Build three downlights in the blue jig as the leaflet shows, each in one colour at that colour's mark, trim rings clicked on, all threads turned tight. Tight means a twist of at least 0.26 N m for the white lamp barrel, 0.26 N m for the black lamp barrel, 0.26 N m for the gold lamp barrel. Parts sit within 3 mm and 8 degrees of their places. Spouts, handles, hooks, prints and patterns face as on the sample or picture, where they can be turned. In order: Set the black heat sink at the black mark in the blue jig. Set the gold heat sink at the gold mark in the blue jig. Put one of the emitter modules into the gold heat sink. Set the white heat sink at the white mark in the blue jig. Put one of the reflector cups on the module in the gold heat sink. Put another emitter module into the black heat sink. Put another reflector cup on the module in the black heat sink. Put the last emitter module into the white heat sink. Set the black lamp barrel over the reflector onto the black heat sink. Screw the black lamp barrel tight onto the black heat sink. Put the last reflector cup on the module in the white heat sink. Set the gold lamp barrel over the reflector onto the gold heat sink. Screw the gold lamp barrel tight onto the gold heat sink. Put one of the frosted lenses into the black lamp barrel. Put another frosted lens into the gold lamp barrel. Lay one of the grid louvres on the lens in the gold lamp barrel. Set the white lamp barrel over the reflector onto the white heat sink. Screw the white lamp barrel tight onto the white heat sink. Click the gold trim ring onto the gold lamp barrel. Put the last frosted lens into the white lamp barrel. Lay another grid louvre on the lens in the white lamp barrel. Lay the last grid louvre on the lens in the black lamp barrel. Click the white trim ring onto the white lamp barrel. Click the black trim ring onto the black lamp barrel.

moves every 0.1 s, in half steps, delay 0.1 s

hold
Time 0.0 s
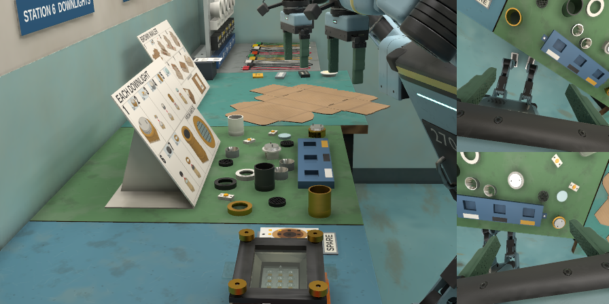C519 R544575628499600499475500597110e594540683 L561569551500600500475500597110e584532480

Le496506501
Le487516501
hold
hold
hold
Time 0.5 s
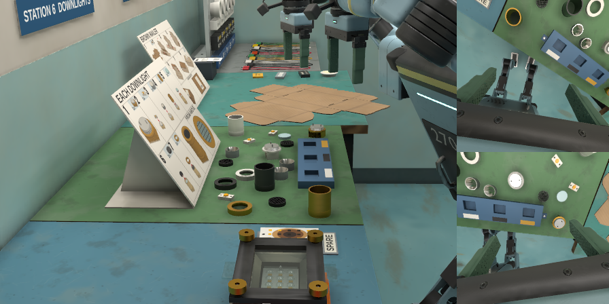C519 R544575628499600499475500597110e594539683 L561569551500600500475500597110e583534480

hold
B500499500
B499496500
B498492500
B496487500
B495481500
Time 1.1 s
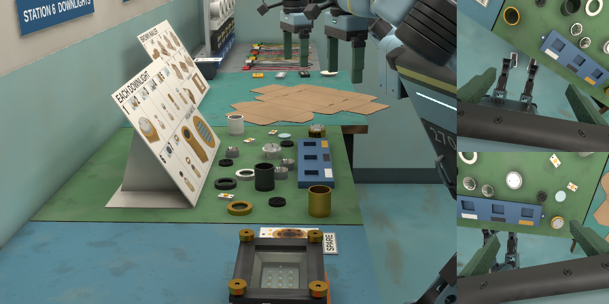C519 R544574630499600500475500597110e594539685 L561569553500600501475500597110e583534481

B494477499
B493474499
B492471499
B491468500
B491466500
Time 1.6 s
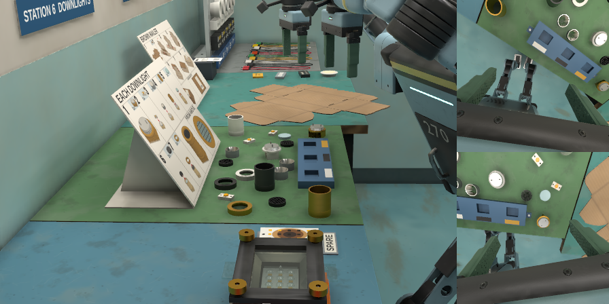C519 R544574647499600500476500597110e595539702 L561569570500600501476500597110e583534499

B491465499
B490463499
B490463499
B490463500
B490464500
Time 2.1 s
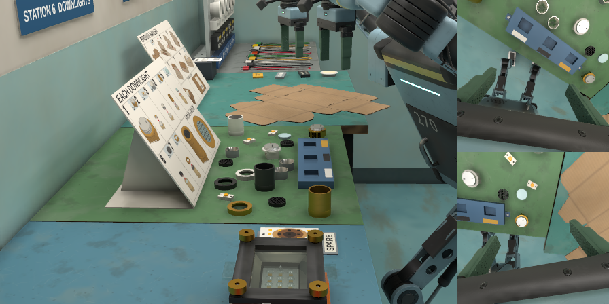C519 R545575668499600499476500597110e595539723 L561569591500600500476500597110e583534520

B491466499
B492468499
B492471499
B493474500
B494478500
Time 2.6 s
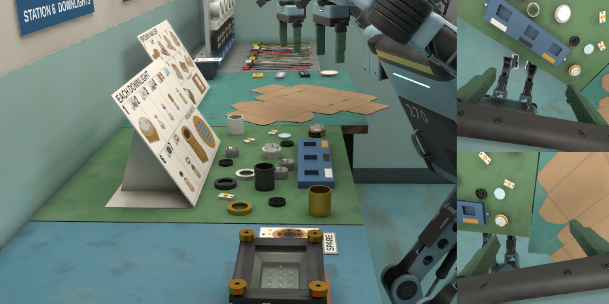C519 R545575685499600499476500597110e596540738 L562569608500600500476500597110e583534535

B495483500
B496487500
B498491500
B499495500
hold
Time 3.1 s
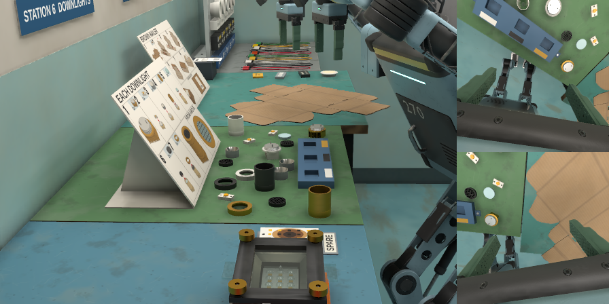C519 R545575693499600499476500597110e596540747 L562569616500600500476500597110e584534544

hold
hold
hold
hold
L494504490
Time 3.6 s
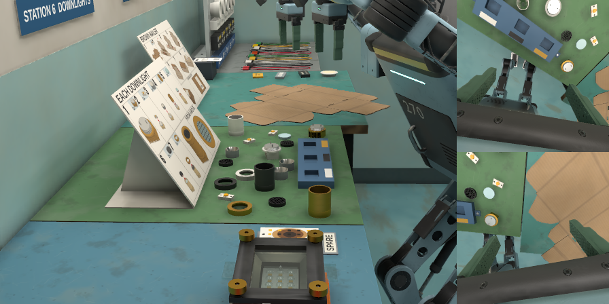C519 R545575693499600499476500597110e596540747 L562569616500600500476500597110e584534544

L490508477
L479514457
L471518438
L463524422
L456528411
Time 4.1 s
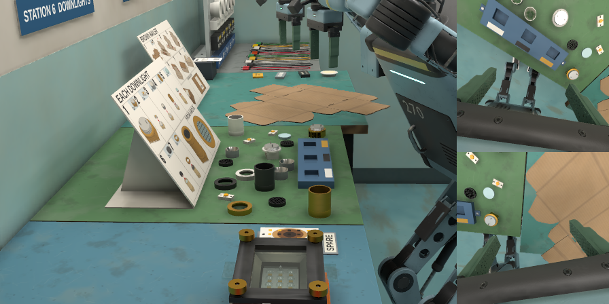C519 R545575693499600499476500597110e596540747 L557573605500600501476500597110e583538537

L455530407e510528434
L455530407e515526438
L455530407e516526442
L455528407e522514448
L455528407e525508453
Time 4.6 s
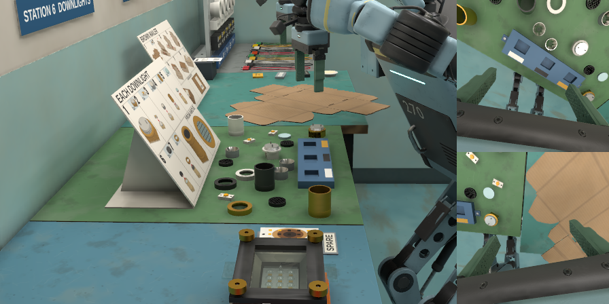C519 R545574693499600499476500597110e596540747 L544581579501600501476500597110e586546519

L455530407
L455530407
L455528407
L455528407
L455530407
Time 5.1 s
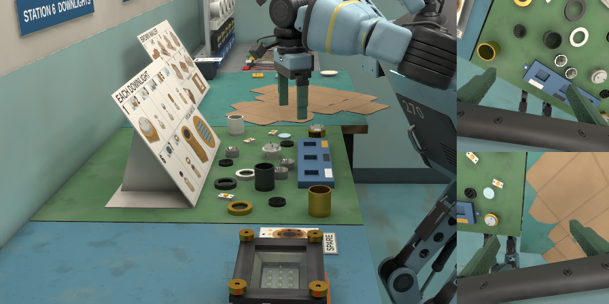C519 R545575693499600499476500597110e596540747 L532589553501600501476499597110e591552508

L454530409
L456528411e503514490
L460526419
L464522426
L471518440
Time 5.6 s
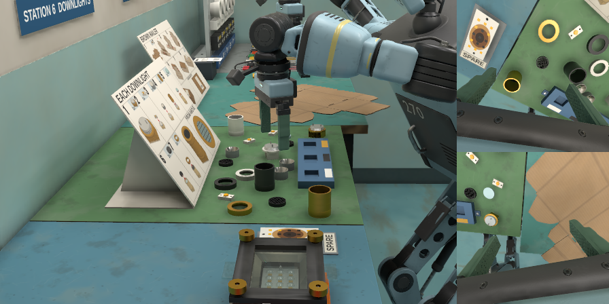C519 R545575693499600499476500597110e596540747 L520597527501600501476500597110e591558504

L477514456
L485510471498500501500
L492506483
L496502493
L499500498
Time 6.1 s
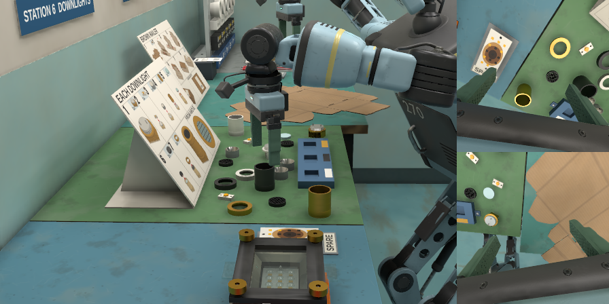C519 R545575693499600499476500597110e596540747 L516600520500600500476500597110e590560504

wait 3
R498500501498502499500
R495500505496504501500
R493500511493506502500
R490500516491506504500e511516513
R485500519488508505500e513518514
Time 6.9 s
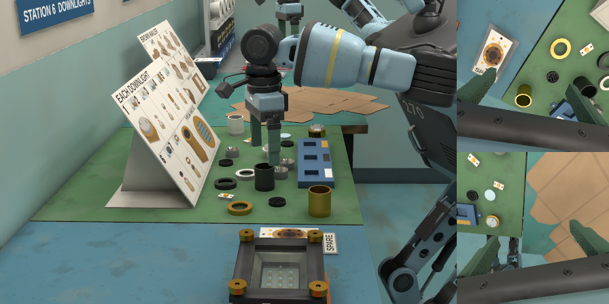C519 R544575694499600496479503598110e596541749 L516600520500600500476500597110e590560504

R482500520486512505500e512524518
R479502523482514505500e511532520
R476504529479516507500e511540522
R473506530479516507500e509544521
R469508531478516506500e505548520
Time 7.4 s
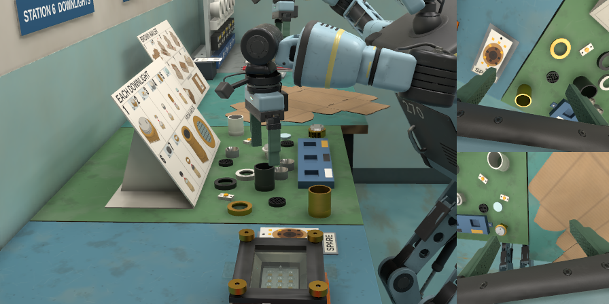C519 R538575701492598480491520598110e600552755 L516600520500600500476500597110e590560504

R465512530474516505500e503552519
R461518529472516505500e500556516
R458522526472516505500e494564515
R453526522472516505500e487568511
R448528515470516504500e482566505
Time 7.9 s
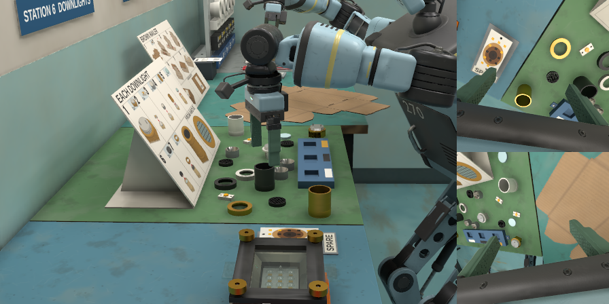C519 R529579707484590459502542591110e600564759 L516600520500600500476500597110e590560504

R445532506470514502500e473568501
R439534496470510502500e464570496
R434538484473508501500e456564488
R429538472475508501500e451558481
R427532457475504500500e443552472
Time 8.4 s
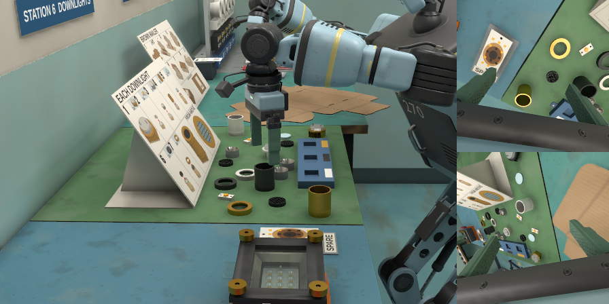C519 R511588707477573436511567573110e589586756 L516600520500600500476500597110e590560504

R426530443477502500500e435548464
R426524428481500501500e431540456
R427522416485498500500e430526452
R431514405490496499500e426512445
R436508400496492501500e426502438
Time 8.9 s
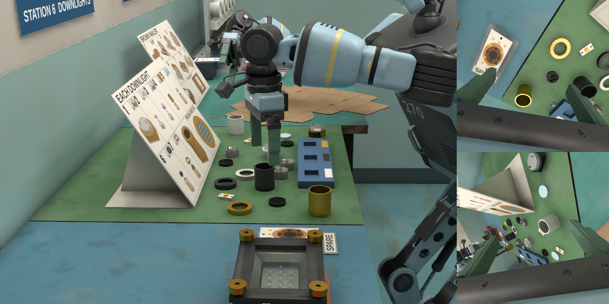C519 R491595687478561424511579560110e569595743 L516600520500600499476501597110e590560504

R445508398503490503500e430490437
R454512401510488503500e436480437
R466516412516486502500e442470439
R476520429524484502500e453464444
R484524450529482502500e460460448
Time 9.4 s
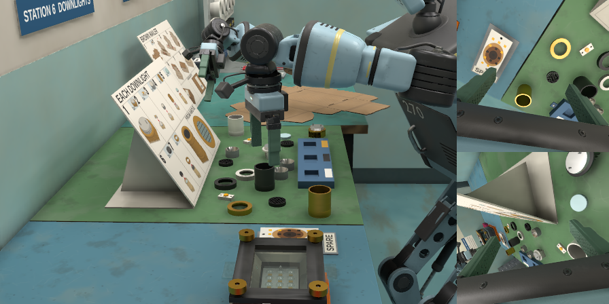C519 R478598661486567427503574567110e552589726 L516600520500600499476501597110e590560504

R490526468531482500500e467460452
R493524486533482501500e472456457
R494522498535482501500e476460458
R495514509535484499500e482460460
R497508518534486499500e485456465
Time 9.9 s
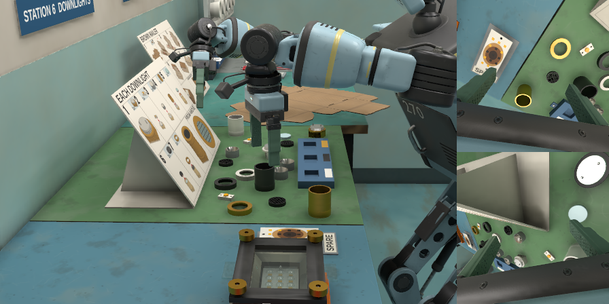C519 R476604655496586449489550586110e545578714 L516600520500600499476501597110e590560504

R496502524533488501500e491458471
R497496528531490500500e493458473
R497488528529492500500e495462474
R496486530527492499500e495470472
R497480528525494500500e498468477
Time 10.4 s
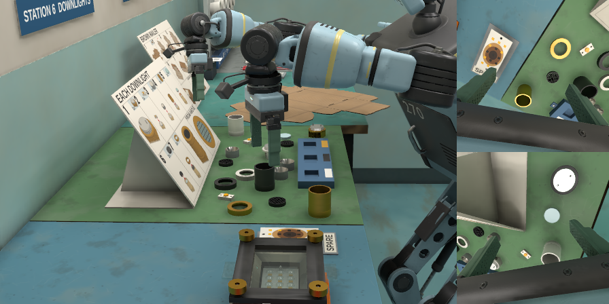C519 R475604661500597474481525595110e543569707 L516600520500600500476501597110e590560504

R498482529521496499500e499470481
R499480527519498499500e499474481
R498478522516498500500e500476484
R499482520515498500500e502478486
R500486516510498501500
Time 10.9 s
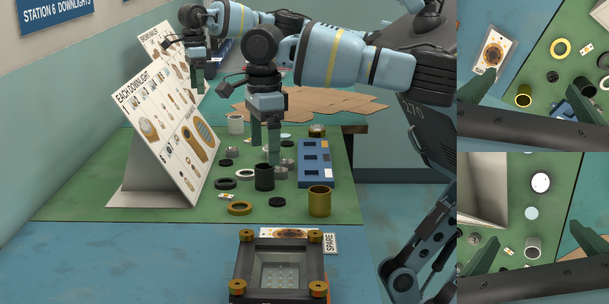C519 R474598669500600495477505597110e543560701 L516600520500600500476500597110e590560504

R499488510508498500500
R500496508
R499498504502500501500
hold
hold
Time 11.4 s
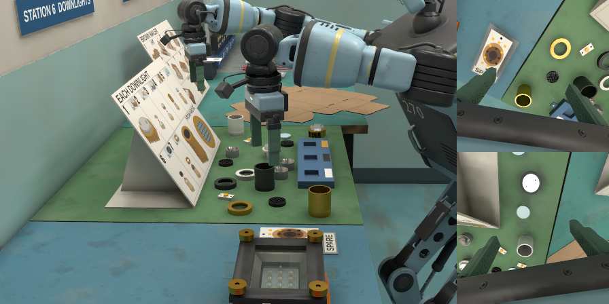C519 R474596671500600500476500597110e544559701 L516600520500600500476500597110e590560504

R501498498500526500500
R501496498500554500500
R500496500500572500500
R500496500500584500500
R500496500500590500500
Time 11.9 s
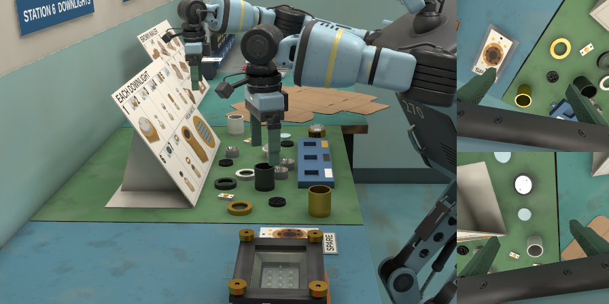C519 R474596671500600500510500600110e544559700 L516600520500600500476500597110e590560504

R500496500502590501500
R498496499502592501500
R499496498499592502500
R500498500499592502500e503490503
R499496502500592500500
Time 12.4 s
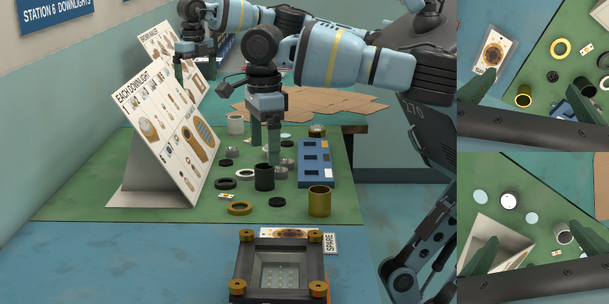C519 R474595671500600500587500550110e544557700 L516600520500600500476500597110e590560504

R501496498500590500500
R500498500500588500460
R498504506498566501460
R496514514493540502460
R493528525493528502500
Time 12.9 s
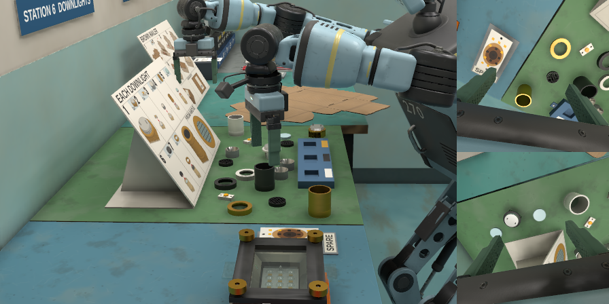C519 R474594672500600499598500482091e544557700 L516600520500600500476500597110e590560504

R491542535493528502500
R485550533493528502500
R477554525493526504500
R464554503493526504500
R455554484495528505500
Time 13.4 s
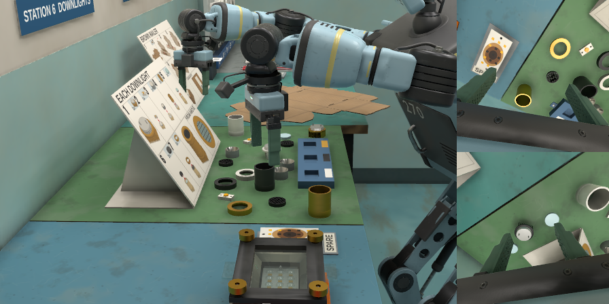C519 R469607679496600491589500454066e544565706 L516600520500600500476500597110e590560504

R455548469495528505500
R459538466495526505500
R468530473494526507500
R477526479494526507500
R485518488494518507500
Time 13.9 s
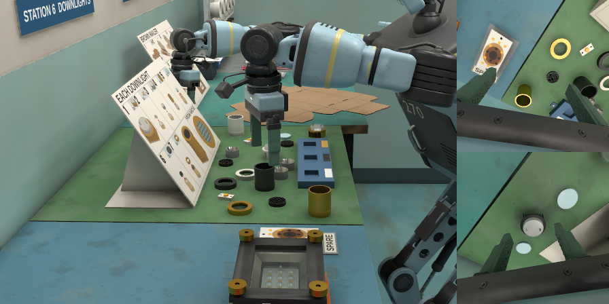C519 R459618672490599488576500435066e540570695 L516600520500600500476500597110e590560504

R491512494497508505500
R496506499497504503500
hold
hold
R501498498
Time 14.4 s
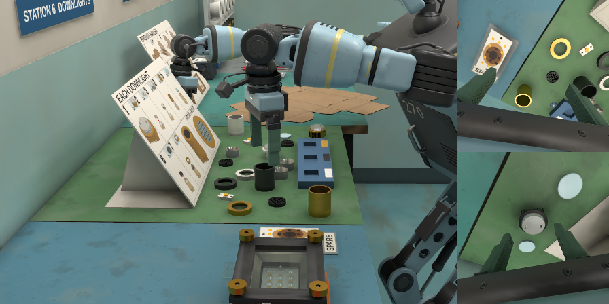C519 R457621670485598485569499428066e540572696 L516600520500600500476500597110e590560504

R501500498
R502514499
R504528499
R504532501
R500532500
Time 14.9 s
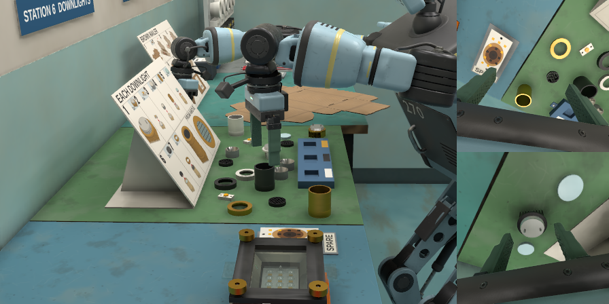C519 R457623670485598485569500428066e540573697 L516600520500600500476500597110e590560504

R500524500
R500516500
hold
hold
R500500500500500500481
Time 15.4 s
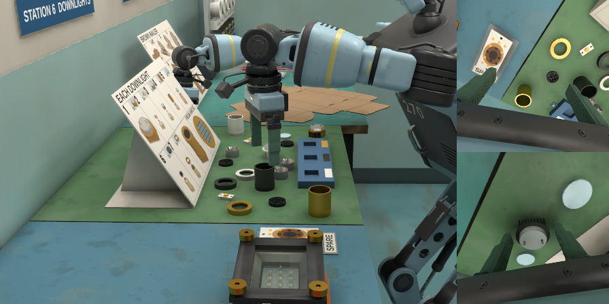C519 R457629670485598485569499428066e540576698 L516600520500600500476500597110e590560504

hold
hold
hold
hold
hold
R504490499500502500500
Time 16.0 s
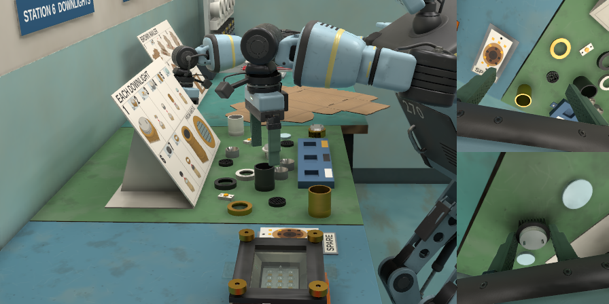C519 R457629670485598485569500428050e540576698 L516600520500600500476500597110e590560504

R511480497500506500500
R533466494500510500500e518464548
R556458490500514500500e526456571
R576456485500516500500
R585460475500514500500
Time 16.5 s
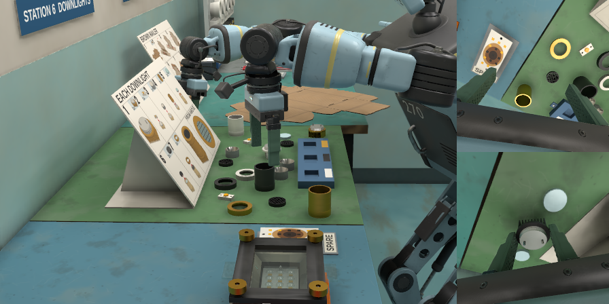C519 R469620668483598487562500421050e546568712 L516600520500600500476500597110e590560504

R585464461500514500500
R587468445499514498500
R586472434499514498500
R583476431501514498500
R580480428500516500500e501472488
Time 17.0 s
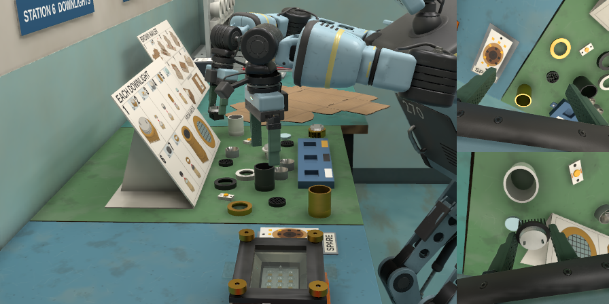C519 R490613656482598489552500414050e551562720 L516600520500600500476500597110e590560504

R578480426500516500500e499470481
R577482423499514498500e494470469
R575484423499514498500e492470462
R575484421500514500500
R573484420500514500500
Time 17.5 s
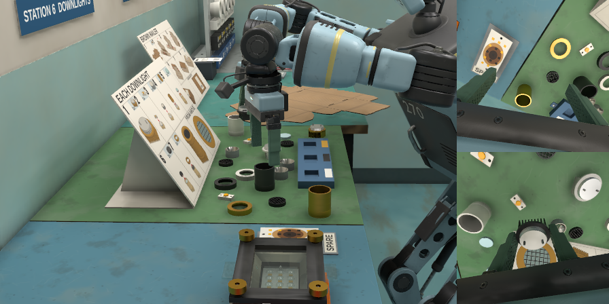C519 R514608634480598492538500407050e550552712 L516600520500600500476500597110e590560504

R573488420501514498500
R575492421501514498500e491468433
R573496420498514499500e495468428
R574502418498516499500
R573514422500516500500
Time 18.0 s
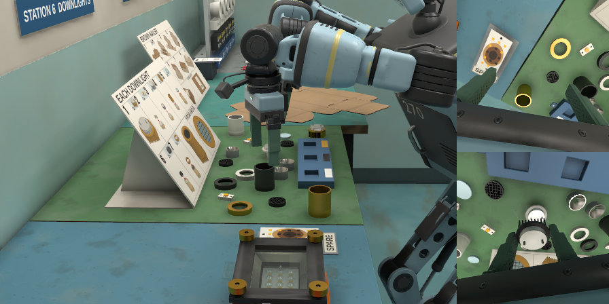C519 R533607615480598495526500403050e548546697 L516600520500600500476501597110e590560504

R569524428500514500500
R560538438500514500500
R546548452500514500500
R529552470498514499500
R514548485498514499500e496512468
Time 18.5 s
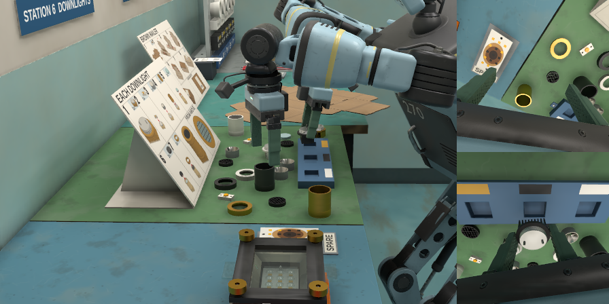C519 R549616599479598498512501401050e547544675 L516600520500600500476500597110e590560504

R505534495500510500500e499504481
R502520499500506500500
R502510501
R500502500
hold
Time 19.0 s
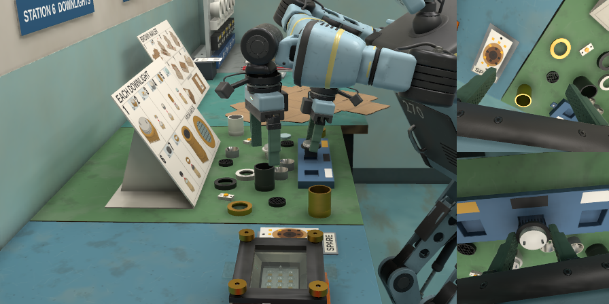C519 R550623597479598499505500400050e546546670 L516600520500600500476500597110e590560504

hold
R502506501
R501512502
R501512502
R499512502
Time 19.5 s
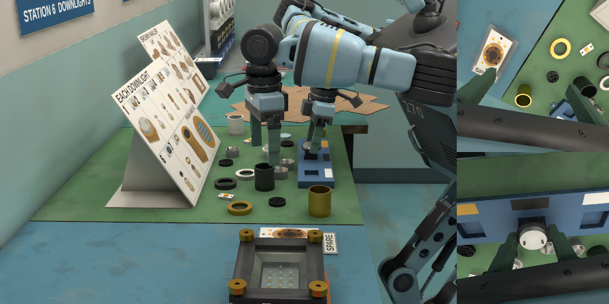C519 R550625598479598499505500400050e546547670 L516600520500600500476500597110e590560504

R500514500
R500514500
R500514500
R500512500
R500506500
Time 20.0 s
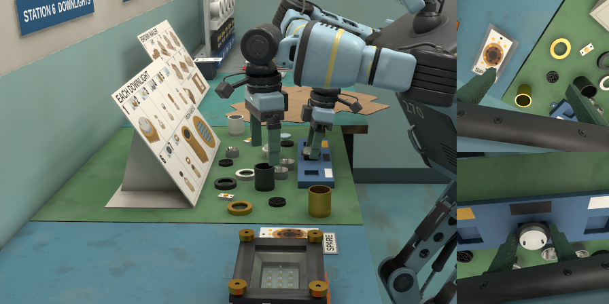C519 R550628598479598499506500400050e545549670 L516600520500600500476500597110e590560504

hold
hold
R500500500500500500513
hold
hold
hold
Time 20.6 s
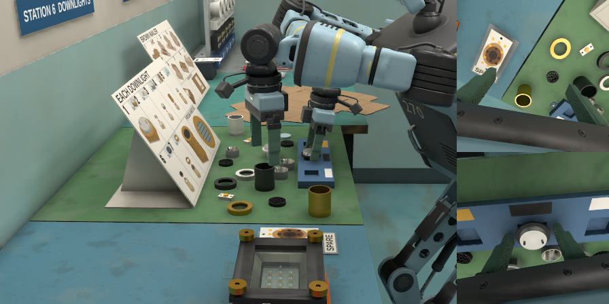C519 R550629598479598499506500400063e545549669 L516600520500600500476500597110e590560504

R500500500500500494500
R500500500500500484500
R500500500500500475500
R500502500501500473500
R499500502501484480500
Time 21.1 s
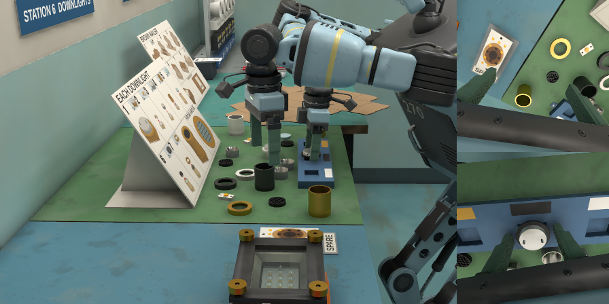C519 R550629598493600499506500400063e543552671 L516600520500600500476500597110e590560504

R500498500503456490500
R500498500501430498500
R500498500500410500500
R499496502500398500500e497510503
R498498499500394500500
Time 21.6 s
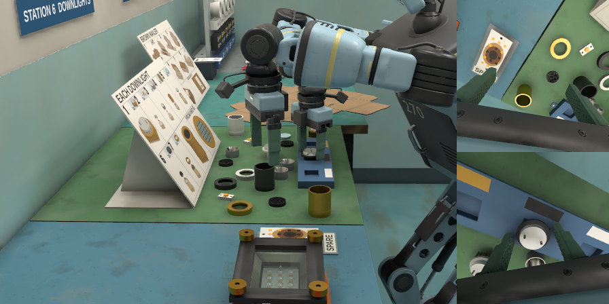C519 R550628598500600500567500426063e541558673 L516600520500600500476500597110e590560504

R498496499500392500500
R500496500500392500500
R500498500500394500500
R500498500500394500500e498510501
R500496500500392500500
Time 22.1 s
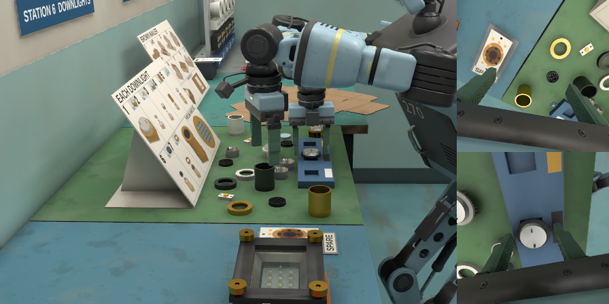C519 R550627598499600500598501518063e540563674 L516600520500600500476500597110e590560504

R500496500500392500500
R500498500500392500500
R500498500502394501500e499508498
R500494500502418501500
R500486500500460500500
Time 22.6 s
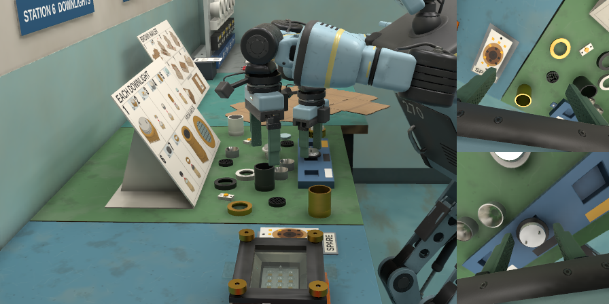C519 R550626598499600500543500590063e540565674 L516600520500600500476500597110e590560504

R499478504501482498500
R500468508500480500500
R504466522500472500503
R511472544500466500500
R514480564501466498500
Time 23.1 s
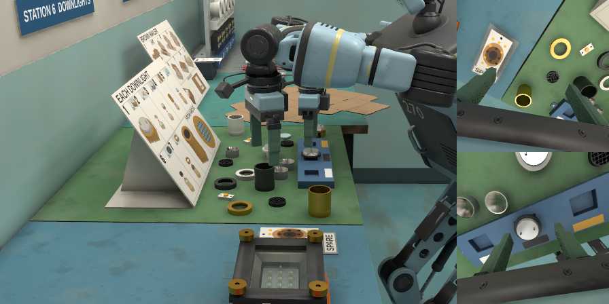C519 R551619601499600500524500597066e540563677 L516600520500600500476500597110e590560504

R518484579501464498500
R520488586500464500500e512494584
R520492588500466500500
R520496588501466498500
R520498588501466498500
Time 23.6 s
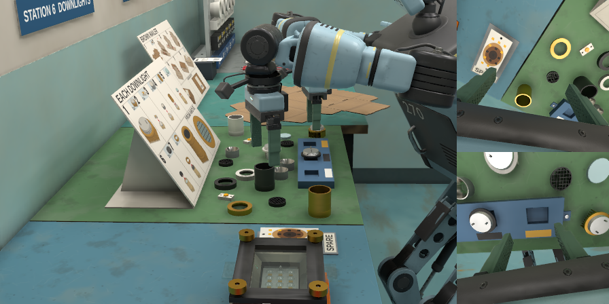C519 R556616626499600500487500599066e543563703 L516600520500600500476500597110e590560504

R518502588502464499500
R517504583502464501500
R517508575500464500500e538514574
R514510564500466500500e537514564
R512514549501466498500e530514550
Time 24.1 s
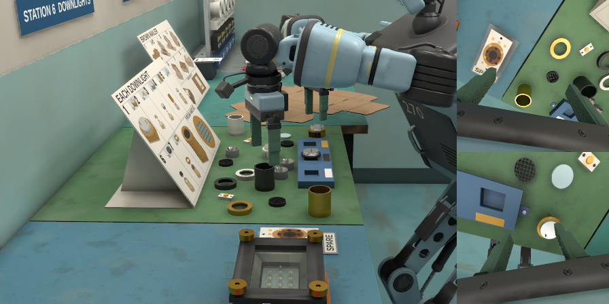C519 R560617648498600500454500589066e552568725 L516599520500600500476500597110e590560504

R509518536502466499500
R504518524502472501500
R501514511500484500500
R501510502500492500500
hold
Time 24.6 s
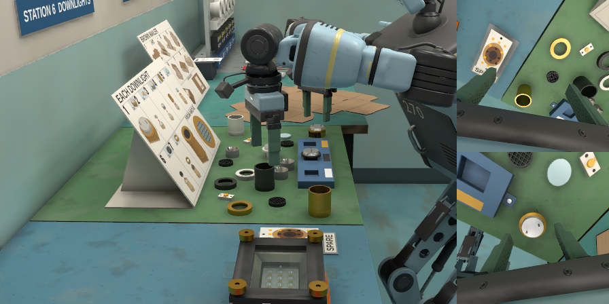C519 R561621653499600500437499577066e556571731 L516600520500600500476500597110e590560504

hold
hold
R499512502
R499528502
R500534500
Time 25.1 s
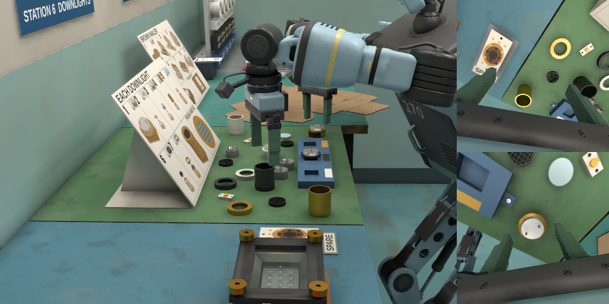C519 R561624654499600500436499577066e556573731 L516600520500600500476500597110e590560504

R500532500
R500524500
R500518500
hold
hold
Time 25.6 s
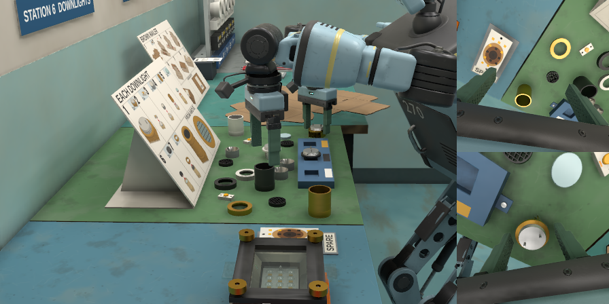C519 R561630653499600500436499577066e555576731 L516600520500600500476500597110e590560504

R500500500500500500481
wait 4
R500500500500500500496
hold
hold
R500496500500504500500
R500490500500510500500
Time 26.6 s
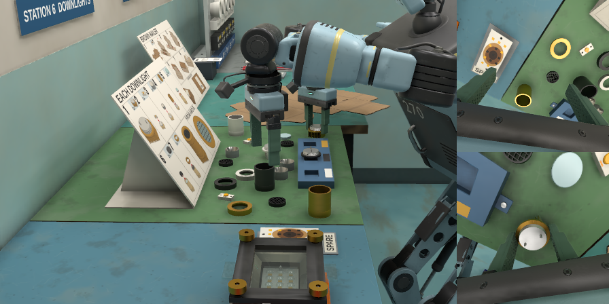C519 R561630653499600500436499577050e555576731 L516600520500600500476500597110e590560504

R501480498500520500500
R500472494500530500500
R495466486500536500500e492472485
R493464479500536500500
R490466466500536500500
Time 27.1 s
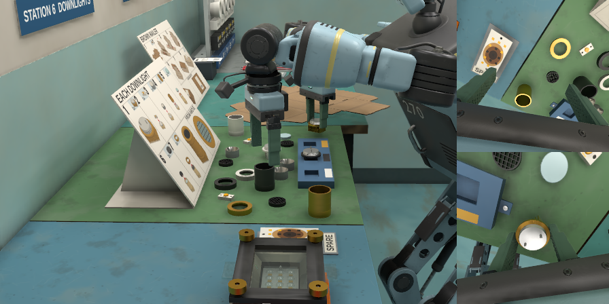C519 R561624652499600500455499589050e555572729 L516600520500600500476500597110e590560504

R487472455500536500500
R482480445500536500500
R481488441500536500500
R483496441498536499500
R484500446498536501500e481484449
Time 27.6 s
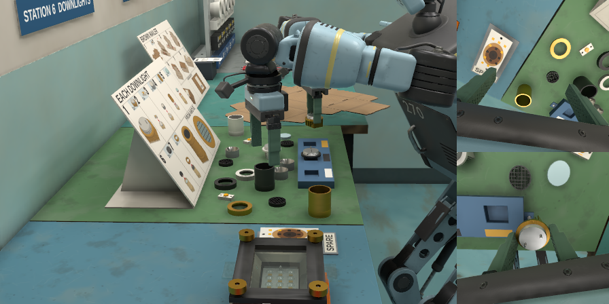C519 R557617638499600500491499600050e546567713 L516600520500600500476500597110e590560504

R484504450499536502500
R487506457500536500500
R489512466500536500500
R492514475499534502500
R496516482498532499500
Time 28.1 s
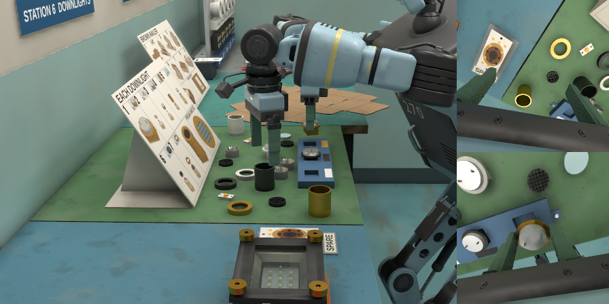C519 R553619626499600500525500597050e543565702 L516600520500600500476500597110e590560504

R497516489498530499500
R499512496500518500500
R500508500
hold
hold
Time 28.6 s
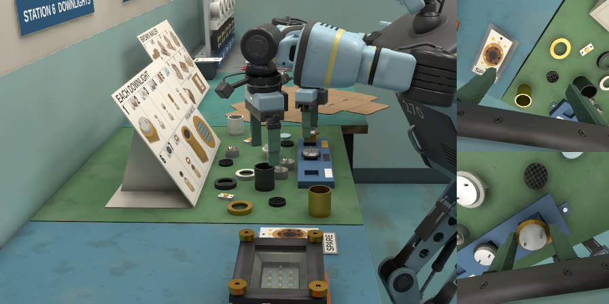C519 R553623624499600500542501591050e542567701 L516600520500600500476500597110e590560504

hold
R500506500
R500512500
R500512500
R500512500
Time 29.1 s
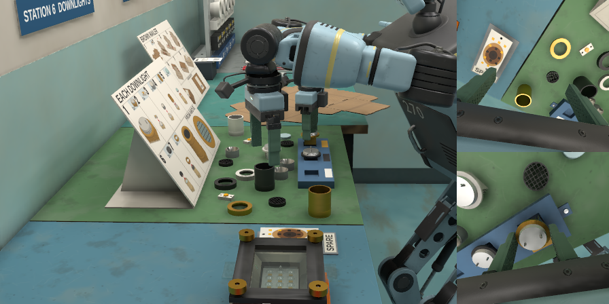C519 R553625624499600500542501591050e542568701 L516600520500600500476500597110e590560504

R502514501
R502514501
R500514500
R500512500
hold
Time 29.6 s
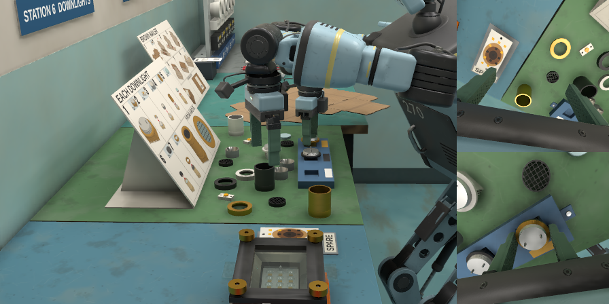C519 R553628624499600500542501591050e541569701 L516600520500600500476500597110e590560504

R500502500
hold
hold
R500500500500500500512
hold
hold
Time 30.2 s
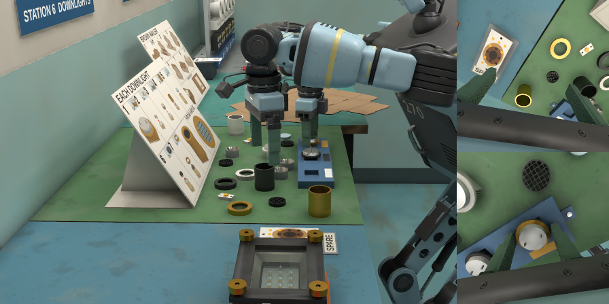C519 R553629624499600500542501591062e541570701 L516600520500600500476500597110e590560504

hold
R500498500
R500488500
R500476500e502482501
R498462501e505472503 Le500500500
R494456509500500500486
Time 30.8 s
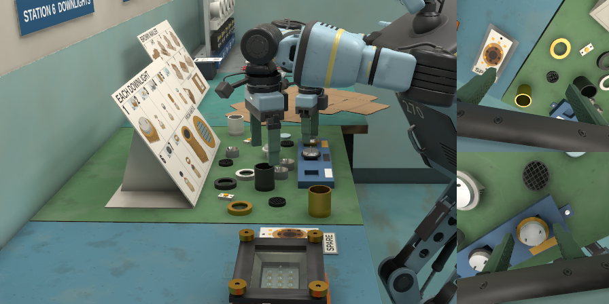C519 R553625624499600500542501591062e542568701 L516600520500600500476500597110e590560504

R481464530
R469476552
R457492573
R450504586
R446512593e540518581
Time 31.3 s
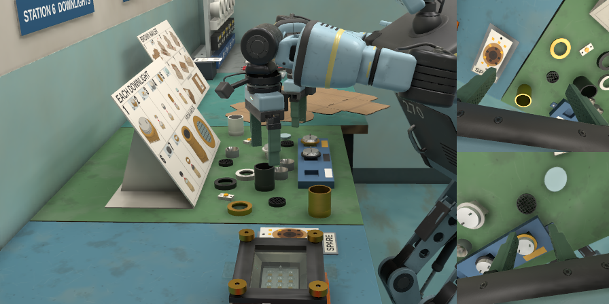C519 R545618637499600499542501591048e546566713 L516600520500600500476500597110e590560504

R448516592e542518574
R453520583e539518562
R460524570
R469526552501498502500
R477530537
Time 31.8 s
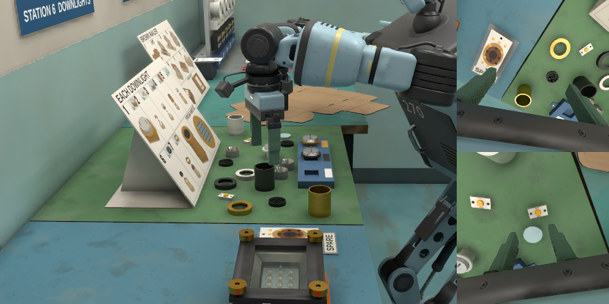C519 R532623659499600499542501591048e556571731 L516600520500600500476500597110e590560504

R488524522
R495516509
R499510502
hold
hold
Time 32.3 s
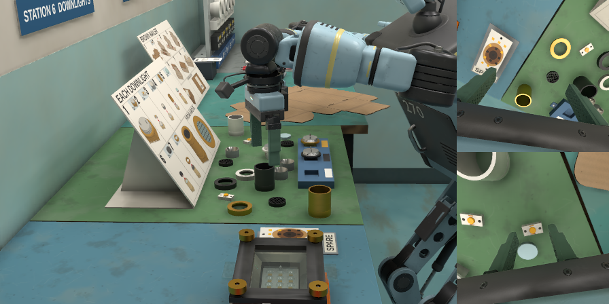C519 R529628663499600500541501591048e559574735 L516600520500600500476500597110e590560504

hold
R501512498
R501524498
R500526500
R500518500
R500510500
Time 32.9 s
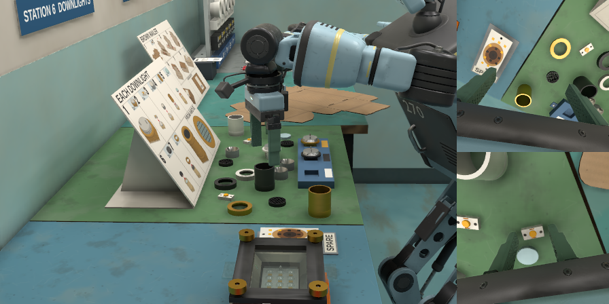C519 R529633662499600500541501591048e559576735 L516600520500600500476500597110e590560504

hold
hold
R500500500500500500482
hold
hold
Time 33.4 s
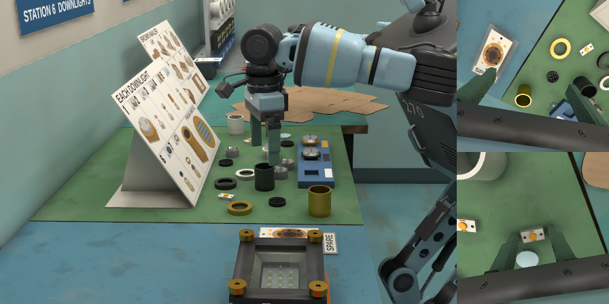C519 R529633662499600500541501591033e559577735 L516600520500600500476500597110e590560504

hold
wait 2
R500490500500498500500
R501476498500494500500
R504456493500490500500
R510440484500488500500e492472490
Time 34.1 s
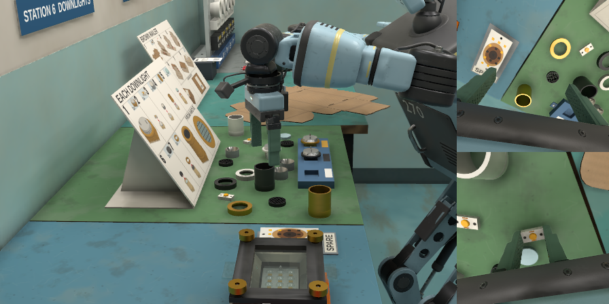C519 R529631662499600500539501592032e559576735 L516600520500600500476500597110e590560504

R520436464501488498500e485466477
R530440444501488498500e475468464
R540454428500488500500e468468450
R547472417500488500500
R551488412500486500500
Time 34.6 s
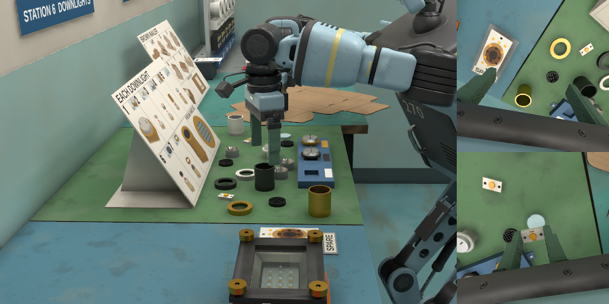C519 R538615649499600500527500596032e551566723 L516600520500600500476500597110e590560504

R551498412500486500500
R546504421498488499500e470484428
R539510434498488499500
R530516450500488500500
R522522465500488500500
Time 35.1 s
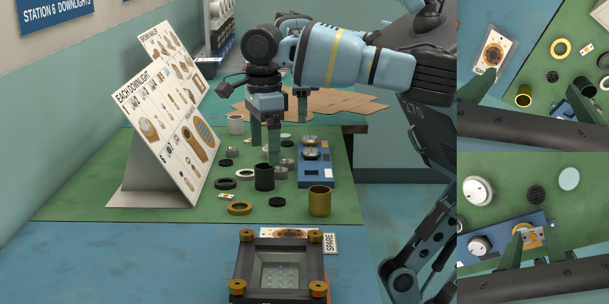C519 R550616628499600500515500599032e543563704 L516600520500600500476500597110e590560504

R512520480498490499500
R504516493
R501508498500498500500
hold
R500500500
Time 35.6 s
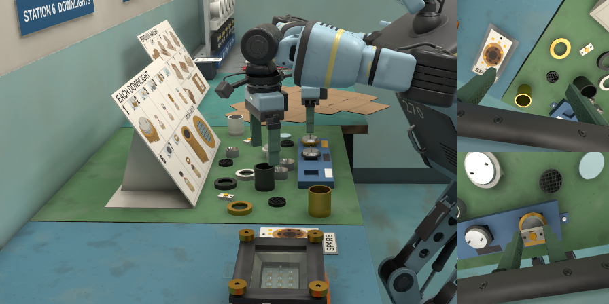C519 R553620624499600500509500600032e542565701 L516600520500600500476500597110e590560504

hold
hold
R500506500
R502512501
R502514501
R499512502
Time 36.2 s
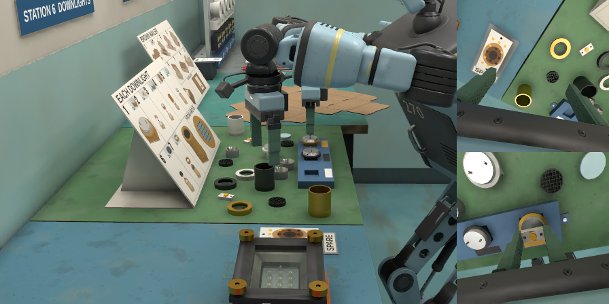C519 R553621624499600500509500600032e542566701 L516600520500600500476500597110e590560504

R498508501
R498506499
R498506499
R500508500
hold
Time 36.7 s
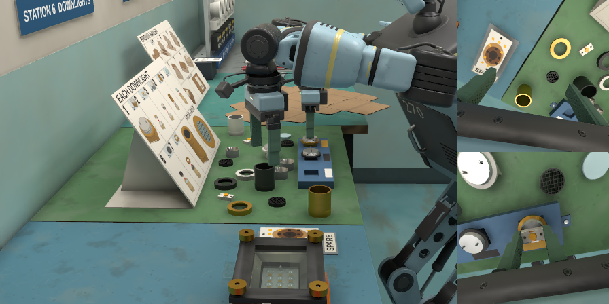C519 R552624624499600500509500600032e542568701 L516600520500600500476500597110e590560504

hold
hold
R500500500500500500512
hold
hold
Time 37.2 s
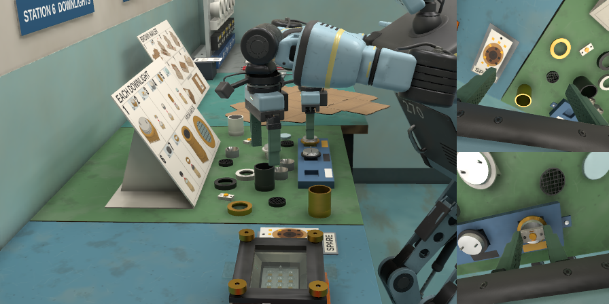C519 R552624624499600500509500600044e542568701 L516600520500600500476500597110e590560504

hold
R500496500
R501488498
R497476497500498500500
R491466495500492500500
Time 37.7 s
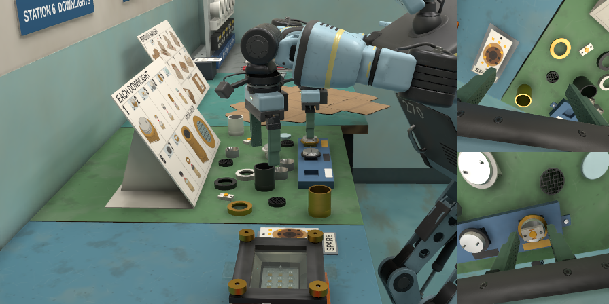C519 R552621624499600500509500600044e542567701 L516600520500600500476500597110e590560504

R473464491500488500520
R451472483500488500500e499486487
R434484476500488500500e496494478
R423492471500486500500e492504469
R425502471500486500500e492506469
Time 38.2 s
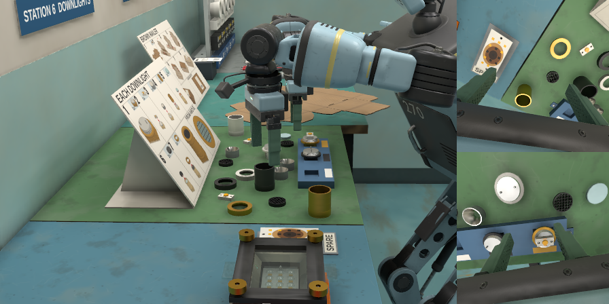C519 R539615619499600500497500600064e541565696 L516600520500600500476500597110e590560504

R434510476500488500500
R449518482500488500500
R464524488499488502500
R479524492499490502500
R491518495500494500500
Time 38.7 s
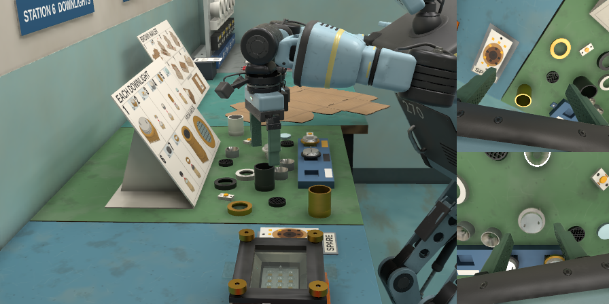C519 R526619614500600500485500599064e540568690 L516600520500600500476500597110e590560504

R498510499
R500504500
hold
hold
R500514500
R502528501
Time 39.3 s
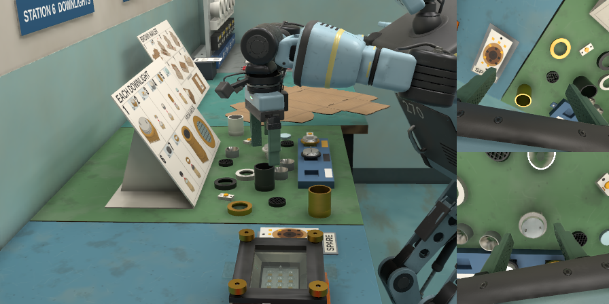C519 R526621613500600500484500599064e539569690 L516600520500600500476500597110e590560504

R502534501
R500532500
R500526500
R499518502
hold
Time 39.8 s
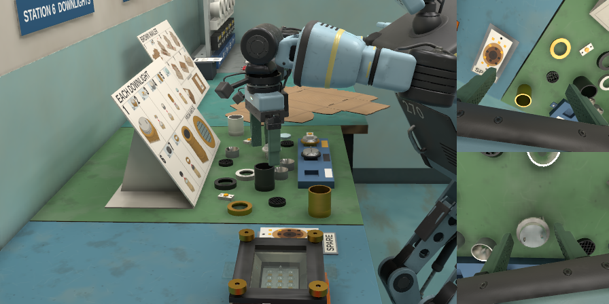C519 R526629613500600499484500599064e539573690 L516600520500600500476500597110e590560504

hold
R501500498499498502482
hold
R500500500500500500500
hold
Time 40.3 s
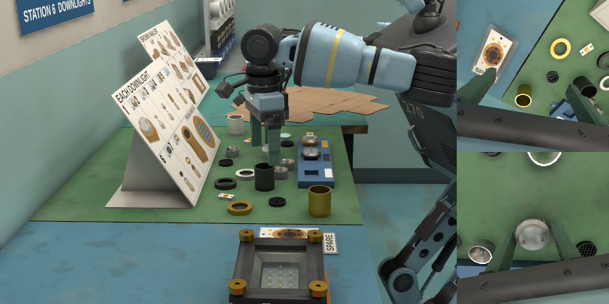C519 R526630613499600499484500599050e539574691 L516600520500600500476500597110e590560504

hold
R500500500500500500496
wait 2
R500488500500502500500
R503476497500504500500
R509460482500506500500
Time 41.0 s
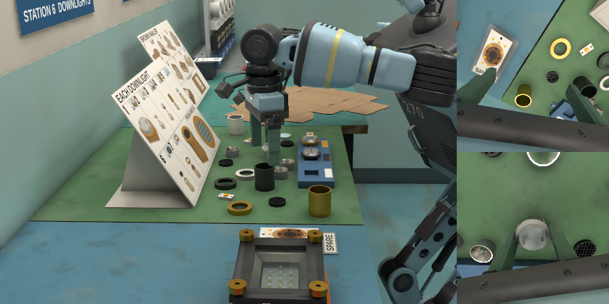C519 R526627613499600499485501599050e539572690 L516600520500600500476500597110e590560504

R516448465500508500500
R526448441500508500500
R538456421500508500500e501468428
R545468411500508500500e507470415
R544476406500508500500
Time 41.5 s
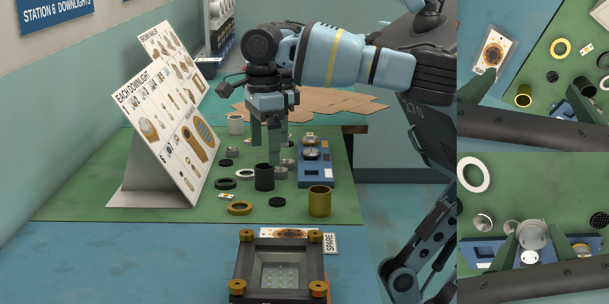C519 R533616599499600500492500600050e539566679 L516599520500600500476500597110e590560504

R544488408500508500500
R542494412498508499500
R540508420498508499500
R532524434499508502500
R520534456499508502500
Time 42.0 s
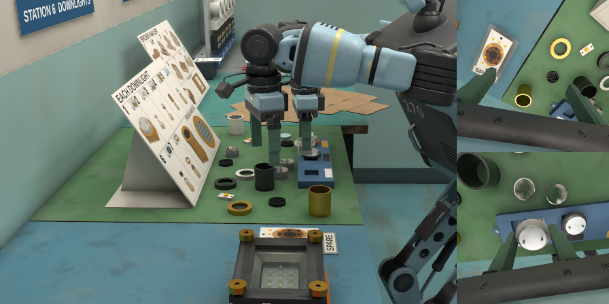C519 R545615576500600500500500600050e543564655 L516600520500600500476500597110e590560504

R513536476498506499500
R505530491498504499500
R501520498500504500500
hold
R500502500
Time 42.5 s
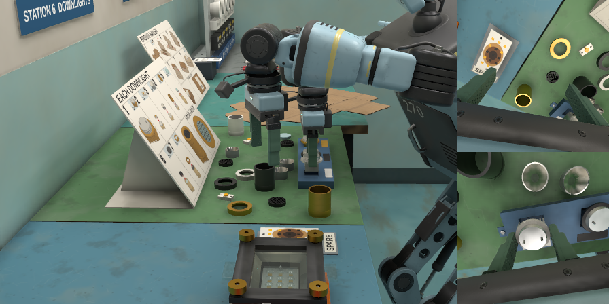C519 R548622571500600499505501600050e545568649 L516600520500600500476500597110e590560504

R500500500
hold
R500500500
R500506500
R500512500
R500514500500498500500
R500512500
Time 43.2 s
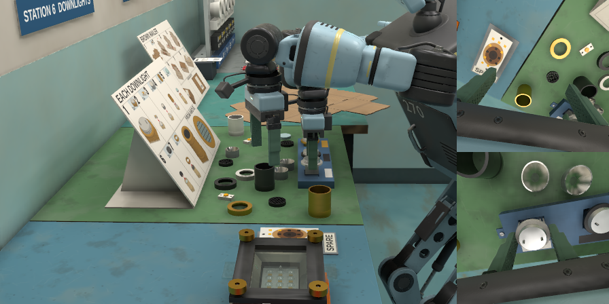C519 R548625571500600499504501600050e545569649 L516600520500600500476500597110e590560504

R502512501
R502514501
R500514500
R500512500
R500506500
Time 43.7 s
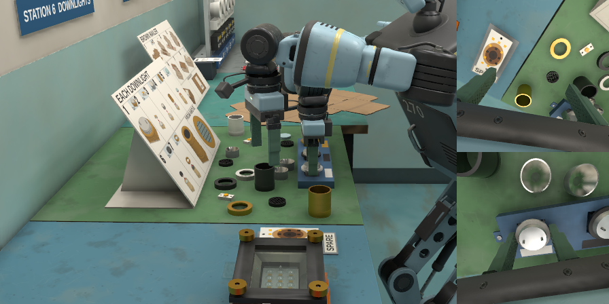C519 R548628571500600499504501600050e544571649 L516600520500600500476500597110e590560504

R500502500
hold
hold
R500500500500500500512
hold
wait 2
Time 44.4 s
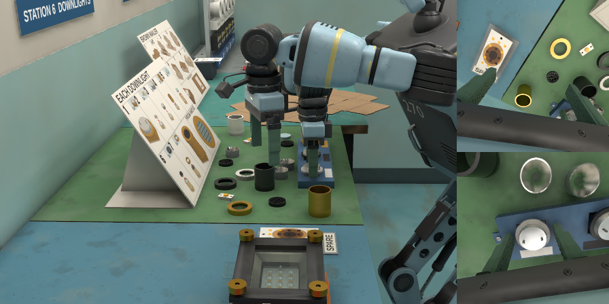C519 R548629571500600499504501600062e544571649 L516600520500600500476500597110e590560504

R500494500
R500484500
R498470501
R495458503500498500500
R486458515500496500491
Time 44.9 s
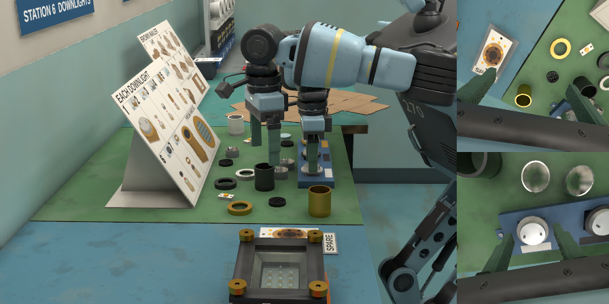C519 R547623571499600499503501600062e545568649 L516600520500600500476500597110e590560504

R468466533500494500500
R449480550500492500500e484486550
R435488565500492500500e484494560
R428496574500494500500e484500566
R425500577500494500500
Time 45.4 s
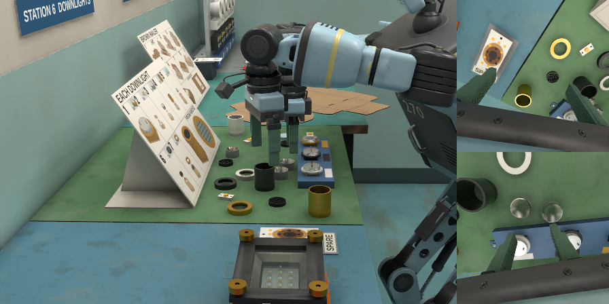C519 R535617583499600499498501600053e542566659 L516600520500600500476500597110e590560504

R426504575500494500500
R426508575502494501500
R426508575502494501500
R426510575500492500500
R434514569500492500500
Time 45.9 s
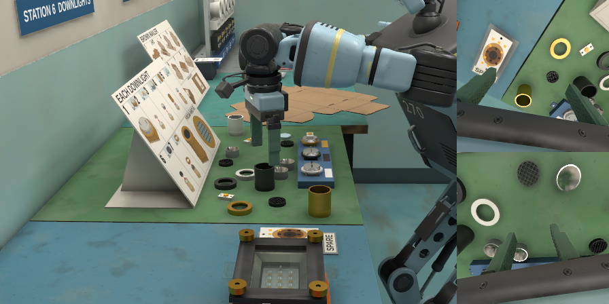C519 R512619605499600499491501600053e539569679 L516600520500600500476500597110e590560504

R440516560502494501500
R451518551502494501500
R463522538500494500500
R477522525500494500500
R488518513
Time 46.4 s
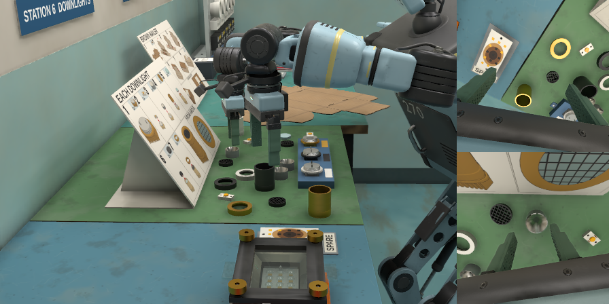C519 R500623617500600499485501599053e538572685 L516600520500600500476500597110e590560504

R495510505
hold
hold
R501510498
R502520499
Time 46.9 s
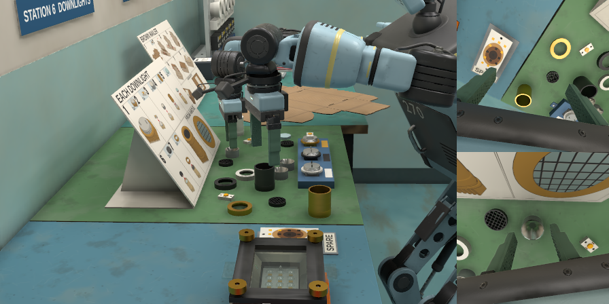C519 R499625618499600499484501599053e538573686 L516600520500600500476500597110e590560504

R502526501
R500524500
R500520500
R500512500
R500506500
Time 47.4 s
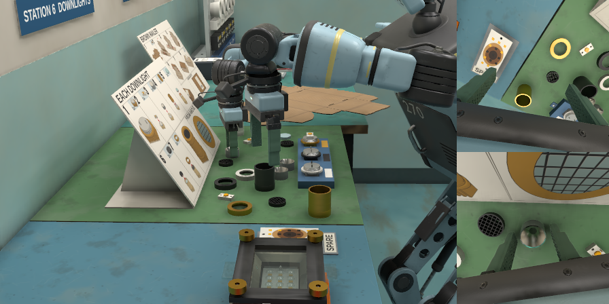C519 R499631618500600499484501599053e538576686 L516600520500600500476500597110e590560504

hold
R500500500500500500482
hold
hold
hold
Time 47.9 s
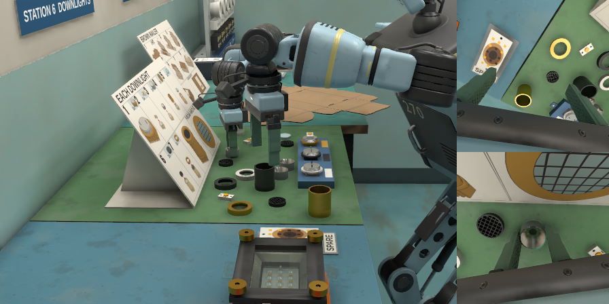C519 R499632618500600499484501599037e538577686 L516600520500600500476500597110e590560504

hold
R500500500500500500497
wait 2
R502490501500498500500
R506478500
R525464500500498500500e505474518
R548456505500496500500
R573456507
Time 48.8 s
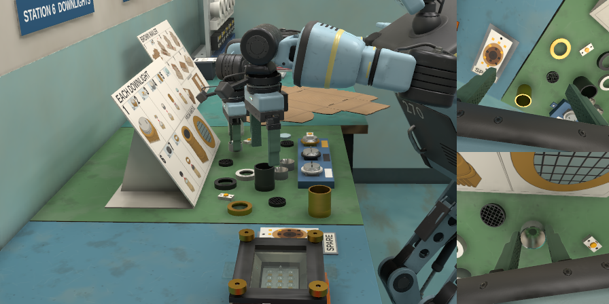C519 R505625619499600499482500598037e539572689 L516600520500600500476500597110e590560504

R589460508500498500500
R599466508500496500500
R601472509
R603476509501498498500e511476528
R603480509501496498500
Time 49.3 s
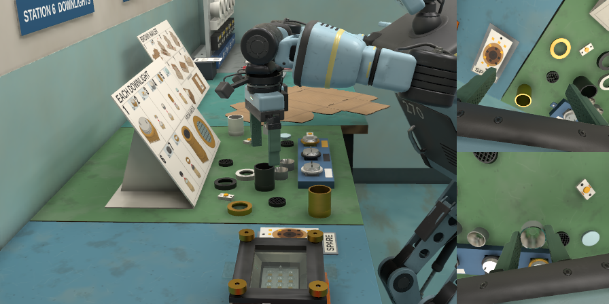C519 R528617621498600499480500598037e541568698 L516600520500600500476500597110e590560504

R593486509501496498500
R581494507501496498500
R563502505
R549510503501498498500
R529514502
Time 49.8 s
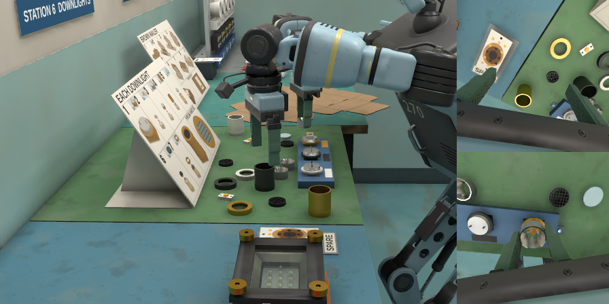C519 R551616624498600500476500597037e542564701 L516600520500600500476500597110e590560504

R512514501501498498500
R504510501
hold
hold
hold
R500506500
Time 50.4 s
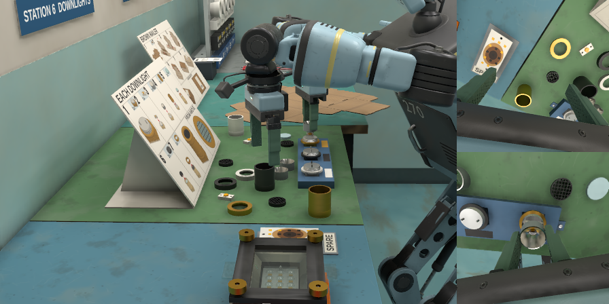C519 R553618624499600500475500597037e542565701 L516600520500600500476500597110e590560504

R500510500
R500512500e499502502
R500512500e501496504
R500510500e499502502
R500506500500500500510e499502502
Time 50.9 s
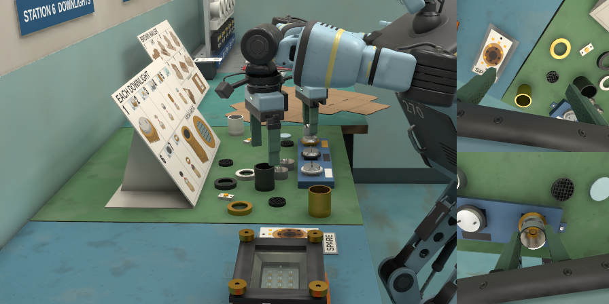C519 R553621624499600500475500597037e542566701 L516600520500600500476500597110e590560504

Re499502502
hold
hold
hold
hold
R500488500
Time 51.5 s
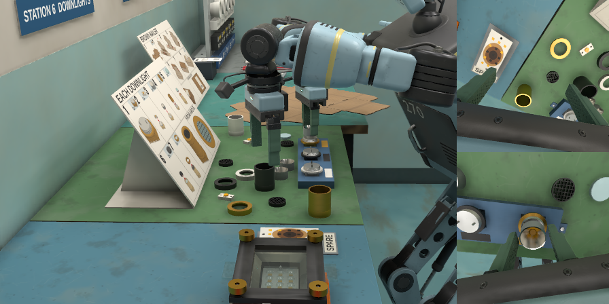C519 R553621624499600500475500597047e542566701 L516600520500600500476500597110e590560504

R498476499500498500500
R489468503500490500500
R478468511500482500486
R456480525500478500500
R432496536500476500500
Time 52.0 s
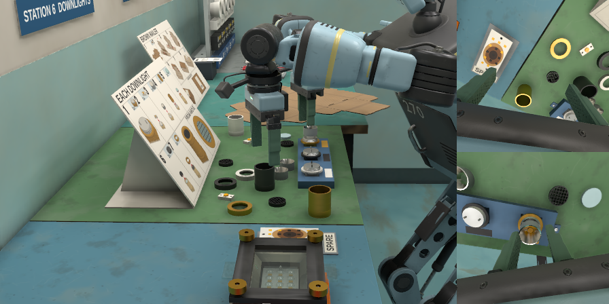C519 R548614627499600500464500593033e543565704 L516600520500600500476500597110e590560504

R418510544500476500500
R410520548500478500500e512520541
R410524548499478502500e510516534
R413528547499476502500
R423530541500476500500
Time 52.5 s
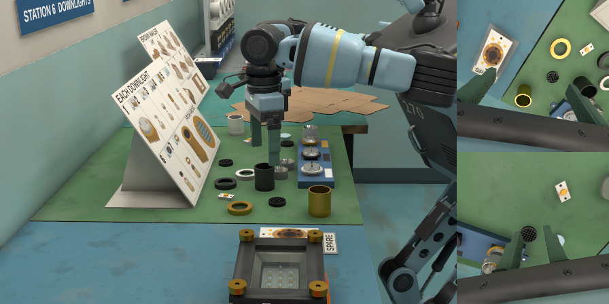C519 R524619639499600499445500583033e546570714 L516600520500600500476500597110e590560504

R435532534500478500500
R451532526501478502500
R466532518501478502500
R481526509499484502500
R493516504500490500500
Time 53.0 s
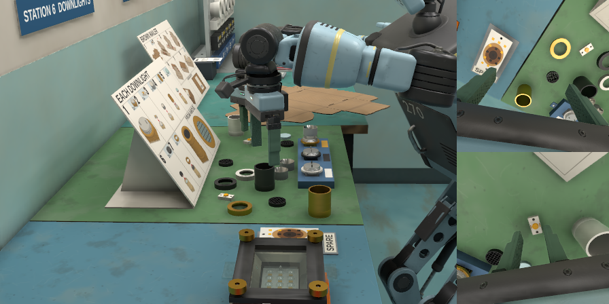C519 R511627645499600499430500571033e546575715 L516600520500600500476500597110e590560504

R498508501
hold
hold
hold
R502514501
R502526501
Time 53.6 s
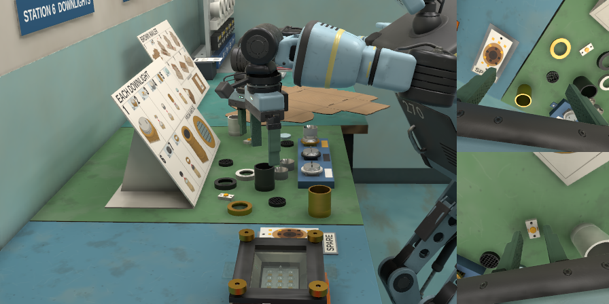C519 R511628645499600499428500570033e546576715 L516600520500600500476500597110e590560504

R499526502
R500518500
R500510500
hold
R500500500
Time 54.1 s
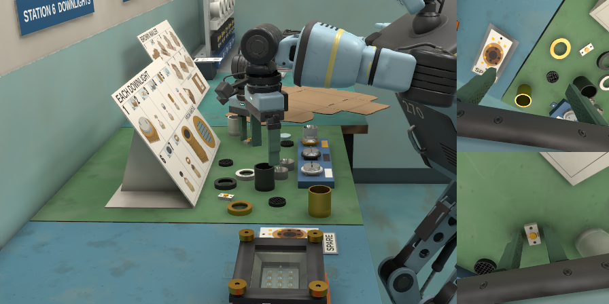C519 R511633645499600499428500570033e546578715 L516600520500600500476500597110e590560504

R500500500500500500482
hold
hold
hold
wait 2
R501490498500496500500
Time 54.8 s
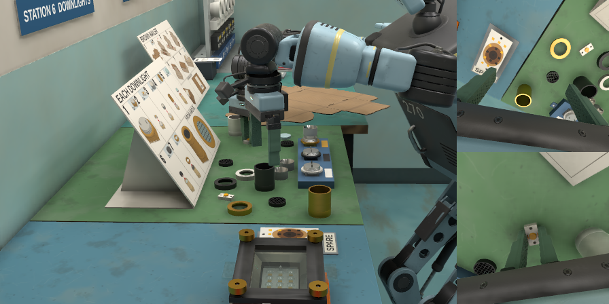C519 R511633645499600499428500570018e546578715 L516600520500600500476500597110e590560504

R503478495500490500500
R515466481500484500500
R528462464500478500500e494478484
R542462443500476500500e488474468
R554464430500476500500e485474457
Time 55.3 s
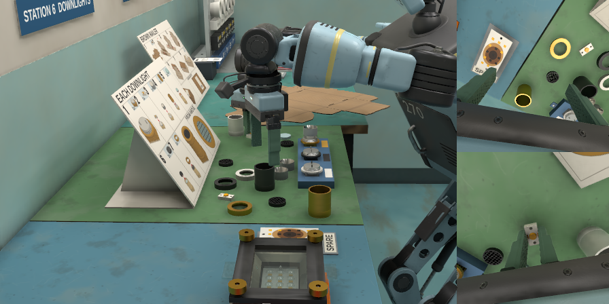C519 R514627641499600499421500561018e545575713 L516600520500600500476500597110e590560504

R560470423500476500500
R560476423500476500500
R561480421500478500500
R561480421500478500500
R561484421500476500500
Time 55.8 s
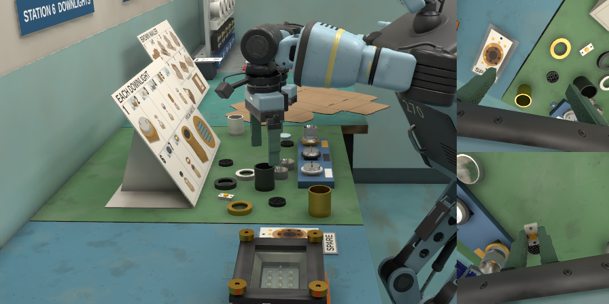C519 R531619621499600500409499542018e541570698 L516600520500600500476500597110e590560504

R560488425498476499500e492488429
R554494432499476498500e496490432
R545498442501478498500e498496439
R535506454500478500500e500500448
R528512466500478500500
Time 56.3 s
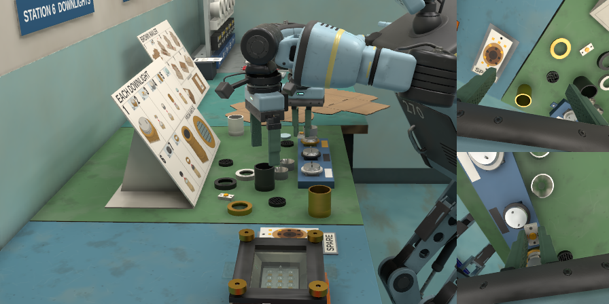C519 R547617601499600500402499519018e539568677 L516600520500600500476500597110e590560504

R515514481498484499500
R506514491498490499500
hold
hold
R500500500
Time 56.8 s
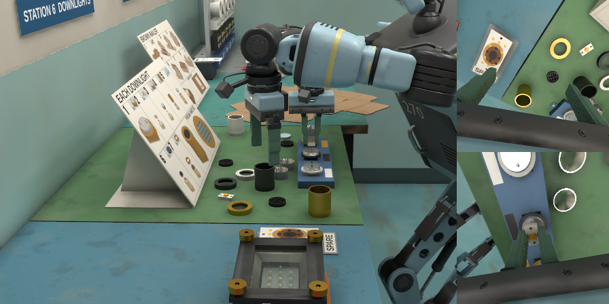C519 R550620597499600499400500508018e539569674 L516600520500600500476500597110e590560504

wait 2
R500506500
R499512502500502500500
R499512502
R500510500
R501508498
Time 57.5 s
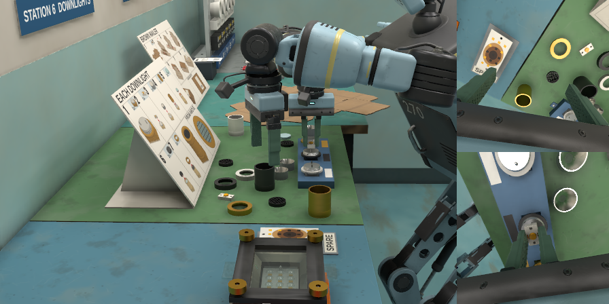C519 R550622598500600499400500509018e539571675 L516600520500600500476500597110e590560504

R501508498
R500508500
R500508500
R500506500
hold
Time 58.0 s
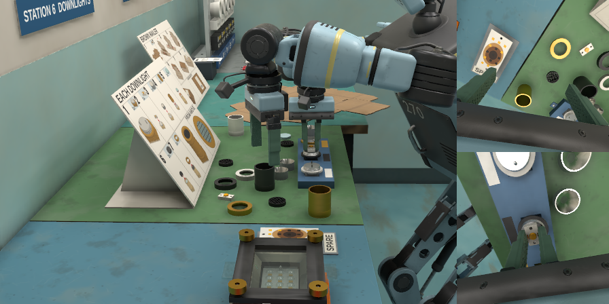C519 R550624597500600499400500509018e538572675 L516600520500600500476500597110e590560504

hold
R500500500500500500512
hold
hold
hold
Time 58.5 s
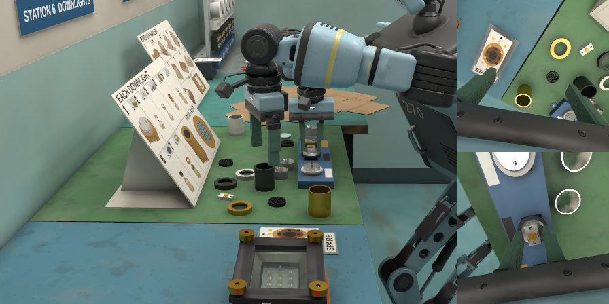C519 R550624597499600499400500509030e538572675 L516600520500600500476500597110e590560504

hold
R500498500
R500494500
R500490500
R500486500500506500500
R500484500500518500500
R496482499500528500523
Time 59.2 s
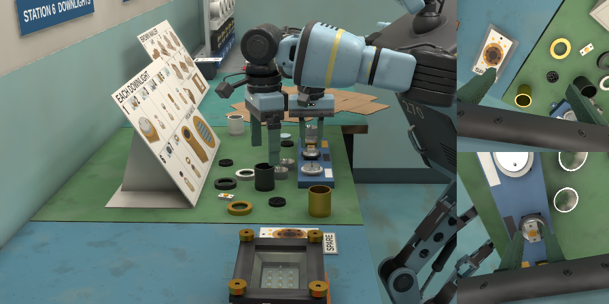C519 R550621597499600499401500515030e539570675 L516600520500600500476500597110e590560504

R492484498500534500500
R487488494500536500500
R483492493500536500500
R479496492500536500500e502490492
R475502491500536500500e502490492
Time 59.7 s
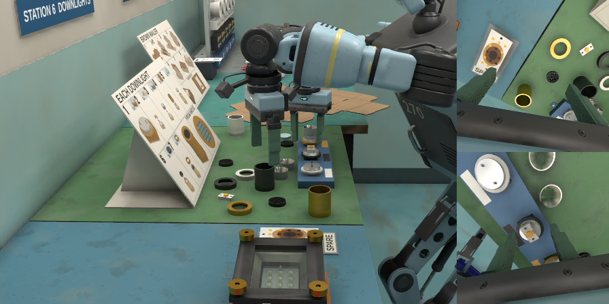C519 R547618596499600499410500544053e539568674 L516600520500600500476500597110e590560504

R473506491500536500500
R472508488500536500500
R472508488500534500500
R473510491500534500500
R477510492500536500500
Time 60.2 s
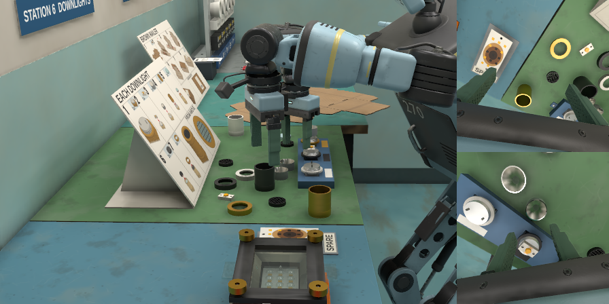C519 R540620593500600499430500571053e539568671 L516600520500600500476500597110e590560504

R479512492499536502500
R483512493499536502500
R486512496500536500500
R488512497500536500500
R492512498500534500500
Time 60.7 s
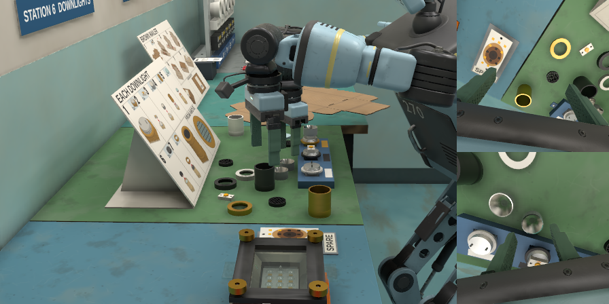C519 R535623591499600500458500591053e539569669 L516600520500600500476500597110e590560504

R497510497500528500500
R498508499500518500500
R498506499
R500504500
R500504500
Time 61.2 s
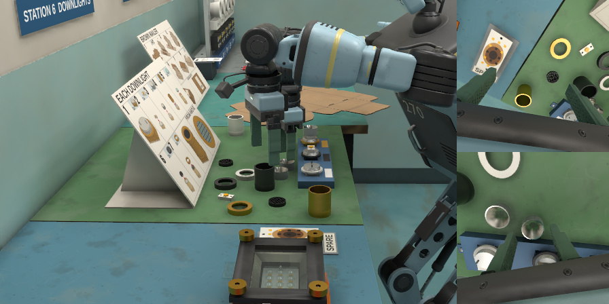C519 R534625591499600500475500597053e539570669 L516600520500600500476500597110e590560504

R500502500
hold
hold
R500510500
R502520501
R502526501
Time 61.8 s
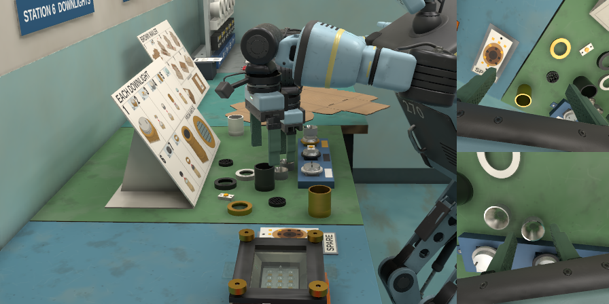C519 R534628591499600500475500597053e539572669 L516600520500600500476500597110e590560504

R500524500
R500518500
R500512500
hold
hold
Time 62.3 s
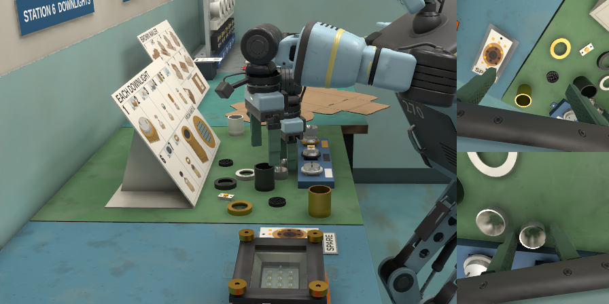C519 R534632591499600500475500597053e539574669 L516600520500600500476500597110e590560504

R500500500500500500482
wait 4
R500500500500500500497
hold
hold
R500490500e501486502
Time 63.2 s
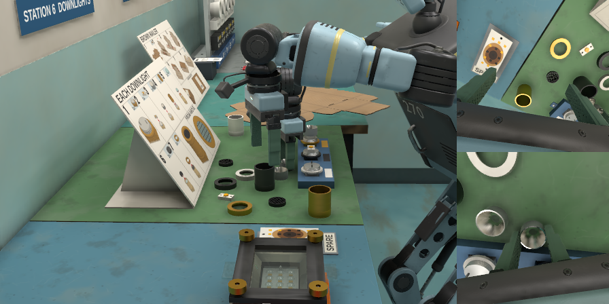C519 R534632591499600500475500597037e539574669 L516600520500600500476500597110e590560504

R500480500
R500462500
R504444501
R509434505
R518432509
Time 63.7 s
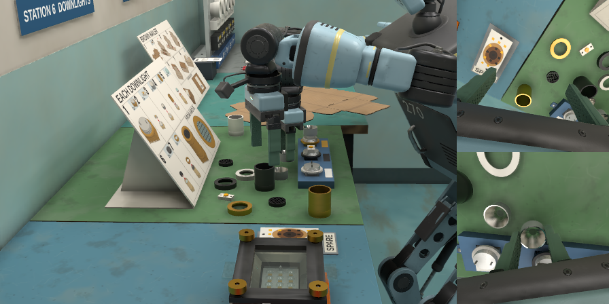C519 R535622591499600500475500597037e540567669 L516600520500600500476500597110e590560504

R528446512
R538464514
R545488516
R549506517
R543516516
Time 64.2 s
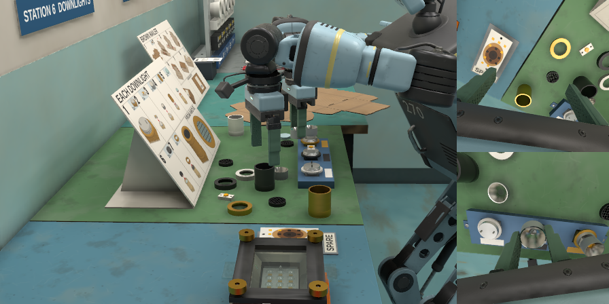C519 R543612595499600500475500597037e540562672 L516600520500600500476500597110e590560504

R532522511
R517520507
R506514502
R500508500
hold
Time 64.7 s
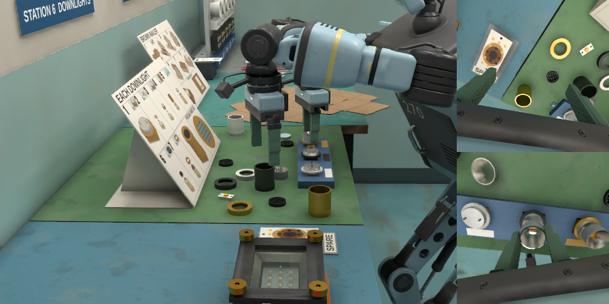C519 R550617598499600500475500597037e540564675 L516600520500600500476500597110e590560504

R500500500
hold
R500500500
R500506500
R500512500e500500500
R499512502e499502502
R500510500e499502502
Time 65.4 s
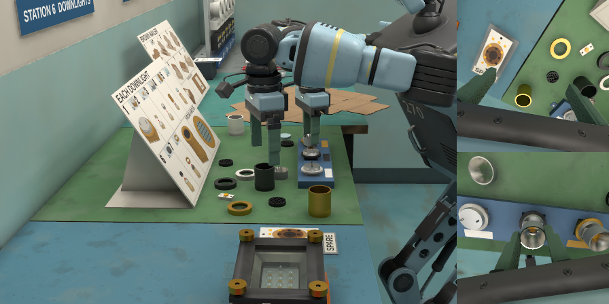C519 R550619598499600500475500597037e540565675 L516600520500600500476500597110e590560504

R500510500
R500506500500500500510
hold
hold
hold
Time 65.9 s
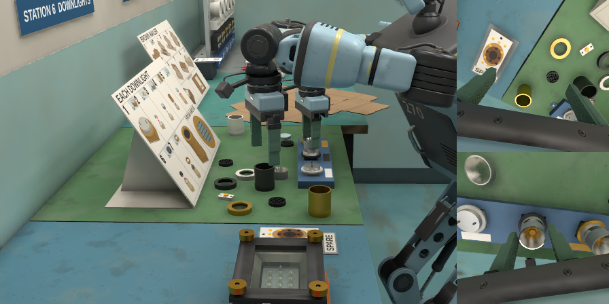C519 R550621598499600500475500597047e539565675 L516600520500600500476500597110e590560504

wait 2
R500488500500502500500
R499476502500504500500
R491468510500512500500
R478466521500520500503
R460470541498526499500
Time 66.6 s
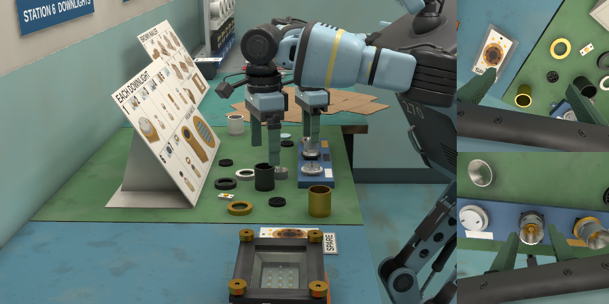C519 R550616599499600500479500598047e540563676 L516600520500600500476500597110e590560504

R443478559500528500500
R431484570500526500500
R428490576500526500500e508498569
R427492578500526500500e511500567
R427494578500526500500e512502561 L499500502500498500460
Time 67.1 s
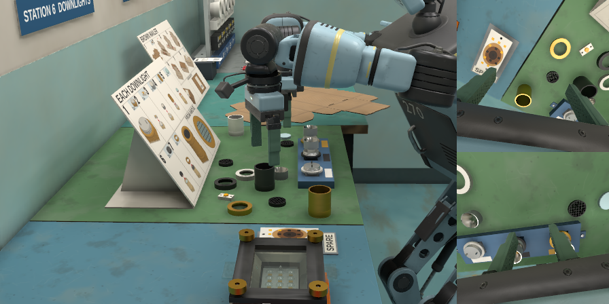C519 R532610616499600499507501600050e542562695 L516600520500600500476500597110e590560504

R427496578500526500500 L494506507500484500460
R425496577502528501500 L488512515500470500460
R425498577502528501500 L479526532500462500460
R425500577500526500500 L469538545500462500468
R427500578500526500500 L458548557500462500500
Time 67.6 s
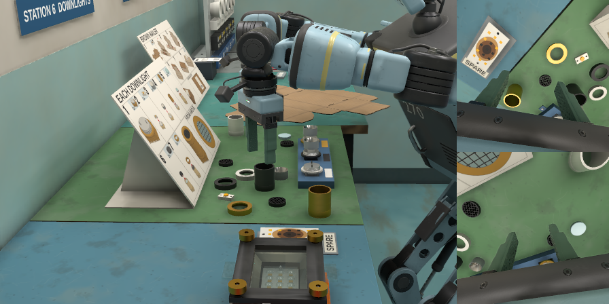C519 R513609635499600499530501595050e544564706 L513603523500600500458500591065e588561507

R427498578502526501500 L451554566500462500500
R428496576501526502500e508498517 L450558569500462500500
R428496574499526502500e504498509 L453560568501462502500
R434496567500526500500e503498503 L459558559501462502500
R443498557500526500500e496500493 L467552547500462500500
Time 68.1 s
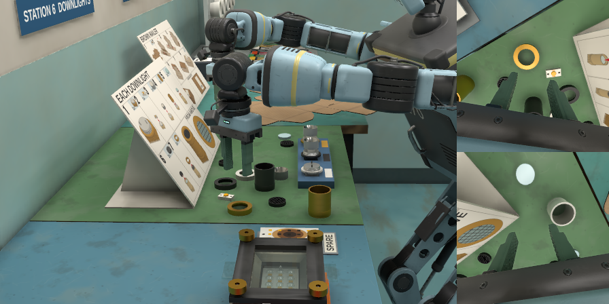C519 R493608655499600499552501585050e546565712 L501618541500600500428500570048e576568524

R454498546502528501500 L477548533500462500500
R465494536501526502500 L484538522499466502500
R479492517501518502500 L491528510499476502500
R491490502500510500500 L497518505500486500500
R497494497 L500508500
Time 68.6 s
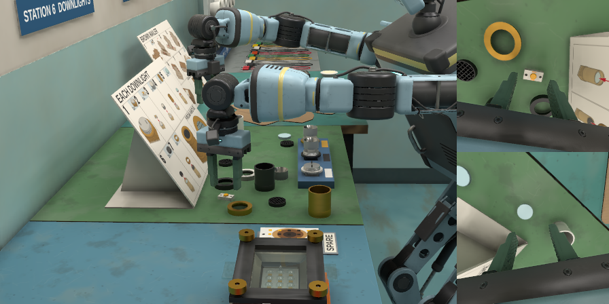C519 R481607666499600499570501571050e545565710 L495629549500600500410500544048e571575535

L500502500500498500500
hold
hold
L500512500
L500526500
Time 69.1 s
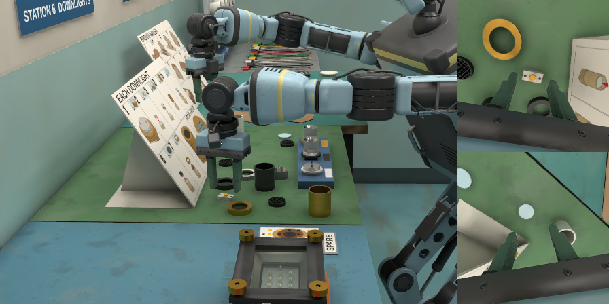C519 R481606666499600499572501570050e545564709 L495630550500600500409500541048e571576535

L501528498
L500518500
L500508500
hold
L500500500500500500482
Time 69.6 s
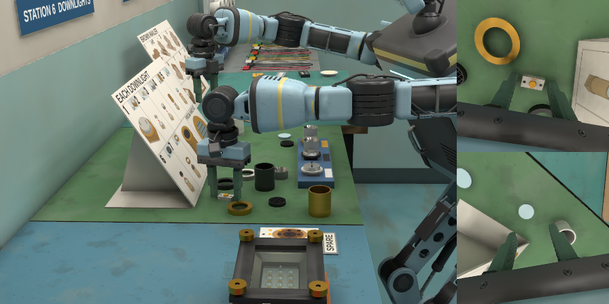C519 R481606666499600499572501570050e545564709 L495636549500600500409500541048e571578535

hold
hold
hold
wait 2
L500494500500504500500
L502484501500512500500
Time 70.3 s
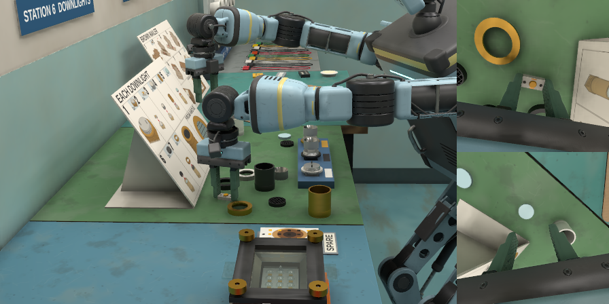C519 R481606666499600499572501570050e545564709 L495636549500600500409500541032e571578535

L504470501500522500500
L507458504500530500500
L520450510500534500500
L535446516500536500500
L551452520500536500500
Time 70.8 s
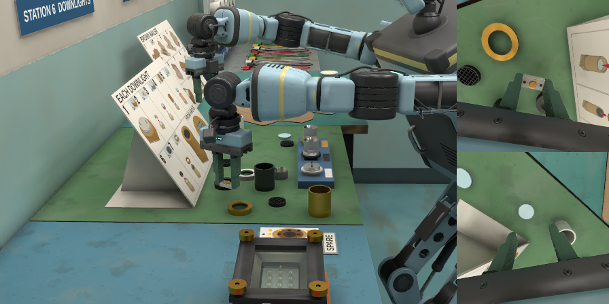C519 R481606666499600499572501570050e545564709 L497627551500600500420500560032e572573532

L564460526501534498500e530464442
L571472530501534498500
L574482533501534498500
L576490533501534498500
L578494534501534498500
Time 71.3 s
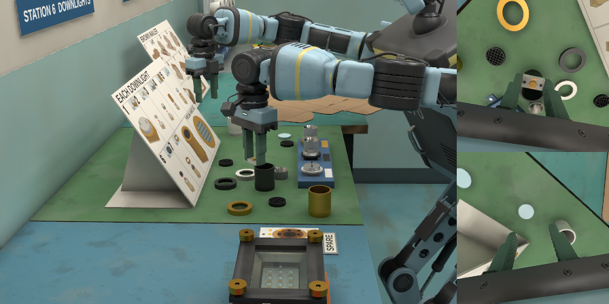C519 R481606666499600499572501570050e545565709 L516617559500600500447500585032e581565515

L578498534501534498500
L576502533501534498500
L568504531501534498500
L563508527501534498500
L556512523502536499500e509498488
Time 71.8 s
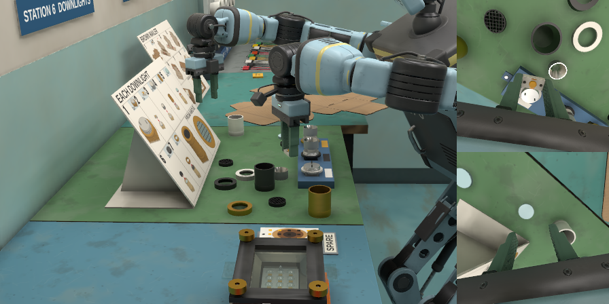C519 R481606666499600499572501570050e545565709 L534616567500600500474500597032e585565509

L544512520502534501500e506500491
L533514515500534500500
L524518511501532498500
L513516506501522498500
L504510501
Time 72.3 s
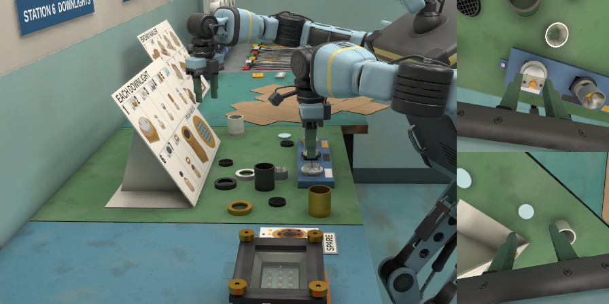C519 R481606666499600499572501570050e545564709 L546620572500600500506500600032e587566506

L500506500500502500500
hold
hold
L500500500
L500502500
L502506501
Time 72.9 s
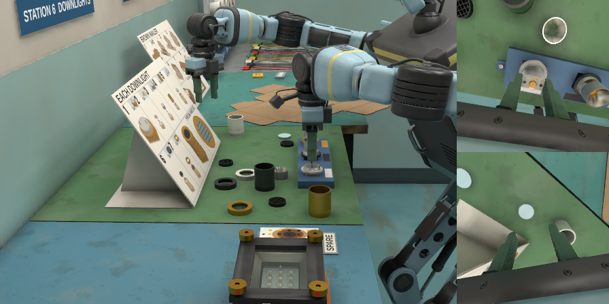C519 R481606666499600499572501570050e545564709 L546621572500600501510499599032e587567506

L504510501
L502512501
L500510500
L498508499
L498506499
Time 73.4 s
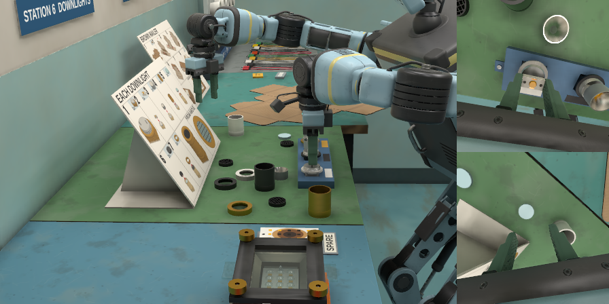C519 R481606666499600499572501570050e545564709 L547624572500600500510499599032e587568506

L500510500
L500514500
hold
hold
L500508500
L500502500
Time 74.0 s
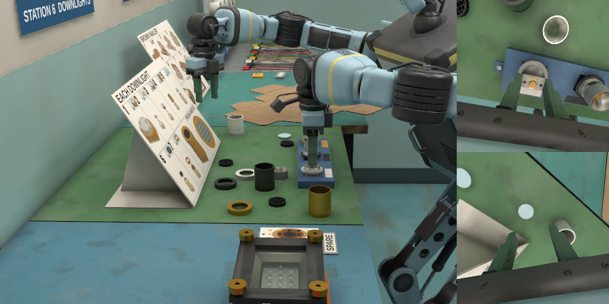C519 R481606666499600499572501570050e545564709 L547624572500600501510499599032e587568506

L500496500
L500490500
L500488500
L500490500
hold
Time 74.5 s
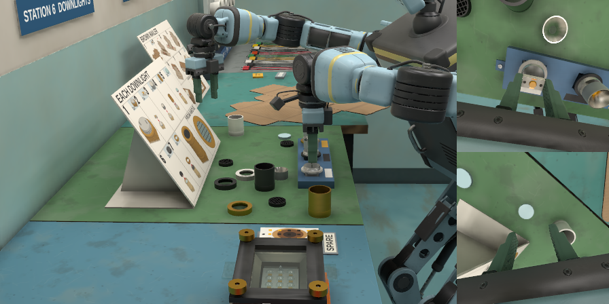C519 R481606666499600499572501570050e545564709 L547622572500600501510499599032e587568506

hold
hold
L500504500
L502508499
L502512499
L500510500
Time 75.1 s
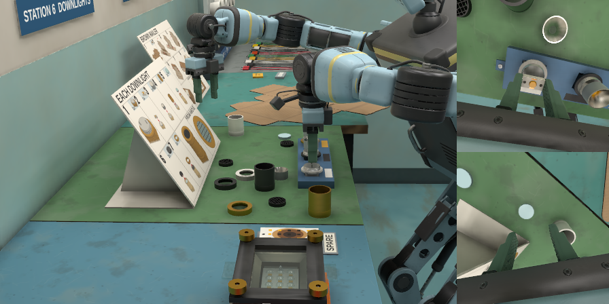C519 R481606666499600499572501570050e545564709 L547623572500600500510500599032e587568506

L498508501
L498506501
L500510500
L500514500
hold
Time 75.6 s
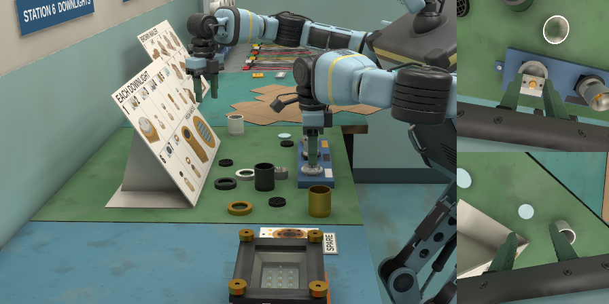C519 R481606666499600499572501570050e545564709 L547624572500600501510499599032e587569506

hold
L500508500
L500502500
L500496500
L500490500
L500488500
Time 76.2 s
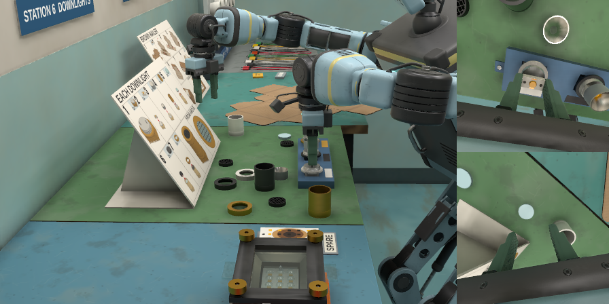C519 R481606666499600499572501570050e545564709 L547624572500600501510499599032e587569506

L500492500
L500496500
hold
hold
hold
L502504499e500496500
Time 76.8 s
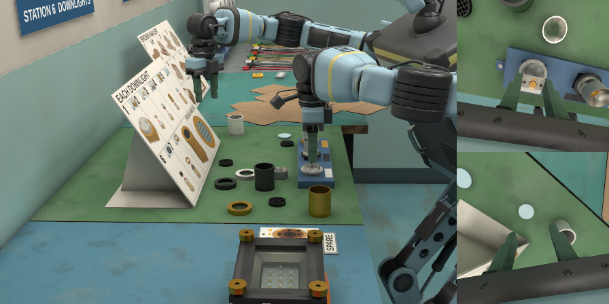C519 R481606666499600499572501570050e545564709 L547622572500600501510499599032e587568506

L502508499e501498498
R500500500 L500510500
L500510500
L500508500
L498508499
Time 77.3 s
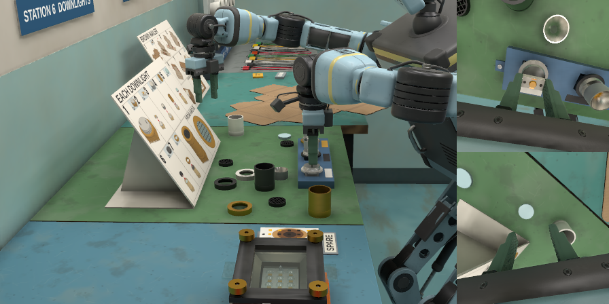C519 R481606666499600499572501570050e545564709 L547624572500600500510500599032e587568506

L498510499
L500514500
hold
hold
L500506500
L500498500
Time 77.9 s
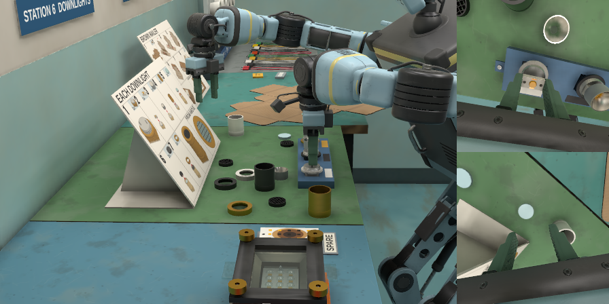C519 R481606666499600499572501570050e545564709 L547624572500600500510500599032e587568506

L498496499
hold
hold
L500504500
L498506501
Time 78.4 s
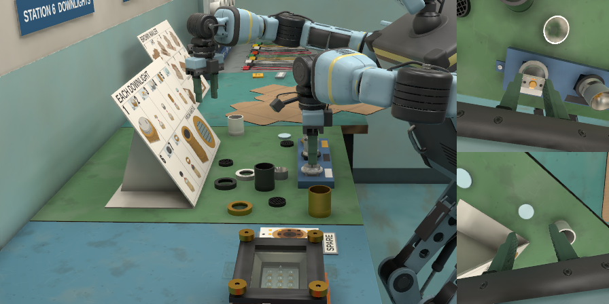C519 R481606666499600499572501570050e545564709 L547624572500600500510499599032e587568506

L498506499
L500508500
L502510501
hold
hold
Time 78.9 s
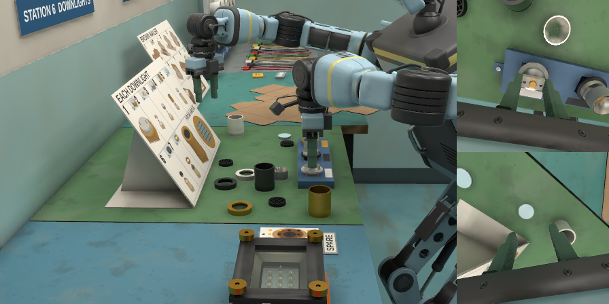C519 R481606666499600499572501570050e545564709 L546626572500600501510499599032e587569506

hold
hold
L500500500500500500512
hold
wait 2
L500496500
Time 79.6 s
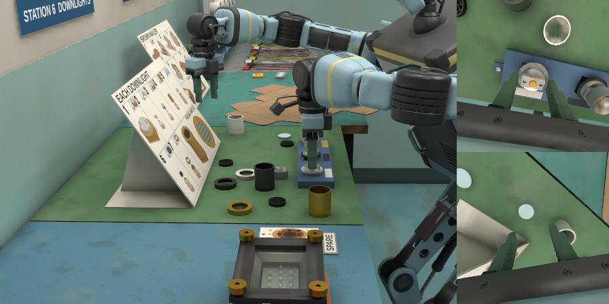C519 R481606666499600499572501570050e545564709 L546626572500600501510499599044e587569506

L500488500
L494476498500492500500
L486466496500482500500
L471462492500476500517
L448464484500474500500e493476517
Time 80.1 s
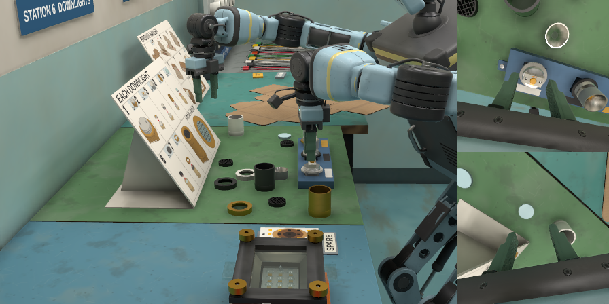C519 R481606666499600499572501570050e545564709 L544620571500600501501499600044e587567506

L431474479500474500500
L419484476500476500500
L421492477500476500500
L431500479499474502500
L446510483499474502500
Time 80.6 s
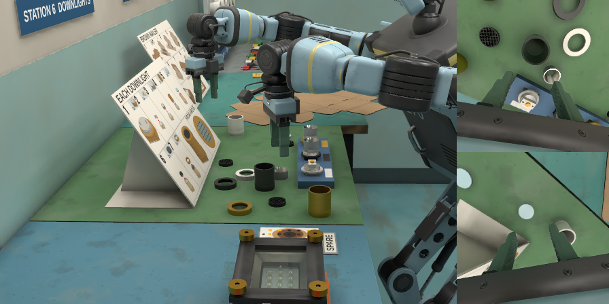C519 R481606666499600499572501570050e545565709 L525614565501600501477499597061e583564513

L462520488499474502500
L477522492499478502500
L488518497500488500500
L496510499
L500504500500498500500
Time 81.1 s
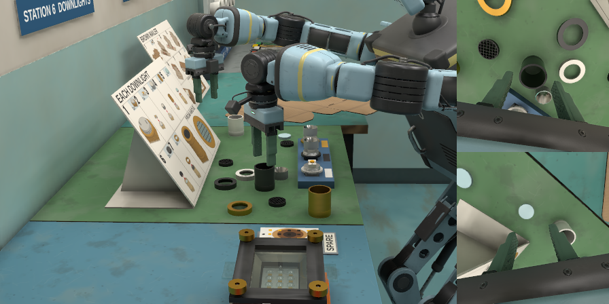C519 R481606666499600499572501570050e545565709 L517619563500600501460500592061e580567517

hold
hold
L500514500
L500528500
L500536500
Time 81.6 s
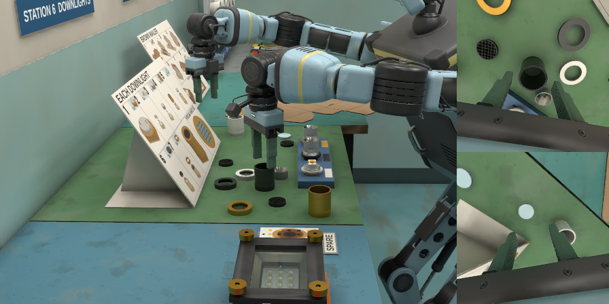C519 R481606666499600499572501570050e545565709 L518622563500600501460500591061e580569516

L500532500
L500526500
L500518500
hold
L500502500
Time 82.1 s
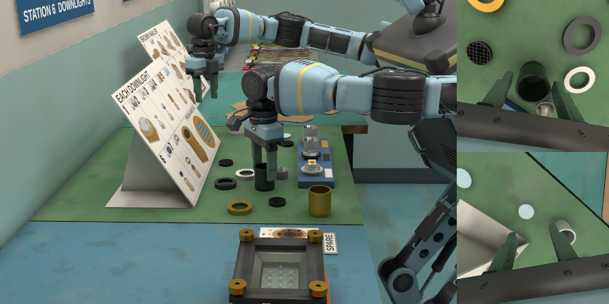C519 R481606666499600499572501570050e545565709 L518628563500600501460500591061e579572516

L500500500500500500480
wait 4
L500500500500500500495
hold
hold
L500490500500494500500
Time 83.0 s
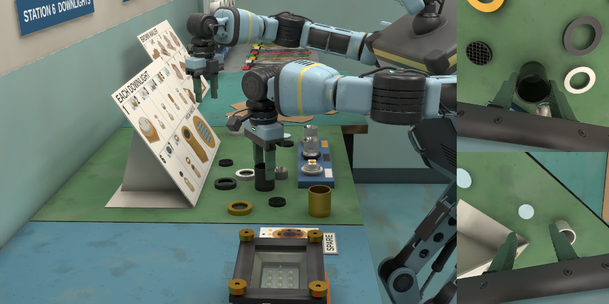C519 R481606666499600499572501570050e545565709 L518628563500600501460500591046e579572516

L503478503500486500500
L513464514500476500500e501472504
L525454530498470499500
L541450546500468500500
L554452560500466500500
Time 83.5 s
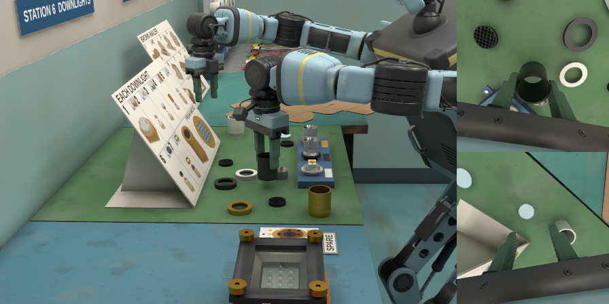C519 R481606666499600499572501570050e545564709 L520621566500600500445500583046e580567517

L561456566500466500500
L562462569500468500500
L562466569501466498500
L560472568501466498500
L556478563500466500500e499466527
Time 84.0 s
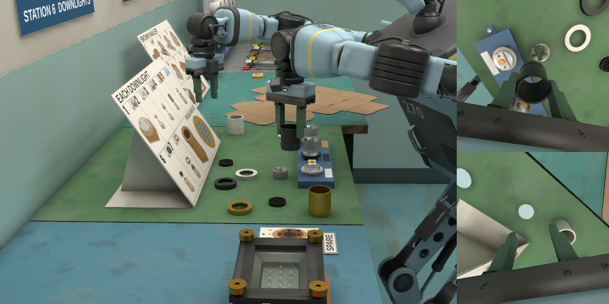C519 R481606666499600499572501570050e545564709 L538609586500600500419500559046e580557522

L548486552500466500500
L538498542502466501500
L528508533502468501500
L516512519501476498500
L506512508501480498500
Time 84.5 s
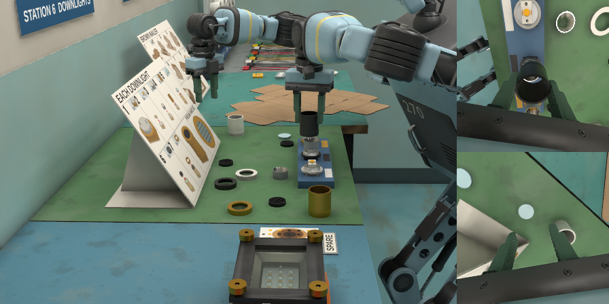C519 R481606666499600499572501570050e545564709 L548607598500600500406500534046e579552526

L501508502500450500500
L500502500500414500500
L500498500500398500500e511470505
L500498500500396500500
L500498500500394500500
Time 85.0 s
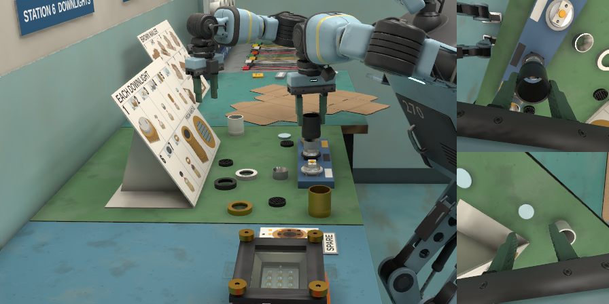C519 R481606666499600499572501570050e545564709 L549609599501600500405501467046e581548528

L500500500500392500500
L498500499499394502500e512470509
L500500500499394502500
L502498501500394500500
L502500501501394498500e515468514
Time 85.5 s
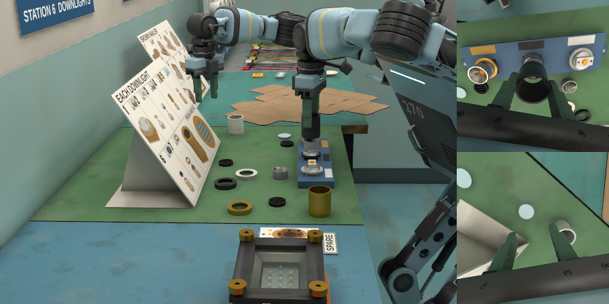C519 R481606666499600499572501570050e545564709 L549609599500600500467500405046e583542530

L498500499500394500500
L498498499500392500500
L500498500500394500500
L500500500500394500500
L500500500500394500500
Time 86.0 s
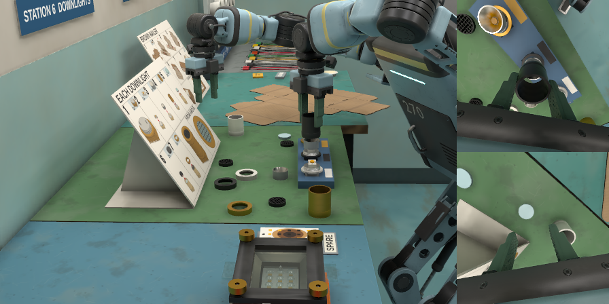C519 R481606666499600499572501570050e545564709 L549609599500600500562500422046e587533534

L502500501500396500500
L502500501500410500500e508486510
L500498500500428500500e495508495
L498500499500458500500
hold
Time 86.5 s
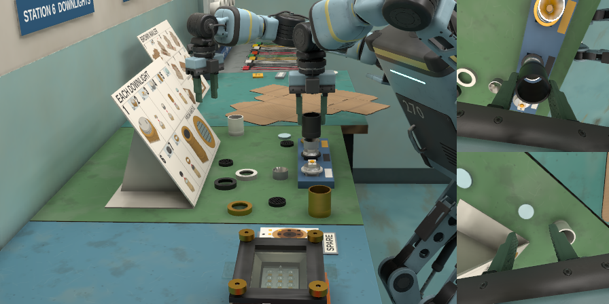C519 R481606666499600499572501570050e545565709 L549609599500600500600500502046e589529537

hold
hold
L502506499
L502512499
L500514500
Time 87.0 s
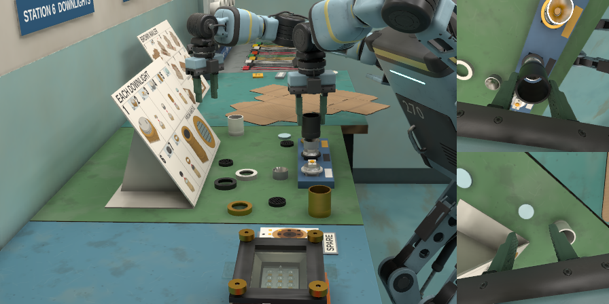C519 R481606666499600499572501570050e545564709 L549609599500600500600500505046e589529537

L500514500
L500520500
L500526500
L500526500
L500524500
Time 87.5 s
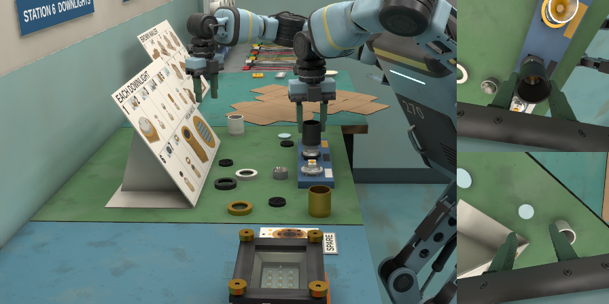C519 R481606666499600499572501570050e545564709 L549615599500600500600500505046e587532537

L500518500
L500512500
L500508500
L500506500
hold
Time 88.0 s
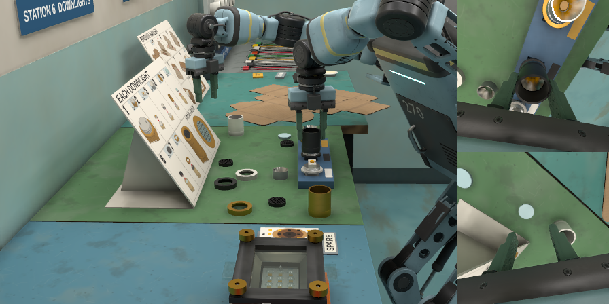C519 R481606666499600499572501570050e545564709 L549619599500600500600500505046e586533538

hold
L500502500500528500500
L500504500500558500500
L501504498500582500500
L501504498500600500500
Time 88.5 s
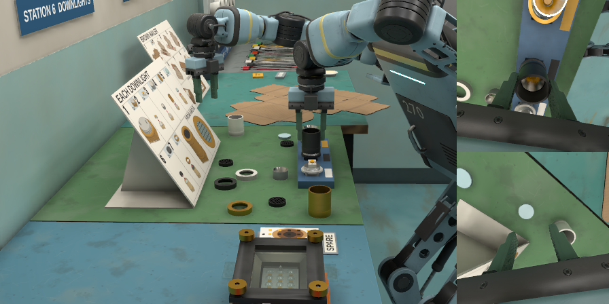C519 R481606666499600499572501570050e545564709 L549619599500600500595500468046e585536535

L500504500500606500500
L500504500501606498500
L500504500501606498500
L501504498500606500500
L502504499500606500500e491526487
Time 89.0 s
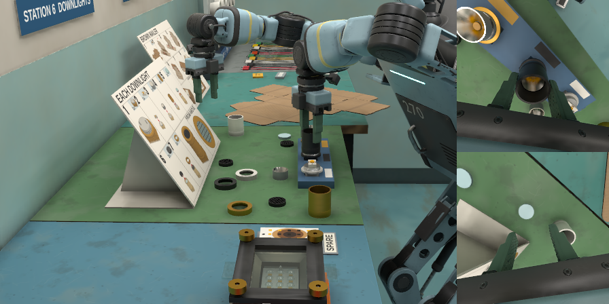C519 R481606666499600499572501570050e545564709 L549619599500600500525500403046e581545530

L502504501501606498500
L502504501501606498500
L501504498501608498500
L501504498501606498500e494522492
L502504499500606500500
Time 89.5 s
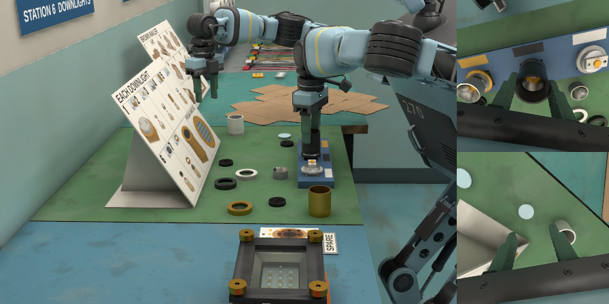C519 R481606666499600499572501570050e545564709 L549619599500600500432500426046e579552528

L502504499500606500500
L502504501501606498500
L500504500499608498500
L500504500499606498500e494520498
L502504499500606500500
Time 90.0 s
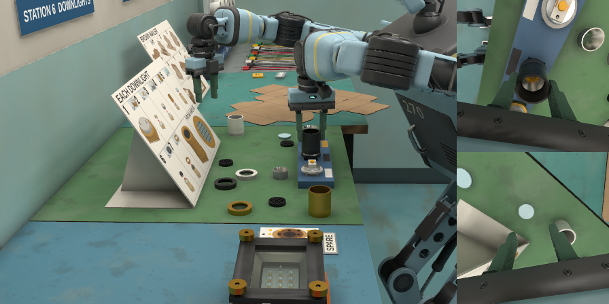C519 R481606666499600499572501570050e545564709 L549619599500600500400500507046e577557527

L502504499500606500500
L501504498499606498500e496514499
L500504500499606498500
L500504500498606499500
L501504498500608500500
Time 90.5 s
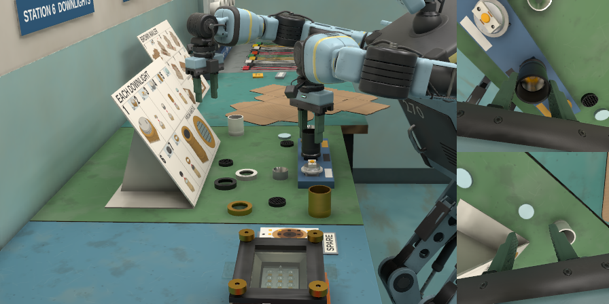C519 R481606666499600499572501570050e545564709 L549619599500600500460500591046e576562526

L501504498500606500500
L501504498498606499500e498510499
L500504500498608499500
L501504498498604499500
L501504498500590500500
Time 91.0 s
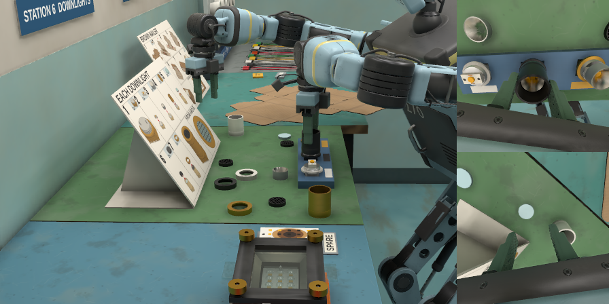C519 R481606666499600499572501570050e545564709 L549619599500600500546500589046e576566526

L501504498500574500500
L501504498498542499500
hold
L501504498500502500500
hold
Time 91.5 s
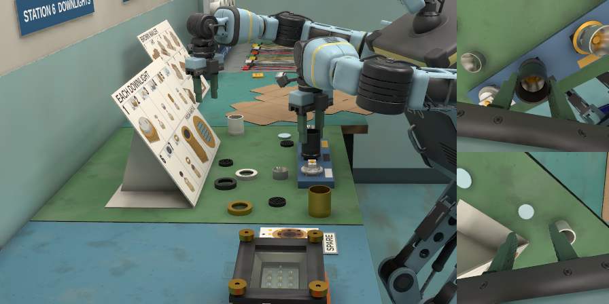C519 R481606666499600499572501570050e545564709 L549619599500600501579499561046e575568525

L501504498500500500511
hold
hold
hold
L500498500500496500500
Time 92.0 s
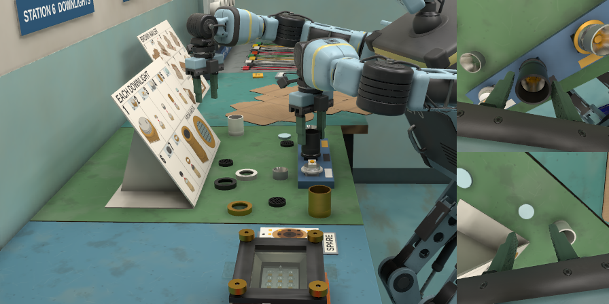C519 R481606666499600499572501570050e545564709 L549620598500600501579499561057e575569525

L500500500500472500500
L500500500500444500500e501484502
L500500500500418500500
L499500502500402500500
L500500500500396500500
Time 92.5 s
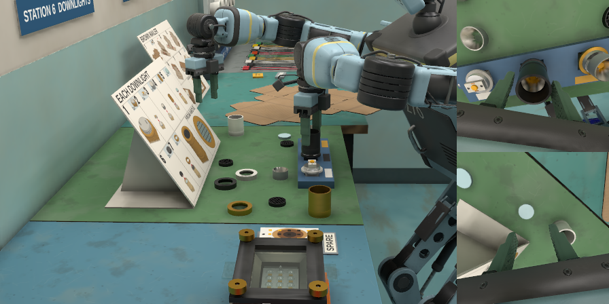C519 R481606666499600499572501570050e545564709 L549620598500600501533499594057e576566525

L500500500500394500500
L500500500500394500500e503480505
L500500500500396500500
L500498500500396500500
L500500500500396500500
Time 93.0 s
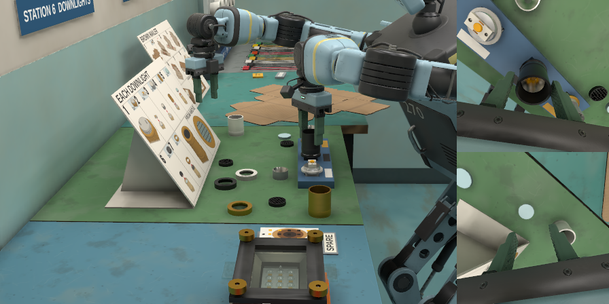C519 R481606666499600499572501570050e545564709 L549620598500600500447500585057e576562526

L500500500500394500500
L500500500500394500500e506478502
L500500500500394500500
L500500500500396500500
L500500500500394500500
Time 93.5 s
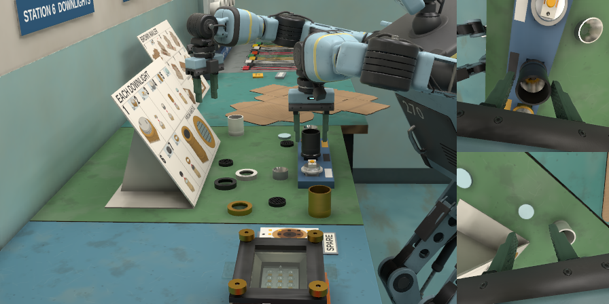C519 R481606666499600499572501570050e545565709 L549620598501600500400501502057e577558527

L500500500500394500500e507474504
L500500500499394502500
L500500500499396502500
L502500501500396500500
L500498500500394500500
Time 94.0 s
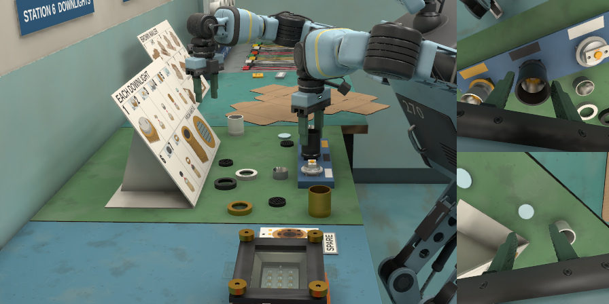C519 R481606666499600499572501570050e545564709 L549620598500600500444500417057e579552528

L499500502500396500500e508474510
L499500502500396500500
L500500500500396500500
L500500500500396500500
L500500500500396500500e513466514
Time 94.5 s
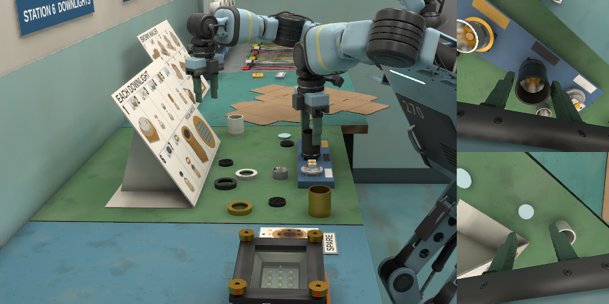C519 R481606666499600499572501570050e545564709 L549620599500600500548500412057e581545531

L500500500500394500500
L500498500500396500500
L500500500500398500500
L500500500500410500500
L502500501500428500500
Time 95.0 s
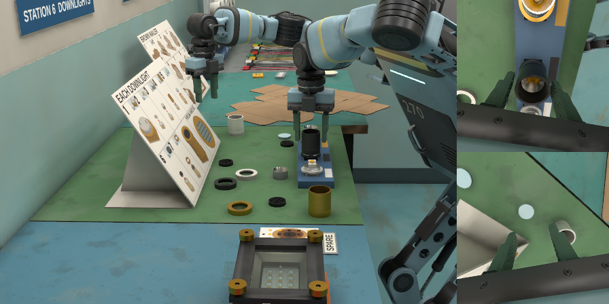C519 R481606666499600499572501570050e545564709 L549620599500600500598500480057e584538534

L500500500500460500500
hold
L500500500500498500500
L500500500500500500486
hold
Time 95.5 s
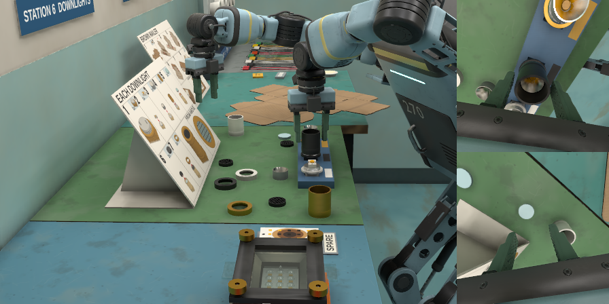C519 R481606666499600499572501570050e545564709 L549620599500600500600500506056e585535536

hold
hold
L500500500500504500500
L500500500500530500495
L500500500500560500500
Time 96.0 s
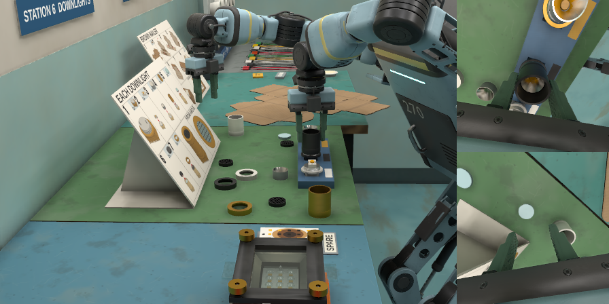C519 R481606666499600499572501570050e545564709 L549620599500600500600500501046e585535536

L500500500500584500500
L500500500500600500500
L502500501500608500500e490526485
L502500501500610500500
L500500500500610500500
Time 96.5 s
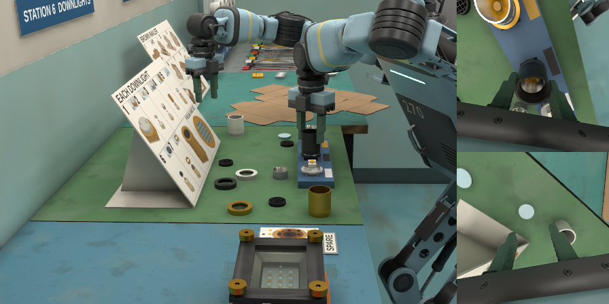C519 R481606666499600499572501570050e545564709 L549620599500600500565500424046e582542532

L500500500500608500500
L500500500501608498500
L500500500501610498500e492526490
L502500501500610500500
L502500501500608500500
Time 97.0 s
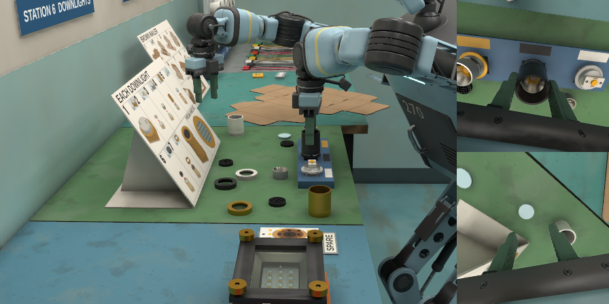C519 R481606666499600499572501570050e545564709 L549620599500600500459500409046e579551528

L502500501500608500500e493522496
L501502498500610500500
L500500500500610500500
L500500500501610498500e495520495
L500500500501610498500
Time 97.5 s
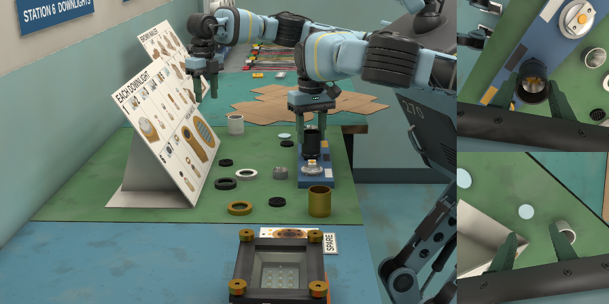C519 R481606666499600499572501570050e545564709 L549620599500600500402500478046e578556527

L502500499500608500500
L502502501500608500500
L502500501498610499500e495514503
L500500500498610499500
L500500500500608500500
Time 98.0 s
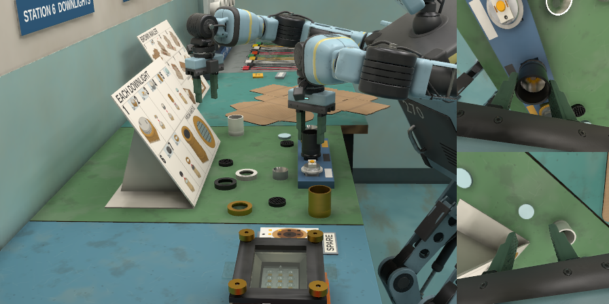C519 R481606666499600499572501570050e545564709 L549620599500600500431500573046e576562526

L500502500501608498500e496516499
L501502498499610498500
L500502500498610499500
L500502500500610500500
L500502500500610500500e498510499
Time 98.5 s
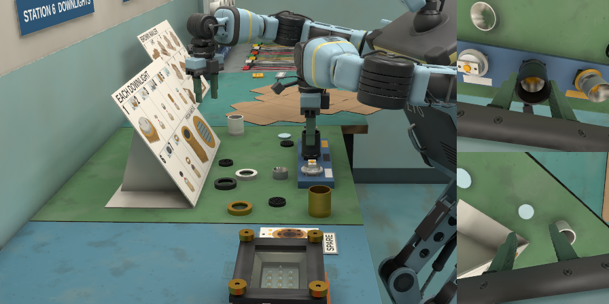C519 R481606666499600499572501570050e545564709 L549620599500600500537500593046e575567526

L501502498500606500500
L500500500500592500500
L500500500498574499500
L500500500498544499500
hold
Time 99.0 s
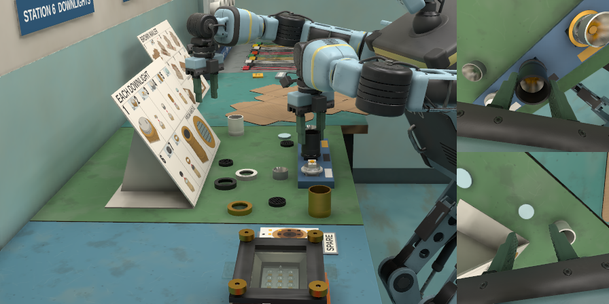C519 R481606666499600499572501570050e545564709 L549620599500600500590500545046e575569526

hold
hold
L501500498500500500510
hold
hold
hold
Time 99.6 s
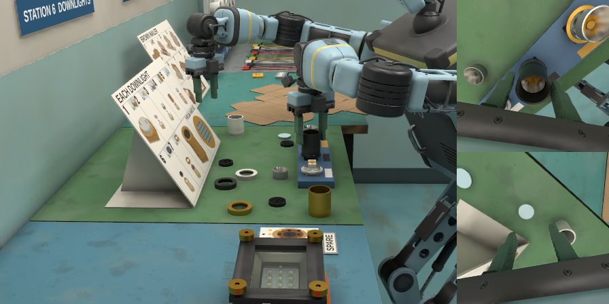C519 R481606666499600499572501570050e545564709 L549620598501600500591499542056e575570525

L499500502500484500500
L499500502500456500500
L500500500500426500500e502486501
L500500500500406500500
L501500498499394502500
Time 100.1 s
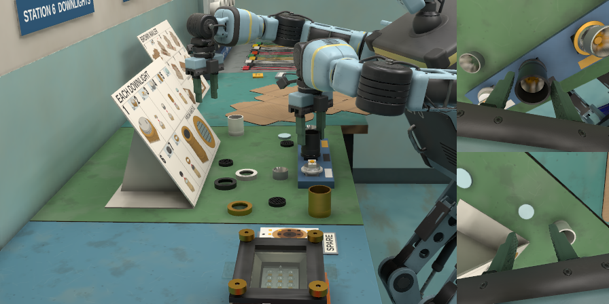C519 R481606666499600499572501570050e545564709 L549620599501600500567499575056e575567526

L500500500499392502500
L500500500500390500500e504484501
L500500500500390500500
L500500500500390500500
L500500500502392501500e503482503
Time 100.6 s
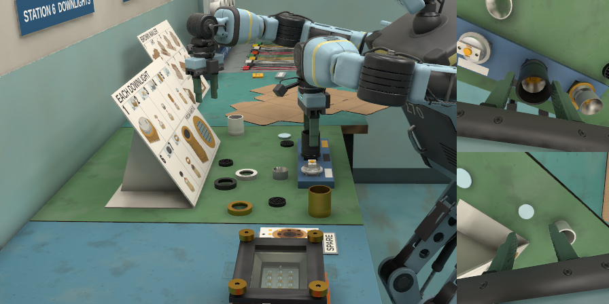C519 R481606666499600499572501570050e545564709 L549620599500600500471500596056e576564526

L500500500502392501500
L502500501500390500500
L500500500500390500500
L500500500500390500500e505478503
L500500500500392500500
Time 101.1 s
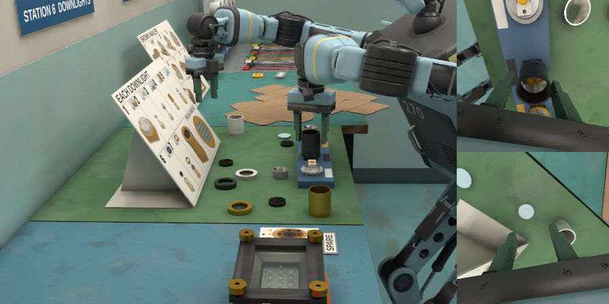C519 R481606666499600499572501570050e545564709 L549620599500600500406500534056e577560526

L500498500500390500500
L500500500500390500500
L500500500500392500500e506474508
L500500500500390500500
L500498500500390500500
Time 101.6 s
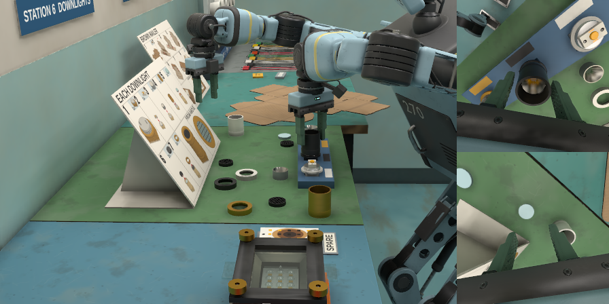C519 R481606666499600499572501570050e545564709 L549621598501600500422501437056e578554527

L500500500500392500500
L500500500500392500500
L500500500500390500500e509470511
L500500500500390500500
L500500500500392500500
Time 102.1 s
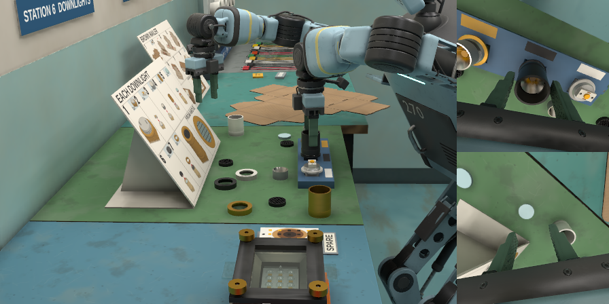C519 R481606666499600499572501570050e545564709 L549620598501600501515500401056e580548529

L502500501500392500500
L500500500500390500500
L500498500500390500500e513466520
L500498500500400500500
L500500500500416500500
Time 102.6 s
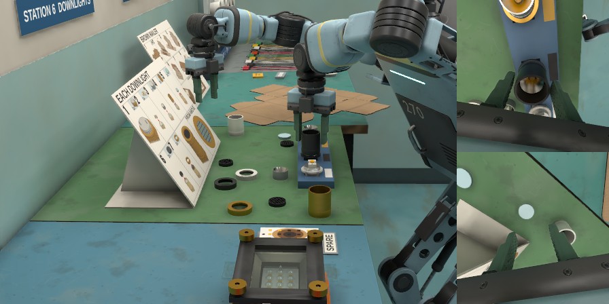C519 R481606666499600499572501570050e545564709 L549620598500600501596500471056e584538534

L500500500500442500500
L500500500500472500500
hold
hold
L500500500500502500486
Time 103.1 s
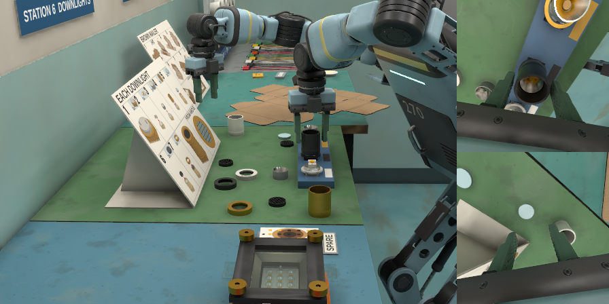C519 R481606666499600499572501570050e545564709 L549620598500600500600500506056e585536536

hold
hold
hold
L500500500500516500500
L500500500500542500495
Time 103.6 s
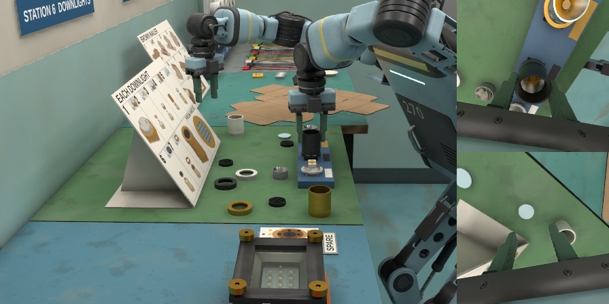C519 R481606666499600499572501570050e545564709 L549620599500600500600500504047e584536535

L500500500500570500500
L500500500500592500500
L500500500500602500500
L500500500500604500500e489526489
L502500501500604500500
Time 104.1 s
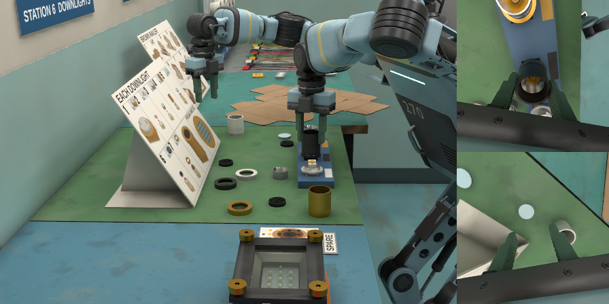C519 R481606666499600499572501570050e545564709 L549620598500600500575500434046e582543531

L502502501500604500500
L502502501500604500500
L500500500499604498500
L500500500499606498500e493520496
L502502501500606500500
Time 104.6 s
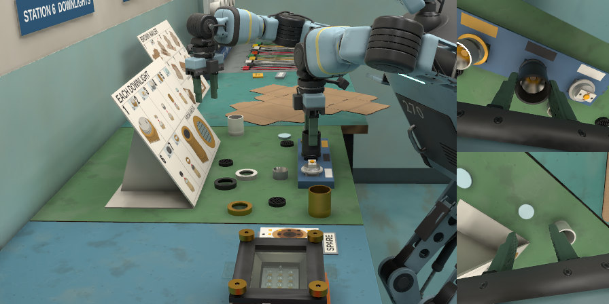C519 R481606666499600499572501570050e545564709 L549621599500600500486500401046e579551529

L502500501500606500500
L502500501501604498500
L501500498501604498500
L502500499501604498500e495520497
L502500501501606498500
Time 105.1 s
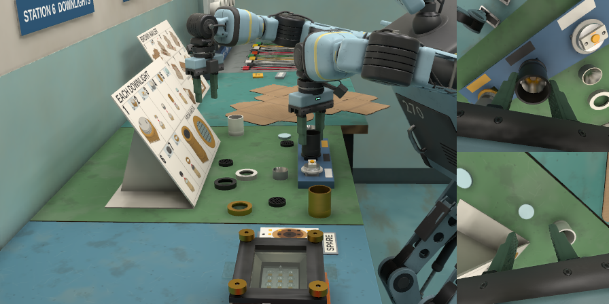C519 R481606666499600499572501570050e545564709 L549621598500600500414500449046e578556527

L502500501498604499500
L501500498498604499500e496514499
L501500498501606498500
L501500498501604498500
L501502498498604499500e496516501
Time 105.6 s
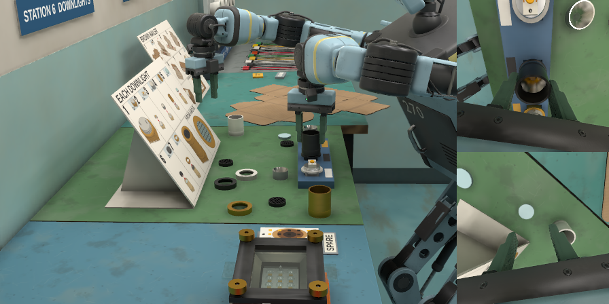C519 R481606666499600499572501570050e545564709 L549621599500600501415500553046e576562525

L500500500498606499500
L500500500498606499500
L501500498500604500500e498510499
L501500498500604500500
L500500500498596499500
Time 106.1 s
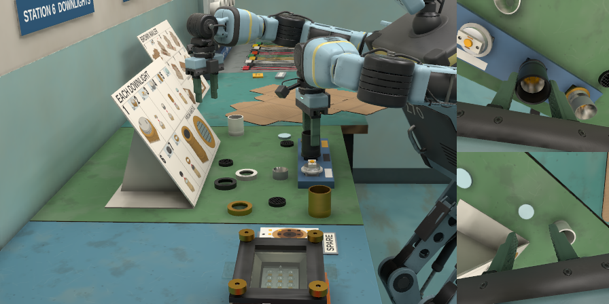C519 R481606666499600499572501570050e545564709 L549621599500600501498499600046e576566525

L500500500498582499500
L500500500500558500500
L501500498500526500500
hold
hold
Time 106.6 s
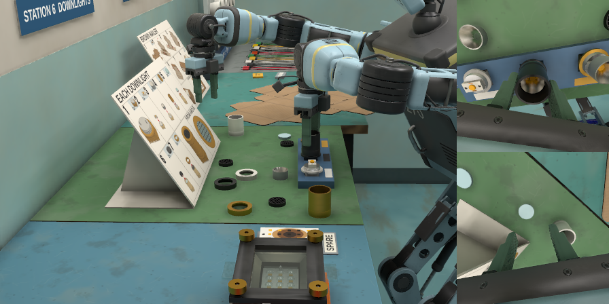C519 R481606666499600499572501570050e545564709 L549621599500600501549499587046e575568525

hold
L500500500500518500500
L500500500500536500500e499498502
L500500500500542500500
L500500500498538499500
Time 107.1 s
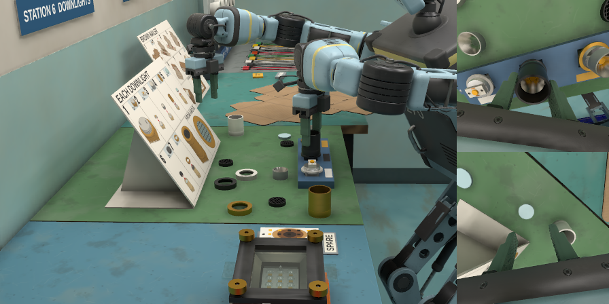C519 R481606666499600499572501570050e545565709 L549621599500600501563499577046e575568525

L500500500498524499500
hold
hold
L500500500500500500510
hold
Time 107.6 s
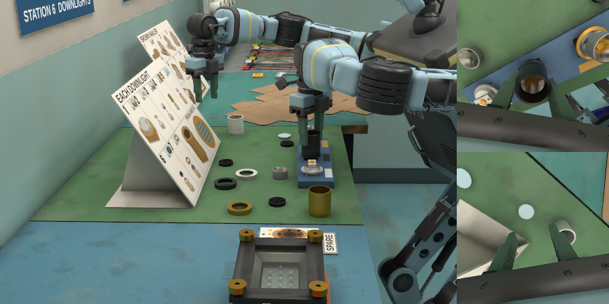C519 R481606666499600499572501570050e545565709 L549621599501600500574499567046e575569526

hold
hold
L500500500500494500500
L500500500500472500500
L500500500499444502500
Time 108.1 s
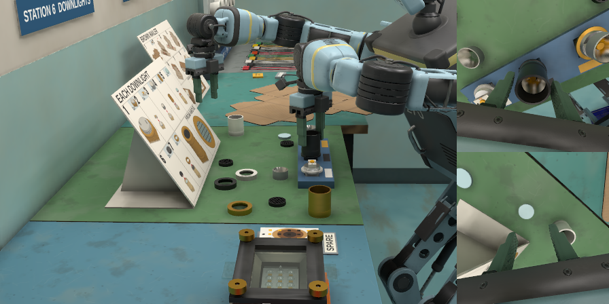C519 R481606666499600499572501570050e545565709 L549621599501600500573499568056e575569526

L500500500499420502500
L500500500500406500500e502486499
L500500500502400501500
L500500500500396500500
L501500498500398500500e504482499
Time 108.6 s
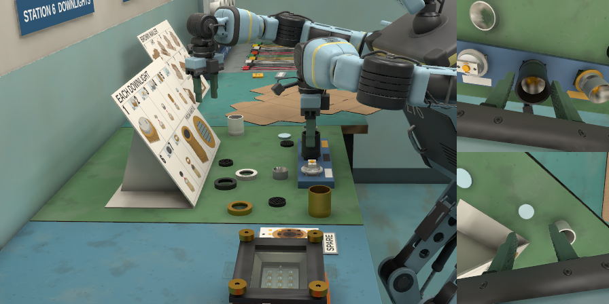C519 R481606666499600499572501570050e545564709 L549621599500600500507500600056e576566526

L500498500500396500500
L500500500500396500500
L500500500500398500500
L500500500500398500500e504484499
L500500500500396500500
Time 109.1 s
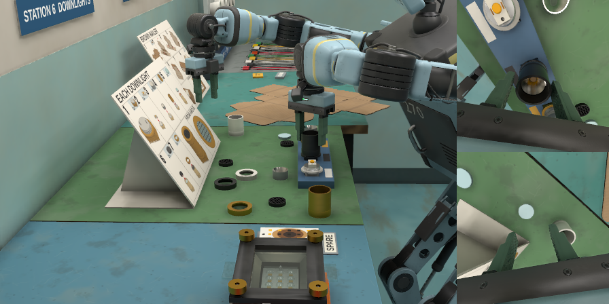C519 R481606666499600499572501570050e545564709 L549621598500600500422500562056e576562526

L500500500499396502500
L500500500500398500500e505478503
L502500501500398500500
L500500500500396500500
L500500500500398500500
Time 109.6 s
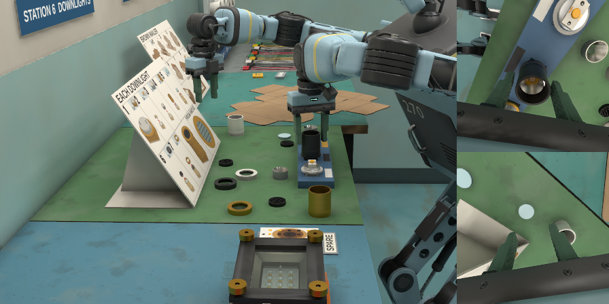C519 R481606666499600499572501570050e545564709 L549621598501600500405500470056e577557527

L500498500499398502500e507476504
L500500500499398502500
L501500502500400500500
L499500502500414500500
L500500500500432500500e507480506
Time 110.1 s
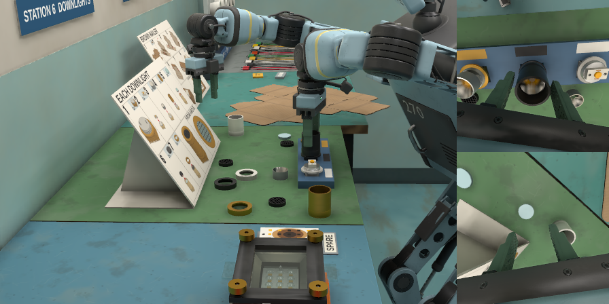C519 R481606666499600499572501570050e545564709 L550621599500600500470500405056e579552528

L500500500500460500500
hold
hold
L501500498500500500486
hold
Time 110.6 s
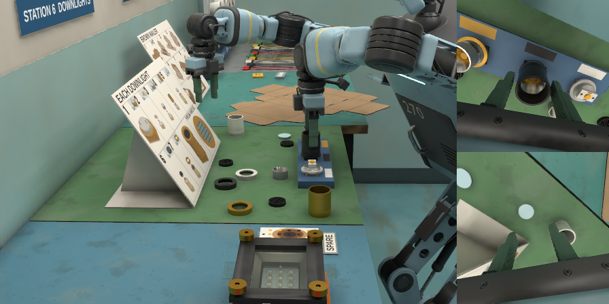C519 R481606666499600499572501570050e545564709 L549621599500600500503500400056e580549529

hold
hold
L500500500500506500500
L500500500500530500495
L500500500500556500500
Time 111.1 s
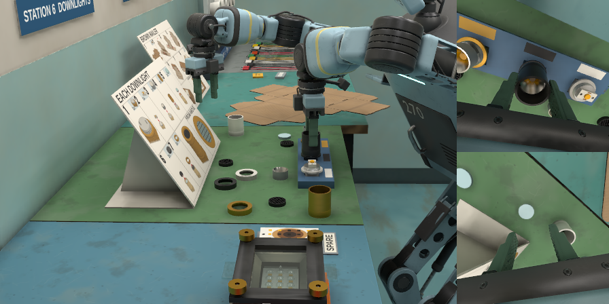C519 R481606666499600499572501570050e545564709 L550621598500600500498500400046e579550529

L500500500500580500500
L500500500500596500500
L500500500501604498500e496518493
L502500501501602498500
L502500501500588500500
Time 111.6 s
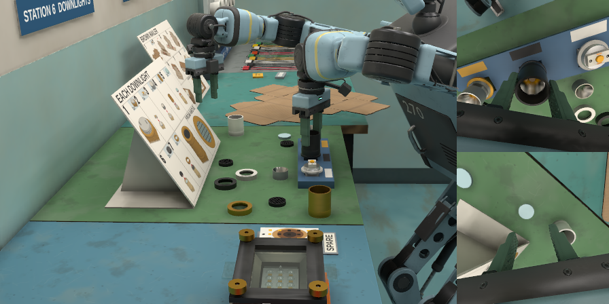C519 R481606666499600499572501570050e545564709 L549621598500600500432500427046e578554527

L502500501500570500500
L502500501501542498500
hold
hold
hold
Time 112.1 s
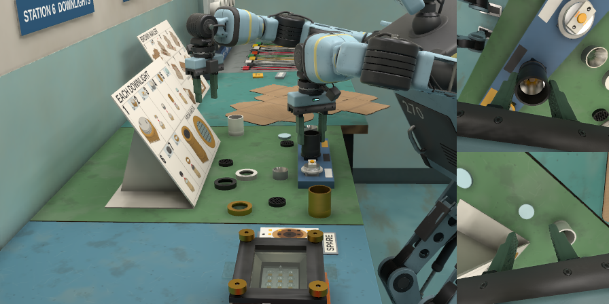C519 R481606666499600499572501570050e545564709 L549621598500600500404500471046e577557526

L502500501501528498500
L502500501501560498500
L502500501501582498500e499508496
L504500501501596498500
L504500501500608500500
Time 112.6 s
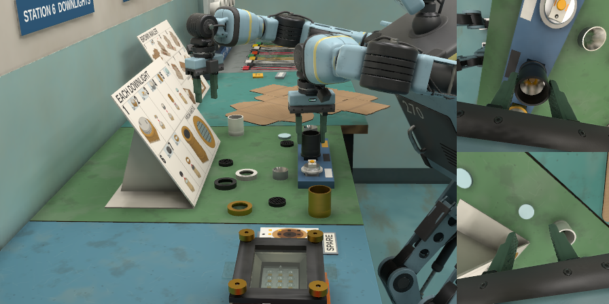C519 R481606666499600499572501570050e545564709 L549621598500600500400500507047e577559526

L504500501500608500500
L506502502498598499500
L506502502498580499500
L506502502500552500500
L506502500501524498500
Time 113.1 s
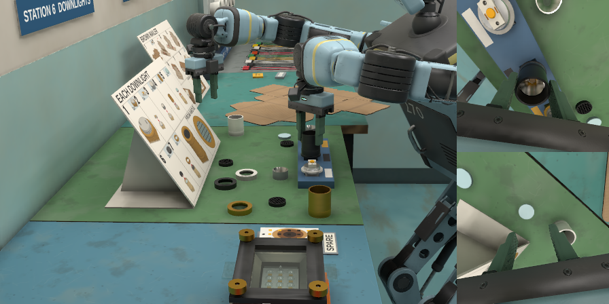C519 R481606666499600499572501570050e545564709 L549621598500600500438500578047e576563526

L504502499
hold
L504502499498506499513
hold
hold
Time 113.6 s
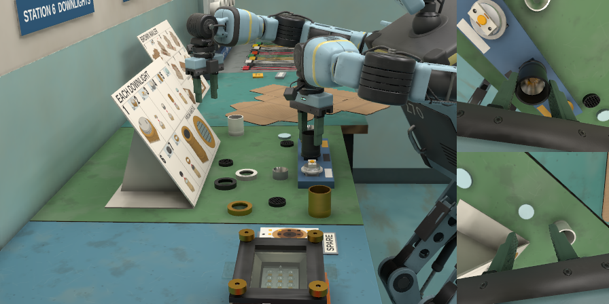C519 R481606666499600499572501570050e545564709 L549621598500600500445500584057e576564525

hold
L500498500
L500490500
L500480500
L500466500e506476500
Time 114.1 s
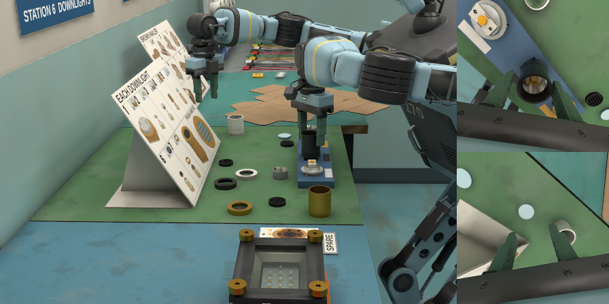C519 R481606666499600499572501570050e545564709 L550620598500600500447500585059e576564526

L496458499501500498493
L487462488
L475476477500500500500
L459496462
L445512450
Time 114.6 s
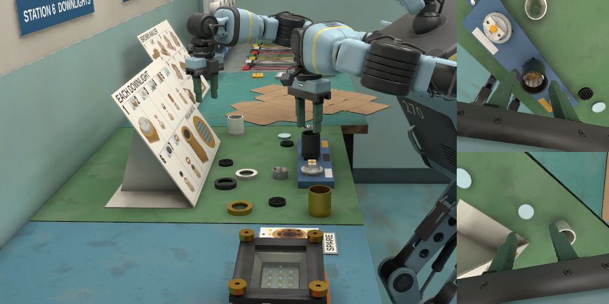C519 R481606666499600499572501570050e545564709 L546611595500600500447500585052e578560524

L439526442
L440536444
L450542453
L462546465
L475542479
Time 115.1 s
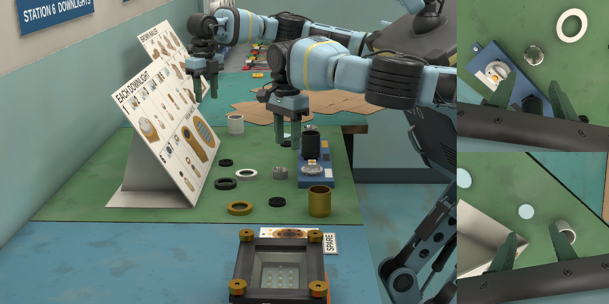C519 R481606666499600499572501570050e545564709 L532619582501600500446500584052e578566520

L485536488e502512494
L493528494
L499516498
L500508500
L500502500
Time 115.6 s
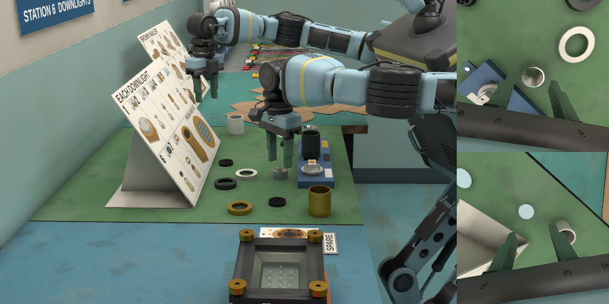C519 R481606666499600499572501570050e545564709 L528627578500600500447500585052e578570519

hold
hold
L500510500
L499520502
L499524502
L500522500
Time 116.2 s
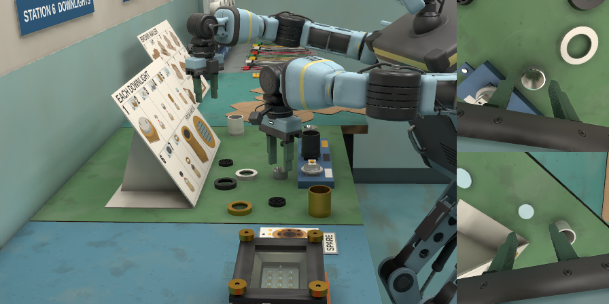C519 R481606666499600499572501570050e545564709 L528630578500600500446500584052e578571519

L500518500
L500512500
L500506500
hold
hold
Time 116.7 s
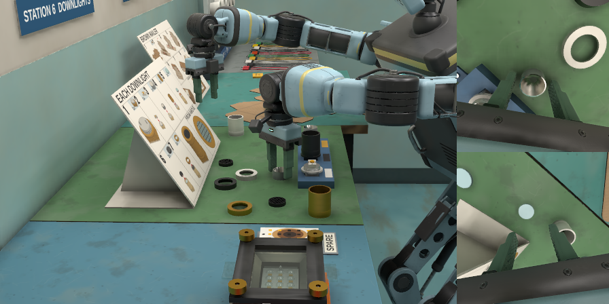C519 R481606666499600499572501570050e545564709 L528634578500600500446500584052e577573519

L500500500500500500482
hold
hold
hold
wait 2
L500490500500504500500
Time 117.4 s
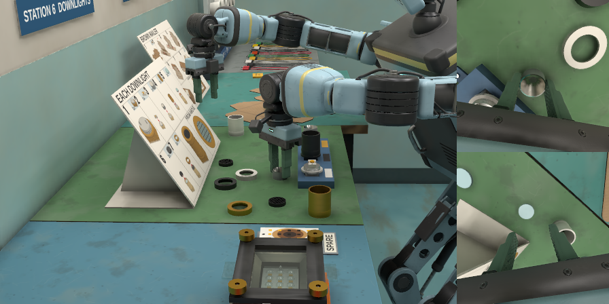C519 R481606666499600499572501570050e545564709 L528634578500600500446500584037e577573519

L502478501500508500500
L507458498500512500500
L514444495500516500500
L530440489500518500500
L546444483500518500500
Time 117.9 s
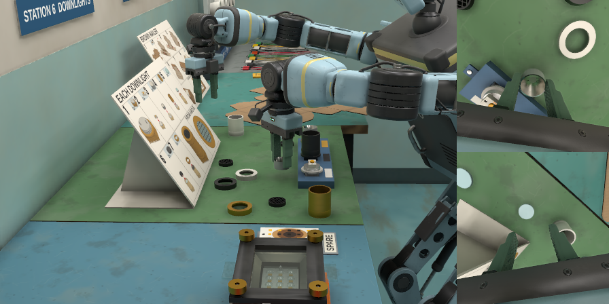C519 R481606666499600499572501570050e545564709 L529626578500600500454500589037e579569518

L557460480501518498500
L559478481501518498500
L550496483500518500500e526492466
L539506486500518500500
L521512493501512498500
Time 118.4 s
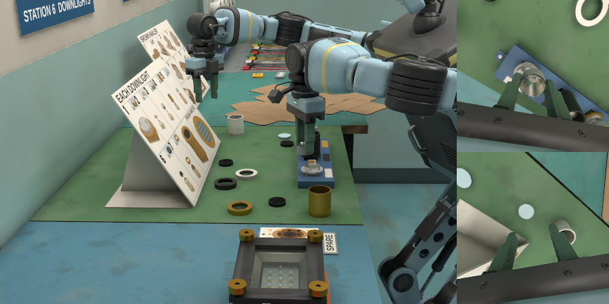C519 R481606666499600499572501570050e545564709 L544617573499600500472500596037e587565507

L507514498501506498500
L502508501
hold
L500500500
hold
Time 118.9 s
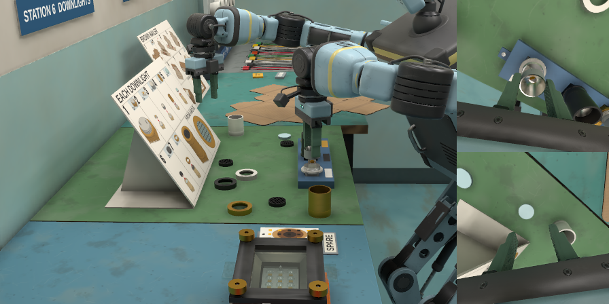C519 R481606666499600499572501570050e545564709 L546619572500600500476500597037e587566506

L500502500
L500506500
L500512500
L500514500
L500512500
L500508500
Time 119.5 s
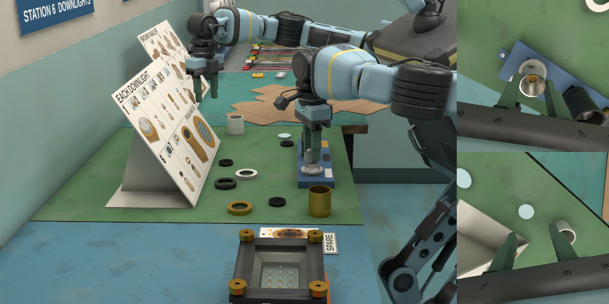C519 R481606666499600499572501570050e545564709 L546621572500600501476500597037e587567506

L500504500500500500511
L500502500
hold
hold
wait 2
L500490500
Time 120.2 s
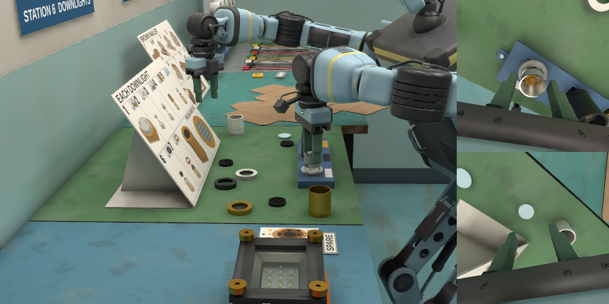C519 R481606666499600499572501570050e545564709 L546622572500600501476500597048e587568506

L501478498500498500500
L498468491499488502500
L499464479500476500514
L498468454500472500500
L497476429500472500500
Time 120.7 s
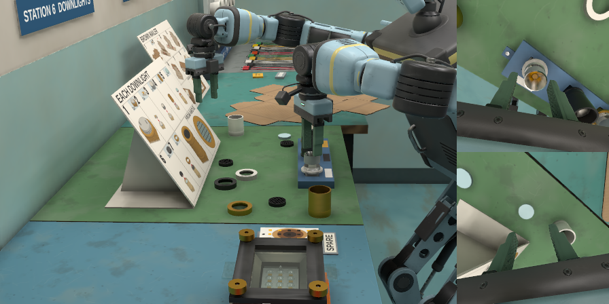C519 R481606666499600499572501570050e545564709 L546616570500600500467500595049e588565505

L495486410500470500500e549496451
L496494399500470500500e552496452
L496500399500470500500
L496506401500470500500
L495510412500472500500
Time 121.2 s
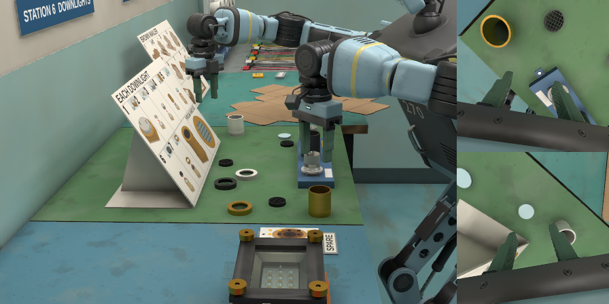C519 R481606666499600499572501570050e545564709 L545613543500600501440499580062e604565490

L496514424500472500500
L497520443498470499500
L498524460498472499500
L498520477500480500500
L499514489500490500500
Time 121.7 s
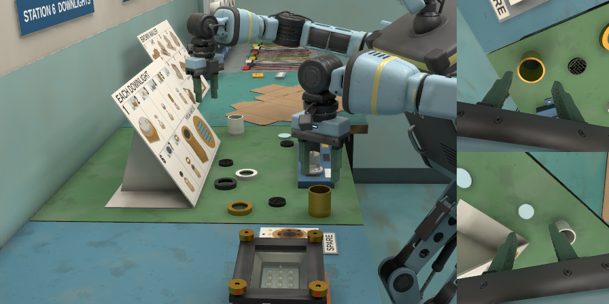C519 R481606666499600499572501570050e545564709 L544618527500600500421500562062e610569486

L501508498500496500500
hold
hold
hold
L499514502
L498528501
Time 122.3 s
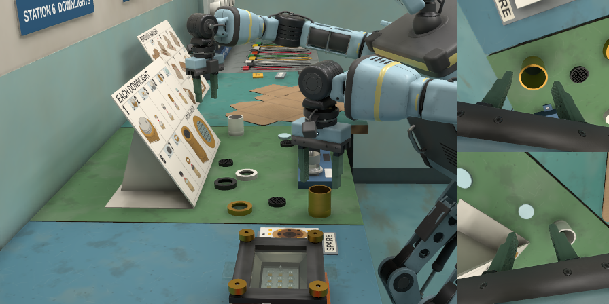C519 R481606666499600499572501570050e545564709 L544619526500600501419500559062e610569485

L498534499
L500532500e501504498
L500526500
L500516500
hold
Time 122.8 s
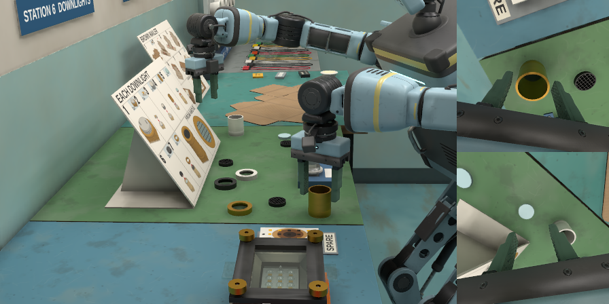C519 R481606666499600499572501570050e545564709 L544627526500600501419500559062e610572485

L500502500
L500500500500500500480
hold
hold
hold
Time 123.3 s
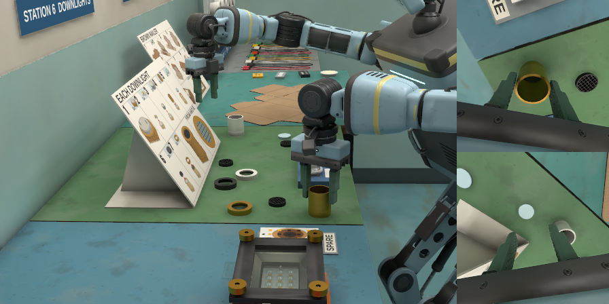C519 R481606666499600499572501570050e545564709 L544628526500600501419500559046e610572485

hold
L500500500500500500494
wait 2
L499488502500492500500
L501476504500482500500
L502458521500474500500
L505446543500468500500
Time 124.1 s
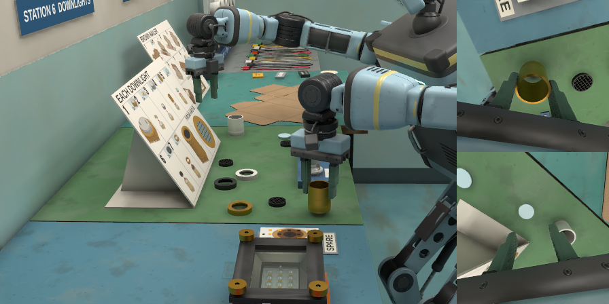C519 R481606666499600499572501570050e545564709 L544624527500600501414500551046e610571485

L504442569500466500500
L507450589500464500500
L508458600500464500500e456464542
L509464604501464498500e454462548
L509470604501464498500e452464553
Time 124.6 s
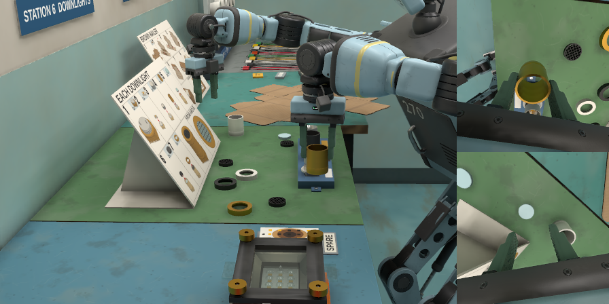C519 R481606666499600499572501570050e545564709 L546611549500600500402500521046e602563493

L509474606500464500500
L509478606500464500500
L509480606502464501500
L508482608502464501500
L509484606500464500500e464466579
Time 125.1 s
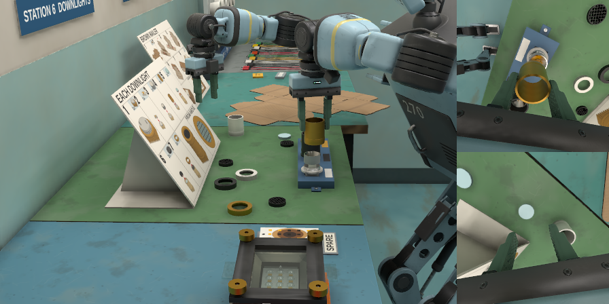C519 R481606666499600499572501570050e545564709 L548604578500600500401500487046e589554509

L508486608500464500500
L508488608502464501500
L509492606502464501500
L509498604500464500500
L507506595500464500500
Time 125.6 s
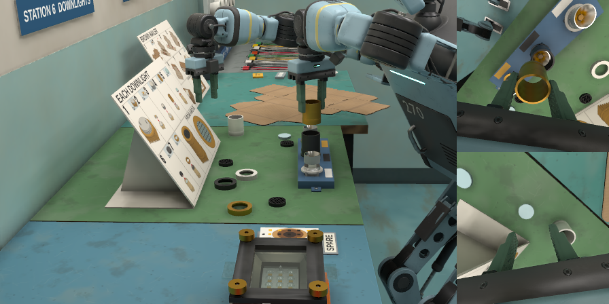C519 R481606666499600499572501570050e545564709 L551601608501600500411501455046e579547533

L507514583500464500500
L506524562502464501500
L504528540501466502500e498496537
L501526519500476500500
L500518506500478500500
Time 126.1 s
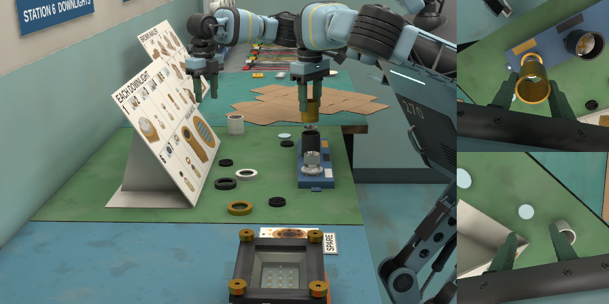C519 R481606666499600499572501570050e545564709 L552607625500600500431500427046e576546552

L499510502500450500500
L500502500500416500500
L500498500500400500500
L500498500500396500500
L500500500500396500500e518466511
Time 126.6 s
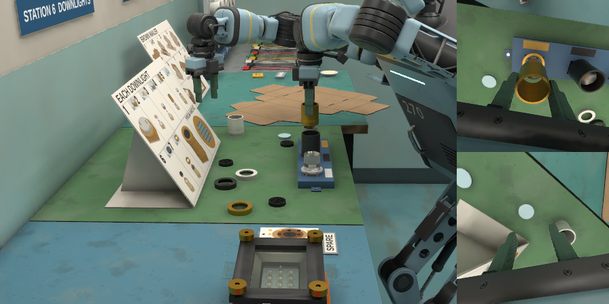C519 R481606666499600499572501570050e545564709 L552609626500600500489500401046e577543553

L500500500500396500500
L500498500500396500500
L502500501500396500500
L500500500500394500500
L500500500500400500500
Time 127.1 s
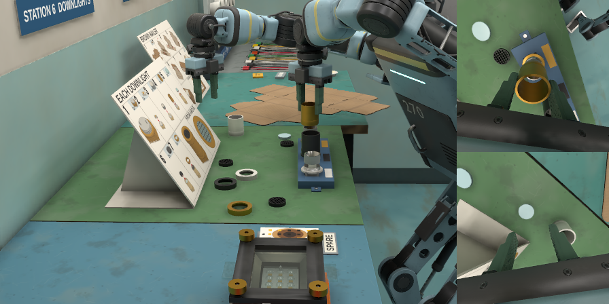C519 R481606666499600499572501570050e545564709 L552609626500600500583500444046e583533558

L500498500500412500500e510486509
L500498500500430500500
L500500500500460500500
L500500500500486500500
hold
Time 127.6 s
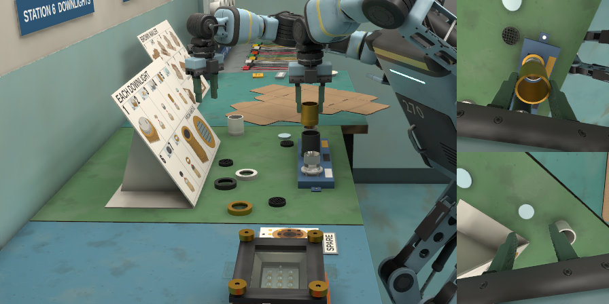C519 R481606666499600499572501570050e545564709 L552609626500600500600500493046e585530560

hold
hold
L501506498
L503512497
L503514497
L500514500
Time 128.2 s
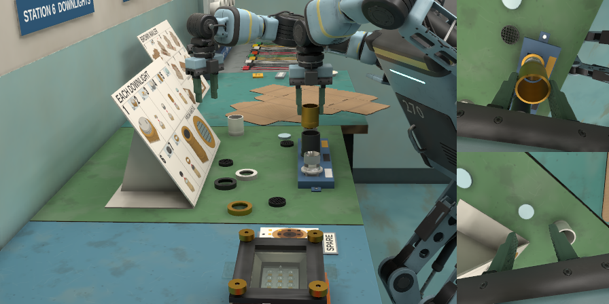C519 R481606666499600499572501570050e545564709 L552610625500600500600500493046e585530559

L498520501
L500526500
L500528500
L500524500
L500518500
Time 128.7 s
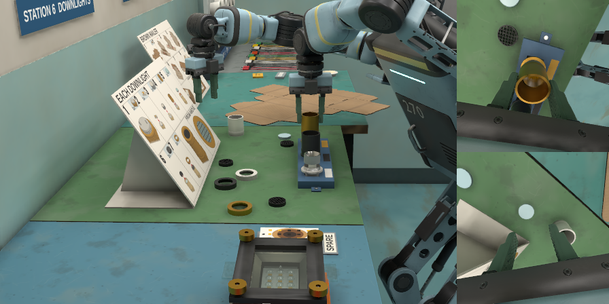C519 R481606666499600499572501570050e545564709 L552617625500600500600500493046e584532560

L500512500
L500508500
L500506500
hold
hold
L500504500500528500505
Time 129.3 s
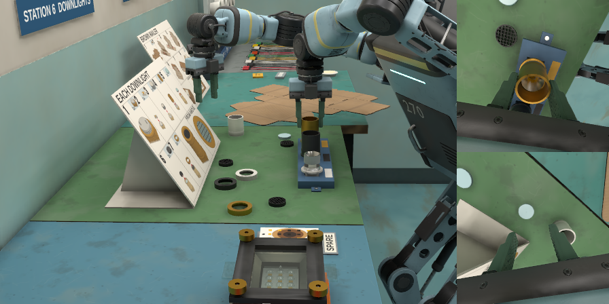C519 R481606666499600499572501570050e545564709 L552619625500600500600500493046e583534561

L500504500500560500500
L500504500500584500500
L500504500500598500500
L500504500500604500500
L500504500500606500500
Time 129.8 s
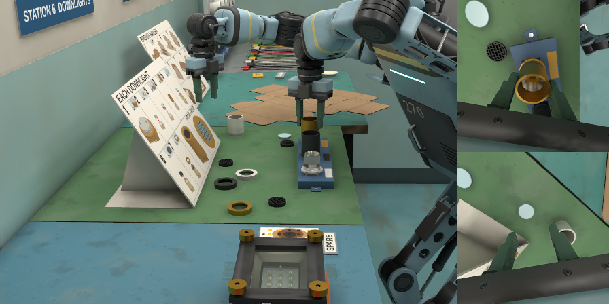C519 R481606666499600499572501570050e545564709 L552619625500600500574500433046e579540556

L500504500501606498500
L501504498501606498500
L500504500502606501500
L500504500500606500500
L500504500500606500500
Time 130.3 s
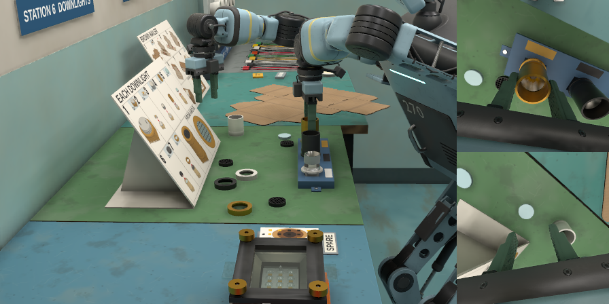C519 R481606666499600499572501570050e545564709 L552619625500600500485500401046e575549553

L500504500501606498500e491524494
L501504498500606500500
L501504498500606500500
L501504498500608500500
L500504500501608498500
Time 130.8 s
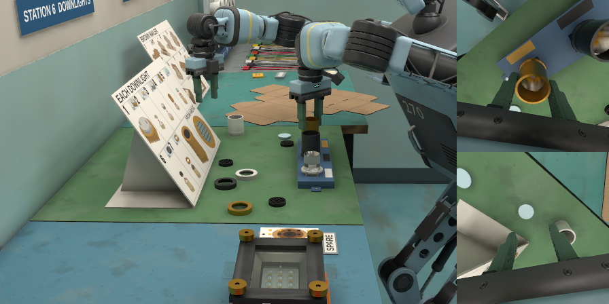C519 R481606666499600499572501570050e545564709 L552619625500600500414500449046e573554551

L500504500498606499500
L500504500500606500500e495518497
L501504498500606500500
L501504498500606500500
L501504498498606499500
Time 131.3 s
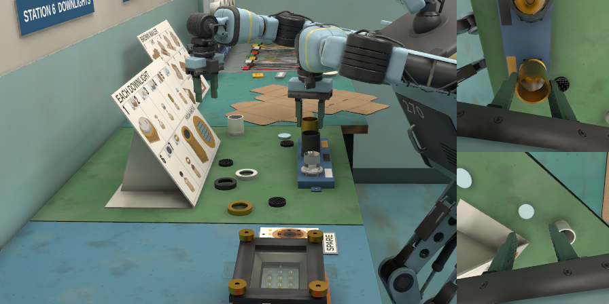C519 R481606666499600499572501570050e545564709 L552619625500600501410500544046e571559550

L498504499498606499500
L498504499500606500500
L499504498500606500500e498510501
L501504498500606500500
L500504500499606502500
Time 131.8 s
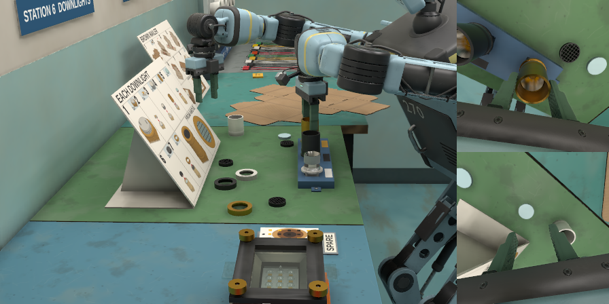C519 R481606666499600499572501570050e545564709 L552619625501600501488499599046e570564549

L498504499499606502500
L498504499500604500500
L498504499500590500500
L498504499500572500500
L500504500499542502500
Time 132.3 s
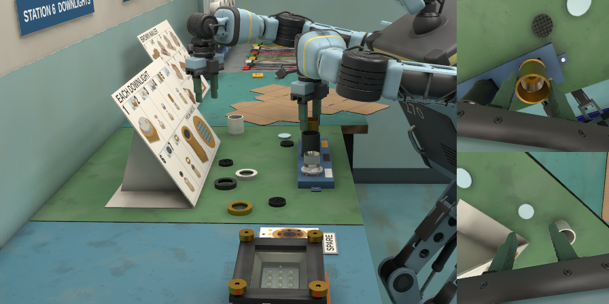C519 R481606666499600499572501570050e545564709 L552619625501600500573499568046e569568550

hold
L498504499500504500500
hold
hold
L500504500499500502510
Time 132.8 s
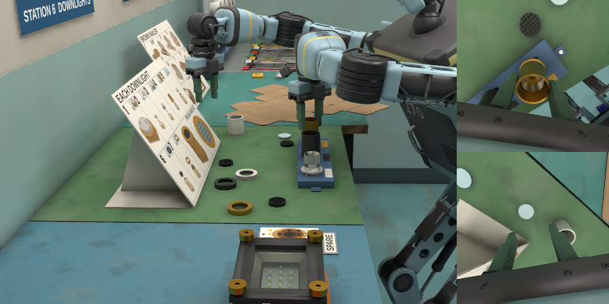C519 R481606666499600499572501570050e545565709 L552619625501600500585499553046e569569550

hold
hold
hold
L498500499500494500500
L498500499500470500500
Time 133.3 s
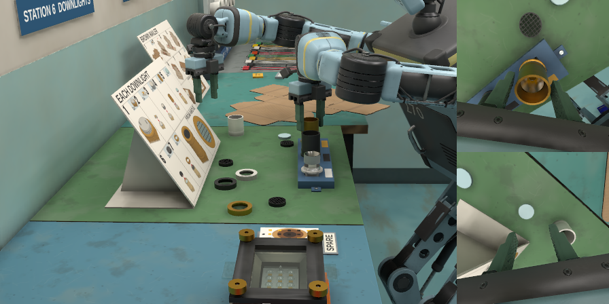C519 R481606666499600499572501570050e545565709 L552620625500600500585500553056e569569550

L500500500500444500500e502486499
L502500501500420500500
L500500500500404500500
L500500500502396501500
L500500500502396501500
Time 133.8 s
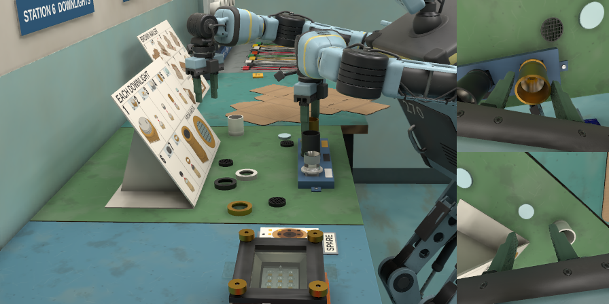C519 R481606666499600499572501570050e545564709 L552620625500600500532500595056e570566550

L501500498500396500500
L500500500500396500500e504482501
L499500502500396500500
L500498500500394500500
L500498500500396500500
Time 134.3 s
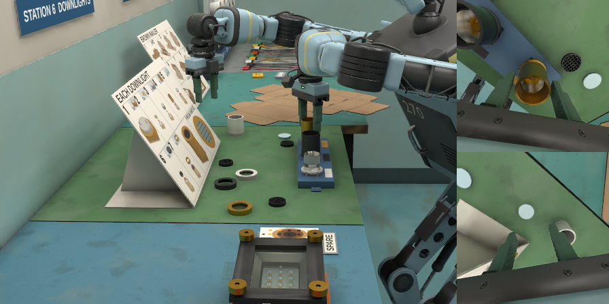C519 R481606666499600499572501570050e545564709 L552620625500600500439500579056e570562550

L500500500500396500500
L500502500502396501500e505478503
L500500500502396501500
L500498500500396500500
L500500500500396500500
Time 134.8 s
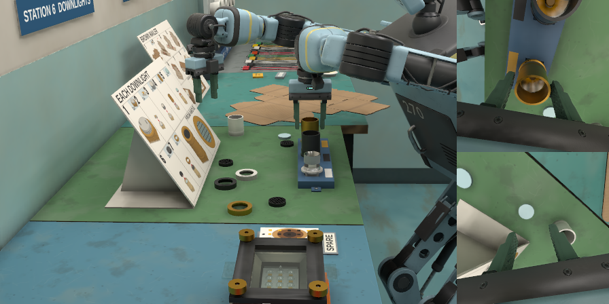C519 R481606666499600499572501570050e545564709 L552620625500600501400500492056e572557551

L500500500500396500500
L500500500500394500500e509474506
L500500500500396500500
L500500500500394500500
L500500500500396500500
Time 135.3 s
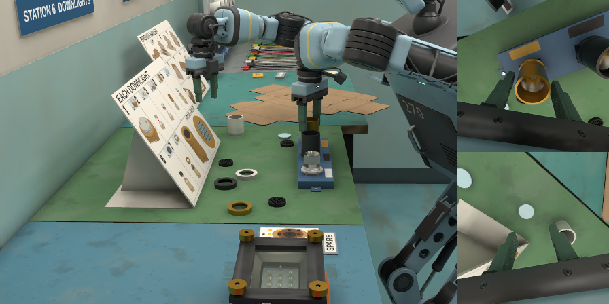C519 R481606666499600499572501570050e545564709 L552620625500600500452500412056e574551552

L500500500500396500500
L502500501500396500500e514468510
L500500500500396500500
L500498500500396500500
L500500500500394500500
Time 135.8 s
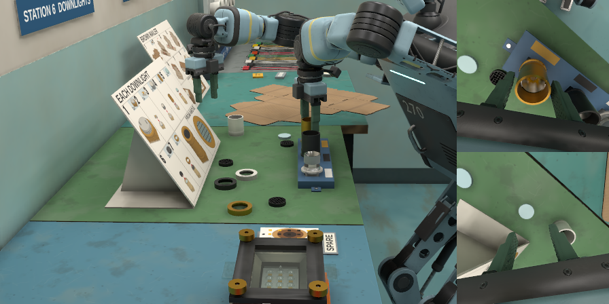C519 R481606666499600499572501570050e545564709 L552620625500600500547500412056e577543555

L500500500500396500500
L500500500500398500500
L499498502500412500500
L499500502500430500500
L500500500500460500500
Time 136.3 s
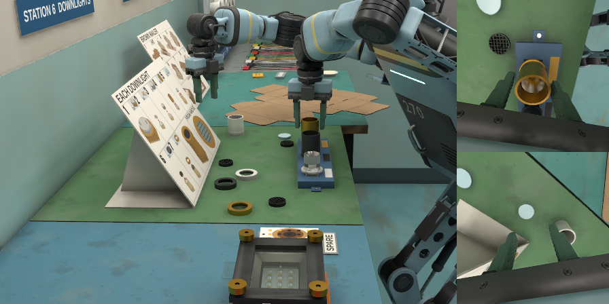C519 R481606666499600499572501570050e545564709 L552620625500600500597500476056e580537558

hold
L501500498500498500500
L501500498500500500486
L500500500
hold
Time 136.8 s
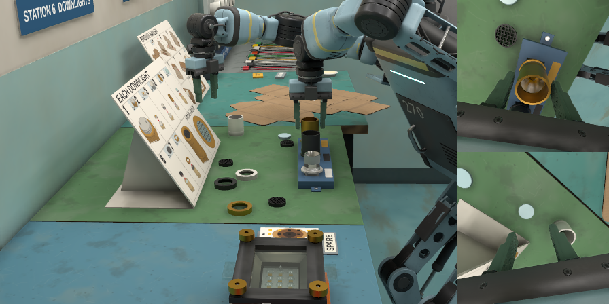C519 R481606666499600499572501570050e545564709 L552620625500600500600500494056e581536559

hold
hold
hold
L500500500500506500500
L500500500500530500500
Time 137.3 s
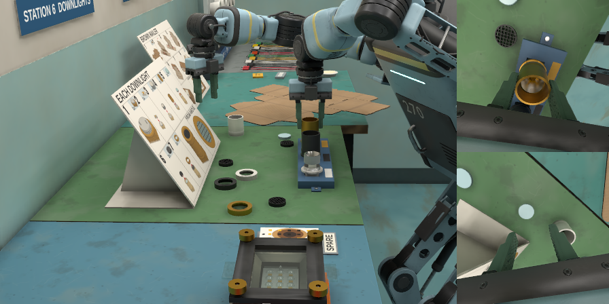C519 R481606666499600499572501570050e545564709 L552620625500600500600500494046e581536559

L500500500500558500500
L500500500500584500500
L500500500500600500500e486526484
L500502500500608500500
L498502499500608500500
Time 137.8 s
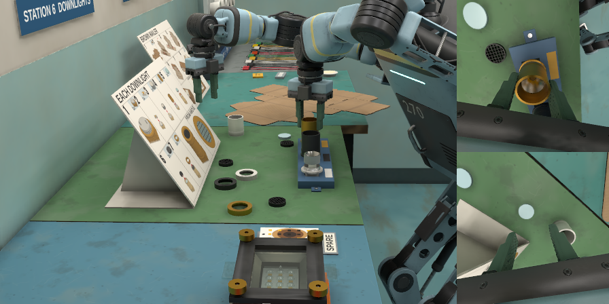C519 R481606666499600499572501570050e545564709 L552620625500600500579500438046e578541556

L498502499500608500500
L498502499500610500500
L500502500500610500500e491522489
L500502500500608500500
L500502500500608500500
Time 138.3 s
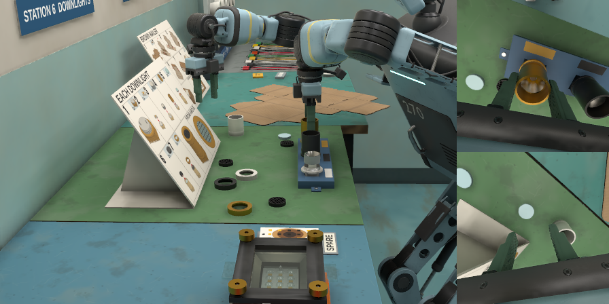C519 R481606666499600499572501570050e545564709 L552620625500600500478500403046e574550552

L500502500500610500500
L498502499500610500500
L500502500500608500500
L500502500500610500500e495518497
L499502502500610500500
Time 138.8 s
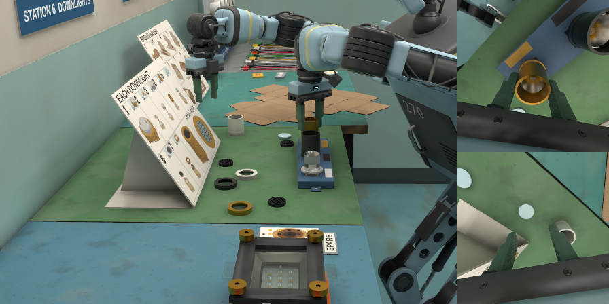C519 R481606666499600499572501570050e545564709 L552620625500600500405500469046e572557550

L499502502500610500500
L500502500500608500500
L500502500500608500500
L500502500500610500500e497514495
L500502500500610500500
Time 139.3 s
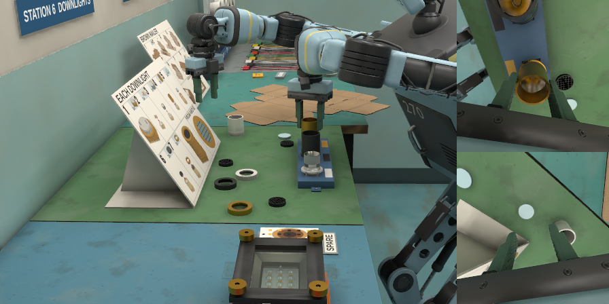C519 R481606666499600499572501570050e545564709 L552620625500600500418500558046e570562550

L500502500500610500500
L500502500500610500500
L500502500500608500500
L500502500500610500500
L500502500500610500500e498512501
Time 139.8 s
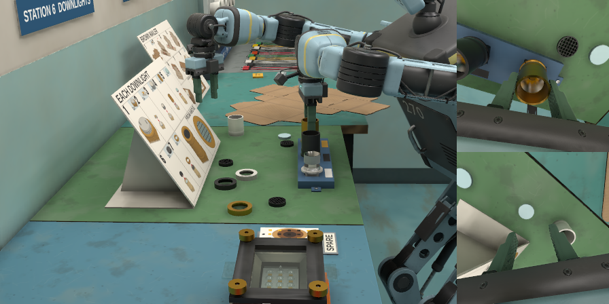C519 R481606666499600499572501570050e545564709 L552620625500600501507499600046e570566549

L500502500498610499500
L500502500498606499500
L500502500500592500500
L500502500500574500500
L500502500500544500500
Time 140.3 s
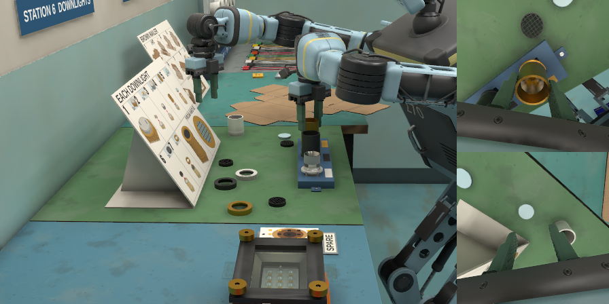C519 R481606666499600499572501570050e545564709 L552620625500600501590500543046e569570550

hold
hold
L501502498500500500511
hold
hold
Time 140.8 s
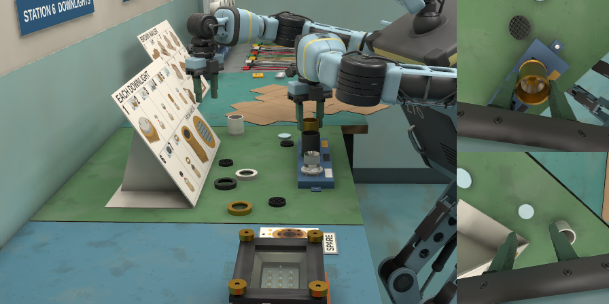C519 R481606666499600499572501570050e545564709 L552620625500600500595500531053e569570550

hold
L499500502500494500500
L499500502500470500500
L500498500500440500500e501486502
L500498500500414500500
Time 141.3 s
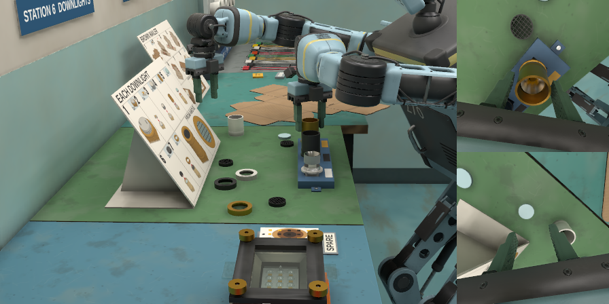C519 R481606666499600499572501570050e545564709 L552620625500600500592500540057e569570550

L500500500500400500500
L500500500500394500500
L500500500500392500500
L500500500500390500500e502484499
L500500500500390500500
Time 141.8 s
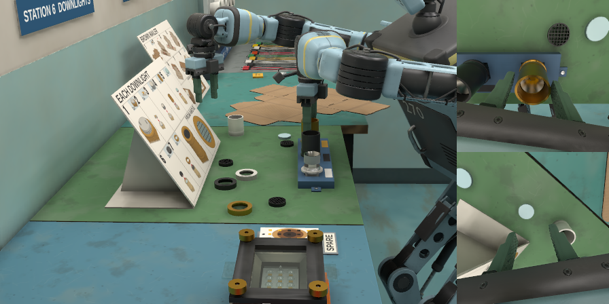C519 R481606666499600499572501570050e545564709 L552620625500600500513500599057e570566550

L500500500500392500500
L500502500500392500500
L500500500500392500500e504482499
L500500500500390500500
L500498500500390500500
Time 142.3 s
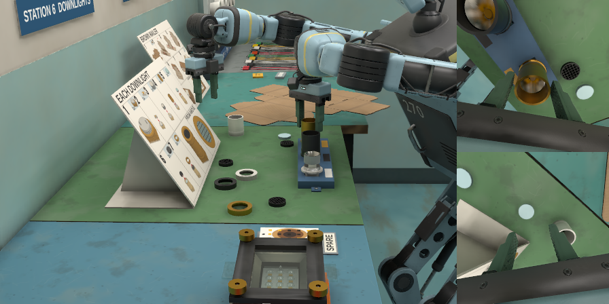C519 R481606666499600499572501570050e545564709 L552620625501600500422500562057e570562550

L500498500500390500500
L502500501500390500500e506478500
L500502500499392502500
L500500500499392502500
L500500500500392500500e509472505
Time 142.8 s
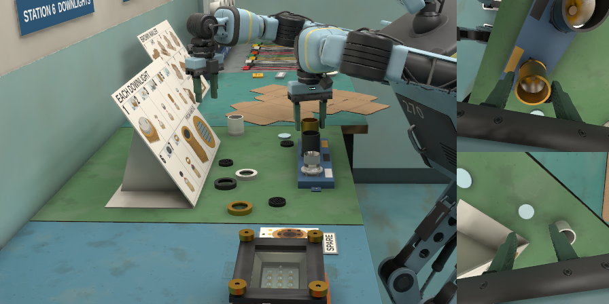C519 R481606666499600499572501570050e545564709 L552620625500600500403500474057e572557551

L500498500502392501500
L500498500500390500500
L500500500500390500500
L500500500500392500500
L500500500500392500500
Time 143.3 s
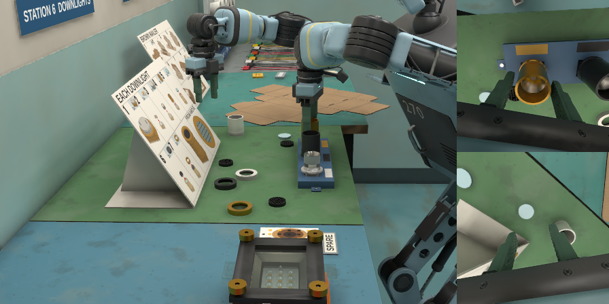C519 R481606666499600499572501570050e545564709 L552620625500600500472500404057e574551552

L500500500500390500500
L500500500500390500500e515468512
L500500500500392500500
L500500500500392500500
L500498500500394500500
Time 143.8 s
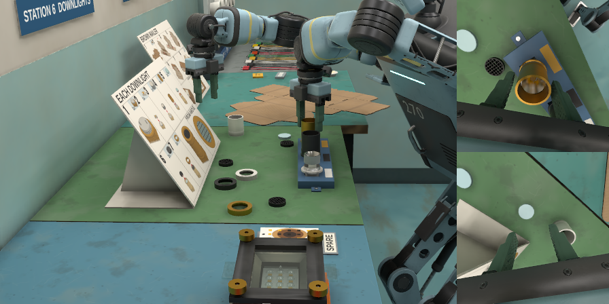C519 R481606666499600499572501570050e545565709 L552620625500600500568500427057e577543555

L500498500500408500500
L500500500500426500500
L499500502500456500500
L500500500
hold
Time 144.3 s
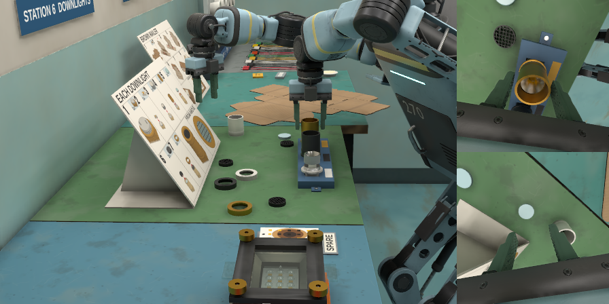C519 R481606666499600499572501570050e545564709 L552620625500600500600500493057e581537559

L500500500500500500486
L500500500
hold
hold
L500500500500506500500
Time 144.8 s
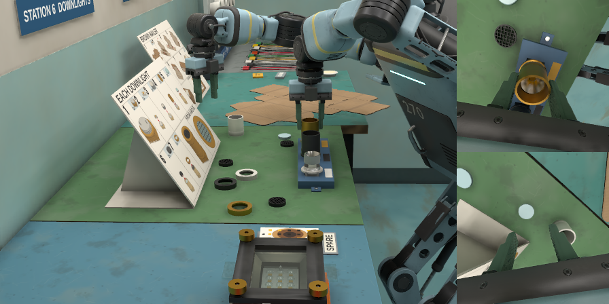C519 R481606666499600499572501570050e545565709 L552620625500600500600500494046e581537559

L500500500500530500496
L500500500500560500500
L500500500500586500500
L500500500500602500500
L500502500500606500500e485526486
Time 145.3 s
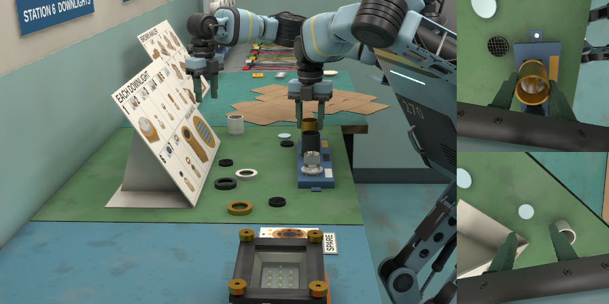C519 R481606666499600499572501570050e545565709 L552620625500600500584500446046e578542556

L498502499500608500500
L498502499500610500500
L498502499500610500500
L500502500500608500500
L500502500500610500500
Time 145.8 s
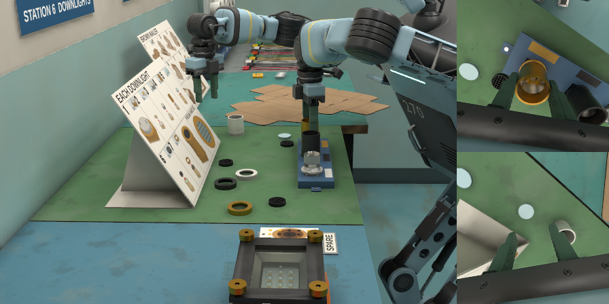C519 R481606666499600499572501570050e545564709 L552620625500600500497500400046e574550552

L500502500500610500500e493520496
L498502499500608500500
L500502500500608500500
L500502500500610500500
L500502500500610500500
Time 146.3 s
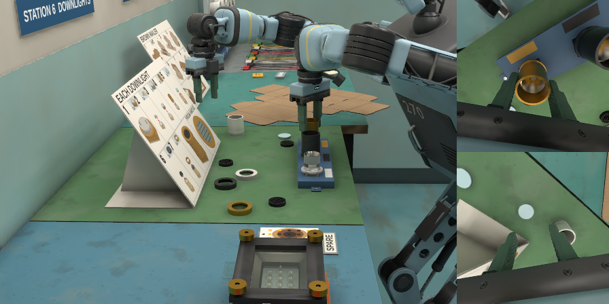C519 R481606666499600499572501570050e545564709 L552620625500600500413500451046e572557551

L499502502500610500500
L499502502500610500500e496514499
L500502500500608500500
L500502500500610500500
L500502500500610500500
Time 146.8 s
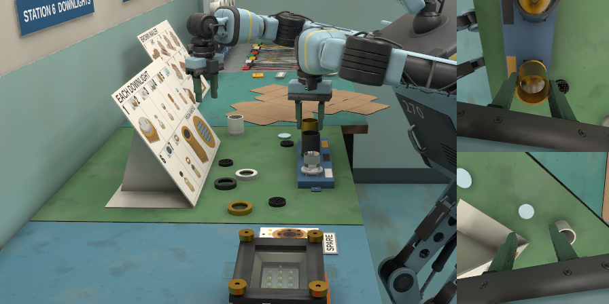C519 R481606666499600499572501570050e545564709 L552620625500600500408500540046e571561550

L500502500500610500500
L500502500500608500500
L500502500500608500500
L500502500500610500500e498510499
L500502500500610500500
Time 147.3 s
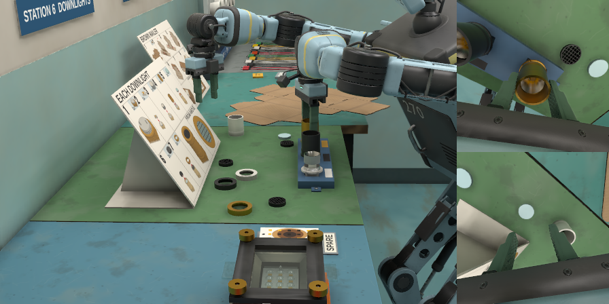C519 R481606666499600499572501570050e545564709 L552620625500600500497500600046e569566549

L500502500500610500500
L500502500500610500500
L500502500500606500500
L500502500500594500500
L500502500500574500500
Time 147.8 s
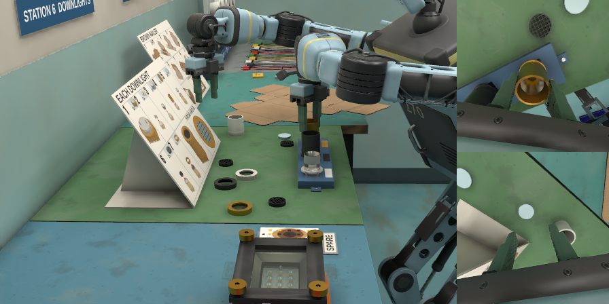C519 R481606666499600499572501570050e545564709 L552621625500600501583499555046e569570550

L500502500500542500500
L500502500500514500500
hold
hold
L500502500500500500511
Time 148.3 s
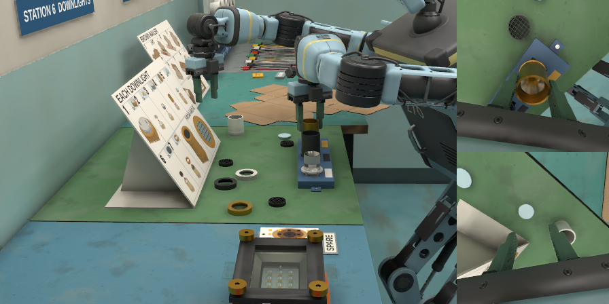C519 R481606666499600499572501570050e545564709 L552621625500600501595500531046e569571550

hold
hold
hold
L500498500500484500500
L500500500500458500500
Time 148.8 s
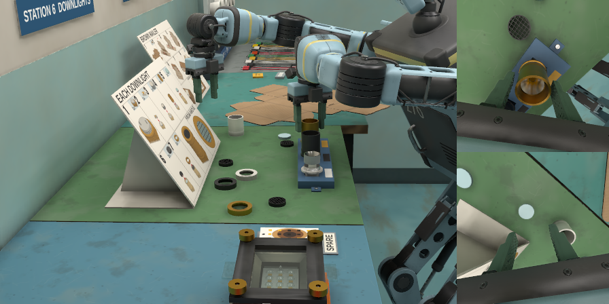C519 R481606666499600499572501570050e545564709 L552621625500600501595499531057e569571550

L500500500500434500500e502484501
L500500500500414500500
L500500500500404500500
L500500500500400500500
L500500500500400500500
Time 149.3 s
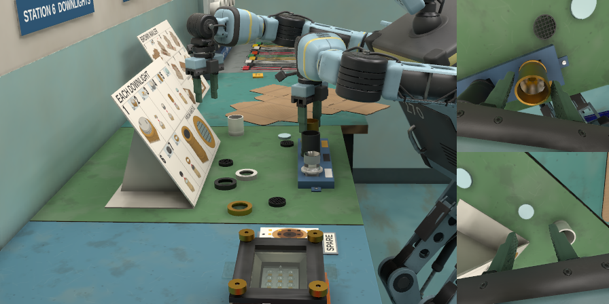C519 R481606666499600499572501570050e545564709 L552621625500600500557500582057e569568550

L500500500500400500500
L500500500500402500500
L500500500500402500500
L500500500500400500500e505480497
L500500500500400500500
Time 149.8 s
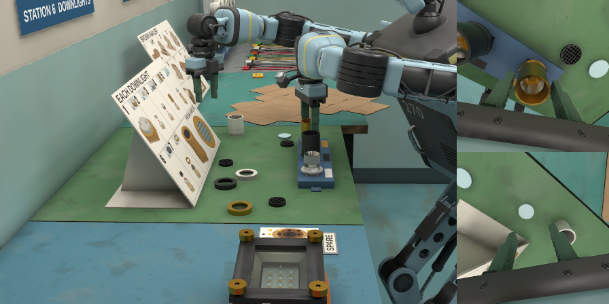C519 R481606666499600499572501570050e545564709 L552621625500600500459500591057e570564550

L500498500500400500500
L500500500502402501500
L500500500500402500500
L500500500500400500500
L500500500500408500500
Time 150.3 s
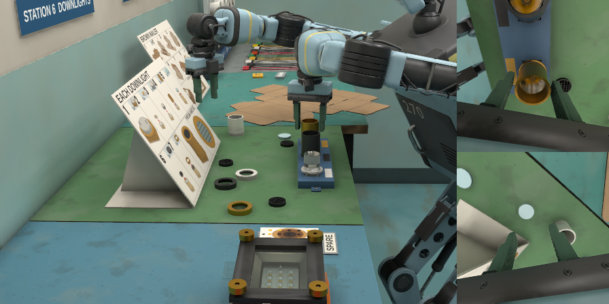C519 R481606666499600499572501570050e545564709 L552621625500600500404500530057e571561550

L501500498500422500500e505480503
L500500500500448500500
L502500501500478500500
L500500500500494500500
hold
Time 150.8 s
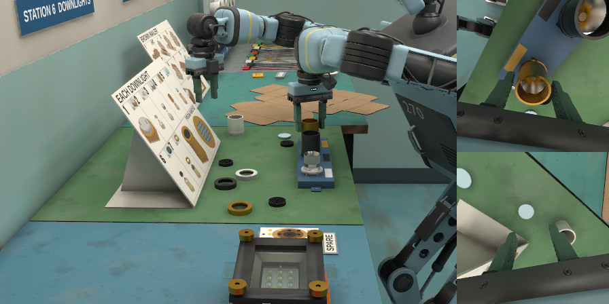C519 R481606666499600499572501570050e545565709 L552621625500600500404500471057e572558551

L500500500500500500486
L500500500
hold
hold
L500500500500516500500
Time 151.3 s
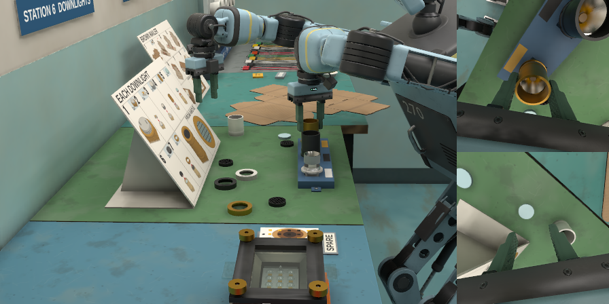C519 R481606666499600499572501570050e545565709 L552621625500600500404501470046e572558551

L500500500500540500496
L500500500500564500500
L500500500500584500500
L500500500500594500500
L500500500500598500500
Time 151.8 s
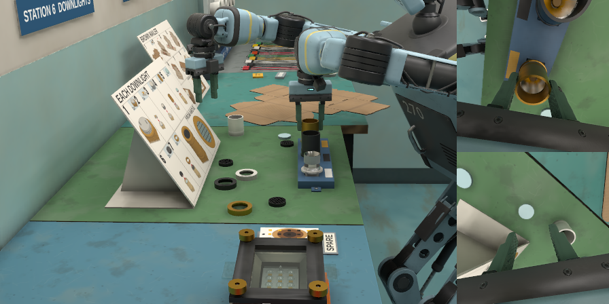C519 R481606666499600499572501570050e545565709 L552621625500600500403500524046e571562550

L500500500500598500500e497514495
L500500500500596500500
L500500500500598500500
L500500500500600500500
L502500501500604500500
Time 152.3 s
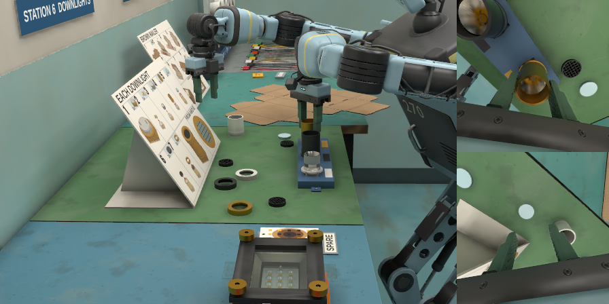C519 R481606666499600499572501570050e545564709 L552621625500600500458500591047e570566549

L502502501500604500500e498508499
L500502500500596500500
L500502500500584500500
L500502500499560502500
L500502500500532500500
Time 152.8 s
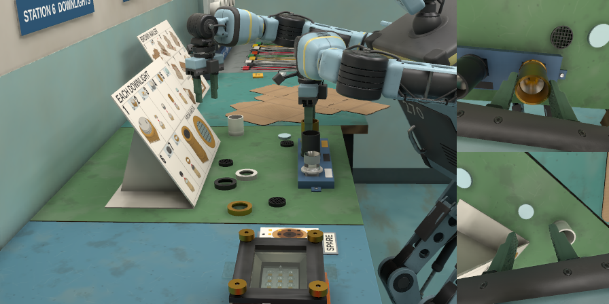C519 R481606666499600499572501570050e545564709 L552621625500600501530499595047e569568549

hold
hold
L501502498500506500512
hold
hold
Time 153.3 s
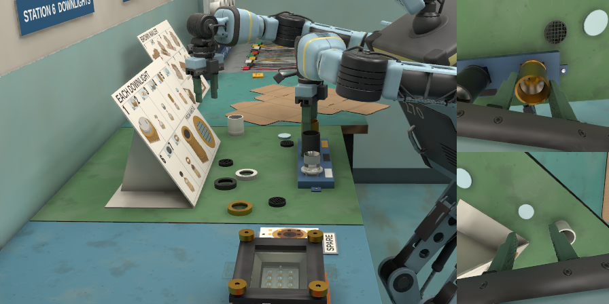C519 R481606666499600499572501570050e545564709 L552621625500600500542500591053e569568549

hold
L500498500
L500490500
L500478500
L499464498500496500500
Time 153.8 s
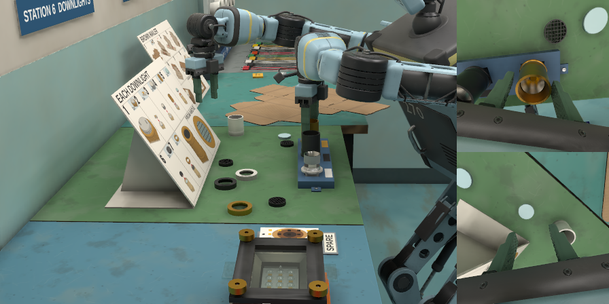C519 R481606666499600499572501570050e545564709 L552620625500600501544499590058e569568549

L496454493500492500500
L489458470500488500500
L480468445500486500500
L469474423500484500500
L466478412500484500500
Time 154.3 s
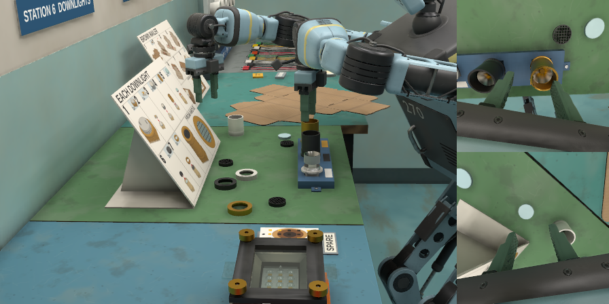C519 R481606666499600499572501570050e545564709 L549609617500600501535499594058e572563541

L464482405498486499500e521490429
L464486405498486499500
L462488405500484500500
L462488403500484500500
L462488403500484500500
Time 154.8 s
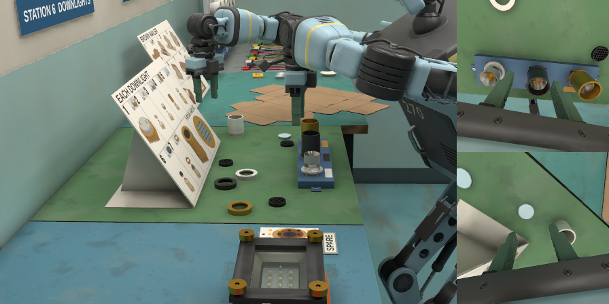C519 R481606666499600499572501570050e545565709 L540605593500600501522499598058e576562526

L462490405500486500500
L462492403498486499500
L462492403498484499500
L462492403500484500500e524496465
R500502500500502500503 L462492403500484500500
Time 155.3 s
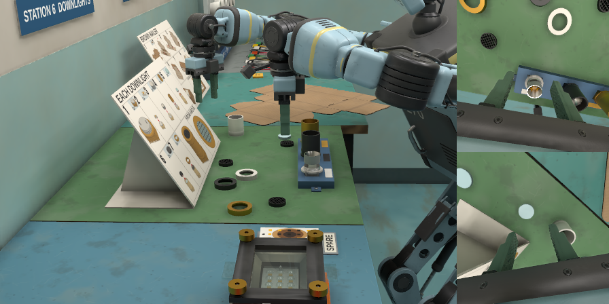C519 R481606666499600499572501570050e545564709 L528602564501600500506500600058e584563511

R498508499500508500500 L464490405499486502500
R496520499500512500500 L464492405499486502500
R494540498500516500500 L462492405498484499500
R490556497500516500500 L463492407498484499500
R488564499500516500500 L466492418499486502500
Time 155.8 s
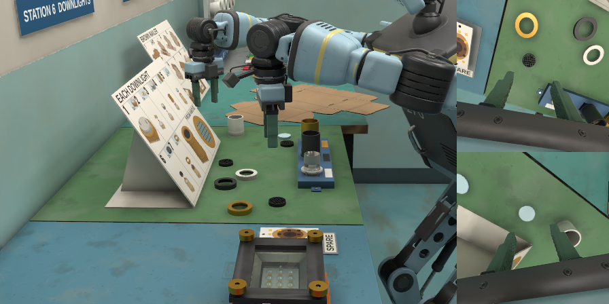C519 R480611666499600499577501563053e544567709 L519600539500600500493500600058e587563507

R488566499500516500500 L470492428499486502500
R492554498500516500500 L478494444500484500500
R494542498500516500500 L483496456498486499500
R496528499500510500500 L487496470498490501500
R498518499500506500500 L493498481499494502500
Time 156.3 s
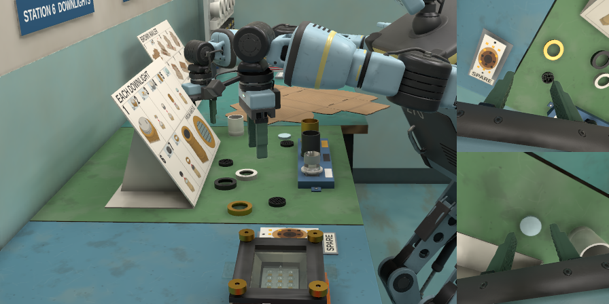C519 R477626665499600499586501551053e543574707 L512599521500600500479500598058e586562509

R498508499
L499500498
hold
hold
R501508498
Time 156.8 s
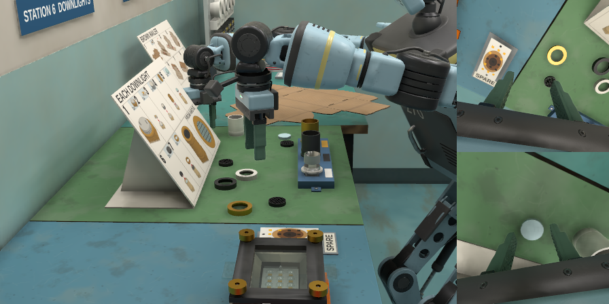C519 R477629665500600499587501548053e543575707 L511598519500600500477500597058e586562509

R499518498
R498520499
R500514500
hold
R500502500
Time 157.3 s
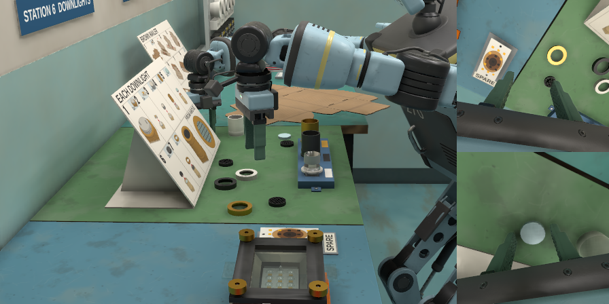C519 R477632665500600499587501549053e542577707 L511598519500600500477500597058e586562509

R500500500500500500482
hold
hold
R500500500
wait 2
R500490500500496500500
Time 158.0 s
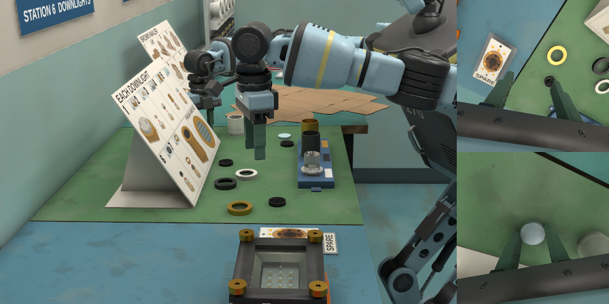C519 R477632665500600499587501549036e542577707 L511598519500600500477500597058e586562509

R502474501500490500500
R512454501500486500500
R524442502500482500500
R534444503500480500500e515466529
R542454497500480500500
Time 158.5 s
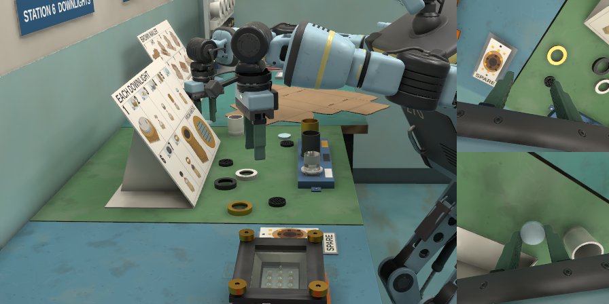C519 R481620665499600499580501560036e545571711 L511598519500600500477500597058e586562509

R553464479500480500500
R562470461500480500500 L500502500
R570474442500480500500
R575478431501480498500
R575480423499480498500
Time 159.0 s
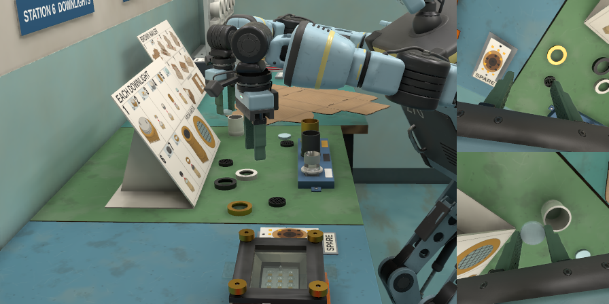C519 R499612654499600500567501575036e547566715 L511598519500600500477500597058e586562509

R573482420498482499500
R571484420500482500500e490482468
R570484419501480498500e488478459
R570486417501480498500e486484453
R568488417500480500500e487482449
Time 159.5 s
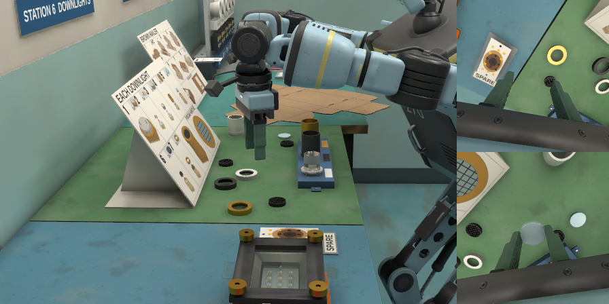C519 R519608632499600500552501586036e544562706 L511598519500600500477500597058e586562509

R570490417500480500500
R570488417498480499500
R570492417498480499500
R568496419500480500500
R562498426501480498500
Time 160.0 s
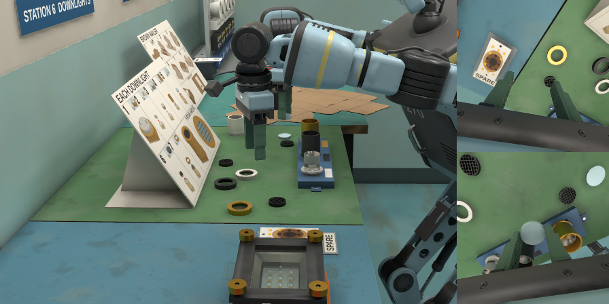C519 R539606610498600500534501594036e541558688 L511598519500600500477500597058e586562509

R555502436501480498500e498492437
R543508449500480500500e500494452
R531512463498482499500e500502463
R518514478498486499500
R509512490500492500500
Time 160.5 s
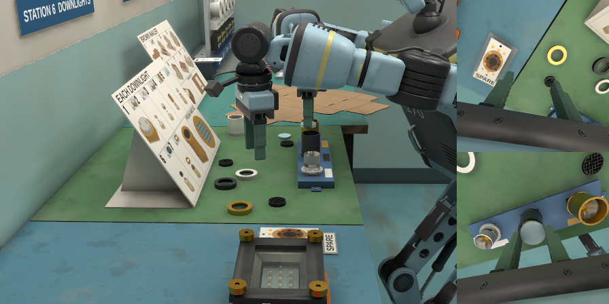C519 R550608598499600500518501598036e541558676 L511598519500600500477500597058e586562509

R503508497500496500500
hold
R500500500
hold
R500502500
R500506500
R500512500
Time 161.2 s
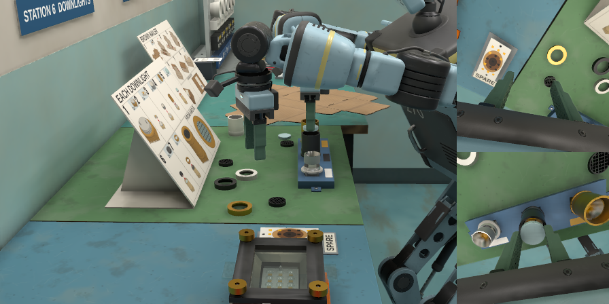C519 R550610598499600500516501599036e541559675 L511598519500600500477500597058e586562509

R500512500
R500510500
R500508500
R500508500
hold
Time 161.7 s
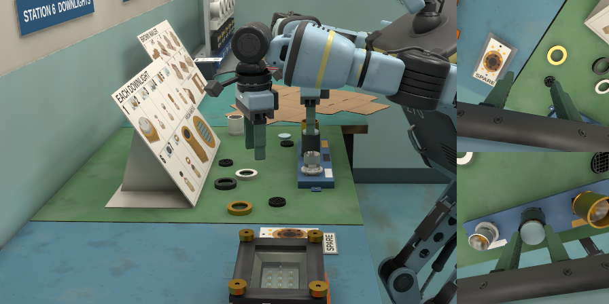C519 R550612598499600500516501599036e541560675 L511598519500600500477500597058e586562509

hold
hold
R500500500500500500509
hold
hold
hold
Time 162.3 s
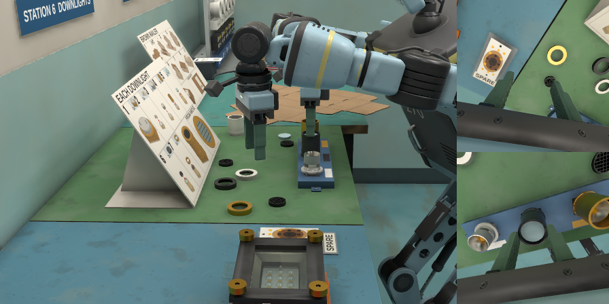C519 R550613598499600500516501599045e541560675 L511598519500600500477500597058e586562509

hold
hold
R499490502
R498478506500498500507
R497466520
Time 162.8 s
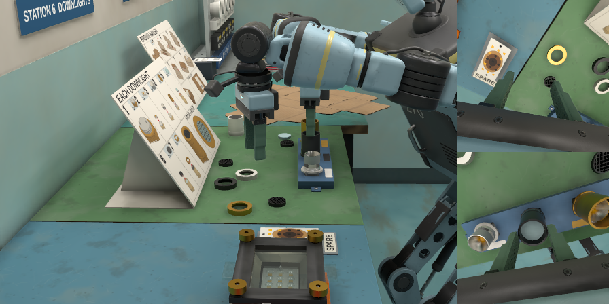C519 R550611598499600500516501599045e541559675 L511598519500600500477500597058e586562509

R492464537
R487476565500498500500
R480492588e506502585
R480508598500498500500e511508598
R479520602e515520604
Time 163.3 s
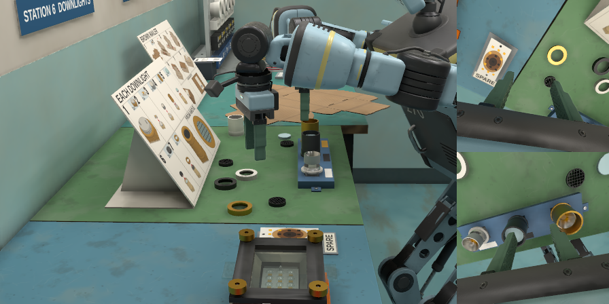C519 R546606614499600499514501599052e542559694 L511599519500600500477500597058e586562509

R479528602500498500500e522526603
R480534598
R480538596502498499500
R482544590502496499500
R485550579
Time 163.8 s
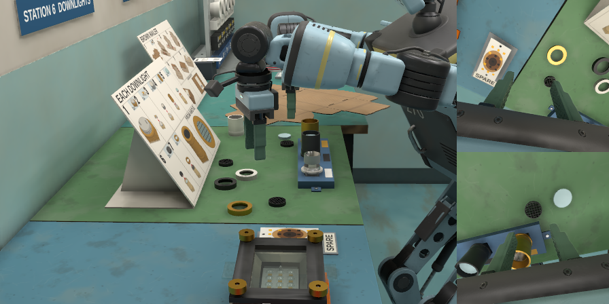C519 R540614641499600499512501599052e550568720 L511598519500600500477500597058e586562509

R488552561500498500500
R491548541
R496544524502498501500e513512522
R497532510e504508507
R499518504e500508500
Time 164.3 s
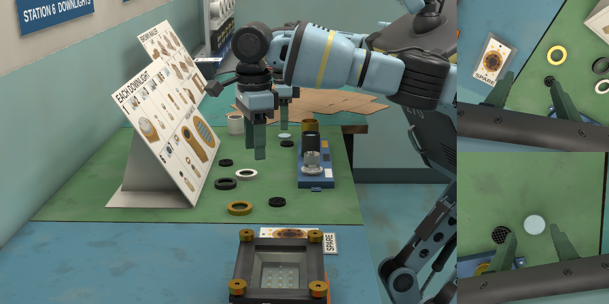C519 R537627653499600500510500599052e555574729 L511598519500600500477500597058e586562509

R500508500e501504504
hold
R500500500
hold
R500502500
R500510500
R500518500
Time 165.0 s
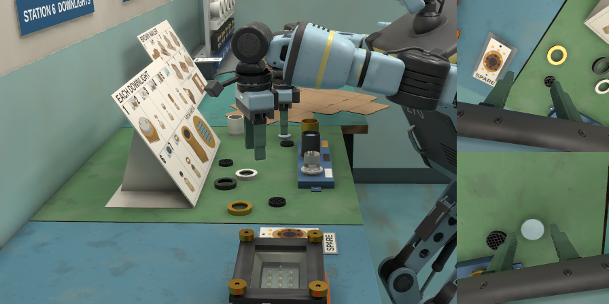C519 R537629654499600500510500599052e555574729 L511598519500600500477500597058e586562509

R502520501
R502516501
hold
hold
R500500500500500500482
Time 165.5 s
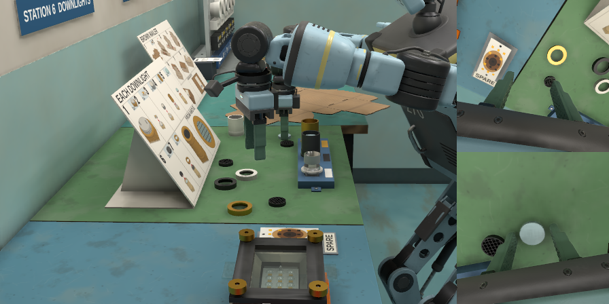C519 R537633654499600500510500599052e554576729 L511598519500600500477500597058e586562509

hold
hold
hold
hold
hold
R501490498500496500500
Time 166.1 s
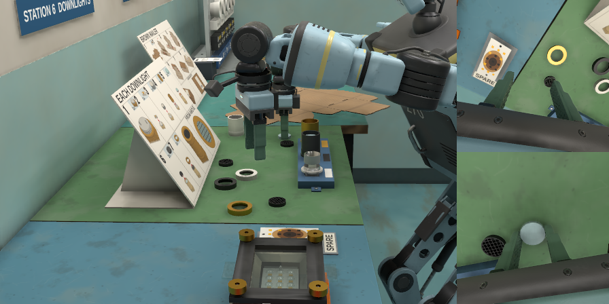C519 R537633654499600500510500599037e554576729 L511598519500600500477500597058e586562509

R501478496500494500500
R505462489500490500500
R511446476500488500500
R519434460500486500500e484464469 Le500500500
R525430445500486500500e477458456
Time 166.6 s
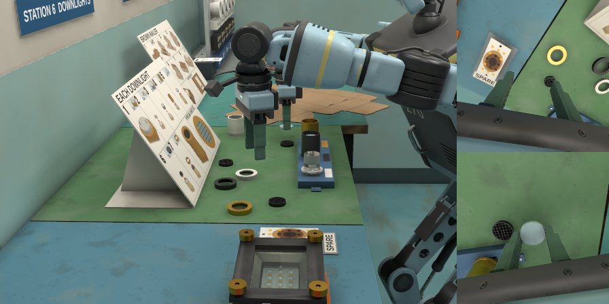C519 R540621648499600500500500600037e552571725 L511598519500600500477500597058e586562509

R529432438500488500500e475458448
R532436434500488500500e475458439
R532444436500486500500e477464438
R529456439498486499500e483468441
R525476447499486498500
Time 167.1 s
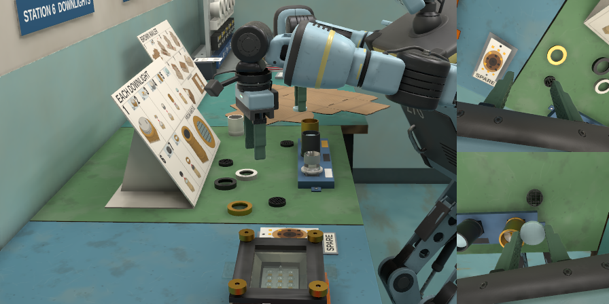C519 R548606633498600500489500599037e547562712 L511598519500600500477500597058e586562509

R522492456500486500500
R517516469500486500500
R509528482500488500500
R504526493500492500500
R502518499500494500500
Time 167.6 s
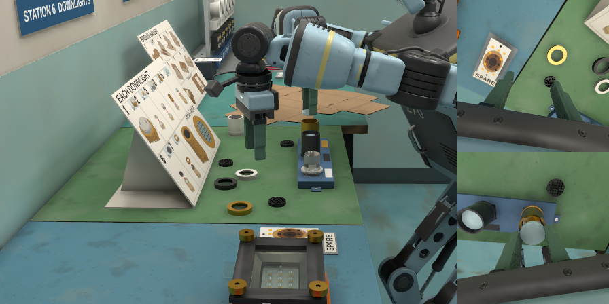C519 R553609624499600500476500597037e543561701 L511599519500600500477500597058e586562509

R500508500
hold
R500500500
hold
R500502500
R500506500
R500510500
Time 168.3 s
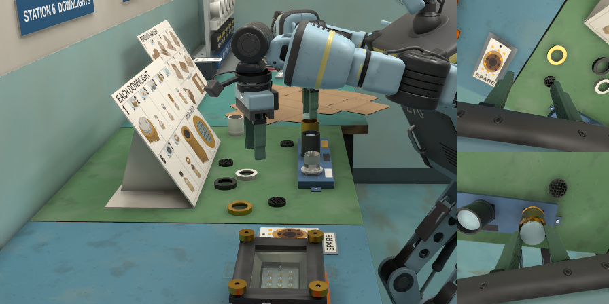C519 R553610624499600500475500597037e543562701 L511598519500600500477500597058e586562509

R500512500
R500512500
R500510500
R500506500
hold
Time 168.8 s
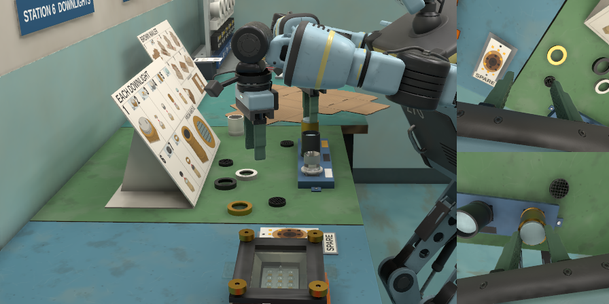C519 R553613624499600500475500597037e543563701 L511598519500600500477500597058e586562509

hold
R500500500500500500509
hold
hold
hold
hold
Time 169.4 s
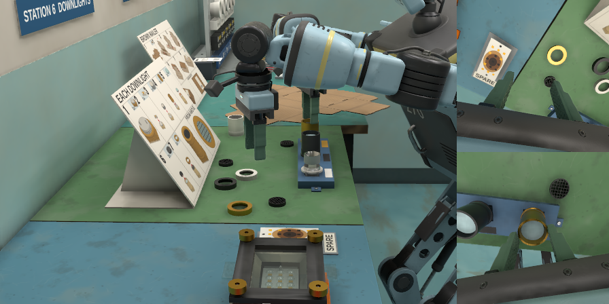C519 R553613624499600500475500597046e543563701 L511598519500600500477500597058e586562509

hold
R498490501500502500500
R492478506500502500507
R478468519500504500500
R462466533e515484535
R454478541500504500500
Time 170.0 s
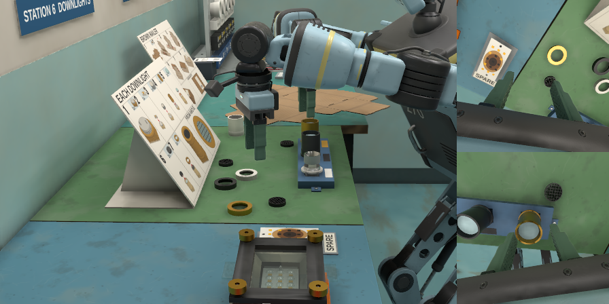C519 R548607628499600500477500597053e545561705 L511598519500600500477500597058e586562509

R456496540500504500500
R462526533500504500500
R470554527500504500500
R480572520500504500500
R489578511
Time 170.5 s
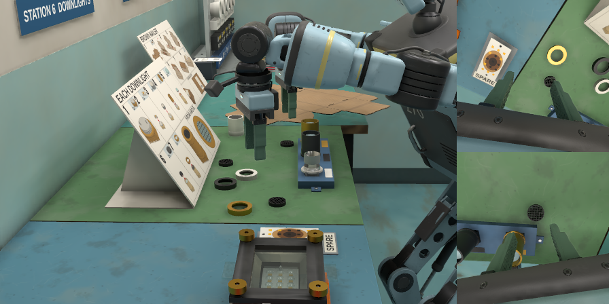C519 R539616636499600499481501598053e546568714 L511598519500600500477500597058e586562509

R495568505500504500500
R498552501e499518504
R500536500499502502500
R500520500499502502500
R500510500
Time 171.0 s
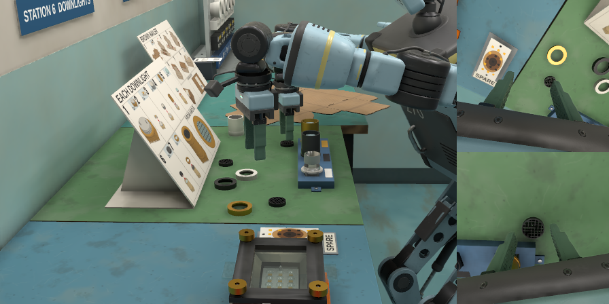C519 R538629637499600499484501599053e546573715 L511598519500600500477500597058e586562509

hold
hold
hold
R502510501
R502518501
R500518500
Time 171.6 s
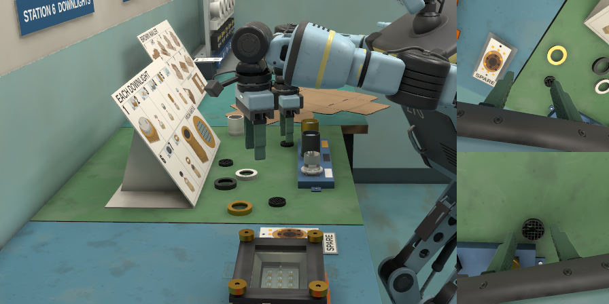C519 R538630637499600499484501599053e546575715 L511598519500600500477500597058e586562509

R500514500
R500508500
hold
hold
R500500500500500500482
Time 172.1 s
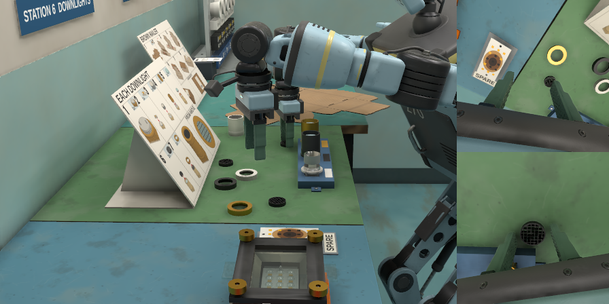C519 R538633637499600499484501599053e546576715 L511598519500600500477500597058e586562509

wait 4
R500500500500500500497
hold
hold
R500490500
R500474500
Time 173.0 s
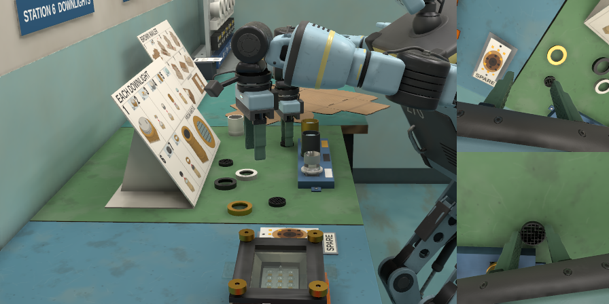C519 R538633637499600499484501599037e546576715 L511598519500600500477500597058e586562509

R501452498
R503432497500502500500
R508416492
R514408487e502448484
R522420479
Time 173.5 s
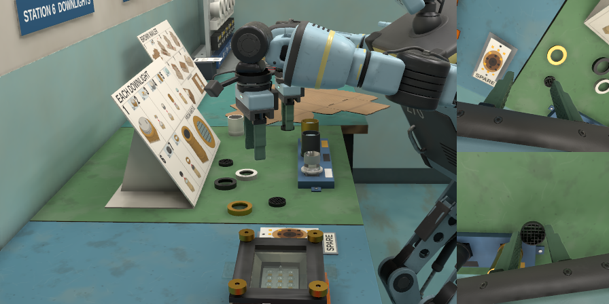C519 R539616636499600499485501599037e546566713 L511598519500600500477500597058e586562509

R530442473
R541470463501502498500
R544490458
R539510463
R533520472
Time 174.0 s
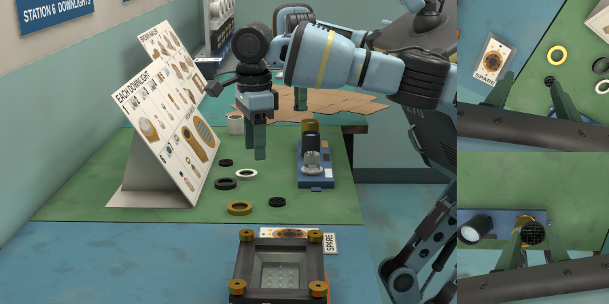C519 R549605627499600499486500599037e544560704 L511599519500600500477500597058e586562509

R519522484500502500500
R506516493
R501510498500500500500e501496496
hold
hold
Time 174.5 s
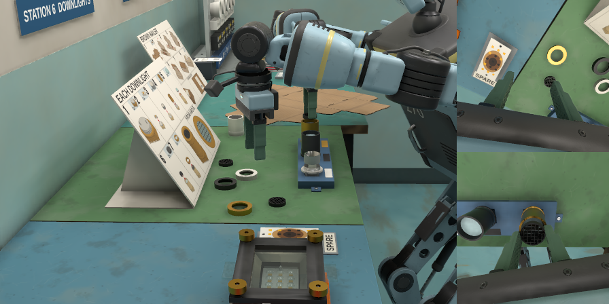C519 R553610624499600500486500599037e543561701 L511598519500600500477500597058e586562509

R499498502
R499500502
R499506502
R500512500
R500512500
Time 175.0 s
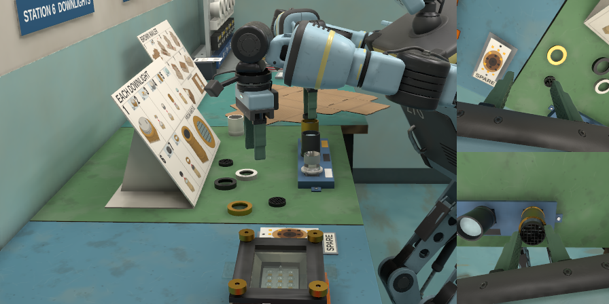C519 R553610624499600500486500599037e543561701 L511598519500600500477500597058e586562509

R502510501
R500508500
R500508500
hold
hold
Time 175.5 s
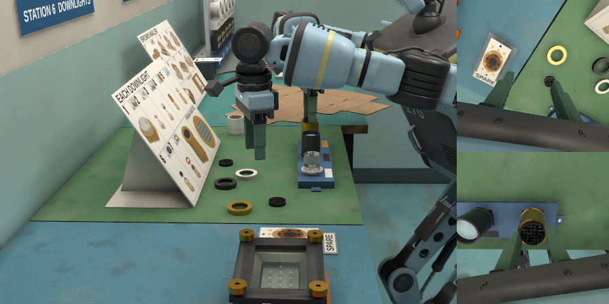C519 R553613624499600500486500599037e543562701 L511598519500600500477500597058e586562509

hold
R500500500500500500508
hold
hold
hold
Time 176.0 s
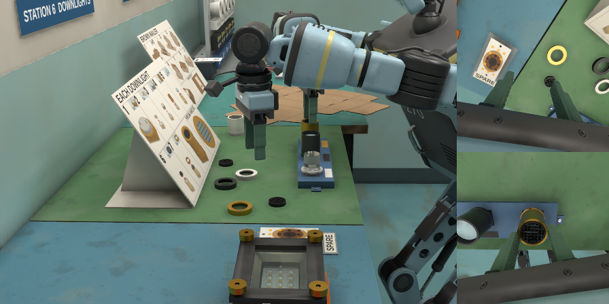C519 R553613624499600500486500599045e543562701 L511598519500600500477500597058e586562509

hold
hold
R495490503
R490480508500500500516
R473478522
R457482538
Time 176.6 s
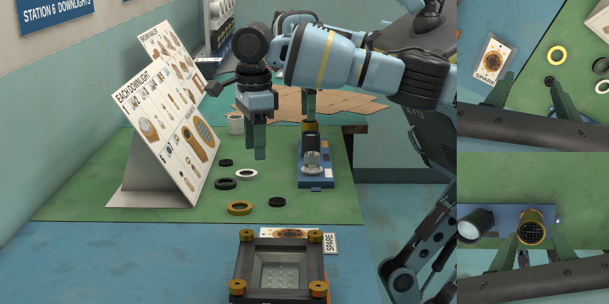C519 R550610627499600500486500599061e544562704 L511598519500600500477500597058e586562509

R438488554
R426494565
R422500568e521514553
R422504568e520512547
R422506568e518514540
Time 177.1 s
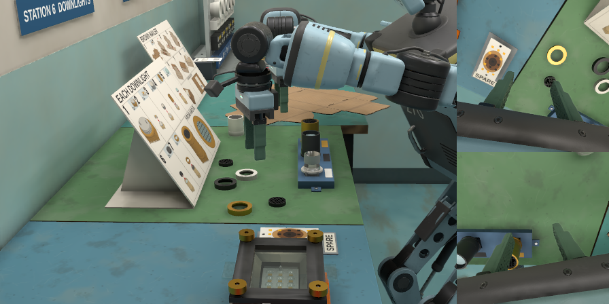C519 R532608641499600499486501599061e548565715 L511599519500600500477500597058e586562509

R422510568e516514533
R422514568e514512526
R426514565
R432516558
R443520551
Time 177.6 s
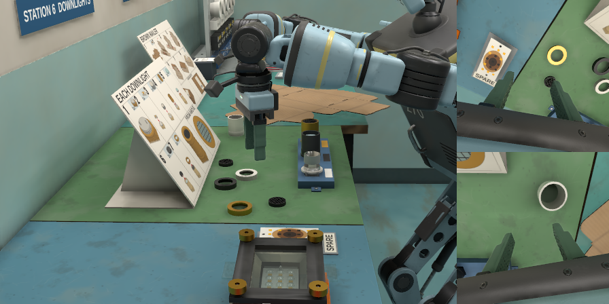C519 R511611659499600499486501599061e552568724 L511599519500600500477500597058e586562509

R457522538
R468522527
R481518516
R492514506
R498508501
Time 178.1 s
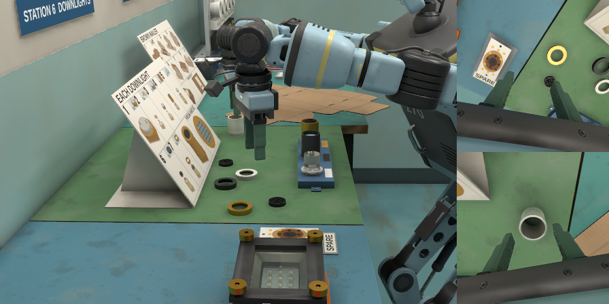C519 R502616666499600499486501599061e552572725 L511598519500600500477500597058e586562509

hold
hold
R501514498
R501528498
R502534501
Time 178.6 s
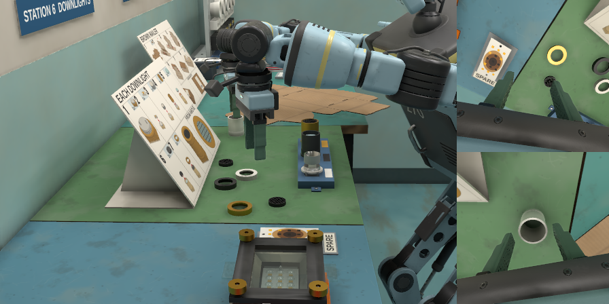C519 R501620666499600499486500599061e552573726 L511598519500600500477500597058e586562509

R502532501
R500526500
R500518500
hold
hold
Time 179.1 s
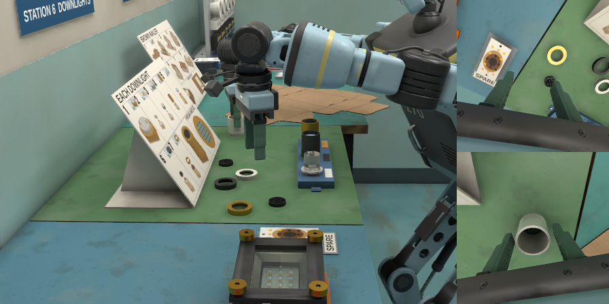C519 R502626666499600499486501599061e552576726 L511598519500600500477500597058e586562509

R500500500500500500480
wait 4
R500500500500500500495
hold
hold
R501490498500494500500
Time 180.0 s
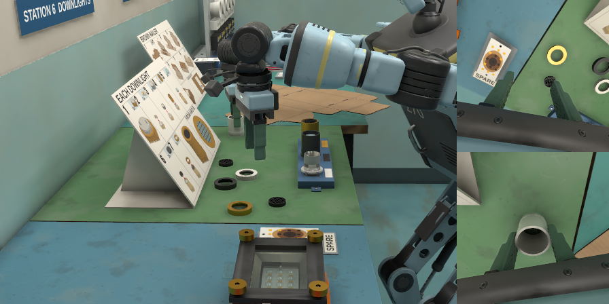C519 R502626666499600499486501599046e552576726 L511598519500600500477500597058e586562509

R502480492500486500500
R511468474500480500500
R521462454500474500500e487478478
R530460434500470500500e484474469
R537462419500470500500e478476459
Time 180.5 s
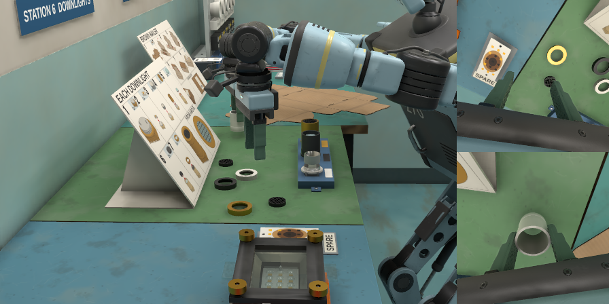C519 R504620661499600499472500596046e551573723 L511598519500600500477500597058e586562509

R539466411500472500500
R541470410501472498500
R541472410500470500500
R543474410500470500500
R543476410498472499500
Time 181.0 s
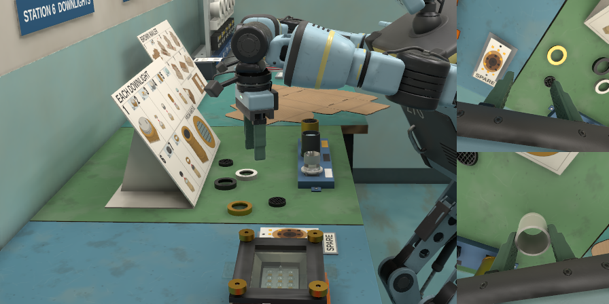C519 R517610635499600500444499583046e543567706 L511599519500600500477500597058e586562509

R542476408498472499500e484476427
R542476408500470500500
R542478408500470500500
R542482408500472500500
R541482410500472500500
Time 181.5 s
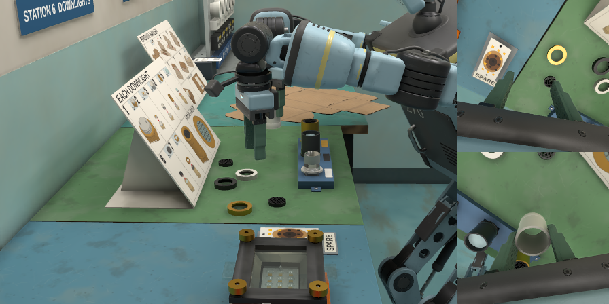C519 R528605613499600500425500566046e540563689 L511598519500600500477500597058e586562509

R542482408498470499500
R542484406498470499500
R544490408500470500500e515486413
R541496412499472502500
R535504423499472502500
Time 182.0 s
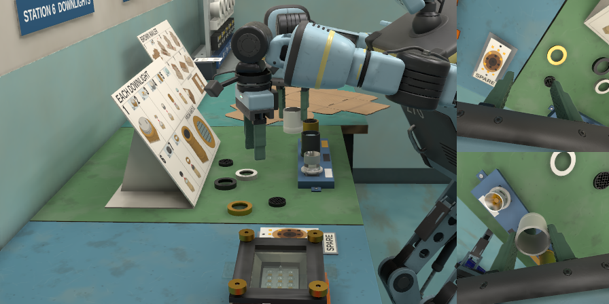C519 R541600585500600500408500540046e543559660 L511599519500600500477500597058e586562509

R530512434498470499500
R524522450498470499500
R515526467500474500500
R509524484500480500500
R503516495500488500500
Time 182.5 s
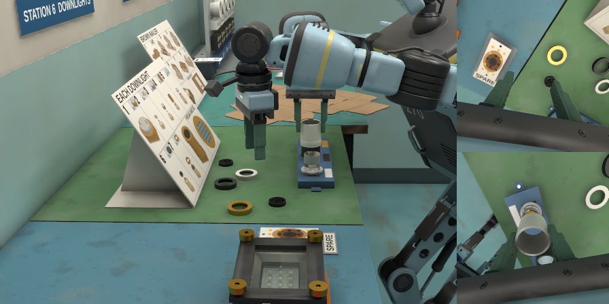C519 R548605571500600500401500515046e546563648 L511598519500600500477500597058e586562509

R500508500
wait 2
R500500500
hold
R500506500
R500512500
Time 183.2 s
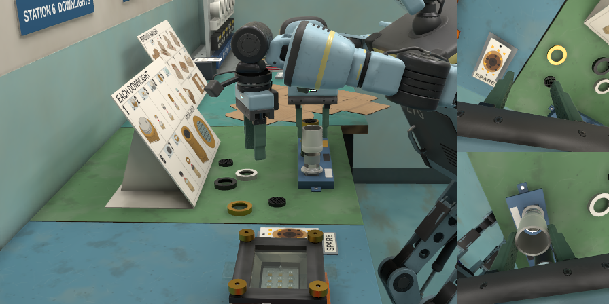C519 R548607571500600500401500512046e546563648 L511598519500600500477500597058e586562509

R499514502
R499514502
R500520500
R500526500
R500528500
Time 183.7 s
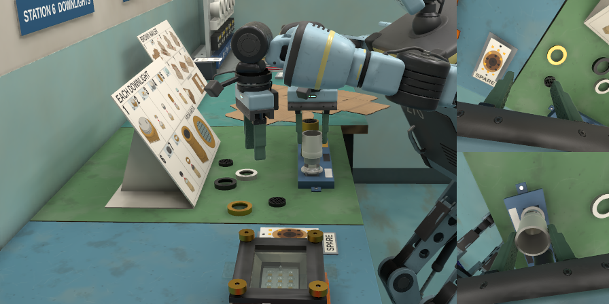C519 R548612571500600500401500512046e545566648 L511598519500600500477500597058e586562509

R500524500
R500518500
R500512500
R500508500
R500506500
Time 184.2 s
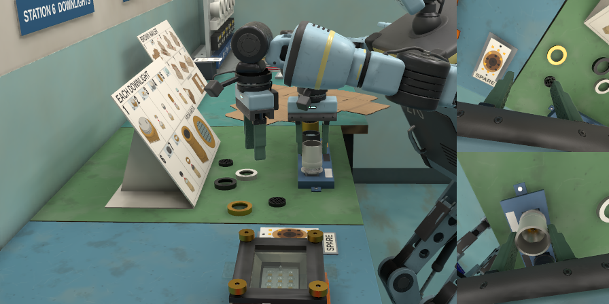C519 R548617571500600500401500512046e545569649 L511598519500600500477500597058e586562509

hold
hold
R502504501500530500500
R502504501500562500500
R500504500500584500500e502486501
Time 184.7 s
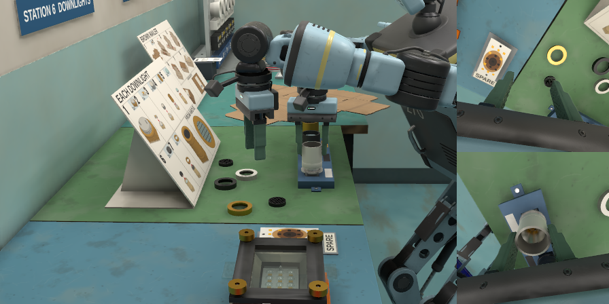C519 R548617571499600499406500534046e545568649 L511598519500600500477500597058e586562509

R500504500500600500500
R500504500500608500500
R500502500500608500500
R500502500500610500500
R500502500500608500500
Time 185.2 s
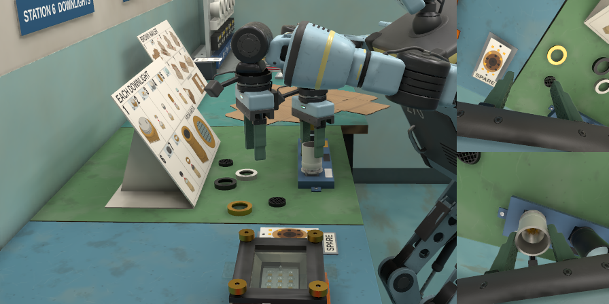C519 R548617571499600500466500594046e545566649 L511599519500600500477500597058e586562509

R500502500500608500500
R500502500500608500500e504484501
R500502500500608500500
R500502500500608500500
R500502500500610500500
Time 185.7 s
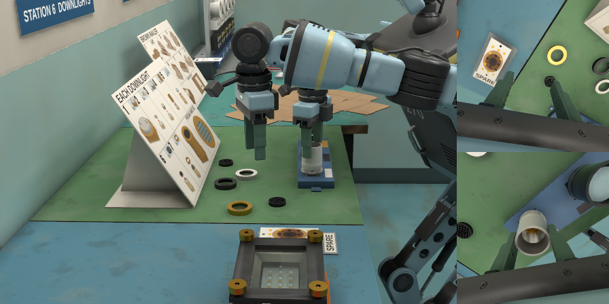C519 R548617571500600500562500578046e546562649 L511598519500600500477500597058e586562509

R500502500500608500500
R500502500500608500500e506480500
R500502500500608500500
R500502500500608500500
R500502500500608500500
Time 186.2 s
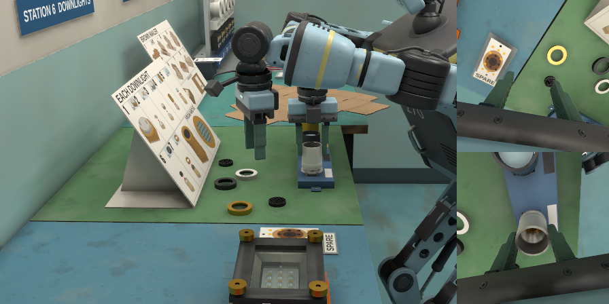C519 R548618571500600500597500477046e548557648 L511598519500600500477500597058e586562509

R502500501500608500500
R502500501500608500500e509478498
R500500500500608500500
R500500500500608500500
R500500500500608500500e513474497
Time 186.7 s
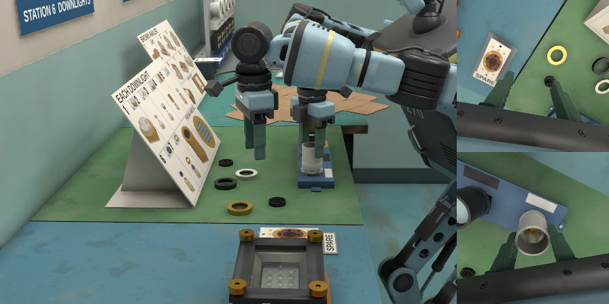C519 R548618571500600500541500409046e549553648 L511598519500600500477500597058e586562509

R500500500498608499500
R500500500500606500500
R501500498500608500500
R501498498500608500500
R500498500498606499500
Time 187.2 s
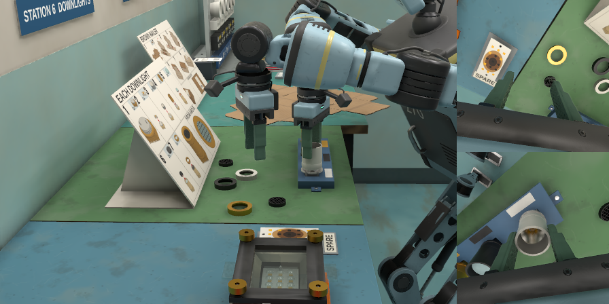C519 R548618571499600500436500423046e554545646 L511598519500600500477500597058e586562509

R500498500498592499500
R500498500500572500500e517478490
R501498498500542500500
hold
hold
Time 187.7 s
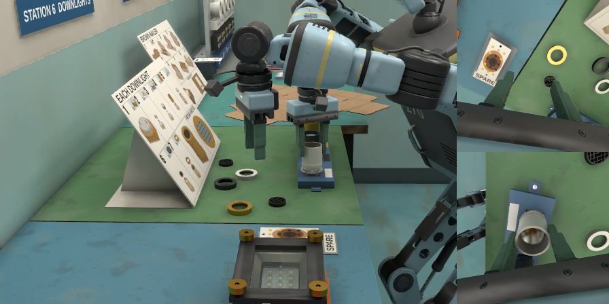C519 R548618571499600500405499468046e557541645 L511598519500600500477500597058e586562509

R500500500
R500500500500500500511
hold
hold
hold
R500500500500496500500
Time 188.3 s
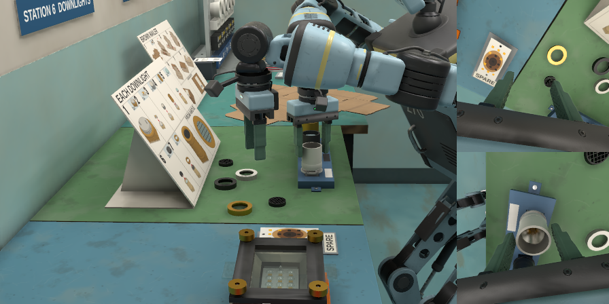C519 R548618571499600500405499468057e557541645 L511598519500600500477500597058e586562509

R500500500500472500500
R500500500500444500500
R500500500500418500500
R499502502500402500500
R500502500500396500500
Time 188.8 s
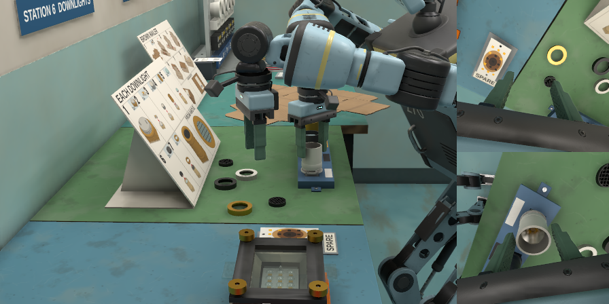C519 R548618571499600499431499428057e554545647 L511598519500600500477500597058e586562509

R500502500502394501500
R500502500502396501500
R502500501500394500500
R500500500500394500500
R500502500500394500500
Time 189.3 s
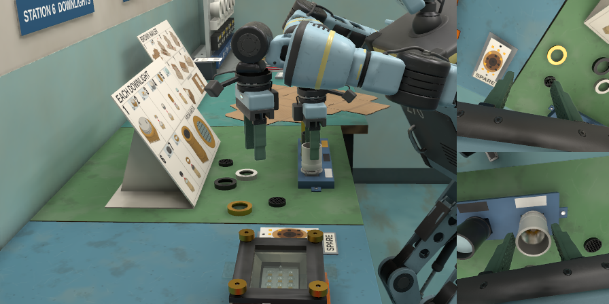C519 R548618571500600500524500403057e550552648 L511598519500600500477500597058e586562509

R500502500500394500500e493516504
R500500500500396500500
R502500501500394500500
R500500500500394500500
R500500500499394502500
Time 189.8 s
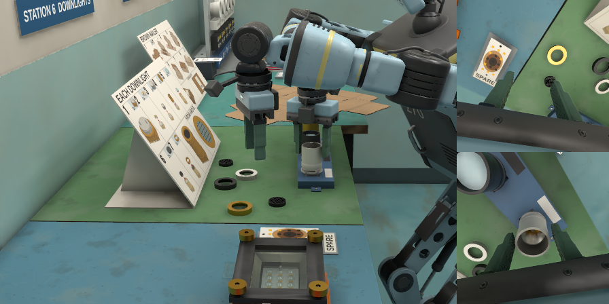C519 R548618571500600500594500467057e548558648 L511598519500600500477500597058e586562509

R500502500500394500500
R500502500500394500500
R500502500500394500500e498508501
R502500501500394500500
R502500501500394500500
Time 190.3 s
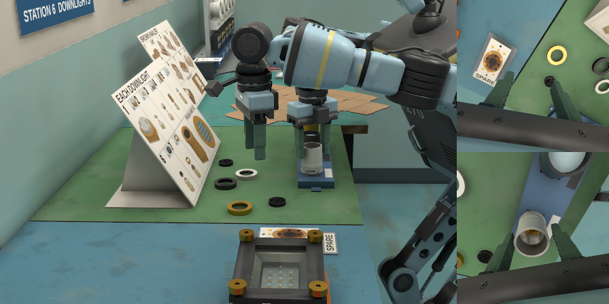C519 R548618571500600499584501554057e546561649 L511599519500600500477500597058e586562509

R500500500500394500500
R498500499500394500500
R498500499502394501500
R500500500502394501500
R502500501500394500500
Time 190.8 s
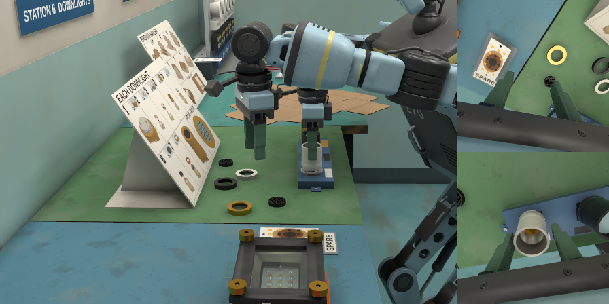C519 R548618571500600500490500599057e545566649 L511598519500600500477500597058e586562509

R502500501500396500500
R500500500500396500500
R500500500500396500500e499502502
R500500500500410500500
R500502500500428500500
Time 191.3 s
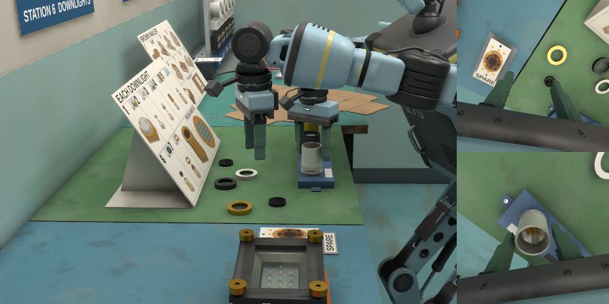C519 R548618571499600500416500555057e545568649 L511598519500600500477500597058e586562509

R500502500500458500500
hold
hold
R500500500500500500485
hold
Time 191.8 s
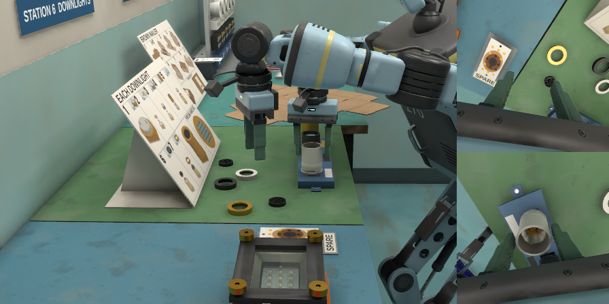C519 R548618571499600499403500524057e545568649 L511599519500600500477500597058e586562509

hold
hold
R500500500500506500500
R500500500500530500500
R500500500500558500500
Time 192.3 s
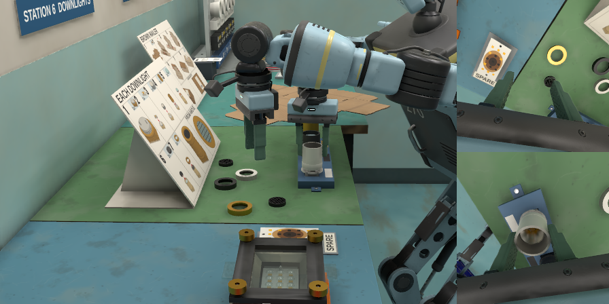C519 R548618571500600499403500525046e545568649 L511598519500600500477500597058e586562509

R500500500500586500500
R500500500500602500500
R500500500500606500500
R500500500500608500500e502486501
R500500500500610500500
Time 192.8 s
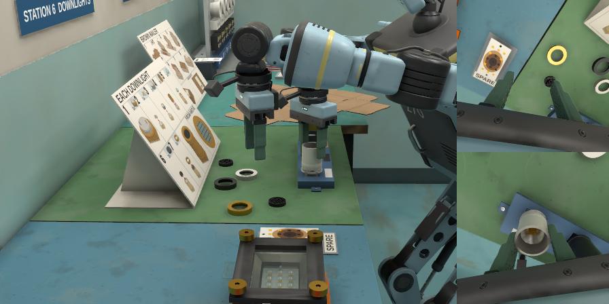C519 R548618571499600499459500591046e545566649 L511598519500600500477500597058e586562509

R499500502500610500500
R499500502501610498500
R499500502501610498500e504482499
R499500502502610501500
R499500502502608501500
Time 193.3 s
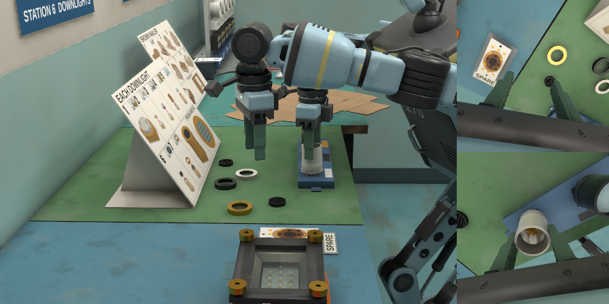C519 R548618571500600499558501582046e546562649 L511599519500600500477500597058e586562509

R501500502502608499500
R501500502502608499500
R501500502502610499500
R501500502501608498500e507480498
R503498503501610498500
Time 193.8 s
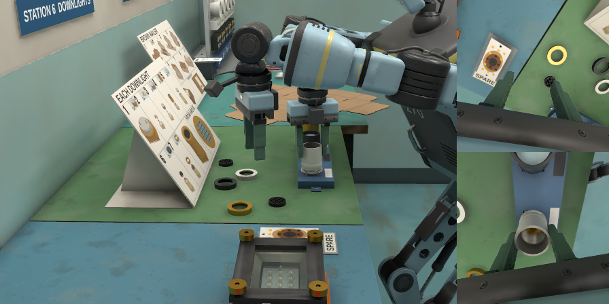C519 R548618571499600499600501492046e547558649 L511599519500600500477500597058e586562509

R504498501501608498500
R504500501501610498500
R504500501501608498500e512474495
R504498499501610498500
R504498499501608498500
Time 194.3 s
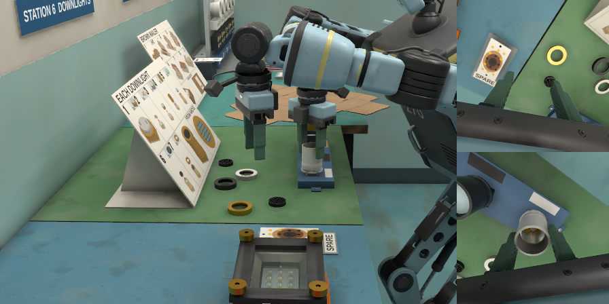C519 R548618571499600499554500416046e549553648 L511598519500600500477500597058e586562509

R504498499501608498500
R502498499499610498500
R502498499498610499500
R502498499500608500500
R502498499498608499500
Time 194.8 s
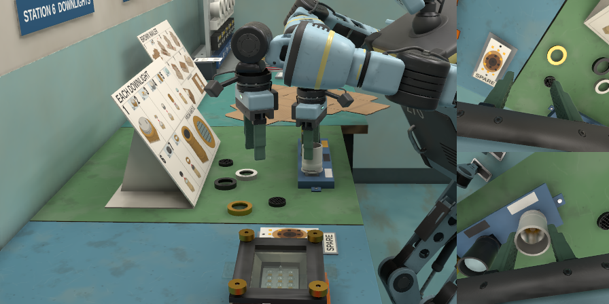C519 R548619571499600500455499411046e552548647 L511598519500600500477500597058e586562509

R501498498498606499500e519472491
R501498498498592499500
R501498498498574499500
R499498498498542499500
R499498498498516499500
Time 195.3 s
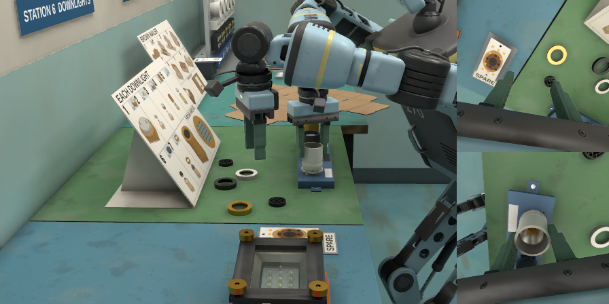C519 R548619571499600500401499483046e557541644 L511598519500600500477500597058e586562509

hold
hold
R499500498498498499510
hold
R500500500
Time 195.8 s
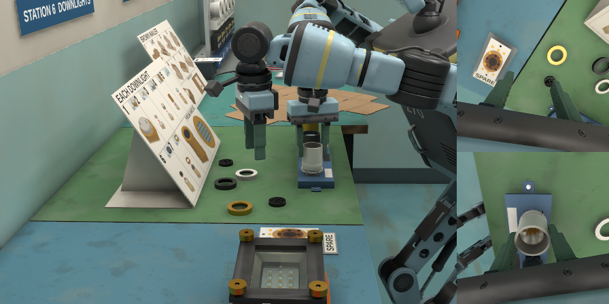C519 R548619571500600500401500486053e557541644 L511598519500600500477500597058e586562509

hold
R499500502499494502500
R500500500501470502500
R500500500502442501500
R500500500500416500500
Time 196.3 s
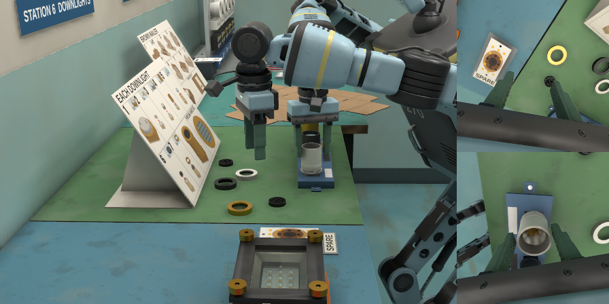C519 R548618571499600500403499476056e557541645 L511598519500600500477500597058e586562509

R499502502500398500500
R500502500500392500500
R500500500502392501500
R500500500502392501500
R500502500500390500500
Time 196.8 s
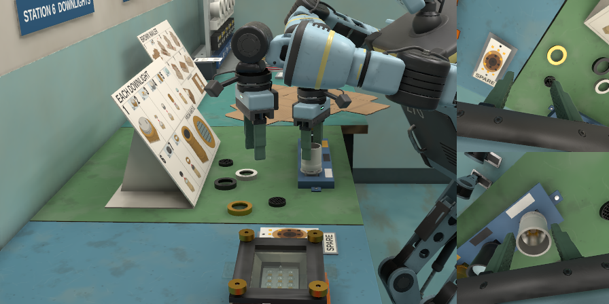C519 R548618571499600500470500405056e551550647 L511598519500600500477500597058e586562509

R500502500500390500500
R500502500500390500500e493516504
R500500500500392500500
R500500500500392500500
R500500500500392500500
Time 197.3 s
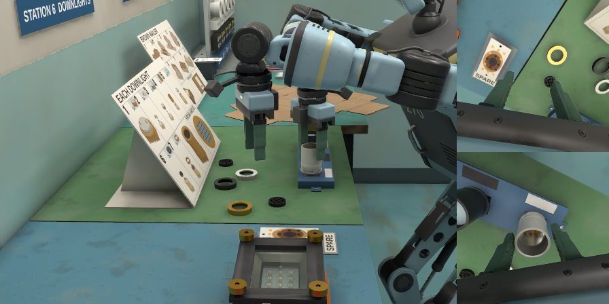C519 R548618571500600500566500425056e548555648 L511598519500600500477500597058e586562509

R500502500500390500500
R502500501500390500500
R502500501500390500500
R500500500500390500500
R500502500500392500500
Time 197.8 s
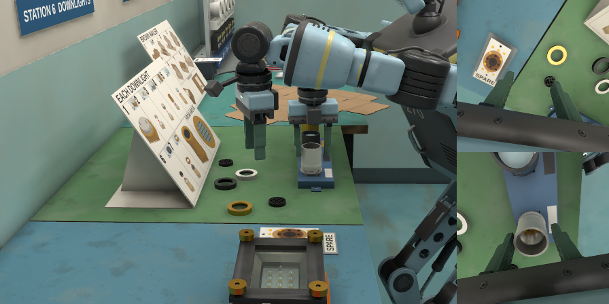C519 R548618571500600500600500509056e547560649 L511598519500600500477500597058e586562509

R500500500500392500500e499506498
R500500500500392500500
R500500500500390500500
R500502500500392500500
R500502500500392500500
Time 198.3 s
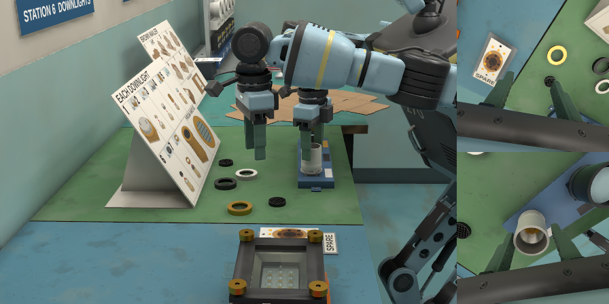C519 R548618571500600500544500590056e546564649 L511598519500600500477500597058e586562509

R500500500500390500500
R500500500500390500500
R500500500500390500500
R500500500500392500500
R500500500500394500500
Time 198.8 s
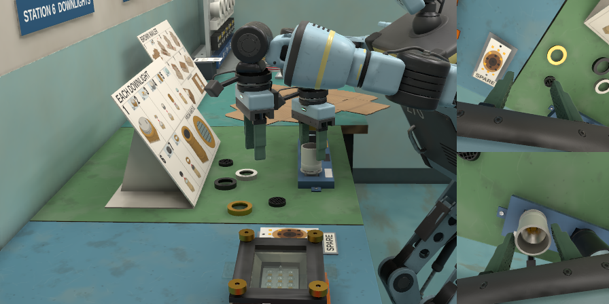C519 R548618571500600499437500577056e545568649 L511598519500600500477500597058e586562509

R500500500500408500500e500500500
R500500500500426500500
R500500500500458500500
R500502500500486500500
hold
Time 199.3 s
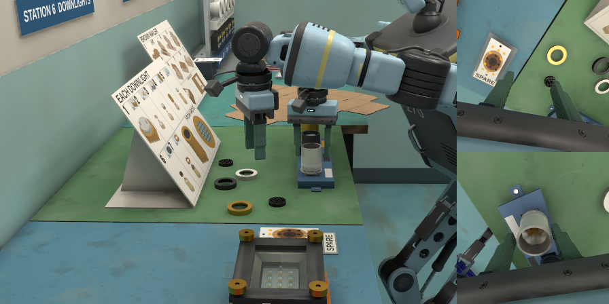C519 R548618571500600499403500523056e545569649 L511599519500600500477500597058e586562509

R500500500500500500486
hold
hold
hold
hold
hold
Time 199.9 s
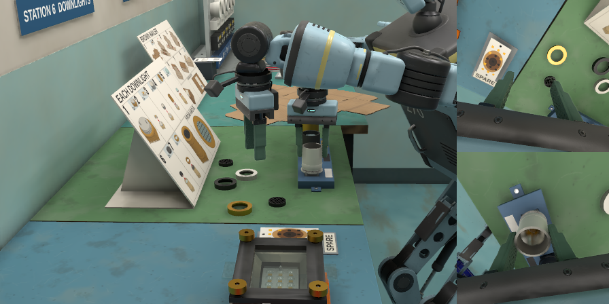C519 R548618571500600499403500523046e545569649 L511598519500600500477500597058e586562509

R500500500500504500500
R500500500500530500495
R500500500500560500500
R500500500500584500500
R500500500502600501500
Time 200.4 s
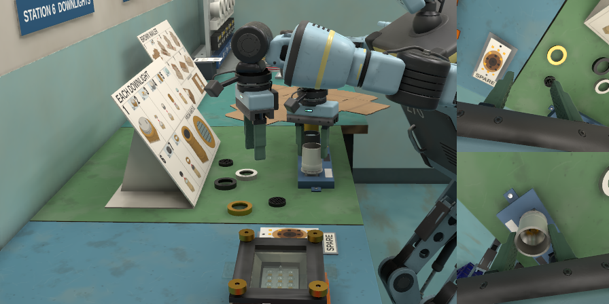C519 R548619571500600499415500552046e545569649 L511598519500600500477500597058e586562509

R500500500502608501500
R499500502500610500500
R501500502500608500500e501484502
R499500502500608500500
R499500502502610501500
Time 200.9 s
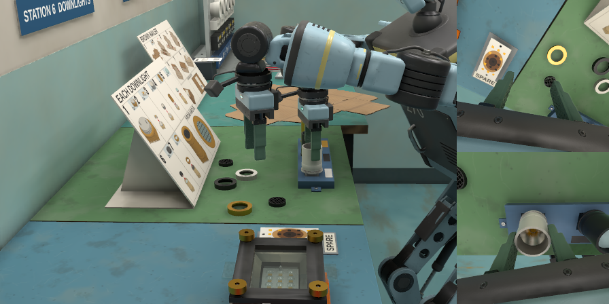C519 R548619571499600499509502600046e545565649 L511598519500600500477500597058e586562509

R499500502502610499500
R501500502502608499500
R501498502501608498500e505482497
R501498502501610498500
R503498503502610499500
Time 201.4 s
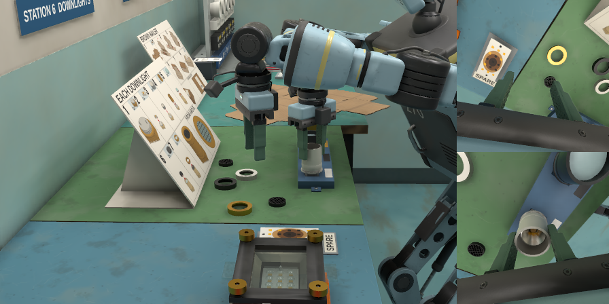C519 R548619571499600499590501543046e546562649 L511599519500600500477500597058e586562509

R503498503502608499500
R504498501501608498500e507480498
R504498501501610498500
R504498501501610498500
R504500499501608498500
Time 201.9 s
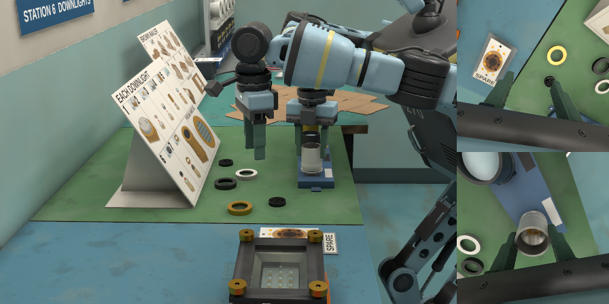C519 R548619571499600499589501454046e547558649 L511598519500600500477500597058e586562509

R504500499501608498500e509480496
R504498499499608498500
R504498499499608498500
R502498499499610498500
R502498499499610498500e514472493
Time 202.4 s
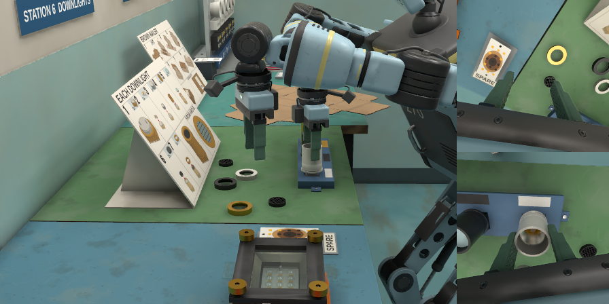C519 R548619571499600500506500400046e550553648 L511598519500600500477500597058e586562509

R502498499500610500500
R502498499500610500500
R501498498498608499500
R501498498498606499500
R499498498498594499500
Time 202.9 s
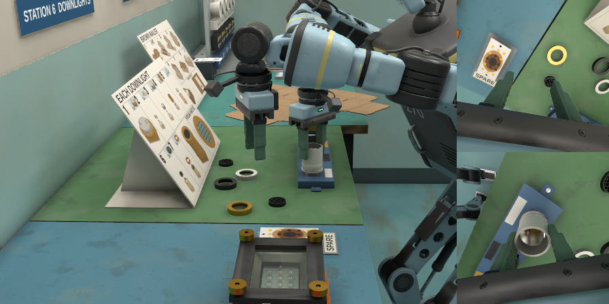C519 R548619571500600500417500444046e554546646 L511598519500600500477500597058e586562509

R499498498498574499500
R501498498500542500500
hold
hold
R498500499498500499510
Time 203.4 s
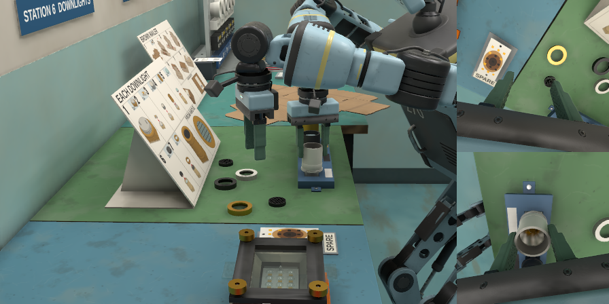C519 R548619571499600501401500485046e556542645 L511598519500600500477500597058e586562509

hold
hold
hold
R502500501500494500500
R502500501500470500500
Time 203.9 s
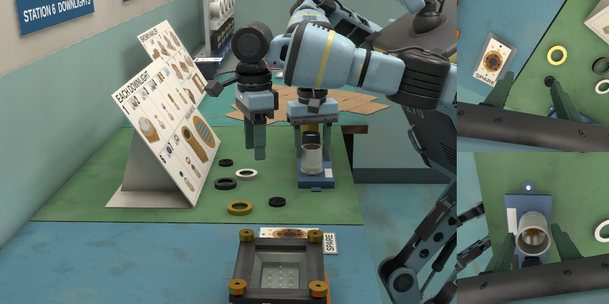C519 R548619571500600500401500485056e556542645 L511598519500600500477500597058e586562509

R500500500500442500500
R500502500500418500500
R500502500500402500500
R499502502501396502500
R500500500499394502500
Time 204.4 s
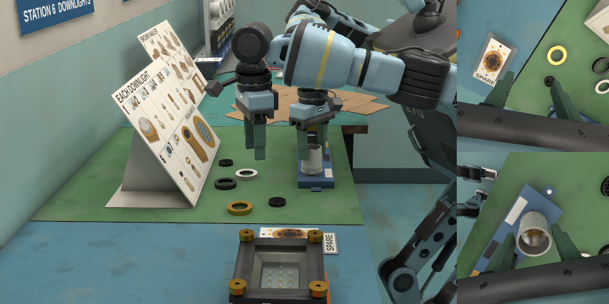C519 R548619571499600500441499419056e552548647 L511598519500600500477500597058e586562509

R500500500500392500500
R500502500502392501500
R500502500500394500500e493514502
R500500500500394500500
R500500500500394500500
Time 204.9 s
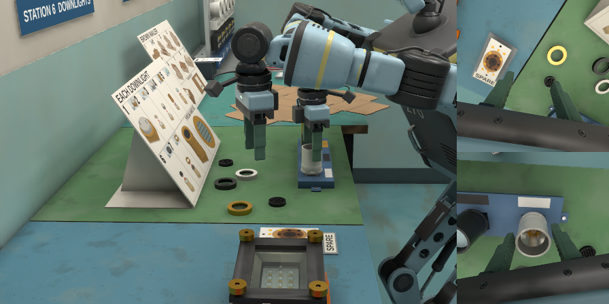C519 R548619571500600500537500407056e549553648 L511599519500600500477500597058e586562509

R500500500500392500500
R500500500500392500500
R502500501500396500500
R502502501500408500500
R500500500499428502500
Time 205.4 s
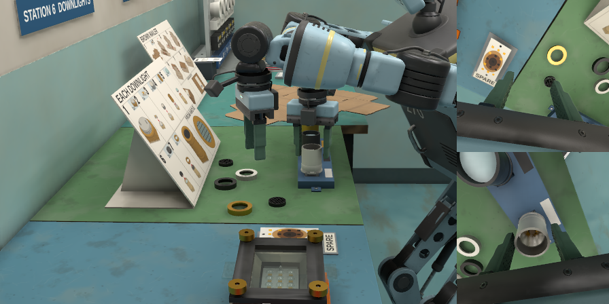C519 R548619571500600500595500470056e547558649 L511598519500600500477500597058e586562509

R500500500500458500500
R500500500
hold
R500500500500502500486
hold
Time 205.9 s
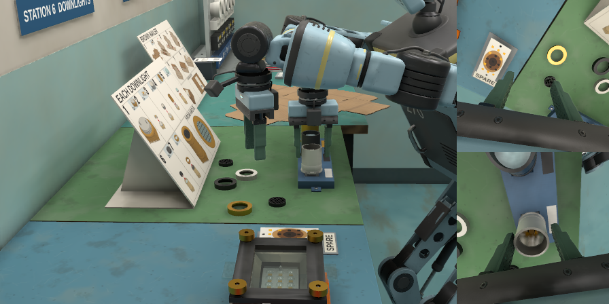C519 R548619571500600500600500496051e547560649 L511598519500600500477500597058e586562509

hold
hold
R500500500500504500500
R500500500500528500495
R500500500500558500500
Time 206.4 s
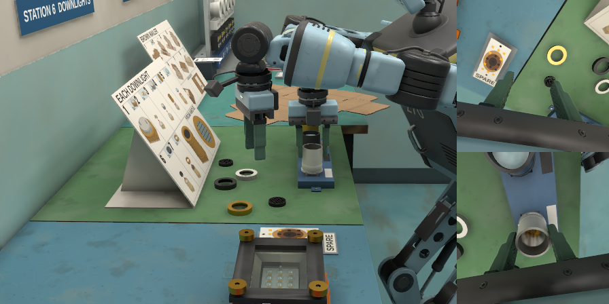C519 R548619571500600500599500487047e547560649 L511598519500600500477500597058e586562509

R500500500500584500500e507480498
R500500500500598500500
R500500500502604501500
R500500500502606501500
R500500500500606500500
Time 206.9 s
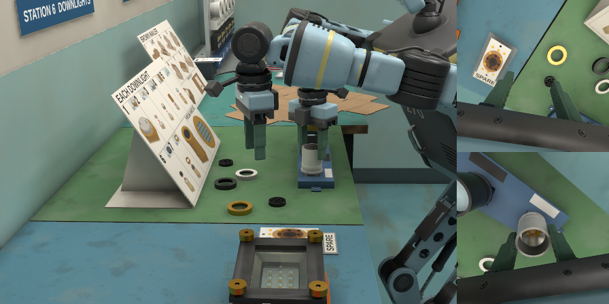C519 R548619571500600499551499414047e549555648 L511598519500600500477500597058e586562509

R499500502500608500500
R502500501501610498500e515472492
R498500499499614498500
R498500499498600499500
R498500501500580500500
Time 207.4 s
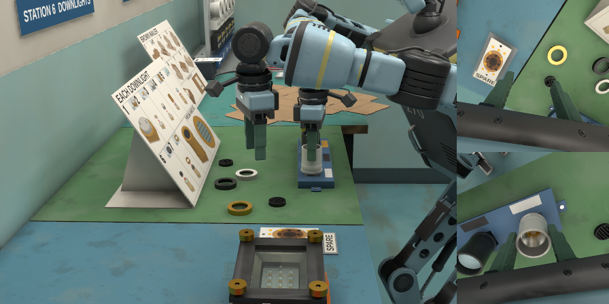C519 R548619571499600500469499405047e551550647 L511598518500600500477500597058e586562509

R499500502500550500500
hold
hold
hold
R498500501501508498512
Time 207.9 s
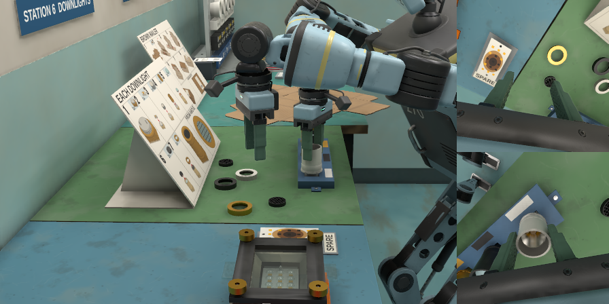C519 R548619571499600499445499416046e552547647 L511598518500600500477500597058e586562509

hold
R499500502500506500500
hold
R500498500500488500500
R500498500500464500500
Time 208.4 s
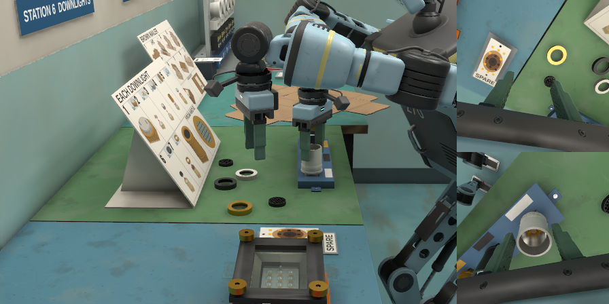C519 R548619571500600500444499417058e552547647 L511598519500600500477500597058e586562509

R500498500500438500500
R500498500500420500500
R500496500502410501500
R500496500499408502500
R500498500500408500500
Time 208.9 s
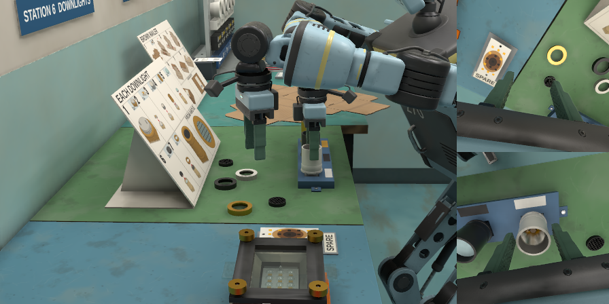C519 R548618571500600500508500400058e550551648 L511598519500600500477500597058e586562509

R500498500500408500500
R498492499500428500500
R498484499500466500500
R499476502500486500500
R498466508500482500500
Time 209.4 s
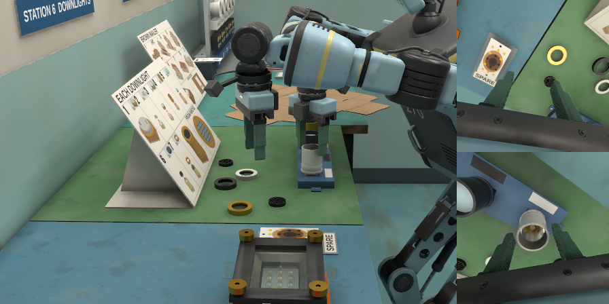C519 R548615571500600499564500423058e549554649 L511598519500600500477500597058e586562509

R490466522500472500500
R478472544500468500500
R468480564500466500500
R460486578500464500500
R458492586502464501500e484498583
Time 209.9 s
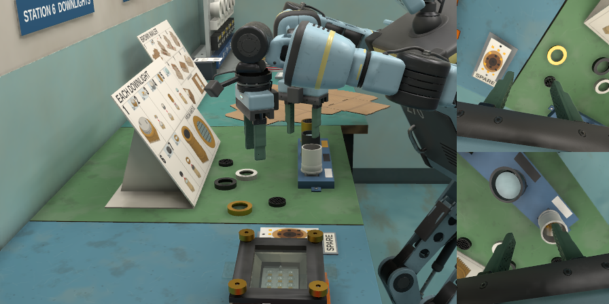C519 R541608584499600499584500446058e545552662 L511598519500600500477500597058e586562509

R458494588502464501500e488500582
R458494588500464500500e490506582
R458498588500464500500e493512581
R458500588500464500500e498512578
R458500586502464499500
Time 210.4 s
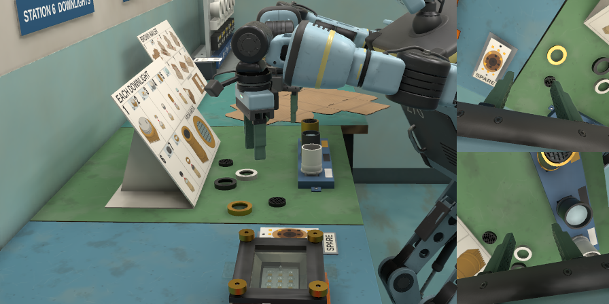C519 R530606606499600499596501474058e543553681 L511598519500600500477500597058e586562509

R456500587502464499500 L499504502500500500510
R458500586500464500500 L496512507
R458502588500464500500 L490530516
R456500587500462500500 L485546525
R456500585500462500500 L481564532
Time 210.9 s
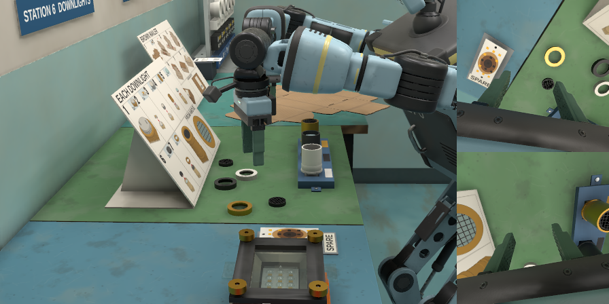C519 R518606630499600499600501508058e544558701 L510603521500600500477500597068e585564510

R459502584502464501500e517510552 L475576539
R463502577502464501500e517506544 L475578539
R467500568500464500500 L478574535
R475500555500464500500 L484562527
R480500544500464500500 L489548518
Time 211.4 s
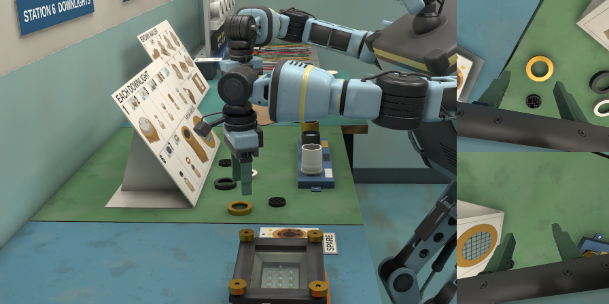C519 R507606651499600499589501545058e549562716 L503624532500600500477500597068e579575516

R485500531502470501500 L493536511
R488500520502482501500 L497524505
R493500511500492500500 L498514501
hold
hold
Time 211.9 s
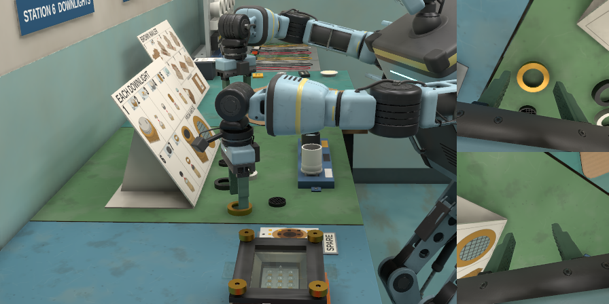C519 R504606657499600500581501558058e550564719 L502630533500600500477500597068e578578517

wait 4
R501500498
hold
hold
hold
L502508501
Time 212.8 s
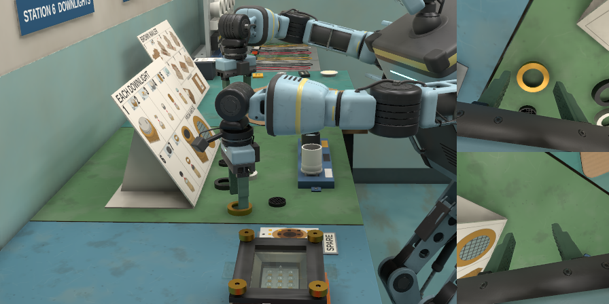C519 R504606656499600500581501558058e549564718 L502630533500600500477500597068e578578517

L501518502
L502522501
L500520500
L500516500
L500512500
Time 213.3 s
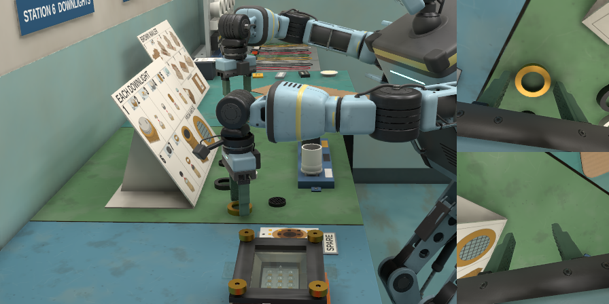C519 R504606656499600500581501558058e549564718 L503635533500600500477500597068e578580516

hold
hold
L500500500500500500481
hold
hold
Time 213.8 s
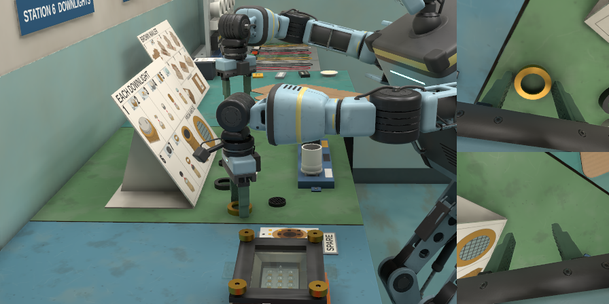C519 R504606656499600500582501558058e549564718 L503636533500600500477500597053e578580516

hold
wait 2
L501488502
L504476507
L515466527
L528460551
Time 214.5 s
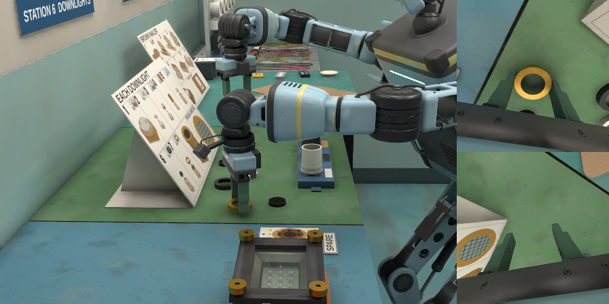C519 R504606656499600500582501558058e549564718 L503633534500600500477500597053e579579516

L538458573501500498500e506472493
L545460585
L550466590
L552468593
L552470593
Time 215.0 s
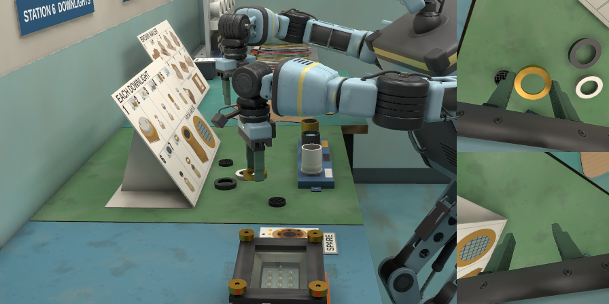C519 R504606656499600500582501558058e550563718 L515622556500600500477500597053e580572515

L550472592
L551474595
L552474593
L550474592
L549476594e484476545
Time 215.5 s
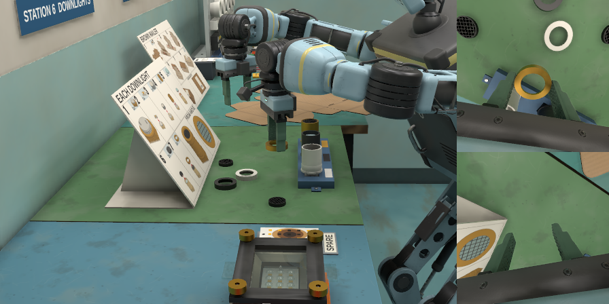C519 R504606656499600500582501558058e550563718 L527615579500600500477500597053e577568521

L551480595
L551480595
L551484595
L552486593
L547492585
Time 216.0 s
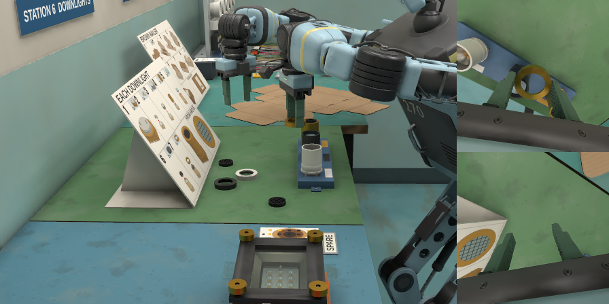C519 R504606656499600500582501558058e550563718 L543609608500600500477500597053e572562539

L540498575
L531508560
L523514544
L514518525
L506516510
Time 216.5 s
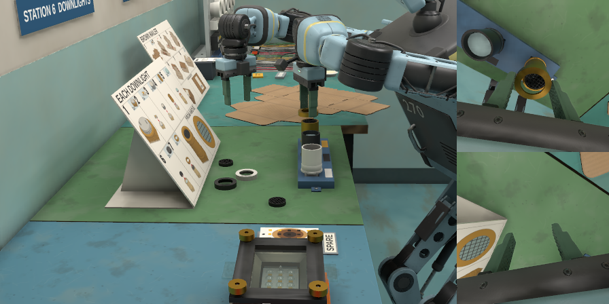C519 R504606656499600500582501558058e550563718 L552610625500600501477500597053e570562550

L501510502
hold
hold
hold
L501504498498498499490
L501510498
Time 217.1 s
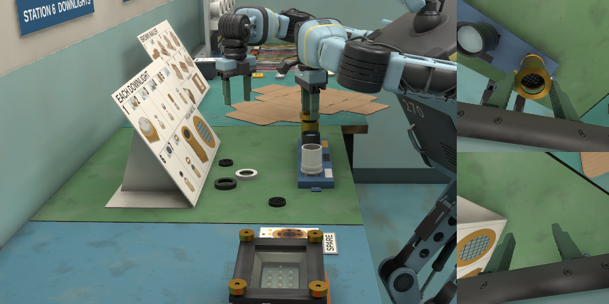C519 R504606656499600500582501558058e550563718 L552612625501600500476500597053e570563550

L500514500500500500500
L500512500
L500512500
L500514500
L500514500
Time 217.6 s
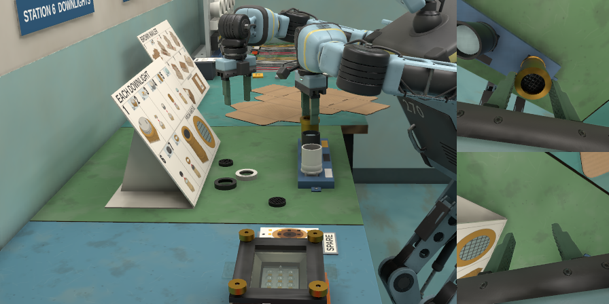C519 R504606656499600500582501558058e550563718 L552615625501600500476500597053e570565550

L500514500e499502498
R500500500 L500520500e498504499
L500526500e498510499
L500530500e496512499
L500532500
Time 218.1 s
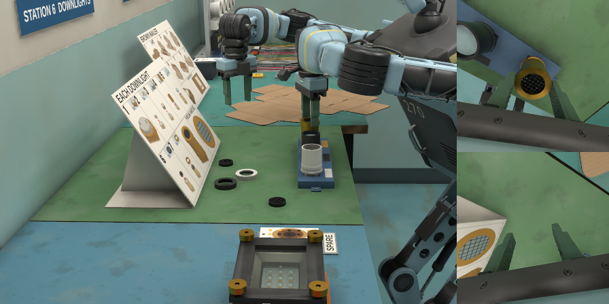C519 R504606656499600500581501558058e550563718 L552616625500600501476499597053e570565550

L500534500
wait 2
L500522500
L500512500
L500504500
L500498500
L500494500
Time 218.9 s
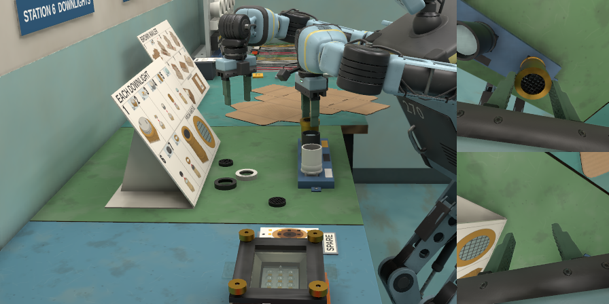C519 R504606656499600500582501558058e550563718 L552616625500600500476500597053e570564550

L500490500
hold
hold
hold
L500502500
L500506500
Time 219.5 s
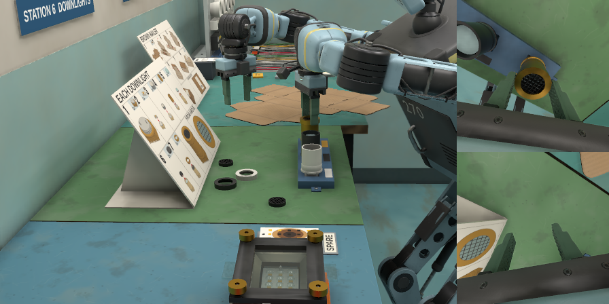C519 R504606656499600500582501558058e550563718 L552615625500600500476500597053e570564550

L500506500
L500504500500500500512
hold
hold
hold
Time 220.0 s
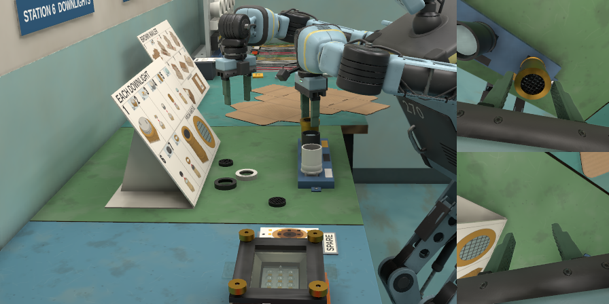C519 R504606656499600500582501558058e550563718 L552616625501600500476500597065e570564550

hold
hold
L500490500
L501480496
L504472485
L511470466
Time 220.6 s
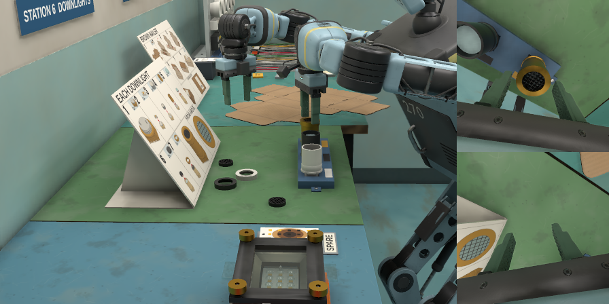C519 R504606656499600500582501558058e550563718 L552613625500600500476500597065e570563550

L518474441
L524482418
L528488406
L531492403
L531496401e538500407
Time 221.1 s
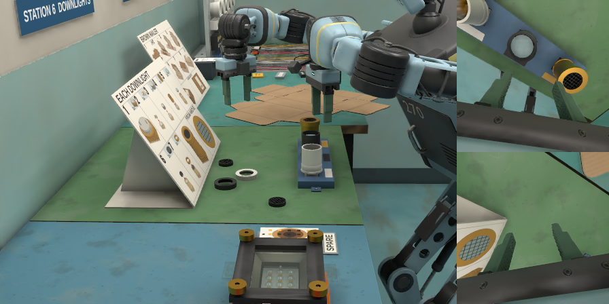C519 R504606656499600500581501558058e550563718 L559607602500600501476499597065e576562527

L529500400e546500405
L530500398
L531502401
L531500403
L531502403
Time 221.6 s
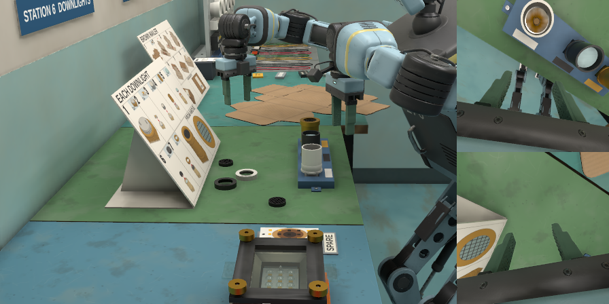C519 R504606656499600500581501558058e550564718 L567607578500600501476499597065e588563506

L529502402e576514425
L528502404e583512429
L527500414
R502500501 L524500426
R505500503500496500500 L518500441
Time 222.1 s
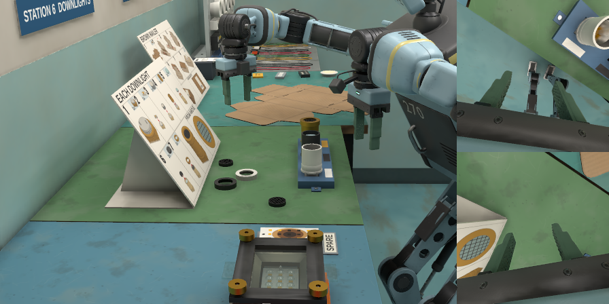C519 R504606656499600500581501558058e550563719 L575608550500600501476499597065e613569484

R509500505500494500500 L512502456
R510500503 L508502469
R510498503500498500500 L505500481
hold
hold
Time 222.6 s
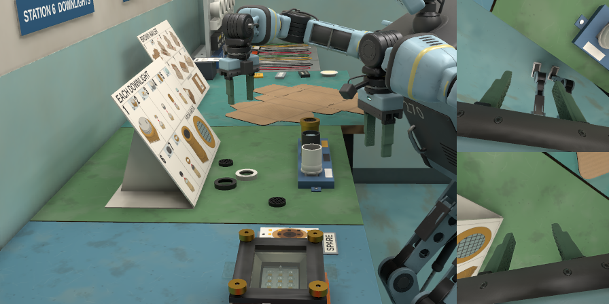C519 R506606657499600500580501561058e550564720 L578608543500600500476500597065e620571481

hold
hold
B501501501
B508505511
B521511528
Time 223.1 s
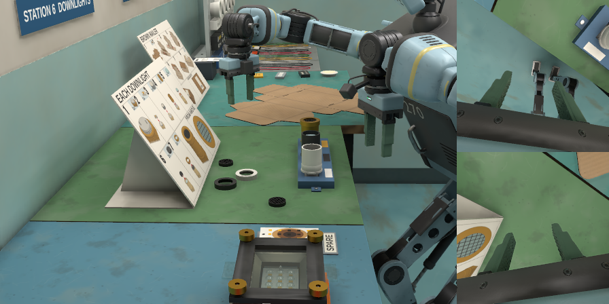C519 R505606655499600499579501561058e548564718 L578607541500600500475500597065e621571479

B532518544
B538521551
B534519546
B523513532
B509505513
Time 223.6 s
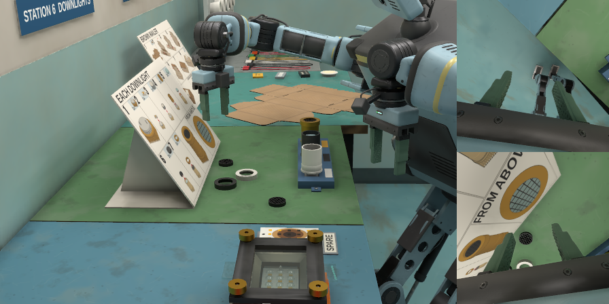C519 R488607618500600500569500573058e524564691 L577608516501600501460500592065e629571464

hold
hold
hold
hold
hold
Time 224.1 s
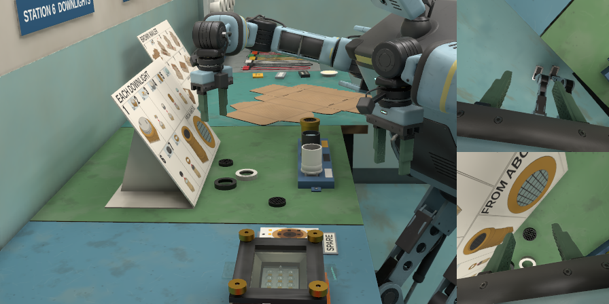C519 R488606616499600500568501573058e521564686 L578608516500600500460500591065e630571462

hold
R501500502500502500494
R501502511498512499500
R504504524499522498500
R510506548497526497500
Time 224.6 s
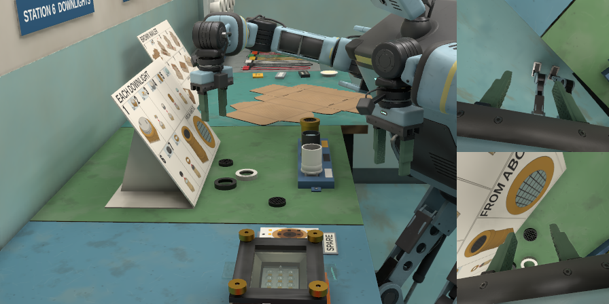C519 R488606618500600499572501569052e521564687 L578608516500600500460500591065e630571462

R516508571497526497500
R519510590497526497500
R520512601497526497500
R522512603497526497500
R521512605497528497500
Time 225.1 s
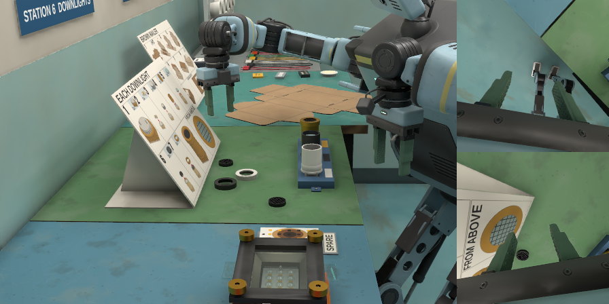C519 R493609643502600495588501547052e533570710 L578608516500600500460500591065e630571462

R519514605496528499500
R519514605496526499500
R513516605499526498500
R505518605499526498500
R488520596496526499500
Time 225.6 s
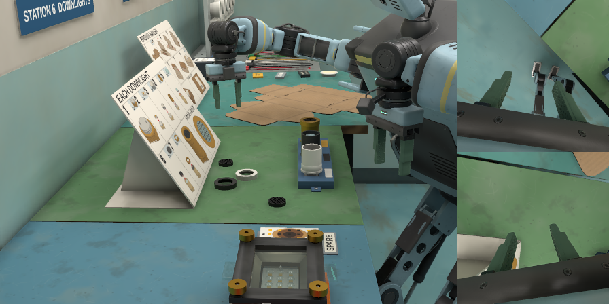C519 R496614672501600491597501522052e551578728 L578608516500600500460500591065e631571462

R472522581496526499500
R452522555498526499500
R434522530502528501500
R415522500502528501500
R403522476502526501500
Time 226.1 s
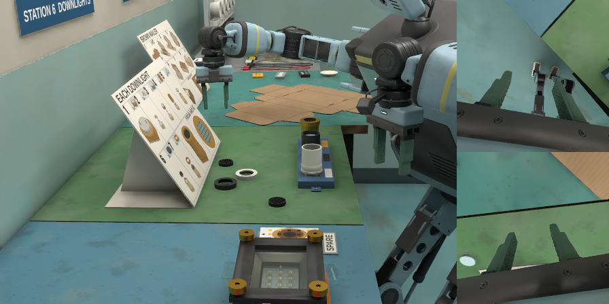C519 R481619684499599489600500497052e549578727 L578608516500600500460500591065e630571462

R397520460502526501500
R399516452502526501500e420474427
R402516449501526502500e426474420
R404514449501528504500e429486410
R413516454499528502500
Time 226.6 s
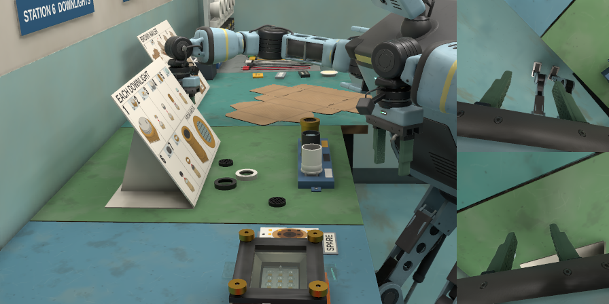C519 R457624673497599489597500475052e532574710 L578608516500600500460500591065e630570462

R421512456499526502500
R437514464501526502500
R452512472501526502500
R468508481499520502500
R482508489500510500500
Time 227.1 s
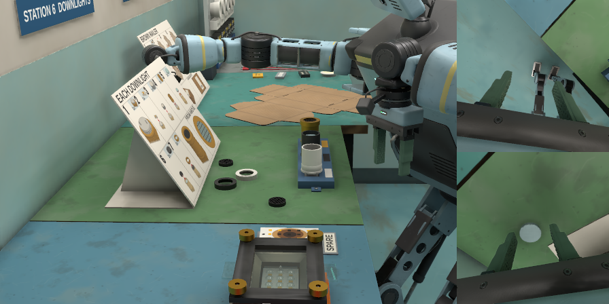C519 R439628663494599490587500450052e518576685 L578608516500600500460500591065e630571462

R493504496500504500500
hold
hold
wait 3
R499500502
hold
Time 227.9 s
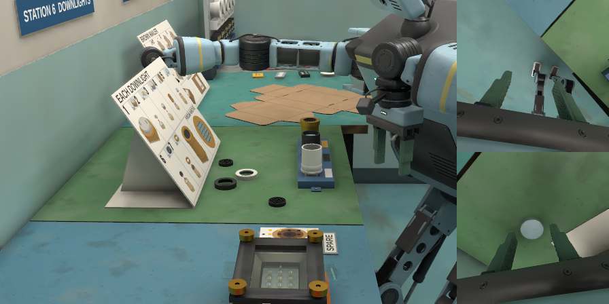C519 R438628663494599490586500449052e518576683 L578608516500600500460500591065e630571462

hold
hold
R497510497500510500500
R497520497500518500500
R499520498
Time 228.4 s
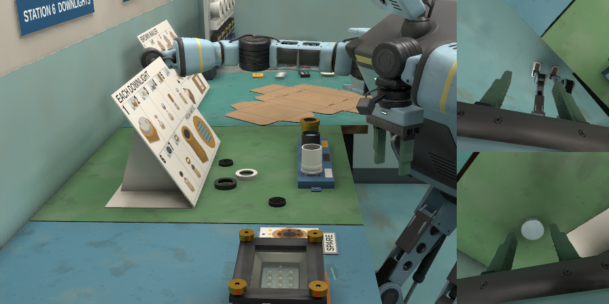C519 R438630663494599490582500443052e517577682 L578608516500600500460500591065e630571462

R498514499
hold
R500502500
hold
R500500500500502500482
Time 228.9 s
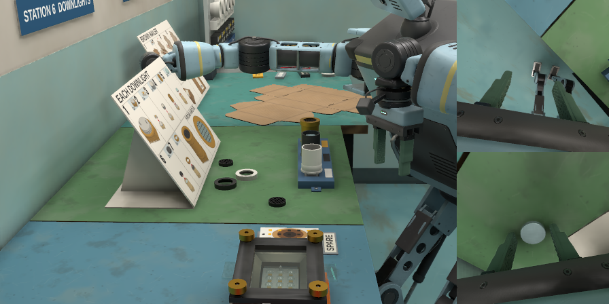C519 R438632663494599490582500442052e517578682 L578608516500600500460500591065e630571462

hold
hold
hold
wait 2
R503492503500492500500
R512482508500484500500
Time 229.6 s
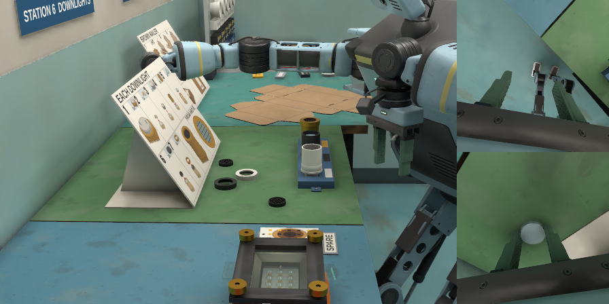C519 R438632663494599490581500442036e517578682 L578608516500600500460500591065e630571462

R532476519500478500500
R554474531500472500500
R571472544500470500500
R584470550500468500500
R589472547499468498500
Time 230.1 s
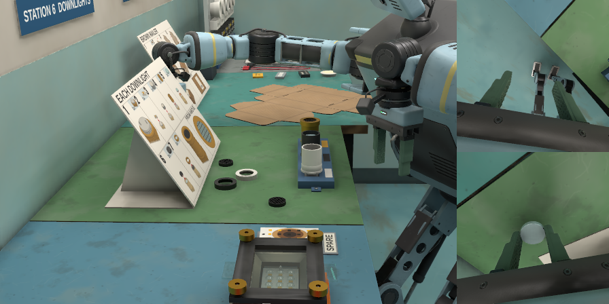C519 R453624672495599490594501466036e528575705 L578608516500600500460500591065e630571462

R591474539499468498500
R593472517499468498500
R593472492501468498500
R590474466501468498500
R585478446498470499500e527496522
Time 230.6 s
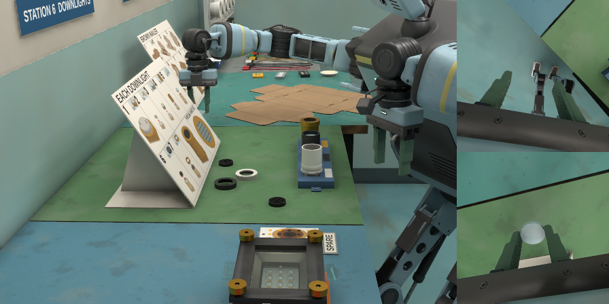C519 R476618676498599490600501493036e542576720 L578608516500600500460500591065e630571462

R578480432499470498500
R572482424499468498500
R568484417501468498500
R565484414500468500500
R559486412498468499500
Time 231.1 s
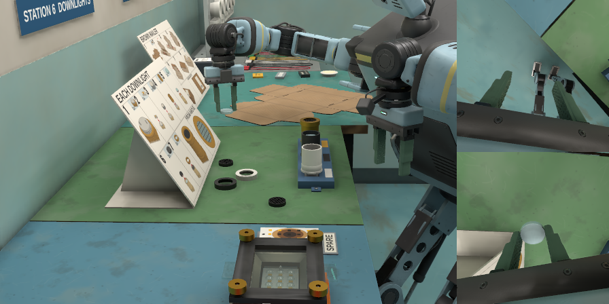C519 R499612655501599490597502526036e543574722 L578608516500600500460500591065e631570462

R555488411499468498500
R554488409499468498500
R554488409500468500500e462464450
R552488406500468500500e458458441
R550486408500470500500e456468434
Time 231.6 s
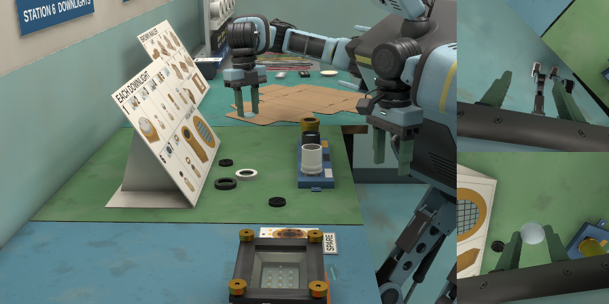C519 R514610631504600492585501553036e533568709 L578608516501600500460500591065e630571462

R548490407498470499500e457474430
R548492407498468499500e459476423
R550492408500468500500e461476415
R550492406500468500500e464478410
R550492406498470499500e470480403
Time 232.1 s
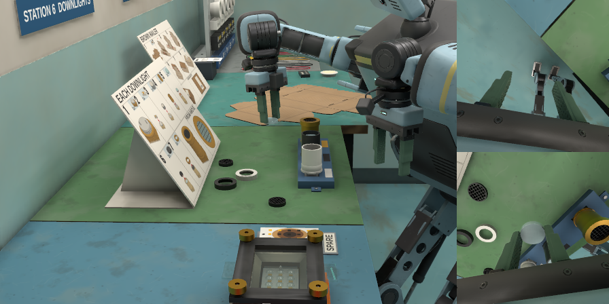C519 R528607606506600493565501576036e522561686 L578608516500600500460500591065e630571462

R550494408498470499500e477482403
R549496410500468500500e482486398
R547498411500468500500e490486400
R543500418500468500500
R538502429498470499500
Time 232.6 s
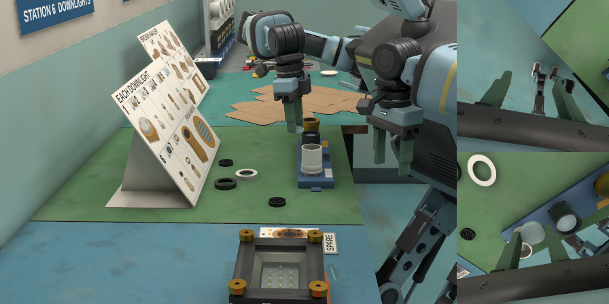C519 R541606584508600496542500591036e518557664 L578608516500600500460500591065e630571462

R530508444498470499500
R522510458500470500500
R513512475500478500500
R508512488498488499500
hold
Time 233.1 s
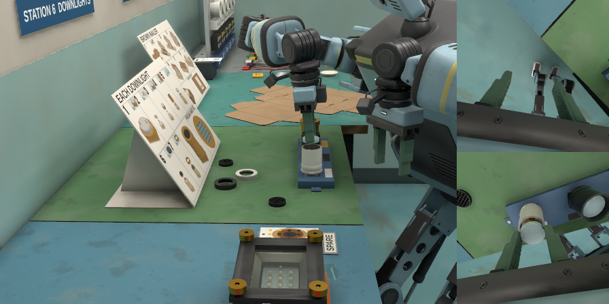C519 R547609571509600498518500598036e518559646 L578608516500600500460500591065e630571462

hold
R500500500
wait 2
R500506500
R500514500
R498514499
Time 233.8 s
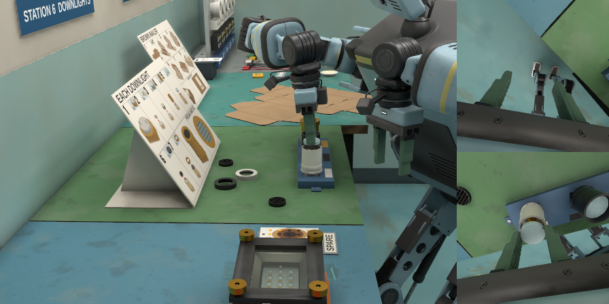C519 R547610571509600498518501598036e518560646 L578608516500600500460500591065e630571462

R498510499
R500508500
R500508500
hold
hold
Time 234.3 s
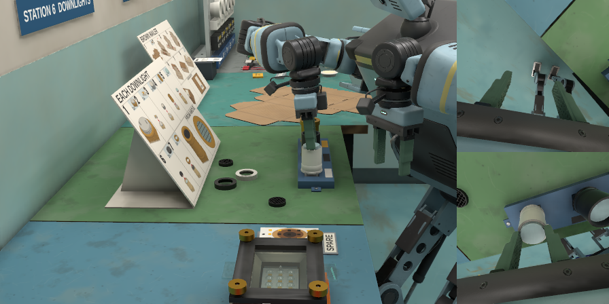C519 R547613571509600497518501598036e517561646 L578608516500600500460500591065e630571462

hold
R500500500502500501509
hold
hold
hold
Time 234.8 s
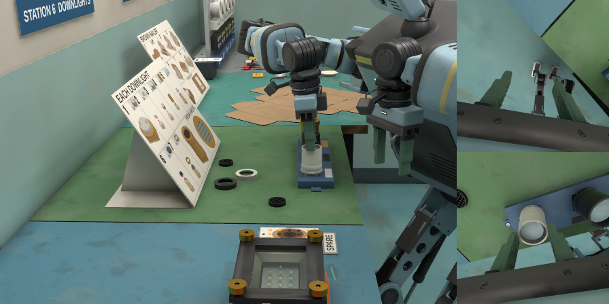C519 R547613571509600498518500598045e518561646 L578608516500600500460500591065e630571462

hold
hold
R501490498499494502500
R499480496499486504507
R492476485499482504500
R480478474501478504500
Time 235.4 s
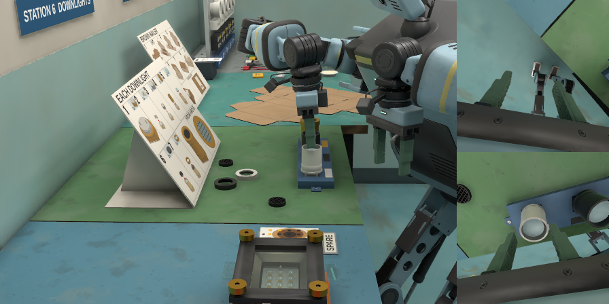C519 R547609570507600499509501600052e518559644 L578608516500600500460500591065e630571462

R466492456501478504500e509496459
R454508440501478504500e512502449
R448524430499476504500
R447534428499476504500
R448540430499478504500
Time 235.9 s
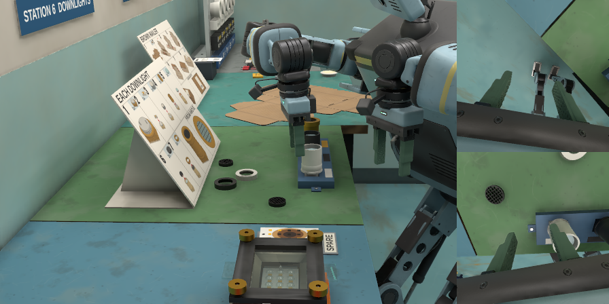C519 R535612554504600500487500599052e521562630 L578608516500600500460500591065e630571462

R451548435499478504500
R461550446498478506500
R470548459498476506500
R479544471498476506500
R486538484499478504500
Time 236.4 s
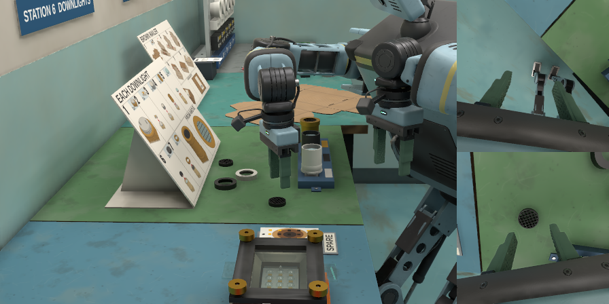C519 R526623540501600500468500595052e525569619 L578608516500600500460500591065e630571462

R494528492498486501500
R499518498498492501500
R500508500
hold
hold
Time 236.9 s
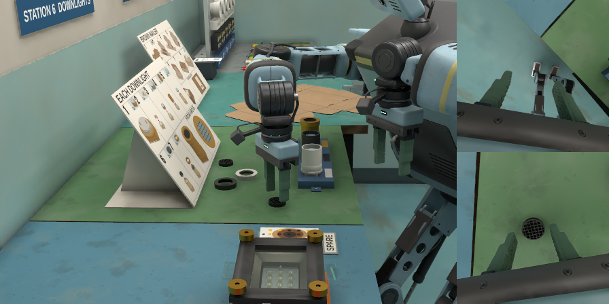C519 R525629539500600499459500591052e526573617 L578608516500600500460500591065e630571462

R500510500
R499520502
R499520502
R500514500
hold
hold
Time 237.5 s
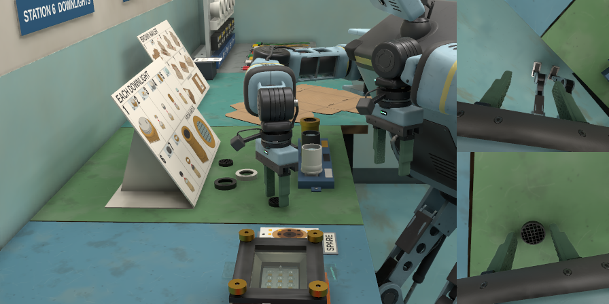C519 R525632539500600499459501591052e525575617 L578608516500600500460500591065e630571462

R500500500500500500482
hold
hold
hold
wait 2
R500492500500504500500
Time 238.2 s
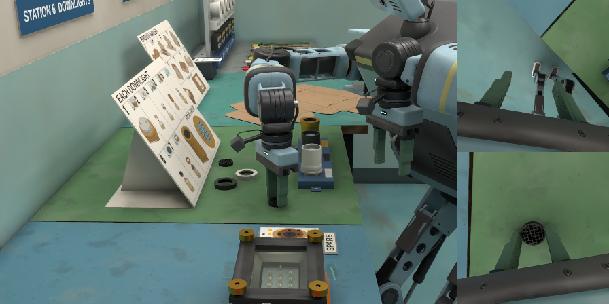C519 R525633539500600499459501591037e525575617 L578608516500600500460500591065e630571462

R501480502500508500500
R509462513500514500500
R518450526500520500500
R529440539500522500500
R538438552501520498500e485456548
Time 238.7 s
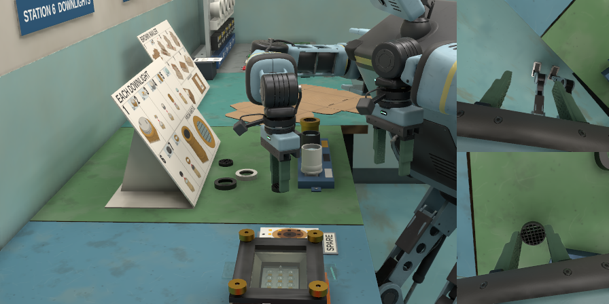C519 R528622544499600499472500596037e523569622 L578608516500600500460500591065e630571462

R543440561501520498500e488450553
R549444565500520500500e489456557
R549454565502520501500
R545456562501520498500
R543470557501522498500
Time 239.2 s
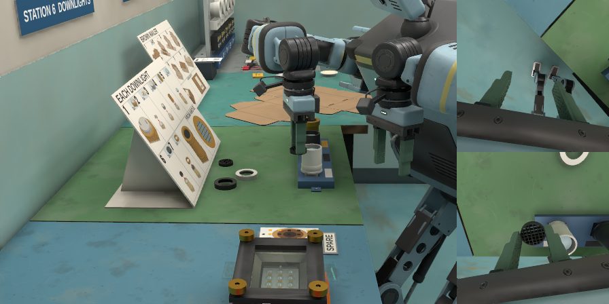C519 R539609560499600499489500599037e521559634 L578608516500600500460500591065e630571462

R538484552501522498500
R529500537501520498500
R520516526502518499500
R509520513502514501500
R503514505500508500500
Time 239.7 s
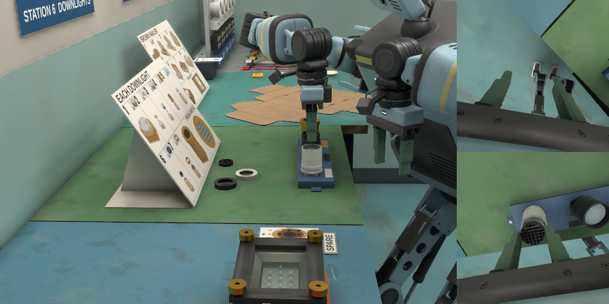C519 R547608571499600500508500600037e519556643 L578608516500600500460500591065e630571462

R502508501
R500504500
hold
hold
R500506500
R500510500
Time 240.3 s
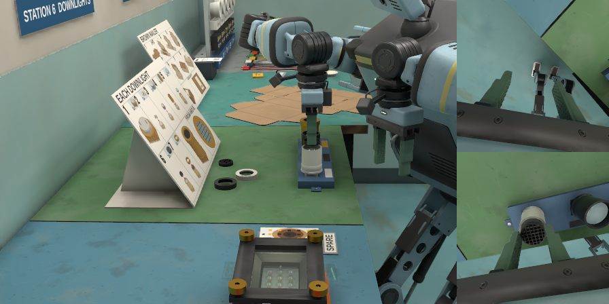C519 R547610571499600500510500599037e519557644 L578608516500600500460500591065e630571462

R500512500
R500510500
R500510500
R500508500
hold
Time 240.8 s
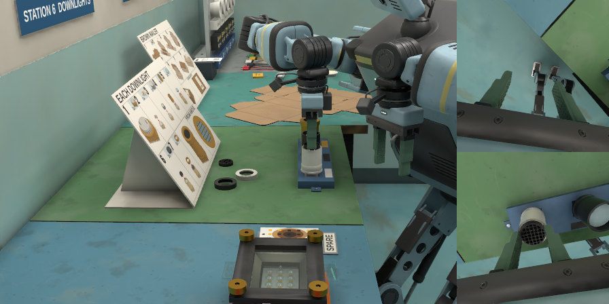C519 R547612571499600500510500599037e519558644 L578608516500600500460500591065e630571462

hold
hold
R500500500500500500508
hold
hold
hold
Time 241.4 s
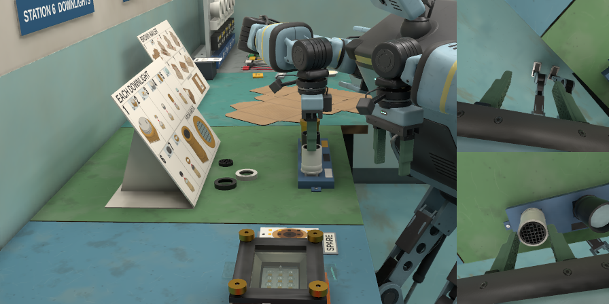C519 R547613571499600500510500599045e518559644 L578608516500600500460500591065e630571462

hold
hold
R498490501e504488501
R490482506500498500507
R471482517
R450488530500498500500
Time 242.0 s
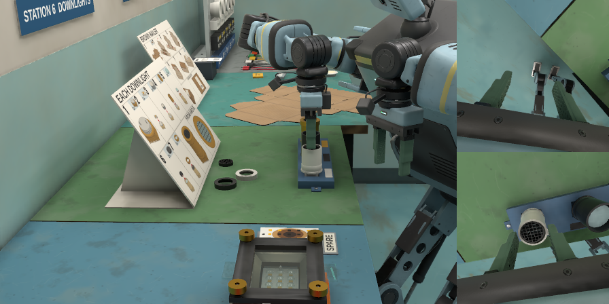C519 R546611572499600500509500600052e519557646 L578608516500600500460500591065e630571462

R432500544500496500500
R422510551
R415516554500498500500
R415518554500496500500e497518564
R415522554e501514558
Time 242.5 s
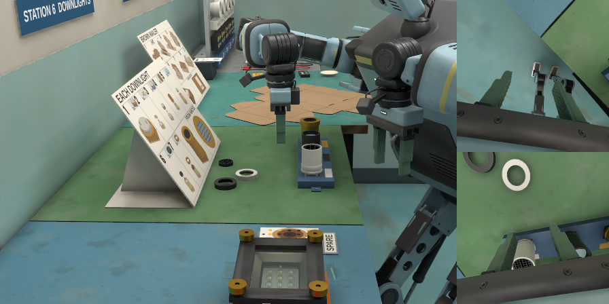C519 R528611583500600499507501600052e516561660 L578608516500600500460500591065e630571462

R417524554500498500500
R417530552500498500500
R422534549502496501500
R433536542
R445536535499498502500
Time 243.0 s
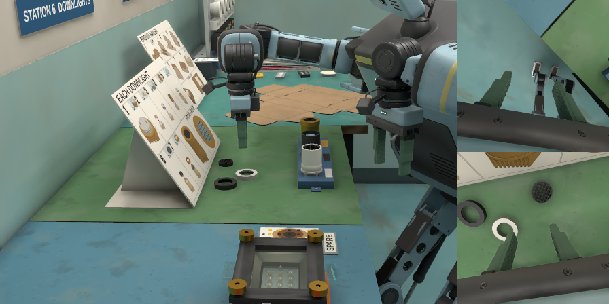C519 R503619598500600500504500600052e517569675 L578608516500600500460500591065e630571462

R460536524499498502500
R474534518500498500500
R487526509500498500500
R495518503
hold
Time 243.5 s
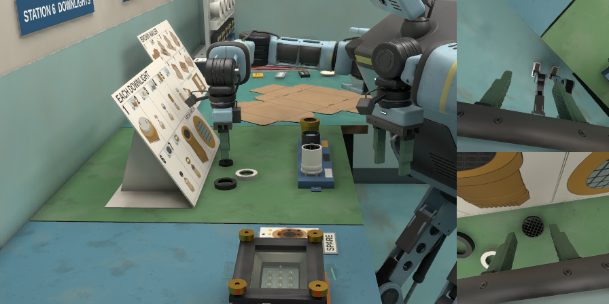C519 R495628603500600499502501600052e517573678 L578608516500600500460500591065e630571462

R500502500
hold
hold
R502510501
R502520501
R500520500
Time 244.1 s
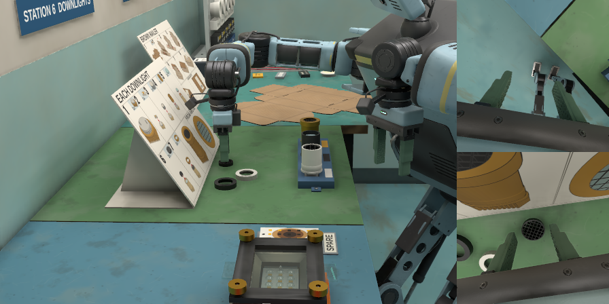C519 R495629603499600499502501600052e517574678 L578608516500600500460500591065e630571462

R500514500
hold
R500502500
R500500500500500500482
hold
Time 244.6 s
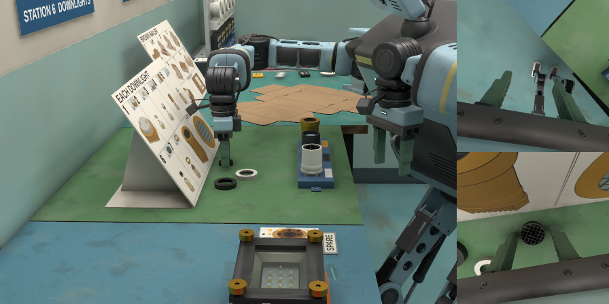C519 R495633603500600499502501600051e516575678 L578608516500600500460500591065e630571462

hold
hold
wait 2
R502488501500496500500
R506476500500490500500
R526460497500486500500e503474503
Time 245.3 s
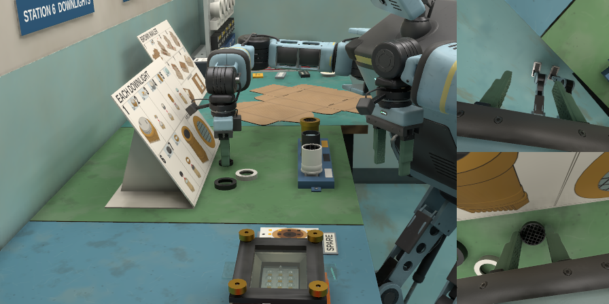C519 R495632603500600499501501600037e516575678 L578608516500600500460500591065e630571462

R550450493500484500500
R573446491500482500500
R588448489500482500500
R596452489500482500500
R601456488500480500500
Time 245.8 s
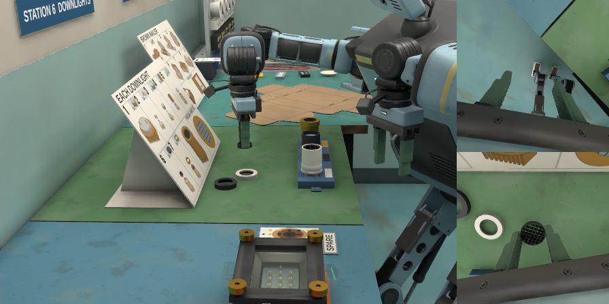C519 R510619601499600499485501599037e518568679 L578608516500600500460500591065e630571462

R603460488501480498500e503468482
R601464486501482498500e502464476
R595470486501482498500
R586478490501482498500
R569490492501482498500
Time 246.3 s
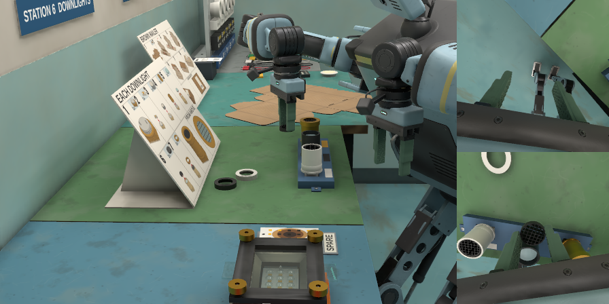C519 R540608599499600500466500594037e518559672 L578608516500600500460500591065e630571462

R552502493500482500500
R532510496500486500500
R515512498501492498500
R504508499
hold
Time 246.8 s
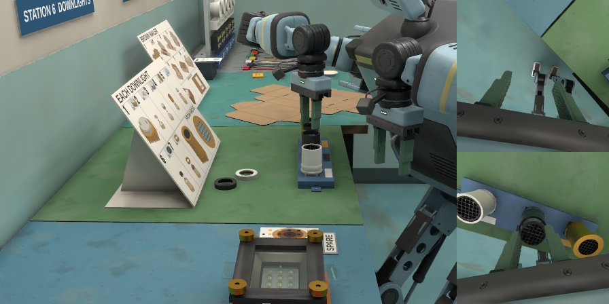C519 R550609598499600500455499589037e518559668 L578608516500600500460500591065e630571462

hold
hold
R500506500
R500512500
R499514502
R499512502
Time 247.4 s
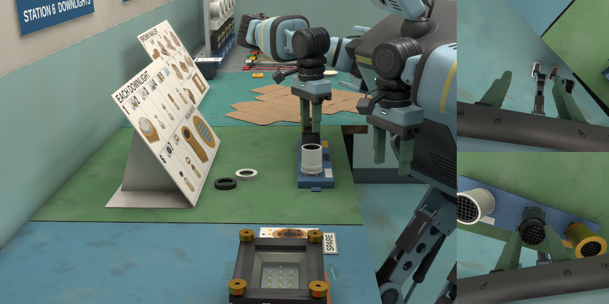C519 R550611598499600500455500589037e517560668 L578608516500600500460500591065e630571462

R500508500e502494501
R500506500e502494501
hold
hold
hold
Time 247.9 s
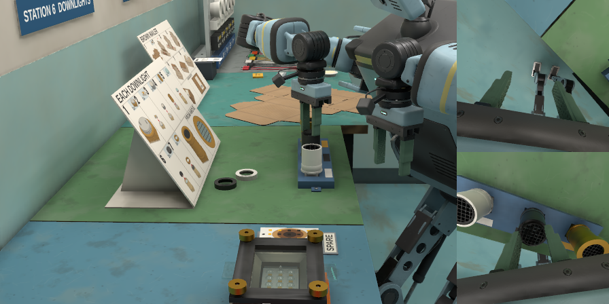C519 R550613598499600500455500589037e517560669 L578608516500600500460500591065e630571462

R500500500500500500508
hold
hold
hold
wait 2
R499492498
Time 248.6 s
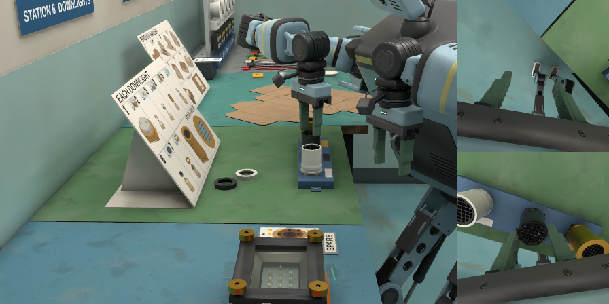C519 R550613598499600500455500589045e517560669 L578608516500600500460500591065e630571462

R493484496500500500523
R476484489
R455492482
R435504474
R422516468
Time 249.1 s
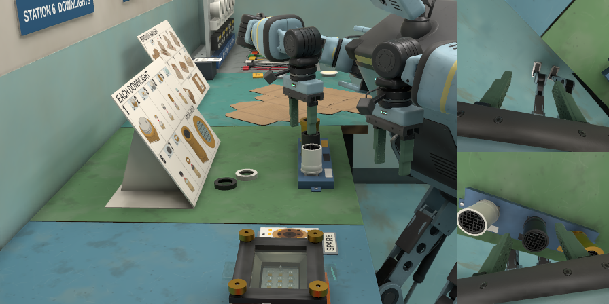C519 R543610595499600500455500589068e517560668 L578608516500600500460500591065e630571462

R414526466e494518484
R414532464
R418534465
R422536468
R431536473
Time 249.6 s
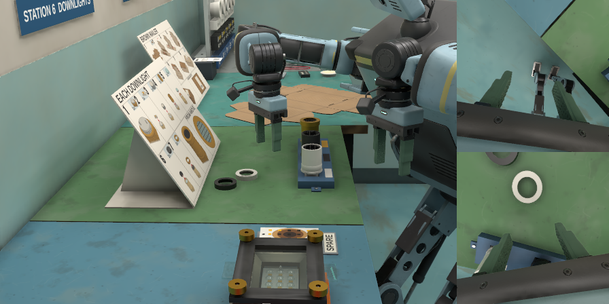C519 R518619584500600500455500589068e515567662 L578608516500600500460500591065e630571462

R444536477
R460534481
R474530489
R487524494
R494516498
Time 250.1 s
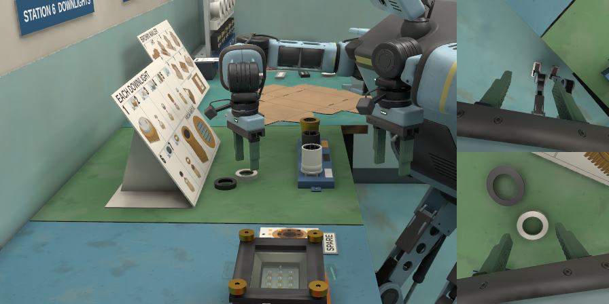C519 R508627580500600500455500589068e514572657 L578608516500600500460500591065e630571462

hold
hold
hold
R501512498e501496498
R500526500e500502500
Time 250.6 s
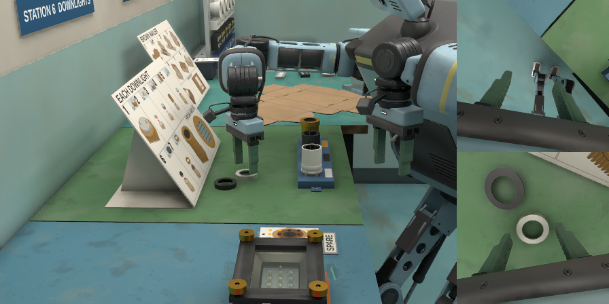C519 R508628580500600500455500589068e514573657 L578608516500600500460500591065e630571462

R500526500e499514504
R502520501e499514504
hold
R500504500
hold
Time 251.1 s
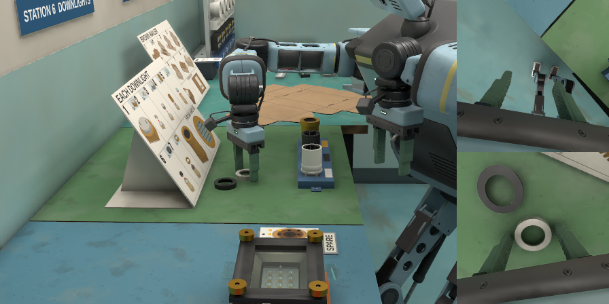C519 R508633579500600499455500589068e514575657 L578608516500600500460500591065e630571462

R500500500499500502482
hold
R500500500500500500500
R500500500
hold
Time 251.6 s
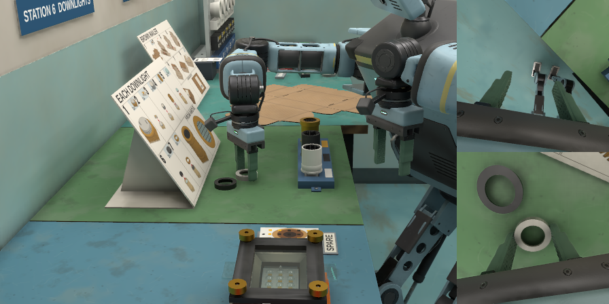C519 R508633579499600499455500589052e514575657 L578608516500600500460500591065e630571462

R500500500500500500497
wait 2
R500490500
R502478499
R511460497500502500500
R524446494
R544436489
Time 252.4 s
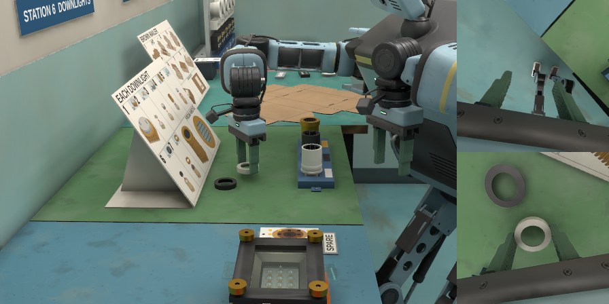C519 R511625579499600499456500590052e515571657 L578608516500600500460500591065e630571462

R562434484500502500500
R576438481e508460477
R582446481e509462473
R582454481501502498500e510466472
R582460481e511468468
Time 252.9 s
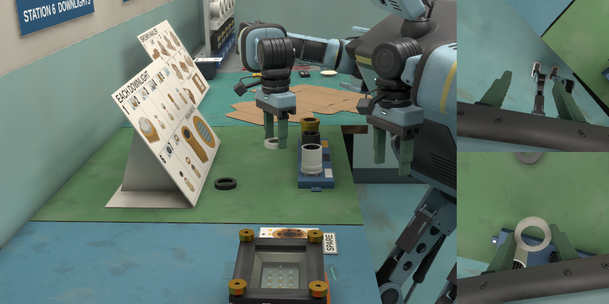C519 R529611575499600500457500590052e516563653 L578608516500600500460500591065e630571462

R574474481500502500500e510474470
R564486484500502500500
R549504488
R533516492
R518522496501502498500
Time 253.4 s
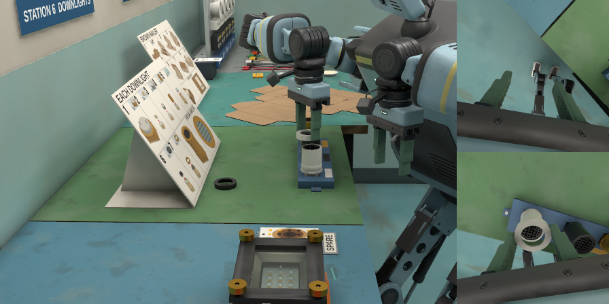C519 R547608572499600500458500591052e519557644 L578608516500600500460500591065e630571462

R504516499
R500508500
hold
hold
R500506500500500500490
R500512500
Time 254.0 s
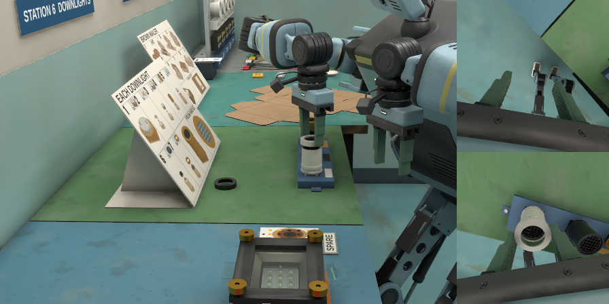C519 R547610571499600500459500591052e519558643 L578608516500600500460500591065e630571462

R500514500
R500512500
R500512500
R500514500
R500516500
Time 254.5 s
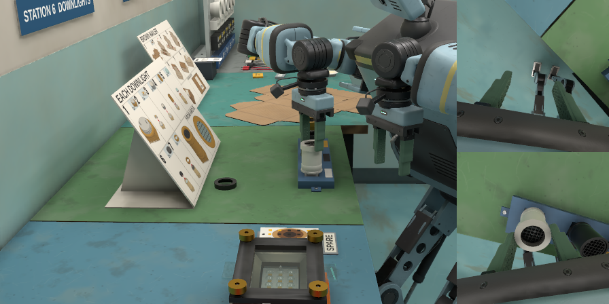C519 R547614571499600500459500591052e518561643 L578608516500600500460500591065e630571462

R500516500
R500522500500500500500
R499528502
R499532502
R500534500
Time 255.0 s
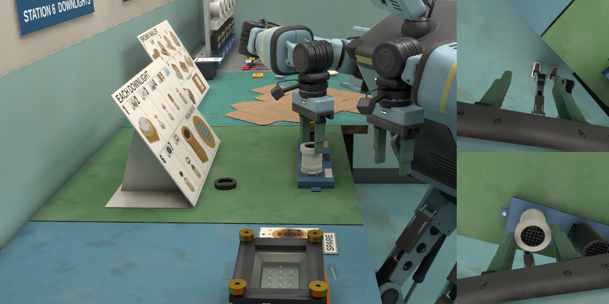C519 R547615571498600499459500591052e518561643 L578608516500600500460500591065e630571462

hold
R500536500
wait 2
R500524500
R500514500
R500506500e499498502
R500498500e501492502
R500494500
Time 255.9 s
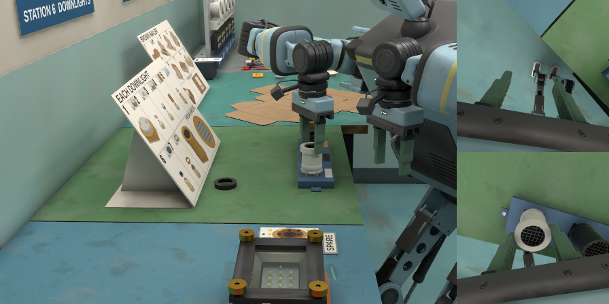C519 R547614571499600500459500591052e518560643 L578608516500600500460500591065e630571462

R500492500
R500492500
hold
hold
hold
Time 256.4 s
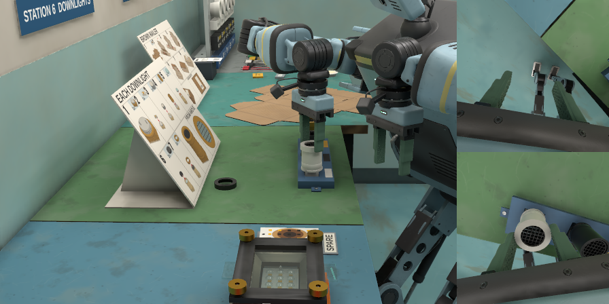C519 R547613571499600500459500591052e518560643 L578608516500600500460500591065e630571462

R500502500
R500506500
R500506500
R500504500500500500513
hold
hold
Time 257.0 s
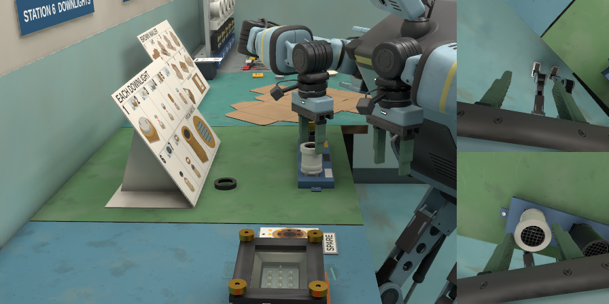C519 R547615571499600500459500591065e518560643 L578608516500600500460500591065e630571462

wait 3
R500492500
R498480499
R486474498
R471474498500502500503
R447484496500504500500
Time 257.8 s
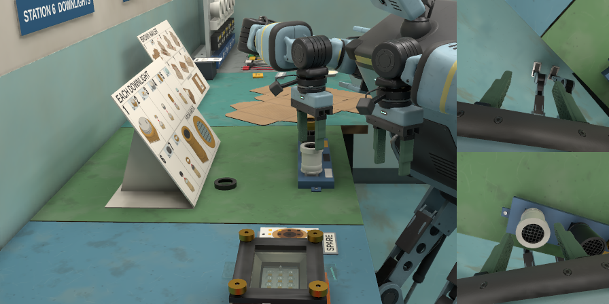C519 R545610571499600500459500591065e518559644 L578608516500600500460500591065e630571462

R427498495500504500500
R412512495500504500500
R404520495e494518507
R403524492500502500500e496518501
R405528493500504500500e497518497
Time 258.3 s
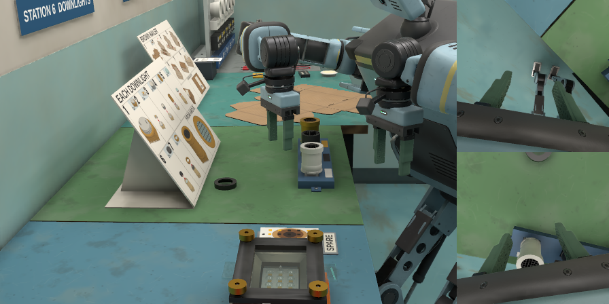C519 R523611569500600500462500593068e517563646 L578608516500600500460500591065e630571462

R408532494
R413534493499502502500
R427538495499504502500
R441540496
R459538497499502502500
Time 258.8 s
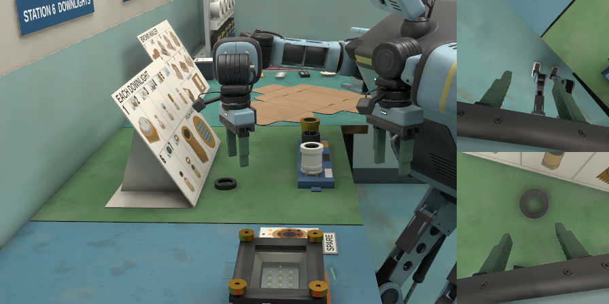C519 R501620567500600499465501594068e516570643 L578608516500600500460500591065e630571462

R476534498499504502500
R488526499
R496518499
R498508499
hold
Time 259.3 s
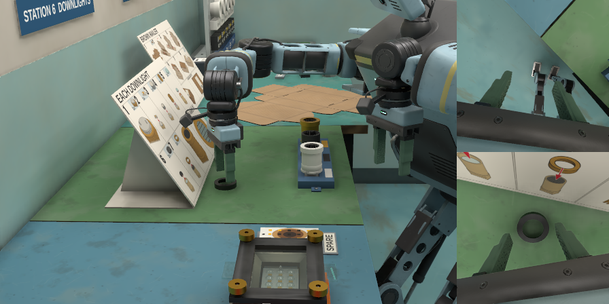C519 R496628566499600499467501594068e516573642 L578608516500600500460500591065e630571462

hold
hold
R500512500
R502526501
R501528502
R499520502
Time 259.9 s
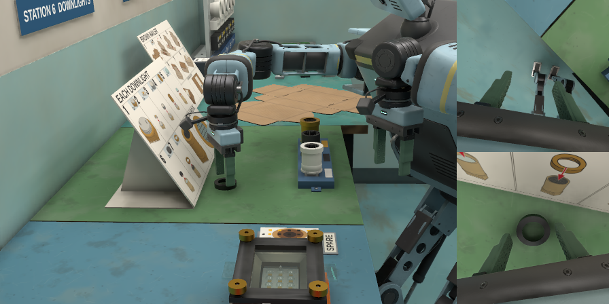C519 R496630566499600499467501594068e516574642 L578608516500600500460500591065e630571462

R500510500
hold
hold
R500498500500500500481
hold
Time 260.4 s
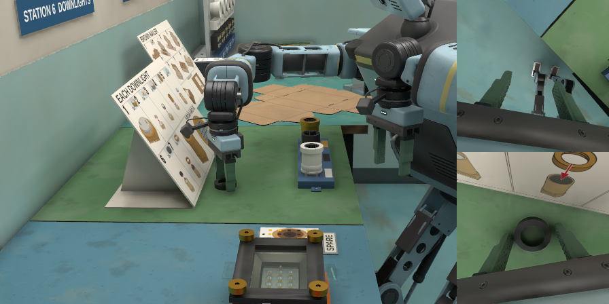C519 R496633566499600499467501594068e516576642 L578608516500600500460500591065e630571462

R500500500
hold
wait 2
R502490501
R506478502500498500500
R520464512
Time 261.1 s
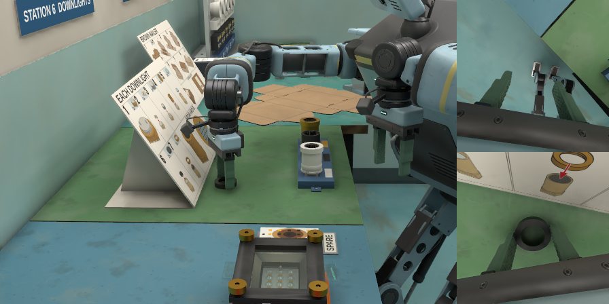C519 R496631567499600499467501594052e516575642 L578608516500600500460500591065e630571462

R540454521500498500500
R560450533501496498500
R576452541e499466549
R583456545501498498500e500468552
R584460548e503472549
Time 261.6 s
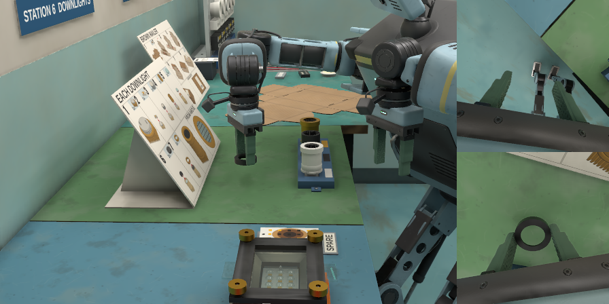C519 R510619575499600499465501593052e515568652 L578608516500600500460500591065e630571462

R586464548501496498500e505476543
R587468546e507476537
R589468547501498498500
R587468546500498500500
R577480544501496498500
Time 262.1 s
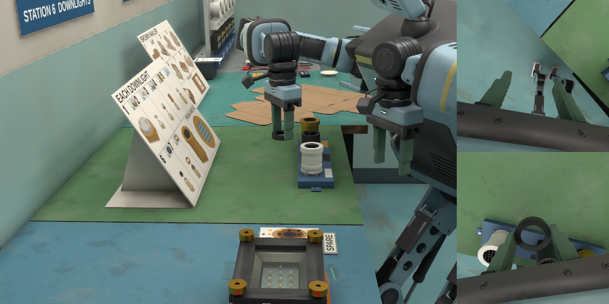C519 R536610590498600499462500592052e517560665 L578608516500600500460500591065e630571462

R569486537
R556496530502498499500e505484512
R544504522502496501500
R525510513
R511510505
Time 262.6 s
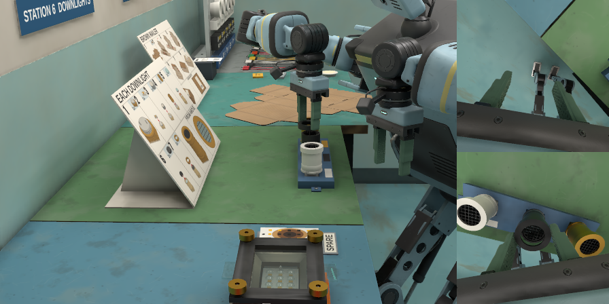C519 R549609598498600500459499591052e518558668 L578608516500600500460500591065e631571462

R504506501
R502504501
hold
hold
R498504499500500500490
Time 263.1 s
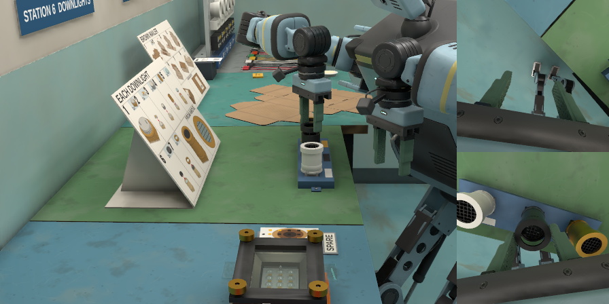C519 R550610598499600500459500591052e518558668 L578608516500600500460500591065e630571462

R498510499
R500514500
R499512502
R499512502
R500514500
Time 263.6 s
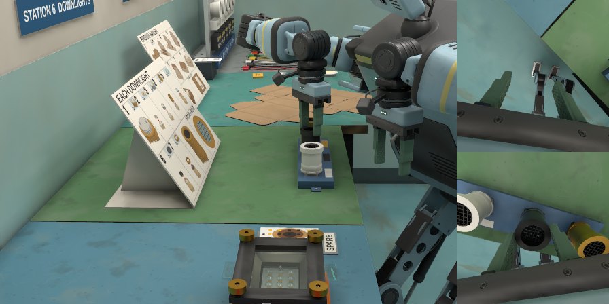C519 R550613598499600500459500591052e517560668 L578608516500600500460500591065e631571462

R500516500
R500516500
R500520500
R500528500
R500532500
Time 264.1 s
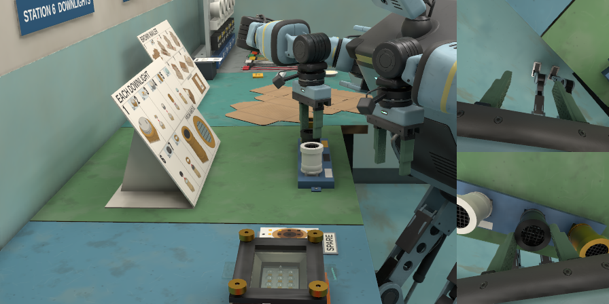C519 R550615598498600499459500591052e517561668 L578608516500600500460500591065e630571462

R500534500
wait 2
R500524500
R500512500
R500504500
R500498500e502494501
R500494500e503488503
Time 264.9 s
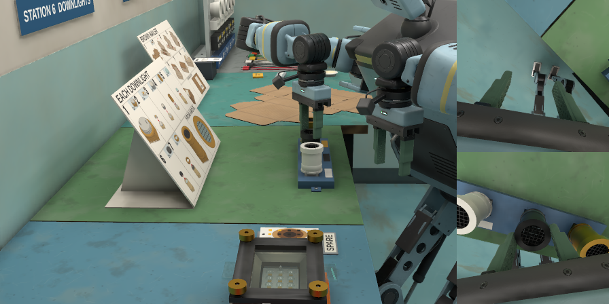C519 R550615598499600500459500591052e517561668 L578608516500600500460500591065e630571462

R500490500e501494502
Re499498502
hold
hold
hold
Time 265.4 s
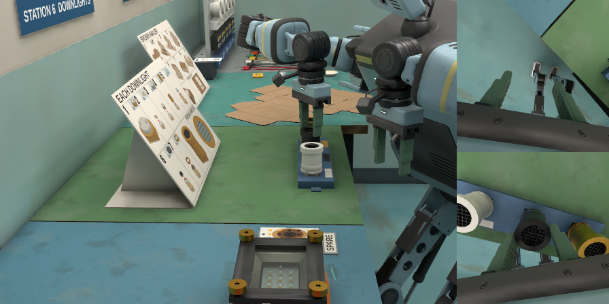C519 R550613598499600500459500591052e517560669 L578608516500600500460500591065e630571462

R500502500
R500506500
R500506500
R500504500500500500513
hold
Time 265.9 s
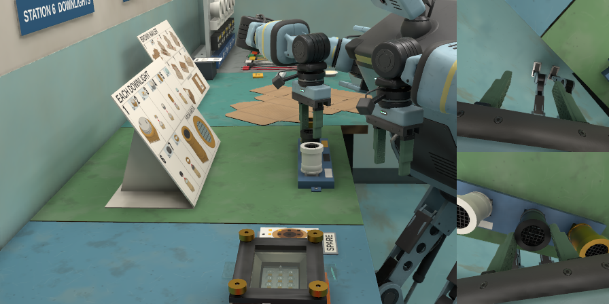C519 R550614598499600500459500591062e517561668 L578608516500600500460500591065e630571462

hold
hold
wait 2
R500490500
R499480502
R492470512
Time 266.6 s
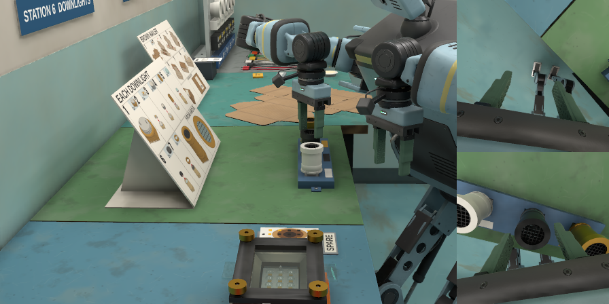C519 R550613598499600500459500591065e517560668 L578608516500600500460500591065e630571462

R484466527500500500540 L500500500500500500540
R472468548500500500540 L500500500500500500540
R463474569501500498538e520506586 L500500500500500500538
R455480581e529510599
R454484587e535516599
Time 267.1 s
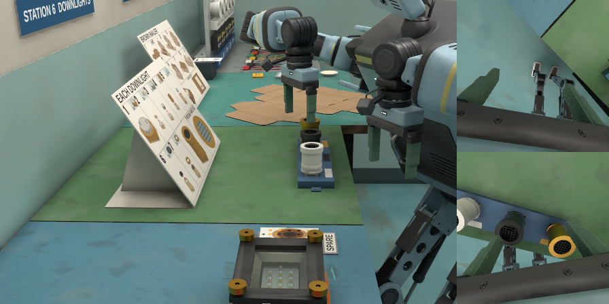C519 R541605613499600499459500591110e522560687 L578608516500600500460500591110e631571462

R453486589
R454490587
R454492587
R454492587
R454492585
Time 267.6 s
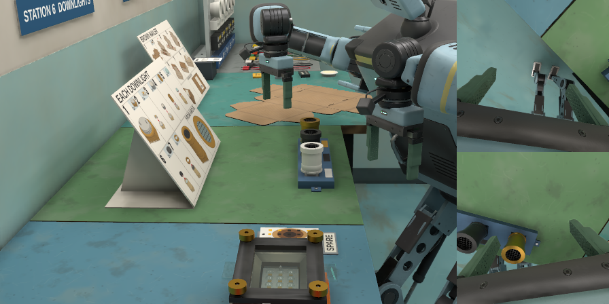C519 R528601636499600499459500591110e534568711 L578608516500600500460500591110e631571462

R455492583
R459494576
R464494563
R472494550
R479496540
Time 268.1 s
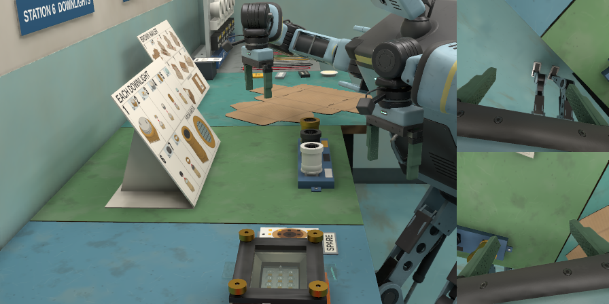C519 R517599655499600499459500591110e544573722 L578608516500600500460500591110e631571462

R486498527
R492498514
R497500505
hold
hold
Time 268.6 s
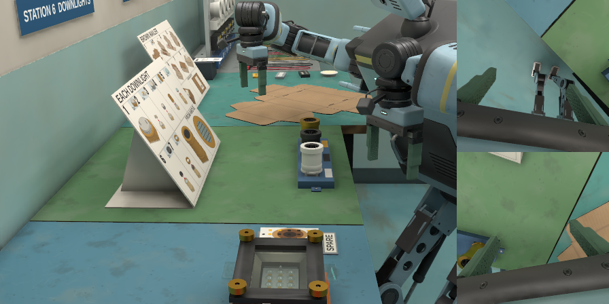C519 R515599659499600500459500591110e546574724 L578608516500600500460500591110e631571462

R500500500
hold
hold
hold
hold
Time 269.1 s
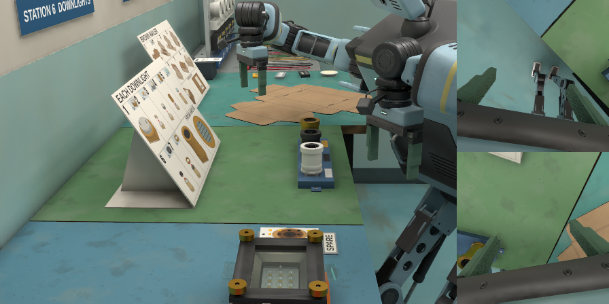C519 R515599659499600500459500591110e546574724 L578608516500600500460500591110e631571462

hold
hold
hold
hold
hold
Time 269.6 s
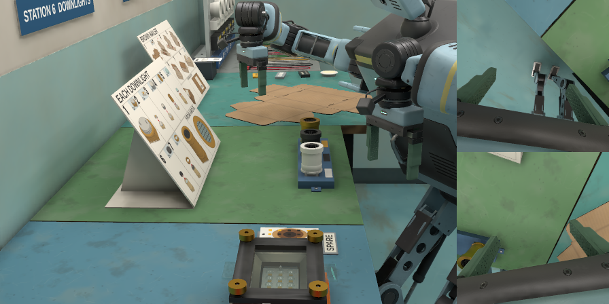C519 R515599659499600500459500591110e546574724 L578608516500600500460500591110e631571462

done
